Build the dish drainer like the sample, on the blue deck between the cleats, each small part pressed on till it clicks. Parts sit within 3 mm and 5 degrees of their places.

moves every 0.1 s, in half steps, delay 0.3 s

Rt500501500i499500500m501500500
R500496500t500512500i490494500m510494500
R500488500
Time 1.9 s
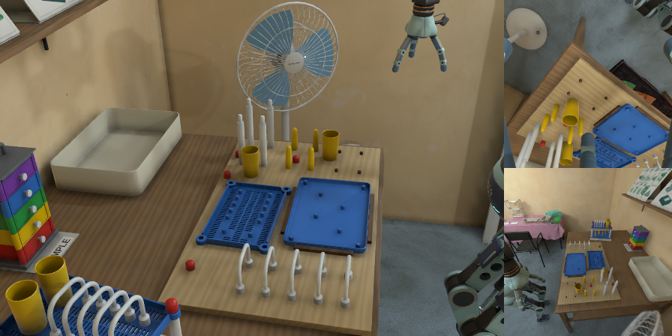C531 R624650653500600501495501400142t500418647i571541647m429541647e662550585

R500486500t500511499i491495499m509495499
Rt500507499i491495499m509495499
Rt500506500i490495500m510495500
Rt500505500i490494500m510494500
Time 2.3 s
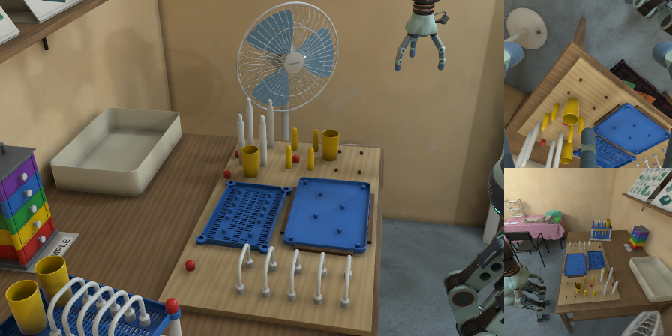C531 R624648653500600501495501400124t500430647i561535647m439535647e663550584

Rt500506500i489494500m511494500
Rt500507500i490494500m510494500 B501499499
Rt500508500i490494500m510494500 B507495495
Rt500508500i490494500m510494500 B517488489
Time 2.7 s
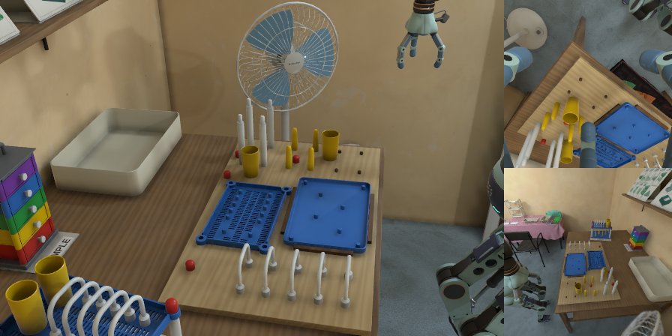C531 R624648653500600501495501400102t500437647i549529647m451529647e663550584

Rt500508500i490494500m510494500 B527480482
Rt500509500i490494500m510494500 B535474476
Rt500509500i490494500m510494500 B541469471
Rt500512500i490494500m510494500 B542468470
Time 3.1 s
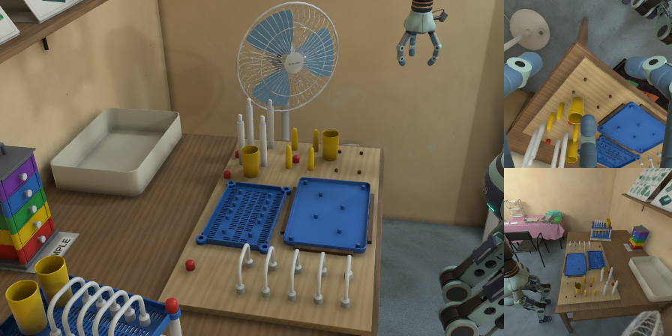C531 R621648660500600501492501400077t500447646i538522647m462522647e657550589

Rt500512500i496497500m504497500 B540470472
Rt500512500i496498500m504498500 B536473475
Rt500508500i499500500m501500500 B529479480
Rt500510497i483491494m517491494 B519486487
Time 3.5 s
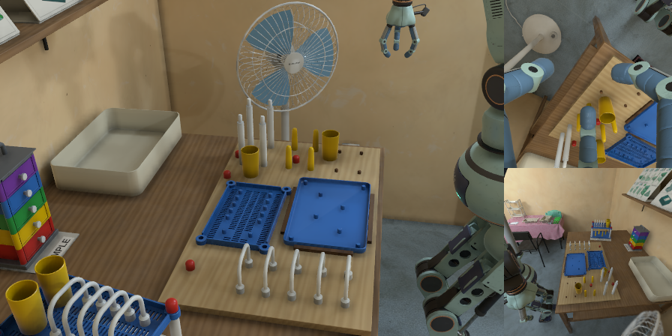C531 R612648680500600500483501401052t500460647i527516647m473516647e642550606

Rt500505500i499499500m501499500 B508494494
Rt500512496i485491494m515491494
Rt500500501i507504502m493504502
Rt500498501
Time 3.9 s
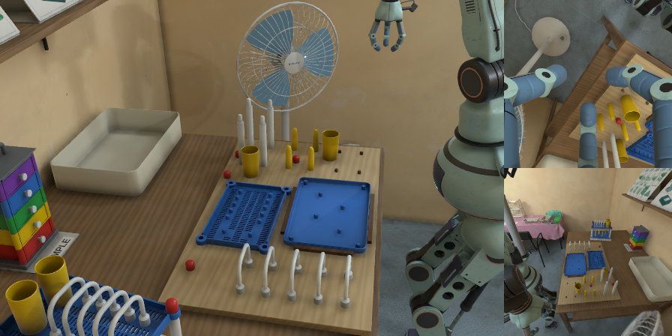C531 R608648691501600500479500402031t500471645i518511644m482511644e635550616

Ri509505503m491505503
hold
hold
hold
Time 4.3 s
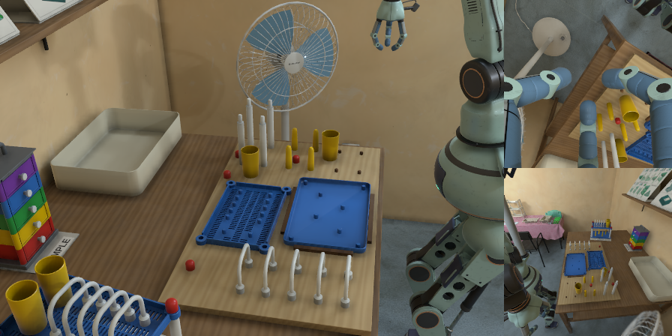C531 R609648690500600501479501402039t500472646i523514646m477514646e636550615

R491488492
R480478480t500504500i496498500m504498500
R460486455
R441500433t500504500
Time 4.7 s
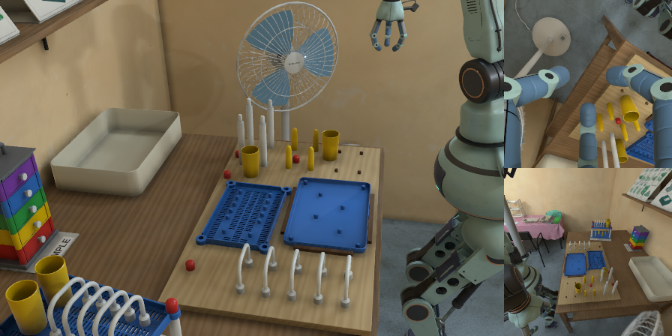C531 R608647689500600500479501402041t500471646i524514646m476514646e636550614

R431512426t500504499i495497498m505497498
R429522425t500513495i484490492m516490492
R432528425t500504499i494497498m506497498
R432532425t500510496i488493494m512493494
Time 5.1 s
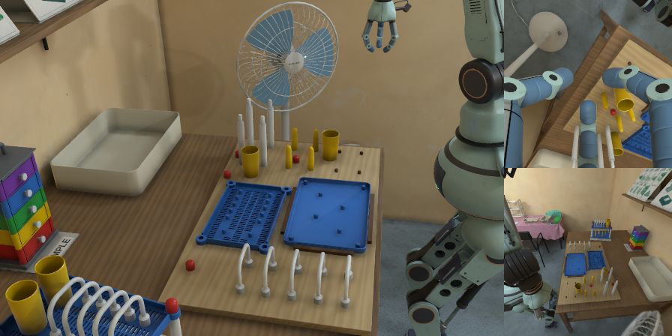C531 R596646676501600501479501402031t500476646i520512646m480512646e636548607

R433536428t500493503i509505505m491505505
R433540428
R433542428
R434544429i505503502m495503502
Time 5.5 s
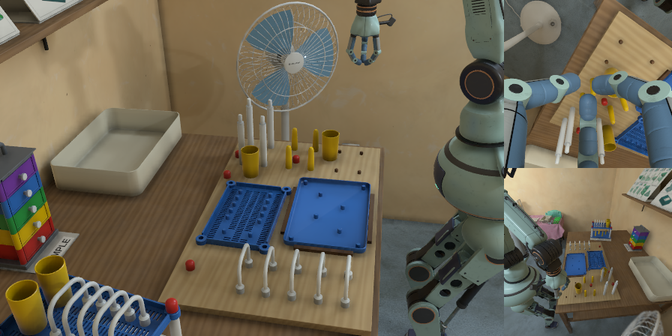C531 R581653660501600501479501402009t500485643i510506642m490506642e633549605

R434548429
R437550433
R437552433
R438556434
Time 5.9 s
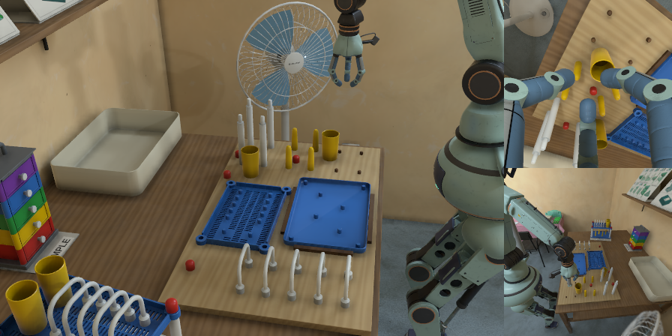C531 R566663644501600501479501402030t500477646i520511647m480511647e626551605

R439560436
R442566439
R448572445
R455576452
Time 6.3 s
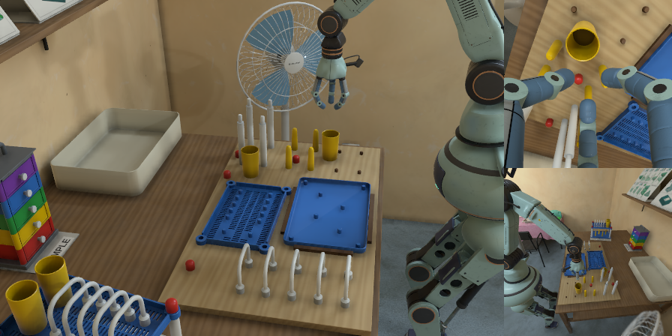C531 R552676630500600501479501402030t500477646i520512647m480511647e613556606

R469572468
R482558484
R493534493
hold
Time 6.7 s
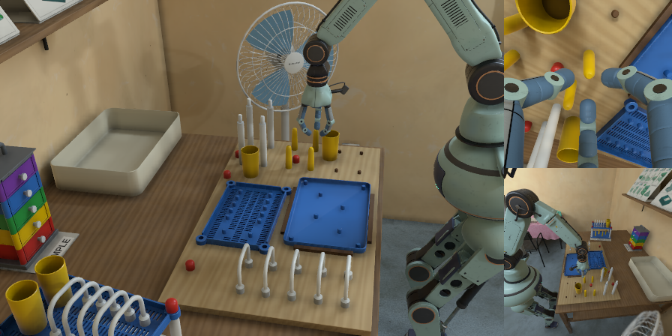C531 R543691619500600501479501402030t500477646i520512647m480512647e599565605

hold
hold
R495510504498500499500
R491522506
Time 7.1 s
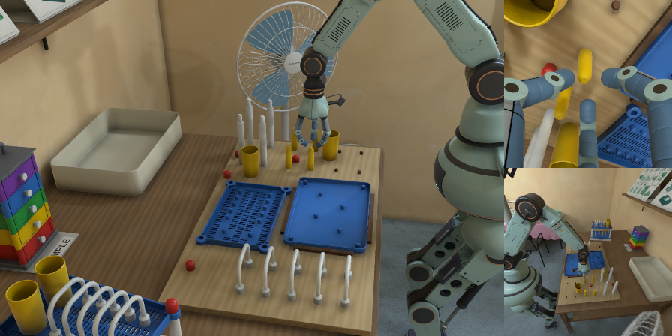C531 R542696618500600501479500402030t500477646i520512647m480512647e596567605

R493538503
R497550501t500504500i495497500m505497500
R500546500
R500530500t500504500
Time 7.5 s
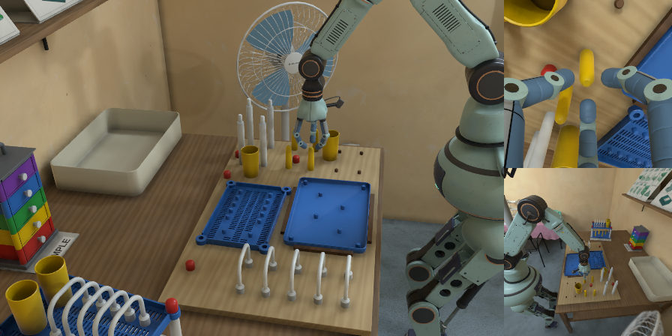C531 R540700619500600500479500402030t500477646i520512647m480512647e593570606

R500516500t500504501i495497500m505497500
Rt500504500i495497500m505497500
Rt500505500i495497500m505497500
Ri499499500m501499500
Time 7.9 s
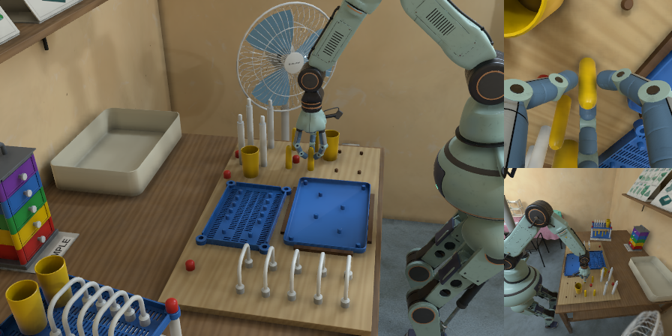C531 R540708619500600500479500402020t500481647i515509647m485509647e589574607

Rt500505498i493496496m507496496
Rt500510495i487493492m513493492
R500498500t500513493i482490489m518490489
R500482500
R502464494i484491490m516491490
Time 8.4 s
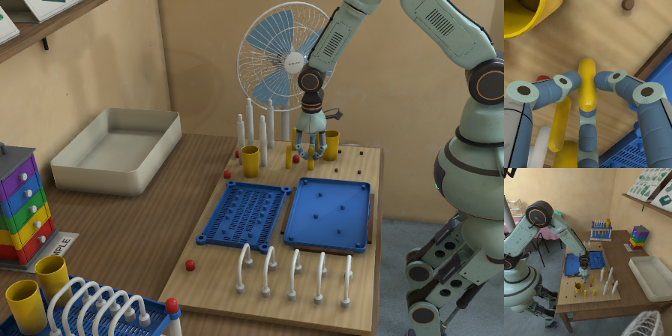C531 R540708619500600500479500402014t500484647i513507647m487507647e589574607

R507456467
R511456436
R514464412
R515474400
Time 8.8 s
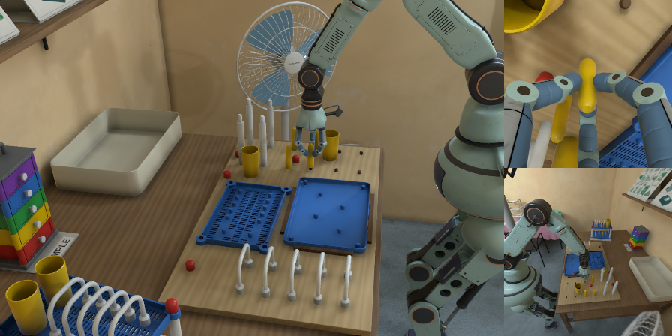C531 R541703618500600500479500402013t500485646i512507646m488507646e593570605

R517484397
R519488398
R517488397
R519492398
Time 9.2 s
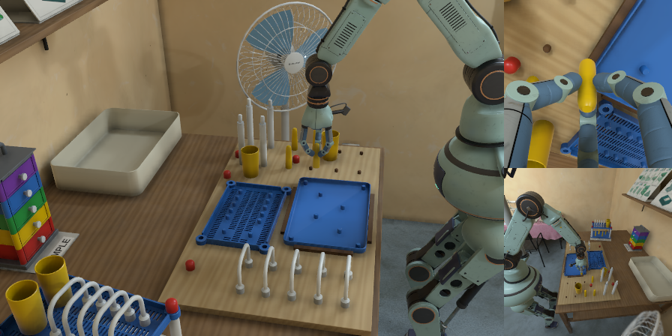C531 R543696598500600500479500402013t500485646i512507646m488507646e598565595

R517494397
R516494398
R517496397
R517500397
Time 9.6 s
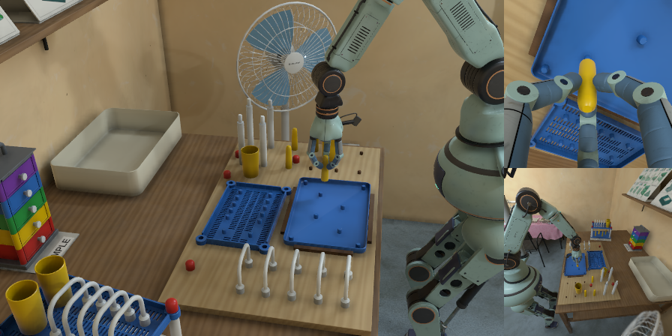C531 R547694575500600500479500402013t500485646i512507646m488507646e600563585

R516504398
R517508401
R513516421
R510520444
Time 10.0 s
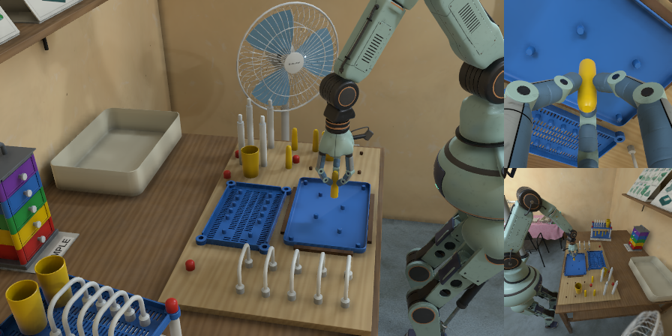C531 R551693552500600500479500402013t500485646i512507646m488507646e601564575

R506514473
hold
hold
hold
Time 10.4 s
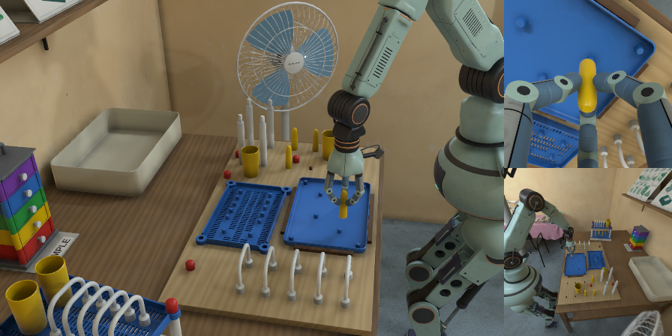C531 R554696537500600500479500402013t500485646i512507646m488507646e599567568

R488512500501500498500
R479524499502500497500
R484528499
R494526501
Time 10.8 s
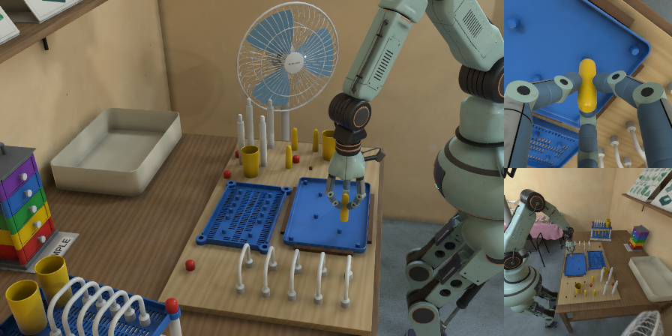C531 R553697536500600500479500402013t500485646i512507646m488507646e598568567

R502520501
R500514500
R500516500
R500516500
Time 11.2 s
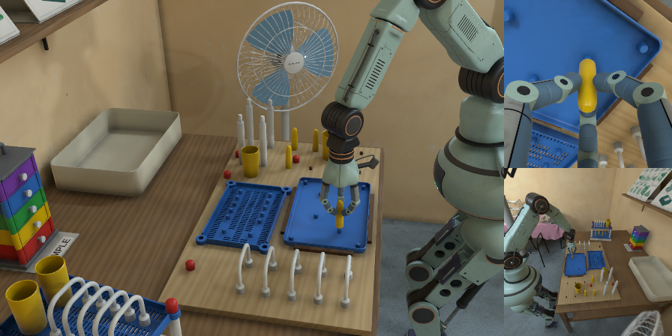C531 R551703536502600501479501402013t500485646i512507646m488507646e594572566

R500514500
R500512500
R500508500
hold
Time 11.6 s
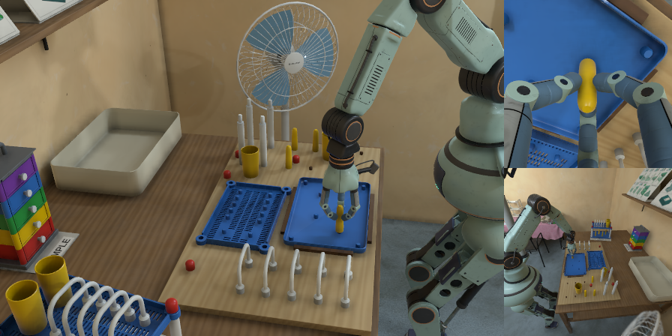C531 R551706536502600501479501402013t500485646i512507646m488507646e593574565

hold
R500512500t500522487i473484479m527484479
R500522500t500533476i461477461m539478461
R500530500t500537471i458476454m542476454
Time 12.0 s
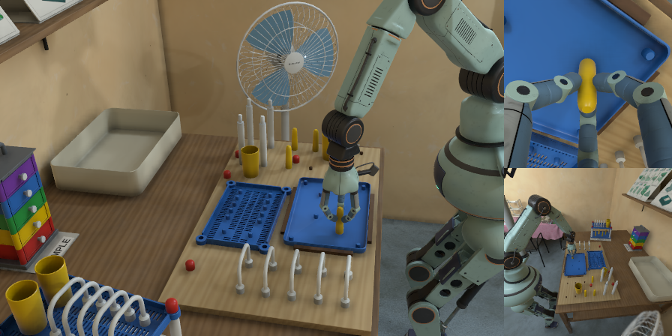C531 R551707536501600501479501402012t500485646i512507646m488507646e592574565

R500536500i458476454m541476454
R498536499
Rm540476456
hold
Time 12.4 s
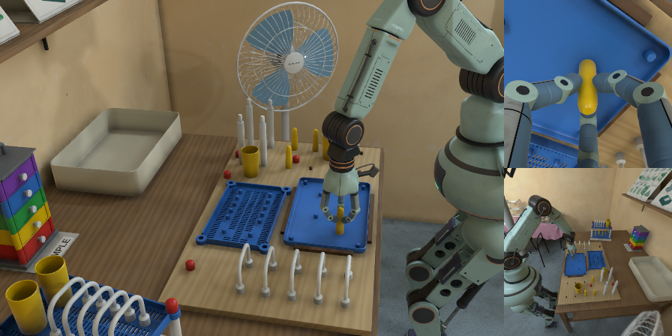C531 R551708536501600500479501402010t500486645i512507645m490507644e592575564

hold
R498524499
R498514499t500528481i465480469m534480470
R498510499t500511495i486492492m514492492
R498506499t500499500i500500501m500501500
R500502500t500497500i502501500m498502500
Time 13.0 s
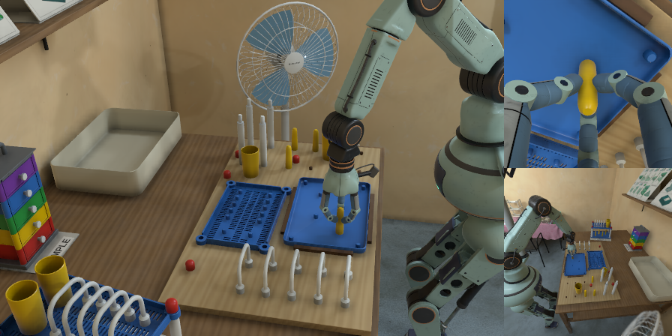C531 R551708536501600500479501402011t500486645i512507645m490506644e592575564

R500500500t500496500i503502500m496502500
Rt500491501i508506500m491505501
R499498502t500490501i510506500m490506501
Rt500495501i507504501m492504501
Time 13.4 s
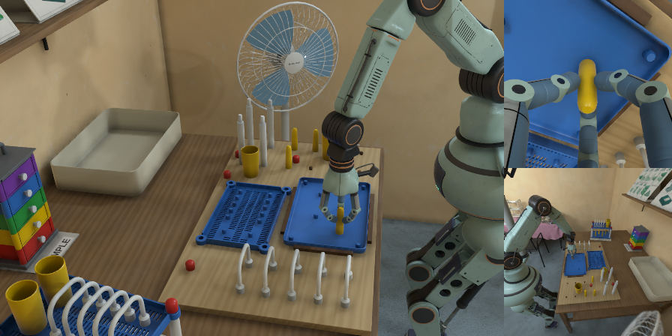C531 R551707536502600501479501402017t500482645i514508646m487508645e592575564

R500500500i503502501m496502501
Ri500500501
hold
hold
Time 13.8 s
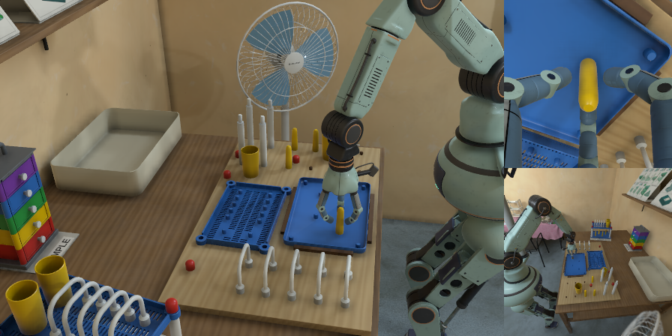C531 R551707536502600501479501402036t500474646i523513647m478513646e592575565

R501502498
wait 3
R500480500
R499460502
R499438509
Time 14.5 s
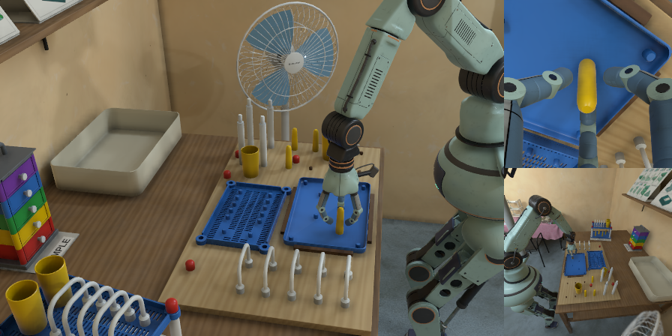C531 R551708536501600501479501402035t500475646i522513647m478513647e592575564

R493424522
R482442553
R473466585i499499500m501499500
R469484599t500506498i492495497m508495497
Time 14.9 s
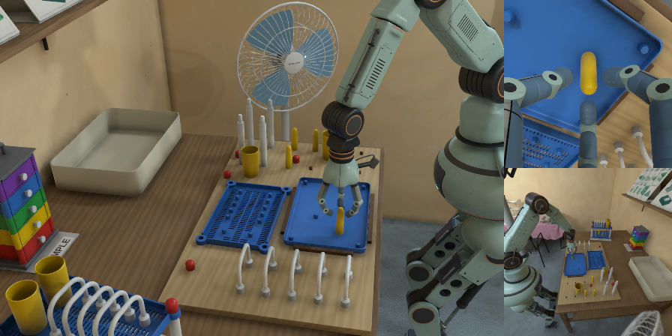C531 R550697538501600500479501402035t500475646i522513647m478513647e598568569

R465490601t500501500i498499500m501499500
R466494600t500508497i489494495m510494495
R467496602t500499501i503502501m498501501
R468500601i503502501
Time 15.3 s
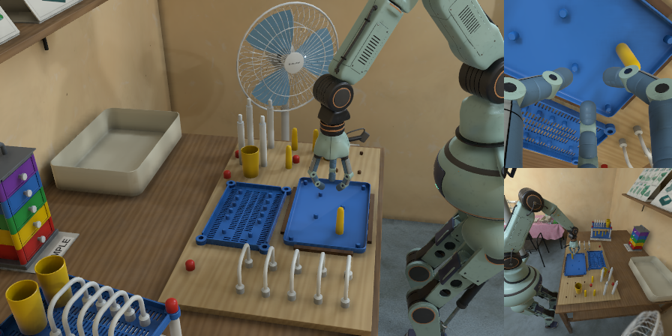C531 R545690556502600500479500402028t500477646i519511646m481511646e599564580

R469502599499500502500t500496502m495503503
R469504599
R468504601
R468508601
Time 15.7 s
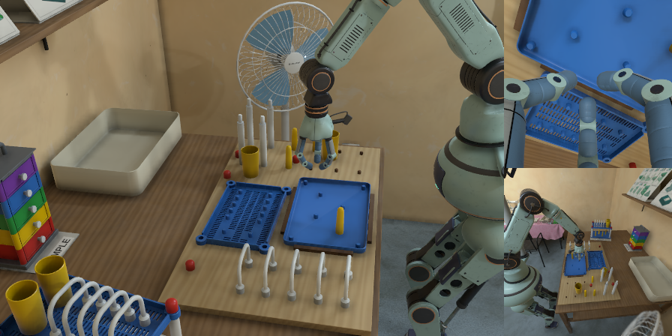C531 R538689579502600500479500402028t500478646i519511646m481511646e597565589

R466510600
R466512600502502501500
R469516592
R477522576501500503500
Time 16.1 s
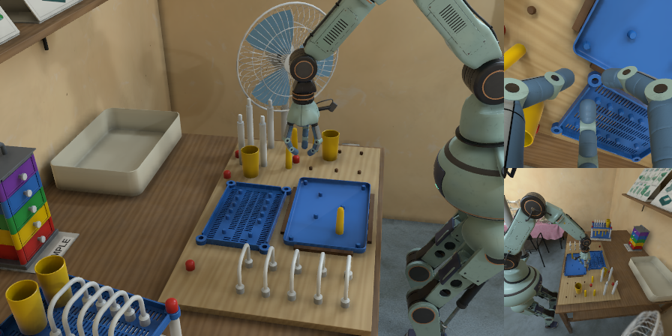C531 R531690601501600499479499402031t500477647i520512646m480512647e592569599

R484524554
R491514528
hold
hold
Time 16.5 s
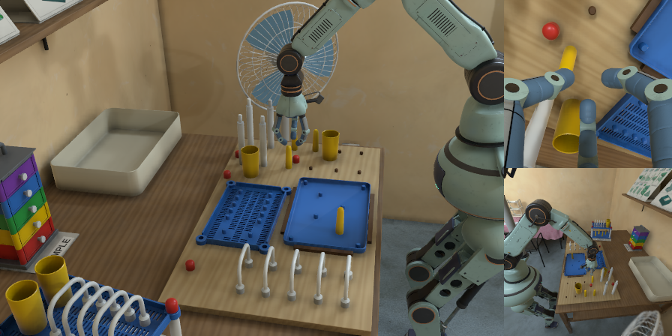C531 R525694620500600499479499402031t500477647i520512646m480512647e588575607

hold
R496536502
R495568504503500499500t500505500i496498500m505498500
R495560504
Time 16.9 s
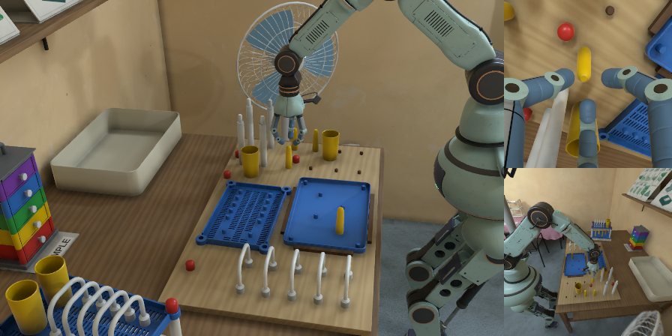C531 R524695622500600499479499402031t500477647i520512646m480512647e587576607

R499534502t500505500i496498500m505497500
R503516499t500505500i496497500m505497500
Rt500505500i496498500m505497500
Rt500505500i496497500m505497500
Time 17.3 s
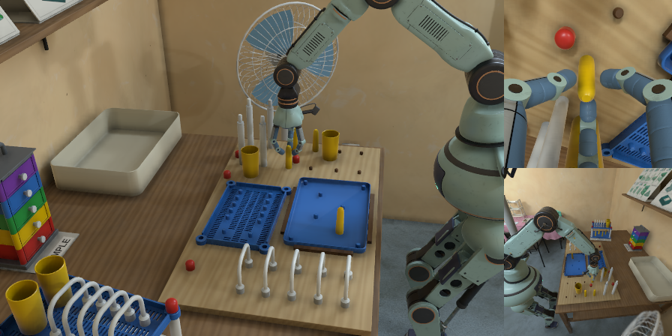C531 R523706623501600500479501402023t500481647i517510646m483510647e582582609

Rt500500499i496498500m501499500
Rt500502499i499499499m503498498
Rt500507497i493496496m509494495
R500498500t500512495i489494493m514492492
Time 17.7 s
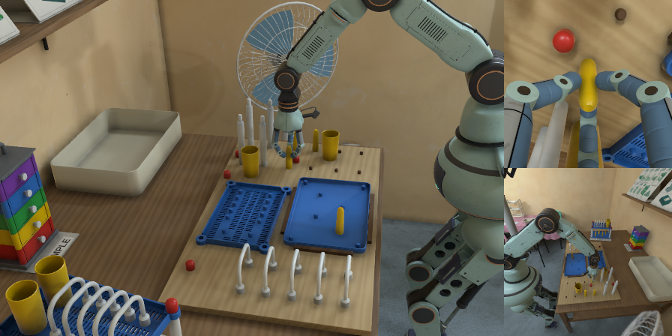C531 R523708623500600501479501402016t500484647i514508647m487508648e582583609

R499484502m513492493
R501466496t500510495
R506454468
R513454437
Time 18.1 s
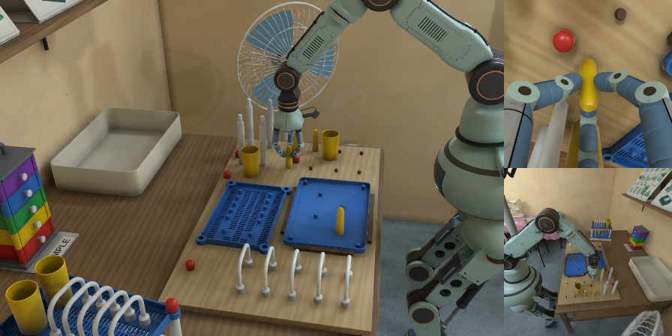C531 R523706623500600501479501402013t500486646i513508646m488508647e582582608

R518462414
R521476402
R519484400
R520488399499500497500t500509496
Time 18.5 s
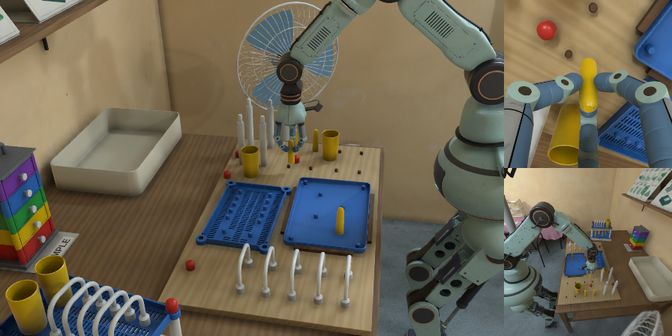C531 R526697610500600501479501402013t500486646i513508646m488508647e588574602

R522490397i489493494m513491493
R522492397m512492493
R522496397t500510495
R522500400499500497500
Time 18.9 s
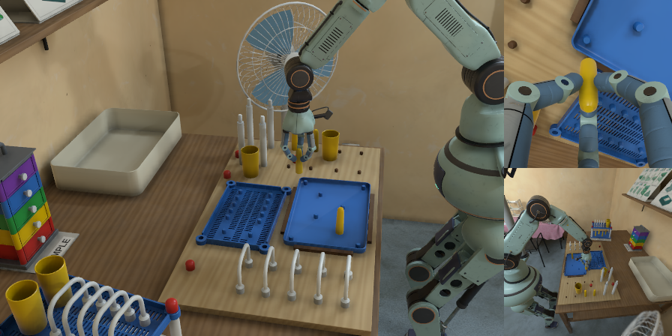C531 R530694588501600501479501402013t500486646i513508646m488508647e591570591

R521504402
R519508405t500509496i489494495
R515516422
R510520447
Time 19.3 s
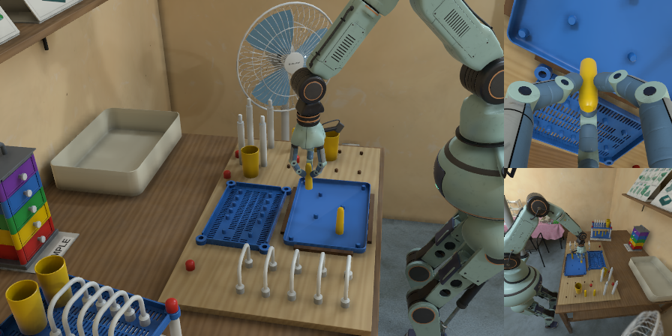C531 R535694566502600502479502402013t500486646i513507646m488508647e592570581

R506516473i489494494
hold
hold
hold
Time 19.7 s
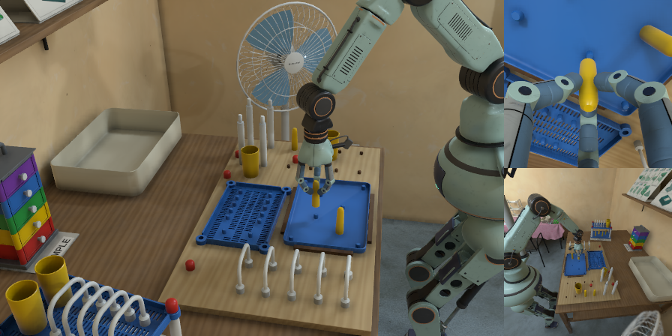C531 R537697553502600501479502402013t500486647i513507646m488508647e591572575

hold
hold
R499498502
hold
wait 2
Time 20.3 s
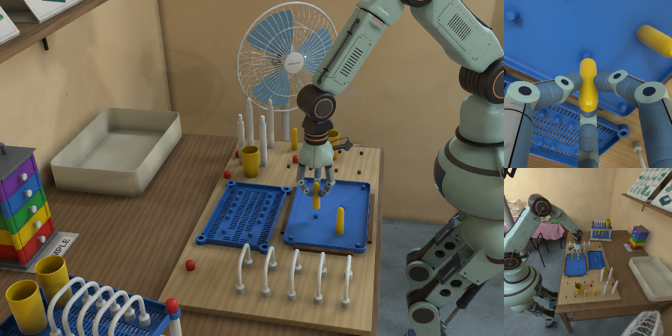C531 R537697553502600501479501402013t500485647i513507646m488508647e591572575

R501510503
R502520504501500503500
R502524504
R502520501
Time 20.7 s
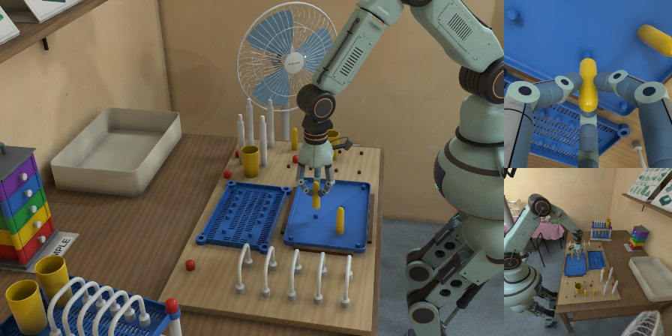C531 R537698553502600501479501402013t500485647i513507646m488508647e591572575

R500518500
R500516500
R500514500
R500514500
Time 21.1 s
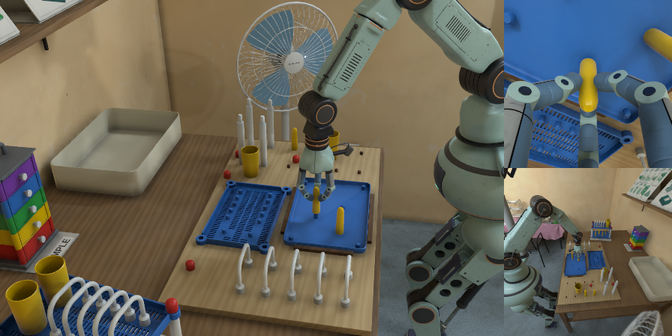C531 R537703554501600501479501402013t500485647i513507646m488508647e589574574

R500514500m511491493
R500512500
R500508500
hold
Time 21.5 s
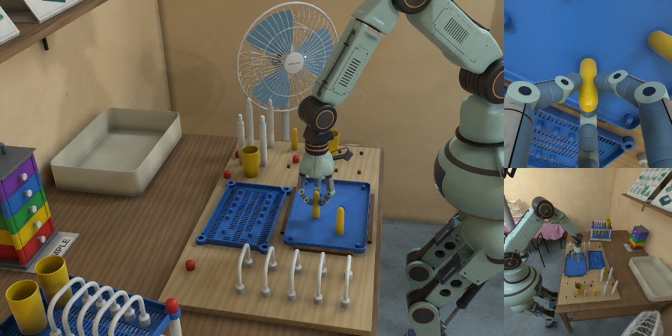C531 R537706554501600501479501402013t500485647i513507646m488507647e588576574

Rt500511494i488493493m513491492
Rt500512494i487492492m514490491
R500504500t500517490i481488487m521487486
R500512500t500529482i468481473m533480471
R500520500t500538470i459476456m542475453
R500530500i459476455m542475453
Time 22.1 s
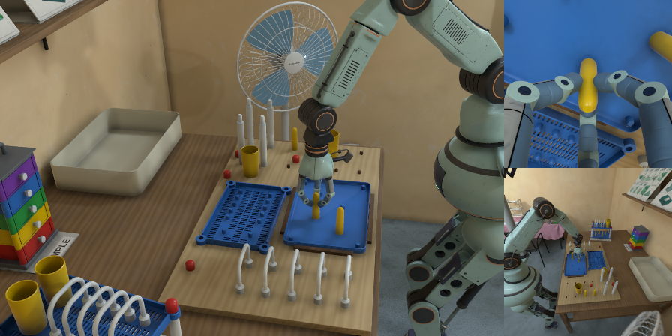C531 R537707554501600501479501402012t500486646i512507646m488507646e587576574

R500538500
R500536500i459476456
R500536500i459476457
hold
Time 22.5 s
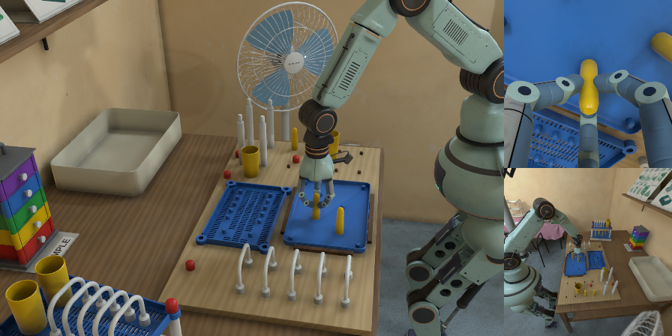C531 R537708554500600501479501402010t500487645i512507644m489507645e586577573

hold
R500526500
R500516500t500529481i466480471m535479469
R500510500t500511495i486492493m514492492
R500506500t500499500i500500501m499500500
R500504500t500497500i502501500m498501500
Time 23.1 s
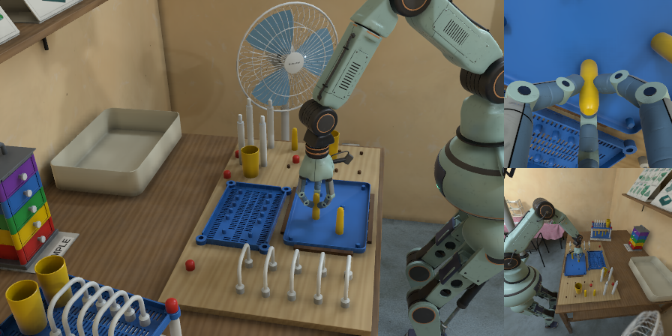C531 R537708554500600501479501402010t500487645i512508644m489507645e587577574

R500502500t500496500i503502500m497502500
R500500500t500490500i508504500m491505500
Rt500489501i510505501m489506501
Rt500493501i507503501m492504501
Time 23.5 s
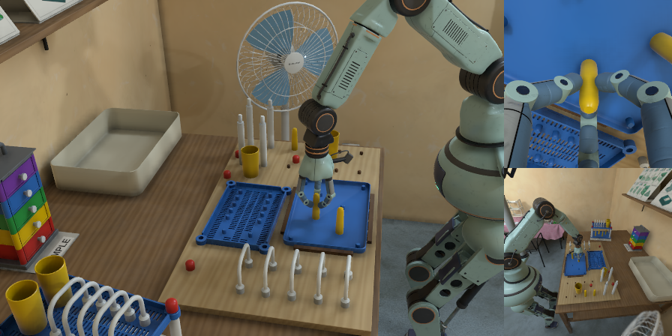C531 R537707554501600501479501402016t500484645i514509645m487508645e587577574

Ri503501501m496501501
R500498500
R500482500
R500462500
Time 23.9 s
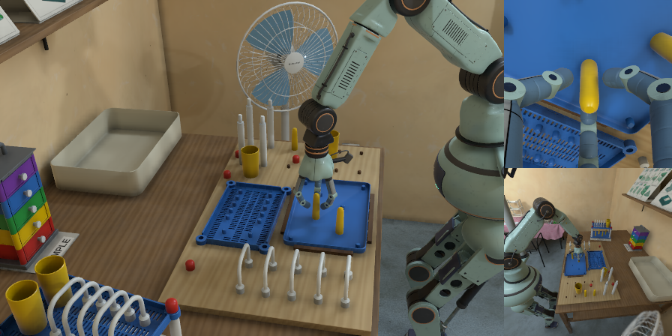C531 R537707554501600501479501402036t500474646i523513646m478513646e587577574

R502436508500502500500
R502422523500508500500
R505428551500520500500t500507498i491495497m509495497
R509448578501530498500t500502500i498499500m502499500
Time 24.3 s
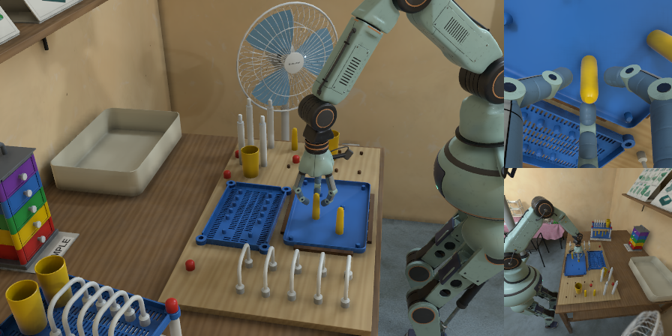C531 R537701554501600501478501402036t500474646i523513647m477513647e591572575

R509466592501534498500t500509497i488493495m512493495
R509478596500536500500t500498501i502501501m498501501
R509488599500538500500
R511494600500538500500
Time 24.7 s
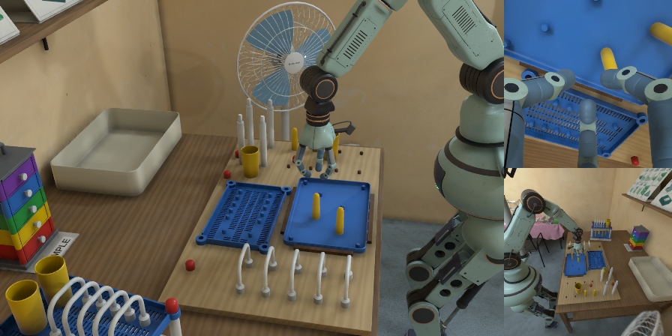C531 R539687567501600501462501407027t500478646i518510645m481510645e599564584

R509500599501536498500
R509502599503536499500
R511506600502538501500
R511508600500538500500
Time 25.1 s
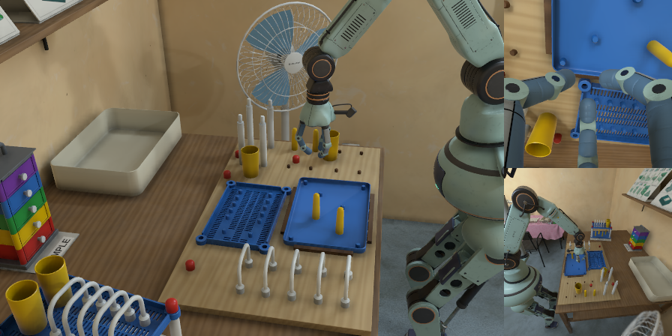C531 R541685589500600500437500422029t500477646i519511646m481511646e603561594

R509512599501536498500
R508514601503538499500
R511516598502538501500
R511518598502536501500
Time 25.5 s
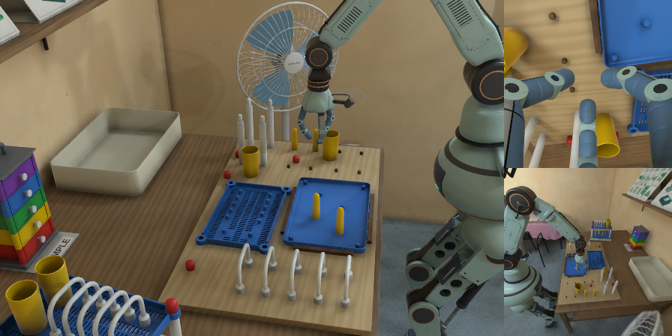C531 R544686611501600499418500443030t500477646i520511646m480511646e603562603

R510522595502536501500
R509526592501536498500
R507530574501526498500
R505528551502516501500
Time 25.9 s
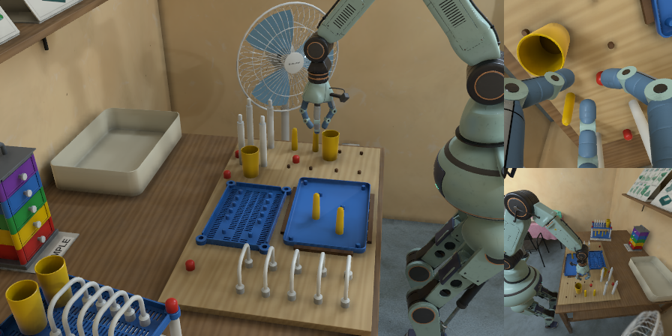C531 R546690633500600500405500469030t500477646i520511646m480511646e601565612

R504516524502508501500
R503506507
hold
hold
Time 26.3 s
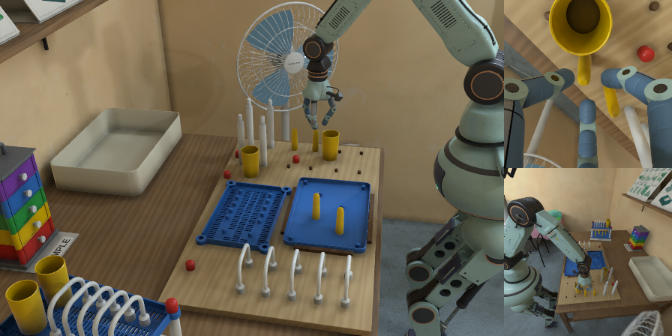C531 R548695648500600499401500486030t500477646i520511646m480511646e598569619

R494510501
R492522505
R493538503
R497548501t500505500i497498500m504498500
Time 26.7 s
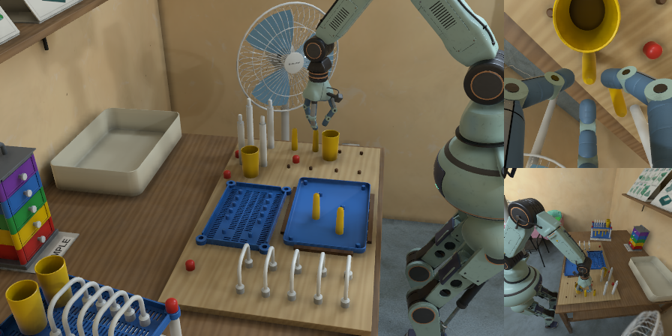C531 R548697648500600500401500486030t500477646i520511646m480511646e598570619

R500544500
R501532498i496498500
R500516500t500505500i496498500m504498500
Rt500504500i496498500m504498500
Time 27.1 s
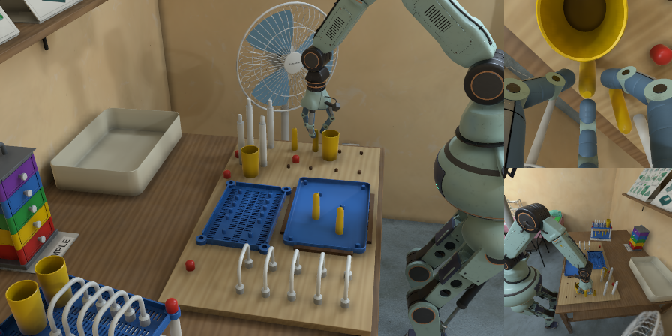C531 R547706648501600500401501486025t500480646i518510646m482510646e593575622

Rt500505500i496498500
Rt500505500i496498500m504498500
Rt500502499i498499499m502499499
Rt500506496i492495495m509495495
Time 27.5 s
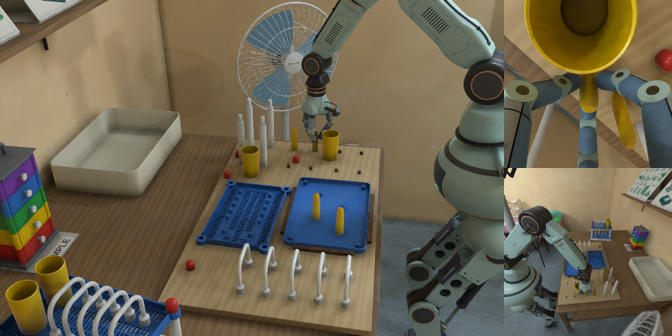C531 R547708648500600500401500486016t500485647i514508647m486508647e592576622

R500498500t500510494i486492491m514491491
R500484500t500512493i484491490m516490490
R500464500t500512494i485492491m515491491
R501438498i486492492
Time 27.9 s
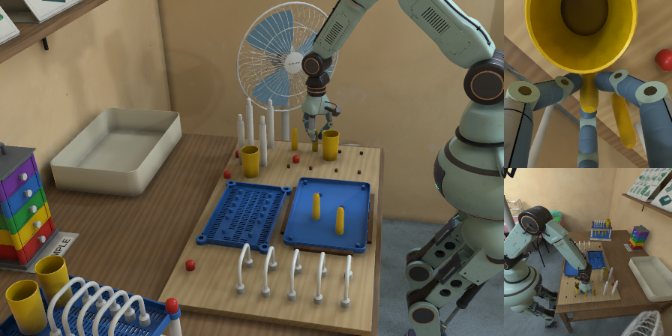C531 R547708648500600500401500486013t500486646i513507646m487508646e592576622

R502416494t500511495
R503408478
R504416457500500500500
R508434433
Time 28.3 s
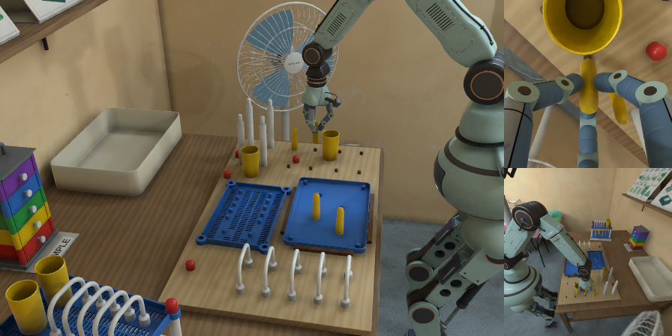C531 R547695648500600500401500486013t500486646i513507645m487508646e599569618

R511456414
R512474405
R512488401
R513498399498500499500
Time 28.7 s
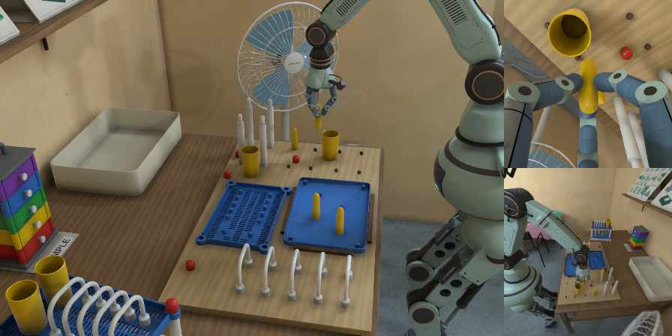C531 R549680634500600501401500486013t500486646i513507645m487508646e608559609

R512506401
R512514401
R512518401498500499500
R511522402
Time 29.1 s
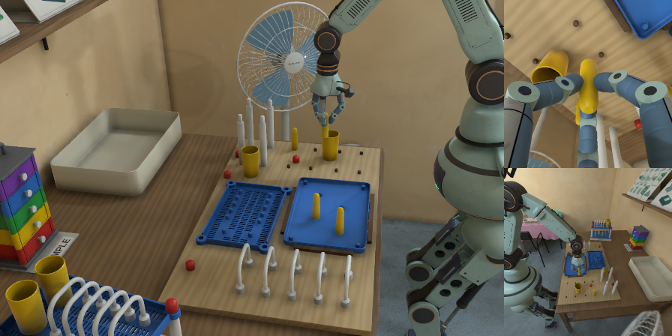C531 R551679612500600501401500486013t500486646i513507645m487508646e612556600

R513526403
R512528405498500499500
R512534405
R511538407
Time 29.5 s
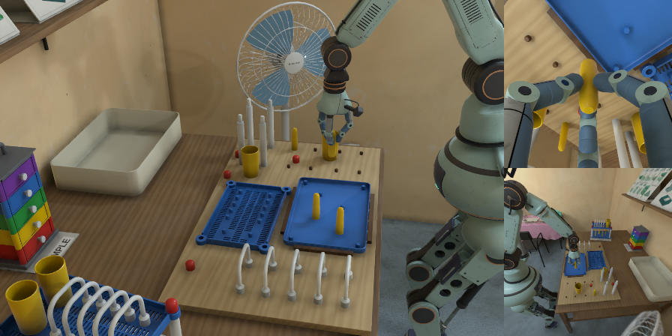C531 R554684590500600501401500486013t500486646i513507645m487508646e611556593

R511540414
R509540434
R507536457
R503522478
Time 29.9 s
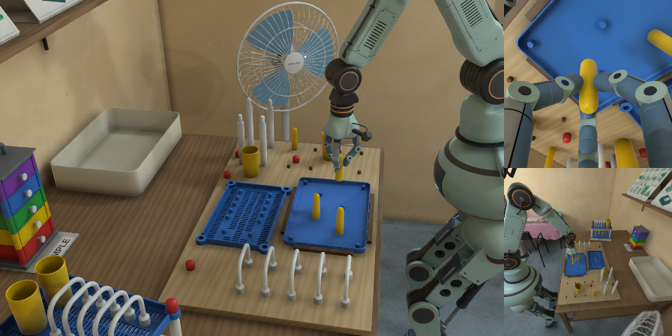C531 R556692569501600501401501486013t500486646i513507645m487508646e605560584

R500506493
hold
R502500501498500499500
hold
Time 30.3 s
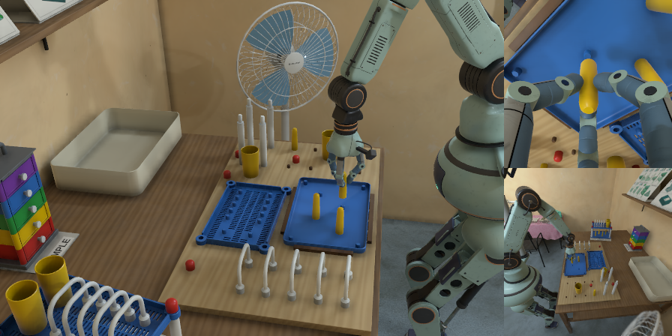C531 R557697563501600500401501486013t500486646i513507645m487508646e602562581

hold
R502510501
R504522501501500503500
R503528499
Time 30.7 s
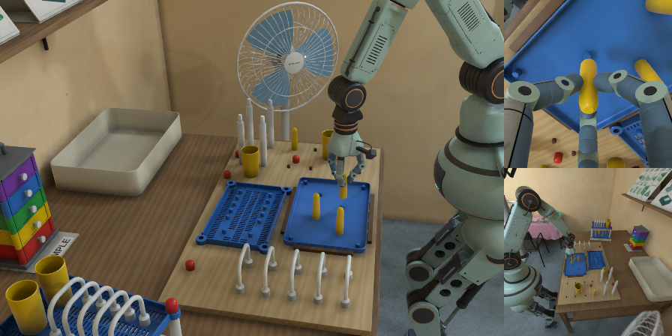C531 R557697563501600499401501486013t500486646i513507645m487508646e602562581

R501526498
R500520500
R500516500
R500514500t500511494i486493492m515490491
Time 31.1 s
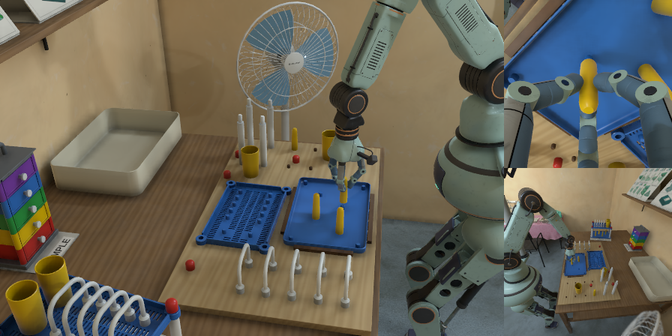C531 R557702563500600500401500486013t500486646i513507645m487508646e598565580

R500514500
R499514502
R500514500
R500508500
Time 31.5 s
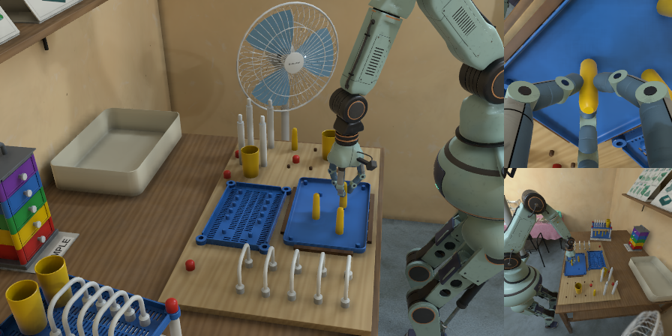C531 R557706563500600500401500486013t500486646i513507645m487507646e596567579

hold
hold
R500512500t500515492i481490489m519488487
R500522500t500526482i468483474m532481472
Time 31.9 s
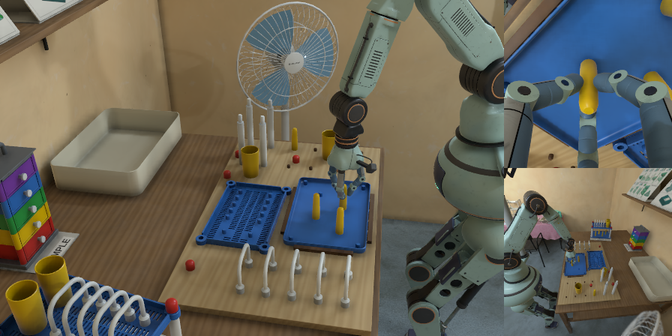C531 R557707563500600499401500486013t500486645i513507645m487507646e595568579

R500530500t500535472i459477458m541476456
R500536500t500535472i459477457
R500536500
R499534502t500534474i460477459m540477459
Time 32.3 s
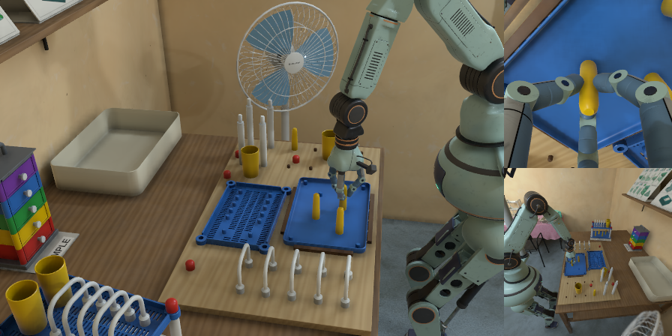C531 R557708563500600499401499486011t500487644i512507644m488507644e594569579

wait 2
R499524502
R499514502t500527482i467481472m534481472
R499510502t500510495i487492493m513492493
R499506502t500499500i500501500m500500501
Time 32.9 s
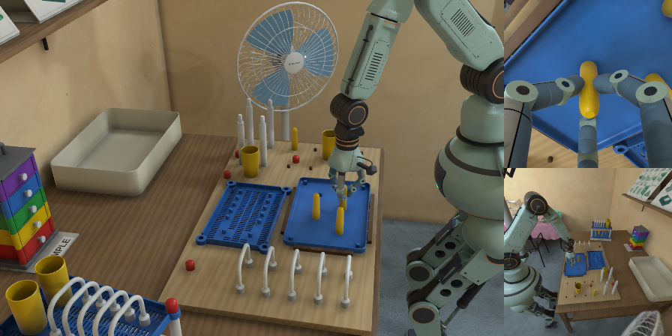C531 R557708563499600499401499487010t500488644i512507644m488507644e594569579

R499502502t500497500i502501500m498501500
R500500500t500496500i503502500m496502500
R500500500t500492501i506504501m493504501
Rt500490502i508505502m491505502
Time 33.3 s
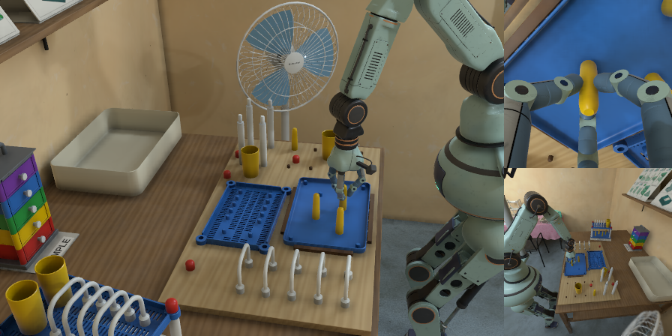C531 R557708563500600499401500486015t500485645i514508644m487508645e595568579

Rt500493502i506504502m494504502
hold
R500498500
R500484500
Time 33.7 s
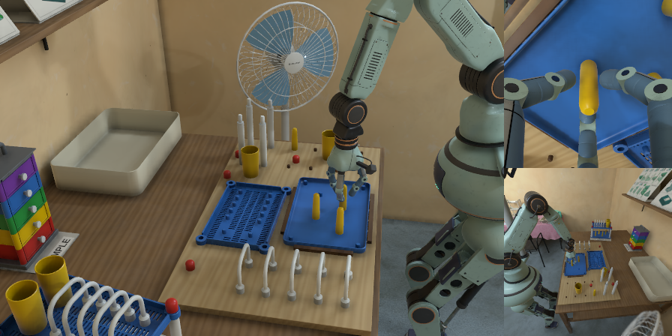C531 R557708563500600499401500486033t500475646i521512646m479512646e595568579

R500464500
R498440506
R496426517t500501500i500499500m501500500
R487430542t500506498i493496497m507496497
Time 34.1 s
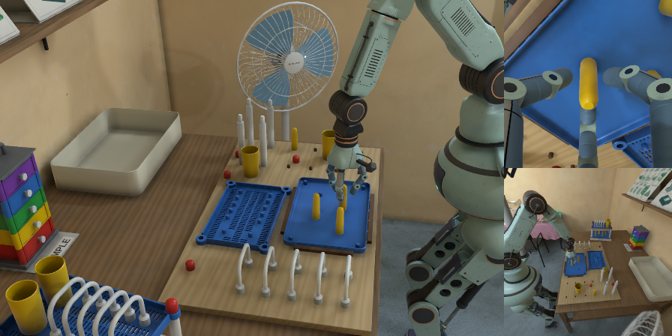C531 R557704563500600500401500486034t500475647i522513646m478513647e597566580

R477442569500498500500t500501500i500499500m501499500
R473462585500496500500t500507498i491495497m509495497
R472476591501496498500t500498501i502501502m498501502
R469486595501494498500m498501501
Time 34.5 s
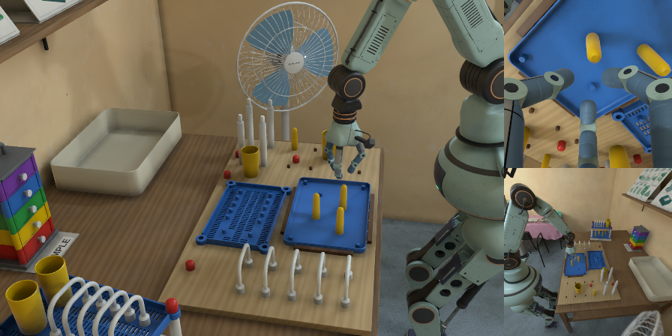C531 R554689572500600499401499486027t500478646i519511645m482511645e607558586

R469492595502494501500
R469498595502494501500
R469502595502492501500
R469506595502492501500
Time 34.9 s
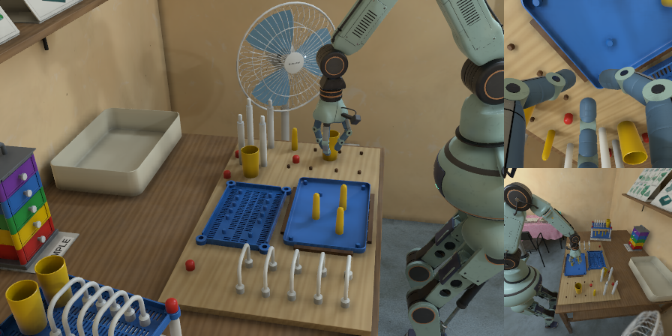C531 R548685593500600499402500482029t500477646i520511647m481511646e607558594

R469508595502492501500
R469510595502492501500
R471512593502494501500
R471516593502494501500
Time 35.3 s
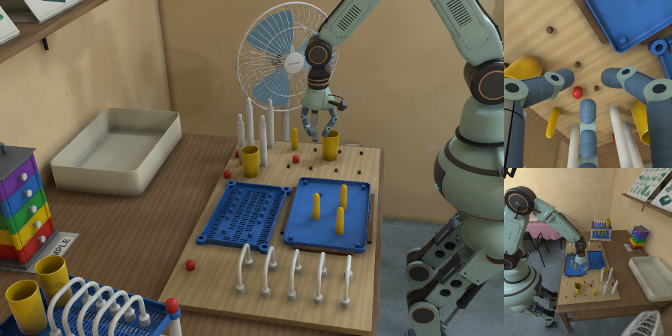C531 R542686614500600499403500476030t500476647i520511647m480512646e602562603

R471520593
R471522593500496500500
R472526587
R477530569502498501500
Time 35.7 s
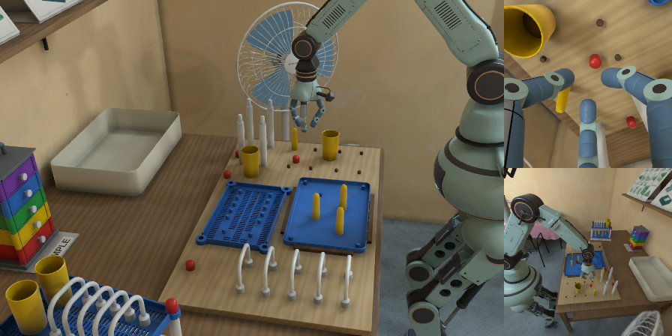C531 R535689635500600499404500472031t500476647i520511647m480512646e596569612

R485528545
R492516523
R498504506
hold
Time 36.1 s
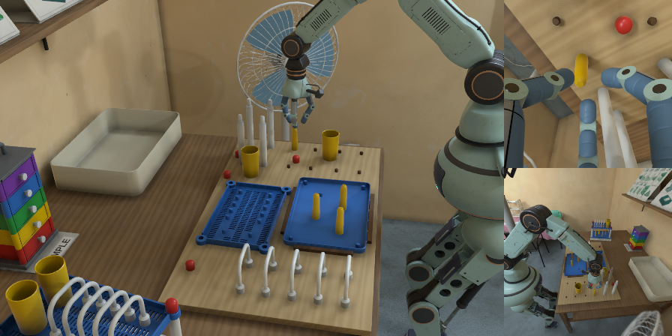C531 R530695651500600499405500470031t500476647i520511647m480512646e590577621

hold
R499536502501500498500
R499568504t500505500i495497500m504498500
R499560504
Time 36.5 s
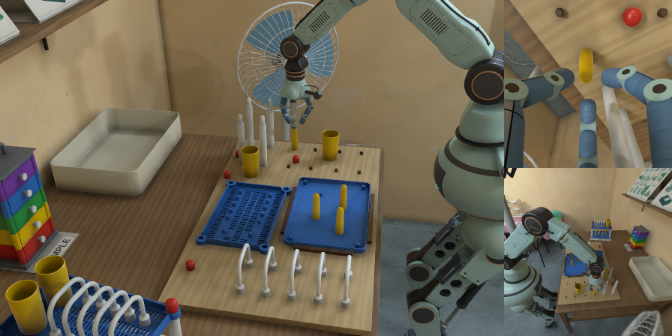C531 R530695651500600500405500470031t500476647i520511647m480512646e590578621

R499536502502498501500t500505500i495497500m504498500
R501514498t500505500i494497499m504497500
Rt500505500i495497499m504497500
R500500500t500505500i495497500m504497500
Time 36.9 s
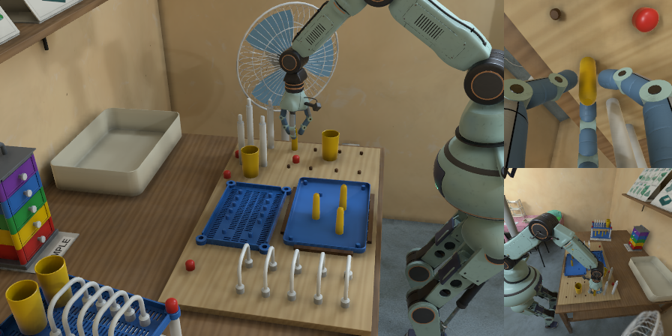C531 R530707652500600500405500469022t500481647i516509647m483510647e585584623

Rt500501500i499500500m501500500
Rt500505497i493496496m507496496
Rt500510494i487493491m513493492
R500498500t500513493i483491489m517490490
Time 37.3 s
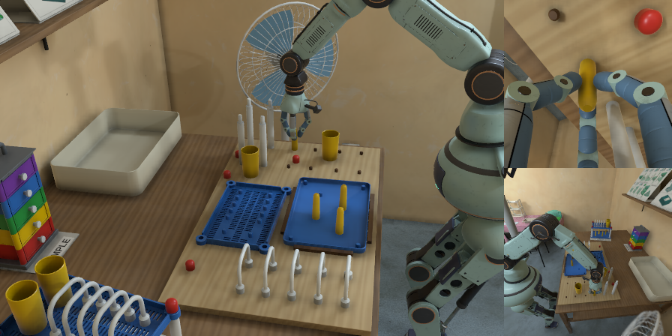C531 R530707652500600500405500469015t500485647i513507647m485508647e585584623

R500482500i485491491m516491491
R502464494
R506456466
R513456432500498500500
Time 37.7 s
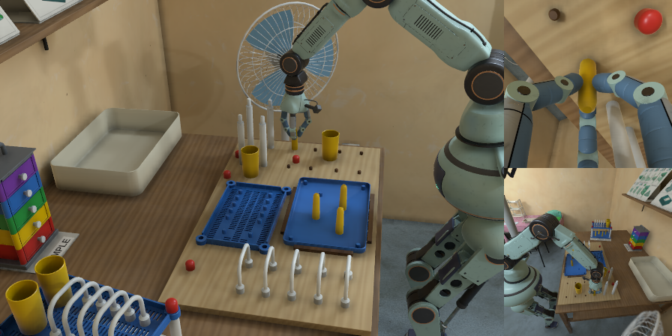C531 R530706652500600500405500469013t500486646i512507646m486507646e586583623

R517464411500496500500
R518474399498494499500
R520484396499492497500
R522488397499492497500
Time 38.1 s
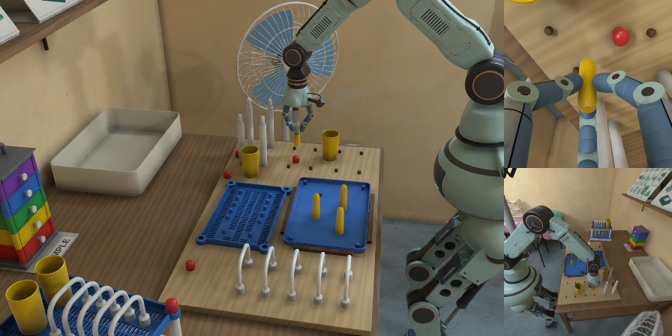C531 R532697639500600501405500468013t500486646i512507646m487507646e591574615

R519490398498490499500
R518492395498490499500
R521496394498490499500
R520500396498490499500
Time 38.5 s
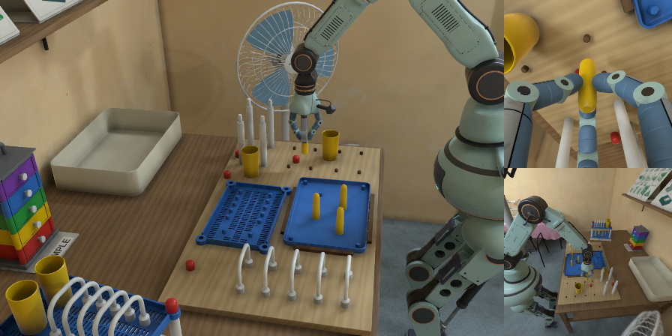C531 R537694616501600501408501461013t500486646i512506646m487507646e595568604

R520504396498492499500
R518508402498494499500
R513516421
R511522443498498499500
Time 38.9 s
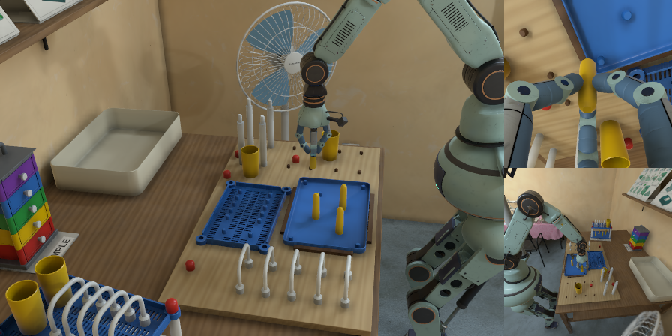C531 R541694593501600501411501455013t500486646i512506646m487507646e597565594

R507514471
hold
hold
R499500502
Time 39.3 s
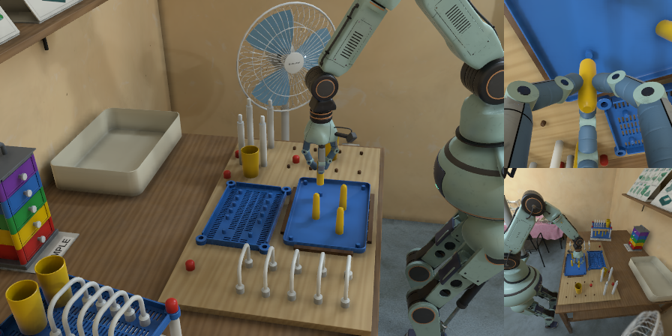C531 R543697580502600501412502453013t500486646i512506646m487507646e595566588

R499502502
R500510500501500503500
R502518501
R502522501
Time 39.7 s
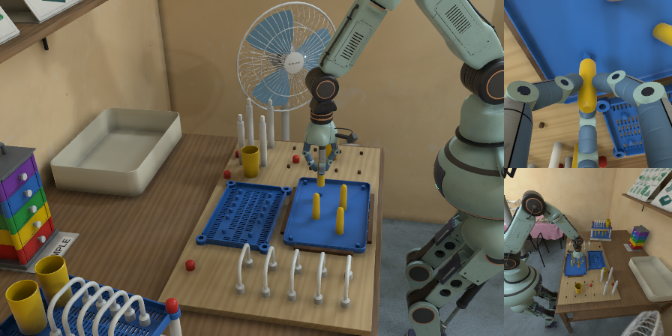C531 R543697580501600500412501453013t500486646i512506646m487507646e595567588

R501522503
R501518503
R500516500
R500516500
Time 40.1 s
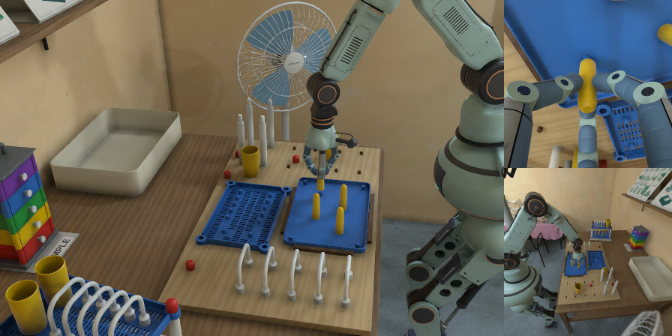C531 R543702580500600500412501453013t500486646i512506646m487507646e593568588

R500514500502500501500i485492491m516492490
R500514500
R500512500
R500508500
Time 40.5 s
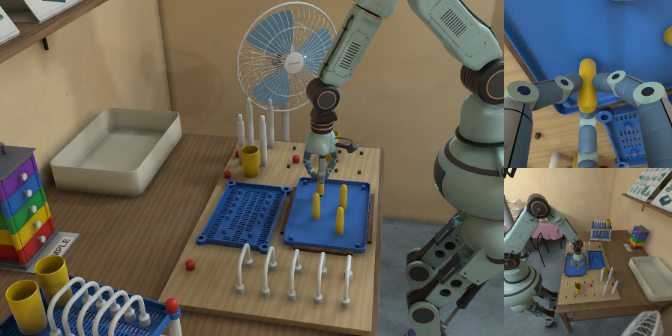C531 R543705580500600501412500453013t500486646i512507646m487507646e591570587

hold
hold
R500512500t500520488i474486481m527486481
R500520500t500532477i462479463m539479463
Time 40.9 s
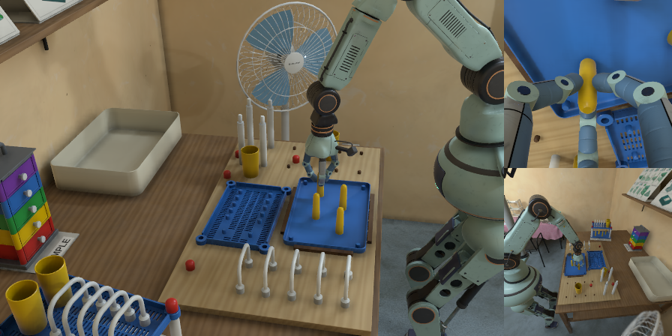C531 R543706580500600501412500453012t500486646i512507646m487507646e590571587

R502530501t500535472i459477455m542476455
R499536502t500535472i459477455m541476456
R499536502m541476457
Rt500534474i459477457
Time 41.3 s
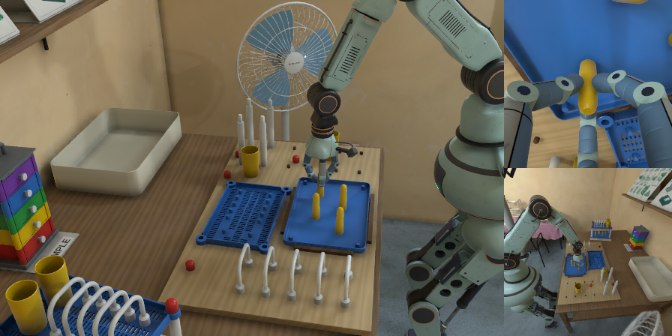C531 R544707580499600501412500453010t500487644i511506644m488507644e589572587

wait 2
R497526501
R497516501t500527482i466481471m534480471
R499510502t500510495i486492493m514492493
R499506502t500499500i500501500m500501500
R499504502t500497500i502501500m498501500
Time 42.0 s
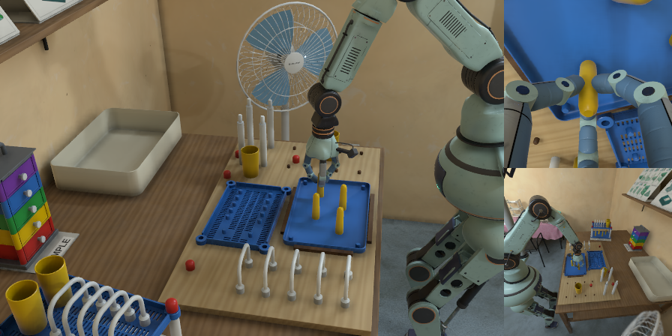C531 R544708580499600501412500453010t500487644i511506644m488507644e590572587

R499502502t500496500i503502500m497502500
R500500500t500491501i508505501m493504501
R500500500t500489501i509507501m492505501
Rt500493501m494504501
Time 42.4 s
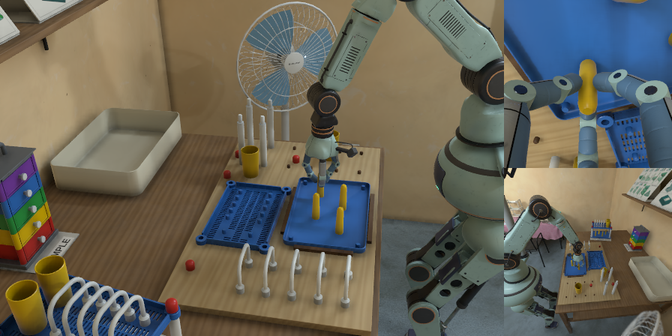C531 R543707580500600501412500453016t500484645i514507645m486508645e590572587

Rt500498501i503502501m497502501
R500498500t500500501
R500482500
R499462502
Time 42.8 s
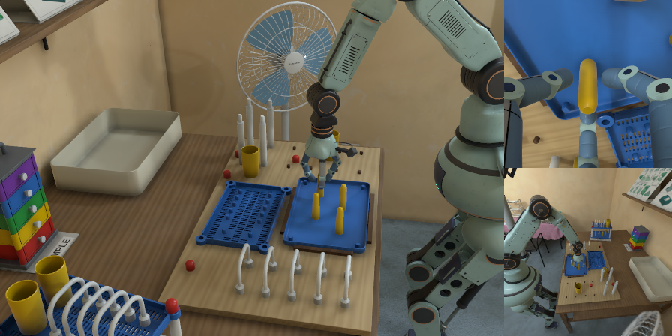C531 R543707580500600501412500453035t500474646i522513646m479513646e590572587

R493436507
R484418518498502499500i499500500
R470416535498504499500t500505499i493496498m506496498
R456424553500506500500t500501500i499500500m500499500
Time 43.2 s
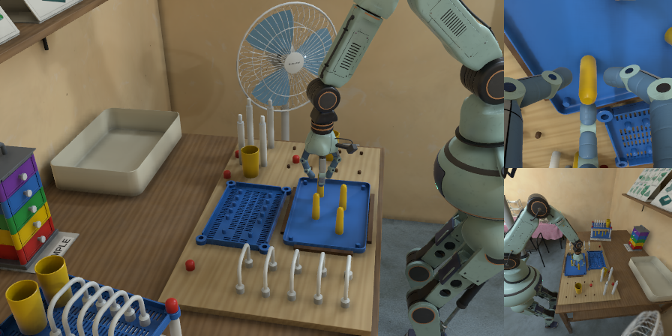C531 R543701580500600501412500453035t500474646i522513647m478513646e595567588

R446438561500508500500t500507498i492495497m508495497
R440446566500508500500t500499501i502501501m498501501
R440456571500510500500
R438460574500512500500
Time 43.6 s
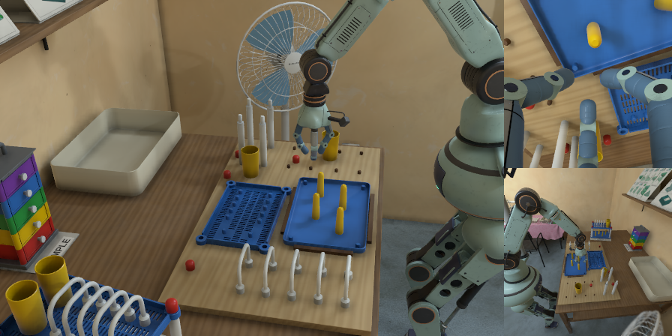C531 R536683589500600500410500456029t500477646i519511646m481511646e600563593

R435468575500510500500
R434474576502508501500
R434482576502508501500
R435490575500506500500
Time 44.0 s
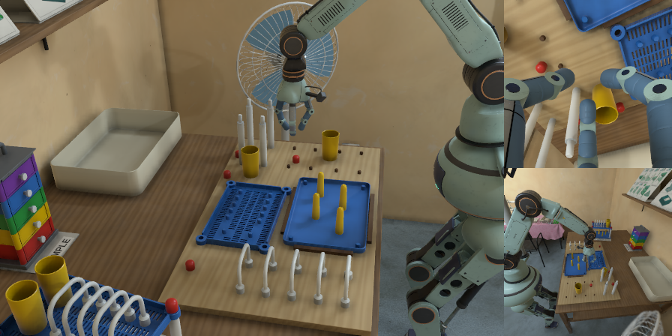C531 R522673605500600500407500464031t500476647i520512646m479512646e595567600

R448504562500504500500
R462514544
R481510521
hold
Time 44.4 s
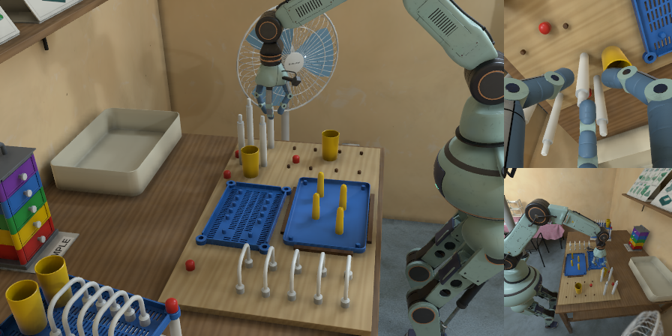C531 R508670622501600500405501469032t500476647i520512647m479512646e586577607

R501500498
hold
hold
hold
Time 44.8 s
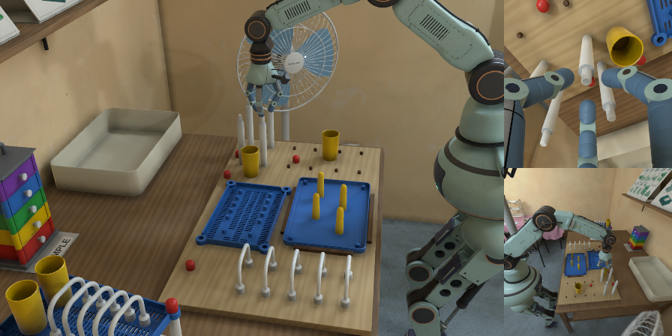C531 R505672626500600500405500469032t500476647i520512647m479512646e584580608

R497510505499502502500
R492524509
R493544507
R498560503
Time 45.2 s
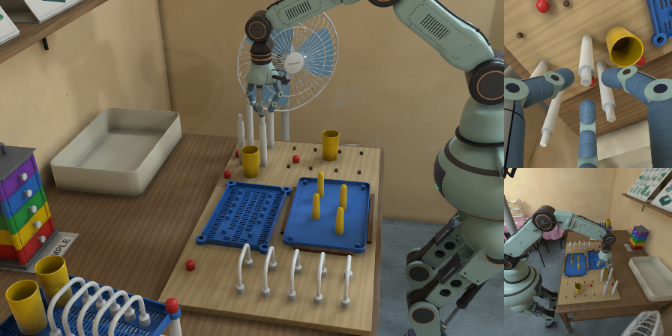C531 R504673626500600500405500470032t500476647i520512647m479512646e584580608

R502560501
R502550501t500506500i496498500m504498500
R500538500
R500528500t500506500i496497500m504498500
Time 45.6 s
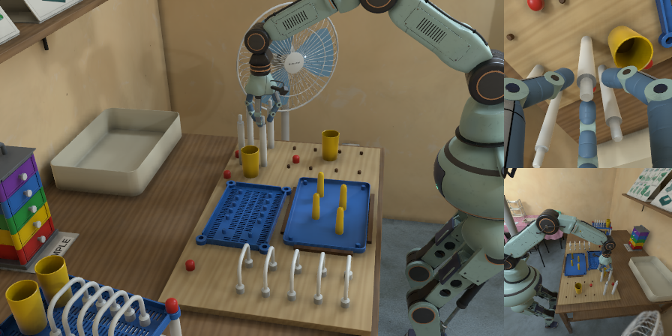C531 R503684627500600499405500470032t500476647i520512647m479512646e580585609

R500516500t500506500i496497500m504498500
Rt500506500i496497500m504498500
Rt500506500i495498500m504498500
Rt500503498i496498498m503498498
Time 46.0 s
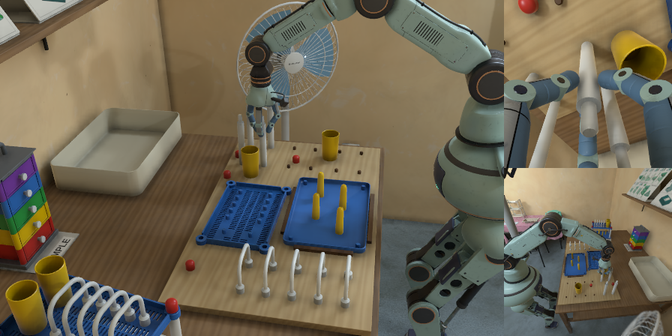C531 R503690628500600499405500470021t500483647i516509647m483510646e579588610

Rt500508495i489494494m510494494
Rt500513492i483489489m517490490
R500498500t500515492i481489488m519489489
R500482500
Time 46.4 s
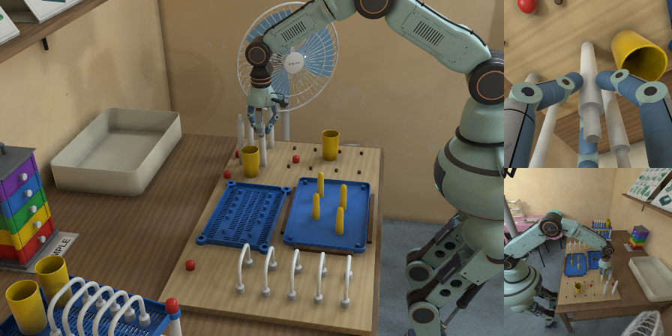C531 R504690628500600500405499470017t500486647i514509647m484509646e579587610

R503464495
R516450472
R532446444
R542450425
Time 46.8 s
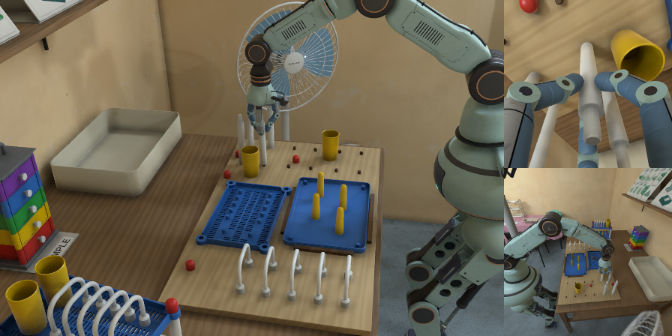C531 R504686627499600500405499470015t500487646i514508646m485508646e580585609

R545458417
R546464415
R547468413
R549468410
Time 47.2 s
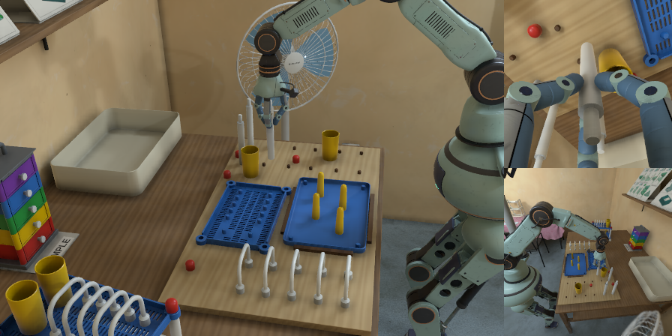C531 R512676612499600500405499470015t500487646i514508646m485508646e589573602

R549470410
R549472410
R549476410
R549478413
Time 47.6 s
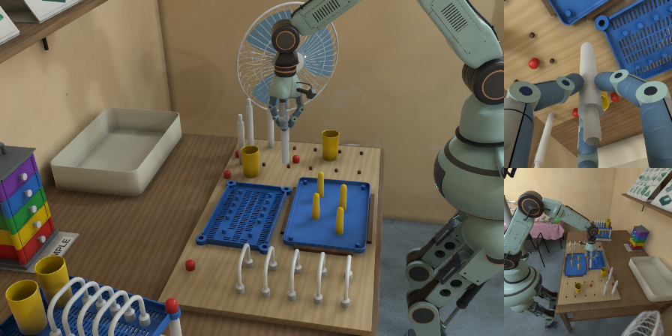C531 R522669593499600500405499470015t500487646i514508646m485508646e599564594

R549480410
R550482408i482489489m519491489
R549486410499500497500
R550488408
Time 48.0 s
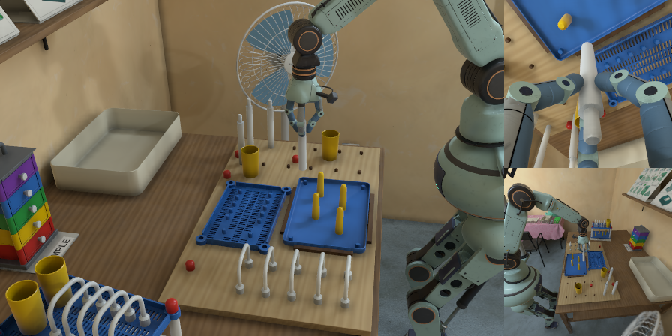C531 R533664572499600500405499470015t500487646i514508646m485508646e608558587

R549492410
R550496408
R550502408
R549512410
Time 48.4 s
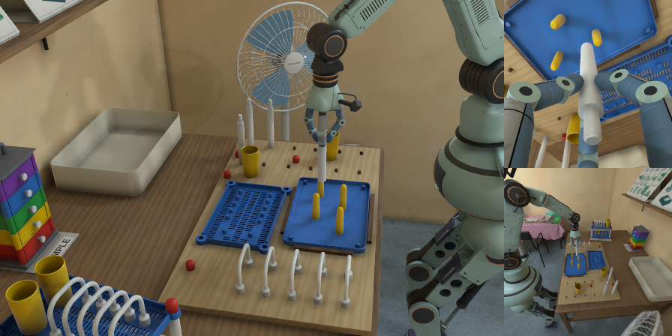C531 R544661552499600500405499470015t500487646i514508646m486509646e613555582

R549524413
R545540420500500500500
R537554431
R523562453
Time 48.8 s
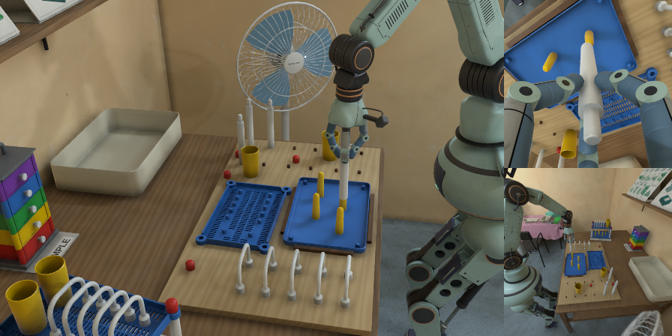C531 R555664532500600500405500470015t500487646i514508646m486509646e615556575

R511556479
R504534493
hold
hold
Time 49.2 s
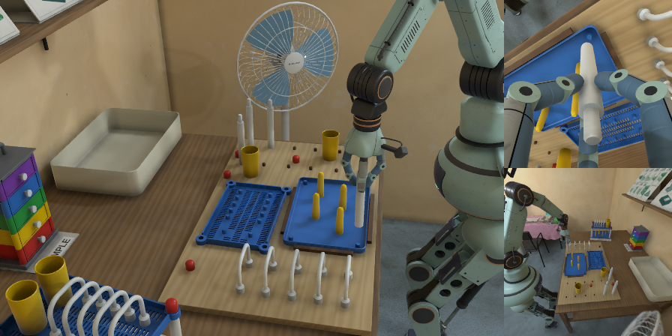C531 R561676521499600501405500470015t500487646i514508646m486509646e611560567

hold
R501514503496500502500
R501530503495500504500
R502534501
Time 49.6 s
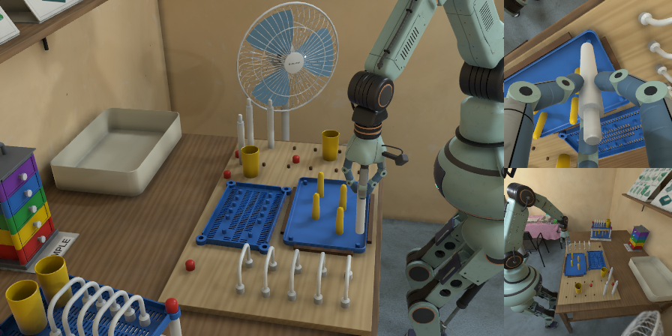C531 R561677521499600500405499470015t500487646i514508646m486509646e611560566

R500532500
R500524500
R500516500
R500514500
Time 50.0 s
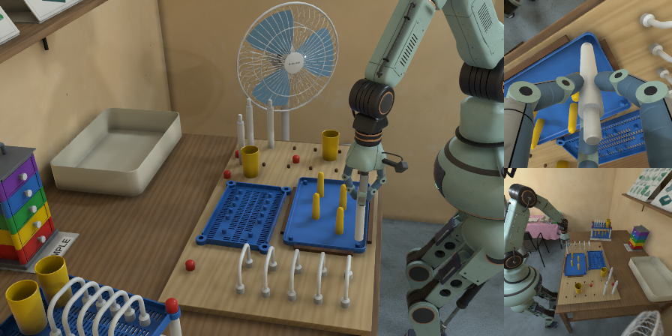C531 R561684521498600498405497470015t500487646i514508646m486509646e609562565

R500514500
R500514500
R500514500
hold
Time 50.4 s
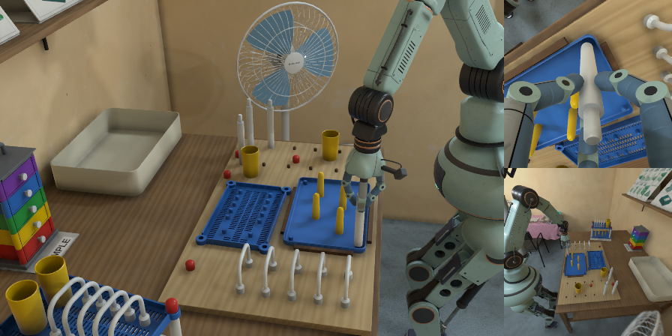C531 R561688521498600498405497470015t500487646i514508646m486509646e607563564

hold
hold
R500510500t500517491i476487484m523487485
R500520500t500529481i464480468m535480470
R502530501t500536472i458476454m542476456
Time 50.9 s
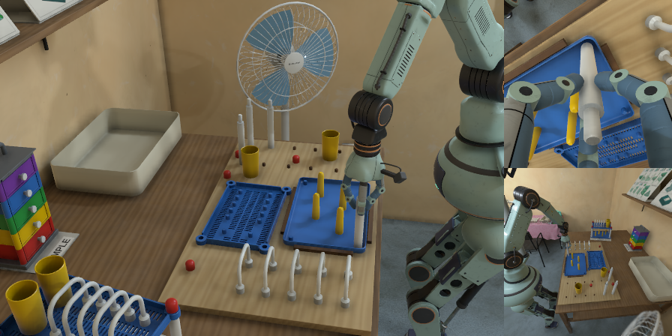C531 R561689521498600498405497470015t500487646i514508646m486509646e606564563

R502538501t500536471i458476455
R502536501i458476456m541476458
Ri458476457
R499534502
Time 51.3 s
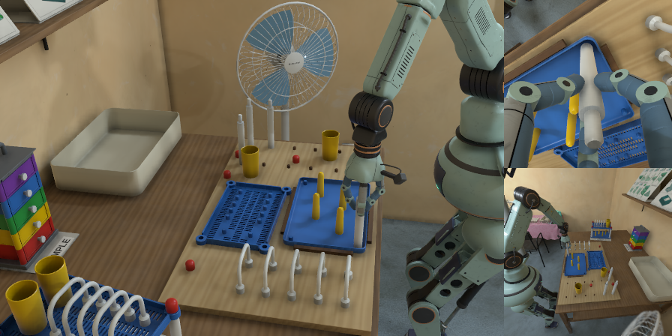C531 R561690521497600497405496470013t500488645i513508645m486508644e605565563

hold
R499532502
R499524502
R499516502t500527481i465480471m534480472
R499510502t500510495i486492493m514492493
R499506502t500499500i500500501m500500501
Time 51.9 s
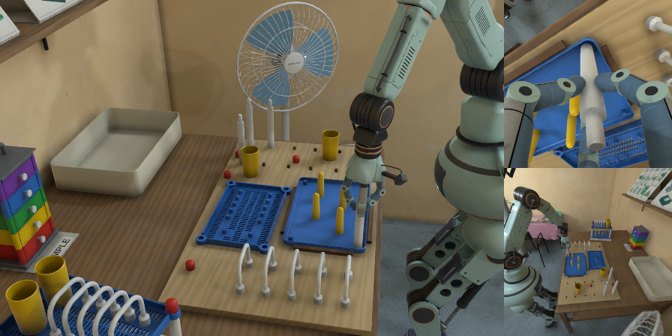C531 R561691521497600497405496470013t500489644i513508645m487509644e606565563

R499504502t500497500i502501500m498501500
R500500500t500496500i503502500m497502500
Rt500489501i507504500m492505501
Rt500488501i508505500m491505501
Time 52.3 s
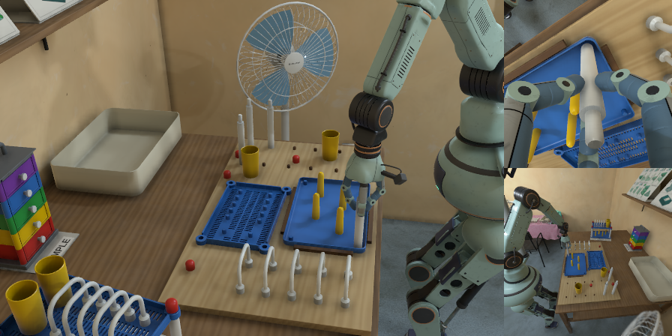C531 R561690521497600498405497470016t500487645i515509646m485509645e606564563

Rt500491501i506504501m495502501
Ri502502501m498500501
R500498500i500500501
R500482500
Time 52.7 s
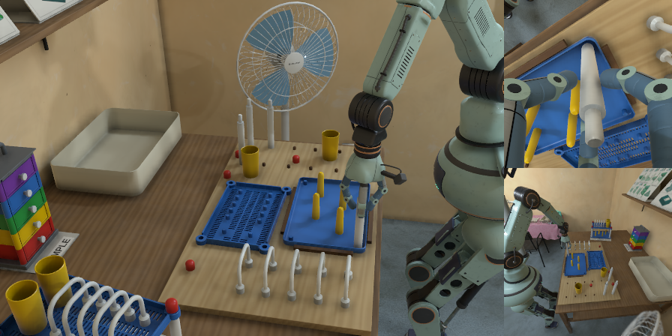C531 R561690521498600498405497470035t500476646i522512646m478514646e606564563

R500460500
R500430500
R497412505
R483416527
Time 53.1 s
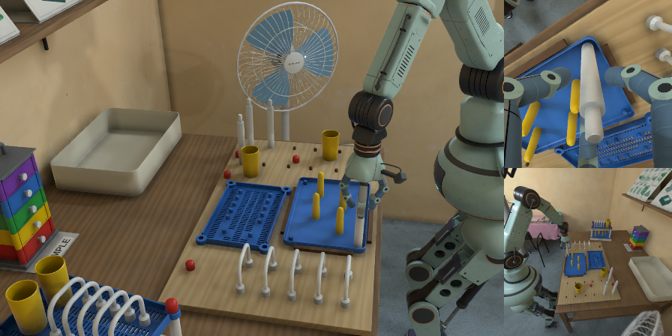C531 R561687521498600498405497470037t500474646i523513647m477513647e608562565

R465432551i499500500
R450456570t500506498i490495496m509495496
R440472581t500502501i498499500m502499500
R440482585t500509497i488493495m512493495
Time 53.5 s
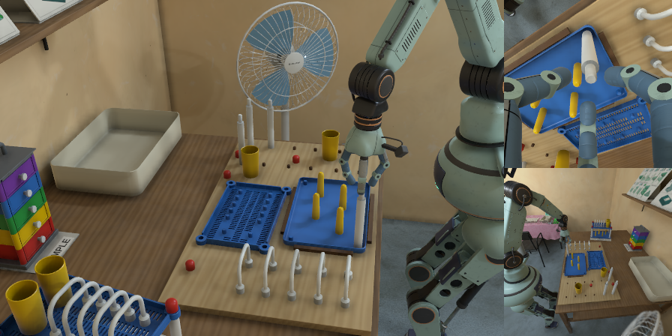C531 R558669525497600498405497470037t500474646i523513647m477513647e615556573

R439486587t500498501i502501501m498501501
R441490588t500498501i503502502m497502502
R441492588i506503503
R439494589
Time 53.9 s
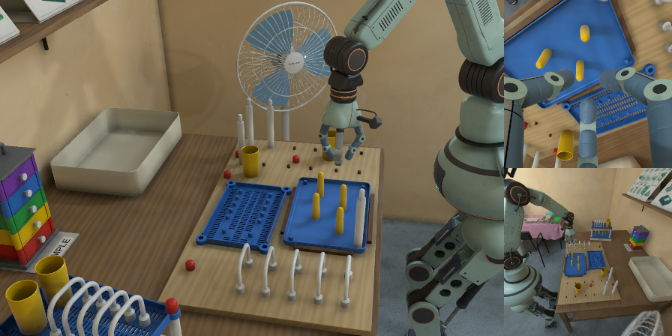C531 R546663543498600497405497470022t500479645i515509644m484509644e612556580

R438496588503500499500
R439496587m499500500
R438498588
R438500588
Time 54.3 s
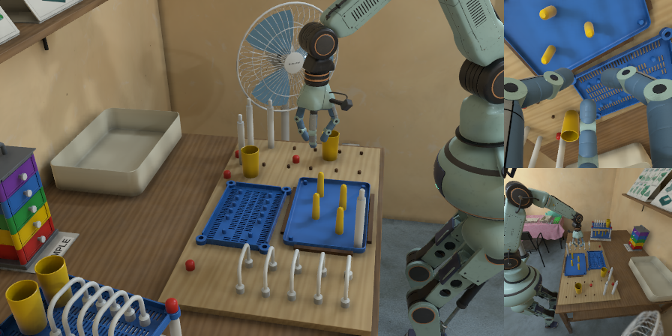C531 R533661563498600498405498470032t500476647i520512647m480512647e607559585

R441502588503500499500
R439504587
R439506587
R441508588
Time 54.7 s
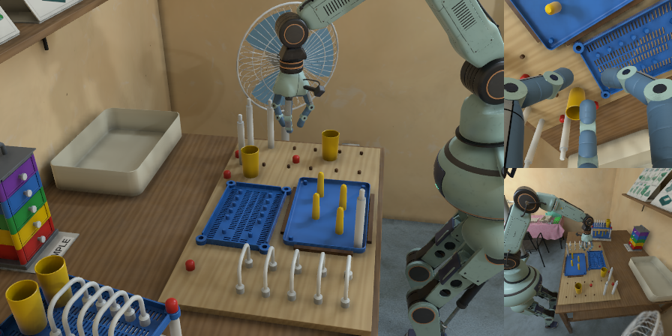C531 R519661583499600498405499470032t500475647i520512647m479512647e598565591

R439510589
R438512588
R439516587501500498500
R440522585
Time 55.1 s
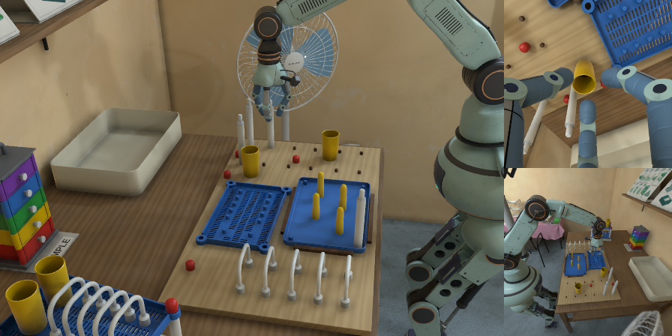C531 R506662603500600499405500470032t500475647i520512647m479512647e587575599

R443528580
R457532563
R471534541
R485522519
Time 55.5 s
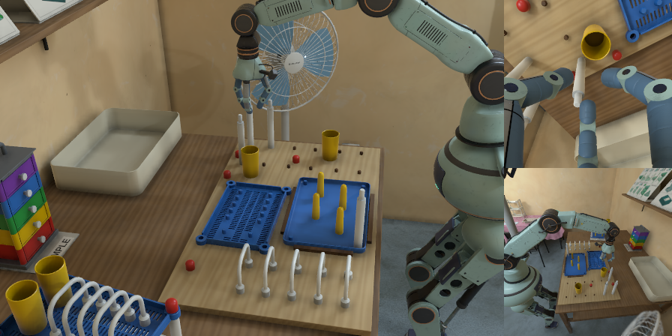C531 R493666622501600499405501470032t500475647i520512647m479512647e575593608

R497508505
hold
hold
R496510507501498503500
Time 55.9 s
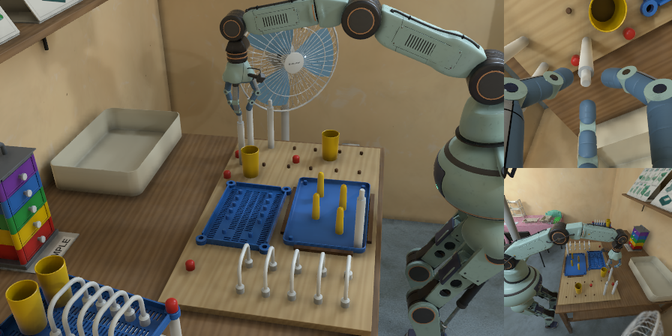C531 R487672630501600499405501470032t500475647i520512647m479512647e571601611

R492524512
R495544508
R499560502
R500560500
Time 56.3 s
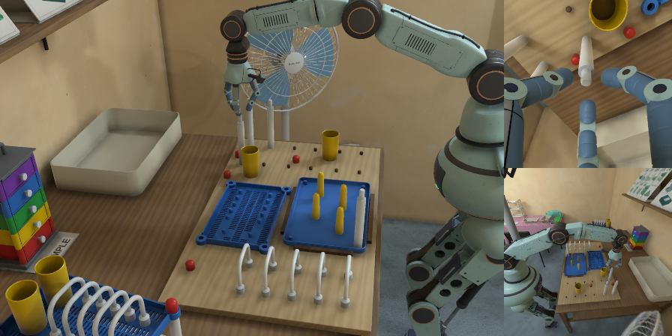C531 R487673631500600500405500469032t500475647i520512647m479512647e571602611

R500550500t500505500i495497500m505497500
R500536500
R500528500t500505500m505497500
R500516500t500505500i495497500m505497500
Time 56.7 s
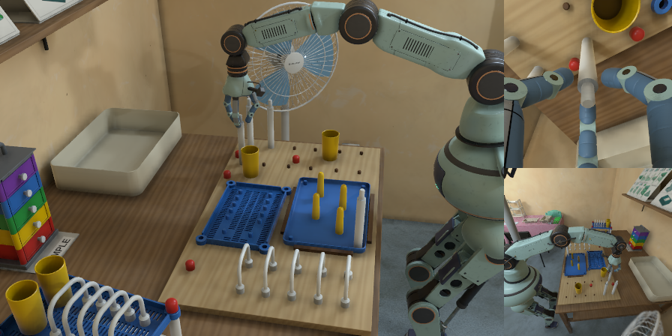C531 R487685631500600500405500469032t500476647i520512647m479512647e569606612

Rt500505500i495497500m505497500
Rt500505500i495497500m505497500
Rt500503498i495497497m505498497
Rt500509495i488493493m512493493
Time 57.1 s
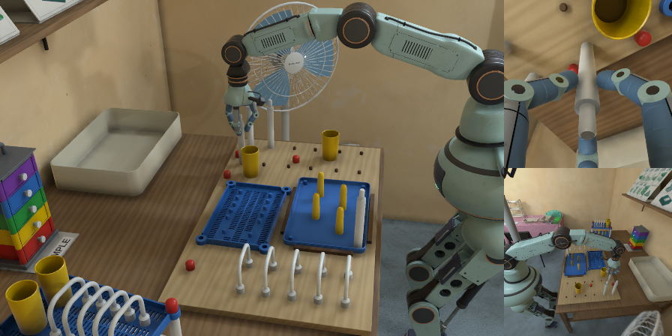C531 R487690631500600500405500469019t500482647i515508647m485509647e569607612

Rt500514492i482489488m518490488
R500498500t500515492i481489487m519489488
R500482500i481489488
R501458498
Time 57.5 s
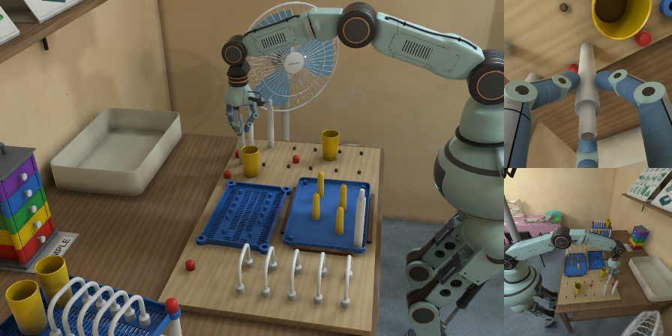C531 R487690631500600500405499469016t500483646i513508647m486508647e569607612

R503430492
R505410484
R511404464
R517410444
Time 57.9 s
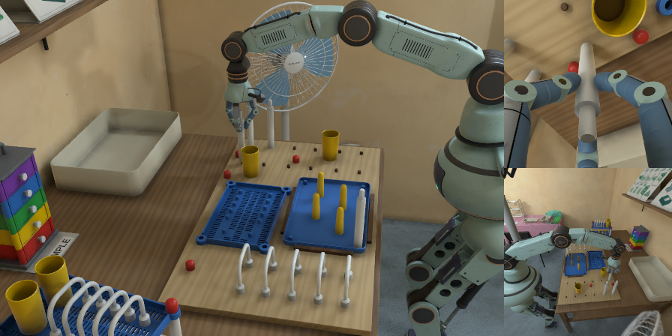C531 R487684631499600500405499469015t500484646i513507646m487507646e570603611

R524430427
R529448411
R533464402
R533478398
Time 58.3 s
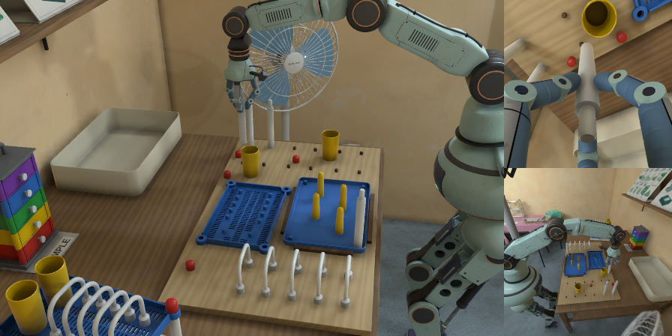C531 R490664622499600500405499469015t500484646i513507646m487507646e576590605

R532490399
R533498398
R533506398499500502500
R534512396
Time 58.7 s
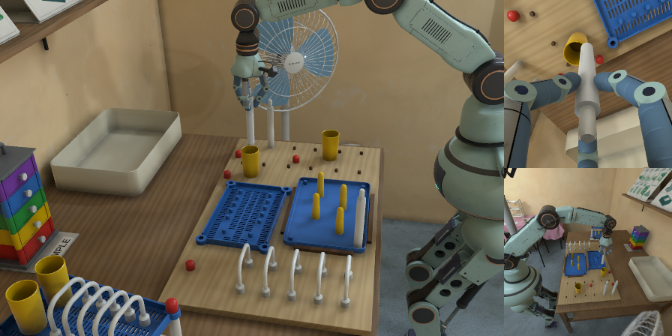C531 R497657600499600500405499469015t500484646i513507646m487507646e583578595

R535518399
R534522400
R533526402
R532528399497500501500
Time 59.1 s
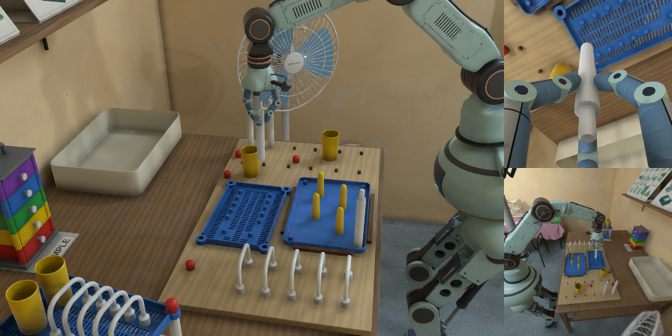C531 R504659577498600500405498469015t500484646i513507646m487507646e589573586

R533532402
R532536404
R531540405
R530544410
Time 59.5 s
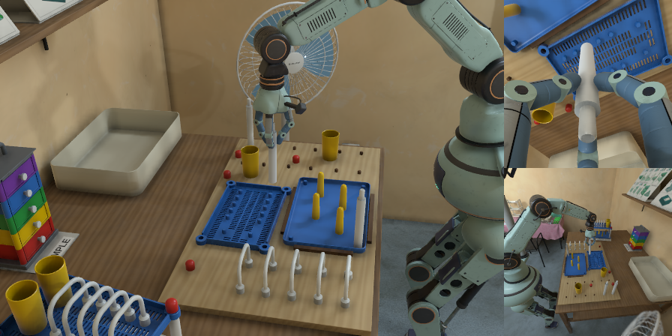C531 R511665555498600499405498469015t500484646i513507646m487507646e590572577

R525544428
R518538450
R508522477
hold
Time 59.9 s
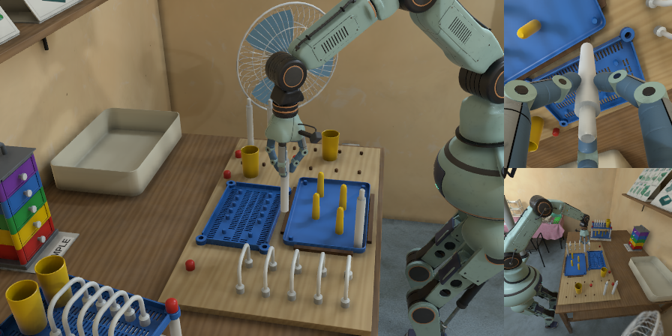C531 R517674534498600499405498469015t500484646i513507646m487507646e590576568

R500500500
hold
R500502500
R499512502
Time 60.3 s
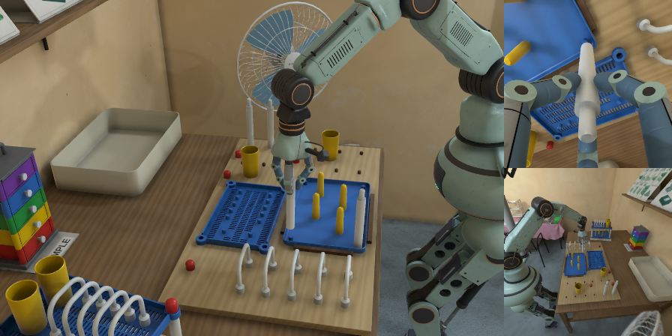C531 R519678530498600499405497469015t500484646i513507646m487507646e589577566

R498522503499500497500
R498528503
R499526502
R502522501
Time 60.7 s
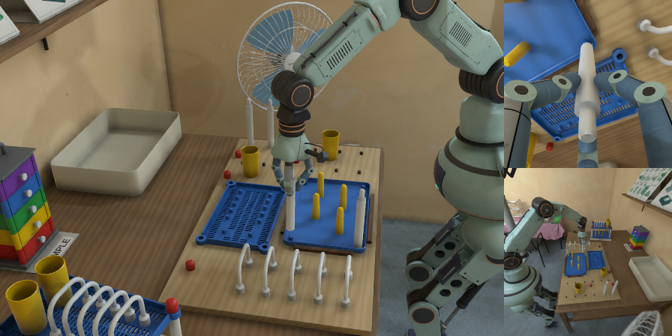C531 R519681530499600499405498469015t500484646i513507646m487507646e588578566

R500516500
R500514500
R500514500
R500514500
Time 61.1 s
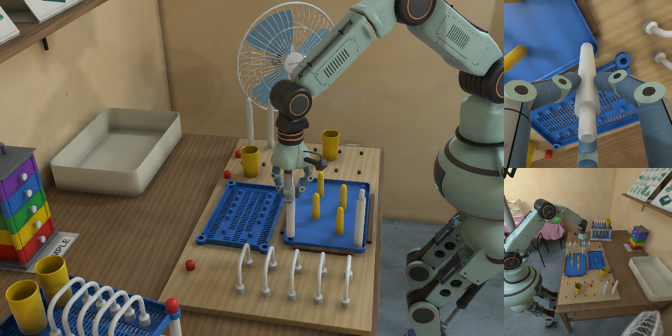C531 R519686530499600498405499469015t500484646i513507646m487507646e587580565

R500514500
hold
hold
hold
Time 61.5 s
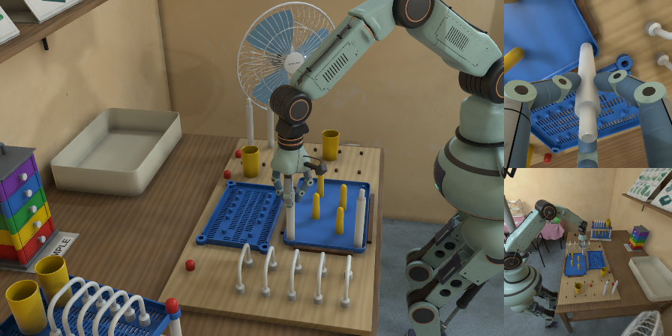C531 R519689530499600498405498469015t500484646i513507646m487507646e586582565

R500510500t500518491i477485484m523487485
R500518500t500529481i465479468m536480469
R502528501t500536472i458475453m542476455
R502538501501500498500t500536472m542476455
R500536500t500536472m542476455
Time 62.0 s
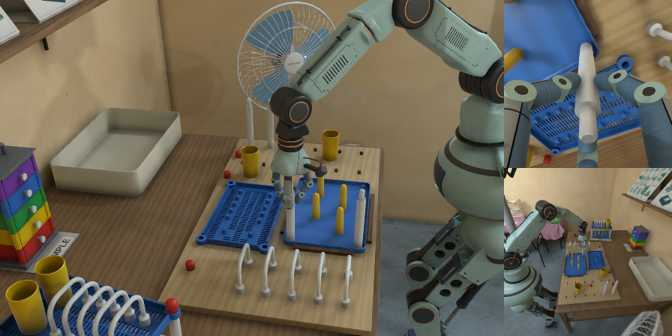C531 R519689530499600498405498469014t500484646i513507646m487507646e585582565

Rt500535473i458475455
hold
hold
R500524500
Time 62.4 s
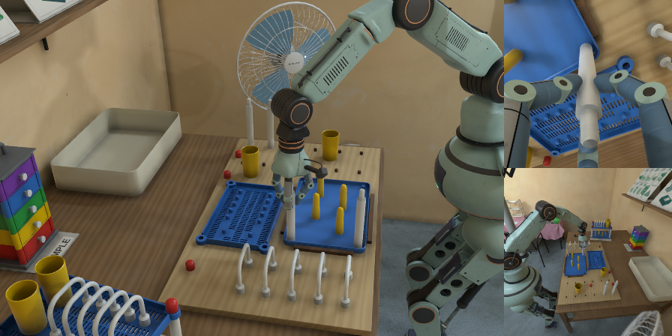C531 R519690530498600498405498469013t500485644i512508645m488507645e585583564

R500514500t500528482i465479469m535480470
R500510500t500510495i486492492m514492492
R500504500t500499500i500500501m499500500
R500502500t500497500i502501500m498501500
R500500500t500496500i503502500m497502500
R500498500t500491501i509505500m492505501
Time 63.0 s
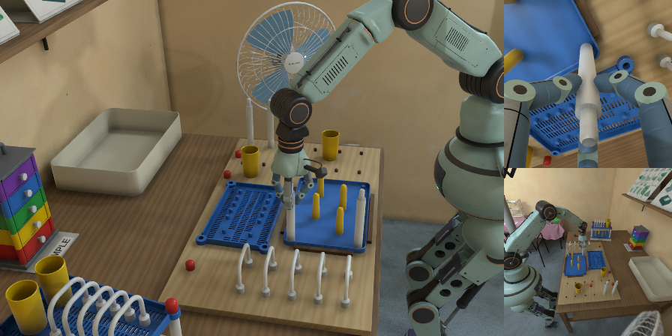C531 R519690530499600498405499469015t500484645i513508646m487507645e585582565

Rt500490501i510505500m491506501
Rt500494501i507504500m493504501
Ri503501501m497502501
R500498500
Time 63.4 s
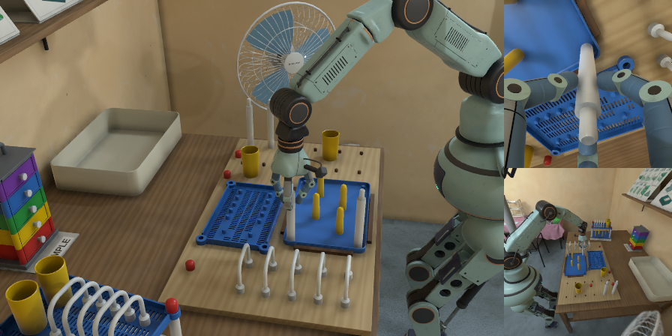C531 R519690530499600499405499469028t500477645i518511646m482511646e585582565

R500482500
R500462500
R499436502
R498414506
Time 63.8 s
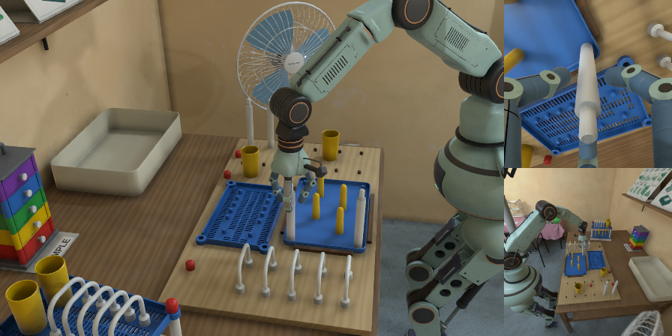C531 R519689530499600499405499469038t500473646i523514647m477514647e586581565

R498408525
R496416550i499499499m501499499
R494434575t500506498i490494496m510494496
R494452589t500502501i498499500m502499500
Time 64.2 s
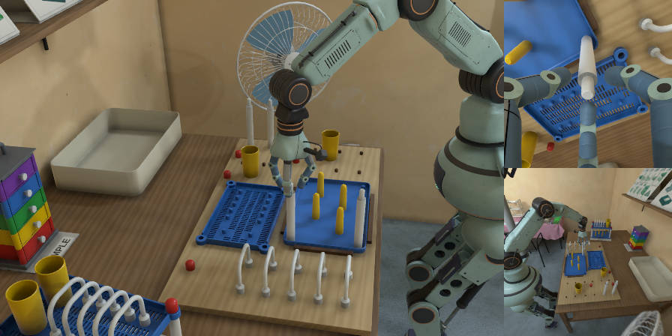C531 R519673531499600499405499469038t500473646i523513647m477514647e591574568

R493466598t500509497i488493495m512493495
R491476602t500499502i503502502m497502502
R492486604t500498501
R493492603t500496502
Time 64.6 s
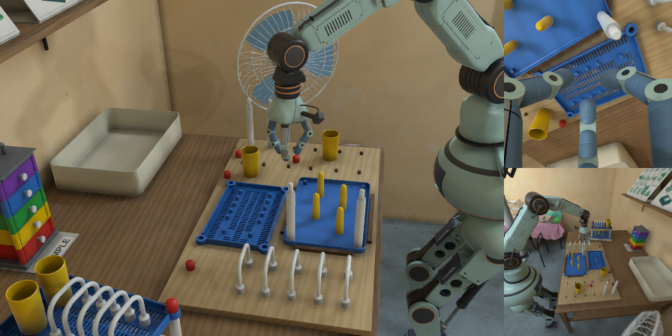C531 R518660548499600498405499469028t500476646i518510645m482511645e596568578

R492496604
R492500604
R492502604
R492504604
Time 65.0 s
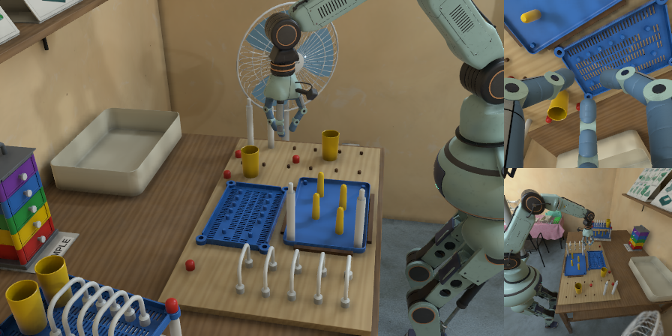C531 R516657571499600498405499469031t500476647i520512647m480512647e597565587

R492508604
R493510603503502499500
R494512601
R493516603
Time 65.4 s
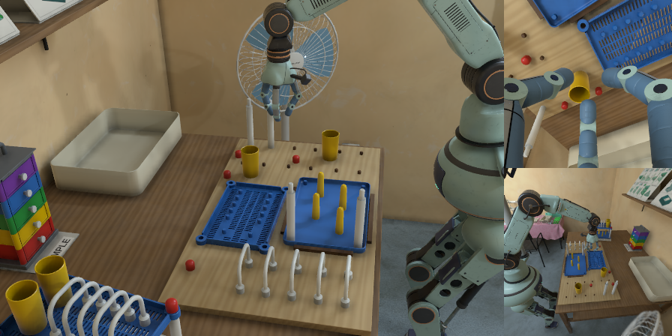C531 R515658595500600498405499469032t500476647i521512647m479512647e596566596

R492516604
R493518603
R493520603
R491524602
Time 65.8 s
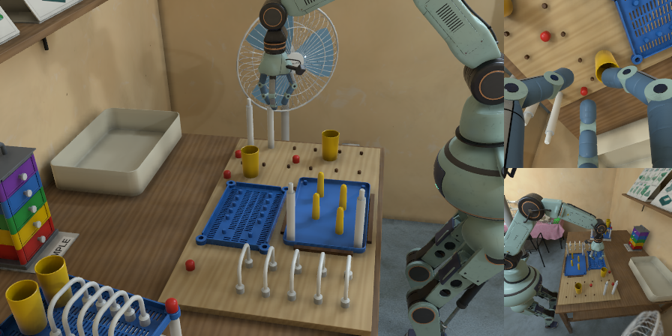C531 R513661618500600499405500470032t500476647i521512647m479512647e593569605

R492528600
R493530595
R494530575
R497528553
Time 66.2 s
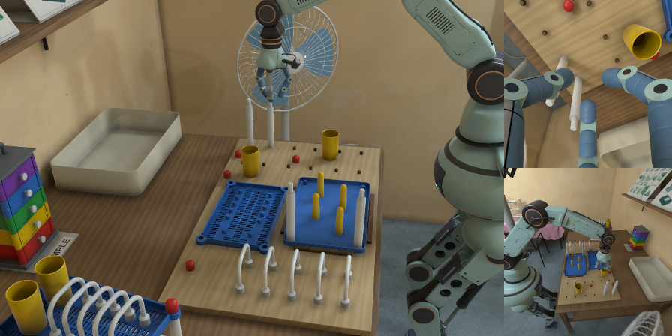C531 R512665640500600499405500470032t500476647i521512647m479512647e589576615

R500518526
R500506507
R500500500
hold
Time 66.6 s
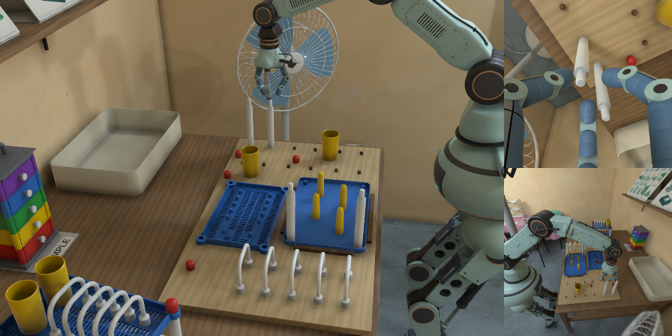C531 R511671655500600499405500470032t500476647i521512647m479512647e586582621

R499502502
R497510505
R495522508502498501500
R497544508
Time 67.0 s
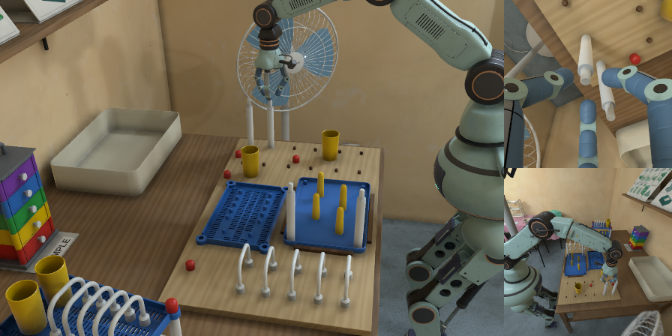C531 R511672656500600500405500470032t500476647i521512647m479512647e586583621

R501560503
R500560500
R498548499t500505500i495497500m505497500
R501538498
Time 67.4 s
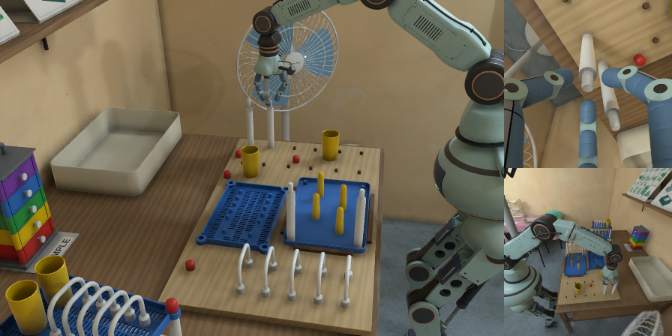C531 R511681657500600500405500469032t500476647i521512647m479512647e584586623

R501528498t500505500
R500514500t500505500i495497500m505497500
Rt500505500i495497500m505497500
Rt500505500i495497500m505497500
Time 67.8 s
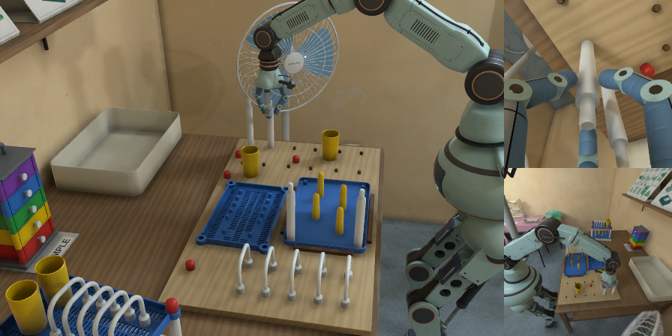C531 R510690657500600500405500469023t500480647i516509647m483510647e582590623

Rt500503499i496497498m504497498
R500502500t500509495i488493493m511493493
Rt500514492i482490488m518489488
Rt500516491i480489487m520489487
Rt500515492i481489488m519490488
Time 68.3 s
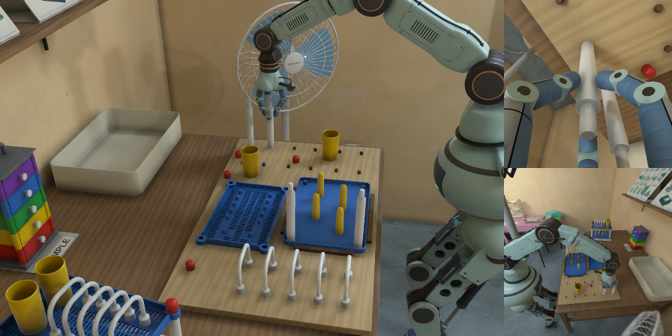C531 R510690657500600500405500469017t500483648i514508648m486508648e581590623

R500490500
R500472500
R510456488
R531444467
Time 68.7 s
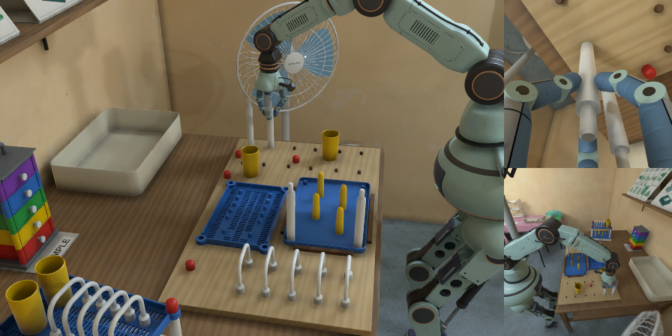C531 R510690657500600500405500469015t500484646i513508647m487508647e582590623

R551446447
R562460433
R570474426
R571482424
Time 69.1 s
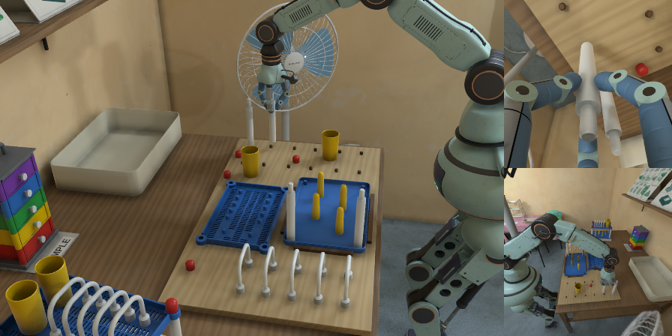C531 R515680652499600501405499469015t500484646i513508647m487508646e588578619

R572486423
R572490423
R573492424
R573494424
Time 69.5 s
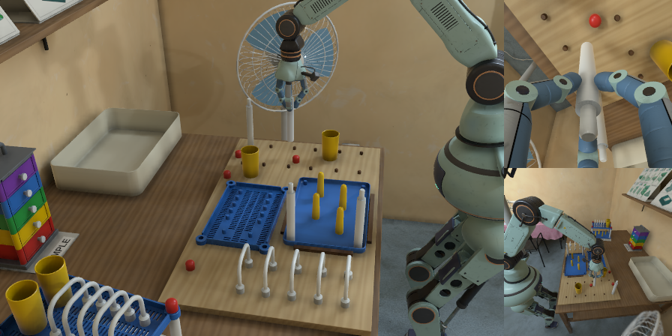C531 R530675636499600501405499469015t500484646i513508647m487508646e601564609

R571496424497500498500
R572498423
R571500424
R572502425
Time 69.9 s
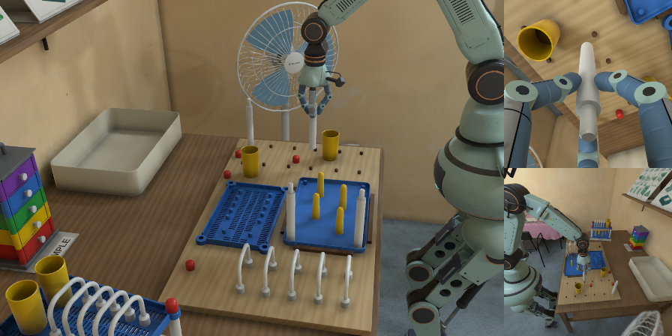C531 R546673618499600501405499469015t500484646i513508647m487508646e614555601

R571506424
R570512426
R562516433
R547520450
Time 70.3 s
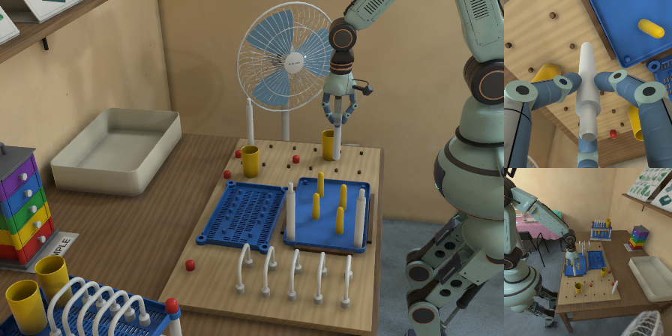C531 R562673601499600500405499469015t500484646i513508647m487508646e625550596

R529518471
R510510488
hold
R500500500
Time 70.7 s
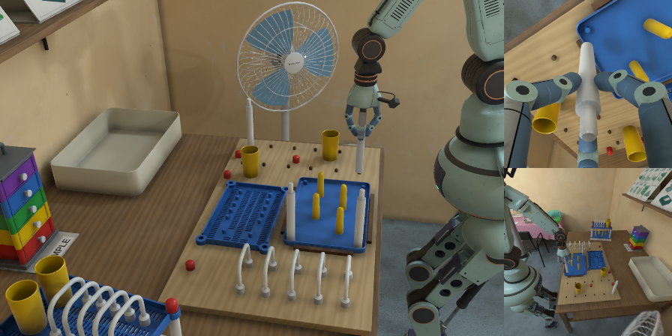C531 R574677588499600500405499469015t500484646i513508647m487508646e630548593

hold
R501506498
R503518495
R503528495
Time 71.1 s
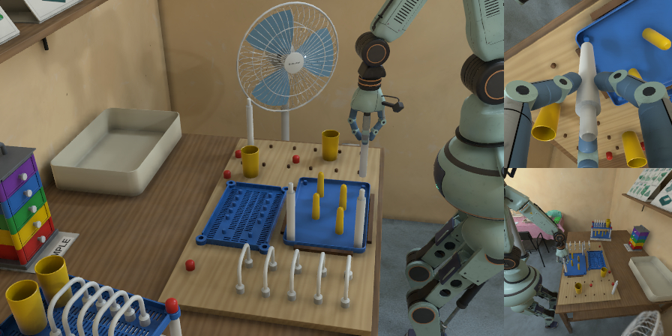C531 R575678587499600499405499469015t500484646i513508647m487508646e630548593

R502530497
R503526499
R500518500
R500514500
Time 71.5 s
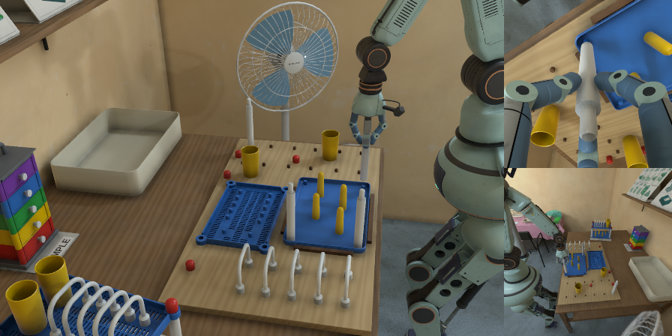C531 R575682587500600499405499469015t500484646i513508647m487508646e625550593

R500514500
R502514501
R500514500
R500510500
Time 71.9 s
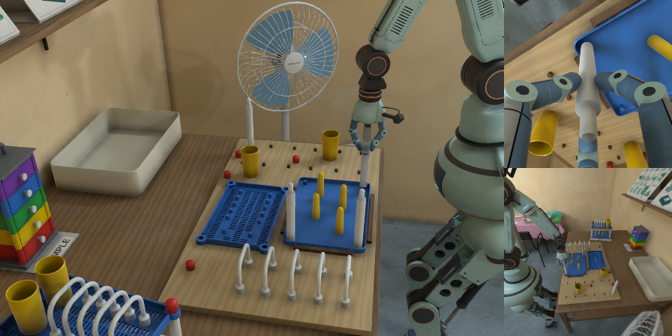C531 R575687586500600499405499469015t500484646i513508647m487508646e622551593

hold
R500502500
hold
hold
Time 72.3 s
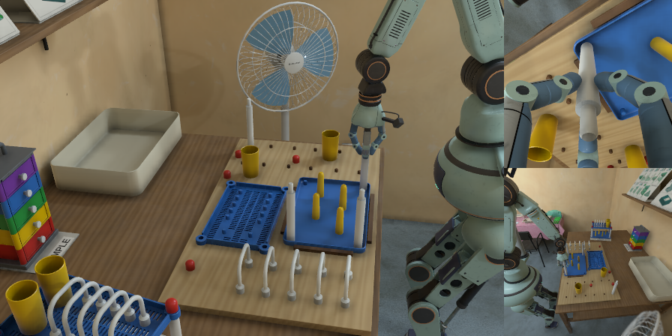C531 R575689586500600499405499469015t500484646i513508647m487508646e620552593

R500510500t500524486i470482476m530484477
R500520500t500535474i459476457m541477458
R500530500500502500500t500536472i458475453m542476455
R500540500t500536472m542475455
R500538500500500500500i458476455
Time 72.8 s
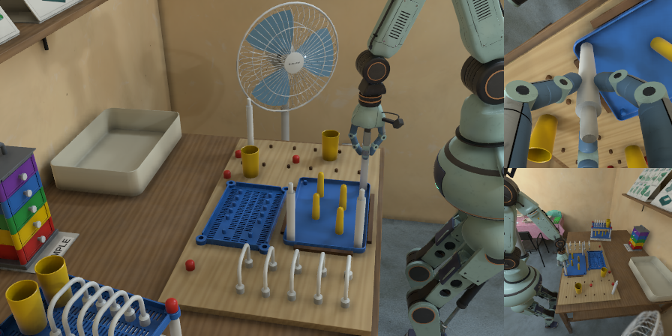C531 R575690586499600499405499469013t500485645i513508646m487508646e619552592

Ri458476456m541476457
hold
hold
R498524499
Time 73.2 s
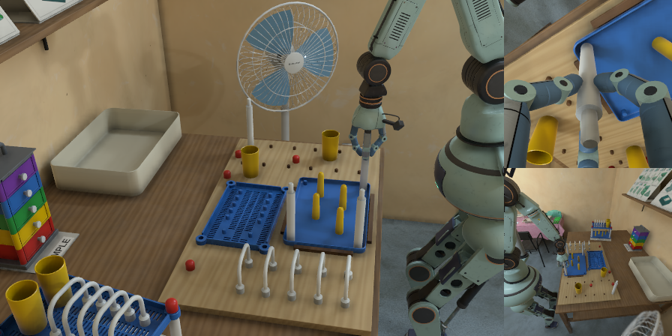C531 R576691587498600499405498469013t500486644i513507644m488508644e618552592

R498516499t500528482i465480471m534480471
R498510499t500510495i486492493m514492493
R498506499t500499500i500500501m500500501
R498504499t500497500i502501500m498501500
R498500499t500496500i503502500m497502500
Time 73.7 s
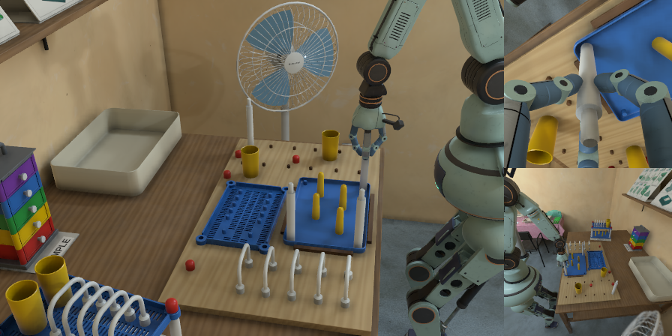C531 R575690587499600499405499469013t500486644i513508645m488508644e619552592

Rt500492501i508505500m492505500
R500500500t500490502i509505501m490506501
Rt500494501i506504501m493504501
hold
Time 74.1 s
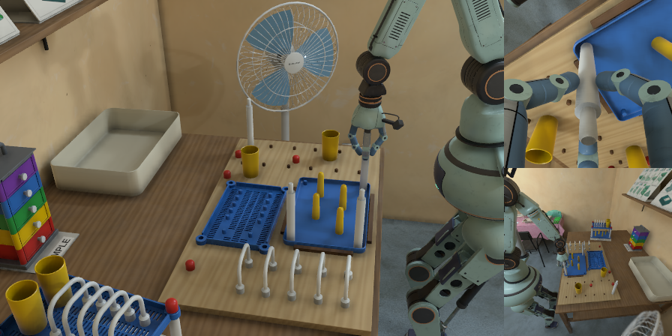C531 R575690586499600499405499469021t500481645i516509645m485509645e619552592

R500498500
R500482500
R499464502
R494438506
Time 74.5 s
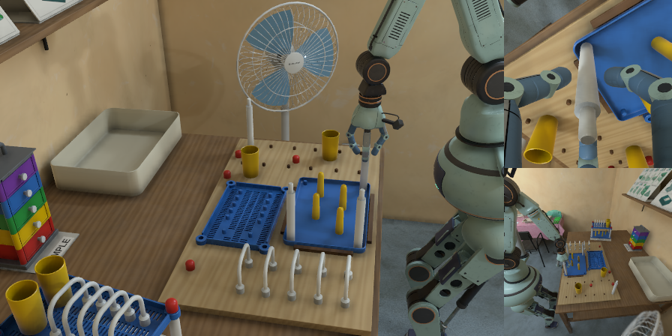C531 R575690587499600499405499469037t500474646i523513646m477513646e619552592

R483422515
R462430533500498500500t500507498i490494496m510494496
R441446550t500502501i498499501m502499501
R426460562500498500500t500511496i485491493m514491494
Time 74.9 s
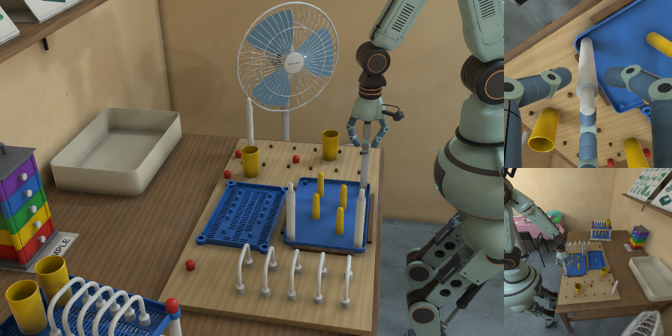C531 R574679588499600499405499469037t500474646i523513646m477513646e630548594

R424472565500496500500t500498501i502501501m497501501
R423480567501496498500i504502501m496502501
R424488565503494499500
R423492567502494501500
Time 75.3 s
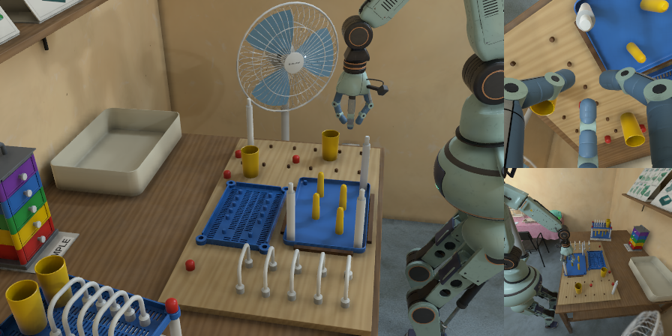C531 R561668599499600499405499468019t500481644i514508644m485508644e626550596

R421494570502494501500i502501501m499501501
R422496569502494501500
R423500567502494501500
R422502569501494503500
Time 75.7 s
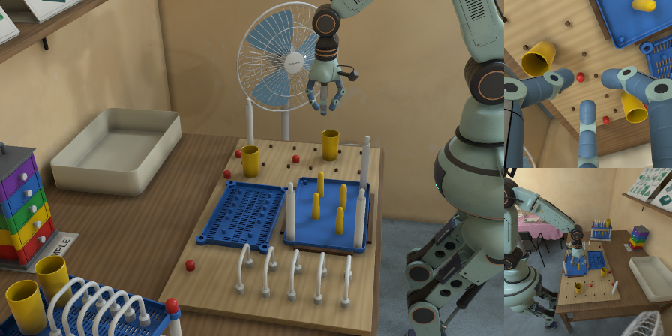C531 R544665614500600499407499464032t500476646i520512646m479512646e613555601

R423504567501494503500
R421504566502494501500
R420508568502494501500
R423510567502494501500
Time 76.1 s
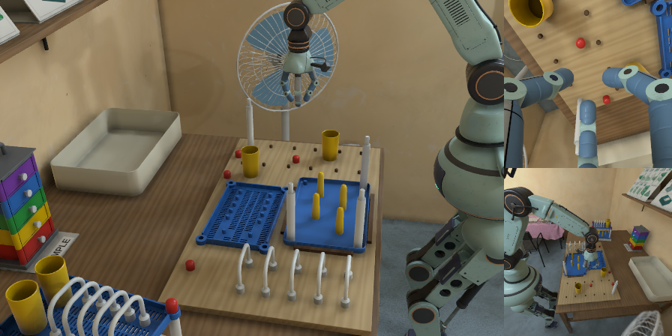C531 R527664630500600499409499459033t500476646i521512646m479512646e600565608

R422512569
R423516567501496503500
R425520564
R440522552
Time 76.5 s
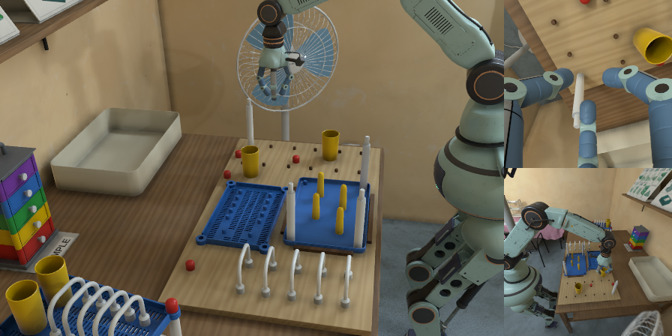C531 R510666645501600499411500455033t500476646i521512646m479512646e585581617

R458524535
R478514519
hold
hold
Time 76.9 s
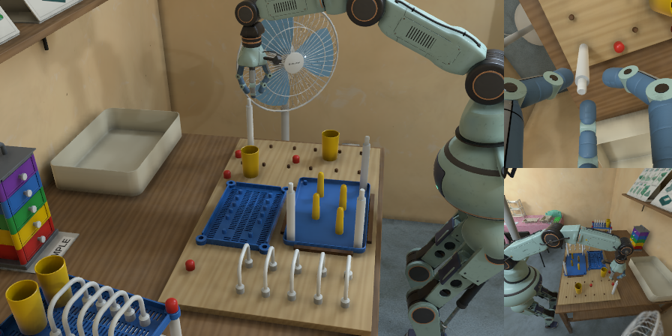C531 R496671658500600499411500454033t500476646i521512646m479512646e575603625

hold
R497510505501498498500
R493524510
R495546508500498500500
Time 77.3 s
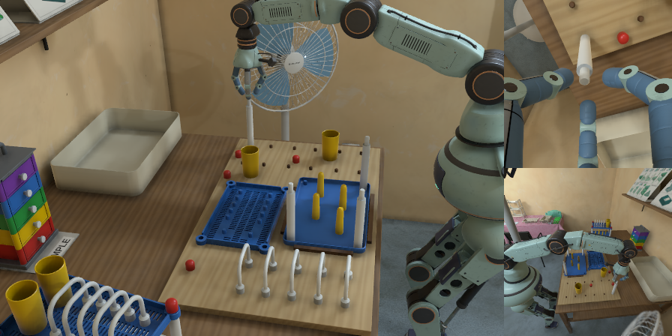C531 R494672659499600500411499454033t500476646i521512646m479512646e574605625

R498560503
R500560500
R500548500t500504500i496498500m504498500
R500538500
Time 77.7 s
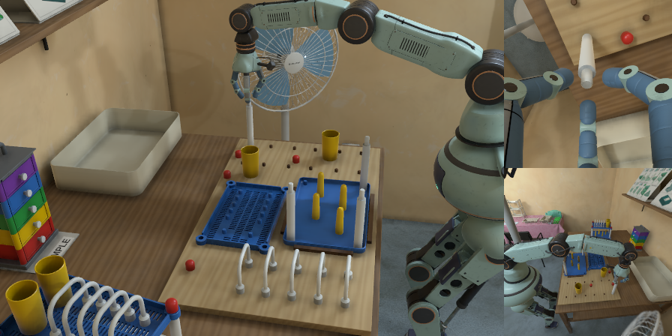C531 R493679661500600500412500453033t500476646i521512646m479512646e572610626

R500528500t500504500i496498500m504498500
R501516498t500504500i496497500m504498500
Rt500504500i496497500m504498500
Rt500504500i496497500m504497500
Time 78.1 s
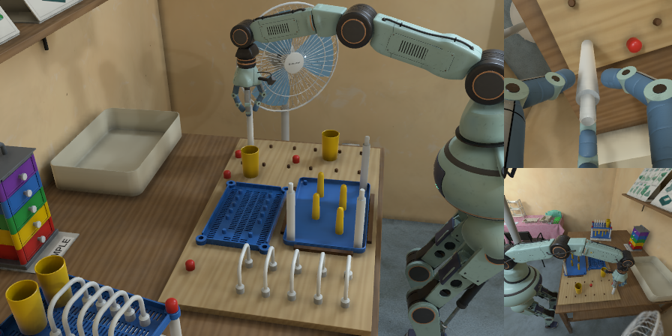C531 R493689661500600500412500453026t500479646i518511647m482511647e572613627

Rt500504500i496498500m504497500
Rt500502499i497498498m503498498
Rt500507496i490494494m510494494
R500498500t500512493i483490489m517491489
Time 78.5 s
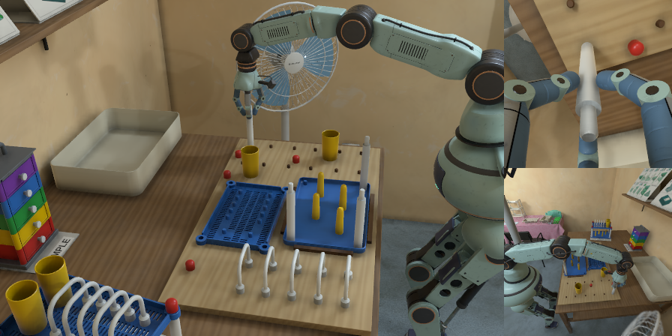C531 R493690661500600500412500453019t500483647i515508647m485509647e572613627

R500480500t500514493i481490489m518490489
R503462495i482490489
R520452470500492500500
R539454437500480500500i483490490
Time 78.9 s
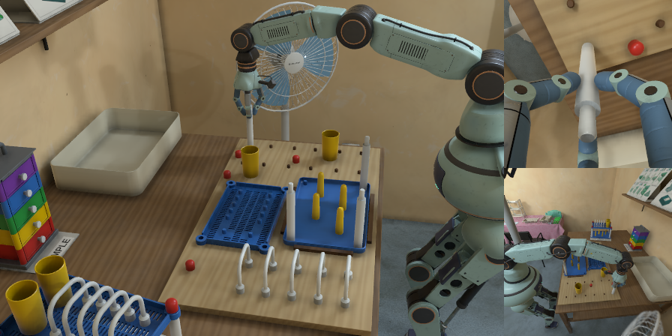C531 R493690661500600500412500453015t500484646i514507646m487508646e572612626

R553462418500472500500
R559472409500466500500
R559480409499462497500
R558484407499462497500
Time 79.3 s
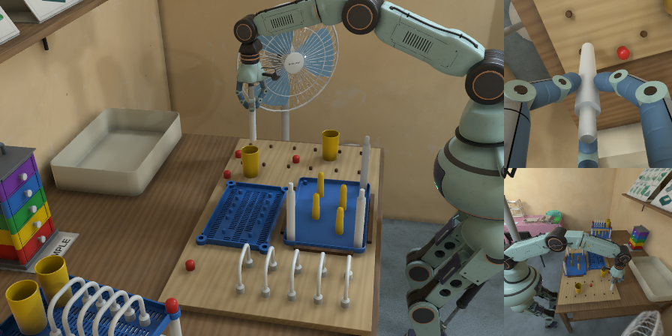C531 R499680651500600500417500444015t500484646i513507646m487508646e578592619

R558488407498462499500
R560490408498462499500
R561494406498462499500
R557496408498464499500
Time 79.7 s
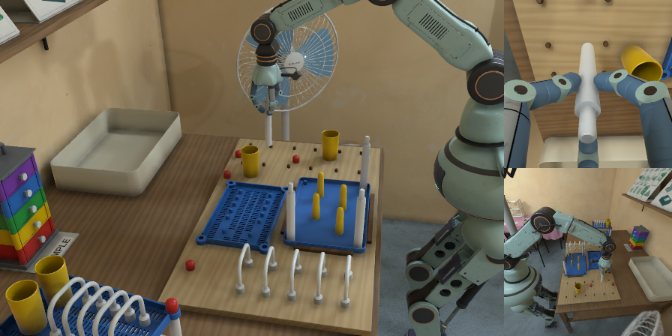C531 R511676631500600500436500423015t500484646i513507646m487508646e589575609

R558500407499464497500
R558506411499464497500
R546514430498472499500
R530518450498482499500
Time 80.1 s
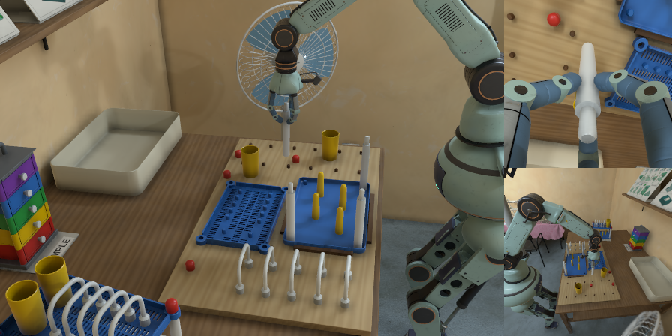C531 R524675610500600500461500408015t500484646i513507646m487508646e598565599

R516514472498490499500
R504504493498496499500
hold
R499500502
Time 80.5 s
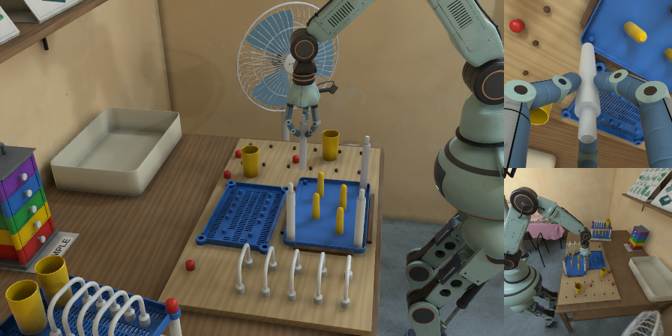C531 R533678596500600500479500402015t500484646i513507646m487508646e601562595

R500502500
R502514501
R503526502503500499500
R502532504
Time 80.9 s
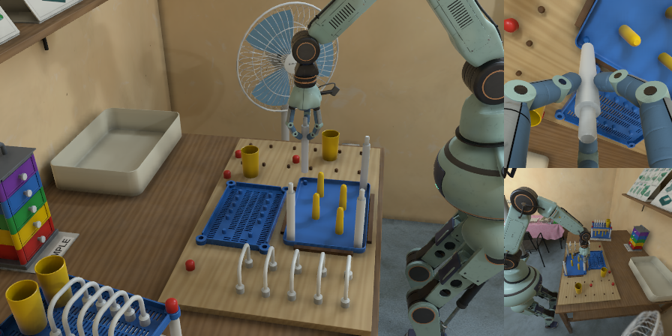C531 R533678596501600499480499402015t500484646i513507646m487508646e601562595

R502530501
R500524500
R500518500
R500514500
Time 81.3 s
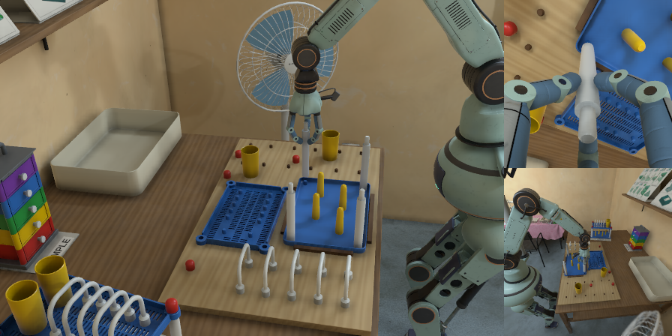C531 R534684596501600500480501402015t500484646i513507646m487508646e598564595

R500514500m517489490
R500514500
R500512500
R500508500
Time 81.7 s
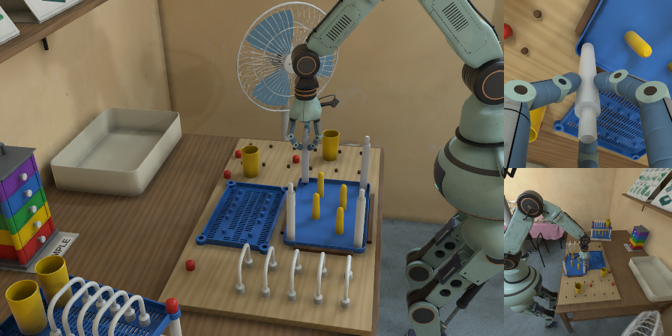C531 R534688596501600500480500402015t500484646i513507646m487508646e596566595

hold
hold
R500512500t500523486i472484479m528483479
R500520500t500534475i460477461m539477461
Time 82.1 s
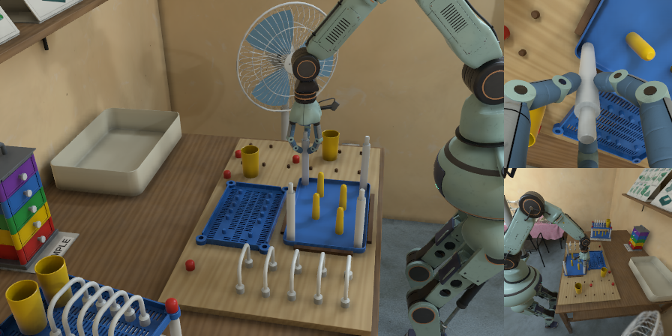C531 R534689596501600500480500402015t500484646i513507646m487508646e595566595

R500530500t500536472i459476457m541476456
R501538498t500535473i459476456m541476456
R500536500t500534474i459476457
Rm540476458
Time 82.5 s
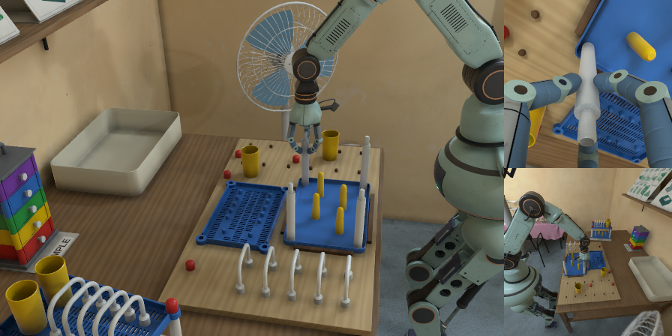C531 R534690596500600500480500402013t500485644i512507645m487508645e595567595

hold
hold
R498526499
R498516499t500527482i466480471m534480471
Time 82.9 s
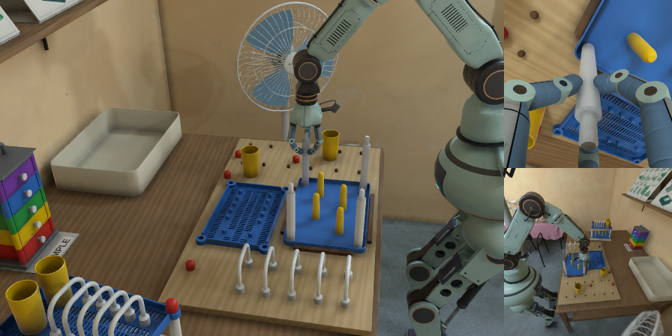C531 R534691596500600500479500402013t500486644i512507644m488508644e595567595

R497512501t500510495i486492493m514492493
R497508501t500499500i500500501m500500501
R499504502t500497500i502501500m498501500
R499500502t500496500i503502500m497502500
Rt500492501i507505500m492504500
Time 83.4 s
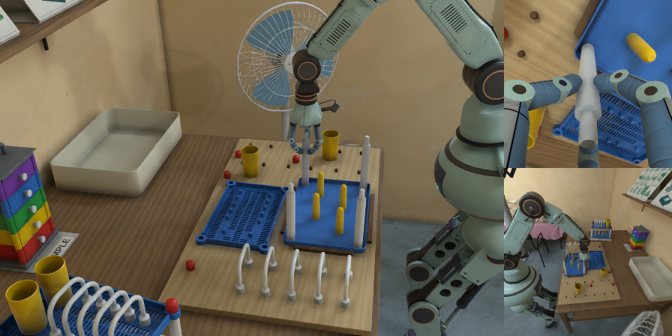C531 R534690596501600500479500402014t500485644i513507645m487508645e595567595

Rt500491502i509505501m490505501
Rt500494502m493503501
Ri503502501m497501501
R501498498
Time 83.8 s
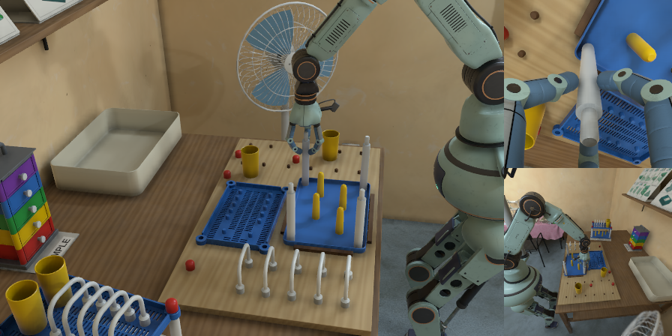C531 R534690596501600500480500402027t500478645i518511645m482511645e595567595

R501482498m500500501
R500460500
R498432499
R497414498
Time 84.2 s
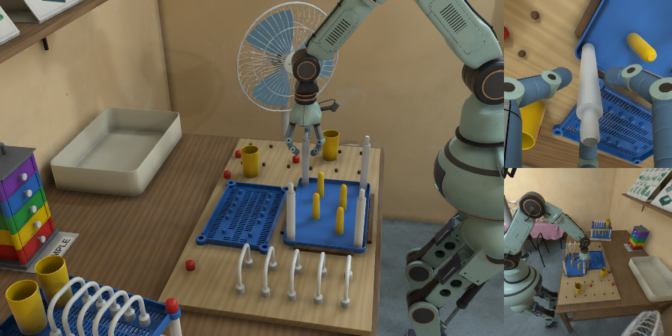C531 R534690596501600500480500402037t500474646i523514646m477513646e596566595

R488428485500494500500
R477454473498486499500
R466488461499476497500
R459512452500468500500
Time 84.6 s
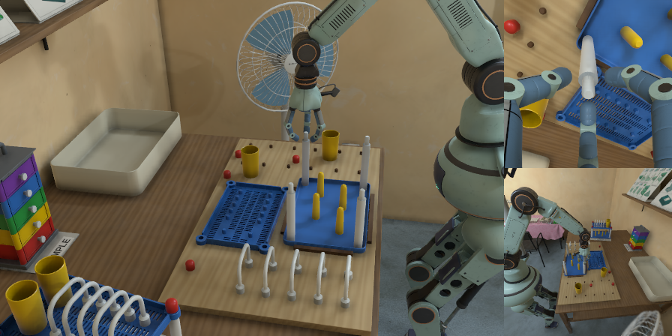C531 R533674596500600500480500402037t500474646i523514646m477513647e604560594

R458526451500464500500
R459530452499462502500
R461532453499462502500
R462534456499464502500
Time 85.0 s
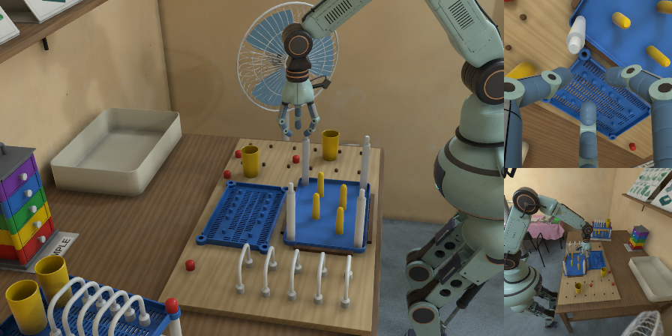C531 R525672586501600500500500400037t500474646i523514646m477513647e597565591

R462536456499464502500
R462536456499462502500t500493500i505503500m495503500
R463538457500462500500t500481500i516509500m484509500
R463540457500464500500t500471500i526514500m474515500
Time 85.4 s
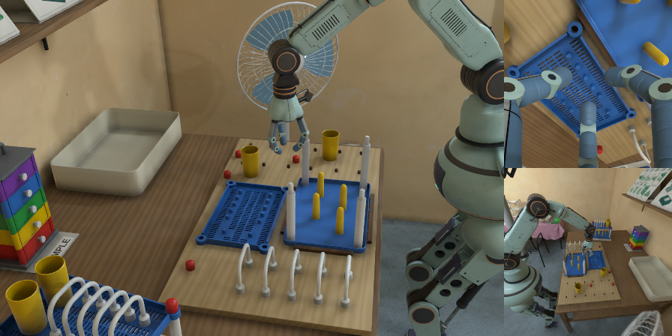C531 R517679576501600500528500404037t500474646i523514646m477513647e588573586

R465540455499464502500t500465500i532518500m468518500
R465540458499464502500t500462500i534520500m466520500
R467540459497462501500t500475500i526515499m474515499
R467542459497462501500t500487500
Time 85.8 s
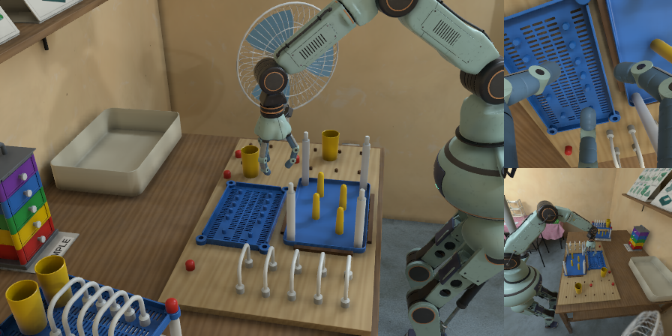C531 R508688567501600501555500416078t500452647i540523647m460523647e580583581

R466544461499462502500t500494499
R466546461499464502500
R469544463499464502500
R475542469499466502500
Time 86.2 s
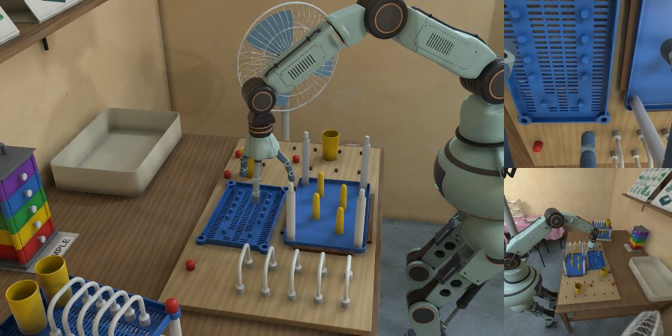C531 R501697558501600500576499436142t500421647i571541646m429541647e573595575

R481536478499474502500
R488528485499484502500t500501500
R494516494
hold
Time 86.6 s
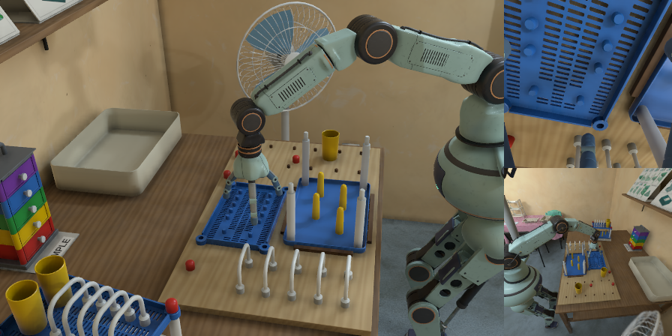C531 R494706550501600500591499458142t500417646i571541646m429541647e569608571

hold
R500500500
R500502500
R492510505
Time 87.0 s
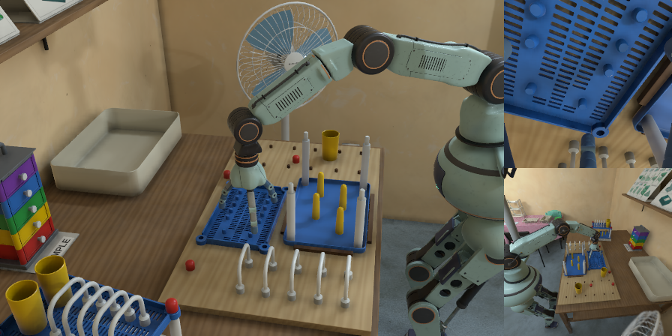C531 R493709549501600500593499462142t500418646i571541646m429541647e568610571

R487520508
R491526506
R496528502
R500528500
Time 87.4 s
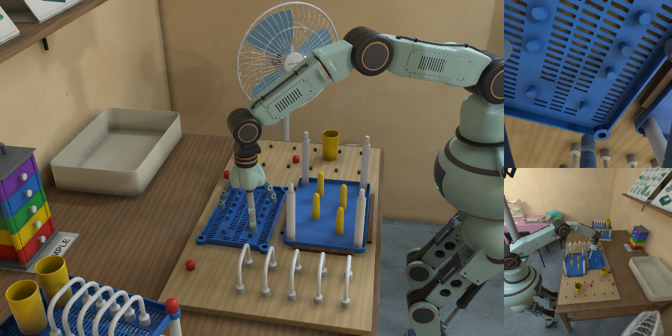C531 R492712550501600500592499462142t500418646i571541646m429541647e567612571

R500526500t500505500i495497500m505497500
R500516500t500506500
Ri495497500
Rt500505501i495497500m504498500
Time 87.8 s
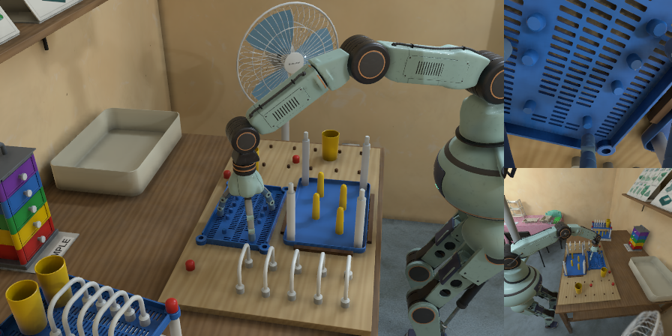C531 R491717550501600500592499462142t500419646i570540646m430541647e566617571

Rt500505501i495497500m505497500
Rt500505501i494497501
R501504498500500500500t500505501i494497501m505497500
Rt500505501i494497501m505497501
hold
Rt500499500i494497500m505497500
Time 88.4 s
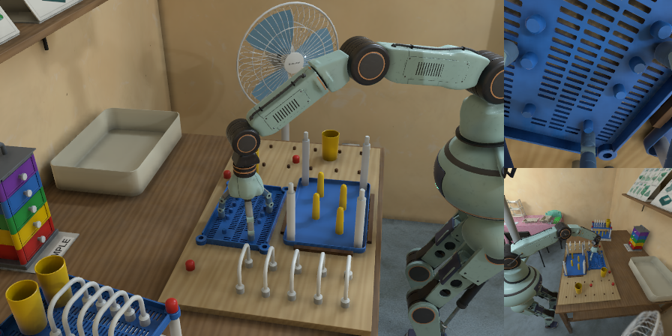C531 R491718550500600500592500462132t500425646i564537646m437537646e566617571

R502506501i494497500
Ri494497501m501500500
Ri493496501m500500501
Ri493496501
hold
Ri494496501
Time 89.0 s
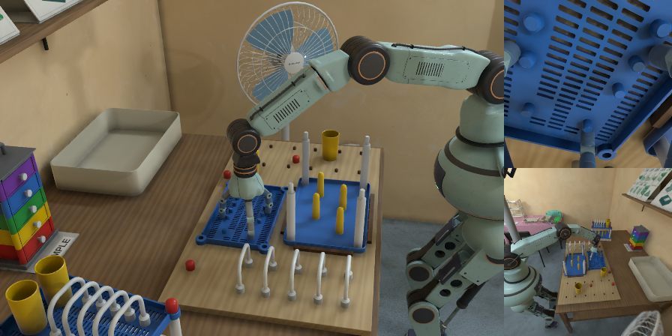C531 R491718550500600500593500462127t500425646i559534646m438535646e566617571

Ri494496501
Ri494496501
Ri494496501m501500500
Ri494496501
hold
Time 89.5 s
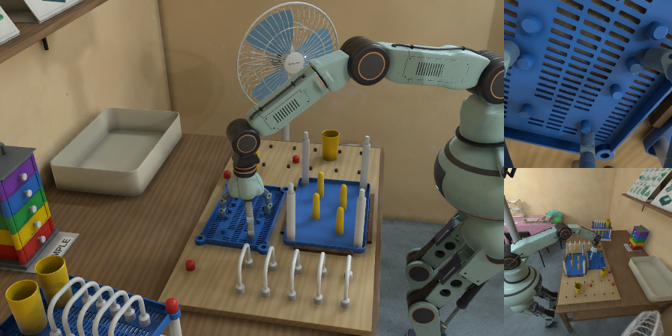C531 R491718550500600500592500462125t500424646i554532646m437535646e566617571

Rt500504501i498498501m502500501
Rt500510502i492495501m509495502
Rt500516502i485491500m517491502
Rt500519502i479488499m521487502
Ri481489499m520487502
Rm520486502
Ri483489500m519486502
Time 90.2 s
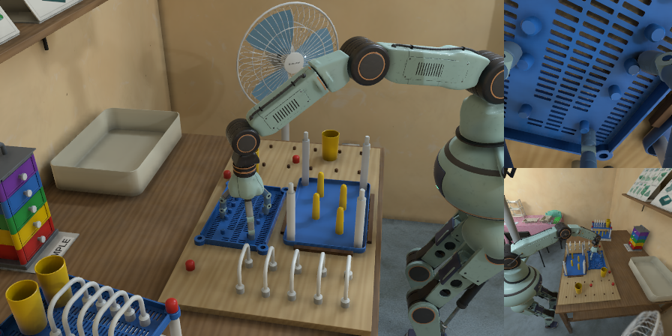C531 R491717551500600500592500462118t500428647i550530646m439537647e566617571

R500504500
R500486500
R498462499
R498426499
R500400500
R500388500
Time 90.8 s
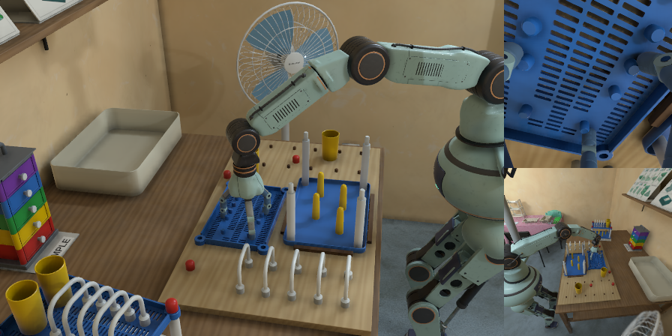C531 R491716551500600500592500462117t500428647i549529647m439536647e567614571

R501392498
R501392498m518485502
R500396500
R502420501501506498500
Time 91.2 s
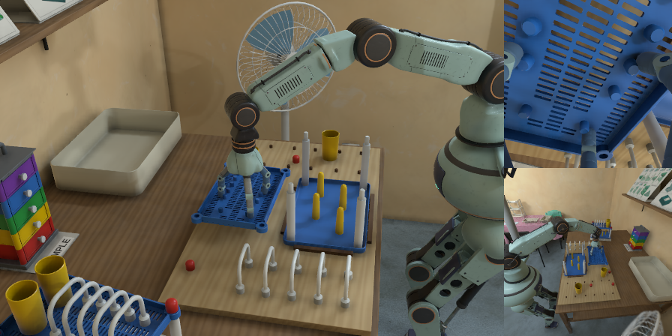C531 R491694550500600500592500462117t500428647i549529647m439536647e571602572

R505452503501514498500
R509470504500524500500
R514476504500530500500
R514484504501528498500
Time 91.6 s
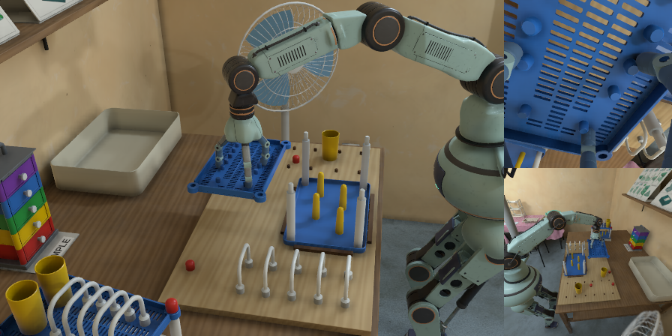C531 R492675550500600500591500459117t500427646i549529647m439536647e574595573

R511488505501522498500
R509492504500518500500
R509492504502518501500
R511492505503518499500
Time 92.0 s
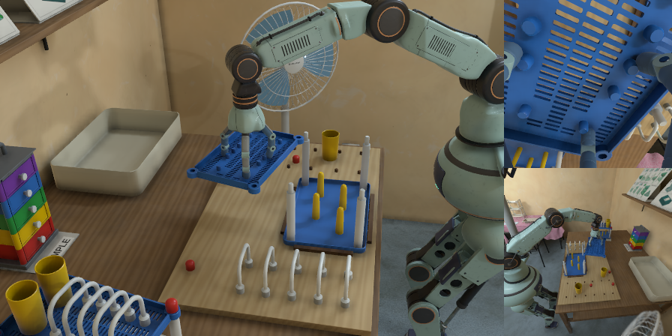C531 R494670551500600500581500441117t500427646i549529647m439536647e577591574

R512492503501518498500
R512492503500518500500
R511494505500518500500
R511494505500520500500t499517502m518484502
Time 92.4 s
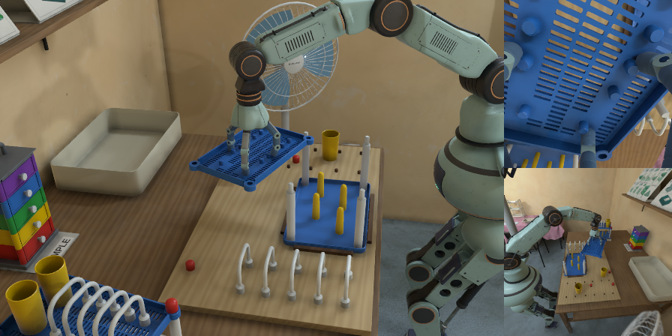C531 R497669552500600501572500430117t500427646i548529647m439536647e579587575

R512494503500520500500
R514494504501518498500
R514494504501518498500
R512494503500518500500
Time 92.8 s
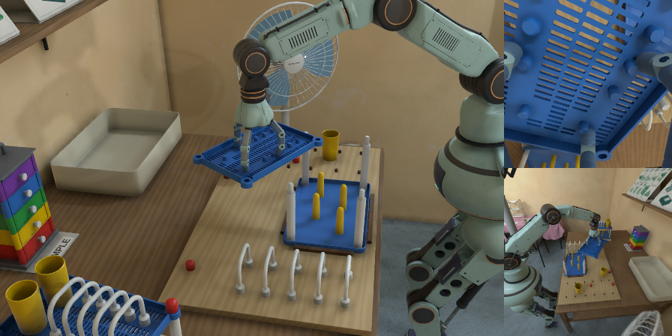C531 R499667553500600500561500420117t500427646i548529647m439535647e581584576

R512494503500518500500
R513496506501518498500
R511494505501518498500
R512494503500520500500t499518502i486489499m519486502
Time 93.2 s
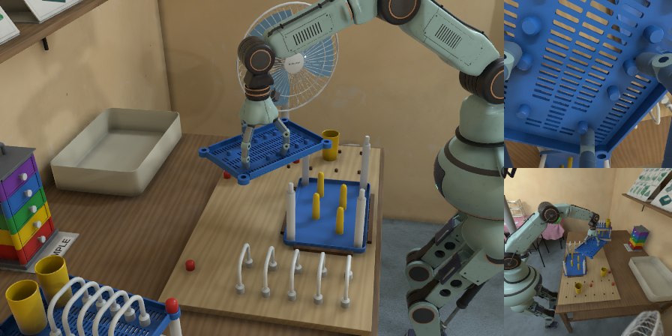C531 R502667554500600500549500413117t500427646i548529647m438535647e583581576

R514496504500518500500
R514496504503518499500
R511496505503518499500
R512496503500520500500
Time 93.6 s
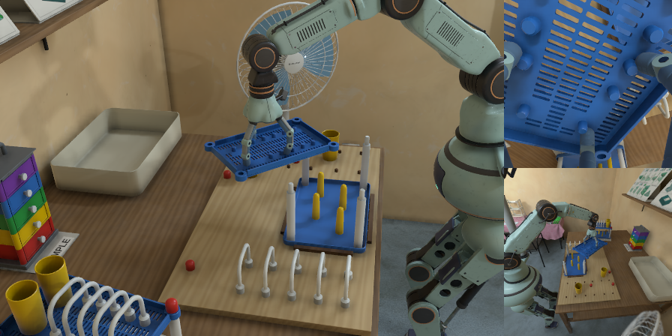C531 R505666555500600500536500407117t500427646i548529647m438535647e585578577

R514496504500518500500t499518502i486490499
R514496504500518500500t499518502
R512496503500518500500t499518502
R511496505501518498500t499518502
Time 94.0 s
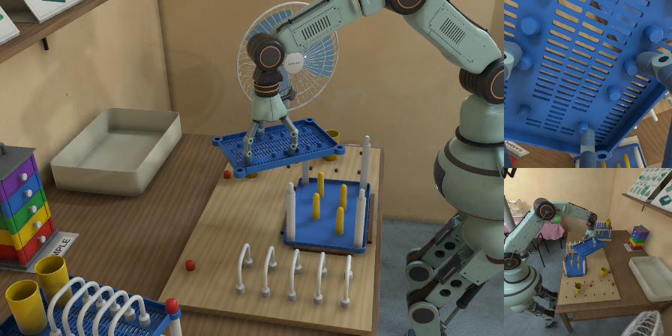C531 R507665556500600500522500402117t500427646i548529647m439535647e587575578

R513496506501518498500t499518502
R514496504500520500500t499518502i487490499m519485502
R514496504500520500500t499518502
R514498504501518498500t499518502
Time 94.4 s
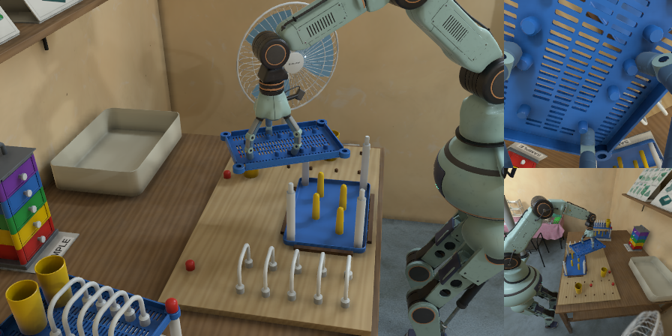C531 R510665557500600500508500400117t500427646i548529647m439535647e589573579

R512498503501518498500t498518502
R512496503500518500500t498518502
R514498504500518500500t498518502
R513498506500518500500t498518502
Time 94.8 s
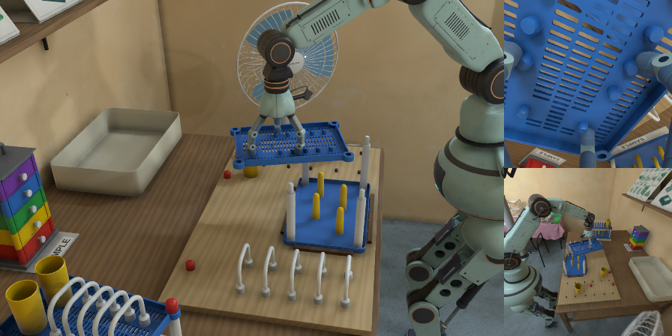C531 R513664558500600500493500400117t500427646i548529647m439535647e592571579

R513498506501518498500t498518502
R512496503501518498500t498518502i488490499
R512498503498518499500t498518502
R514498504500520500500t498518502
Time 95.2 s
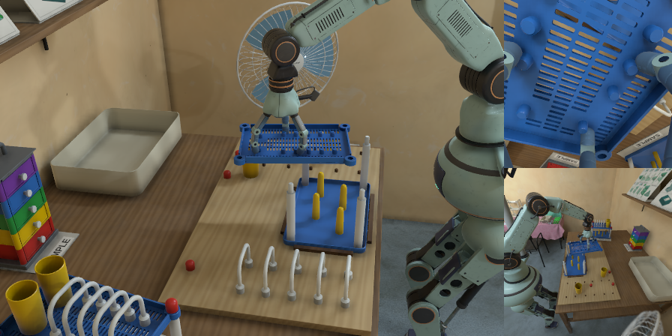C531 R516664559500600500479500402117t500427646i548529647m439535647e594569580

R513496506501520498500t498518502
R514498504501518498500t498518502i488491499
R514498504500518500500t498518502
R514498504500518500500t498518502
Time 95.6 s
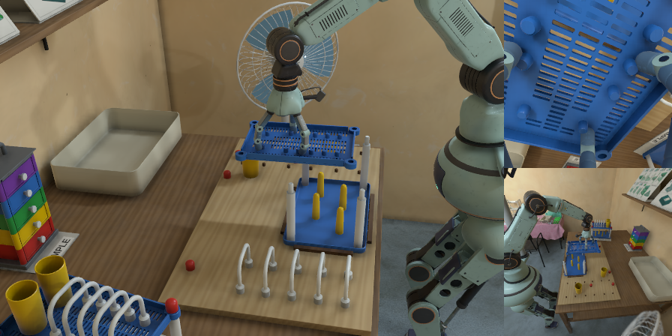C531 R519664560500600500465500406118t500427646i549529647m439535647e596567581

R511498505500518500500t498518502
R512498503501518498500t498518502
R514498504501518498500t498518502
R514498504500518500500t498518502
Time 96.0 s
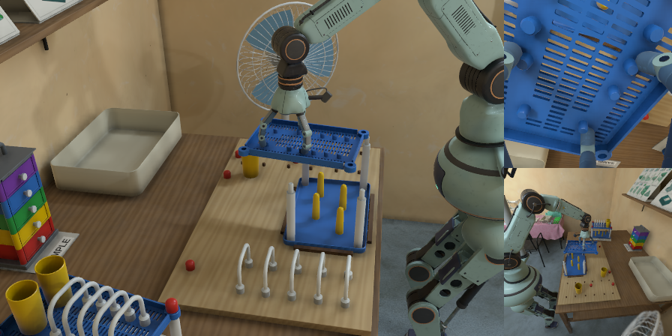C531 R522664560500600500452500412118t500427646i549529647m439535647e598565582

R513498506498520499500t498518502
R513498506498520499500t498518502
R512500503500518500500t498518502
R512500503501518498500t498518502
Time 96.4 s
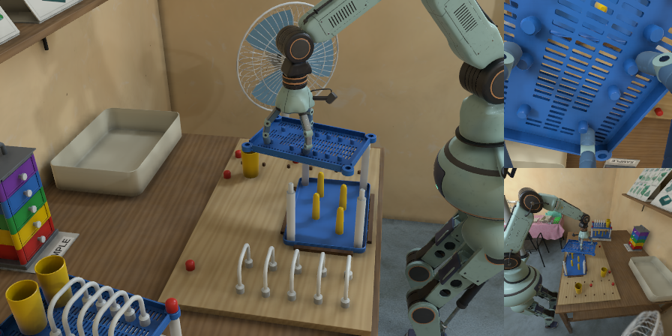C531 R525664561500600500440500420118t500427646i549529647m439535647e600563582

R514498504501518498500t498518502
R513498506500518500500t498518502
R514500504500518500500t498518502
R514500504500518500500t498518502
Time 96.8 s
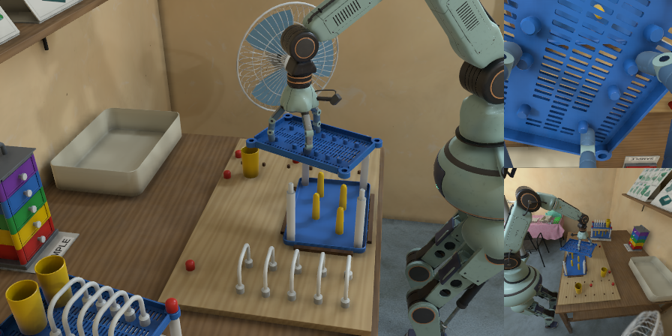C531 R527664562500600500429500430118t500427646i549529647m439535647e602562583

R512500503500520500500t498518502
R511498505499520497500t498518502
R513500506499518497500t498518502m519484502
R514500504500518500500t498518502
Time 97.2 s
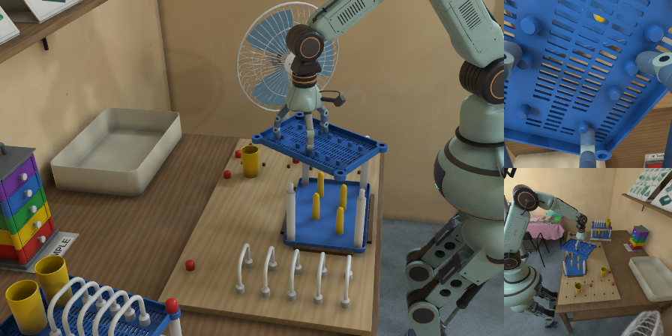C531 R530664563500600500419500441118t500427646i549529647m439535647e605560584

R514500504500518500500t498518502
R514500504500518500500t498518502
R511500505500518500500t498518502
R513500506501520498500t498518502
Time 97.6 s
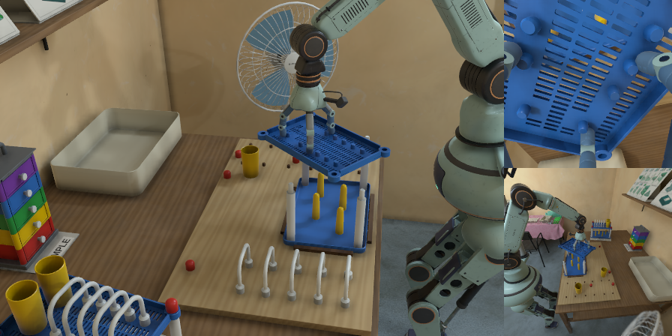C531 R533664564500600500412500453118t500427646i549529647m439535647e606559584

R514500504501518498500t498518502
R512500503500518500500t498518502
R514500504498518499500t498518502
R514500504498518499500t498518502
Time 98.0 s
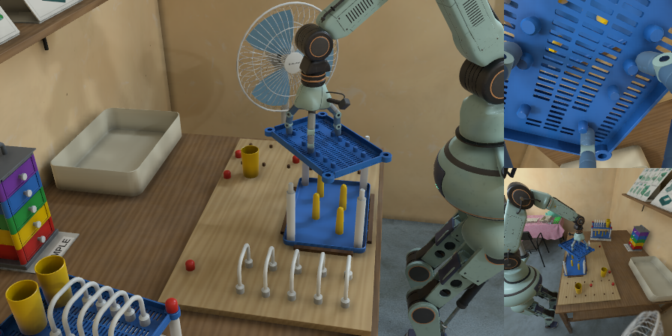C531 R536664565500600500406500467118t500427646i549529647m439535647e608558585

R511502505500520500500t498518502
R511502505500520500500t498518502
R511500505500518500500t498518502i488492499
R506500502t498518502
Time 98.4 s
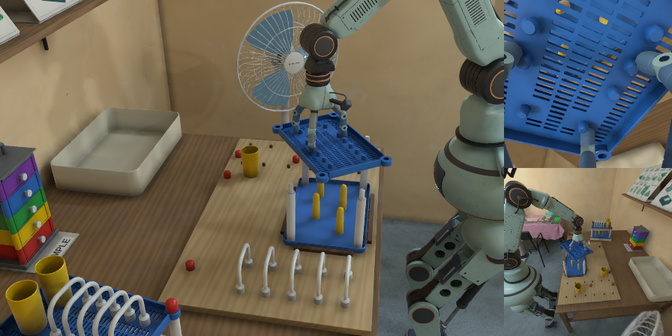C531 R539665566500600500402500480118t500427646i549529647m439535647e610557586

R503500499t498518502
Rt498518502
Rt498518502
R500498500498502499500t498518502
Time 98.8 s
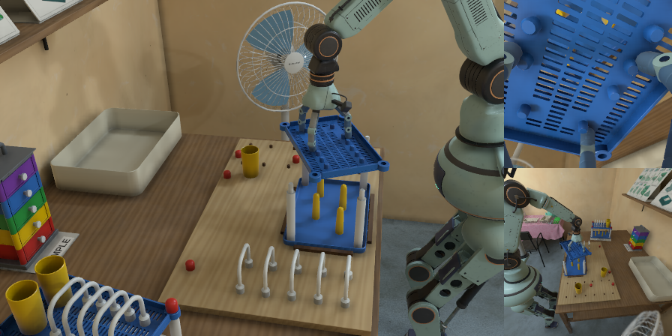C531 R541665567500600500400500490118t500427646i549529647m439535647e611556586

R503500502498508499500t498518502
R508502503500516500500t498518502
R509502504500518500500t498518502i489491499
R511502505500518500500t498518502
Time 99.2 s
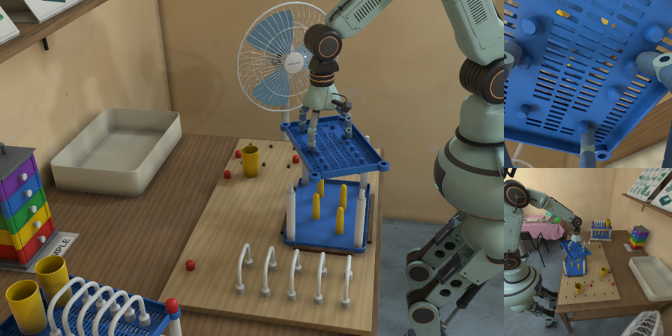C531 R541665567500600499400500493118t500427646i549529647m439535647e611556586

R509502504501520498500t498518502
R508502503501520498500t498518502
R508502503500518500500t498518502
R508502503500518500500t498518502
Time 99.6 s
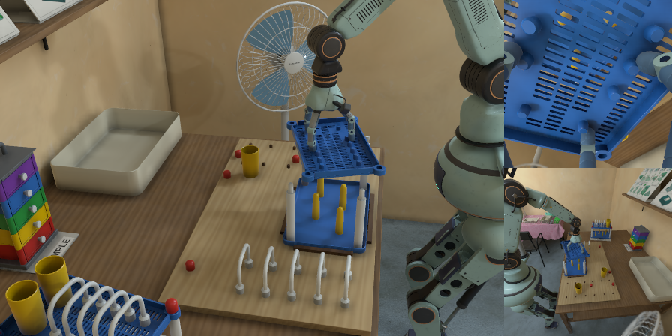C531 R543666568500600500400500508118t500427646i549529647m439535647e613555586

R509504504498524499500t498518502
R511506502498528499500t498518502
R506508502500520500500t498518502
R504508501500510500500t498518502
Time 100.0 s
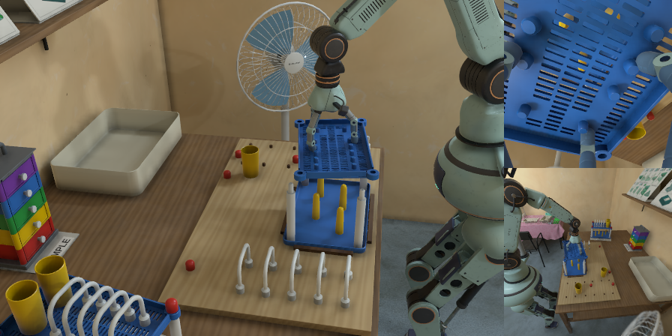C531 R545667568500600500403500523118t500427646i549529647m439535647e613555587

Rt498518502
Rt498518502
Rt498518502
Rt498518502
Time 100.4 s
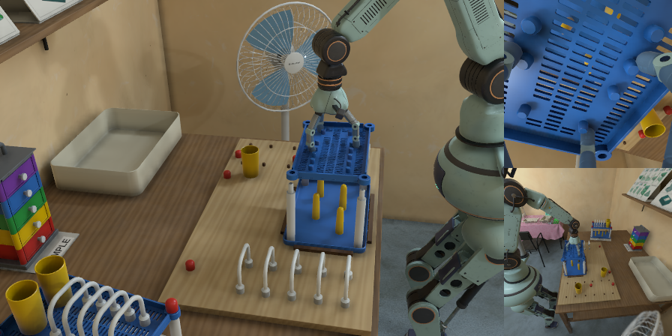C531 R546669568500600500406500533118t500427646i549529647m439535647e613555587

R498500499t498518502
R495502497499500502500t498518502m519483502
R493506493498500503500t498518502
R494508494t498518502
R499508497t498518502
R500508500t498519502
R500512500t498519502
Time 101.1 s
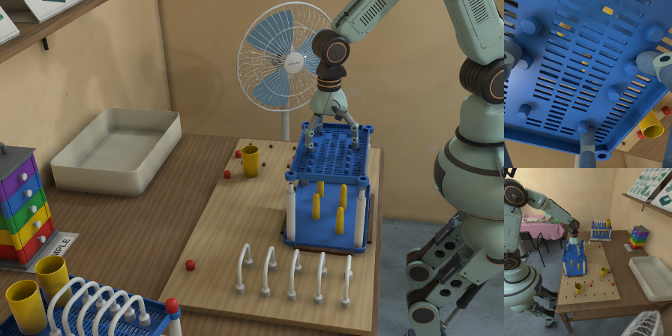C531 R545670567499600499406499533118t500427646i549529647m439535647e612555586

R500516500t498518502
R500520500t498518502
R500520500t498518502
R500520500t498519502
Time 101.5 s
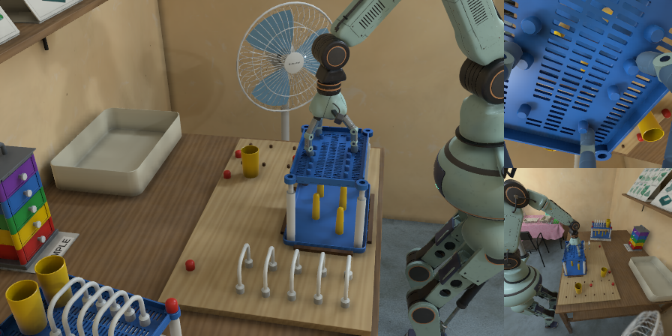C531 R545673567499600499406499533118t500427646i549529647m439535647e611556586

R502518501t498519502
R500516500t498519502
R500508500t498519502
Rt498519502
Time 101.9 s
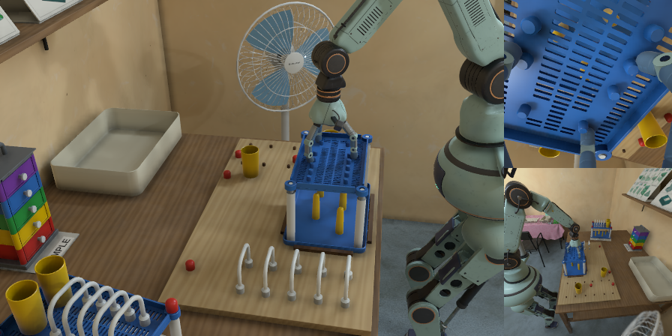C531 R545677567499600499406499533118t500427646i549529646m439535647e608558585

Rt498519502
Rt498519502
Rt499514502i492494499m514488502
Rt500505501i497498500m505496501
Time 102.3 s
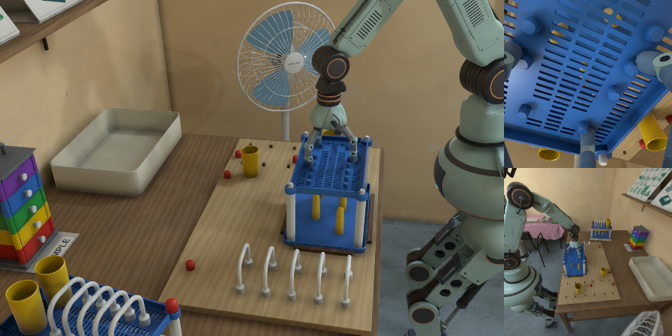C531 R545679567498600500406499533118t500427646i549529646m439535647e608558585

R500496500t500499500i501500500m499501500
R500486500t500497500i503501500m497501500
R500478500t500495499i504502500m496502500
R500482500500500500500t500489499i522512500m491505500
R500494500t500493500i520511500m493504500
Rt500497501
Ri504502499
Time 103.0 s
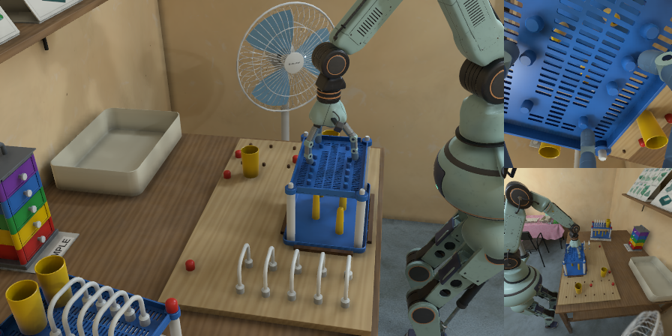C531 R545676567498600499406499533126t500423646i553531646m435537646e610557586

R500498500
R500486500t500501500
R496474502t500501500
R487470508
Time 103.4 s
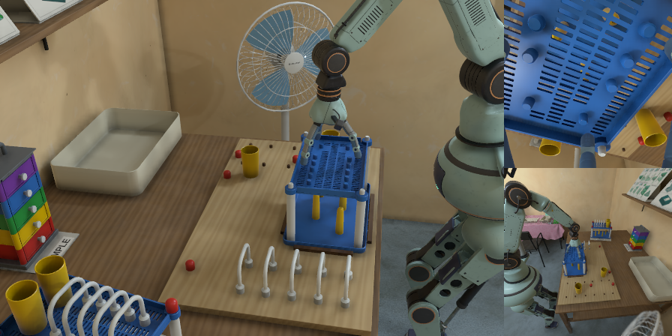C531 R545675567499600499406499533142t500417646i571541646m429541646e610557586

R476470515500502500500t500506500i494497500m506497500
R465478520t500512500i489494500m511494500
R455486525502502501500t500512500i489494500m511494500
R453494529502504501500t500510500i490494500m510494500
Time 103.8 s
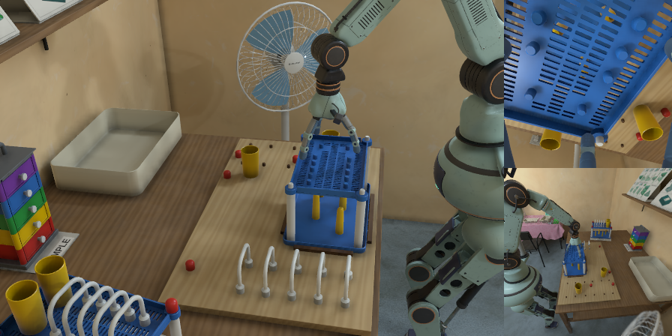C531 R543670569498600499406499533142t500418646i571541646m429541646e611556587

R453498529502504501500t500506500i490494500m510494500
R452500531502506501500t500505500i490494500m510494500
R450504529502506501500t500505500i490494500m510494500
R452506531502506501500t500506500i490494500m510494500
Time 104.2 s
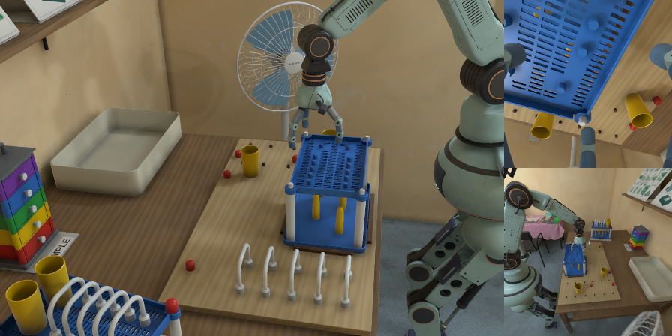C531 R533667574498600500407499536118t500432647i558533647m442533647e606559588

R453508529503506502500t500508500i490494500m510494500
R453510529503508502500t500509500i490494500m510494500
R454512527503510502500t500509500i490494500m510494500
R451514528502510504500t500509500i490494500m511494500
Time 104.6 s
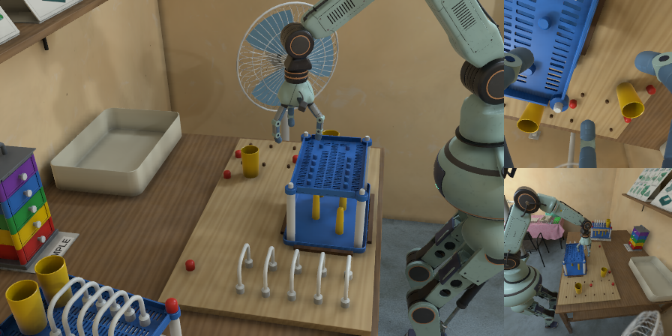C531 R523668581498600501408498540095t500439647i546526647m454526647e598564589

R453516529502508504500t500508500i489494500m511494500
R455518528503510502500t500511500i489494500m511494500
R454518527503510502500t500512500i489494500m511494500
R454520527502510504500t500512500i494497500m505497500
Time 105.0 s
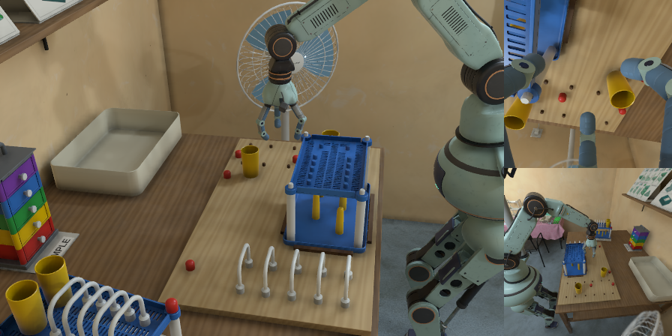C531 R512671588497600503411496546070t500450647i535520647m466519647e591570591

R456522527502510504500t500512500i495497500m505497500
R456524527503510502500t500513500i497498500
R456526527505510503500t500502499i496498499m504498499
R458528525504508505500t500505498i490495497m510495497
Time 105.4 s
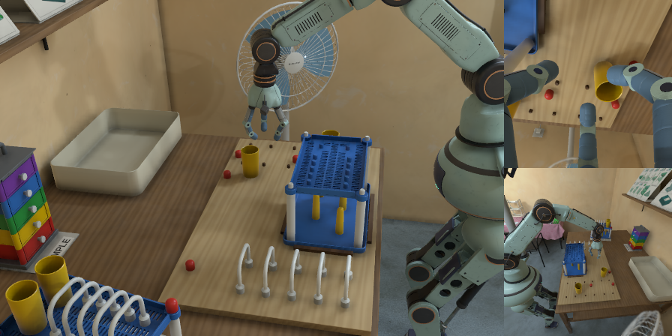C531 R502675594496600505415493553045t500464647i524514647m476514647e583578593

R458530525502508504500t500503499i497498499m503499499
R459532526502508504500t500509498i493496497m507496497
R463534524502508504500t500502501i504502501m496502501
R464536522502508501500t500500501i501500500m500499500
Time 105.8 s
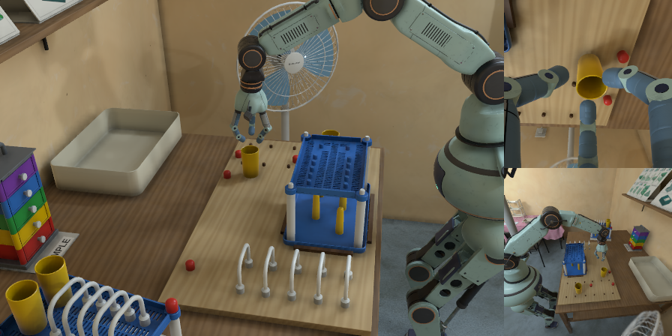C531 R492681600494599508419490558030t500472646i518511645m482510645e576588594

R465540520502506501500i505503502m495503502
R467542517502504504500t500500501
R470544516502504504500m497502501
R476548515501504503500i502501501
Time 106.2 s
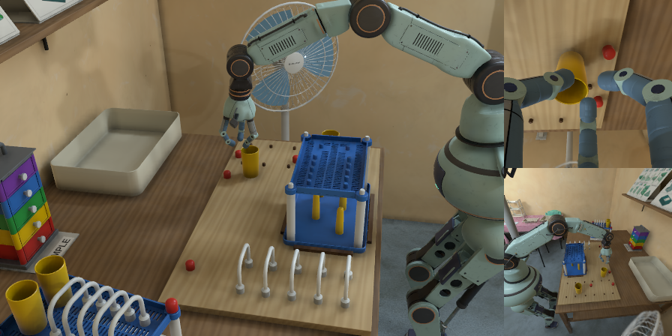C531 R484688605494599510423489563027t500476646i518510645m482510645e570600596

R480552513502504501500
R485548509502504501500
R491544506
R495534504
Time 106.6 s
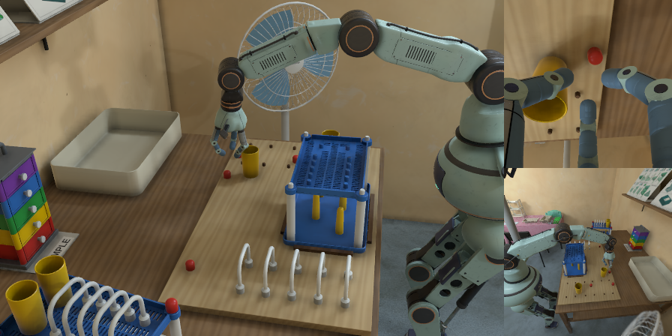C531 R478699609493599511425487565032t500476647i521512647m480512646e565613597

R497526501
R498514499
R500506500
hold
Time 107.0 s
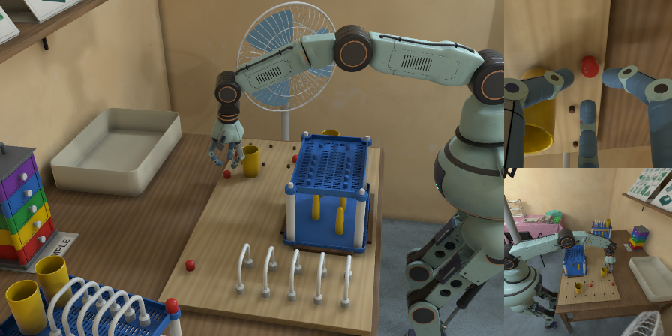C531 R476708610493599512426487566032t500476647i521512647m480512646e563620598

hold
R496508507
R492518512
R493528510
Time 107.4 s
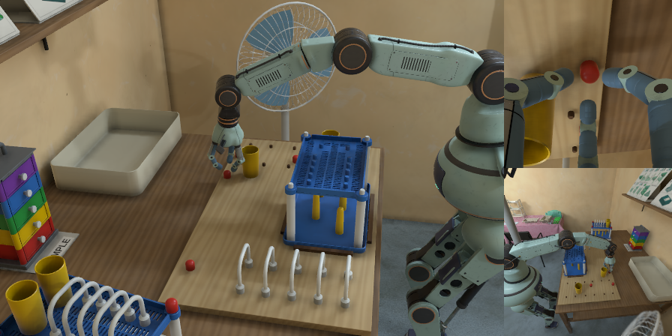C531 R476709610493599512426486566032t500476647i521512647m480512646e563620598

R498530503t500506500i495497500m504498501
R500530500
R500524500t500506500m504497500
R500516500t500506500i495497500m505497500
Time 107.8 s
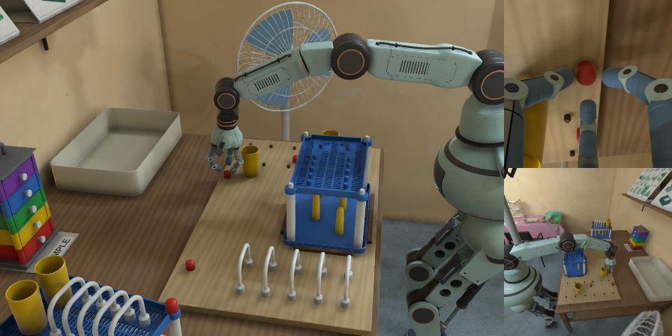C531 R475713612493599512426487566032t500476647i521512647m480512646e562626599

Rt500506500i495497500m505497500
Rt500501499i498499499m502499499
Rt500505497i492496495m508495495
Rt500510494i486492491m514492491
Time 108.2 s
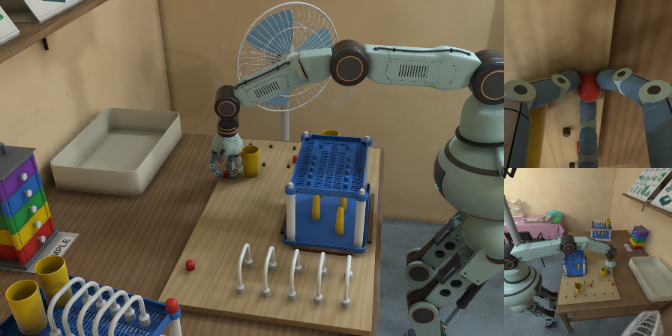C531 R475717612493599512426487566020t500483647i516509647m483510647e562628599

Rt500513494i483490490m517490490
R500498500i484491491
R500482500t500512494
R500462500
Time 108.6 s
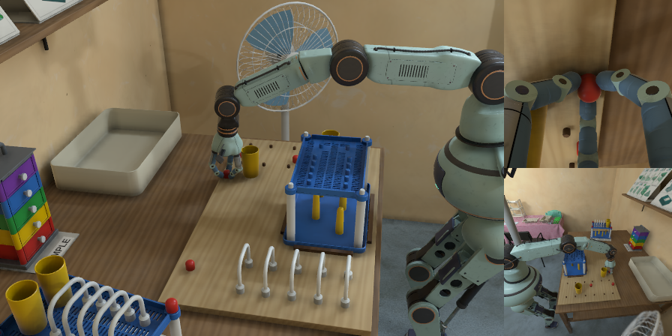C531 R475718612493599512426487566018t500484646i515508646m485509646e562628599

R505434496
R512416489
R525410473
R539418458
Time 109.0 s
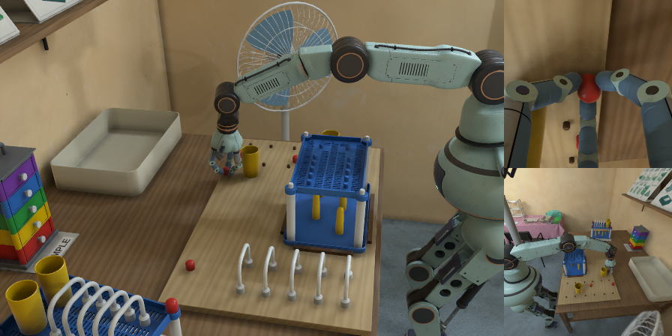C531 R475712612493599512426486566017t500485646i515508646m485509646e563622599

R551426447
R558436440
R564446434
R565452433
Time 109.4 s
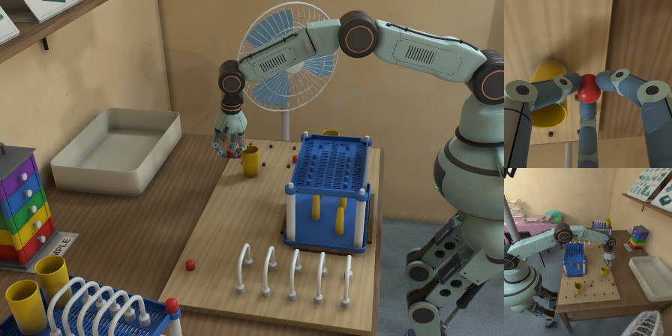C531 R482693605492599512426486566017t500485646i515508646m485509646e570600595

R566458431
R566462431
R567466429
R568470428
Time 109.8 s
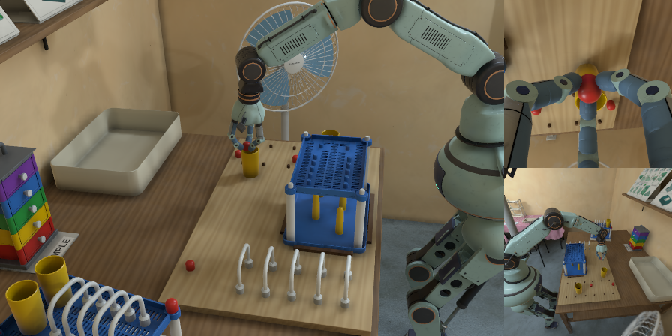C531 R496681590492599512426486566017t500485646i515508646m485509646e581581588

R568474428
R570474426
R571476427
R571480427
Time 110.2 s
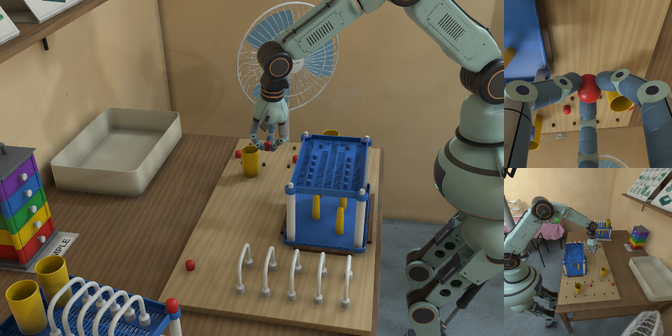C531 R511674574492599512426486566017t500485646i515508646m485509646e592570582

R568482428
R568484428
R572486425
R572486425
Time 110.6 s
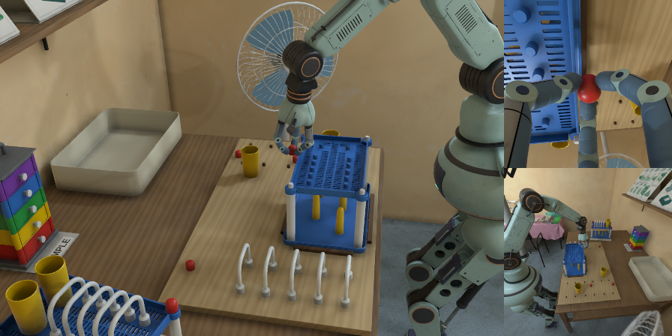C531 R526669558492599512426486566017t500485646i515508646m485509646e602563577

R570488426
R570492426
R572496425
R568500428
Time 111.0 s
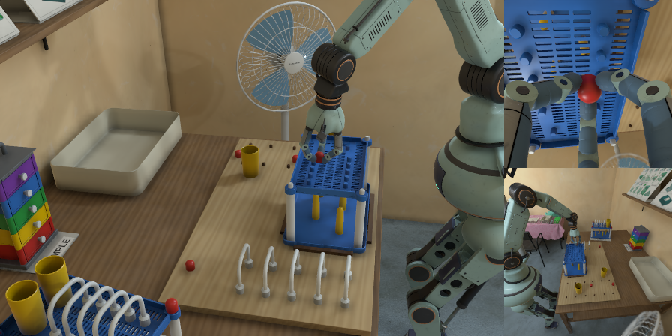C531 R542666541491599512426486566017t500485646i515508646m485509646e610559573

R556508443
R539514458
R521510478
R506504494
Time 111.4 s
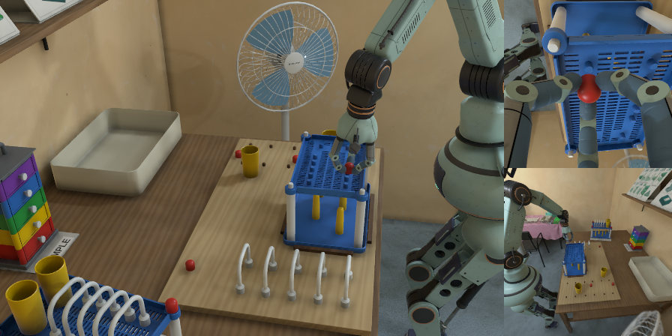C531 R557666525492599512426486566017t500485646i515508646m485509646e615557568

R500500500
hold
R498500499501502498500
R498506496502502497500
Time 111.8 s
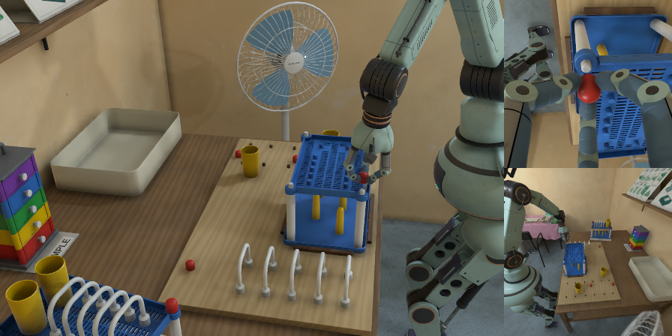C531 R561668521492599512426486566017t500485646i515508646m485509646e616558566

R497512493503500495500
R498516496i483492491
R498516499
R500514500
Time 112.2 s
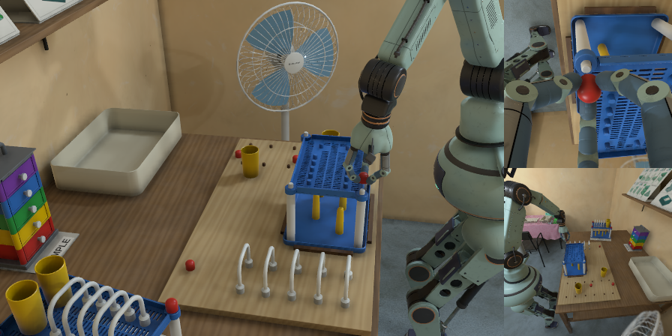C531 R561668520494599513427487567017t500485646i515508646m485509646e614559565

R500514500
R500514500
R500514500
R500514500
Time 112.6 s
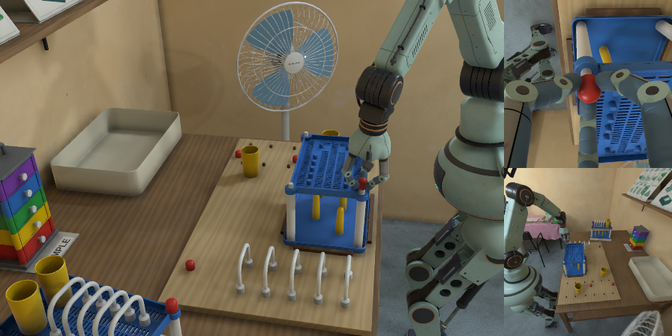C531 R561672520495599513426487566017t500485646i515509646m485509646e612560563

R500512500
R500508500
hold
hold
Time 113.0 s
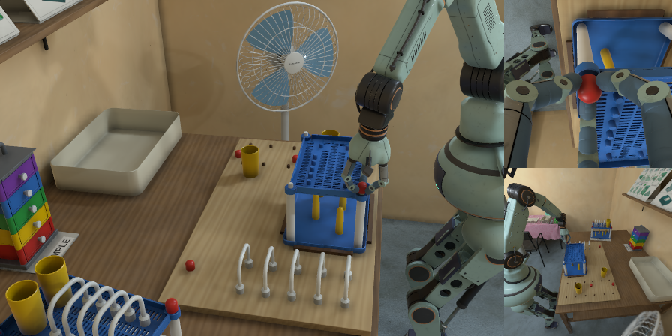C531 R561675520495599513426487566017t500485646i515509646m485509646e611561562

Rt500509496i488494494m513493494
Rt500503499i496498498m504498498
Rt500499500i501500500m499500500
R500500500t500497500i503501500m497501500
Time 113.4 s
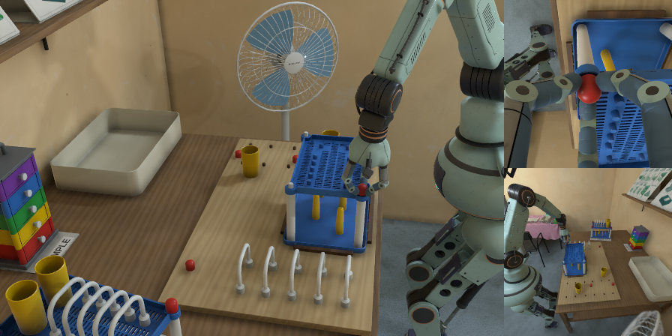C531 R561675520495599513426487566017t500485646i514509646m485509646e611561562

Rt500495500i504502500m496502500
Rt500491500i507504500m494504500
Rm495503500
Ri504502500m497502500
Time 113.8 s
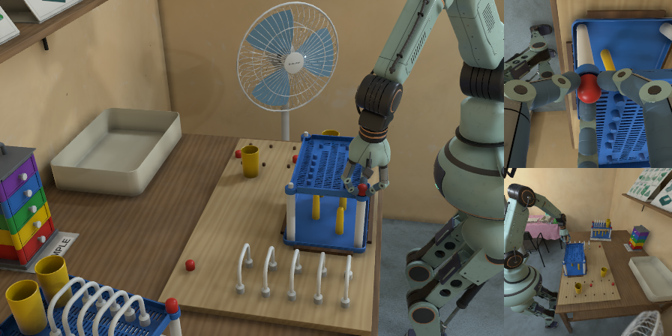C531 R561675520495599513426487566023t500482646i517510646m482510647e611561562

hold
R500496500
R500492500
R500486500
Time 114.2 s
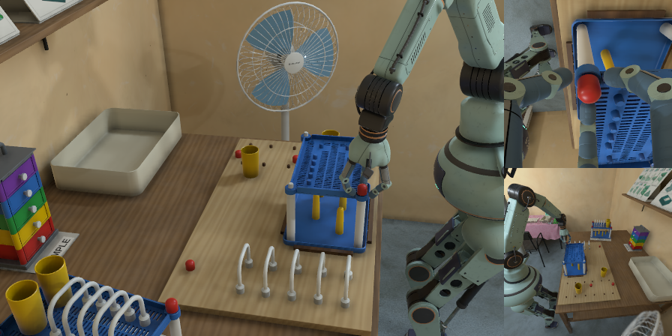C531 R561675520495599513426487566036t500474646i522513646m477513647e611561562

R500482500
R500480500
R500478500t500504500i496498500m505497500
R499484502497500498500
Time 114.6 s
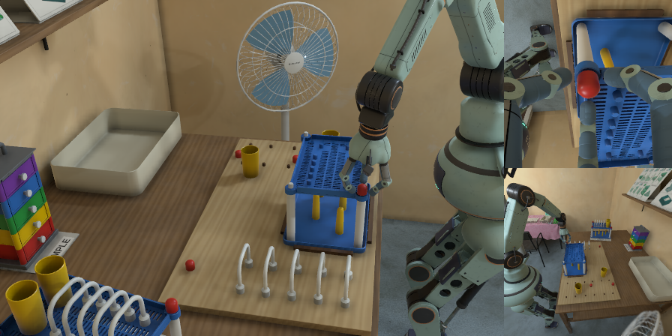C531 R561673520495599513426487566036t500474646i523513646m477513647e612560563

R497490505493500496500t500504500
R497496505492500497500t500504500i496498500m505497499
R499500502491500496500t500504500i496498500m505497500
R500502500491500496500t500504500i496498500
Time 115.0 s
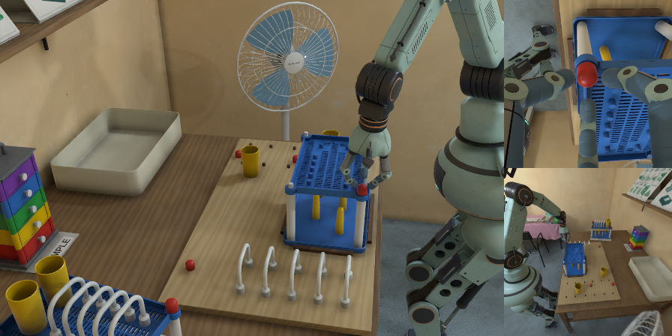C531 R560669520496599511426490567028t500478646i519511646m482511647e613559565

R497502501492500497500t500504500i496498500m504498500
R497500501492500497500t500504500i496498500m505497500
R500502500491500496500t500504500i496497500
R502504501t500504500i496497500m504497500
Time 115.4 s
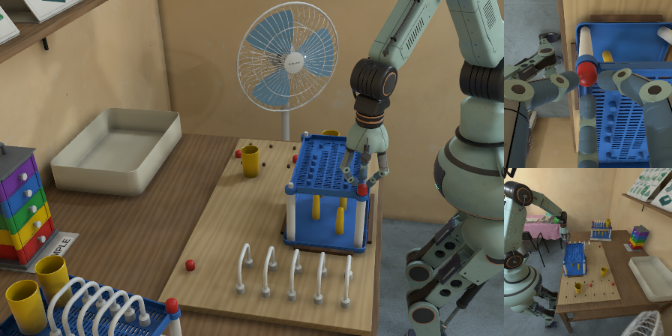C531 R560669521498600504426496567018t500483646i515509646m486508647e613558567

R502506501t500504500i496497500m505497500
R500514500t500504500i496498500m505497500
R500520500t500504500i496498500m505497500
R498530499t500504500i496498500m504498500
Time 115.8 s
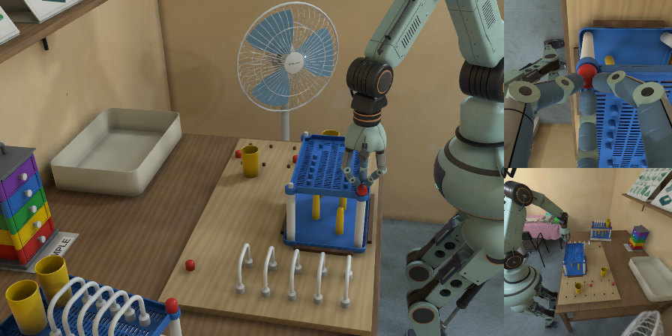C531 R560670521500600500426500567008t500487646i511506647m491505647e613558569

R498538496t500504501i499500500
R499540494t500505497i492496495m507497496
hold
Rm507497497
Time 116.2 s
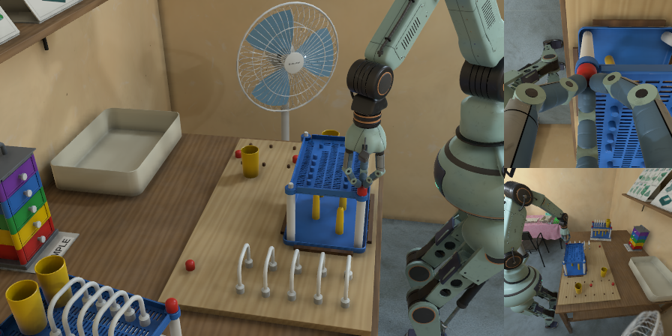C531 R560671521499600500426500567003t500489647i510505648m494502646e612558568

Rt500506497
R499534494
R499526494
R499516494m507497498
R499510494t500501499i496498498m502500500
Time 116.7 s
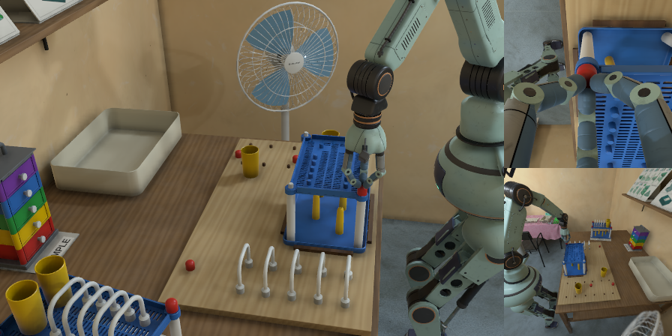C531 R560671521499600499426500567004t500489646i510505646m493503644e612559568

R499506494t500493500i504503499m493505501
R499506497t500488500i510506500m487508501
Rt500488501i512507501m486509502
Ri509505501m487509502
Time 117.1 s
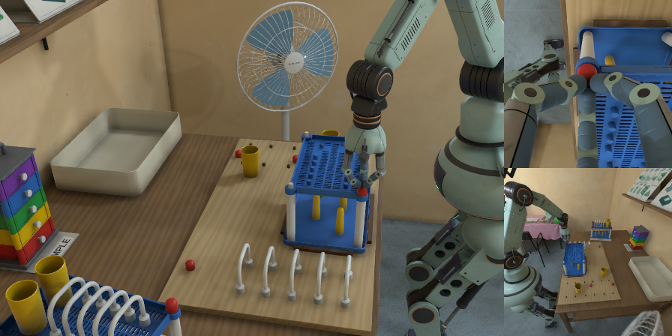C531 R560671521500600500426500567004t500489646i509505646m492503645e613559568

R500500500m495504501
R500496500t500499500i501500500m499501500
R499482502m501499500
R496466507
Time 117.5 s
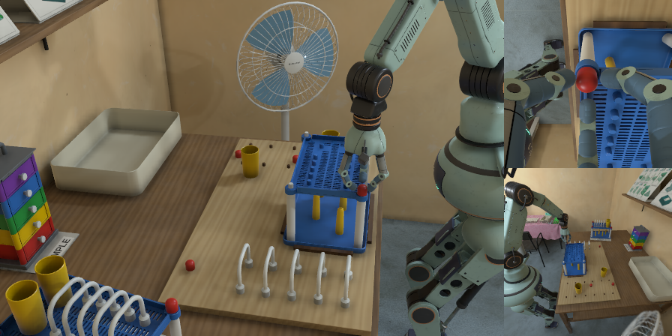C531 R560672521500600500426500567032t500477647i520512646m478513647e612559568

R479456532
R462458559
R450472577500498500500
R446488584499498502500
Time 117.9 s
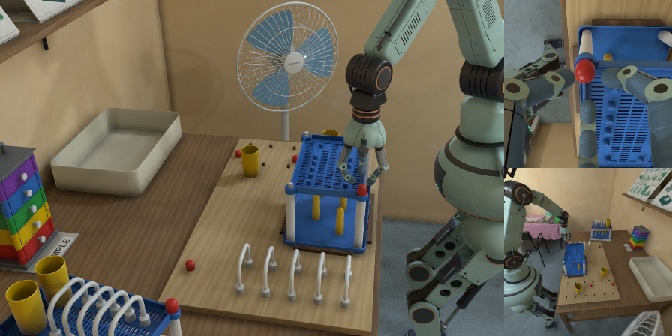C531 R558665524500600500426500567031t500477647i520511646m479512647e615557571

R443500587499498502500
R443508587501498503500
R442514589501496503500
R443516587501496503500
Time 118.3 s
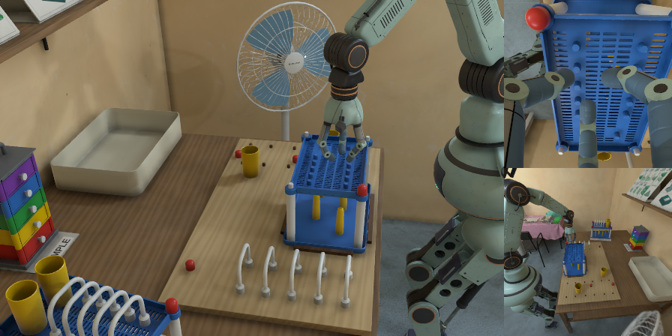C531 R547662542500600499425501566031t500477647i520511646m479512647e613556578

R446518587499496504500
R446520587499496504500
R444522586499496504500
R443526587498496503500
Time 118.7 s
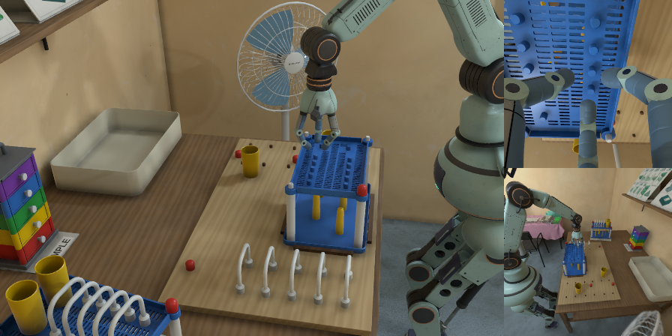C531 R534665561498600498423500564031t500477647i520511646m479512647e607558584

R446528584498496503500
R444530586498494506500
R446530584498494506500
R447532585499496504500
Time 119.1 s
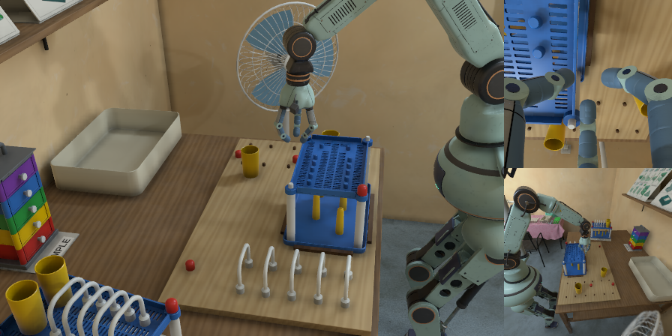C531 R522670581496600496421499561031t500477647i520511646m479512647e599564590

R447534585499496504500
R447534582499496504500
R448538580499496504500
R447540582499496504500
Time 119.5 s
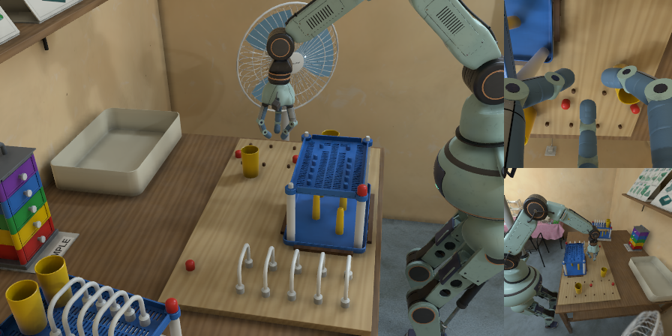C531 R510677600493600494419498558031t500477647i520511646m479512647e590572598

R448542580499496504500
R450546580499496504500t500499500i501501500
R453550577
R451554575501498503500
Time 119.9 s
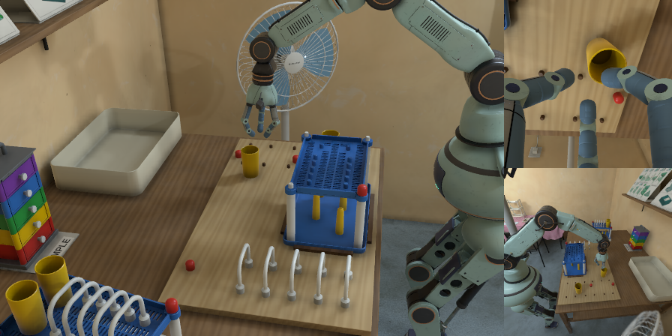C531 R499686618491599493417496556031t500477647i520511646m479512647e580584607

R453558569
R459566564501500503500
R472562544
R484554525501500503500
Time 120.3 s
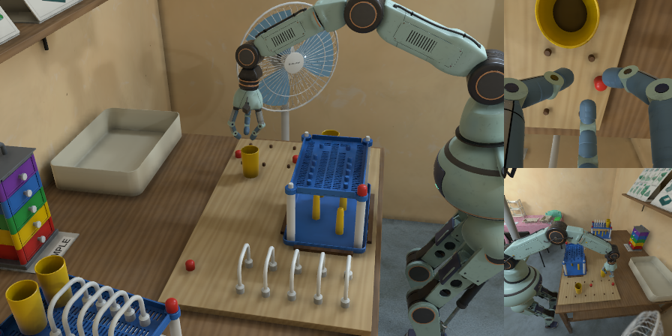C531 R488698635490599493416496554032t500476647i521512646m479512647e571603616

R493532510
R498512503
R500500500
hold
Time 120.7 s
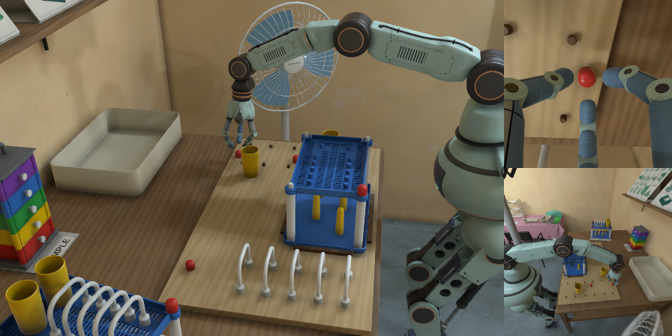C531 R484709641489599492416495554032t500476647i521512646m479512647e568617620

R500500500
R497510505500498500500
R495520511
R498526511
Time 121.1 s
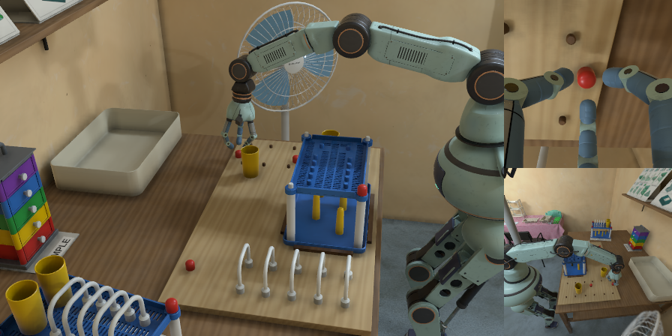C531 R484709642489599493416494554032t500476647i521512646m479512647e568617620

R499528504t500505500i496498500m504498500
R500528500
R500524500t500505500i496498500m504498500
R500516500t500505500i496497500m504497500
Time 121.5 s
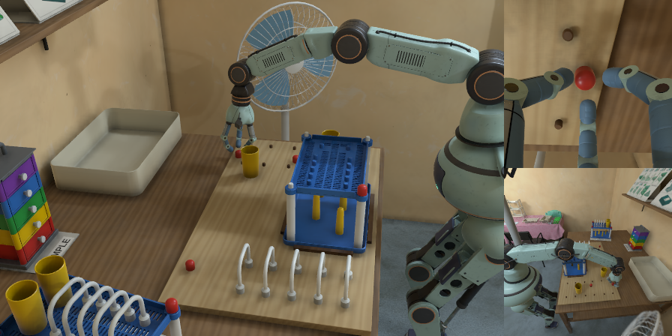C531 R483714643489599492416495553031t500477647i521512646m480512647e567622621

Rt500505500i496497500m504497500
Rt500505500i496497500m504498500
Rt500503498i496498498m504498498
Rt500508496i490494495m510494495
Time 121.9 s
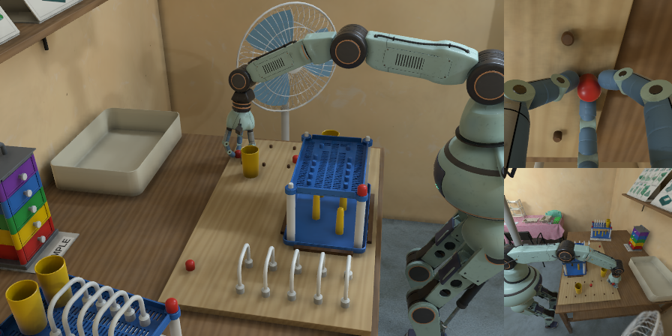C531 R483718643489599493416495553021t500482647i517510647m484509647e567625621

R500502500499500502500t500512493i484491490m515491490
Rt500513493i484491490m516491490
hold
R500498500i485491492
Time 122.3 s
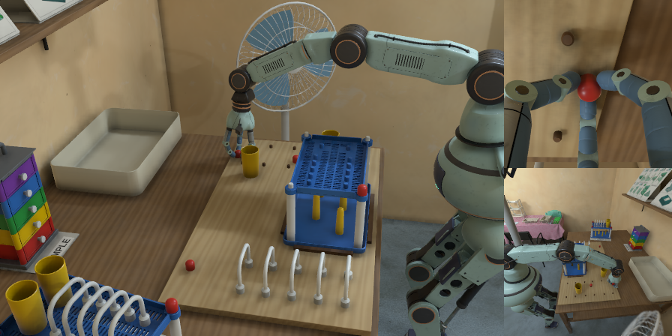C531 R483718643488599492416494553018t500484646i515509646m485508646e567624621

R500482500
R501462498
R503436492
R505416482500498500500
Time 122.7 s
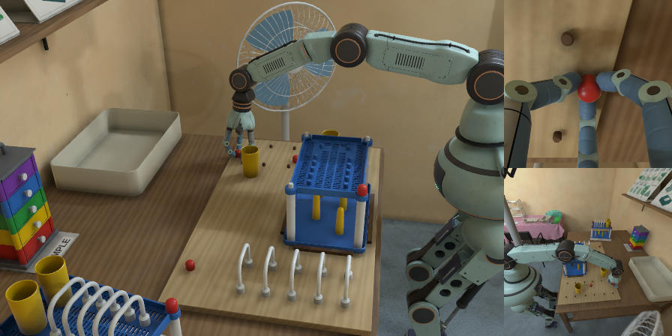C531 R483716643488599492416494553017t500484646i515509646m486508646e567623621

R515422455501496498500
R524436427501494498500
R529446411501490498500
R530454410501486498500
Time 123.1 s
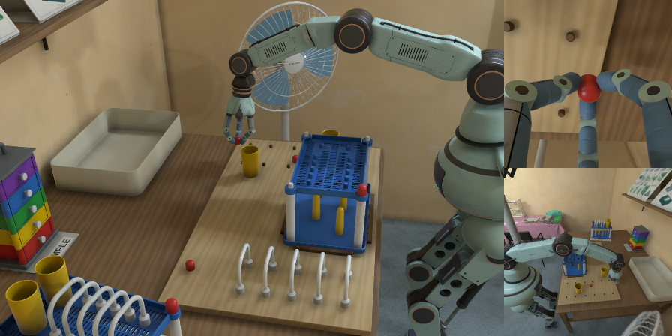C531 R485701638488599492415494552017t500484646i515509646m486508646e570609618

R530458410498482499500
R529460407498478499500
R529464407501474498500
R531464405501472498500
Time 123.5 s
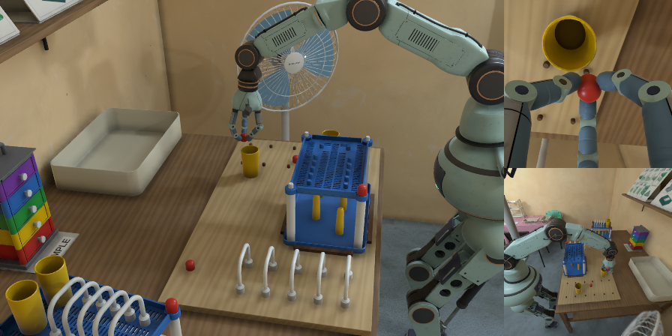C531 R491690618489599492410494543017t500484646i515509646m486508646e576592608

R532466404499470497500
R531468405499468497500i485490491
R531470405498468499500
R532470404498468499500
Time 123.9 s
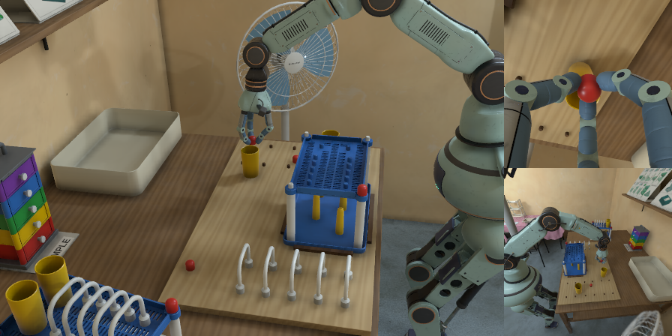C531 R498682597492599491403494523017t500484646i515509646m486508646e581582598

R532470404498468499500
R532472404498468499500
R532474404498472499500
R531474401498474499500
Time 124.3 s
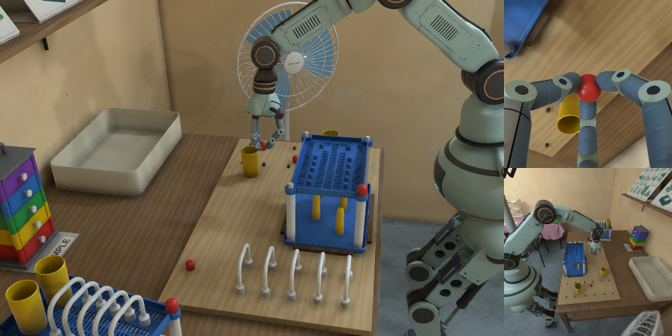C531 R505675576495599489400494499017t500484646i515509646m486508646e586575589

R532478404497478501500
R531478401497482501500
R532480404498486499500
R531486405498488499500
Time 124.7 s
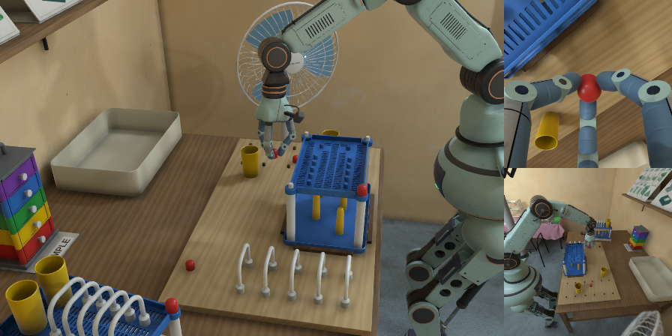C531 R512670554497599487402494479017t500484646i515509646m486508646e590572581

R525496421500492500500
R518504443500496500500
R510506470
hold
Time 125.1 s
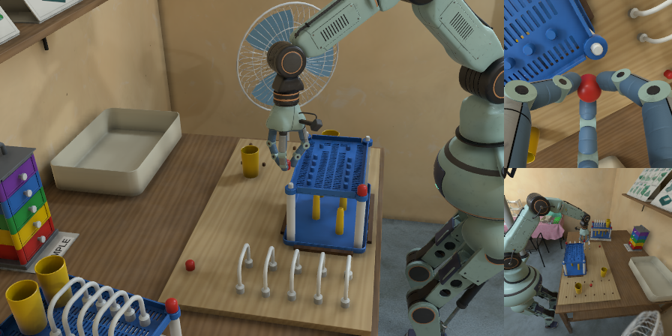C531 R518667534498599487405494470017t500484646i515509646m486508646e593571573

hold
hold
R499506502501500498500
R499512502504500498500
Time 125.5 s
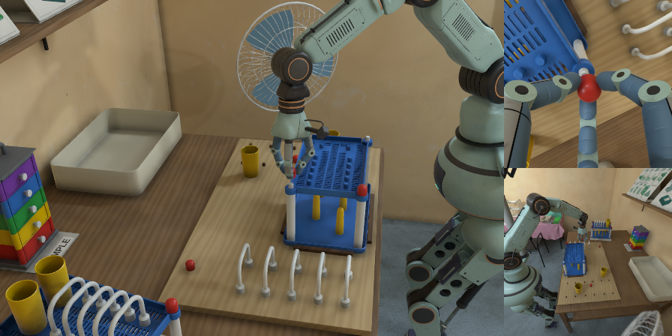C531 R519668530498599486405494470017t500484646i515509646m486508646e593571571

R499516502504500498500
R500516500
R500516500
R500514500
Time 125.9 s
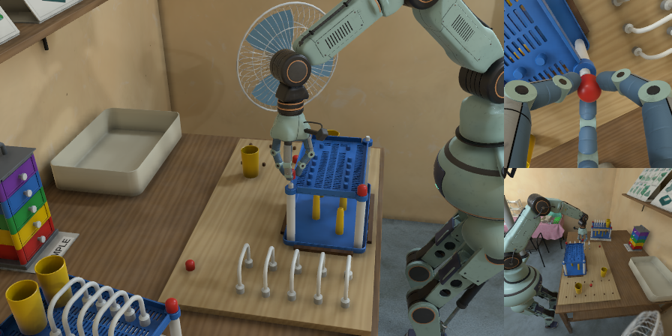C531 R519670530500599488405496470017t500484646i515509646m486508646e592573571

R499514502
R499516502
R500514500
R500512500
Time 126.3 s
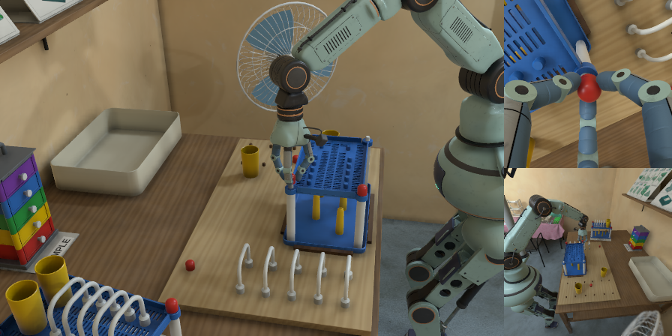C531 R519673530500599488405496469017t500484646i515509646m486508646e591574570

R500508500
hold
hold
R500500500t500506497i492495496m507496496
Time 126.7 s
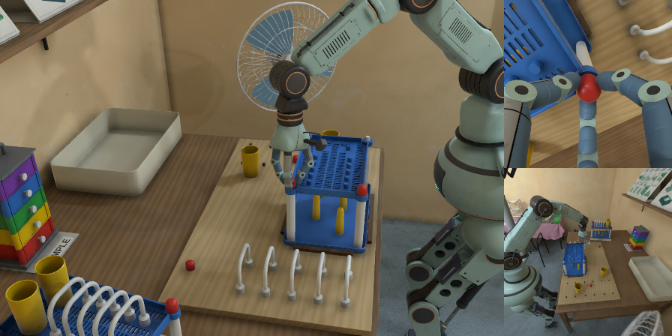C531 R519676531500599488405496469017t500484646i515509646m486508646e590575570

R500498500t500499500i499500500m501500500
R500496500t500498500i502501500m498501500
R500492500t500496500i504502500m497502500
R500486500t500493500i506504500m494504500
R500482500t500493500i506504500m494504500
R500478500i503502500
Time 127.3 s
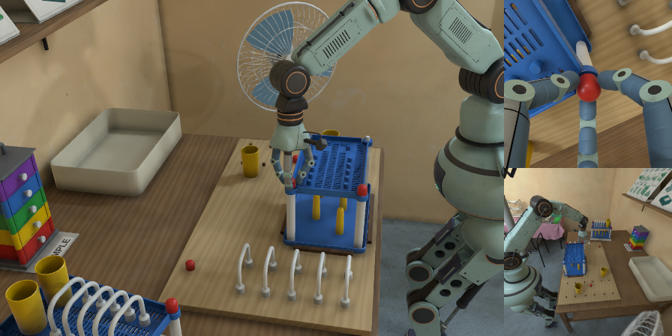C531 R519675531500599488405496470022t500481646i517510646m484509646e590574570

R500478500502500501500t500504500i497498500m503498500
R499482497504500501500t500504500i497498500m503498500
R499490494506500499500t500504500i497498500
R499498494506500499500t500504500i496498500m503498500
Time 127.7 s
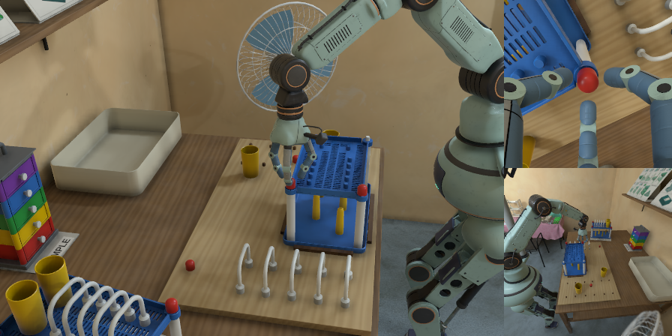C531 R519670531499599489405496470033t500475646i522513646m479512646e592573570

R499500497507500500500t500504500m503498500
R500500500507500500500t500504500i496498500
R500500500507500500500t500504500i496498500m503498500
R500502500507500500500t500504500i496498500m503498500
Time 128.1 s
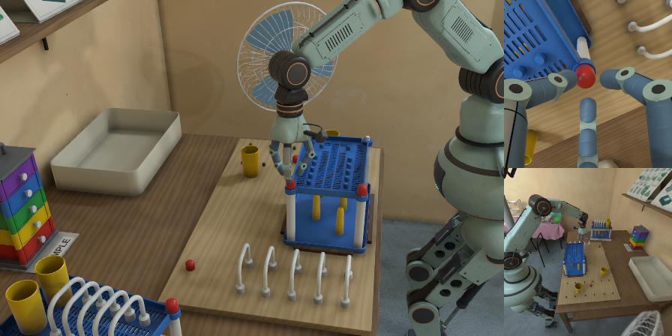C531 R519669530500600494405498469023t500481646i517510646m483510646e592574569

R500504500507500500500t500504500i496497500m503498500
R500506500t500504500i496497500m504498500
R501508498t500504500i496497500
R500512500t500504500i496498500m504498500
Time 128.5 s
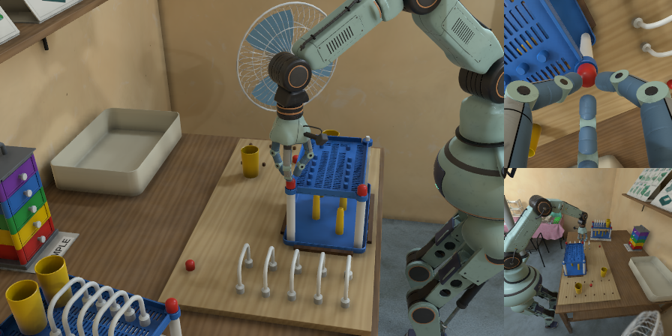C531 R519669530500600499405499469014t500486646i513508646m486508646e591575567

R500520500t500504500i496498500m504498500
R500526500t500504500i496498500m504498500
R502534501t500505497i493496496m507496496
R500536500
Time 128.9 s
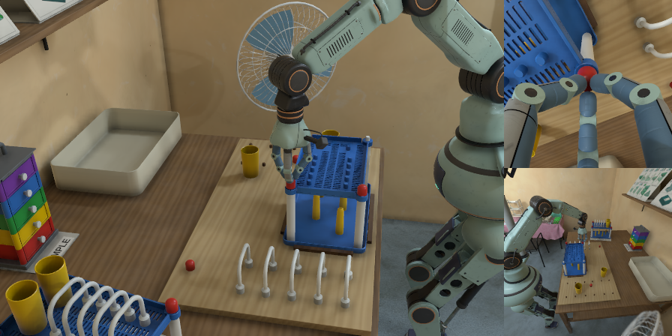C531 R519671530499600499405499469006t500490647i509505647m489506646e591575567

hold
hold
hold
R500522500
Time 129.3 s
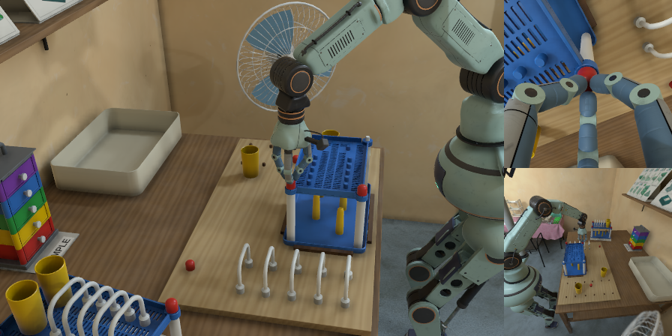C531 R519672530499600499405498469006t500490646i510506646m489506646e590576567

R500514500m507496497
R500508500t500501499i497498498m503498498
R500504500t500493500i505503500m496502500
Rt500487501i510506501m491505501
Rt500486501i512507501m490506501
Rt500490501i508505501
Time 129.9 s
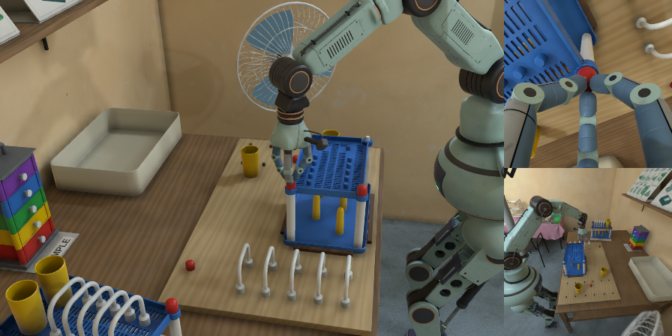C531 R519672530500600499405499469006t500490646i510505646m489506646e591576567

Rt500497500
R500496500m499501500
R499484502
R496470509
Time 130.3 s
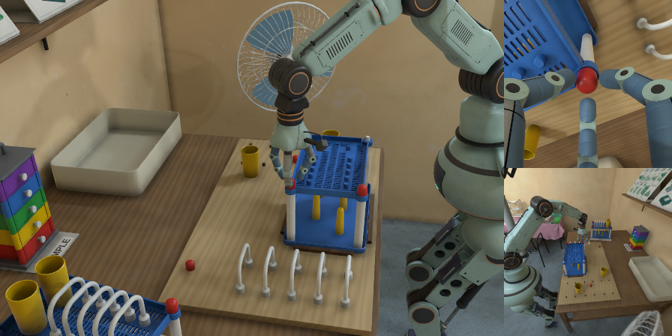C531 R519672530500600499405500469031t500476646i520512646m480511646e590576567

R489470538
R480478568
R473494585
R472508591
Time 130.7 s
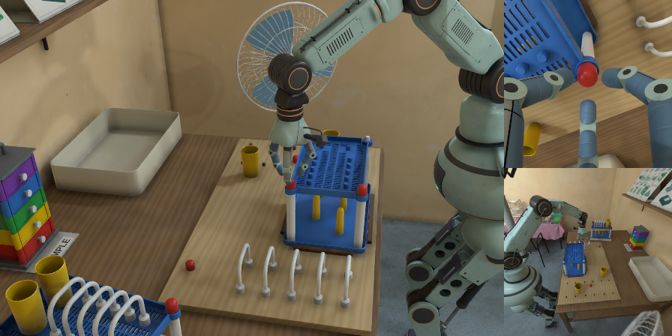C531 R518668532500600499405499469032t500476646i520512647m479512646e591574569

R472518594
R473522592
R472526591
R471528589
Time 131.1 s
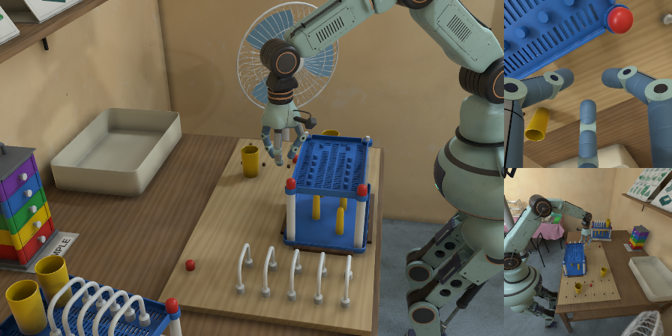C531 R513667551500600499405500469032t500476646i520512647m479512646e589573577

R473528590
R473532592t500494500i506503500m494503500
R473534590t500483500i515509500m485509500
R472536587
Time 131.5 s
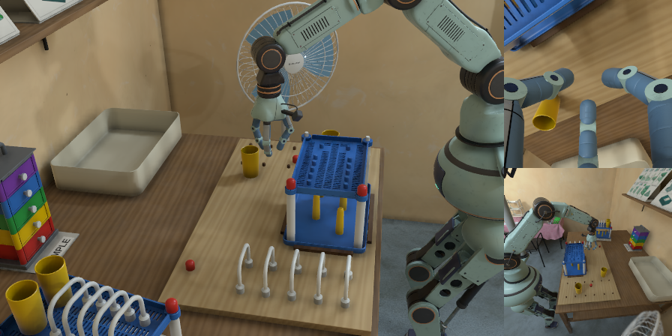C531 R507673571500600499405500469032t500476646i520512647m479512646e585577585

R473538590
R473538585
R474540584
R476542577m499500500
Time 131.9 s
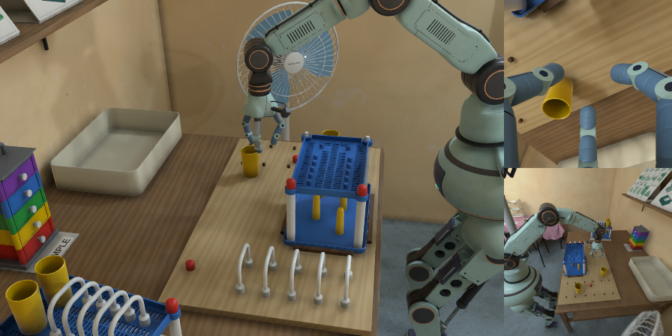C531 R501680591500600499405500469061t500461647i533519647m467519647e579583594

R481542562
R486538543
R493520522
R499506504
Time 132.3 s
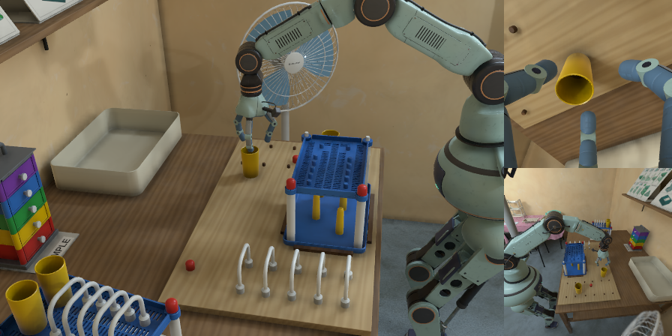C531 R496689609500600499405500469066t500459646i535521647m464521646e574593602

hold
hold
hold
hold
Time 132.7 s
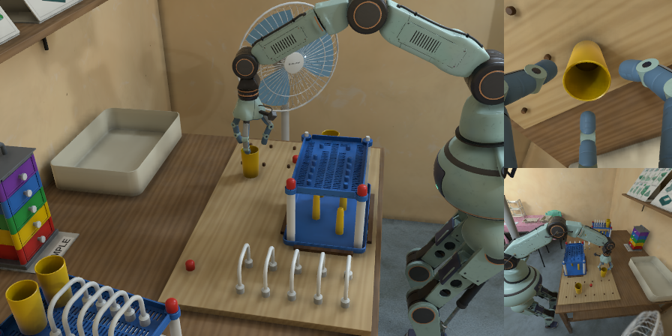C531 R495693613500600499405500469066t500459646i535521647m464520646e573595603

R495510504
R490520508
R493530507
R498534503t500505500i496497500m504498500
R500534500
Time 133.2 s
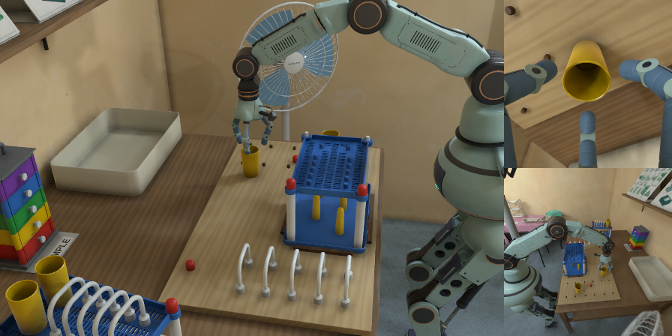C531 R494695614500600500405500469066t500459646i535521647m464520646e572597604

R500526500i496497500m504498500
R500516500t500505500i496497500m504498500
Rt500505500i495498500m504498500
Ri495498500m504498500
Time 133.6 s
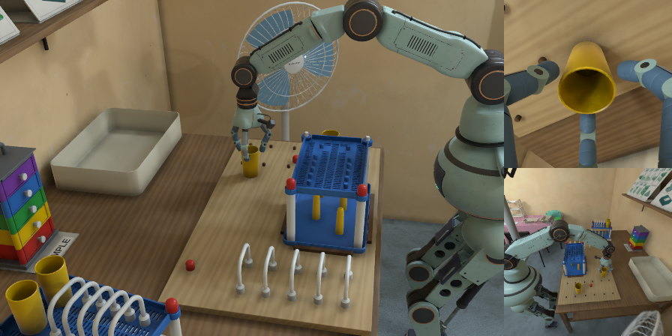C531 R493702614500600500405500469059t500463646i533519647m467519646e570601604

Rt500502500i495498500m504498500
Rt500503499i495497498m505497499
Rt500510497i487492495m513492496
Rt500516494i480488491m520488491
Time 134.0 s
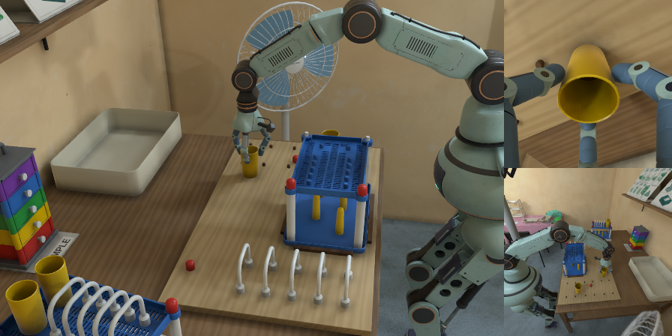C531 R493703614500600500405500469051t500467647i529517647m470517647e570601604

Rt500517494i480488491m521488491
hold
hold
R500484500
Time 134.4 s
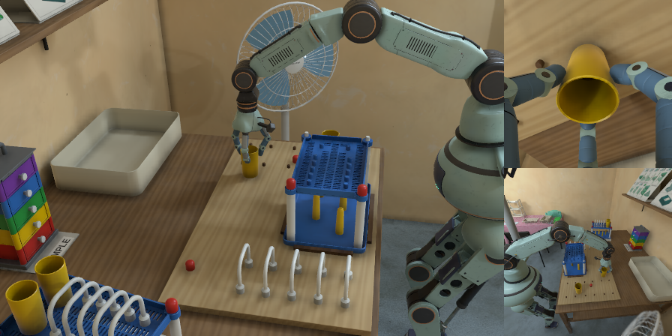C531 R493703614500600500405500469048t500468646i528515646m472516646e570601604

R500462500
R504436498
R508416495
R517406492
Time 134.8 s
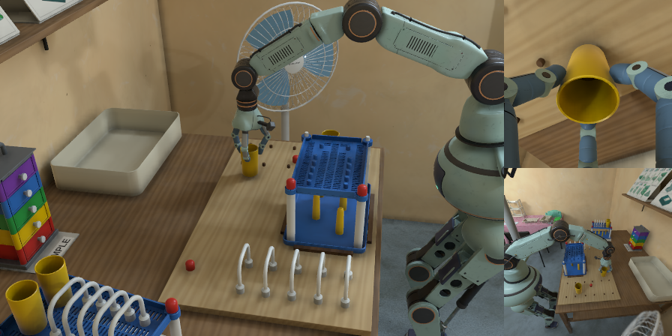C531 R493699614500600500405500469048t500469646i528515646m472516646e571599604

R525406488
R534410481
R545414475
R557422470
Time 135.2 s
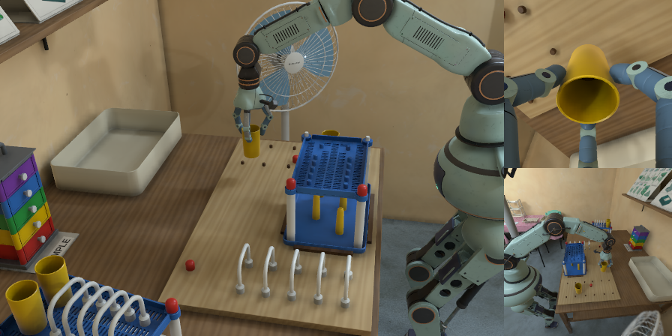C531 R497680613500600500405500469048t500469646i528515646m472516646e578587602

R564432468i479490492
R572440463
R576450461
R579458459
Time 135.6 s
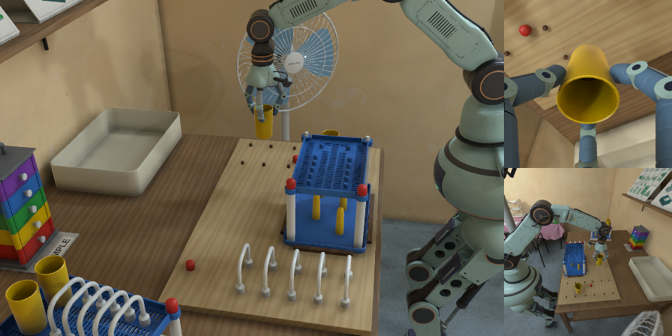C531 R509663606499600500405499469048t500469646i528515646m472516646e590571599

R582466458
R586472456
R587478454
R587486454
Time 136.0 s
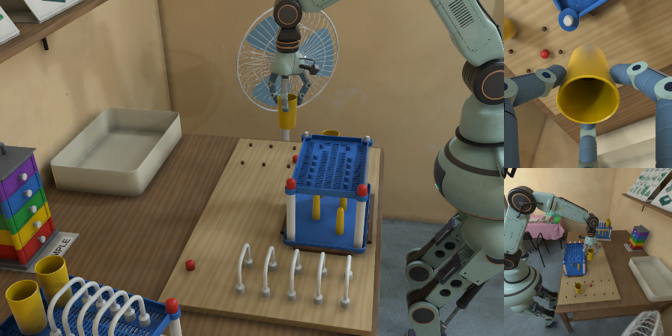C531 R526653597499600500405499469048t500469646i528516646m472516646e607558595

R587494454
R588500452
R583508456
R567516467
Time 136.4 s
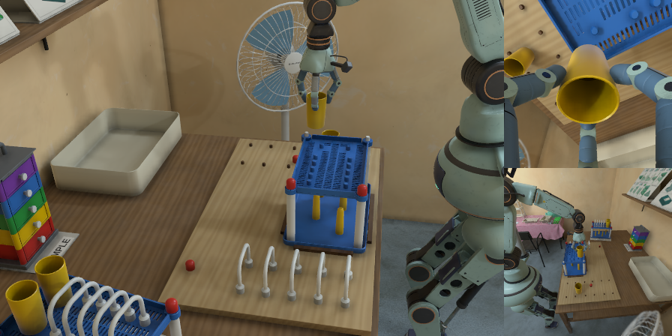C531 R545650587499600500405499469048t500469646i528516646m472516646e624550593

R546522477
R522516488
hold
hold
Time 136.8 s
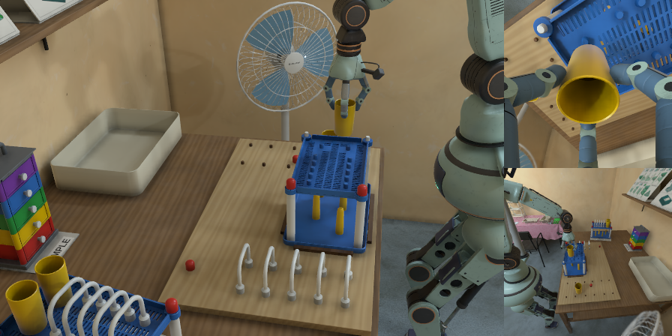C531 R560653579499600500405499469048t500469646i528516646m472516646e635547593

hold
R500510500501500498500
R501520498499500497500
R500524500499500497500
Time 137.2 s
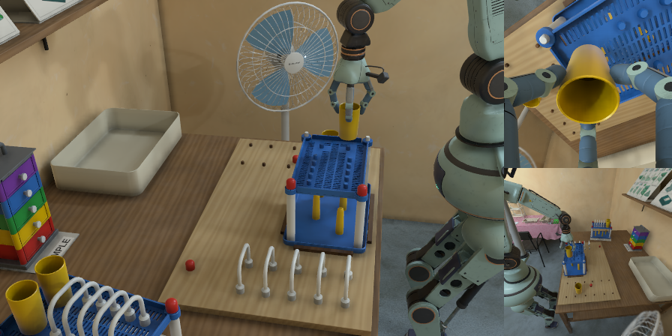C531 R561654579500600499405500469048t500469646i528516646m472516646e635547593

R500524500
R500520500
R500516500
R500514500
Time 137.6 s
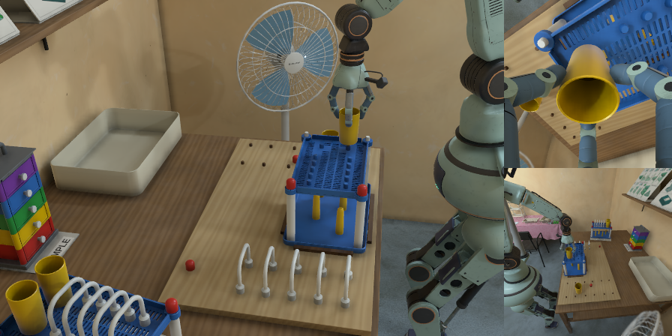C531 R561659578502600500405501469048t500469646i528516646m472516646e631548592

R500514500
R500514500
R500516500
hold
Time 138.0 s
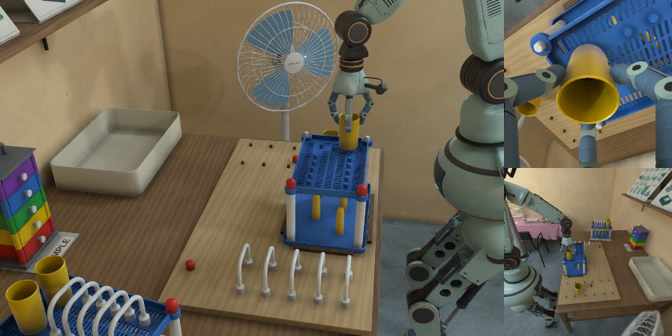C531 R561662578502600500405501469048t500469646i528516646m472516646e629549592

hold
R500516500t500519493i474487488m525484488
R500524500t500532484i461479474m538477474
R502532501t500539477i454474463m546473464
R500534500
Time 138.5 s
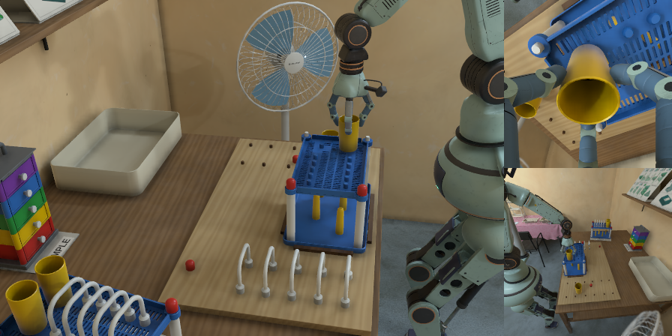C531 R561663578501600499405501469048t500469646i528516646m472517646e628549592

R499534502
hold
Ri455474465
hold
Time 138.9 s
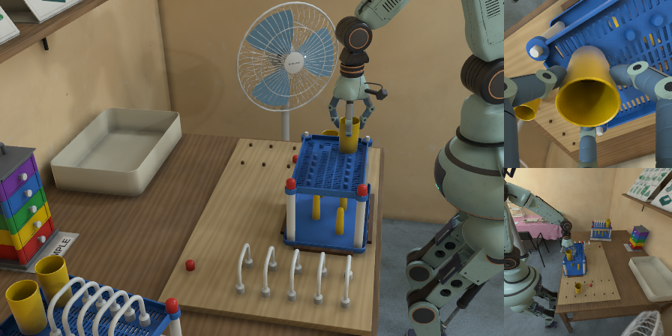C531 R561665578501600499405501470046t500470645i527515644m473516644e627549592

R499530502
R499522502
R499514502t500530486i463479477m536479478
R497510501t500511496i485492495m514492495
R499506502t500499500i500500501m500500501
R499504502t500497500i502501500m498501500
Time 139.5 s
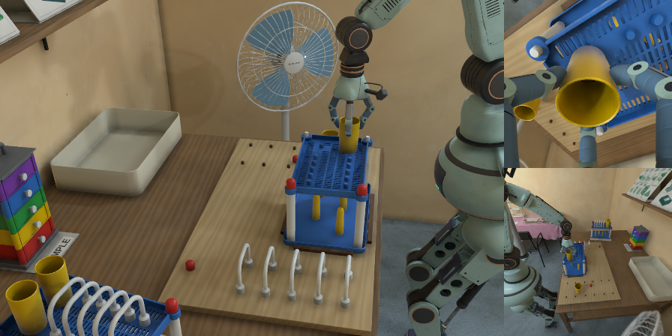C531 R561665578501600499405501470046t500470645i527515645m473516644e628549592

R499502502t500496500i503502500m497502500
R499498502t500492501i507505501m493504501
R500496500t500491501i508506501m493505501
Rt500494501i506504501m495503501
Rt500498501i502501501
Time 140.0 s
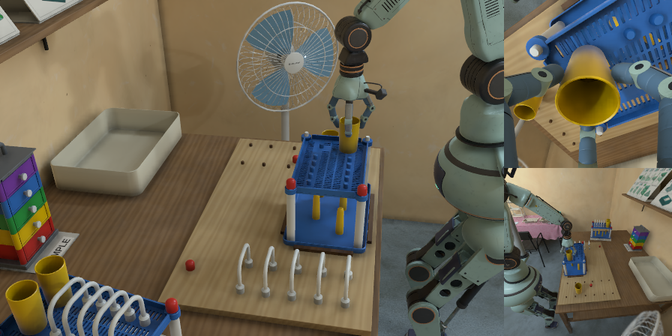C531 R561665578501600500405501470054t500465645i531517645m470517645e628549592

hold
hold
R500472500m499500501
R500442500t500506500i494497500m504497501
R500430500t500512500i489494499m510494500
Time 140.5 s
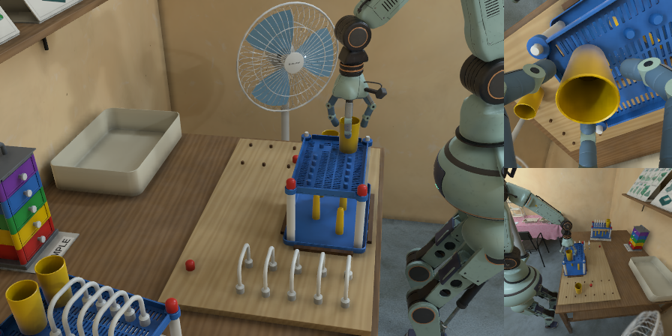C531 R561664578501600500405501469068t500458646i537521647m464521646e628549592

R500438500t500512500i489494500m511494500
R500464500t500512500i489494500m511494500
R500488500t500505499i494496498m506497498
Rt500518493i477487489m523487489
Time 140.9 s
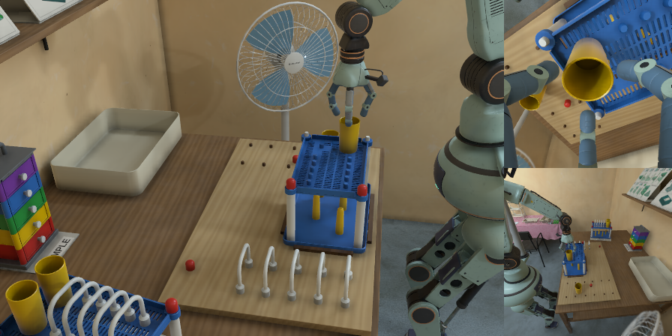C531 R561652578501600500405501469053t500466647i530517647m469517647e635547593

Rt500506498i492495497m508496497
Rt500517493i479488489m521488489
Rt500498502i502501503m498501503
Rt500492504i510506506m490506506 B500501500
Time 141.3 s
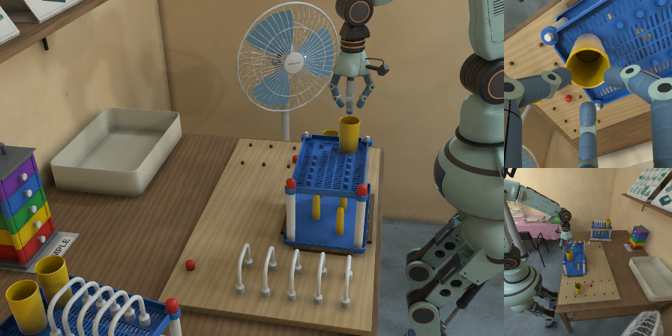C531 R561649578501600500405501469019t500481643i514508642m485509642e636547593

B500503500
Rt500493503i510506504 B500507500
Rm496502501 B500511500
B500514500
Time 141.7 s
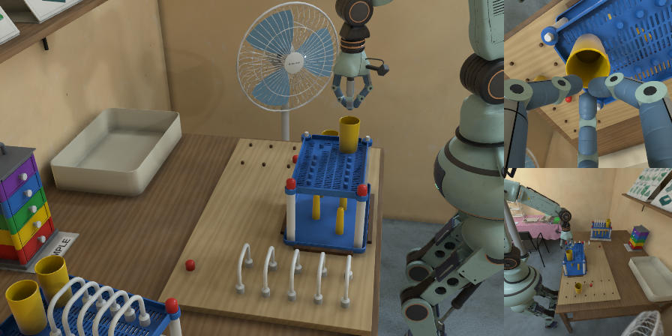C531 R561649578501600500405501469020t500480645i514508644m485509644e636547592

B500517500
B500521500
B500524500
B500526500
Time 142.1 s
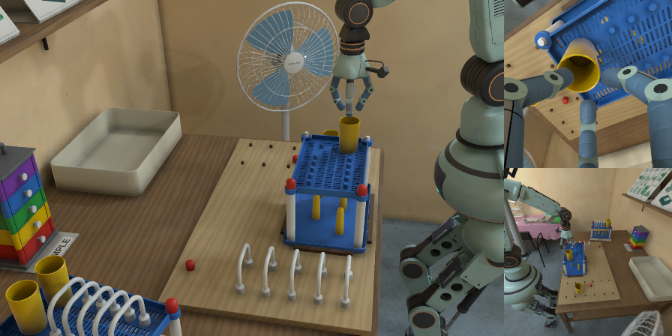C531 R560649573501600500405501469032t500476647i521512647m479512647e635547587

B500528500
B500530500
B500533500
B501535500
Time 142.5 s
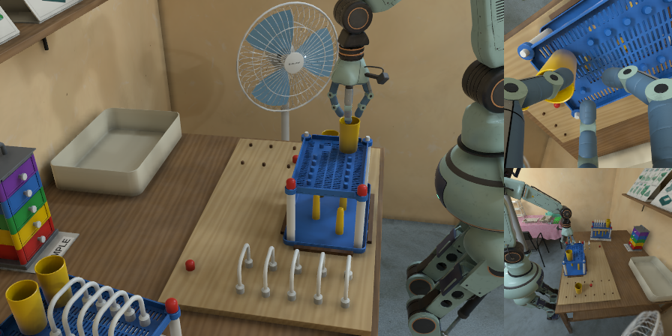C531 R558649563501600500405501469033t500476647i521512647m479512647e632547576

B501536500
B500537500
B500538500
B500538500
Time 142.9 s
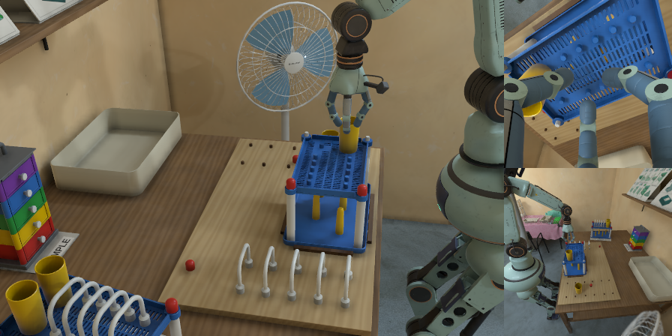C531 R554649548501600500405501469033t500476647i521512647m479512647e629547561

B500538500
B500537500
B501537500
B501536500
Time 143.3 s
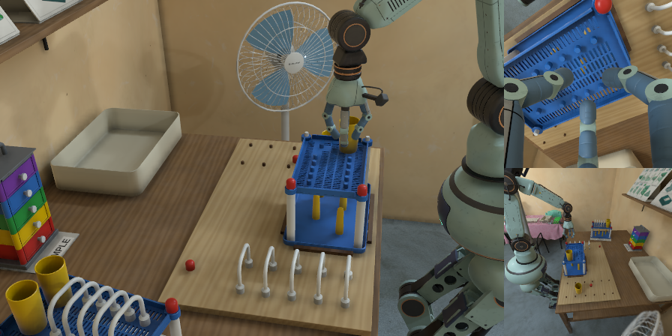C531 R551649532501600500405501469033t500476647i521512647m479512647e625547544

B500535500
B500533500
B500531500
B500529500
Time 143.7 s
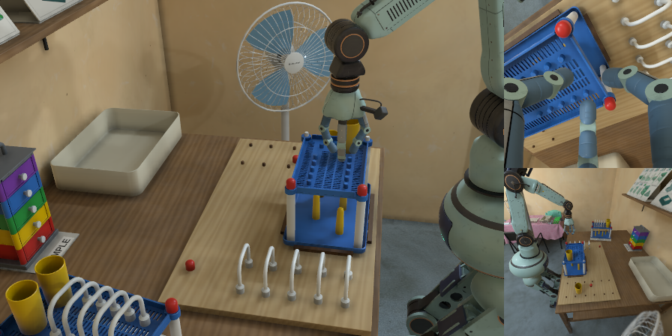C531 R547649516501600500405501469033t500476647i521512647m479512647e621547528

B500527500
B500524500
B500522500
B500518500
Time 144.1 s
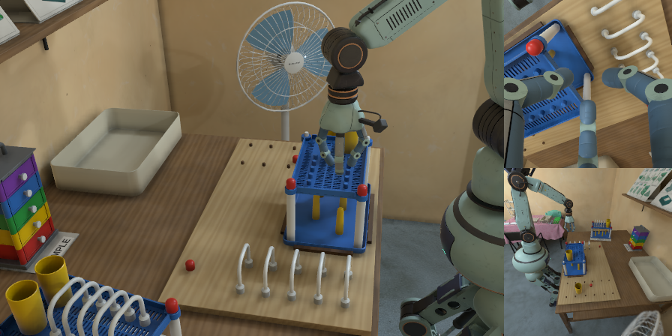C531 R544649503501600500405501469033t500476647i521512647m479512647e619547516

B500514500
B500511500
B500508500
B500504500
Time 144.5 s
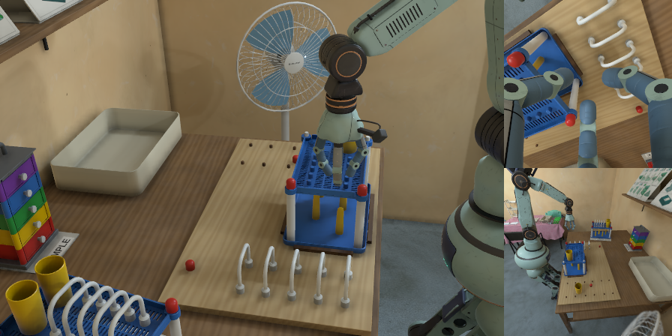C531 R542649494502600500405501469033t500476647i521512647m479512647e617547508

hold
hold
hold
hold
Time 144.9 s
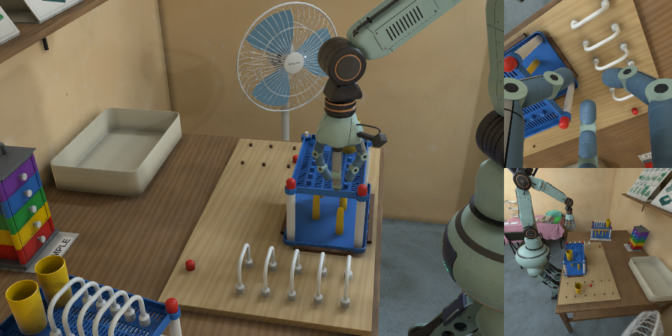C531 R541649491502600500405501469033t500476647i521512647m479512647e616547506

hold
R499498521
R496496543
R493496569
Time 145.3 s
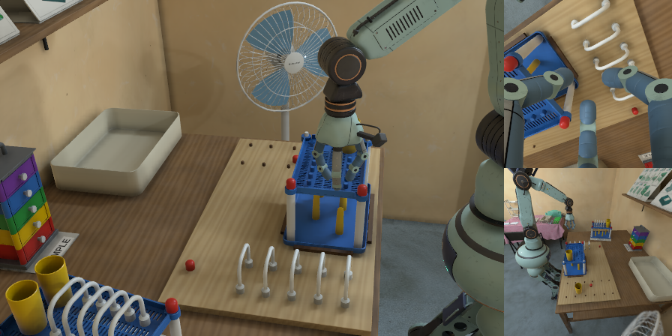C531 R542649491501600500405501469033t500476647i521512647m479512647e616547506

R491496592500498500500
R492496604
R491498609502498501500
R490500608502496501500
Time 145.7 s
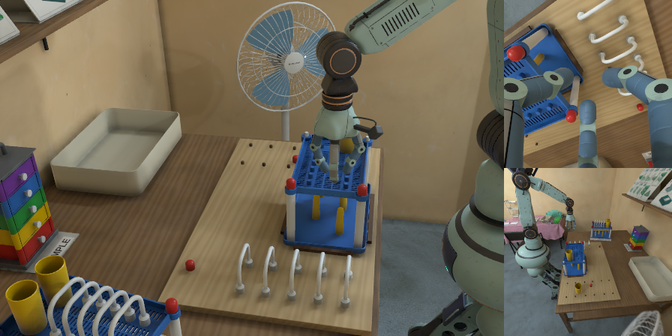C531 R541648503502600499405501469033t500476647i521512647m479512647e617547507

R489502609
R490504611502496501500
R490508611
R490510611502496501500
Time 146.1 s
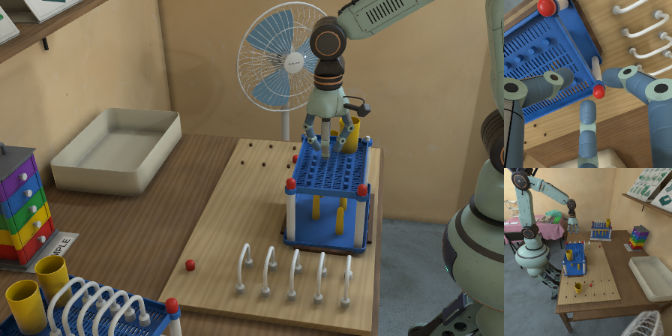C531 R539648526501600499406501467033t500476647i521512647m479512647e613548510

R489512609503496499500
R490514608504496501500
R490518608503494502500
R490522608502494501500
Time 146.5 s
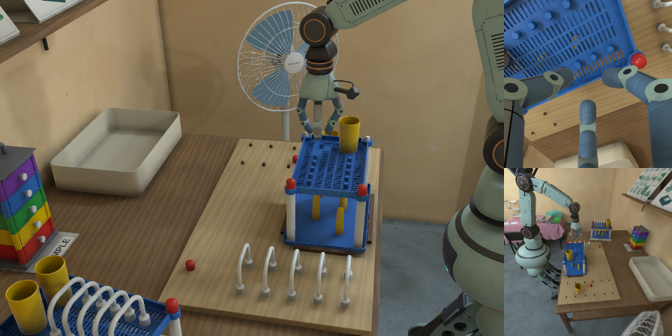C531 R537650551501600498407500464033t500476647i521512647m479512647e605551517

R490526608502496501500
R489530605502496501500
R492534604502494501500
R491540602502494501500
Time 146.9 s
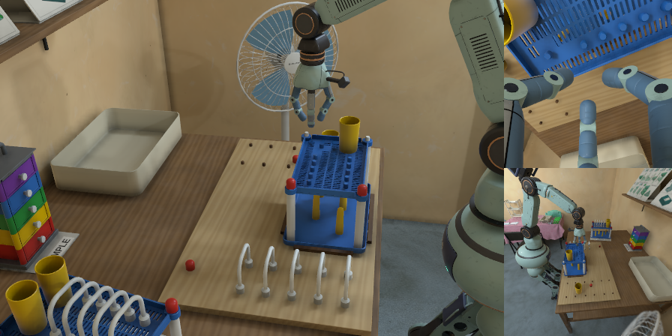C531 R535654574501600499408500461033t500476647i521512647m479512647e596557529

R491546599502496501500
R491554594503496499500
R492560590
R490568584503496502500
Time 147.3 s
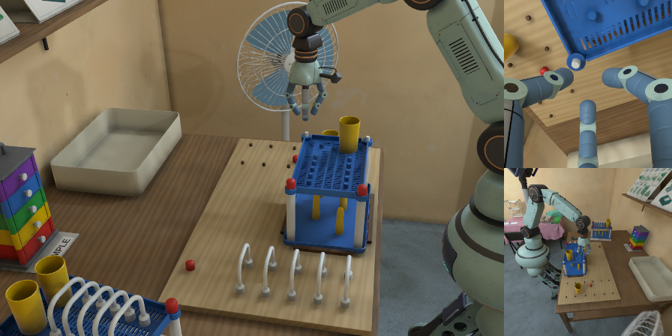C531 R533662597501600499410500457033t500476647i521512647m479512647e589567543

R490576577
R492584567502498501500
R495592556
R495600544502498501500
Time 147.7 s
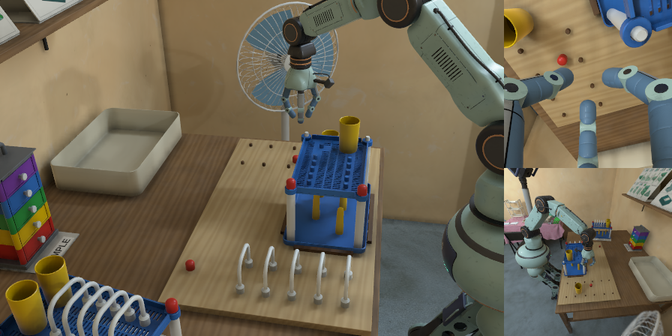C531 R532675617501600500411500455033t500476647i521512647m479512647e583582558

R496604531
R496592517
R497574508
R499540502
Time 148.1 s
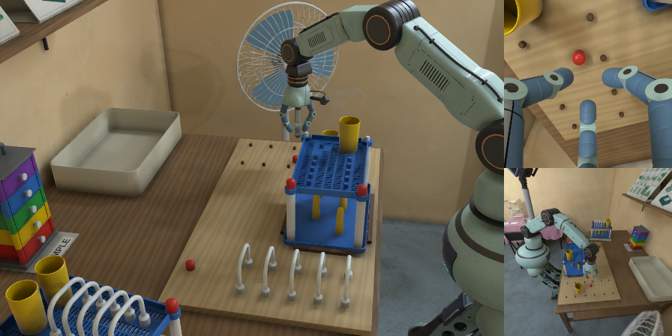C531 R531696629501600499411500453033t500476647i521512647m479512647e578599568

R500512500
hold
R500500500
R500502500
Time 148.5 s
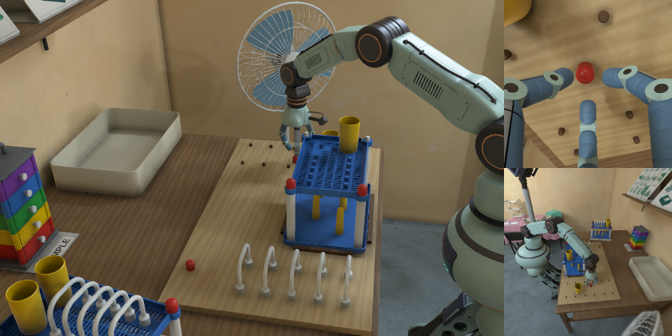C531 R531709630500600500411500453033t500476647i521512647m479512647e577605570

R497510505
R495518508
R497526505
R499530502t500506500i496497500m504498500
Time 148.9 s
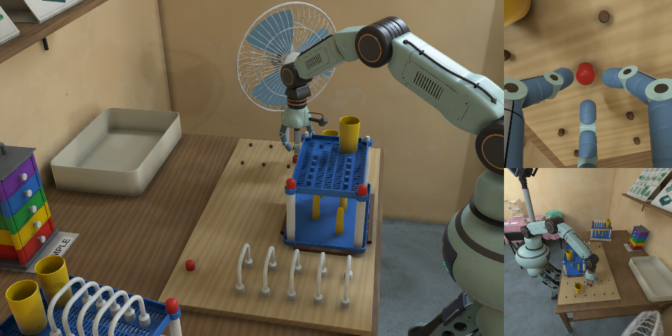C531 R530710631500600500411500453033t500476647i521512647m479512647e577606570

R500530500
R500526500i496497500m504498500
R500516500t500506500i495498500m504497500
Rt500505500i495498500m504497500
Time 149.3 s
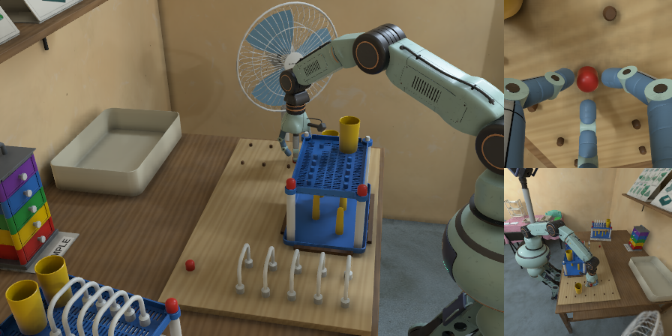C531 R530716632500600500411500453026t500480647i519510647m481511647e576611572

Rt500506500i495498500m504497500
Rt500503498i496497498m505498498
Rt500508496i490493494m511494494
Rt500512493i484490490m517491490
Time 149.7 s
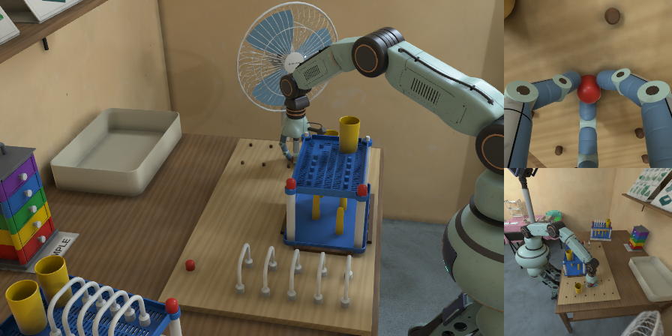C531 R530718632500600500412500453020t500484648i515509648m484509647e576612572

R500498500t500513493i483491490m516491490
R500482500
R501464498
R510440492
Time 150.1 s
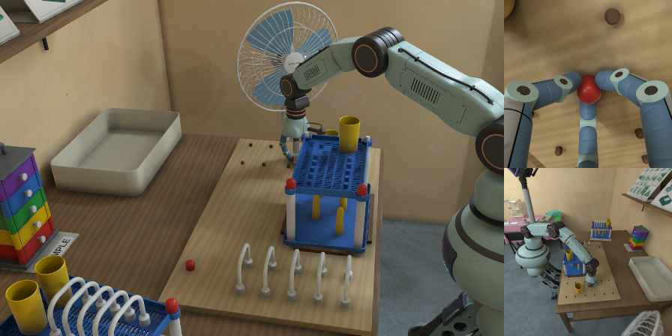C531 R530718632500600500412500453017t500485646i515508647m485509646e576612572

R519424481t500511494
R529414471
R538414463
R543416459
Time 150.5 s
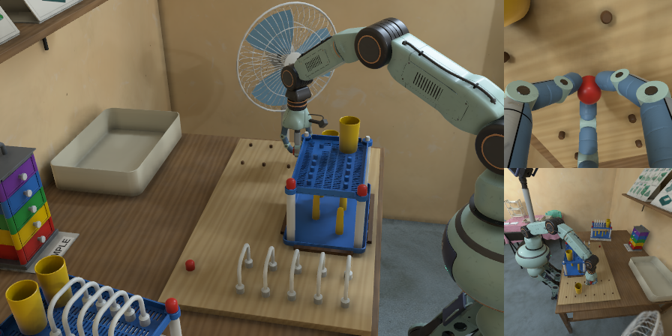C531 R532706630500600500411500453017t500485646i515508647m485509646e578601569

R546420456
R547424454
R550424452
R552426450
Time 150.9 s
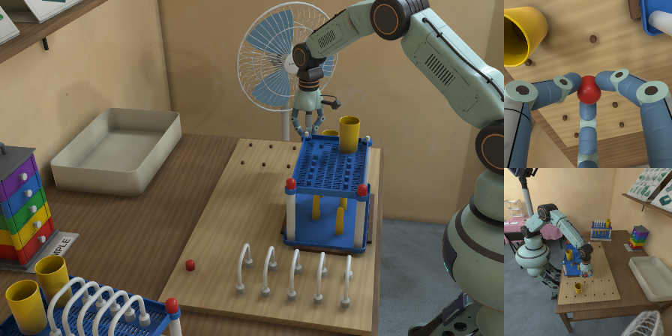C531 R541688621500600501412500453017t500485646i515508646m485509646e585582560

R550428452
R552430450
R554434447
R558436444
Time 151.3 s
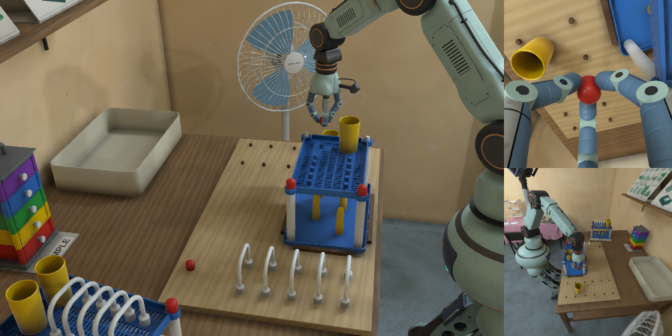C531 R552671610499600501412500453017t500485646i515508646m485509646e595566547

R560440444
R561452442
R560470441
R547514454
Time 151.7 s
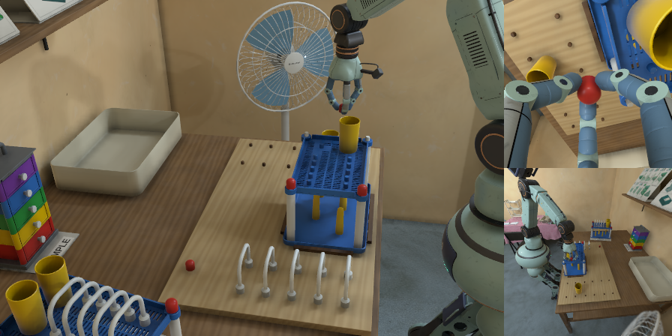C531 R564657597499600501411500453017t500485646i515508646m485509646e606554533

R530558472
R515570488
R504560498
R500532500
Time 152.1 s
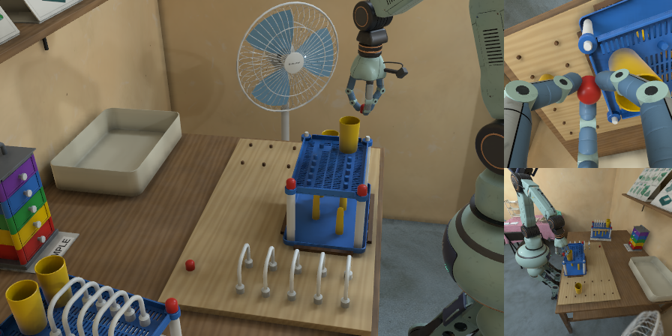C531 R575660587500600500412500453017t500485646i515508646m485509646e612550525

R499510497
hold
hold
hold
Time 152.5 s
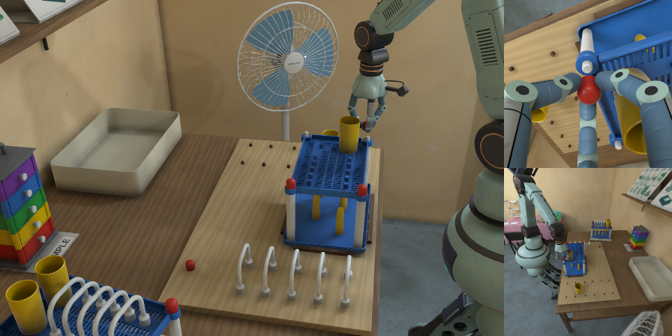C531 R575668587500600500412500453017t500485646i515508646m485509646e610552528

hold
R506506502499500502500
R511514502498500503500
R509516501
R503516499
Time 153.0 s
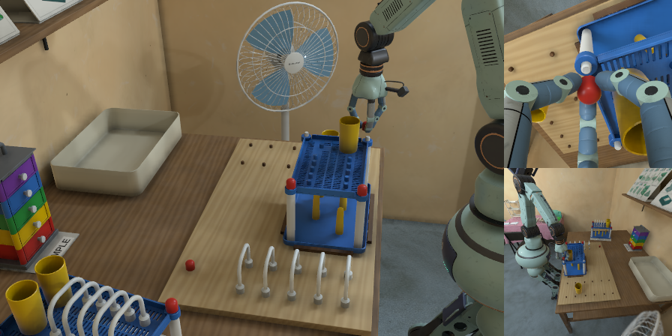C531 R576669587500600500412500453017t500485646i515508646m485509646e610552528

R500514500
R500514500
R500514500
R500516500
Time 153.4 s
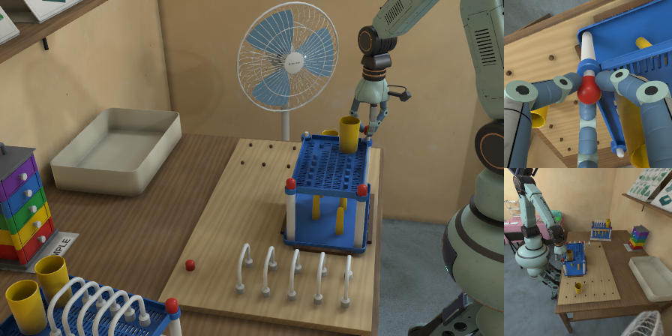C531 R577672587499600499412498453017t500485646i515508646m485509646e609552530

R500514500
R500512500
R500508500
hold
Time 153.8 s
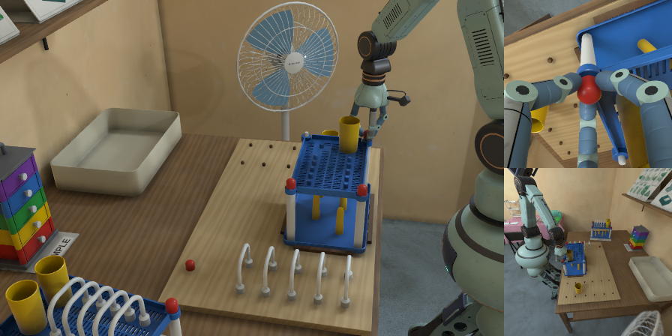C531 R577675587499600499412498453017t500485646i515508646m485509646e608553532

Rt500511495i484491491m516493492
hold
Rt500509496i488493493m512495494
R499502502t500503499i496498498m504498498
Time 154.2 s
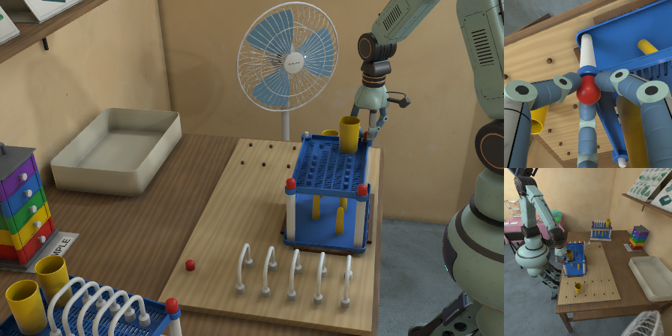C531 R577676587498600499412498453017t500484646i514508646m485508646e608553532

R499498502t500499500i501501500m499500500
R500494500t500497500i502502500m497501500
R500488500t500496500i503502500m496502500
R500480500
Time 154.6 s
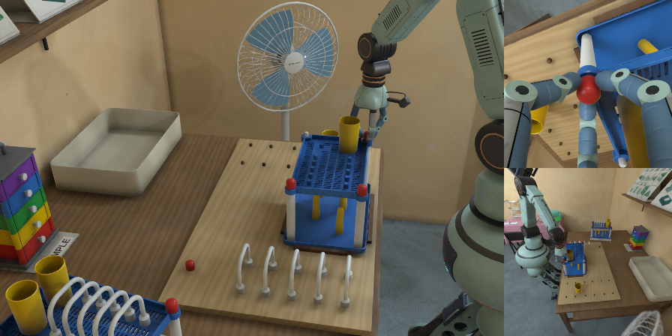C531 R577675587499600499412498453019t500483647i516508646m484509646e608553532

R500474500t500505500i497498501m503499501
R500476500t500505500i497498501m503499501
R498482499t500505500i496498500
Rt500505500i495497500m504498500
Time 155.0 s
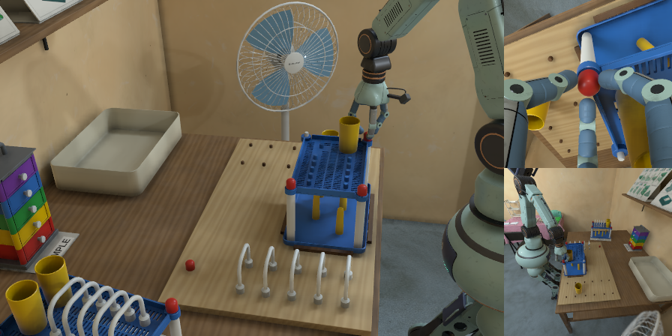C531 R577671587499600499412498453025t500481647i518510646m481510646e610552530

R498500499501500498500t500505500i495497500m505497500
Rt500505500i495498500
Rt500505500i495497500m505497500
Rt500505500i495497500m505497500
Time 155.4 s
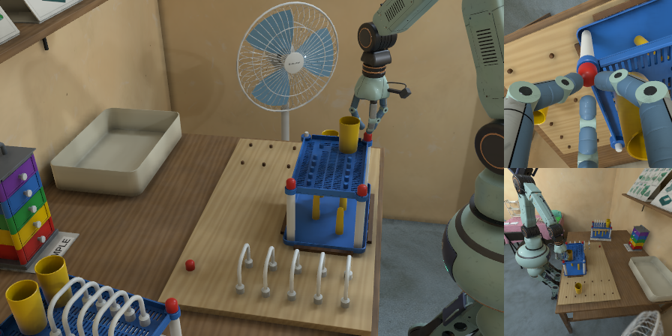C531 R576669587499600500411499453012t500488647i512507647m486508647e610552528

R500502500501500498500t500505500i495497500m505497500
R500504500i495497500m505497500
R500508500m505497499
R500514500t500505498i493496496m506497497
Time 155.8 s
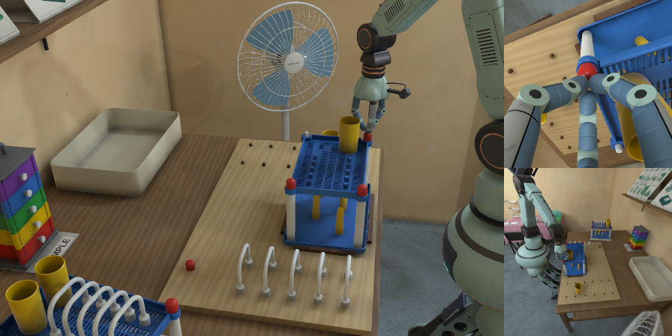C531 R576669587500600500412500453001t500493647i508505648m491505647e610552528

R500522500t500506497i493496496m506496496
R501532503i493496496
R501542503t500520488i476486482m523487483
R499542502t500532475i462478462m537478463
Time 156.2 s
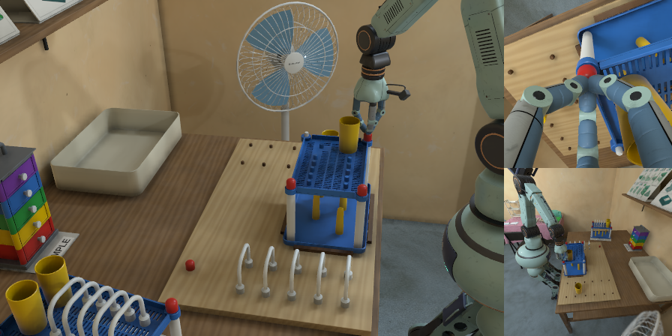C531 R576670586500600500412500453000t500493647i507504647m492504647e610552529

Rt500539466i456474447m543475448
R499542502m541476451
Rt500537468i458475449m540476452
R496538502i458475450
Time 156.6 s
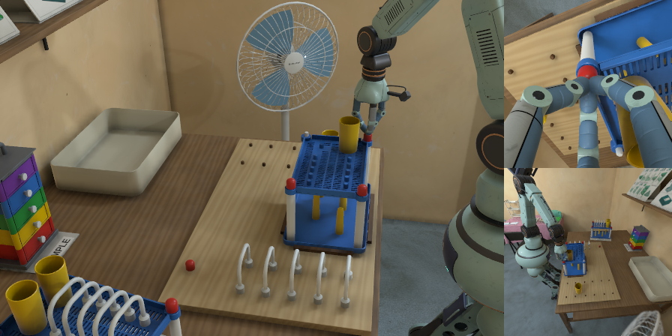C531 R577671586500600501412500453000t500496646i505504646m495504645e609552530

R496528502
R499518502t500536469i458475451m539476453
R499510502t500525480i468480468m530481469
R496506502t500501495i492494492m507495492
R496504502t500483501i513506501m487506501
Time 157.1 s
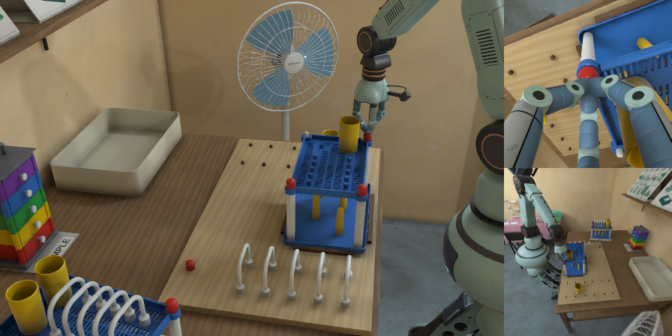C531 R577671586500600500412500453000t500496645i505504645m495504645e610552529

R499504502t500482501i515508501m485508502
hold
Rt500493501
R500498500
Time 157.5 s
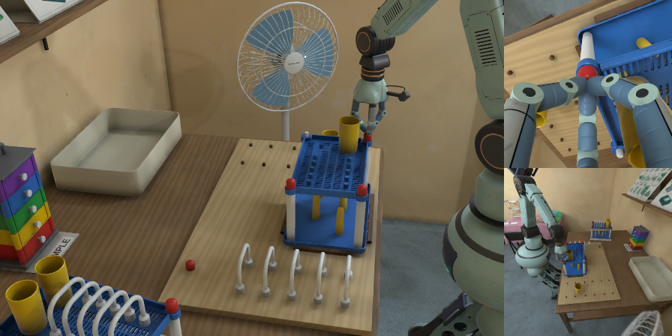C531 R576671587500600500412500453013t500483646i512507645m488507644e609552529

R500482500
R498462499m499501500
R493434496
R483418489
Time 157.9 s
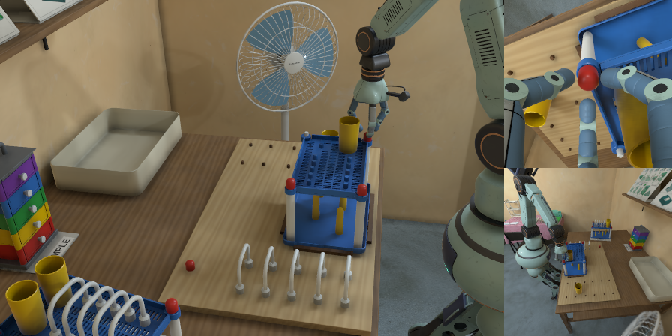C531 R576670587500600500412500453030t500476647i520511646m480511646e610552529

R463422473
R439436458499498502500
R424462448
R417486444499498502500
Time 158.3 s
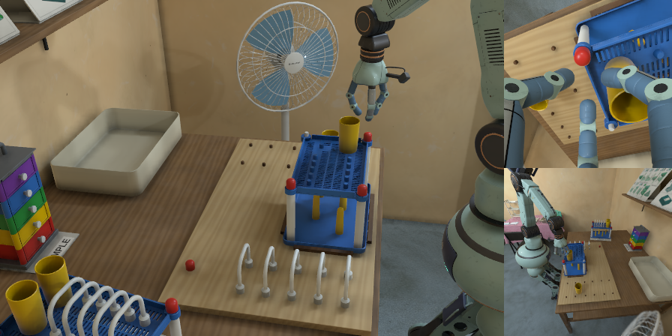C531 R572654584500600501411500454031t500476647i520511646m480512646e614549520

R413504439499498502500
R415516440501496503500
R417524441499496504500
R417530441499496504500
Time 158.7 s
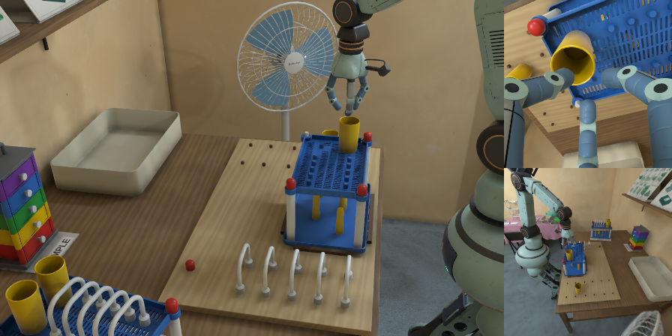C531 R554649571499600501412500452031t500476647i520511646m480512646e612549518

R419534445499496504500
R417538444499496504500
R418542442501496506500
R422544444500494507500
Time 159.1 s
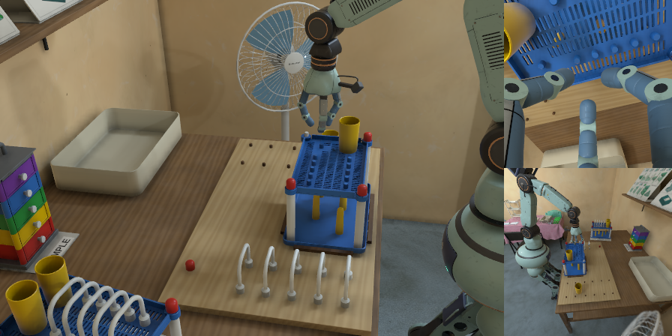C531 R536655559497600501414498449031t500476647i520511646m480512646e604552519

R423546445498494506500
R422546447499496504500
R422548447501496506500
R424550448501494506500
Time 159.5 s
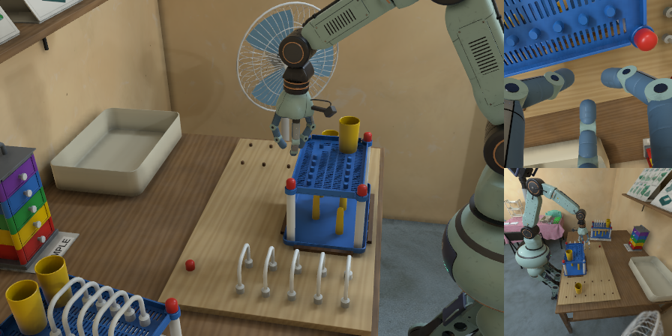C531 R518664546494600501416496446031t500476647i520511646m480512646e591557519

R424552448501494506500
R424552448501496506500
R427552448499496504500
R427554448499496504500
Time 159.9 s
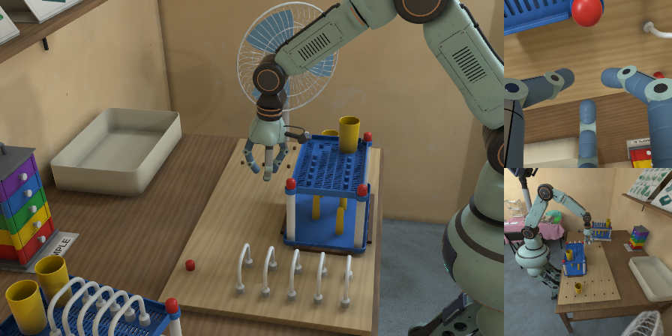C531 R500675535491600502418494443031t500476647i520511646m480512646e578566517

R426556449501496506500
R427556450t500499500i501501500m499500500
R427560450501498503500
R429560451501498503500
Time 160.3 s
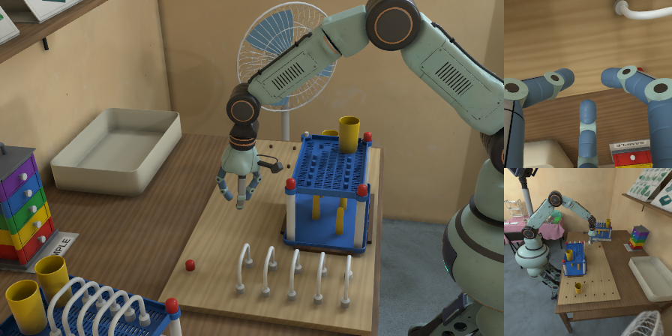C531 R484686523489599503420492440031t500476647i520511646m480512646e564578513

R431562453501498503500
R434560455
R446556462
R463546476
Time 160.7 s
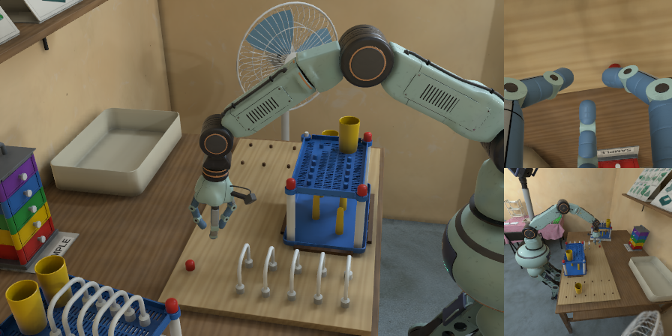C531 R468699512488599503421492439033t500476647i521512646m479512646e552596508

R482526488
R495508497501498503500
hold
R502500501499500502500
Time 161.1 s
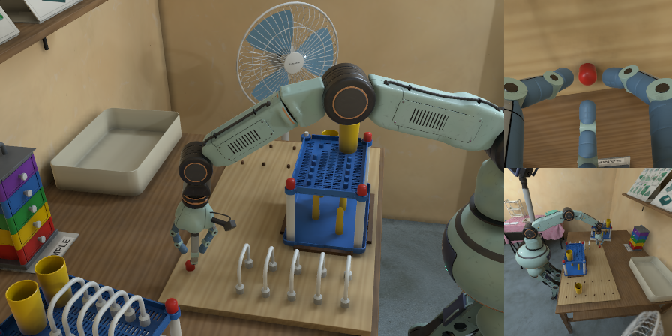C531 R459709506487599503421492439033t500476647i521512646m479512646e546611505

R499500502
hold
R499502502
R490508505
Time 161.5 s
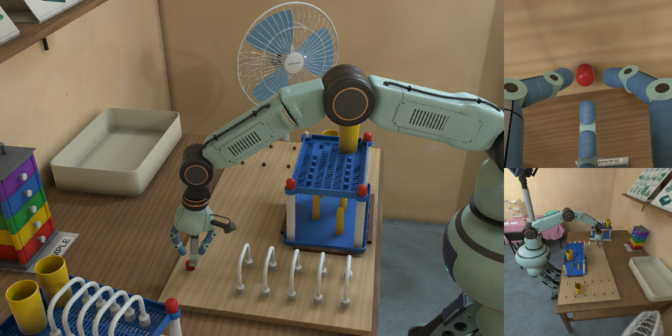C531 R459709506486599503421491439033t500476647i521512646m479512646e546610505

R481518511
R485528509
R495530504t500505500i496498500m504498500
R500528500500500500500
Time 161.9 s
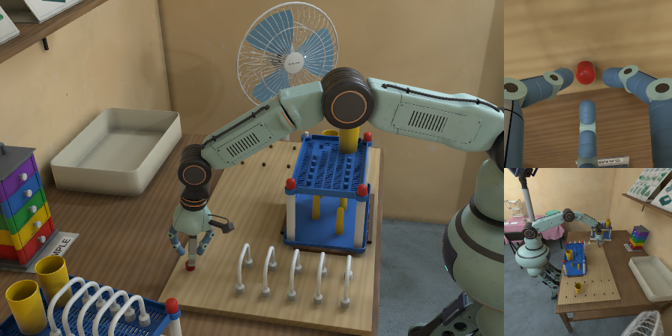C531 R457711507486599503421491439033t500476647i521512646m479512646e545614506

R501526498t500505500m504498500
R500518500t500505500i496498500m504498500
Rt500505500i496498500m504498500
Rt500505500i496498500m504498500
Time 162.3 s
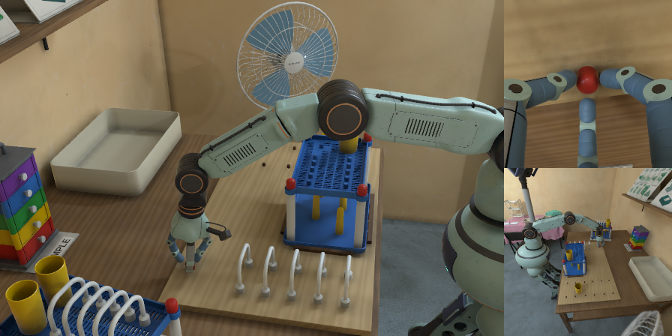C531 R456717508487599503421491439025t500480647i518510646m482510646e544619506

Rt500499500i501500500m504498500
Rt500504498i494496497m506497497
Rt500509495i488492493m512493493
R500498500t500514493i482489490m515491490
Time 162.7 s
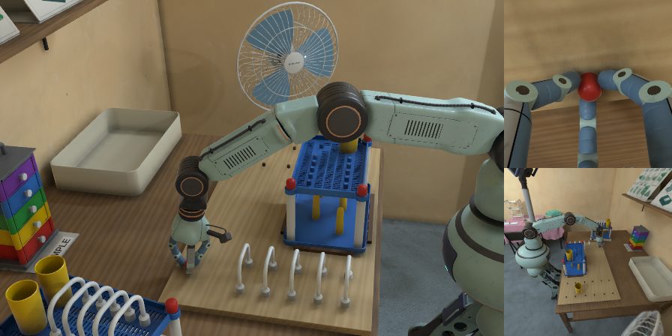C531 R456717508486599503421491439020t500483647i517510647m485509647e543620506

R500484500i483490491
R503466502m514492492
R517446518
R531434537i484490491
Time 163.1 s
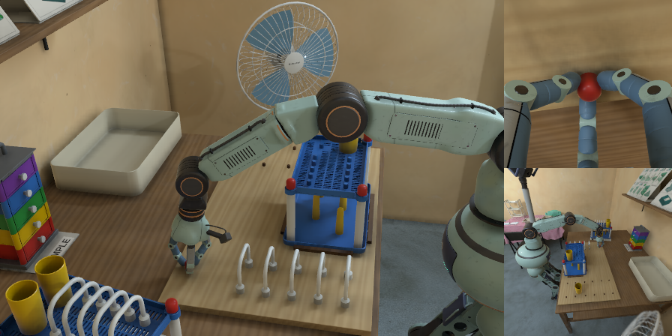C531 R456716508486599503421491439017t500484646i516509646m487507645e544619506

R544436553500498500500
R553446561
R558450569501498498500
R560454570499496497500
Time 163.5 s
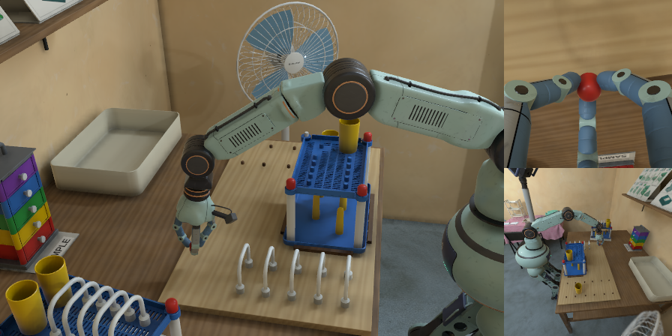C531 R462704515486599503422491438017t500484646i515509646m486507645e549603510

R562456569499496497500
R561458571501496498500
R561460571500494500500
R563464572500494500500
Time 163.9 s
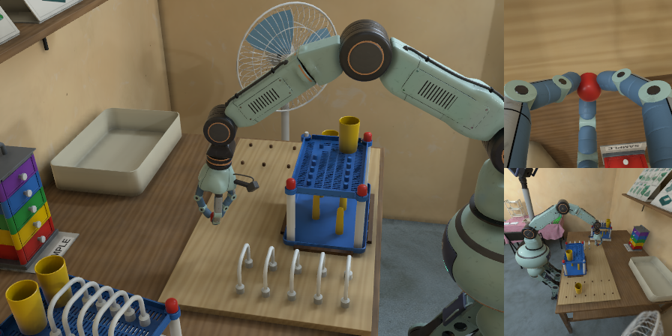C531 R476693530486599502423491436017t500484646i515509646m486507645e558587517

R561464571501494498500
R560464573501494498500
R562466574501494498500
R563468572499494497500i485489491m513493493
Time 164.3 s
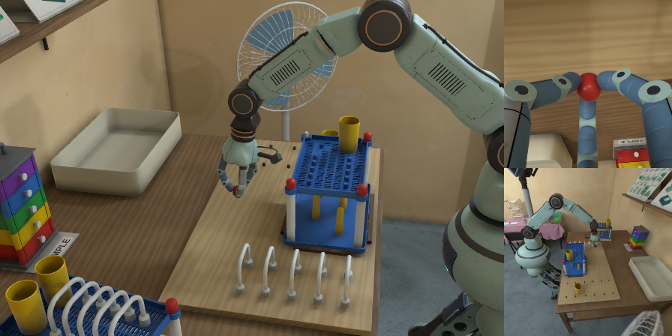C531 R490685546486599502426491433017t500484646i515509646m486507645e568576523

R565468573
R564468575500496500500
R564470575500494500500
R564472575501494498500
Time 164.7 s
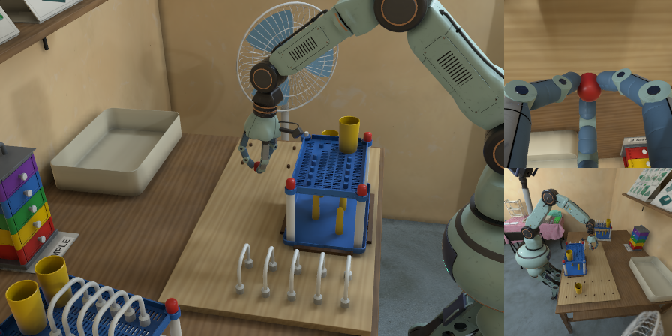C531 R504677562486599501429491430017t500484646i516509646m487507645e578569529

R562472574
R565474573500498500500
R565478573500498500500
R561484571501498498500
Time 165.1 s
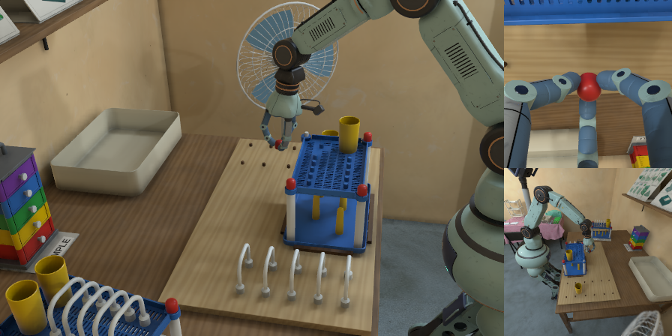C531 R518671578486599501432491427017t500484646i516509646m487507645e587564534

R549492560
R537500543
R519504522
hold
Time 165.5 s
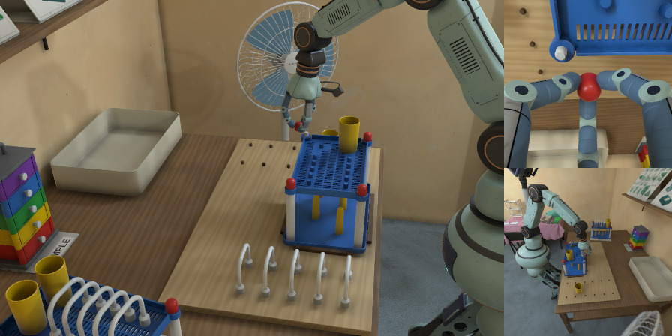C531 R531667593486599500433491426017t500484646i516509646m487507645e592563539

hold
R500500500
hold
R502506501
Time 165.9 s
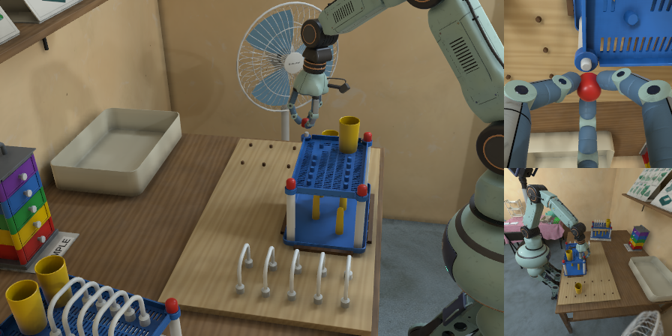C531 R534668596487599500433491426017t500484646i516509646m487507645e593563540

R503514502499500497500
R503516502
R502516501
R500514500
R500512500
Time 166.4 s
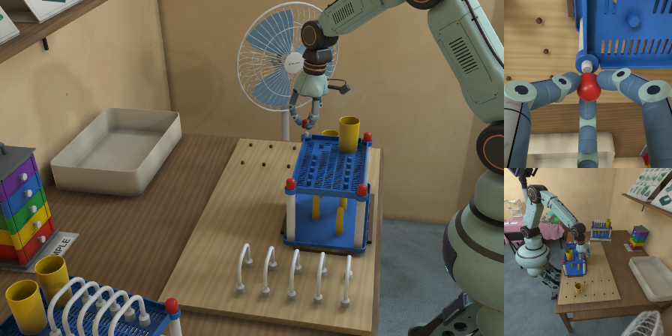C531 R535670596488599500433492426017t500484646i516509646m487507645e592564541

R500514500
R500516500
R500516500
R498512499t501513494m512493494
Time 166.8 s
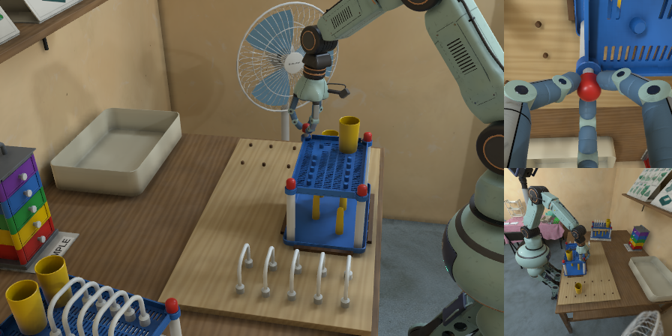C531 R535673596488599500433492426017t500484646i516509646m487507645e591565542

R498508499
R500504500
hold
hold
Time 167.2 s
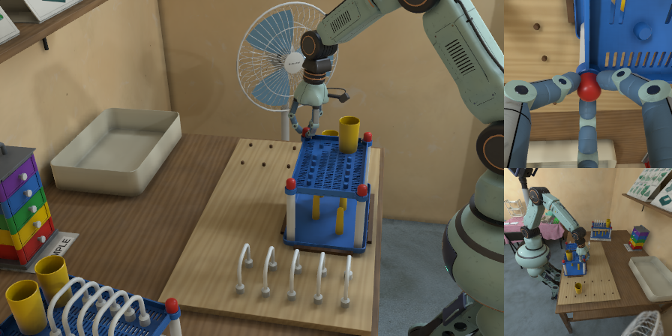C531 R535675596488599500433492426017t500484646i516509646m486508646e591566542

R500502500t500507497i492494496m506496497
R500500500t500499500i500499500m501500500
R500496500t500498500i502501500m498501500
R500492500t500496500i503502500m497502500
R500488500t500493500i506504500m493504500
R500484500t500492500i506504500m493504500
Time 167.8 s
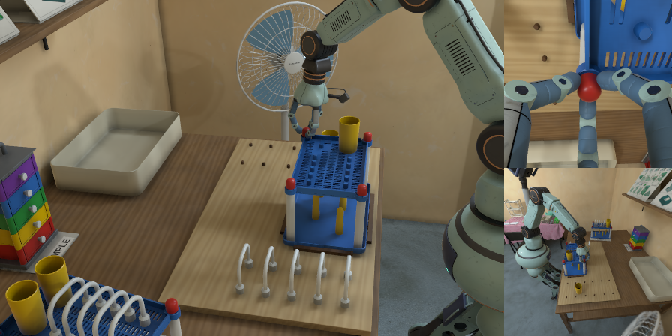C531 R535675596488599500433492426019t500483646i517509646m485508646e591565542

R500480500t500495500i503502500
R500476500t500505500i496498500m503498500
R498482499499500497500t500505500i496498500m503498500
R499490497500500493500t500505500i496498500
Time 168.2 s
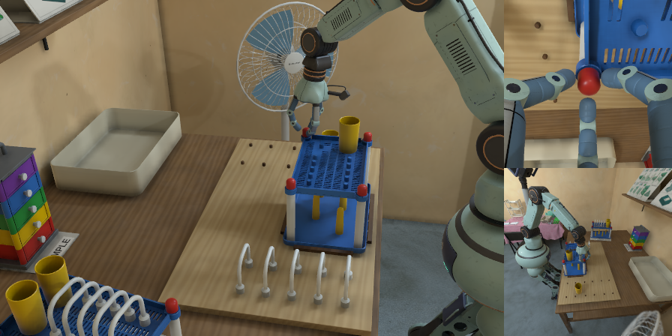C531 R535672596488599500433492426034t500475646i522513646m479512646e592564541

R499498497501500491500t500505500i496498500m504498500
R498502499500500493500i496498500
R499502502500500493500t500505500i496497500m504498500
R500500500500500493500t500505500i496497500m504498500
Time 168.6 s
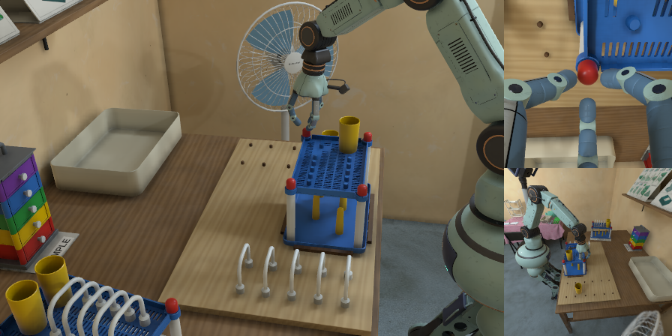C531 R535669596491600500433494426026t500480646i519511646m482510646e592564541

R500502500500500493500t500505500i496497500m504498500
R500502500500500493500t500505500i496498500m504498500
R500504500t500505500i495498500m504498500
R498508499t500505500i495498500m504498500
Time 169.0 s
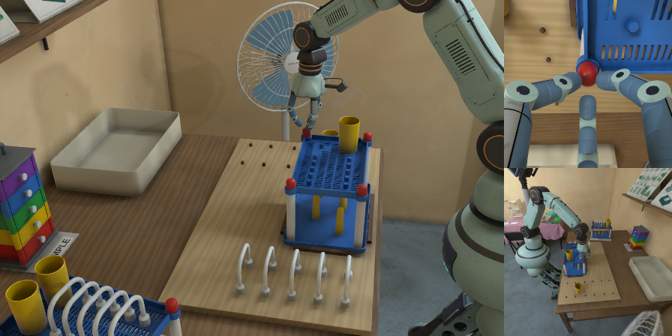C531 R535669596497600500432498426015t500486647i514508647m486508646e590566541

R500514500t500505500i495497500m504498500
R500520500t500505500i495497500m504498500
R500528500t500501500i498498499m501499500
R498540499t500506497i492494495m507496496
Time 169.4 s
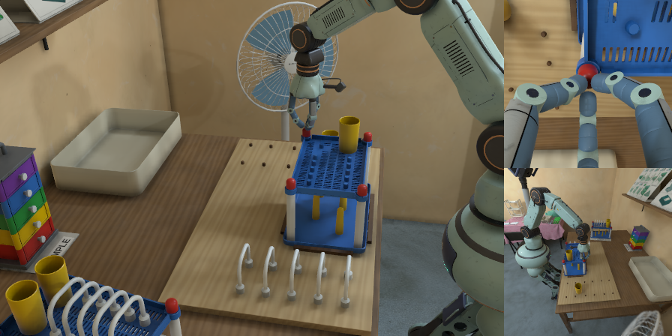C531 R535671596499600500432500426005t500492647i509506647m490506647e589566542

R498540499t500506496
hold
R498538499
hold
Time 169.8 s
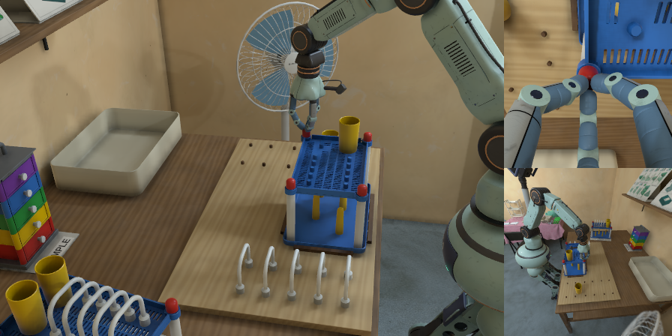C531 R535671596499600501432500426005t500492647i510507647m490506647e588567542

R498536499
R498526499
R498516499
R498510499t500501498i496497497m503498497
R498506499498500499500t500492499i504502499m495503499
Rt500486500i510505500m490506500
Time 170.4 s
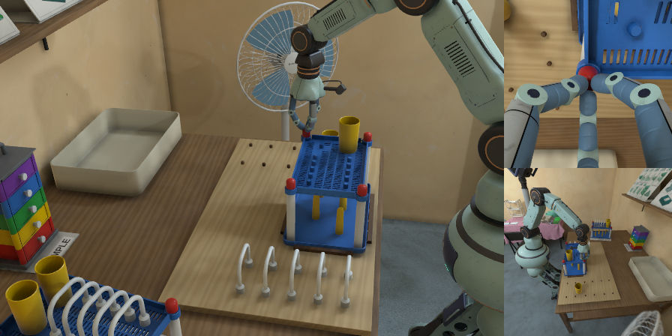C531 R535671596499600501432500426005t500491647i510506647m490506647e589567542

R500504500t500485501i511507501m489507501
Rt500488501i509505501
Rt500496500i504502500
R500498500t500501500m499500500
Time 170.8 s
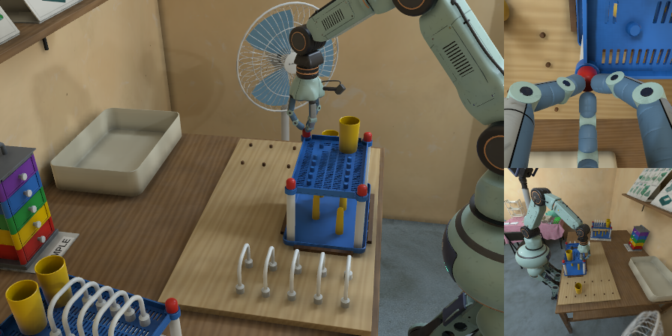C531 R535672596500600500432500426019t500482646i515508646m485509646e588567542

R500482500t500502500
R501466496
R501454469500502500500
R500452438500504500500i499500500
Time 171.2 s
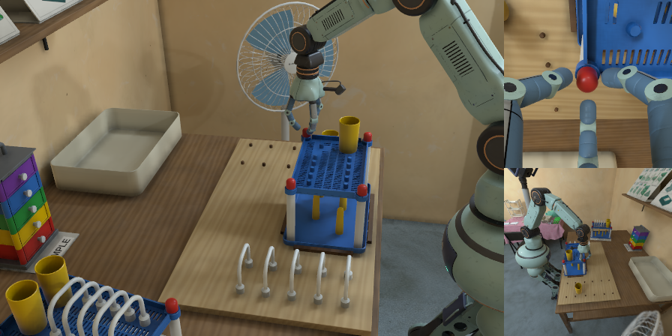C531 R535671596500600500432500427032t500476646i521512646m479512646e589566542

R502468413500510500500t500504499i495497498m505497498
R502488401498514499500t500501500i499500500m501500500
R502500398498520499500t500505499i494497498m506497498
R501506396498524499500t500499501i502501501m499501501
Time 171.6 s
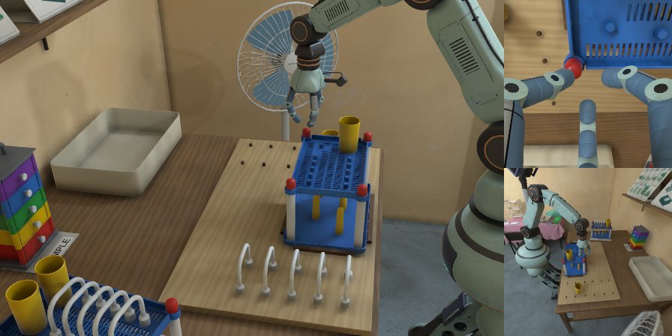C531 R535662586499600500430500428031t500477646i520512646m479512646e594560533

R502510394498528499500
R502512394498534499500
R501514396498536499500
R501518396500536500500
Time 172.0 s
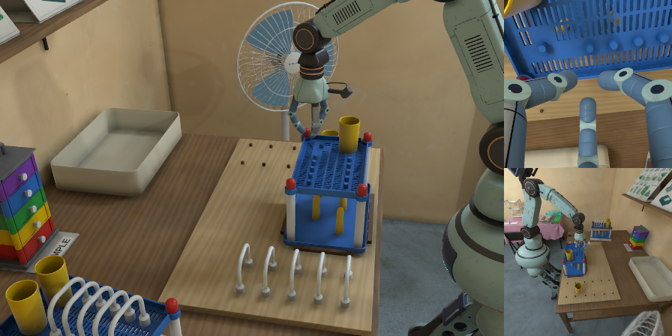C531 R535662564500600500420500441024t500479646i517510646m483510646e599554522

R503522397498536499500t500499500
R503524400498538499500
R500526400498538499500
R502528398497538501500
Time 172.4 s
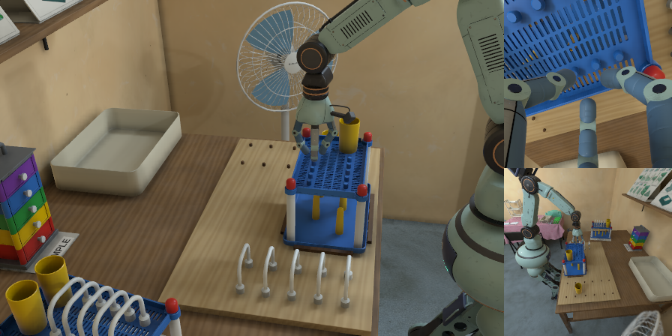C531 R535665540500600501407500464028t500478647i520511646m481511646e601552515

R502532401499536502500
R501536403500534500500
R501542403498530499500
R501548407497526501500
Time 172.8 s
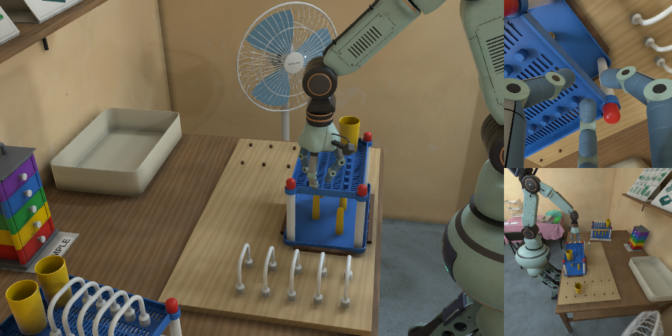C531 R535671518500600501400500492029t500477647i520511646m481511646e600552509

R502558413497522501500
R501564422498516499500
R500564445498510499500
R500554471499506502500
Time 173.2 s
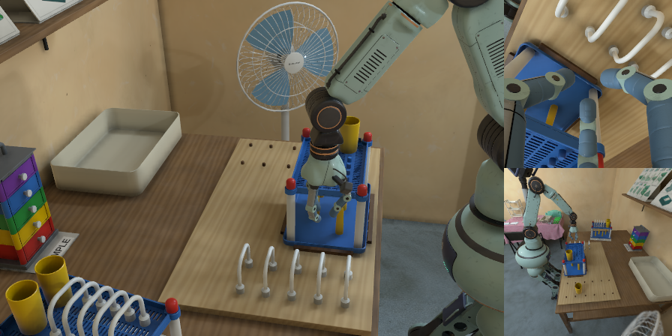C531 R535681497500600501401500514029t500477647i520511646m481511646e592555503

R499532490
hold
R500500500
hold
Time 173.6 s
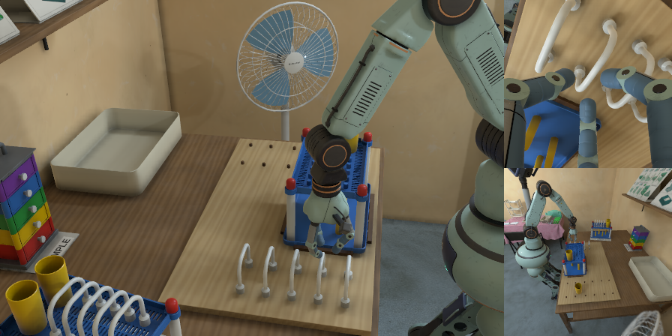C531 R535694487500600501402500521029t500477647i520511646m481511646e584561499

R499502502
R489510502498500499500
R481520504498502499500
R485530505
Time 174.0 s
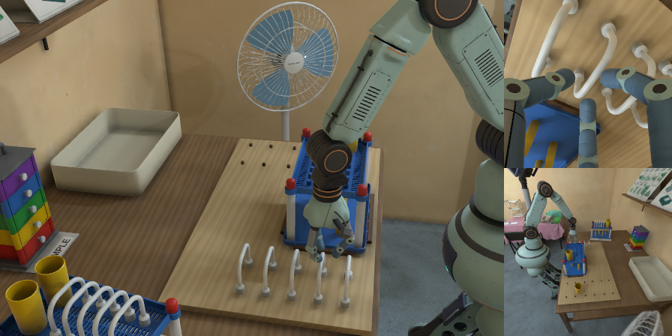C531 R535694487500600500402500520029t500477647i520511646m481511646e584561499

R496536502t500506500i496498500m504498500
R502534501
R502526501t500506500i496498500m504498500
R500514500t500506500i496498500m504498500
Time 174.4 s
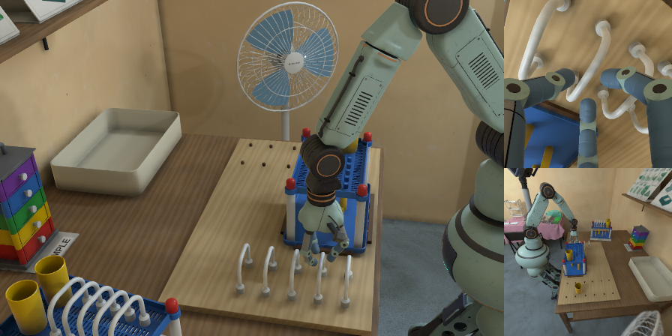C531 R532699487501600500402501521029t500477647i520511646m481511646e578565498

R500504500t500506500i496498500m504498500
Rt500506500i496498500m504497500
Rt500506500i496497500m504497500
Rt500506500i496497500m504497500
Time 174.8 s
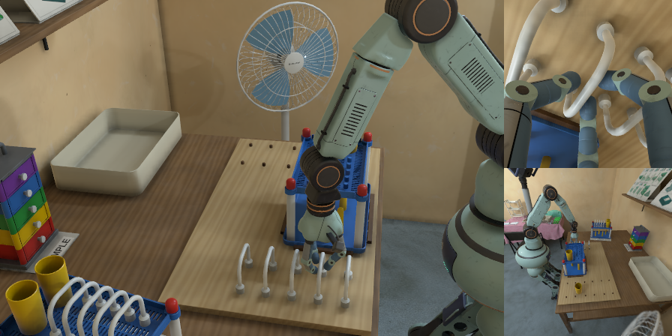C531 R533704487500600500402500521017t500485647i515509647m486509647e576567498

Rt500506500i496497500m504498500
Ri495498500m505498500
Rt500501500i495497500m505497500
R500498500t500501499i495497499m505497499
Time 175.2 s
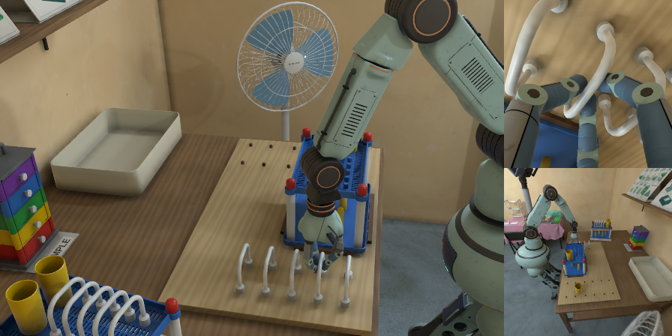C531 R533704487500600500402500521005t500492647i511506647m490506647e576567498

R498482499t500505497i496497497m504497497
R500464500t500511494i490494493m510494493
R500442500500502500500t500515492i485491489m515491489
R501426503500506500500t500515492i484490489m516490489
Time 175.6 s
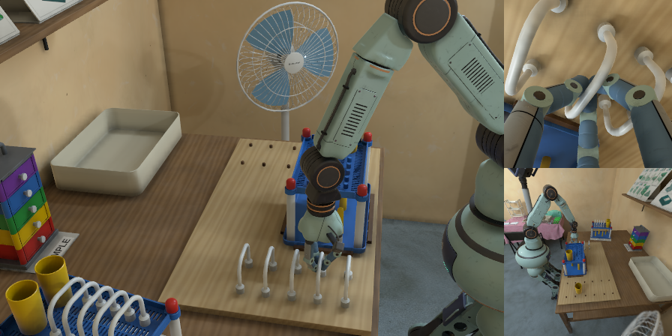C531 R533703487500600500402500521000t500493648i508504648m493504648e577566498

R502422508500516500500
R502422516500524500500
R505426522500530500500t500514492
R506428530499536497500
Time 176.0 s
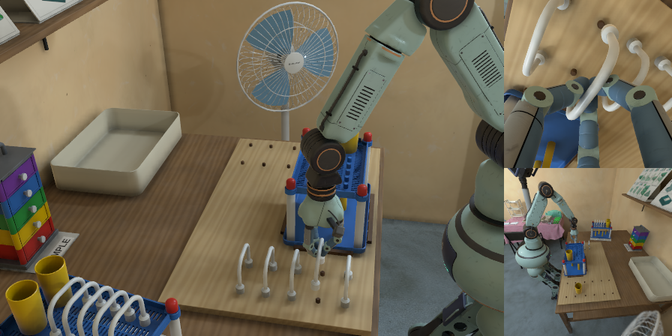C531 R533690488500600500403500525000t500495647i506505646m494505646e587558500

R508432539499538497500
R508440546500536500500
R509444551500536500500
R511450557501538498500
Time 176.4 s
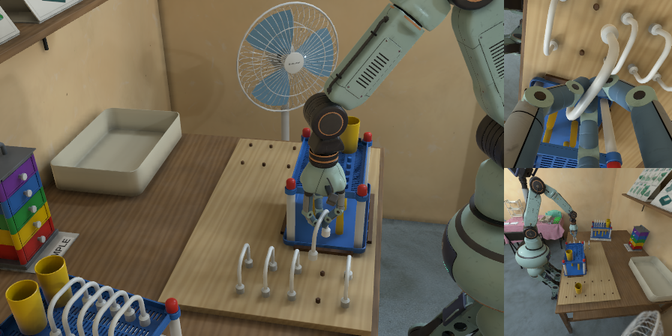C531 R534673494500600499412500548000t500495647i506505646m494505646e600552504

R512456563501538498500
R511460567501538498500
R514468571503536499500
R514474574503536499500
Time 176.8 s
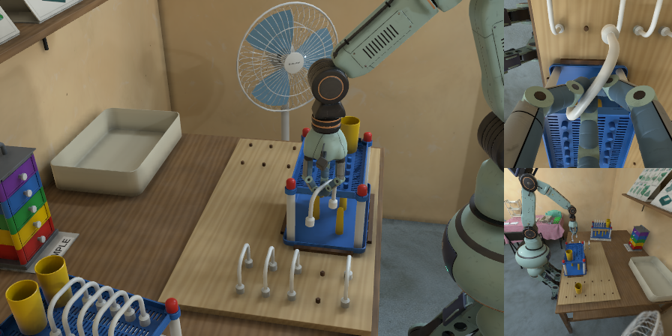C531 R537661506500600499430501571000t500495647i506505646m494505646e609549507

R514478574500538500500
R513482575500538500500
R515488576501536498500
R515490576503536499500
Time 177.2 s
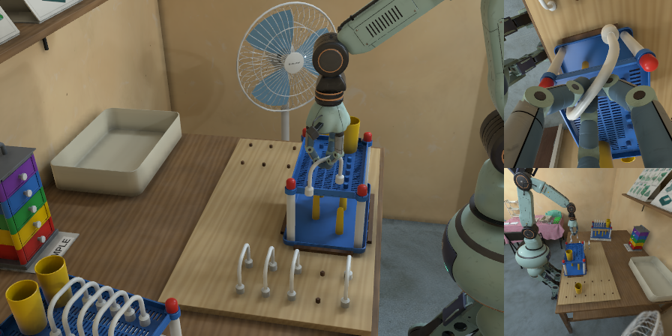C531 R540654522500600499453501588000t500495647i506505646m494505646e614548509

R515494576503536499500
R515498576501538498500
R515504576501538498500
R515506576503536499500
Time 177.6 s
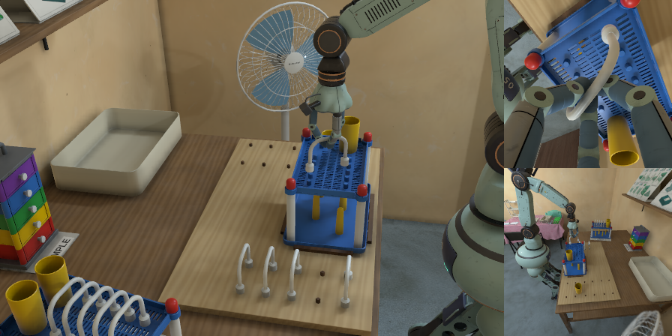C531 R543651539499600499479501598000t500495647i506505646m494505646e614548511

R516512575502534501500
R513516568502530501500
R508520550501520498500
R507522533501512498500
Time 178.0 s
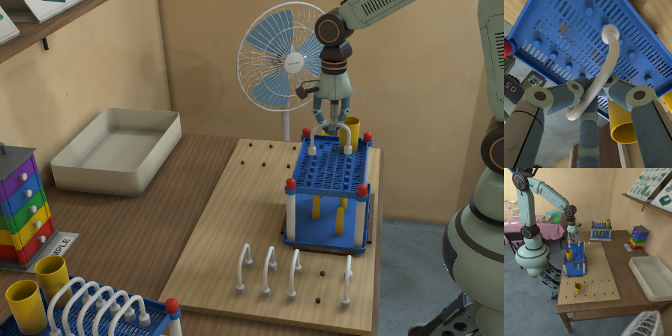C531 R547652556500600499508501600000t500495647i506505646m494505646e611549516

R504512517
hold
hold
hold
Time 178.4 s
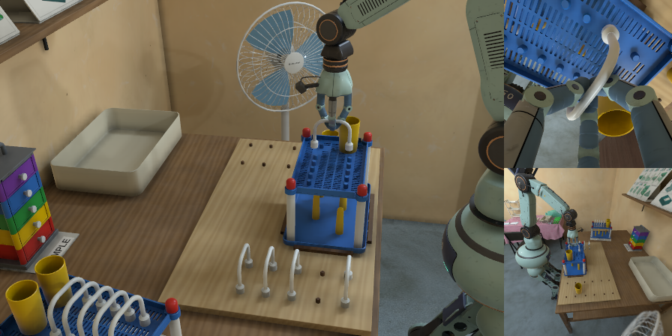C531 R549656566500600499522501598000t500495647i506505646m494505646e608550519

R502508497494500501500
R505516496492502502500
R504518498494502501500
R501518498497500501500
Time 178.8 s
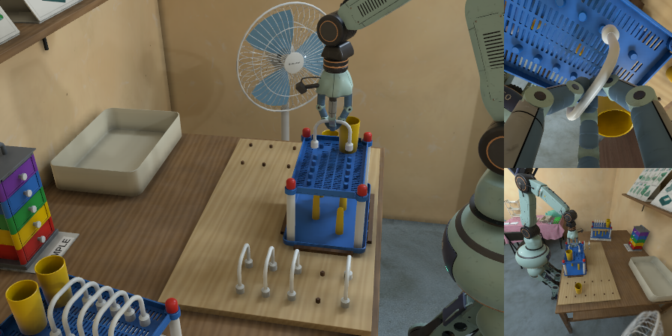C531 R549657566500600499522501598000t500495647i506505646m494505646e608550520

R501516498
R500514500
R500514500
R500514500
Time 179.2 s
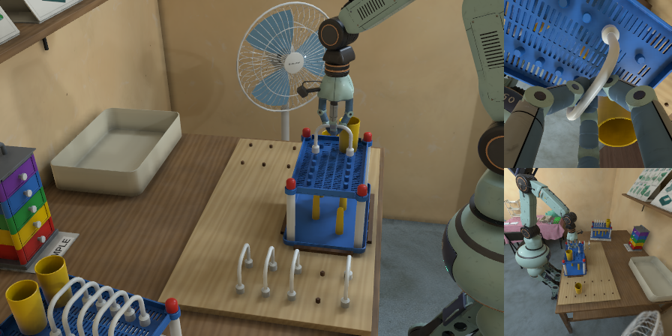C531 R550661565499600495522505597000t500495647i506505646m494505646e606551521

R500512500
R500510500
hold
R500502500
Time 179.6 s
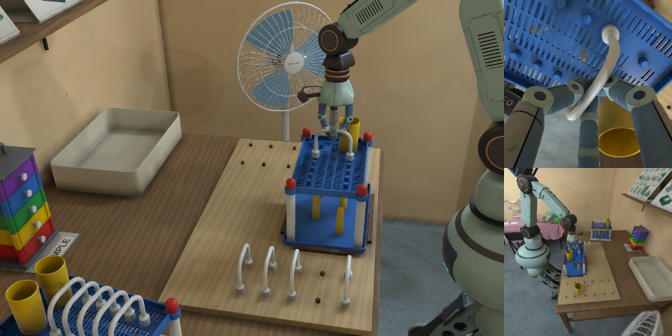C531 R550664565499600495522505597000t500495647i506505646m494505646e605552522

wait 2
R500498500
R500494500t500507495i491494493m509493493
R500492500t500495499i502500498m498500498
R500490500t500486500i510505500m490505500
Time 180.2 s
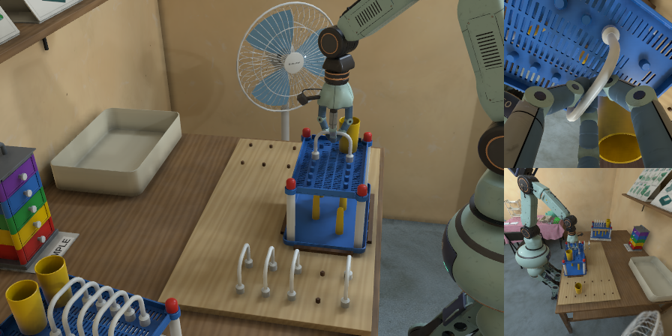C531 R550665565499600495522505597000t500495647i506505646m494505646e605552522

R500490500t500486500i511505501m489505501
R499490502i509505502
R499488502
R500486500
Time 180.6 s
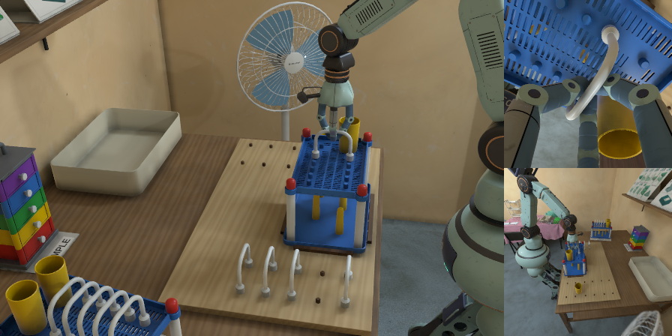C531 R550663565499600495522505597009t500487646i510506645m490506645e606552522

R500482500
R499482502t500504500i496498500m505498500
R499490502501500498500
R498496499504500498500t500504500i495497500m505498500
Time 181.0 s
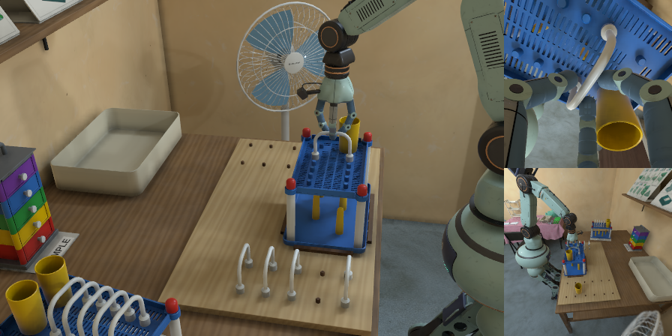C531 R550660565499600495522505597023t500480646i517510647m483509647e607551521

R498500499506500499500t500504501i495497500m505497500
R501500498506500499500t500504501i495497500m505497500
R501502498504500501500t500505500i495497500m505497500
Rt500506500i495497500m505497500
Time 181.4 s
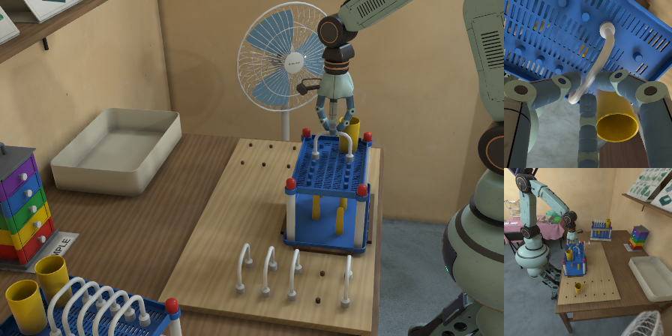C531 R549658565500600497522503597014t500484646i513508647m487508647e607551520

R500504500t500506500i495497500m505497500
R500506500501500498500t500502499m503498499
R500514500t500505496i492495494m508495494
R500524500i493495494
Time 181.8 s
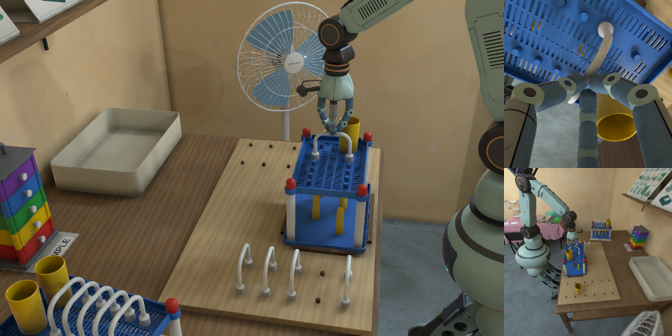C531 R549658565499600500522500598003t500490647i508505647m492505647e608550519

R500532500m507495495
R500536500t500504499
R498536499
hold
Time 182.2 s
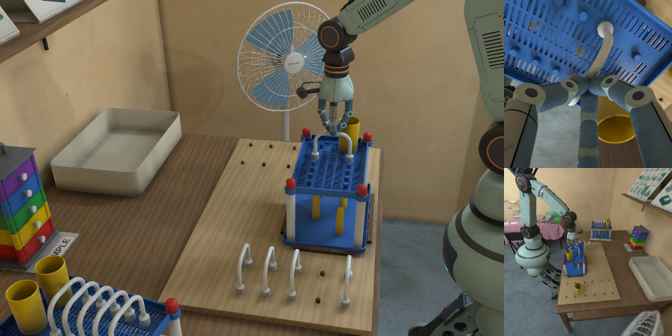C531 R550660565500600501522499598001t500492645i506506646m494506646e607551520

hold
R497524501
R497516501t500502500
R498510499t500499501i498495498m502495498
R498508499t500492502i506500500m495499500
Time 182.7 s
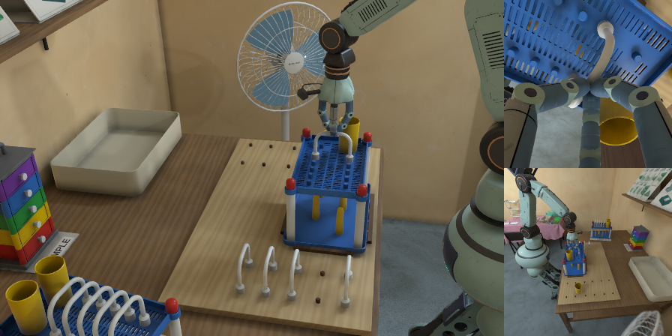C531 R550660565499600501522499598002t500493644i506507646m494508646e607551520

Rt500488502i510503500m490503500
R497508498t500488502i511503501m489503501
Rt500492501i511503501m488503501
Rt500497500i509502501m491502501
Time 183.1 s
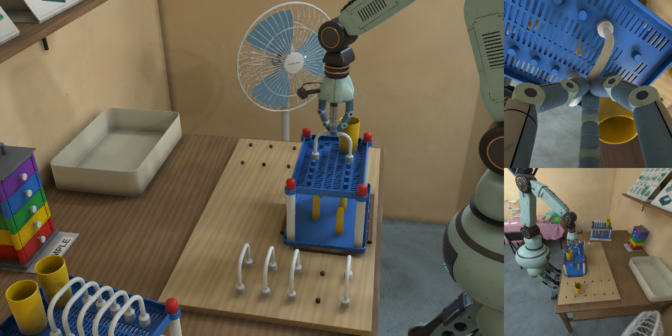C531 R550660565500600500522500598005t500490645i507507645m493507646e607551520

R500498500i506501501m493501500
R500484500t500501500i504500501
R499468497i499499500m500499500
R495462482500496500500i497499500m504499500
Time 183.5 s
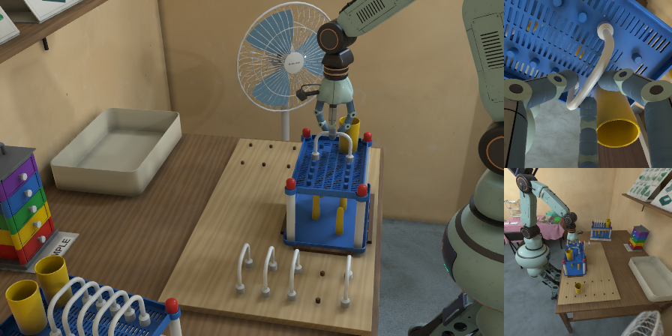C531 R549661565500600500522500598027t500479646i519511646m481511646e607551520

R487466465500490500500i496499500
R482486450500482500500
R479506441500474500500
R477518437500468500500
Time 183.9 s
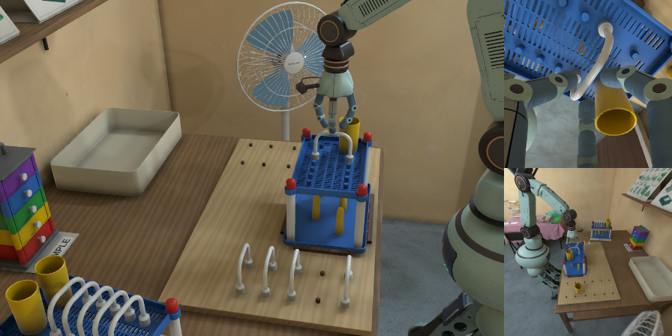C531 R548654563500600500520500598026t500480646i519510647m480510647e610549517

R475522439499464502500
R477526440497462501500
R479528441498462499500
R477530440500464500500
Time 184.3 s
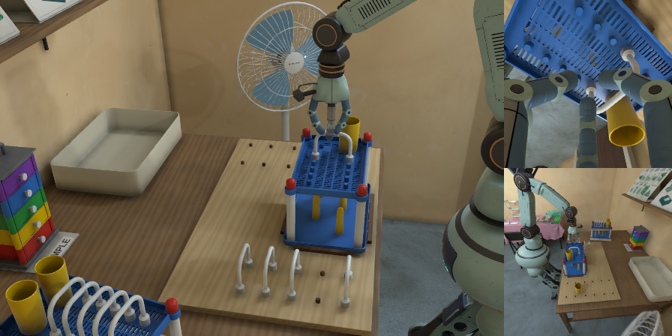C531 R543655550500600501499499600024t500480646i517510647m482510646e610549514

R477530440499464502500
R479532441497462501500
R479532441500462500500
R478532443500464500500
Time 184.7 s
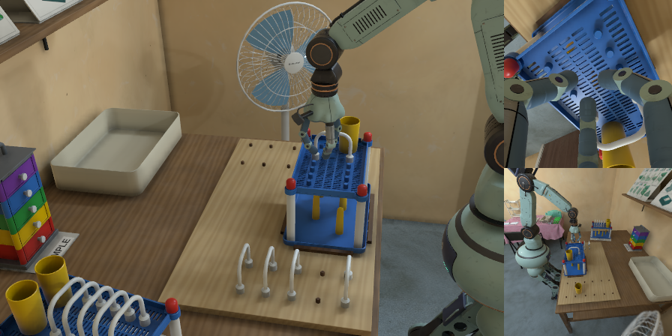C531 R538661536500600501471499596024t500480646i517510647m483510646e606550513

R478532443497464501500
R479534444499462502500
R479536444499462502500
R479536444499462502500
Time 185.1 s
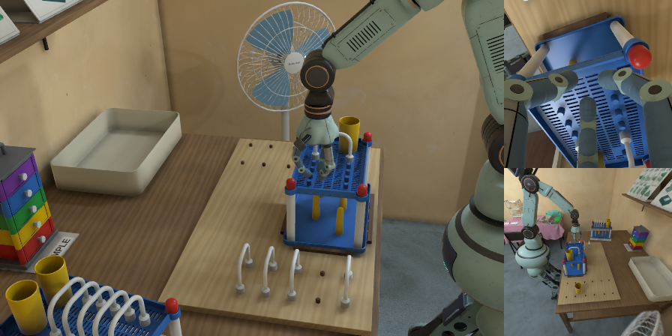C531 R533669523500600501445500583024t500480646i517510647m483510646e599553511

R479536444500462500500
R479538444498462499500
R479538444497464501500t500497500i503502500m498501500
R480538446499464502500
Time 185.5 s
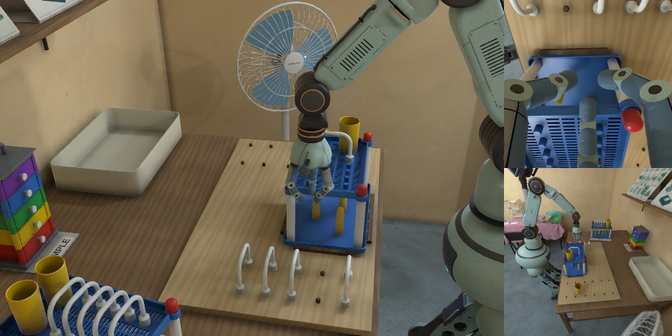C531 R528676511500600501423499564024t500480646i517510647m483510646e592556508

R482540448500464500500
R481540452500468500500m499501500
R482538457499472502500
R489534469499480502500
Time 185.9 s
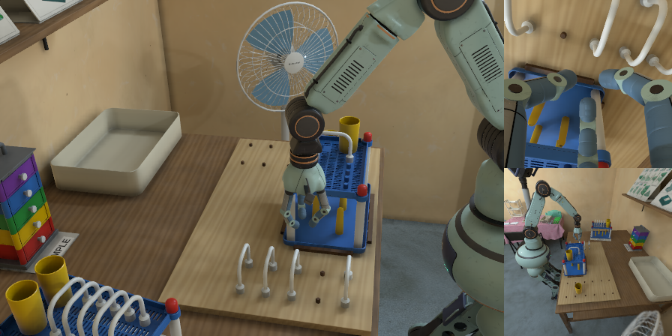C531 R524685499500600500408500540028t500478646i519511647m481511646e583561503

R494528480499490502500
R497514491500496500500
hold
hold
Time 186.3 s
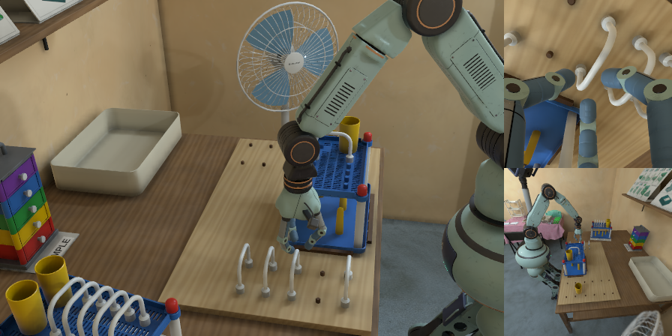C531 R520693490500600500402500522030t500477646i520512647m481511646e577566500

R502500501
hold
hold
R492510505497500501500
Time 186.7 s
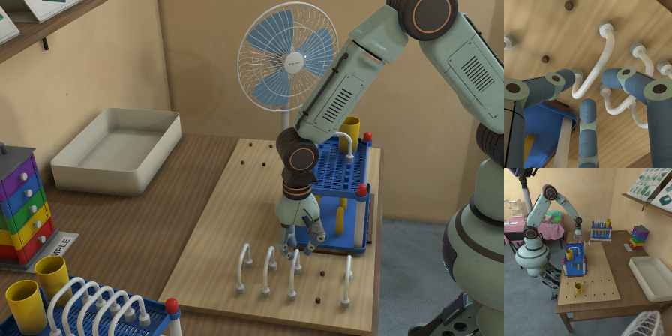C531 R520694490500600500402500521030t500477646i520512647m481511646e576566500

R486520507
R488530507
R496538502t500505500i495497500m504498500
R498534499
R500528500i495497500m504498500
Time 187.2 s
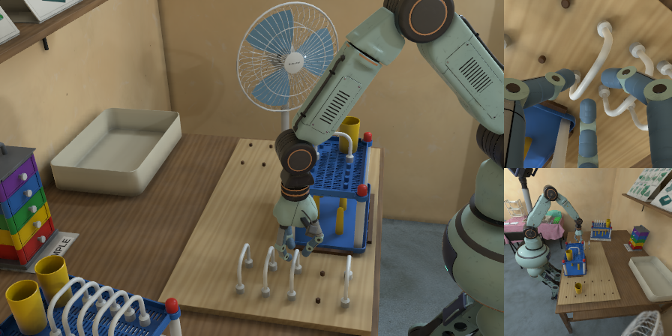C531 R518697491500600499402500521030t500477646i520512647m481511646e573569500

R500516500t500505500i495497500m504497500
Rt500505500i495497500m504497500
Ri495497500m504497500
Rt500505500i495497499m504498500
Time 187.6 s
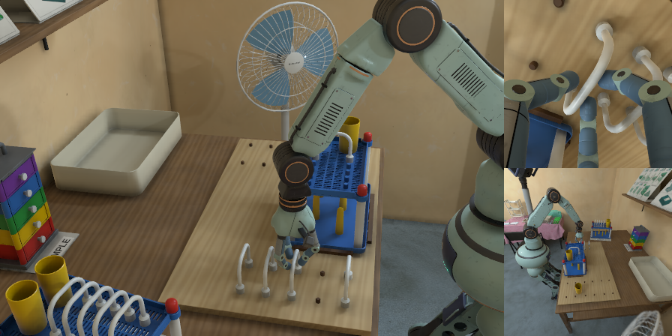C531 R518704491500600499402500521020t500482646i515509647m484509646e570572500

Rt500505500i495497499m504498500
Rt500505500i495497500m504498500
Rt500505500i496498500m505497500
Rt500505500i496498500m505497500
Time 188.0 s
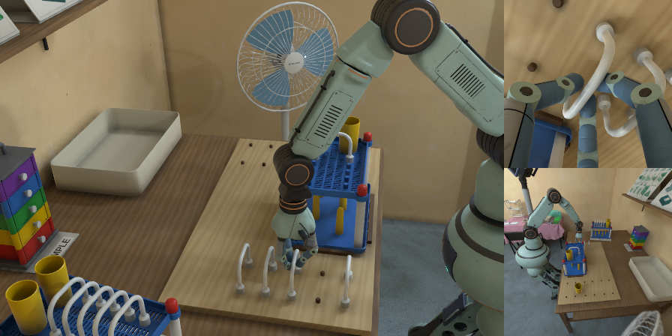C531 R518704491500600499402500521008t500488647i510506647m489506647e570572500

Rm505497500
Rt500504498i494496497m505497497
R500498500t500508495i488493493m511494493
R500482500t500513492i483489488m516491488
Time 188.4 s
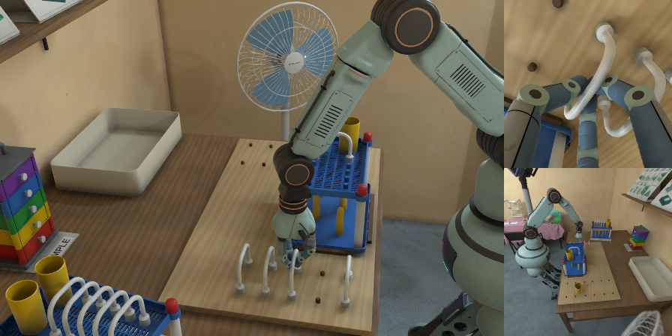C531 R518704491500600499402500521000t500492647i507504648m492504648e570572500

R500464500t500514492i482489487m517490488
R500444500500502500500
R501428503500506500500
R503422507498516499500
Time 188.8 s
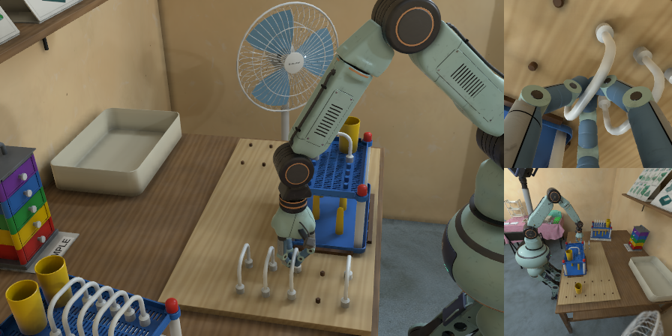C531 R518701491500600499402500521000t500494646i505504647m494504646e572570500

R505424510498526499500
R508430517498532499500
R511432524498534499500
R514434530499536497500
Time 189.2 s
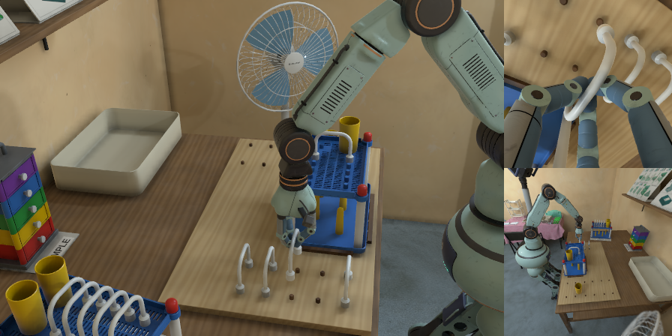C531 R519686492499600499405500530000t500494646i505503647m494503646e582562502

R515438536499538497500
R517442544500538500500
R521448549500536500500
R523454553498538499500
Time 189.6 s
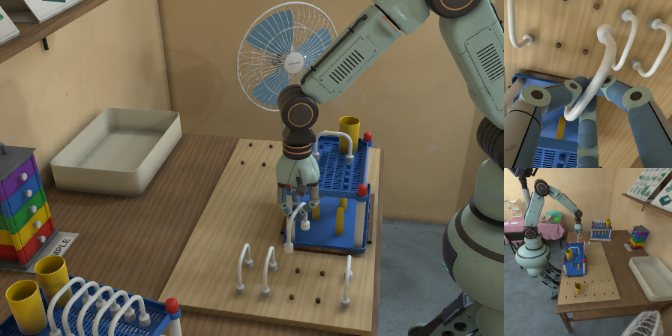C531 R521671498500600498416501554000t500494646i505503647m494503646e592556505

R524462554498538499500
R527464561499538497500
R528470563499536497500
R527476565498536499500
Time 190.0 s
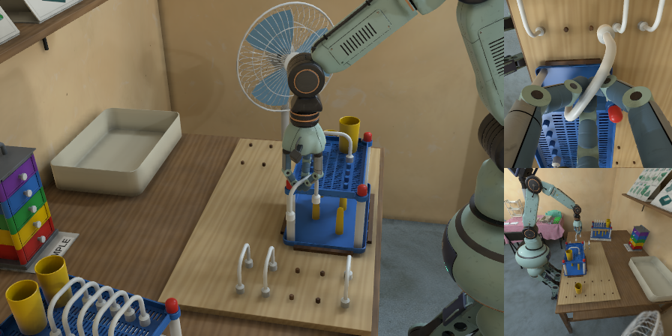C531 R526659509499600497435502576000t500494646i505503647m494503646e602551508

R529480566498536499500
R529486566499536497500
R530490567499538497500
R530494567499538497500
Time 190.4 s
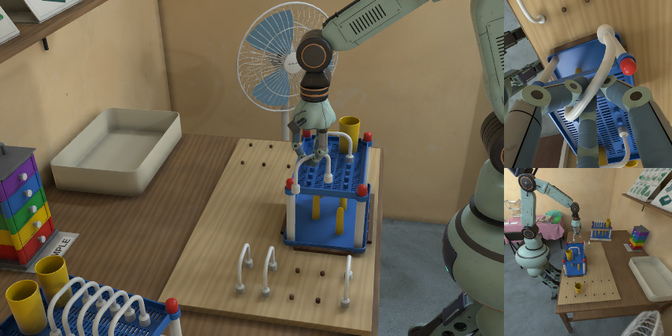C531 R533653523498600495459504591000t500494646i505503647m494503646e609549510

R529496569499538497500
R529502569499536497500
R529506569499536497500
R528512563499534497500
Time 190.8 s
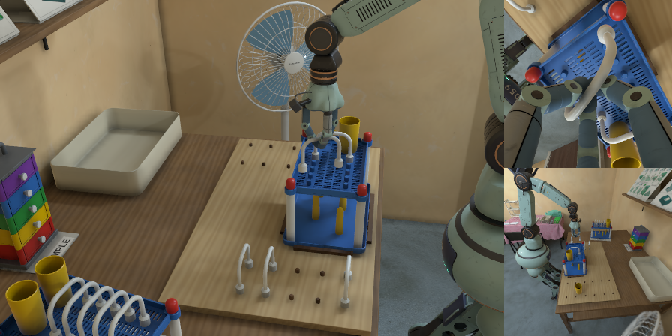C531 R539651538498600494487506599000t500494646i505503647m494503646e612548512

R525516557501530498500
R519518544501520498500
R513520528501512498500
R506514513
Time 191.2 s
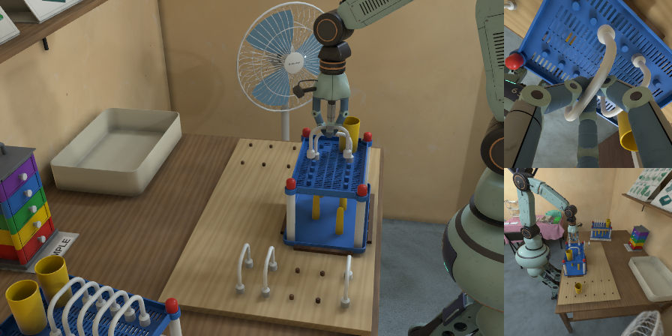C531 R546653552498600493514507599000t500494646i505503647m494503646e611549516

hold
hold
hold
R497508501505500503500
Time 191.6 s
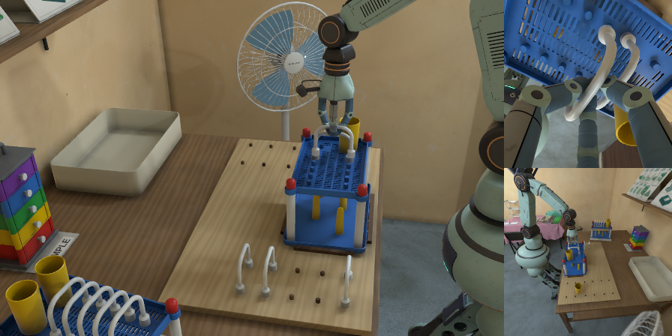C531 R548656557498600494522507597000t500494646i505503647m494503646e609550517

R496516502509502504500
R497518501
R500518500
R502516501
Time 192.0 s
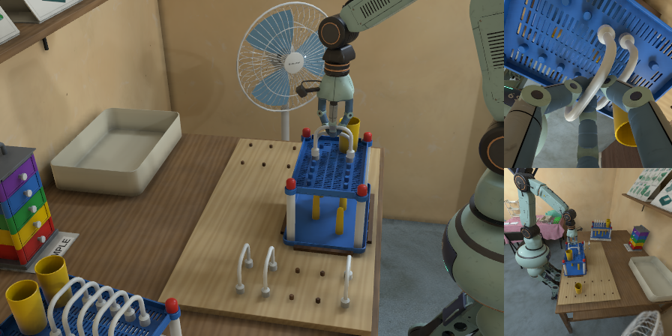C531 R548657558497600496522504597000t500494646i505503647m494503646e610549517

R500514500
R500514500
R500514500
R500512500
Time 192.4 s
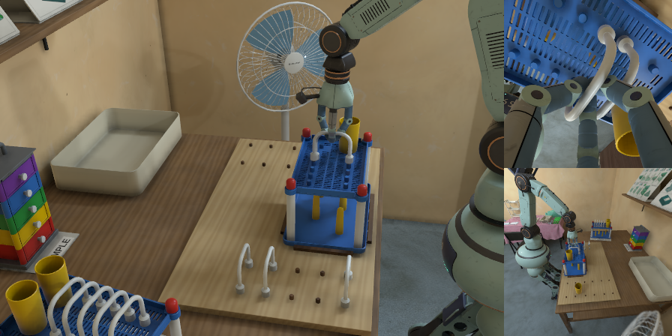C531 R548661558497600498523503597000t500494646i505503647m494503646e608550518

R500510500
R500506500
hold
hold
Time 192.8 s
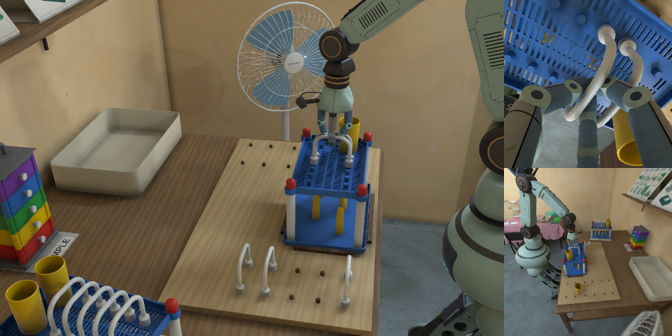C531 R548664558497600498523503597000t500494646i505503647m494503646e607551519

R500496500t500511493i485491489m514492490
R500494500t500501497i496497495m504498495
R500492500t500490500i508504499m493504499
R500490500t500487500i512506500m489507500
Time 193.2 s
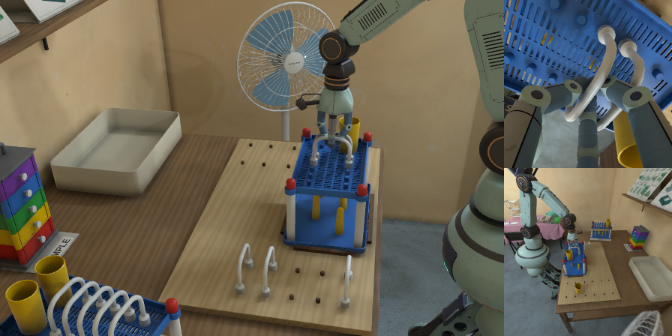C531 R548664558497600498523503597000t500494646i505503647m494503646e607551519

R500490500t500489501m490506502
R502490501
R502488501i503502501
R500486500
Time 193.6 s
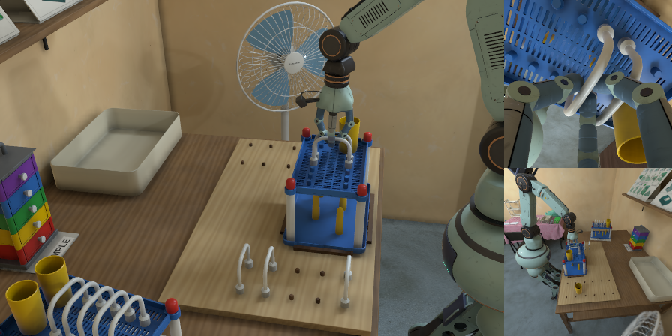C531 R548662558497600498523503597018t500482646i514508646m486508646e608550518

R500484500
R500482500t500505500i495498500m505497500
R500488500501500498500
R498498499i495497500
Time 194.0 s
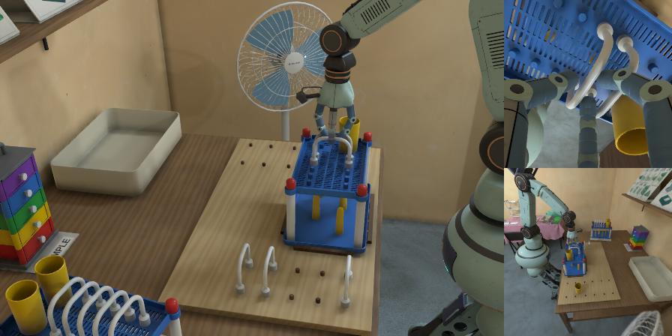C531 R548659558497600498523503597023t500480646i517510647m483510647e609550517

R497502498502500497500t500505500i495497499m505497499
R498500499502500497500t500504500i495497500m505497500
R500500500502500497500t500505500i495497500m505497500
R500502500t500505500i496497500m504498500
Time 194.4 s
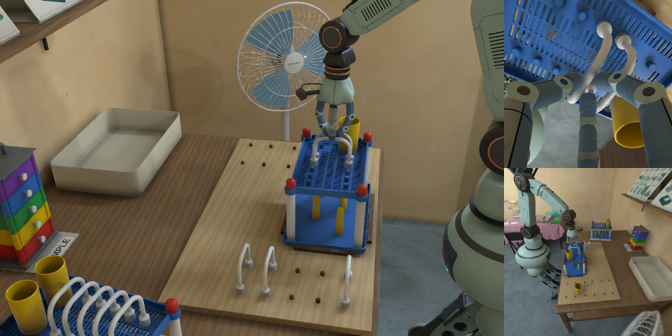C531 R548658558498600499523501597012t500486646i512507647m488507647e610549517

R498504499t500505500i495497500m505497500
R500508500t500505500i496497500
R500514500t500501500i498498499m502498499
R500524500t500516490i479487484m521487484
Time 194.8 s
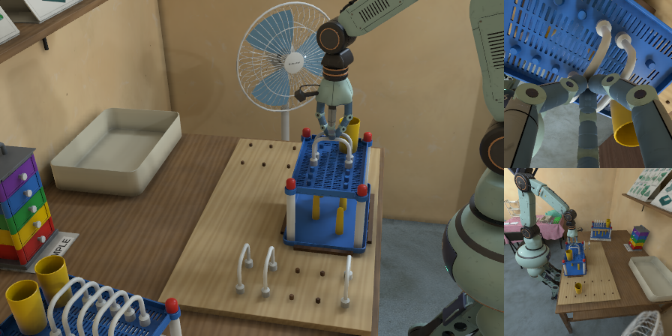C531 R548658558500600500523500597001t500491647i507504647m493505647e609550517

R500534500t500529478i464477463m536477463
R500540500t500536469i457473446m543473446
R497538501
Rt500534471
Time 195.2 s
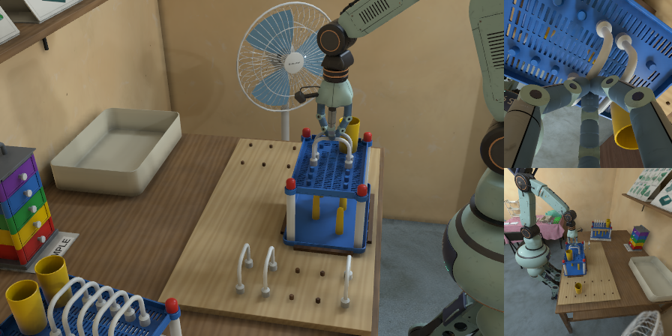C531 R548659558499600500523500597000t500495645i505506647m495506647e608550517

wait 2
R498526503
R498516503t500534472i459472448m541472448
R498510503t500524482i467477465m533477465
R499504502t500503496i490490489m510490489
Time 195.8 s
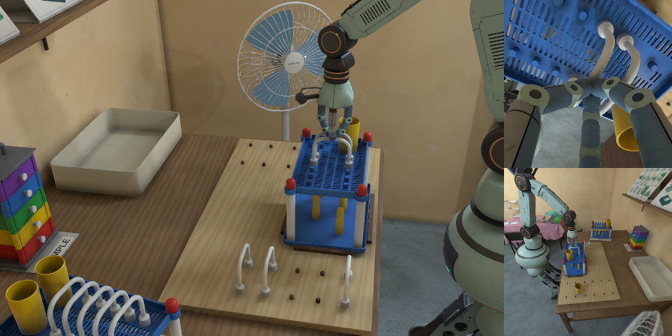C531 R548660557499600500523500597000t500496644i505507647m495507647e608550517

Rt500487502i510502499m490502499
R497504501t500485503i512504500m488503500
Rt500483503
Rt500490502m491503502
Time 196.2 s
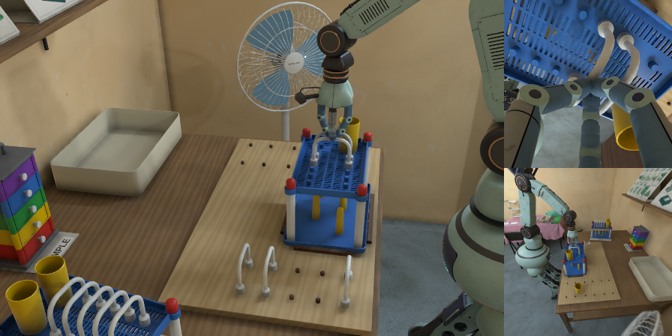C531 R548659558500600500523500597000t500494644i505506646m494506646e608550517

Rt500498500
Rt500502500m496501500
Ri501500500m499500500
R502502501m501500500
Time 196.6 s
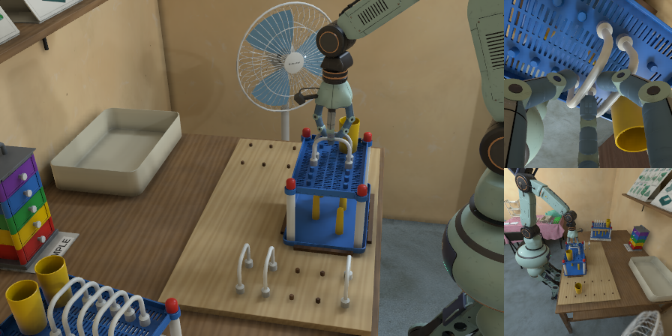C531 R548660558500600500523500597025t500477647i516510647m483510647e608550517

Rt500501500
hold
hold
R500484500
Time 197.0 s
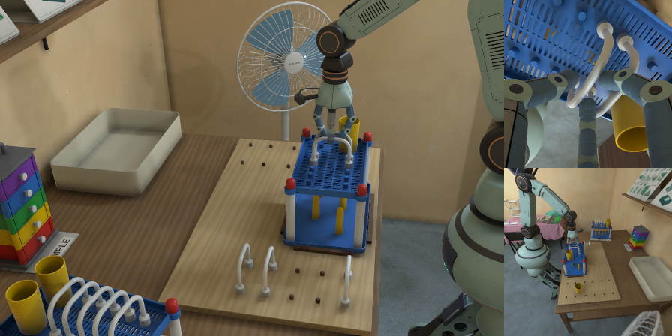C531 R548660558500600500523500597025t500480647i517510647m482510647e608550517

R501468496
R501468479500496500500
R501482462500490500500
R502500449500482500500
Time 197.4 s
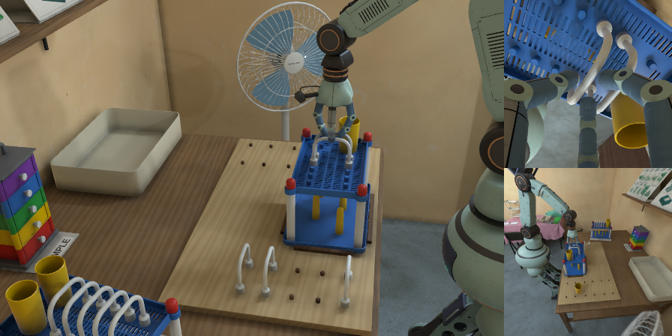C531 R548657557500600500523500597024t500480647i517510647m483510647e610549516

R502514442500474500500
R502522439500466500500
R503524440498464499500
R503526440498464499500
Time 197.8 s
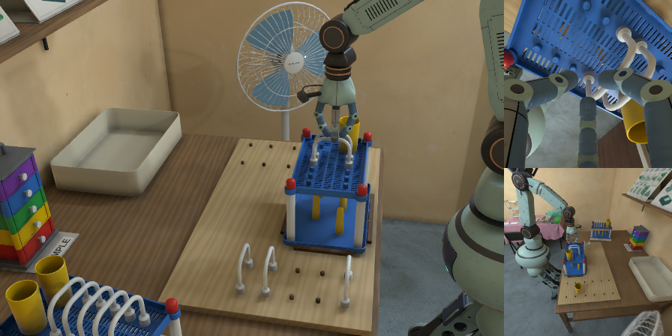C531 R548656547500600501510499600024t500480647i517510647m483510647e614548512

R502528442500462500500
R501528443499462502500
R504530443497464501500
R504530443498464499500
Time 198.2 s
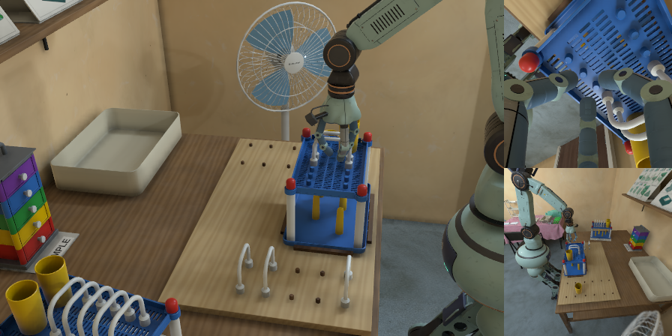C531 R548661534500600501481499598024t500480647i517510647m483510647e614548510

R501530443500462500500
R501530443499462502500
R503530444499464502500
R503532444498464499500
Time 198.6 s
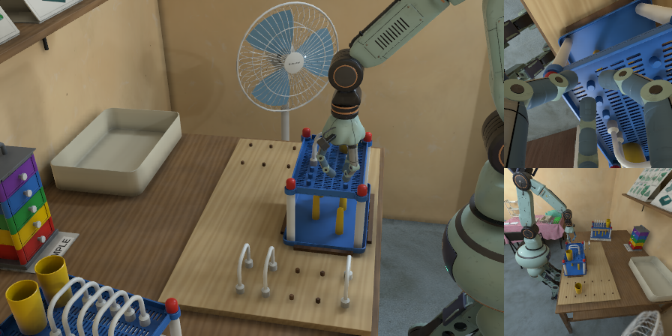C531 R549668521500600501454499589024t500480647i517510647m483510647e612548509

R503532444498462499500
R503532444499462502500
R503534444499464502500
R503534444498464499500
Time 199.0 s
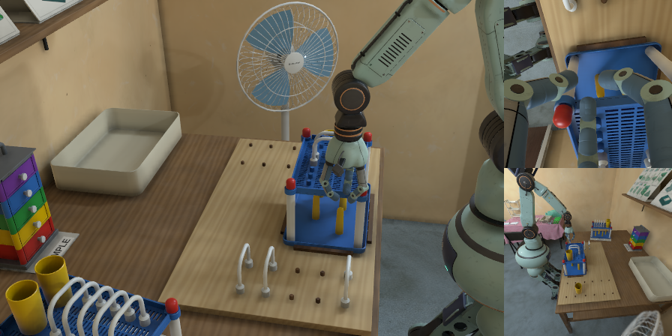C531 R549675509500600500430500572024t500480647i517510647m483510647e608549507

R502534446498462499500t500497500i502501500m498501500
R502536446500462500500
R504538450500464500500i502501500
R503538454497468501500
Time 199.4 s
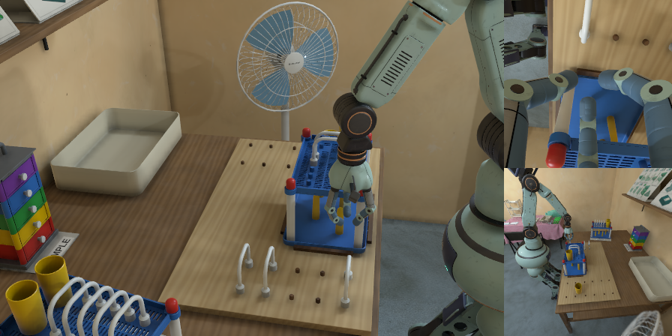C531 R549683496500600500413500549025t500480647i518510647m482510647e602551504

R502534461497472501500
R500528471500482500500
R500524481500490500500
R501514491
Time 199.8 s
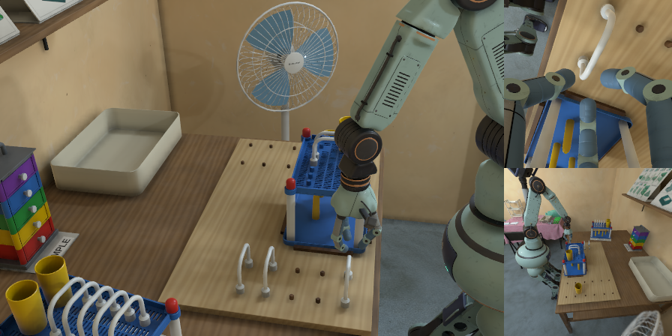C531 R550691486500600500403500526029t500477647i519511647m481511647e594555500

R501504498499498502500
hold
hold
hold
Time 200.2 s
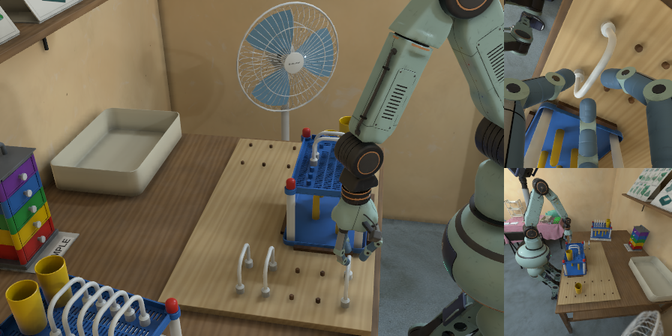C531 R550694483500600500402500521029t500477647i519511647m481511647e591556498

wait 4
R489510502499500497500
R481520504
R484532502
R494536501t500505500i496497500m505497500
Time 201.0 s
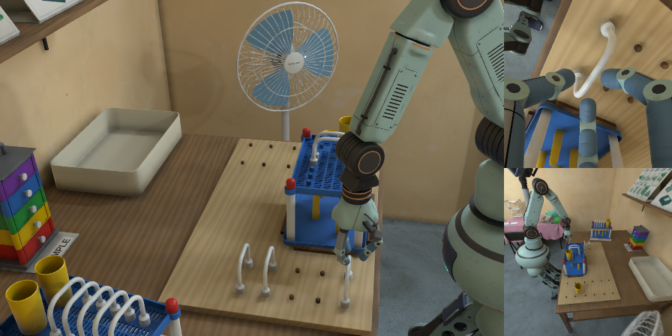C531 R550694484500600500402500521029t500477647i519511647m481511647e590557498

R502534501
R502526501t500505500i495497500
R500516500t500505500i495497500m505497500
Rt500505500i495497500m505497500
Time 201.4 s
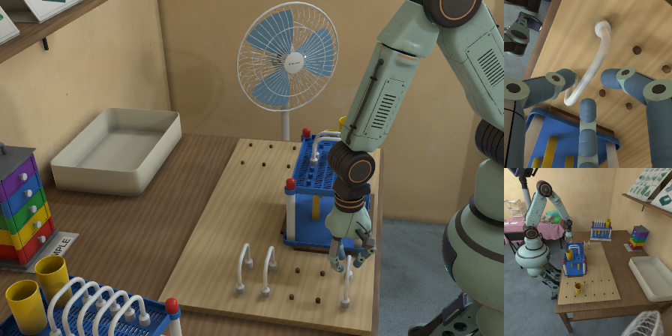C531 R547701484501600500402501521025t500480647i518510647m482510647e583562497

Rt500505500i495497500m505497500
Rt500505500i495497500m505497500
Rt500505500i495497500m505497500
Rt500505500i495497500m505497500
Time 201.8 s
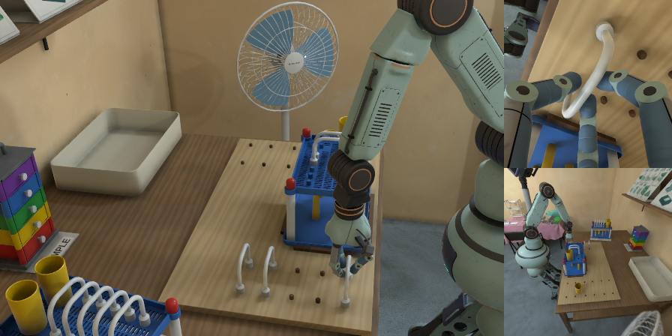C531 R547704484501600500402501521012t500486647i513507647m488507647e581563496

Rt500505500i495497499m505497499
Rt500505500i496498499
R500496500t500505497i492496495m508495495
R500482500t500510494i486492491m514492491
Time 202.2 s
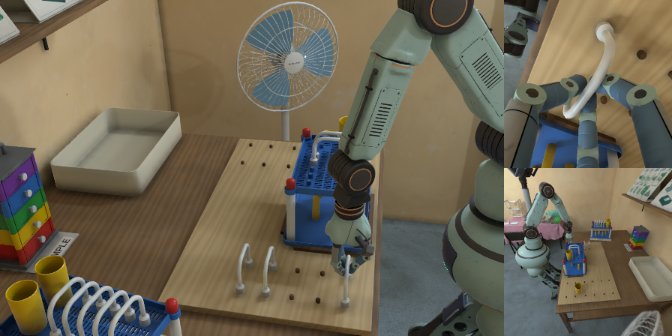C531 R547704484501600500402501521001t500491647i508504647m493504648e581563496

R500464500t500513491i482489487m519489487
R500440500i483490488
R500424500500504500500t500512493
R501422503500514500500m517490488
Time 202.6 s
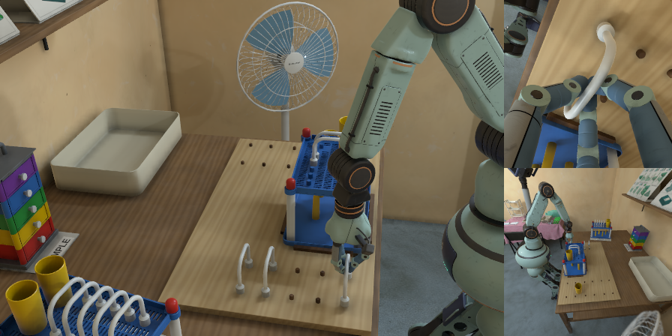C531 R547701484501600500402501521000t500493646i506503647m494503647e585560497

R500426507500524500500
R498430513498530499500
R500432519498534499500
R498434525500538500500
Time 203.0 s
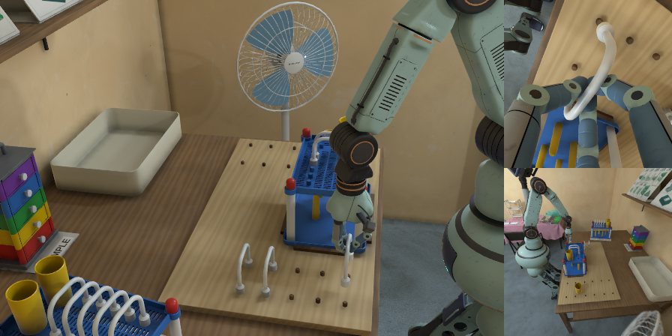C531 R547685485500600500404500528000t500493646i506503646m495503647e599552501

R498438532500538500500
R498442539498538499500
R498446544498538499500
R499452549500536500500
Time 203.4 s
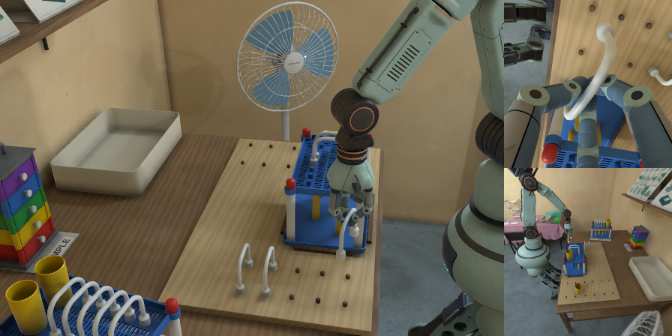C531 R547670489499600499415500553000t500493646i506503646m495503647e611548505

R497456556501536498500
R497462560499538497500
R497470563498538499500
R497476567500536500500
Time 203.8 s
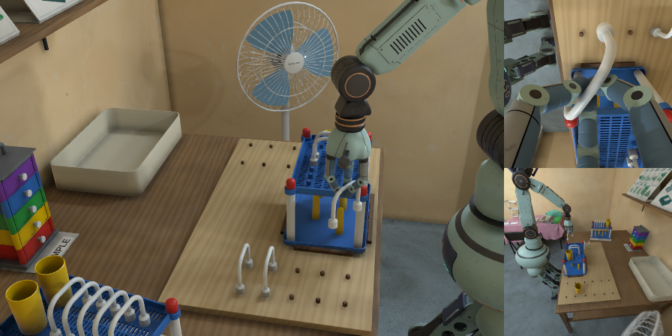C531 R547658500499600497434501575000t500493646i506503646m495503647e619546507

R499480568500536500500
R497486570500538500500
R498490573501538498500
R498496573499538497500
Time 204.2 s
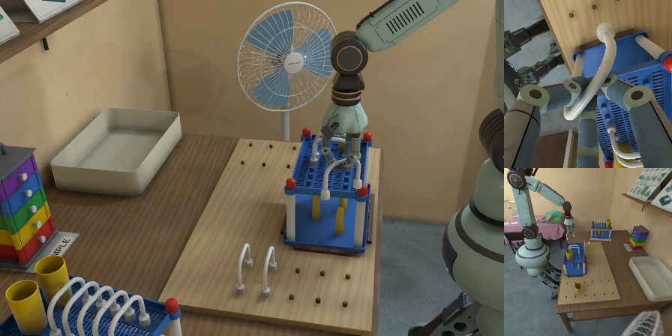C531 R547652514499600496457503590000t500493646i506503646m495503647e622546507

R498500573498538499500
R498506573500538500500
R497510570501536498500
R497514563501534498500
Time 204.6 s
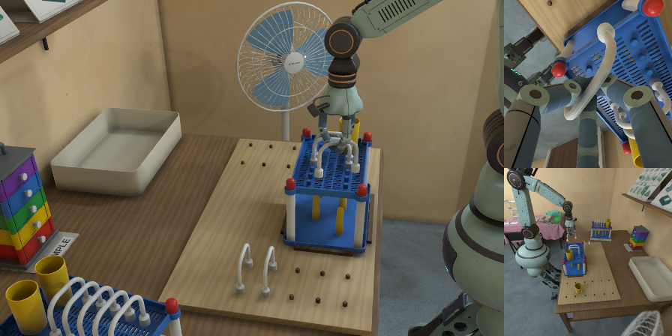C531 R546650530499600495485505599000t500493646i506503646m495503647e619546509

R499520557500532500500
R499522545500524500500
R499522528501514498500
R500514512501508498500
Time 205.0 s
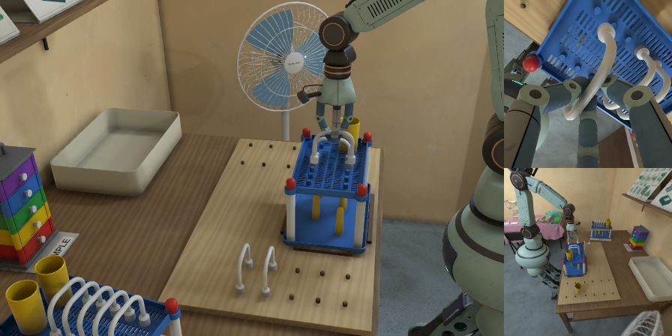C531 R546653545498600495513505599000t500493646i506503646m495503647e614548513

hold
hold
hold
hold
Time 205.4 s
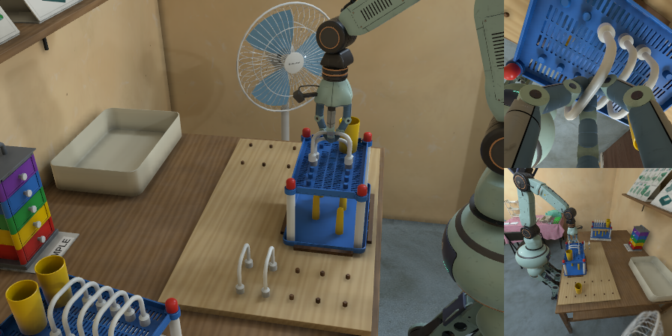C531 R546656550498600495523505597000t500493646i506503646m495503647e611549515

R498508499506500499500
R499516497511502498500
R499518497
R500516500
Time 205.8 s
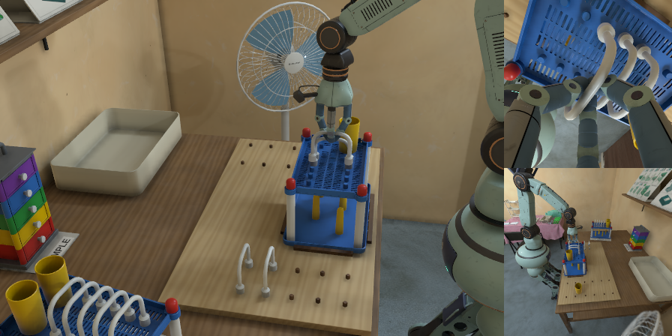C531 R546656550498600496523505597000t500493646i506503646m495503647e611549515

R502516501
R500514500
R500514500
R500512500
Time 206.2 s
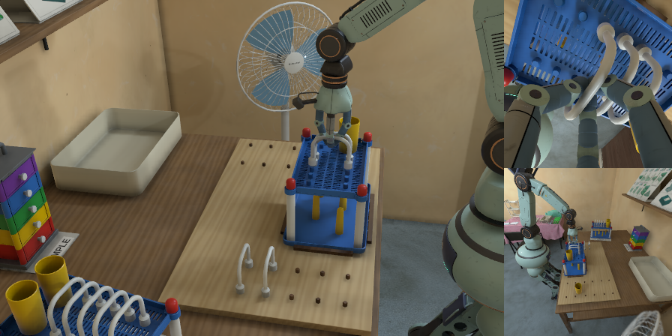C531 R546660550499600500524500597000t500493646i506503646m495503647e609549515

R500512500
R500510500
R500506500
hold
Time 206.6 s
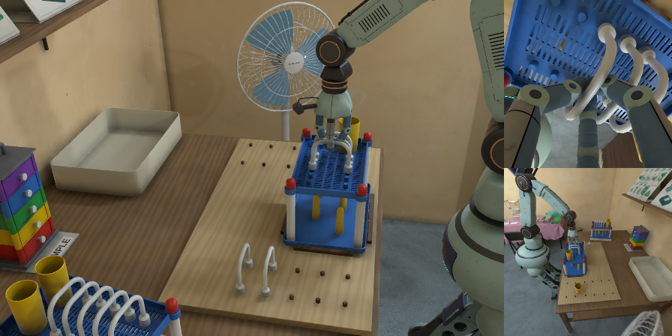C531 R546663550499600500524500597000t500493646i506503646m495503647e608550516

hold
R500496500
R500494500t500506496i490494493m510494492
R500492500t500495499i502501498m498501497
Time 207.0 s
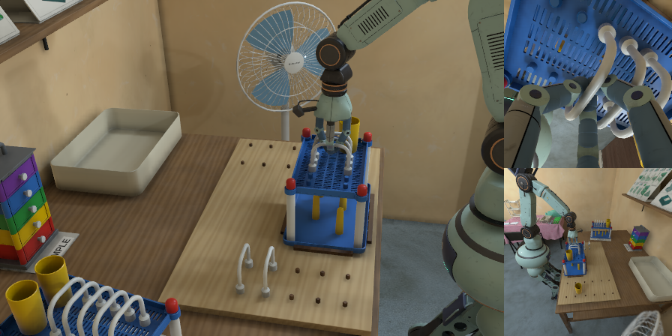C531 R546664550499600500524500597000t500493646i506503646m495503647e607550516

R500490500t500488500i510506500m489506500
R500490500t500488501i511507501m489507501
R500490500
R500488500
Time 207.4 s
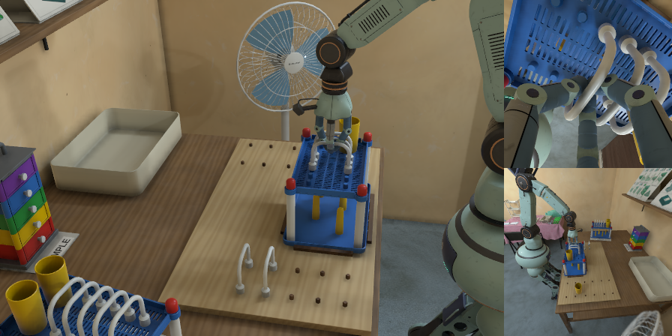C531 R546663550499600500524500597003t500489645i508504645m492504645e608550515

R500486500
R500484500
R500482500t500506500i495497500m505497500
hold
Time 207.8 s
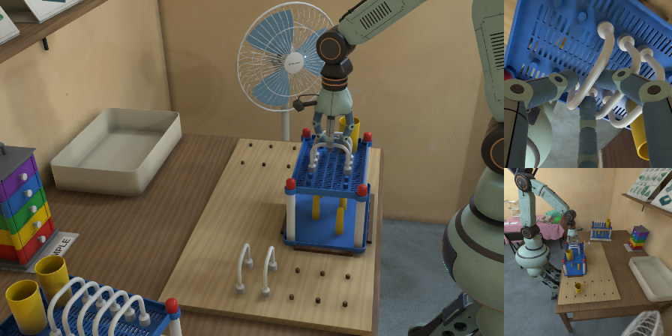C531 R546660550499600500524500597023t500480647i517510647m483510647e610549515

R498498499i495497500
Rt500506500i495497500m505497500
Rt500505500i495497500m505497500
Rt500505500i495497500m505497500
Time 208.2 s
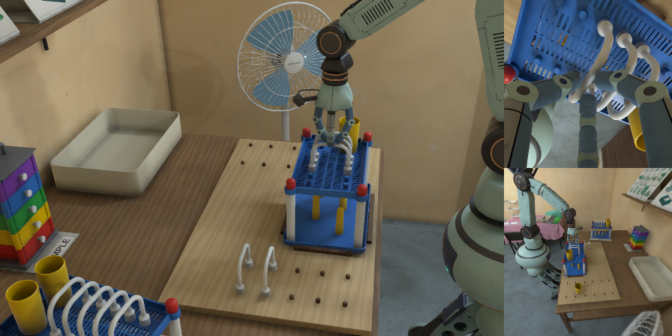C531 R546658550499600500524500597014t500485647i513507647m487507647e611549514

R499502502t500506499i494497499m506497499
R499504502t500505500i494497499m505497499
R500506500501500498500t500507496i490495494m510494494
R501514498t500522486i472484477m528483477
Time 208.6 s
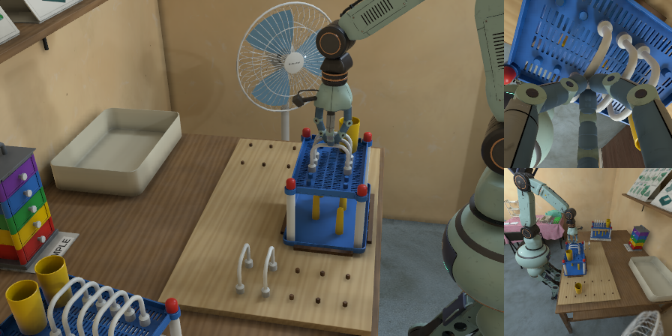C531 R546658550499600500524500597002t500491647i508504647m492505647e610549514

R500524500t500534472i460476455m540476455
R500532500t500537468i458474447m542474447
R500540500t500536469
R500538500t500533472
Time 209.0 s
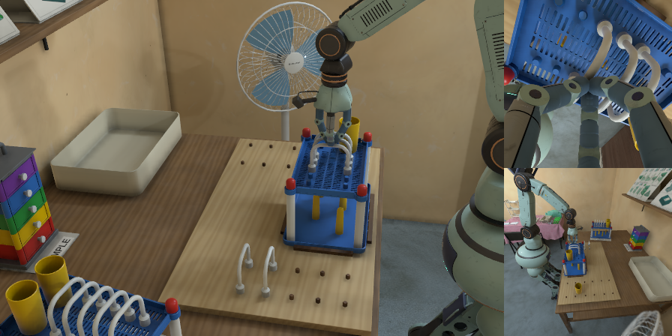C531 R546659550499600501524500597000t500494645i505506647m495507647e610549515

Rm541471448
hold
hold
R499526502
R497516501i459472449m541472449
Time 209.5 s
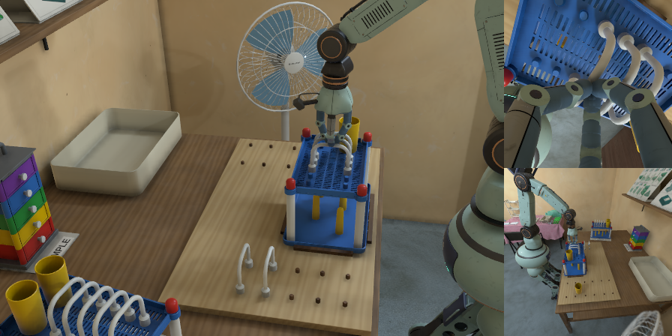C531 R546660549499600501523500597000t500496644i504508647m495508647e610549515

R497510501t500523482i468477465m533477465
R499506502t500502496i490490489m510490489
R497504501t500486502i510502499m491502499
R497504501t500484503i512503500m488503500
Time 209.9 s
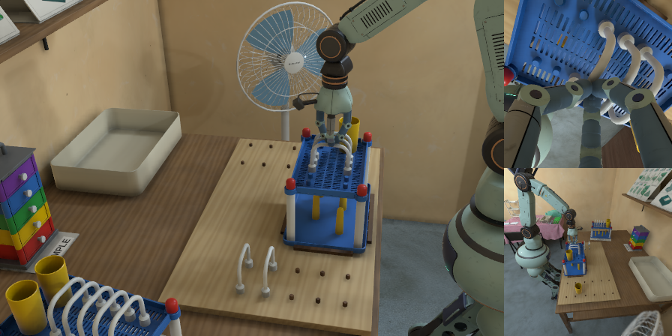C531 R546660549499600500523500597000t500496644i504508647m495508647e610549515

Rt500482504
Rt500491503i509502502m491502502
Rt500499501i506501501m494501501
Ri503500501
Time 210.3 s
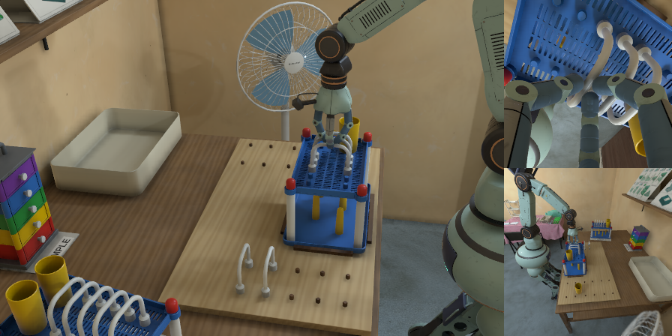C531 R546660550500600500524500597019t500481646i514509646m486509646e609549515

Ri501500500
R501502498i499500500m500499500
Rm501499500
Rm502499500
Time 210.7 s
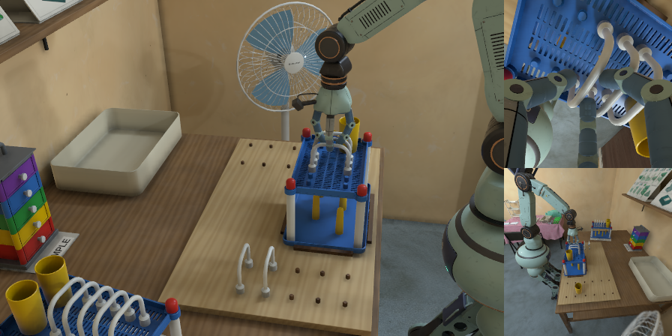C531 R546660550500600500524500597026t500480647i518510647m481510647e609549515

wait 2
R500484500
R499468497
R489470483500496500500
R479482470500488500500
R471500460500480500500
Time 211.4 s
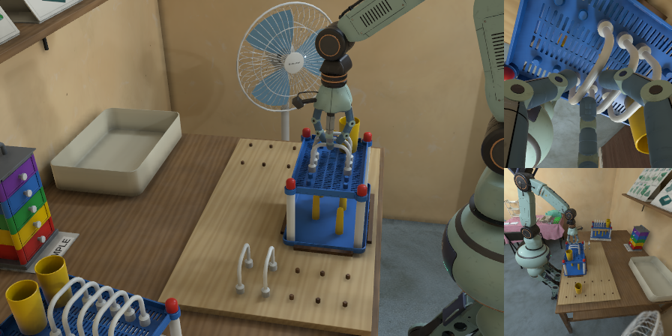C531 R546657549500600500524500597024t500480647i517510647m483510647e611549514

R467516455498472499500
R467524455497468501500
R467526452499464502500
R468526453499462502500
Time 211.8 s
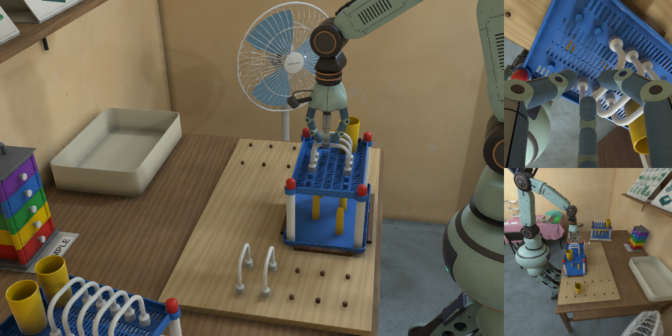C531 R540656541500600500510500600024t500480647i517510647m483510647e609549513

R470528454500462500500
R469528456500462500500
R469528456499462502500
R469530456499464502500
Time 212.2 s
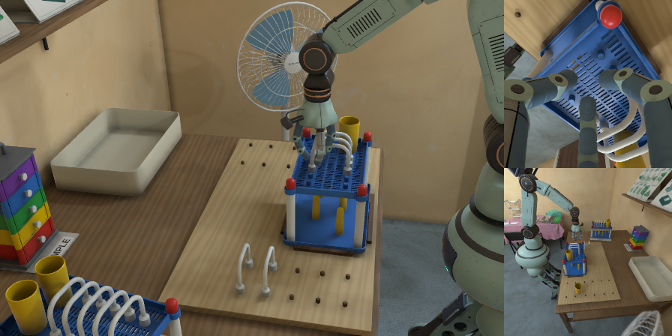C531 R533662531500600500481500598024t500480647i517510647m483510647e603551512

R471532457500464500500
R471532457500462500500
R470530459499464502500
R471532457497464501500
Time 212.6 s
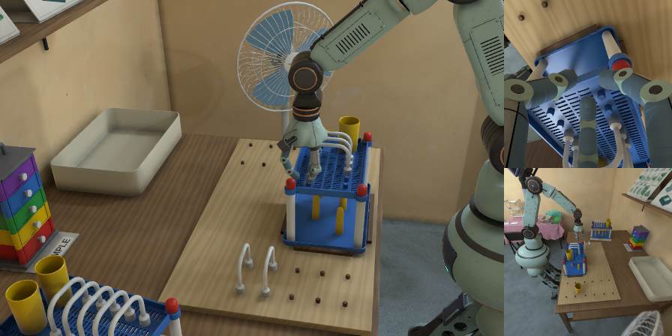C531 R526669521500600500454500589024t500480647i517510647m483510647e595554511

R471532457497462501500
R471532457499462502500
R471534457500464500500
R471536457500462500500
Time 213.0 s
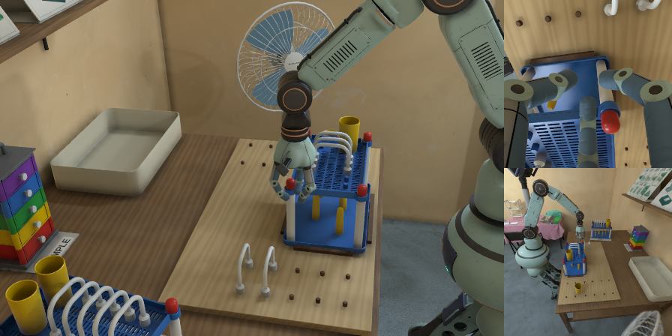C531 R519676512500600500430501572024t500480647i517510647m483510647e587559509

R471536460499462502500t500498500i502501500m497502500
R472536458499464502500
R473536461499464502500i502501500
R477536466500466500500
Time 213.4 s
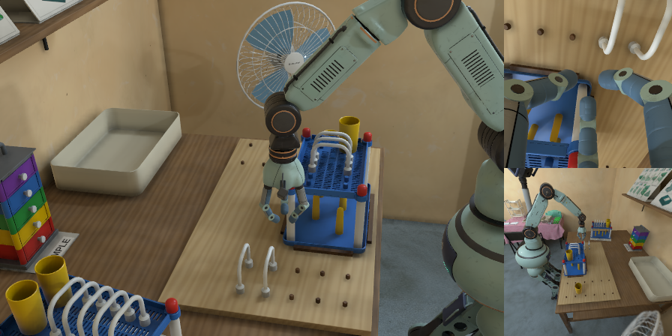C531 R513683502500600500413500549025t500479647i517510647m483510647e578564505

R480532473500472500500
R485528479499480502500
R492524487499488502500
R496514495
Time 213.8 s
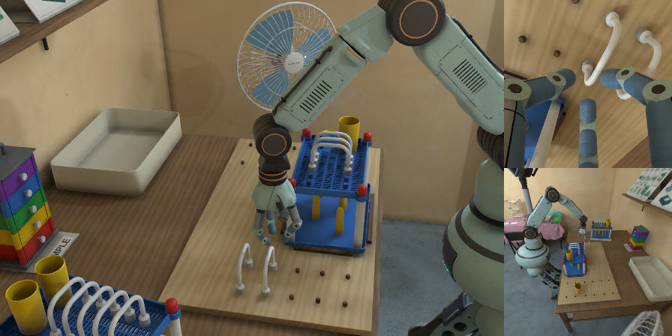C531 R507691495501600500403501526029t500478647i519511647m480512647e571571502

hold
hold
hold
hold
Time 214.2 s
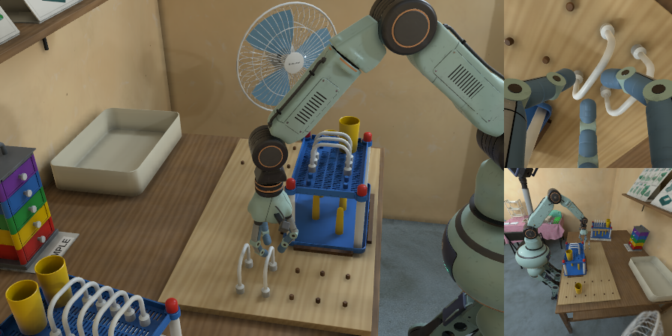C531 R506694493500600500402500520029t500478647i519511647m480512647e569573501

hold
R498498499
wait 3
R491510506
R483522508
R487532506
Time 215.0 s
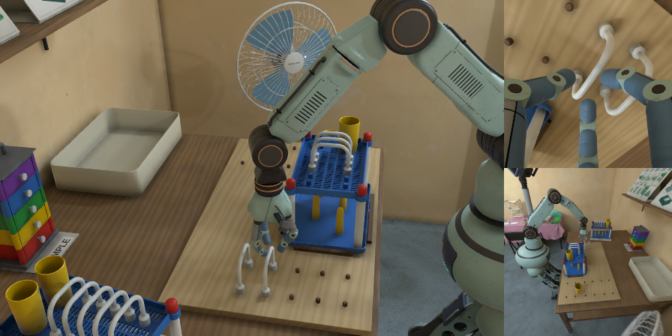C531 R506694493500600500402500521029t500478647i519511647m480512647e569573501

R496536502t500506500i495497500m505497500
R502534501
R502528501t500506500m505497500
R500516500t500506500i495497500m505497500
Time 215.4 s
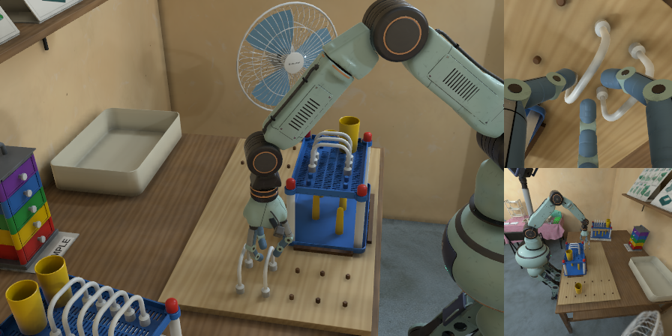C531 R503700494500600500402500521028t500479647i519511647m481511647e565577501

Rt500506500i495497500m505497500
Rt500506500i495497500m505497500
Rt500506499i495497499m505497499
Rt500506499i495497499m505497499
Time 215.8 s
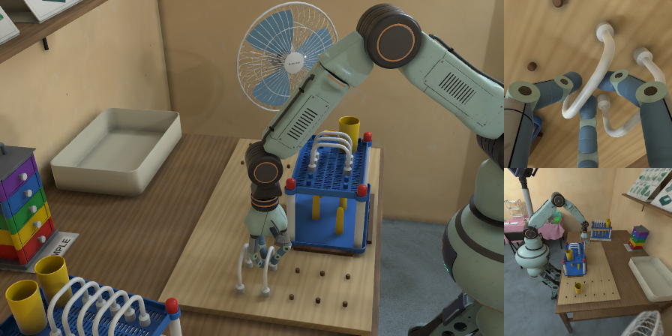C531 R503704494500600500402500521013t500487647i513508647m487508647e563579501

Rt500506500i495497500m505497500
Rt500504500
Ri496497500m505497500
R500498500t500506496i494496495m506496495
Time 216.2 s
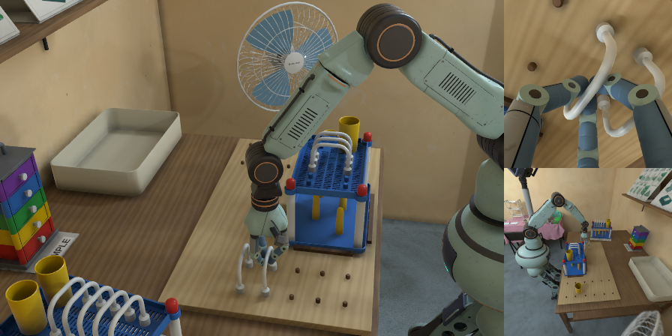C531 R503704494500600500402500521001t500493647i508505647m492505647e563579501

R500482500t500510494i488492491m512493491
R500464500501502498500t500514491i483490487m516490487
R500446500501504498500i484490489
R501434503500508500500
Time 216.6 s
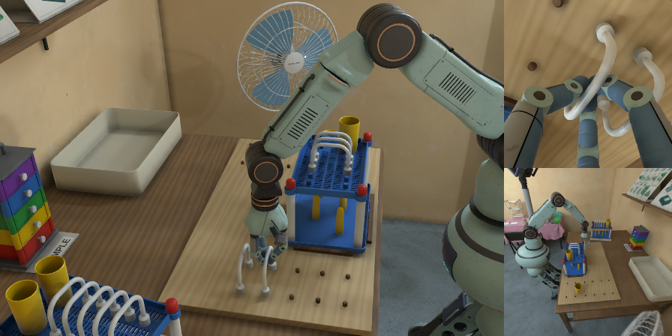C531 R503703494500600500402500521000t500494647i506504647m493504647e564578501

R507430507500516500500
R511434512500524500500
R512438518500532500500
R516440523498536499500
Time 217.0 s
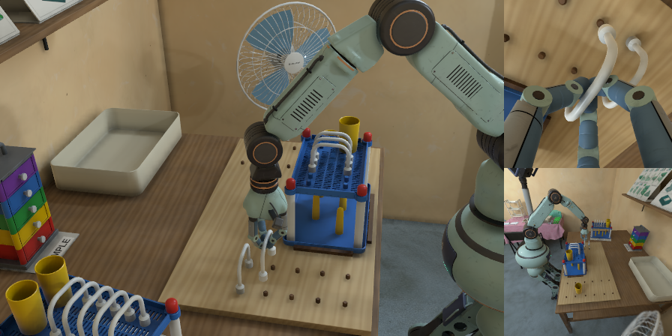C531 R504689495500600500404500528000t500495646i506504646m494504646e571571502

R523444527498536499500
R526446529500538500500
R529450533500538500500
R529454536498536499500
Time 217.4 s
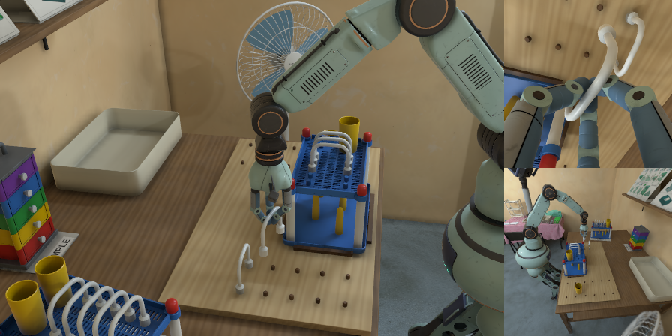C531 R508676500500600499414500551000t500495646i506504646m494504646e579564505

R531458537498536499500
R533460541499538497500
R535462542499538497500
R537466543500536500500
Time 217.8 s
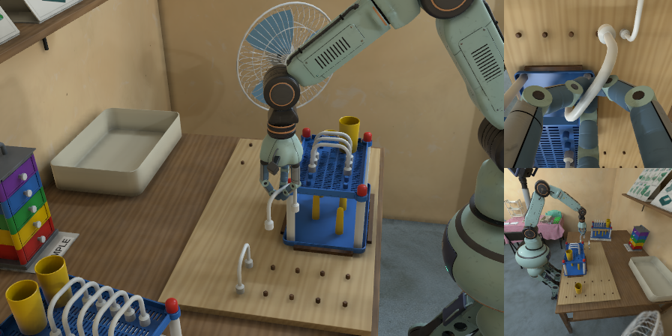C531 R515665507499600498432501574000t500495646i506504646m494504646e589557508

R537468546500536500500
R539470547499538497500
R539474547499538497500
R539478547500536500500
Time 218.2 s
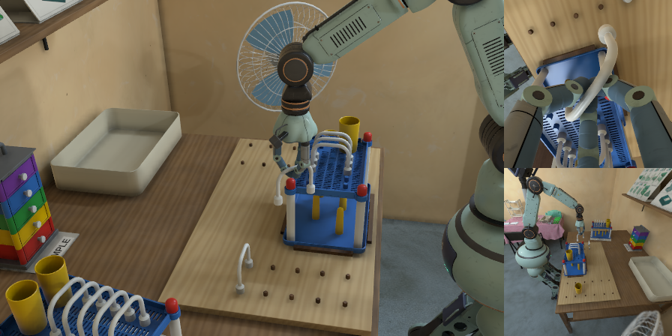C531 R523657517499600498456501590000t500495646i506504646m494504646e599552510

R542482549498538499500
R544484550499538497500
R541490551499536497500
R541496551500536500500
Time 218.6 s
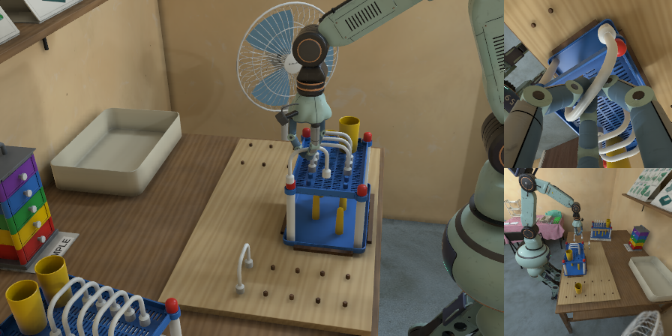C531 R532652528498600497484503599000t500495646i506504646m494504646e608549511

R537508546501534498500
R534516539499530497500
R521522526499522497500
R510524514500512500500
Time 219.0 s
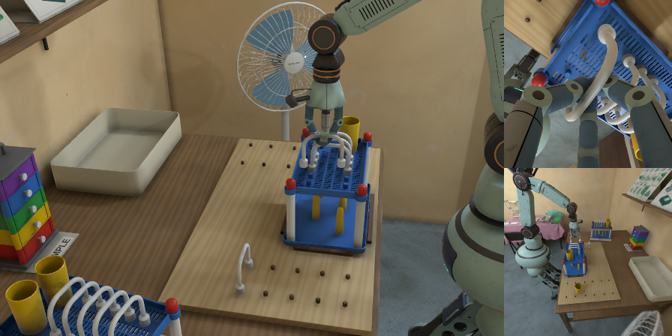C531 R541652538498600497512504599000t500495646i506504646m494504646e613548511

R504516505502504501500
hold
hold
R498508499503500499500
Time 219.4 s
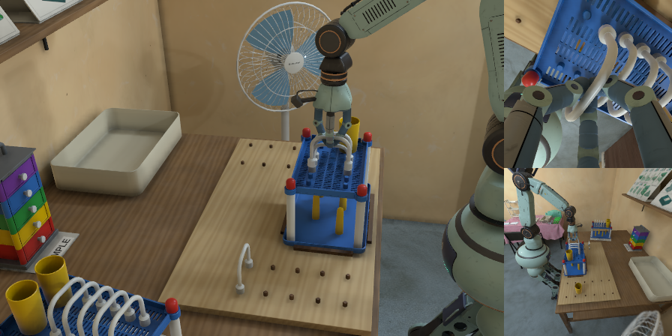C531 R544656542498600496523504597000t500495646i506504646m494504646e612548512

R496518499507500500500
R497522498
R498520499
R500518500
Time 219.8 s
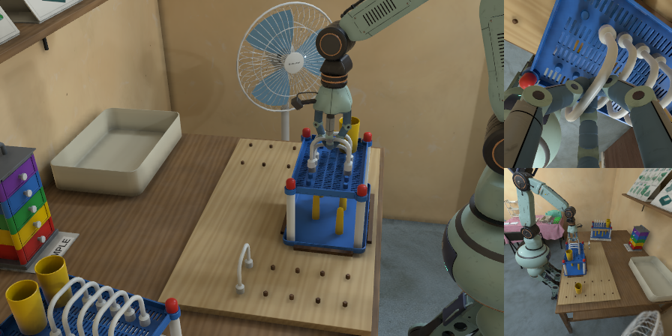C531 R544658542498600499523501597000t500495646i506504646m494504646e612548512

R500514500
R500512500
R500514500
R500514500
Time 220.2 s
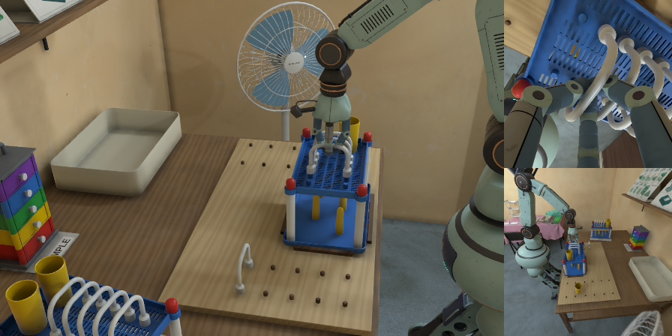C531 R544662542498600500523501597000t500495646i506504646m494504646e610549513

R500510500
R500506500
hold
hold
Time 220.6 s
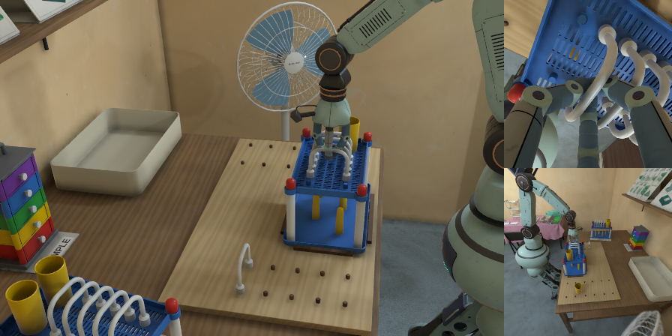C531 R544665542498600500523501597000t500495646i506504646m494504646e608550514

hold
R500496500t500511494i487491491m513492491
R500494500t500501497i496497496m504497496
R500492500t500489500i507503500m493503500
R500490500t500486500i511506500m489506500
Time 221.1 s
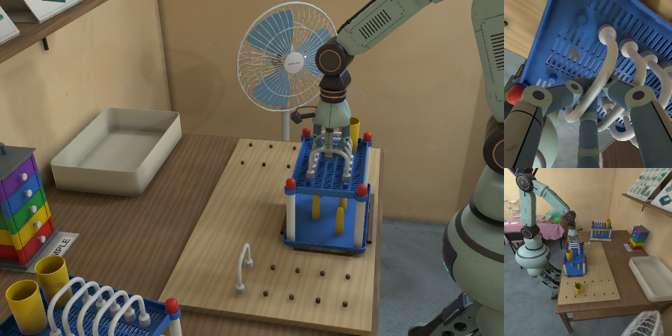C531 R544665542498600500523501597000t500495646i506504646m494504646e608550514

R500490500i510506501m490506501
R502492501i507504501
R502490501
R500486500
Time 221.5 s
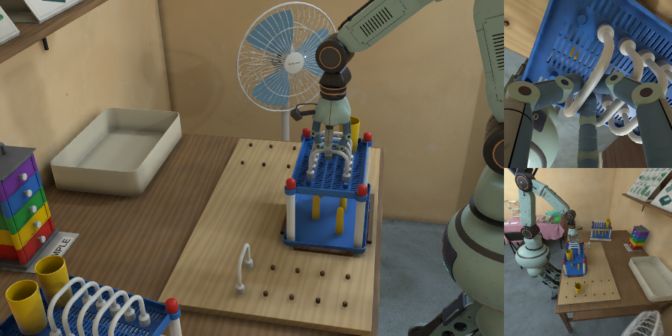C531 R544663542498600500523501597018t500482646i514508646m486508646e609549513

R500482500
R501482498t500504500i496497500m504498500
R500488500
R497494501499500497500t500504500
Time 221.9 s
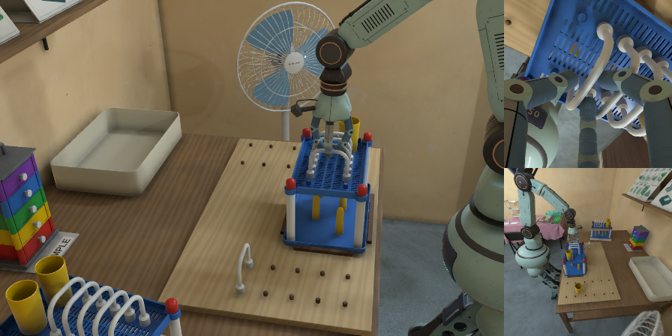C531 R544660542498600500523501597023t500480646i517510646m483510646e611549513

Rt500504500i495498500m504498500
R500502500499500497500t500504500i496498500m504498500
R500502500501500498500t500504500i496498500m504498500
R500502500501500498500t500504500i495497500m504497500
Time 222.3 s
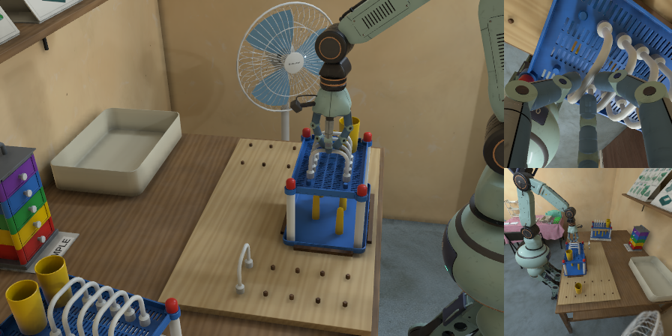C531 R544658542499600500523501597014t500485646i513507647m487508646e611549513

R500504500t500504500m504497500
R500508500t500504500i495497500m504497500
R500514500t500499500i500499499m504497500
R501522498t500501500i498498499m502498499
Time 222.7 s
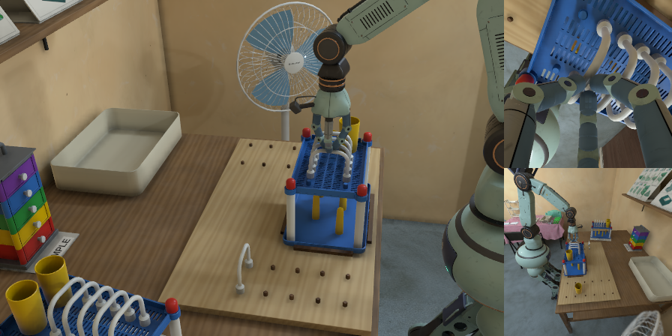C531 R544658542500600500523500597004t500490646i508505647m491505647e610549513

R501530498t500505498i492494495m507495495
R503538499
R503536499
R503536499t500503499
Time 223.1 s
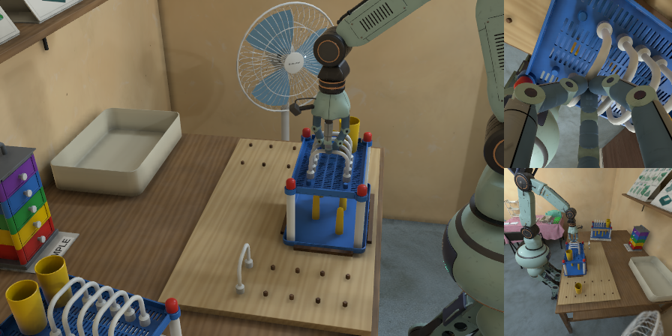C531 R544660542500600500523500597002t500492645i507507647m493507647e610549513

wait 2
R503524499
R503514499t500503500
R503510499t500500501i498495497m502495498
R503506499t500493502i505500499m495500500
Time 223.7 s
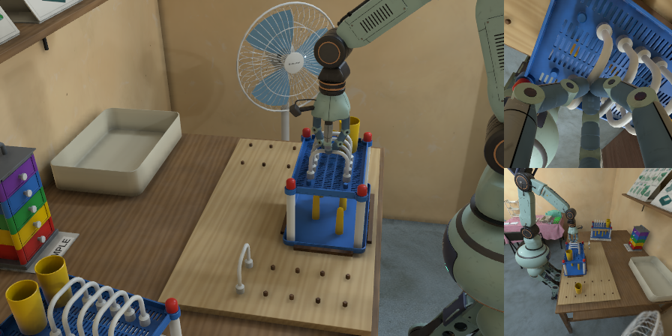C531 R544660542499600500523500597002t500492644i506507647m494507646e610549513

Rt500489502i511503500m490503501
Rt500488502i511503501m489503501
R501504498t500490501i511503501m489503501
Rt500497500i508502500m492502500
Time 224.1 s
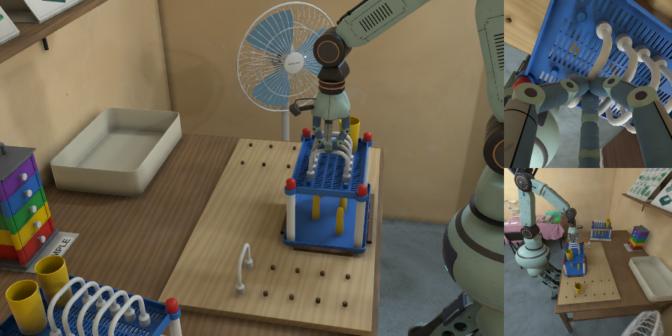C531 R544660542500600500523500597005t500490645i508507646m492507646e610549513

hold
Rt500502500i500500501m499500500
R500492500i498499500m502499500
R500476500i497499500
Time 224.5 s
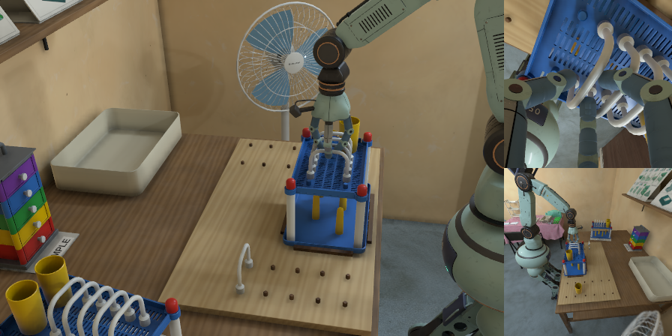C531 R544660542500600500523500597027t500479647i519510646m481510646e609549513

R493468493500498500500
R479474481500494500500
R466490471500486500500m501500500
R459510464500478500500
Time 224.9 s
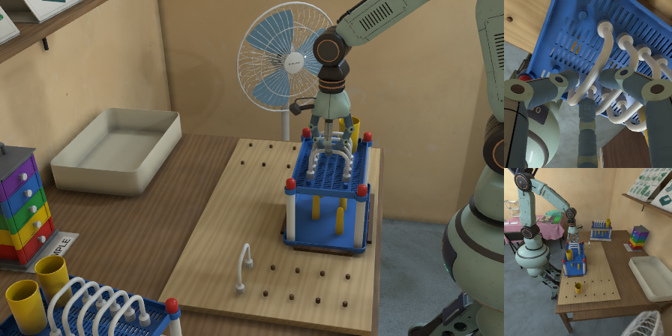C531 R544657542500600500522500597025t500480647i518510647m482510646e611548512

R456520462500470500500
R457524463500466500500
R459526464500464500500
R458528461499462502500
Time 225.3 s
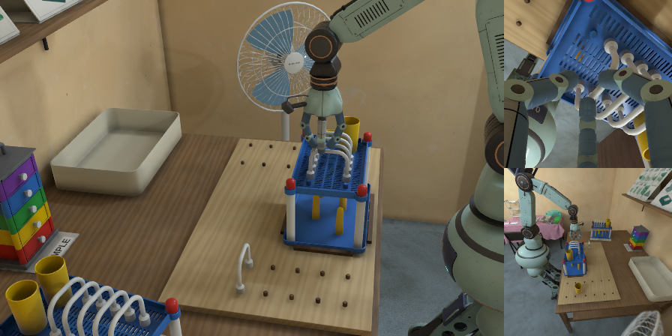C531 R536656535501600500509500600024t500480647i517510646m483510646e606550512

R457528463499462502500
R459528464499462502500
R459530464500462500500
R461530465500464500500
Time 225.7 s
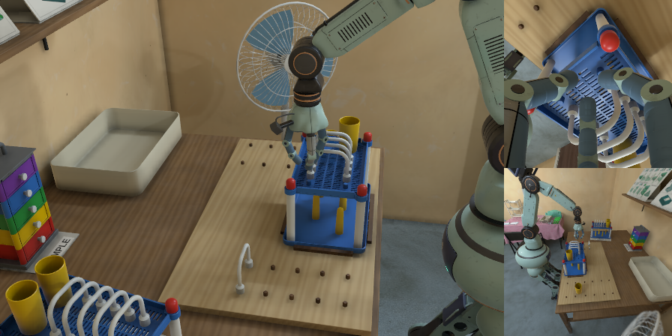C531 R527662527501600501481500598024t500480647i517510646m483510646e597554512

R461530465499464502500
R459532464499462502500
R461532465499462502500
R461532465500462500500
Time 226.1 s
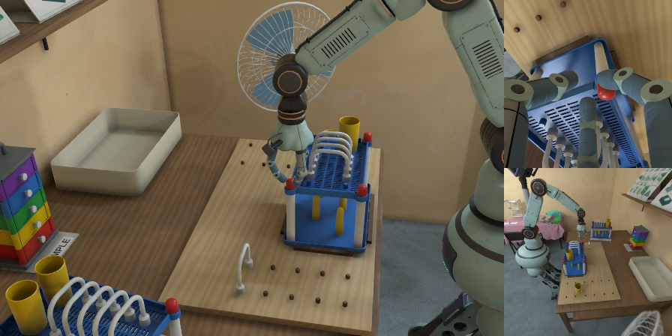C531 R518668519501600501454500589024t500480647i517510646m483510646e588558511

R461532465500462500500
R462532466499464502500
R462534466499464502500
R462536466499464502500
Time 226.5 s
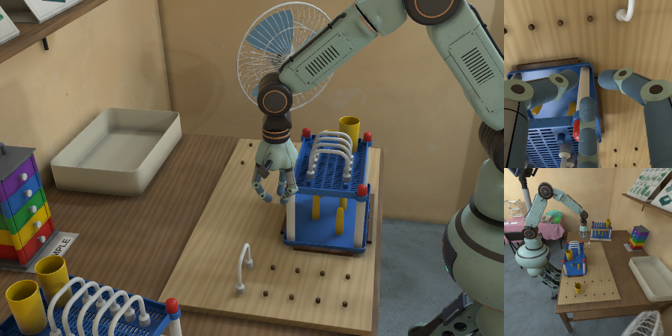C531 R509675511501600501430500572024t500480647i517510646m483510646e578564508

R462536466499464502500t500497500i502502500m498502500
R462536466500462500500
R465536470500464500500
R470536473499470502500
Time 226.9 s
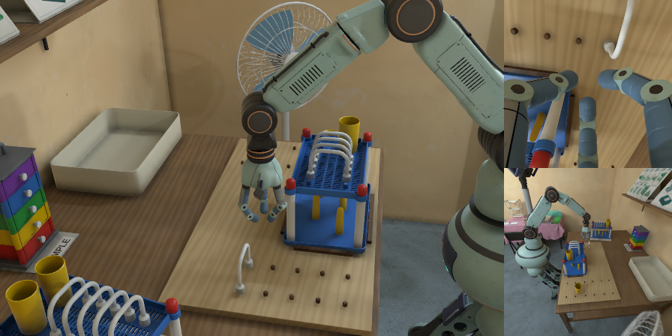C531 R500683504500600501413500550024t500480647i517510646m483510646e570572505

R477532480499476502500
R485526486500484500500
R493518493
R498508496499498502500
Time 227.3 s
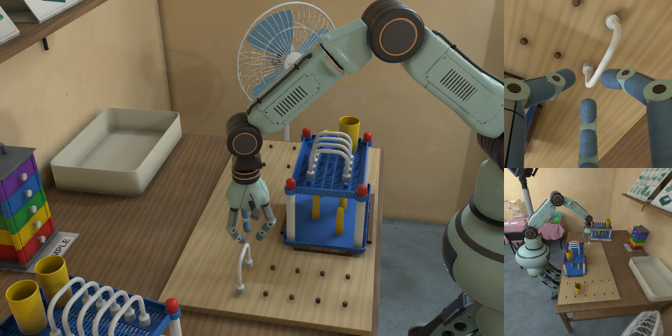C531 R493691497500600501404500526029t500477647i519512646m481512646e563579502

hold
R502498501500500500500
hold
hold
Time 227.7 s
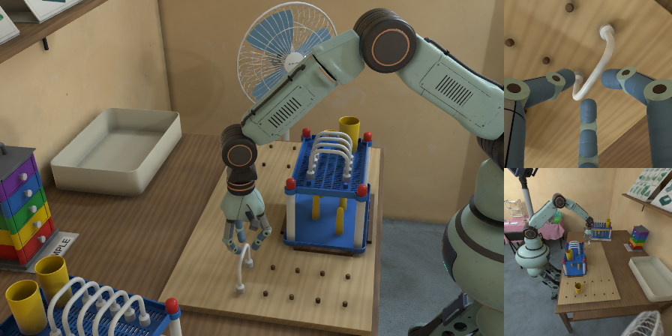C531 R491694496500600500402500521029t500477647i519512646m481512646e562581502

R490510508
R482522512
R486532510
R495536504t500505500i496497500m504497500
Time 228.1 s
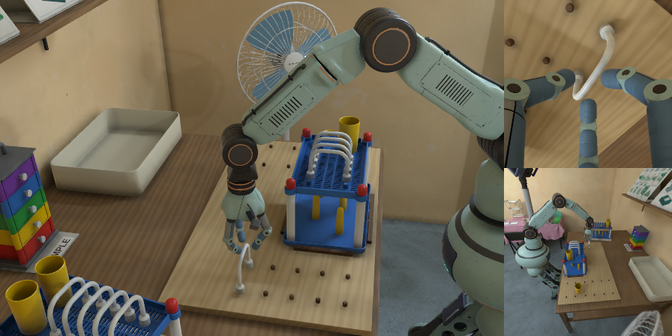C531 R490695496500600501402500521029t500477647i519512646m481512646e561582502

R500534500
R502528501499502502500t500505500
R502516501t500505500i496497500m504498500
R500506500500500500500t500505500i496498500m504498500
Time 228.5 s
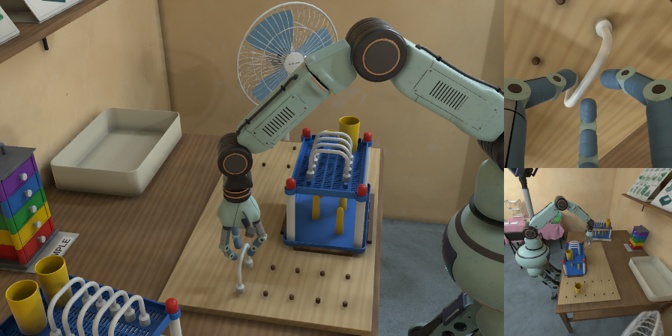C531 R489702498500600500402500521023t500481647i517510647m483510646e557587502

Rt500505500i496498500m504498500
Rt500505500i495498500m504497500
Rt500505500i496497500m504497500
Rt500505500i496497500m504497500
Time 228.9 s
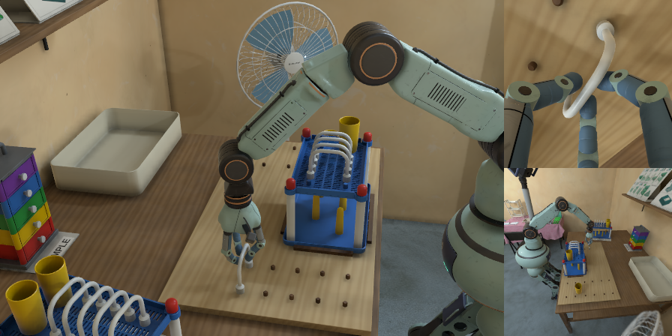C531 R489704498500600500402500522013t500487647i513507647m487508647e557588502

Rt500505500i495497500m504498500
Rt500505500i495497500m505498500
Ri495497500m505498500
Rt500504498i496497498m504498498
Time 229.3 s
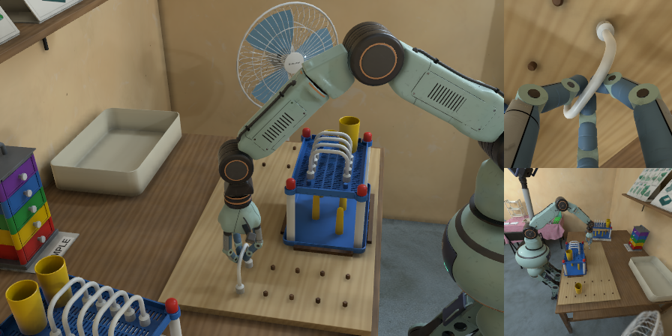C531 R489704498500600500402500521002t500492647i509505647m491505647e557588502

R500498500t500510495i488493493m511493494
R500484500t500515492i482490488m517490489
R500466500t500516491i481489487m518489488
R502450501500504500500
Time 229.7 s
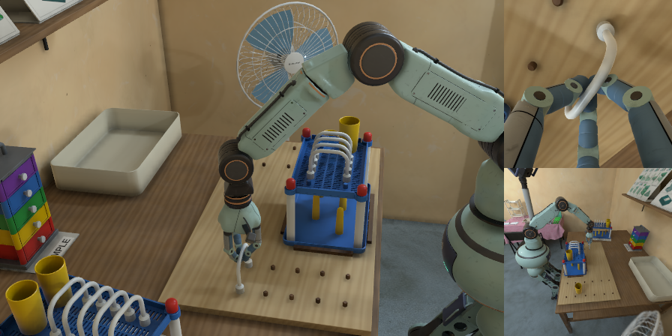C531 R489704498500600500402500522000t500494647i507504648m493504647e557588502

R505440503500510500500m517489488
R510436507498520499500
R515436510498528499500
R521438516500534500500
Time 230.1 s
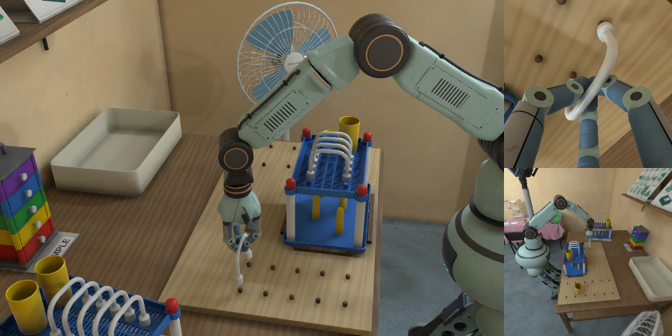C531 R489694498500600500403500525000t500495647i506504647m494504647e561582503

R526440519500536500500
R532444521498536499500
R534448522498536499500
R536450526500538500500
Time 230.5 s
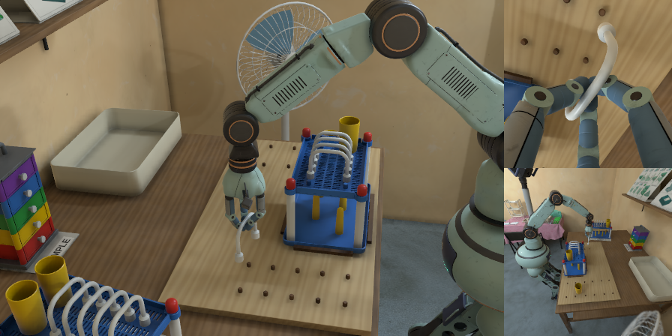C531 R494680501499600499412500548000t500495647i506504647m494504647e569573505

R538452530501538498500
R543456530499538497500
R544460531498538499500
R544462531498536499500
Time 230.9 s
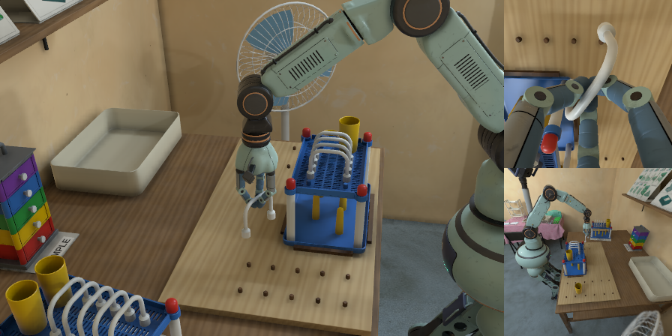C531 R502669507499600499429500571000t500495647i506504647m494504647e578564507

R546464532498536499500
R546466535500538500500
R548470536501538498500
R551472535499538497500
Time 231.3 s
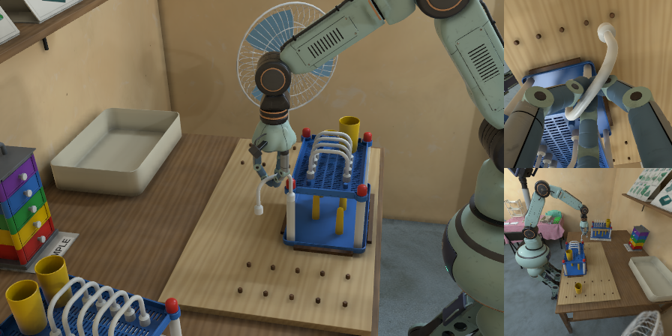C531 R512660514499600498452501588000t500495647i506504647m494504647e589557510

R551476535499536497500
R553480537498536499500
R553484537498538499500
R554488538499538497500
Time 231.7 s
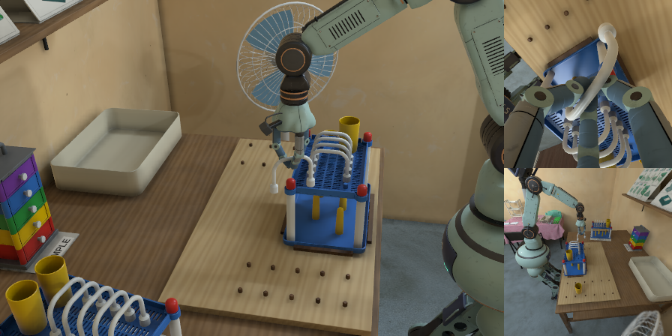C531 R523654522498600498479502598000t500495647i506504647m494504647e600552511

R553494539499536497500
R550504537499532497500
R544514531501528498500
R529520519500518500500
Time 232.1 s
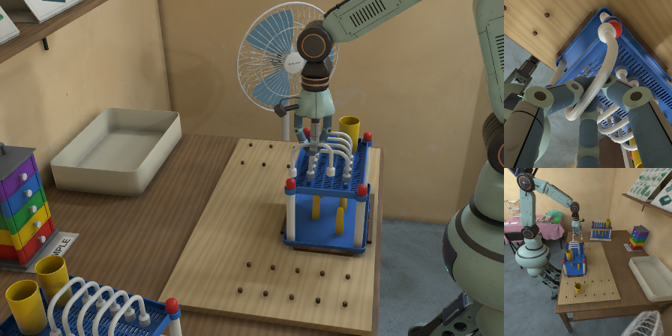C531 R535652530498600497508503600000t500495647i506504647m494504647e610549511

R513522509500510500500
R504516505
hold
hold
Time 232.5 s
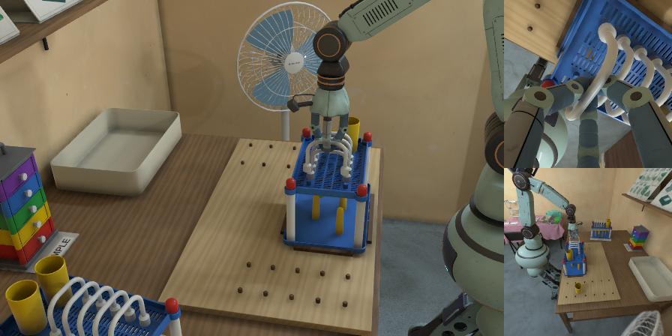C531 R542656534498600497523504597000t500495647i506504647m494504647e613548511

hold
R502508497506500499500
R503516495508500498500
R502516497506498499500
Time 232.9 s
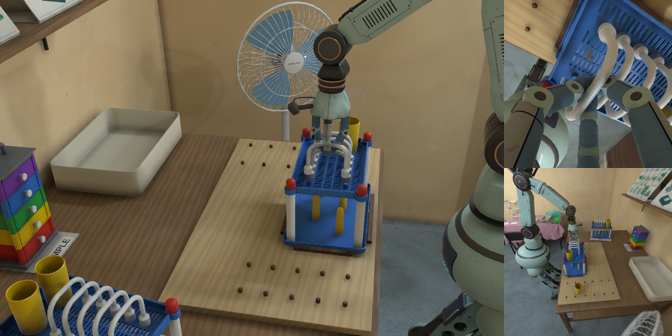C531 R542656535498600497523503597000t500495647i506504647m494504647e612548511

R501516498
R500516500
R500514500
R500514500
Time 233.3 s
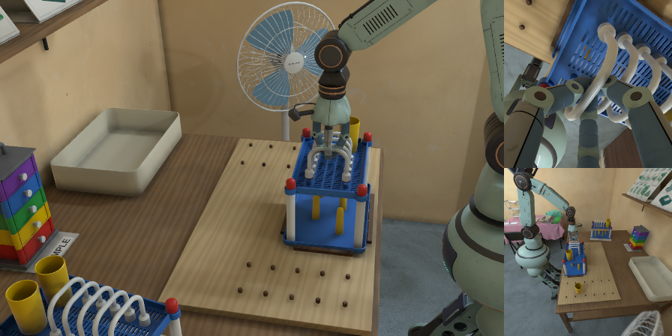C531 R542660534499600501522499597000t500495647i506504647m494504647e611548511

R500514500
R500512500
R500510500
R500506500
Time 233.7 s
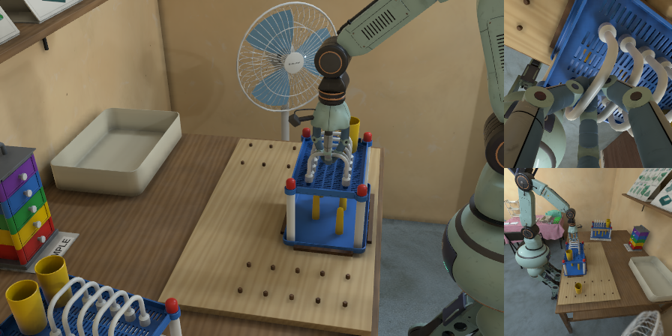C531 R542663534499600501522499597000t500495647i506504647m494504647e609549512

hold
hold
R500496500t500513493i485490489m515491490
R500494500t500502496i495496494m505496494
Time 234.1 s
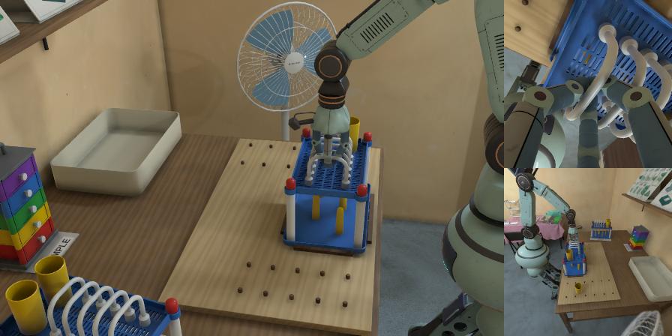C531 R542664534499600501522499597000t500495647i506504647m494504647e609549512

R500492500t500490499i507503498m493503499
R500490500t500486500i511506500m489506500
R500490500i510506501
R500490500m493504501
R500488500t500498500
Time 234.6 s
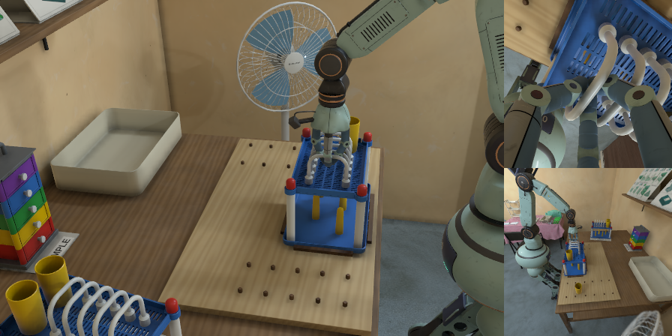C531 R542663534499600501522499597003t500490646i508504645m492505645e610549512

R500484500
R500482500
R500484500t500506500i495497500m504498500
R497490501
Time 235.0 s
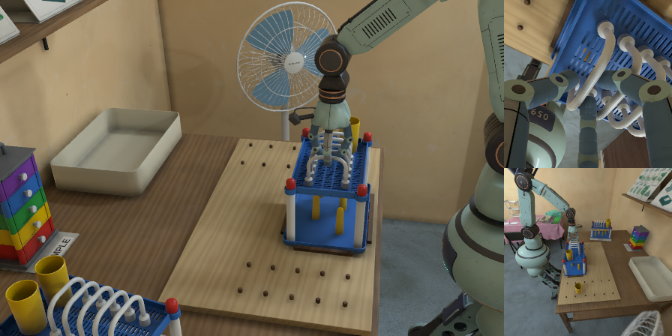C531 R542660534499600501522499597023t500480647i517510647m483510647e611548511

Rm504497500
R497500501499500497500t500506500i495497500m504497500
Rt500505500i495497500m504497500
R500502500498500499500t500505500i495497500m505498500
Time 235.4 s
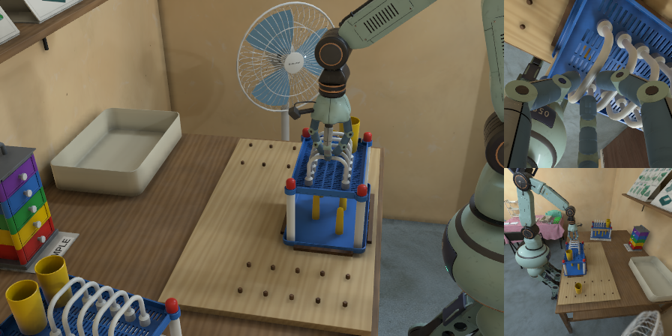C531 R542658534499600501522499597015t500485647i513508647m486508647e612548511

Rt500506500i495497500m505498500
R500504500t500505500i495497500m505497500
R500508500m505497500
R500516500t500509495i489493493m510494494
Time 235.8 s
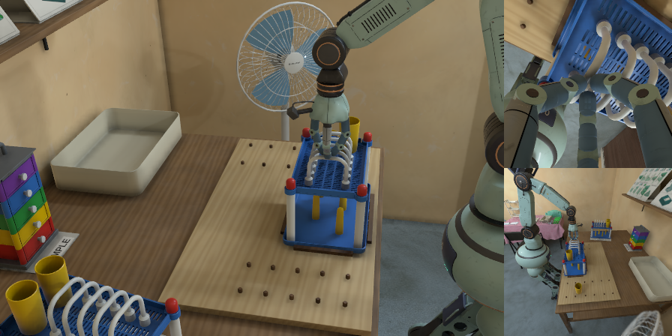C531 R542658534500600500522500597004t500491647i508505647m490506647e611548511

R500524500t500523484i471482475m527483476
R503532499t500534472i460474453m539475455
R503538499t500536468i458472445m541472447
R504538501t500535470
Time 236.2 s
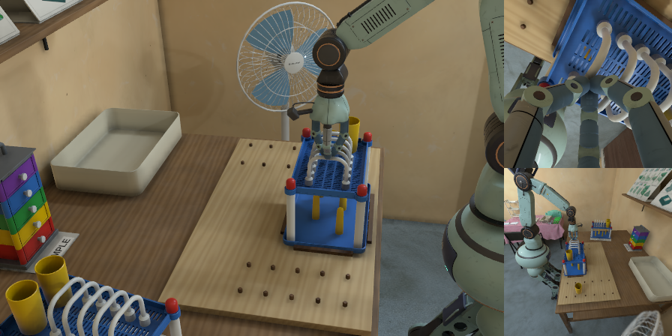C531 R542659534500600500522500597000t500495646i506507648m494507648e610549511

Ri459471446m540471448
hold
hold
R503526502
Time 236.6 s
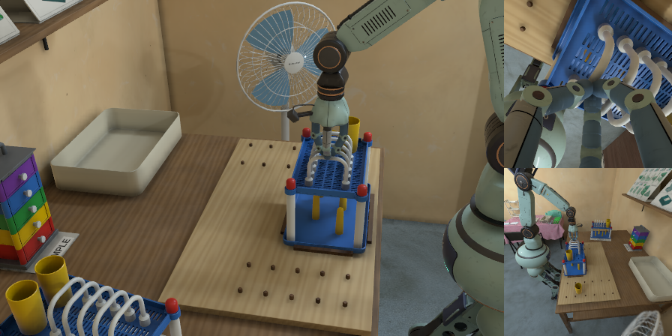C531 R542660534499600500522500598000t500497644i504508647m495509647e610549511

R503516502t500533471i459471447m540472449
R503510502t500524481i467476464m532477465
R503506502t500502496i490490489m510490489
R503504502t500485502i509502499m491501499
Rt500483502i512503499m488503500
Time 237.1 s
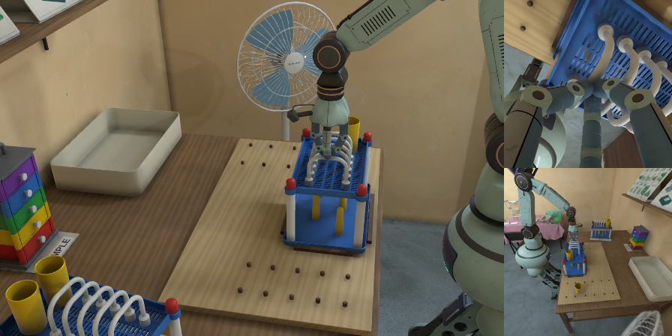C531 R542659534499600500522500598000t500497644i504508647m495509647e611549511

Rt500482504i511503501m489503502
Rt500490502i508502501
Rt500498501m497500501
Rt500502500
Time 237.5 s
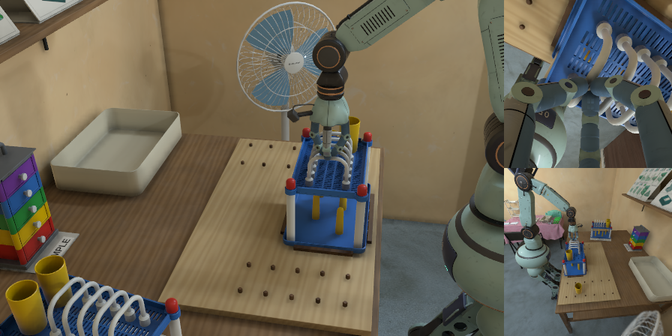C531 R542660534500600500522500597015t500483646i512509645m488509646e610549511

R500490500
R500472500m499500500
R502454511t500501500
R505438532500502500500
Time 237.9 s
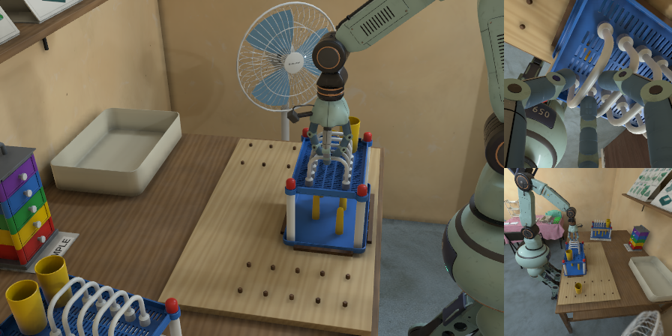C531 R542660534500600500522500597024t500479647i517510646m484510647e611549511

R508444560500504500500
R513472587500504500500
R513496604500506500500
R516508608501510498500
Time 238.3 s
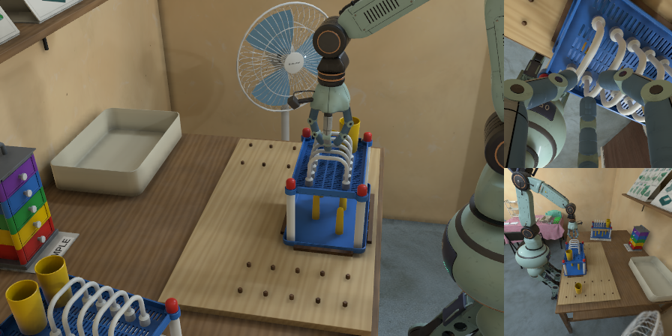C531 R543648539500600500523500597024t500480647i517510646m483510647e615547511

R515514605501512498500
R516520608501514498500
R516524608502516501500
R515528605502518501500
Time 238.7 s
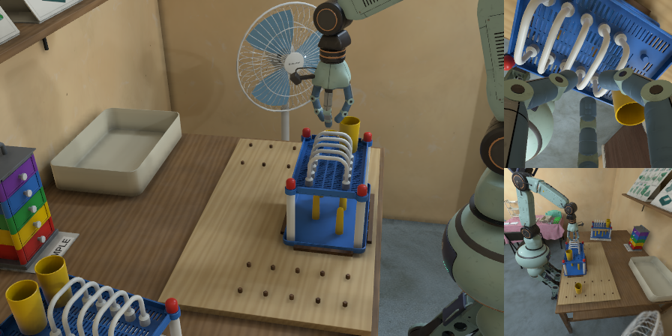C531 R546647561500600499529501596024t500480647i517510646m483510647e610549517

R515532602503520499500
R513536601503520499500
R516540601503520499500
R516546601503520499500
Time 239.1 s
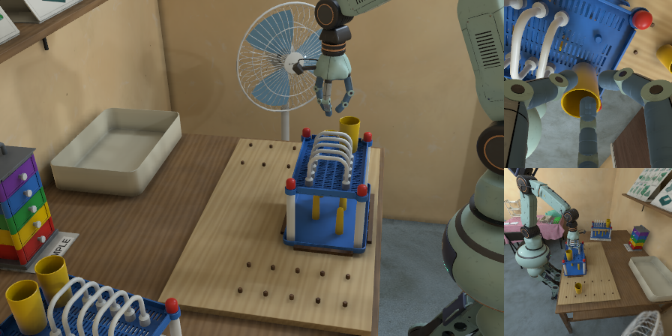C531 R550652585500600499541501591024t500480647i517510646m483510647e603554530

R513548597502520501500t500488500i510506501m490506500
R513554594500518500500t500479500i519510501m481511500
R513560590501516498500i517510500m483510500
R513568587503514499500
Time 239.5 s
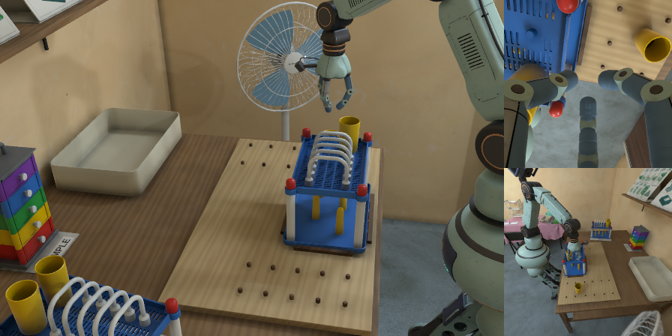C531 R554661607500600500555500584024t500480647i517510646m483510647e598563545

R512576577502512501500
R510586566502508501500
R506586547503506499500t500499500
R503578525
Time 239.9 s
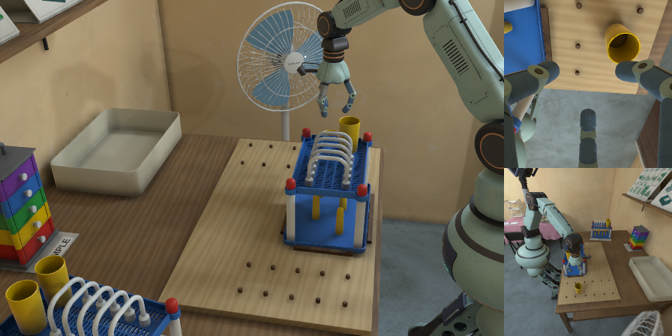C531 R557675626500600499564500577064t500460647i534520647m465520647e594576561

R500552512502502501500
R501524503
R500504500
hold
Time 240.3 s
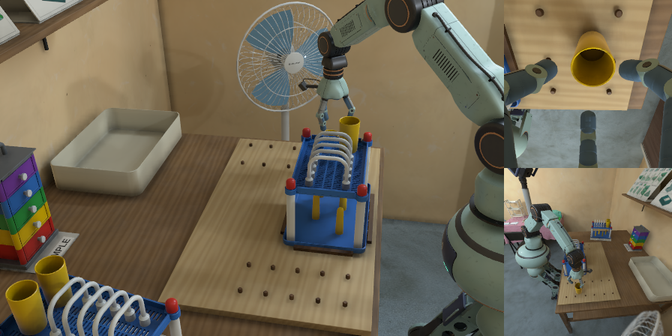C531 R558692635501600499567500574066t500459647i535521647m465521647e592587569

hold
R499526502
R499548504t500505500i496497500m505497500
R499546504
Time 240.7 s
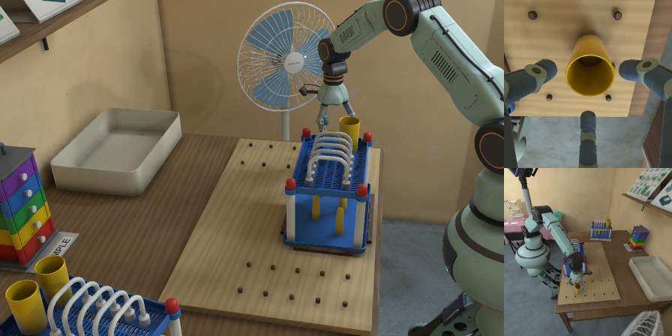C531 R558693636500600500567500574066t500459647i535521647m465521647e592587569

R499532502t500506500i496497500
R500516500t500506500i496498500m505497500
Rt500506500i496498500m505497500
Rt500506500i496498500m505497500
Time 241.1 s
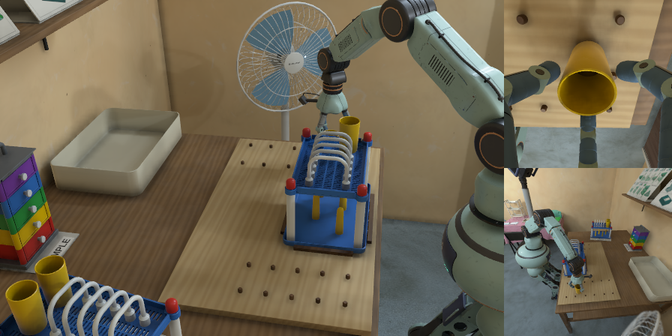C531 R558703636500600500567500574057t500463647i532518647m469518647e590592572

Rt500501500i496498500m501499500
Rt500504499i497498499m505497498
Rt500510496i489493496m513492495
R498498499t500517494i482489492m520488491
R498484499t500518493i479488491m522487490
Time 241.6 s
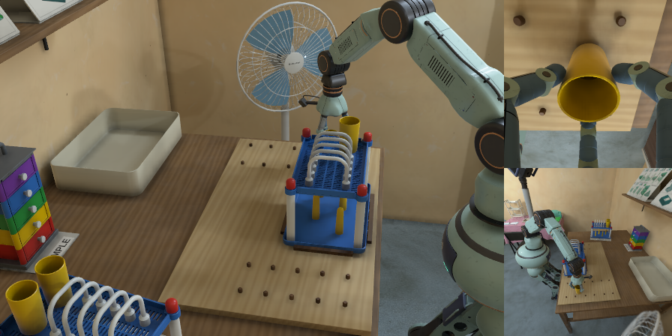C531 R558703636500600500567500574050t500467647i529517647m471517647e590592572

R500466500
R501440496502504501500
R497420491502508501500
R494410480500518500500
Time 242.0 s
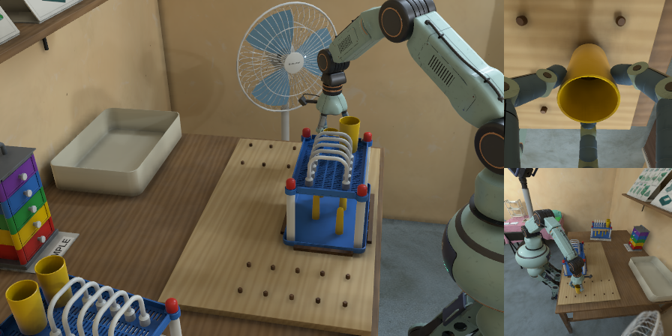C531 R558699636500600500567500574047t500469646i528516646m473516646e591590571

R491410466498528499500
R487414454498534499500
R485422445500536500500
R484428437500536500500
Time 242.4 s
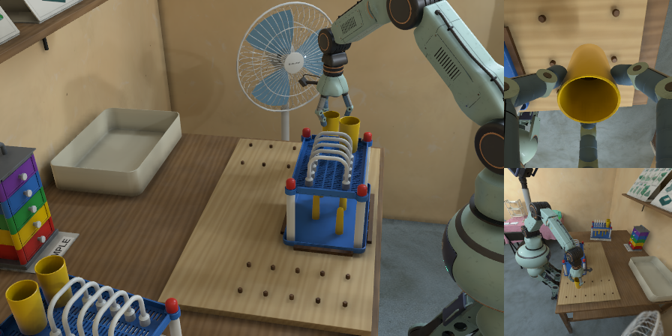C531 R557680632500600501577500564047t500469646i528516646m473516646e594579563

R482434429498536499500
R479442422498538499500
R477450421500536500500
R477456418500536500500
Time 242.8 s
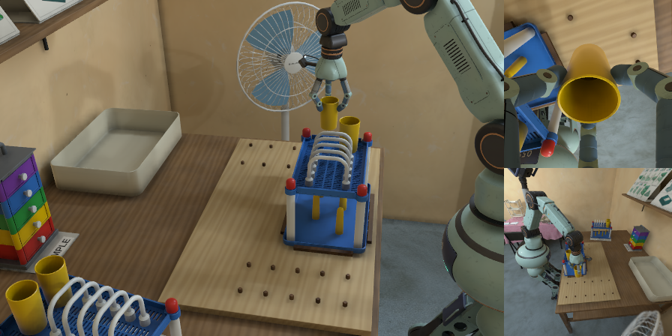C531 R553664618500600501591500540047t500469646i528516646m473516646e596567550

R477462414497536501500
R475470410497534501500
R477480414498530499500
R483496431498522499500
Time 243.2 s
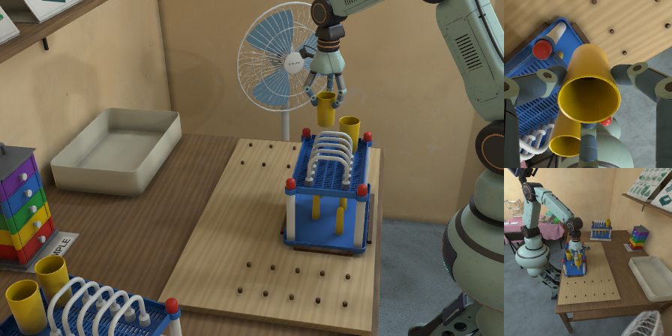C531 R548654599499600501599500513047t500469646i528516646m473516646e599558537

R487510451500512500500
R492510476
R497502493497502501500
R500500500
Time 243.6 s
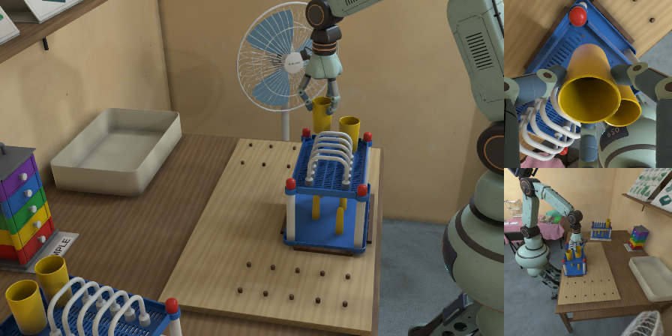C531 R543653584500600502600500497047t500469646i528516646m473516646e601555528

hold
R503502499
R505510496
R506518494
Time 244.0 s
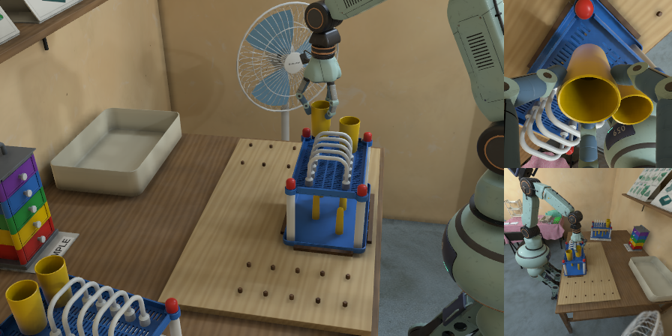C531 R543654583499600500600501496047t500469646i528516646m473516646e601555528

R505522496499500502500
R501522498
R500520500
R500516500
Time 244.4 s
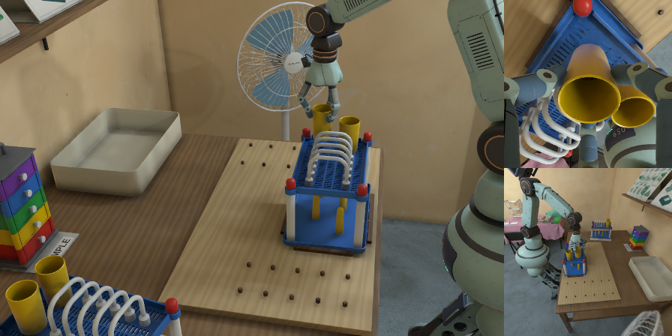C531 R544657582499600500600501496047t500469646i528516646m473516646e601555529

R500514500
R500514500
R500514500
R501516498
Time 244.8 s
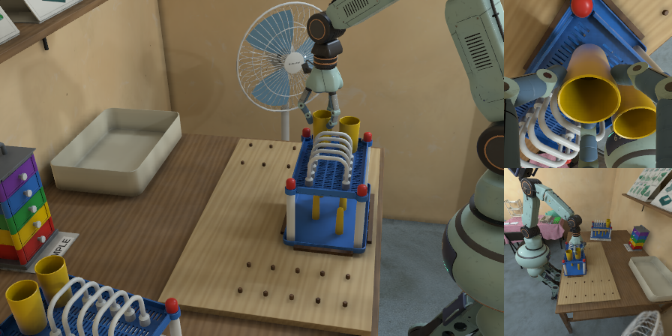C531 R544661582499600500600501496047t500469646i528516646m473516646e600556530

hold
R500510500
hold
hold
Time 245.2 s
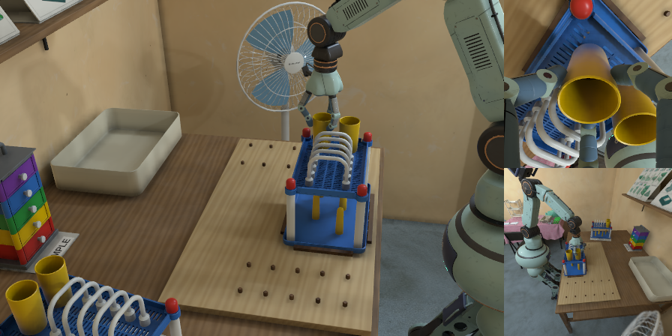C531 R544662582498600500600502496046t500470646i527516646m473516646e599556530

R500516500t500527488i468481482m533480481
R500526500t500539478i456474466m545473464
R501534498t500540476i455473463m547472461
R501540498
R500534500t500540476i455474465
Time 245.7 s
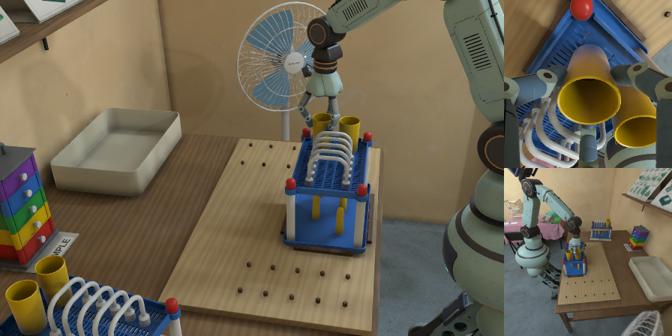C531 R544663582498600500600502496045t500470646i527516645m473516645e599556530

R503532499499500497500m546473463
hold
hold
R503522499
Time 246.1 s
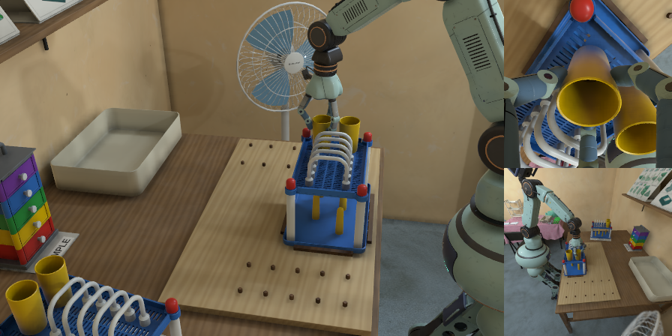C531 R544665582498600501600502496045t500471645i526516644m474516645e598557531

R501514498t500531484i463478477m538478476
R501510498t500512496i486492495m515491495
R503506499t500499500i500500501m500500501
R501504498t500497500i502501500m498501500
R501502498t500496500i503502500m497502500
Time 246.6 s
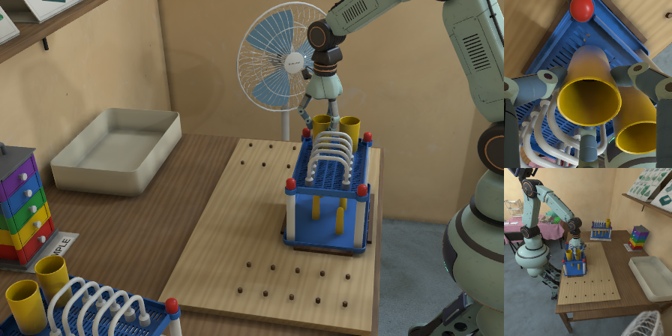C531 R544664582498600501600502496046t500470645i527516645m473516645e598557531

R501500498t500491500i508505500m492505500
R500496500t500489501i509505501m492505501
Rt500493501i506503501m494503501
Rt500498501i502501501
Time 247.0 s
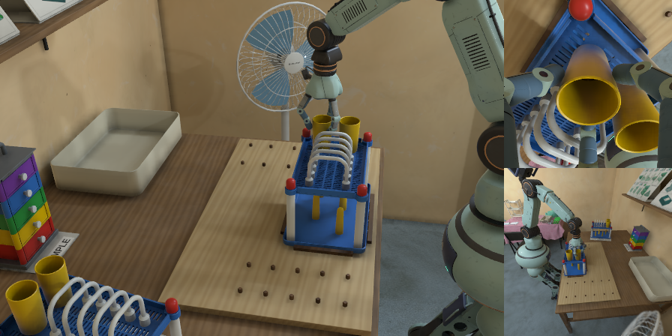C531 R544664582499600500600501496055t500465646i531518645m469518646e598557530

hold
hold
R500482500
R503460499
R514436490
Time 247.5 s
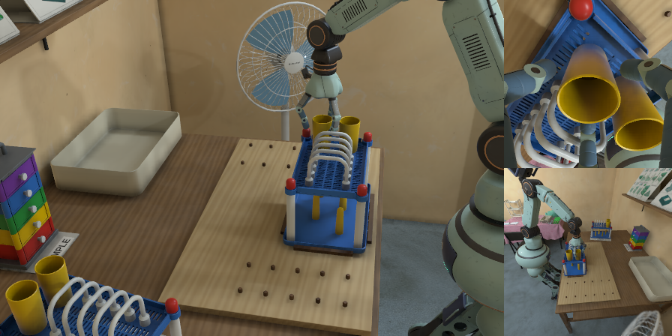C531 R544664582499600500600501496068t500458647i536521646m464521647e599557530

R526422479t500497500i503501500m497502500
R537414469
R547416461t500497500
R553426456499500497500
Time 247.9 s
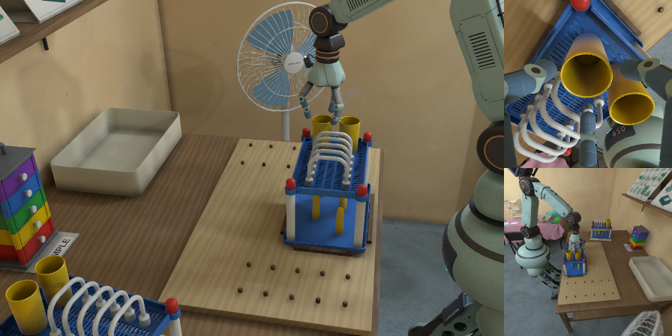C531 R547651580499600501600501496068t500458647i537521646m463521647e605552525

R556434455
R551458459
R538484467
R518498483
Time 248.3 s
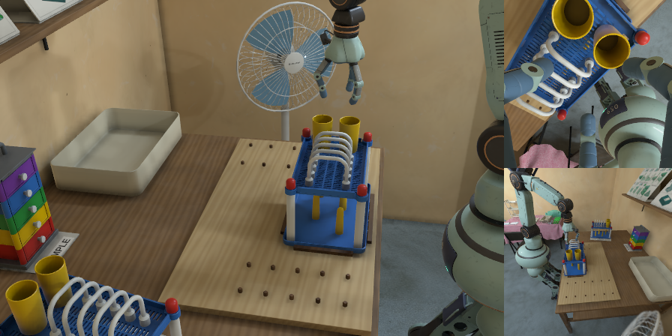C531 R558634570499600501600501496074t500455647i539522646m461523646e619547512

hold
hold
hold
hold
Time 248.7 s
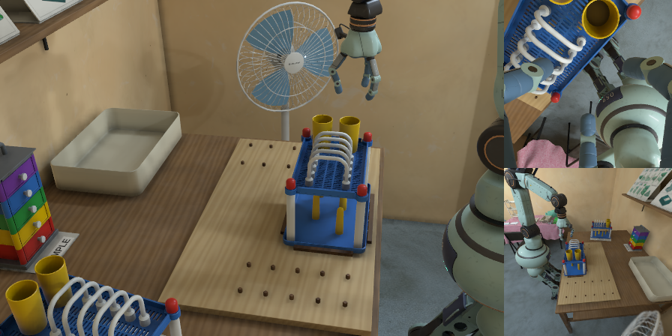C531 R563632566500600501600500496074t500455647i539522646m461523646e624546507

hold
hold
hold
hold
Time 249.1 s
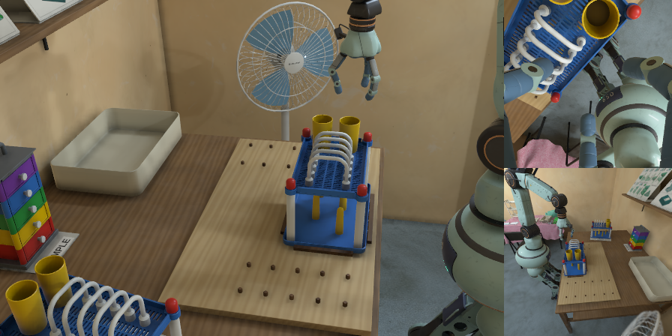C531 R563632566500600500600500496074t500455647i539522646m461523646e624546508

hold
hold
hold
hold
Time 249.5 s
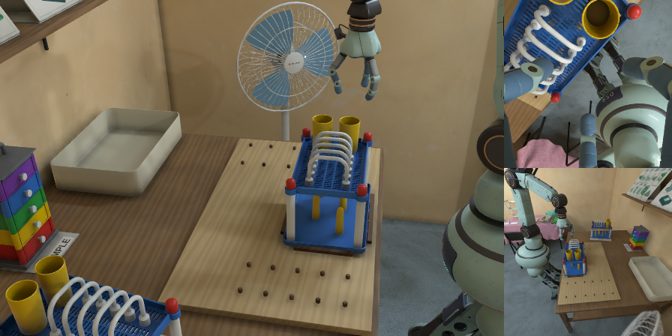C531 R563632566500600500600500496074t500455647i539522646m461523646e623546508

done
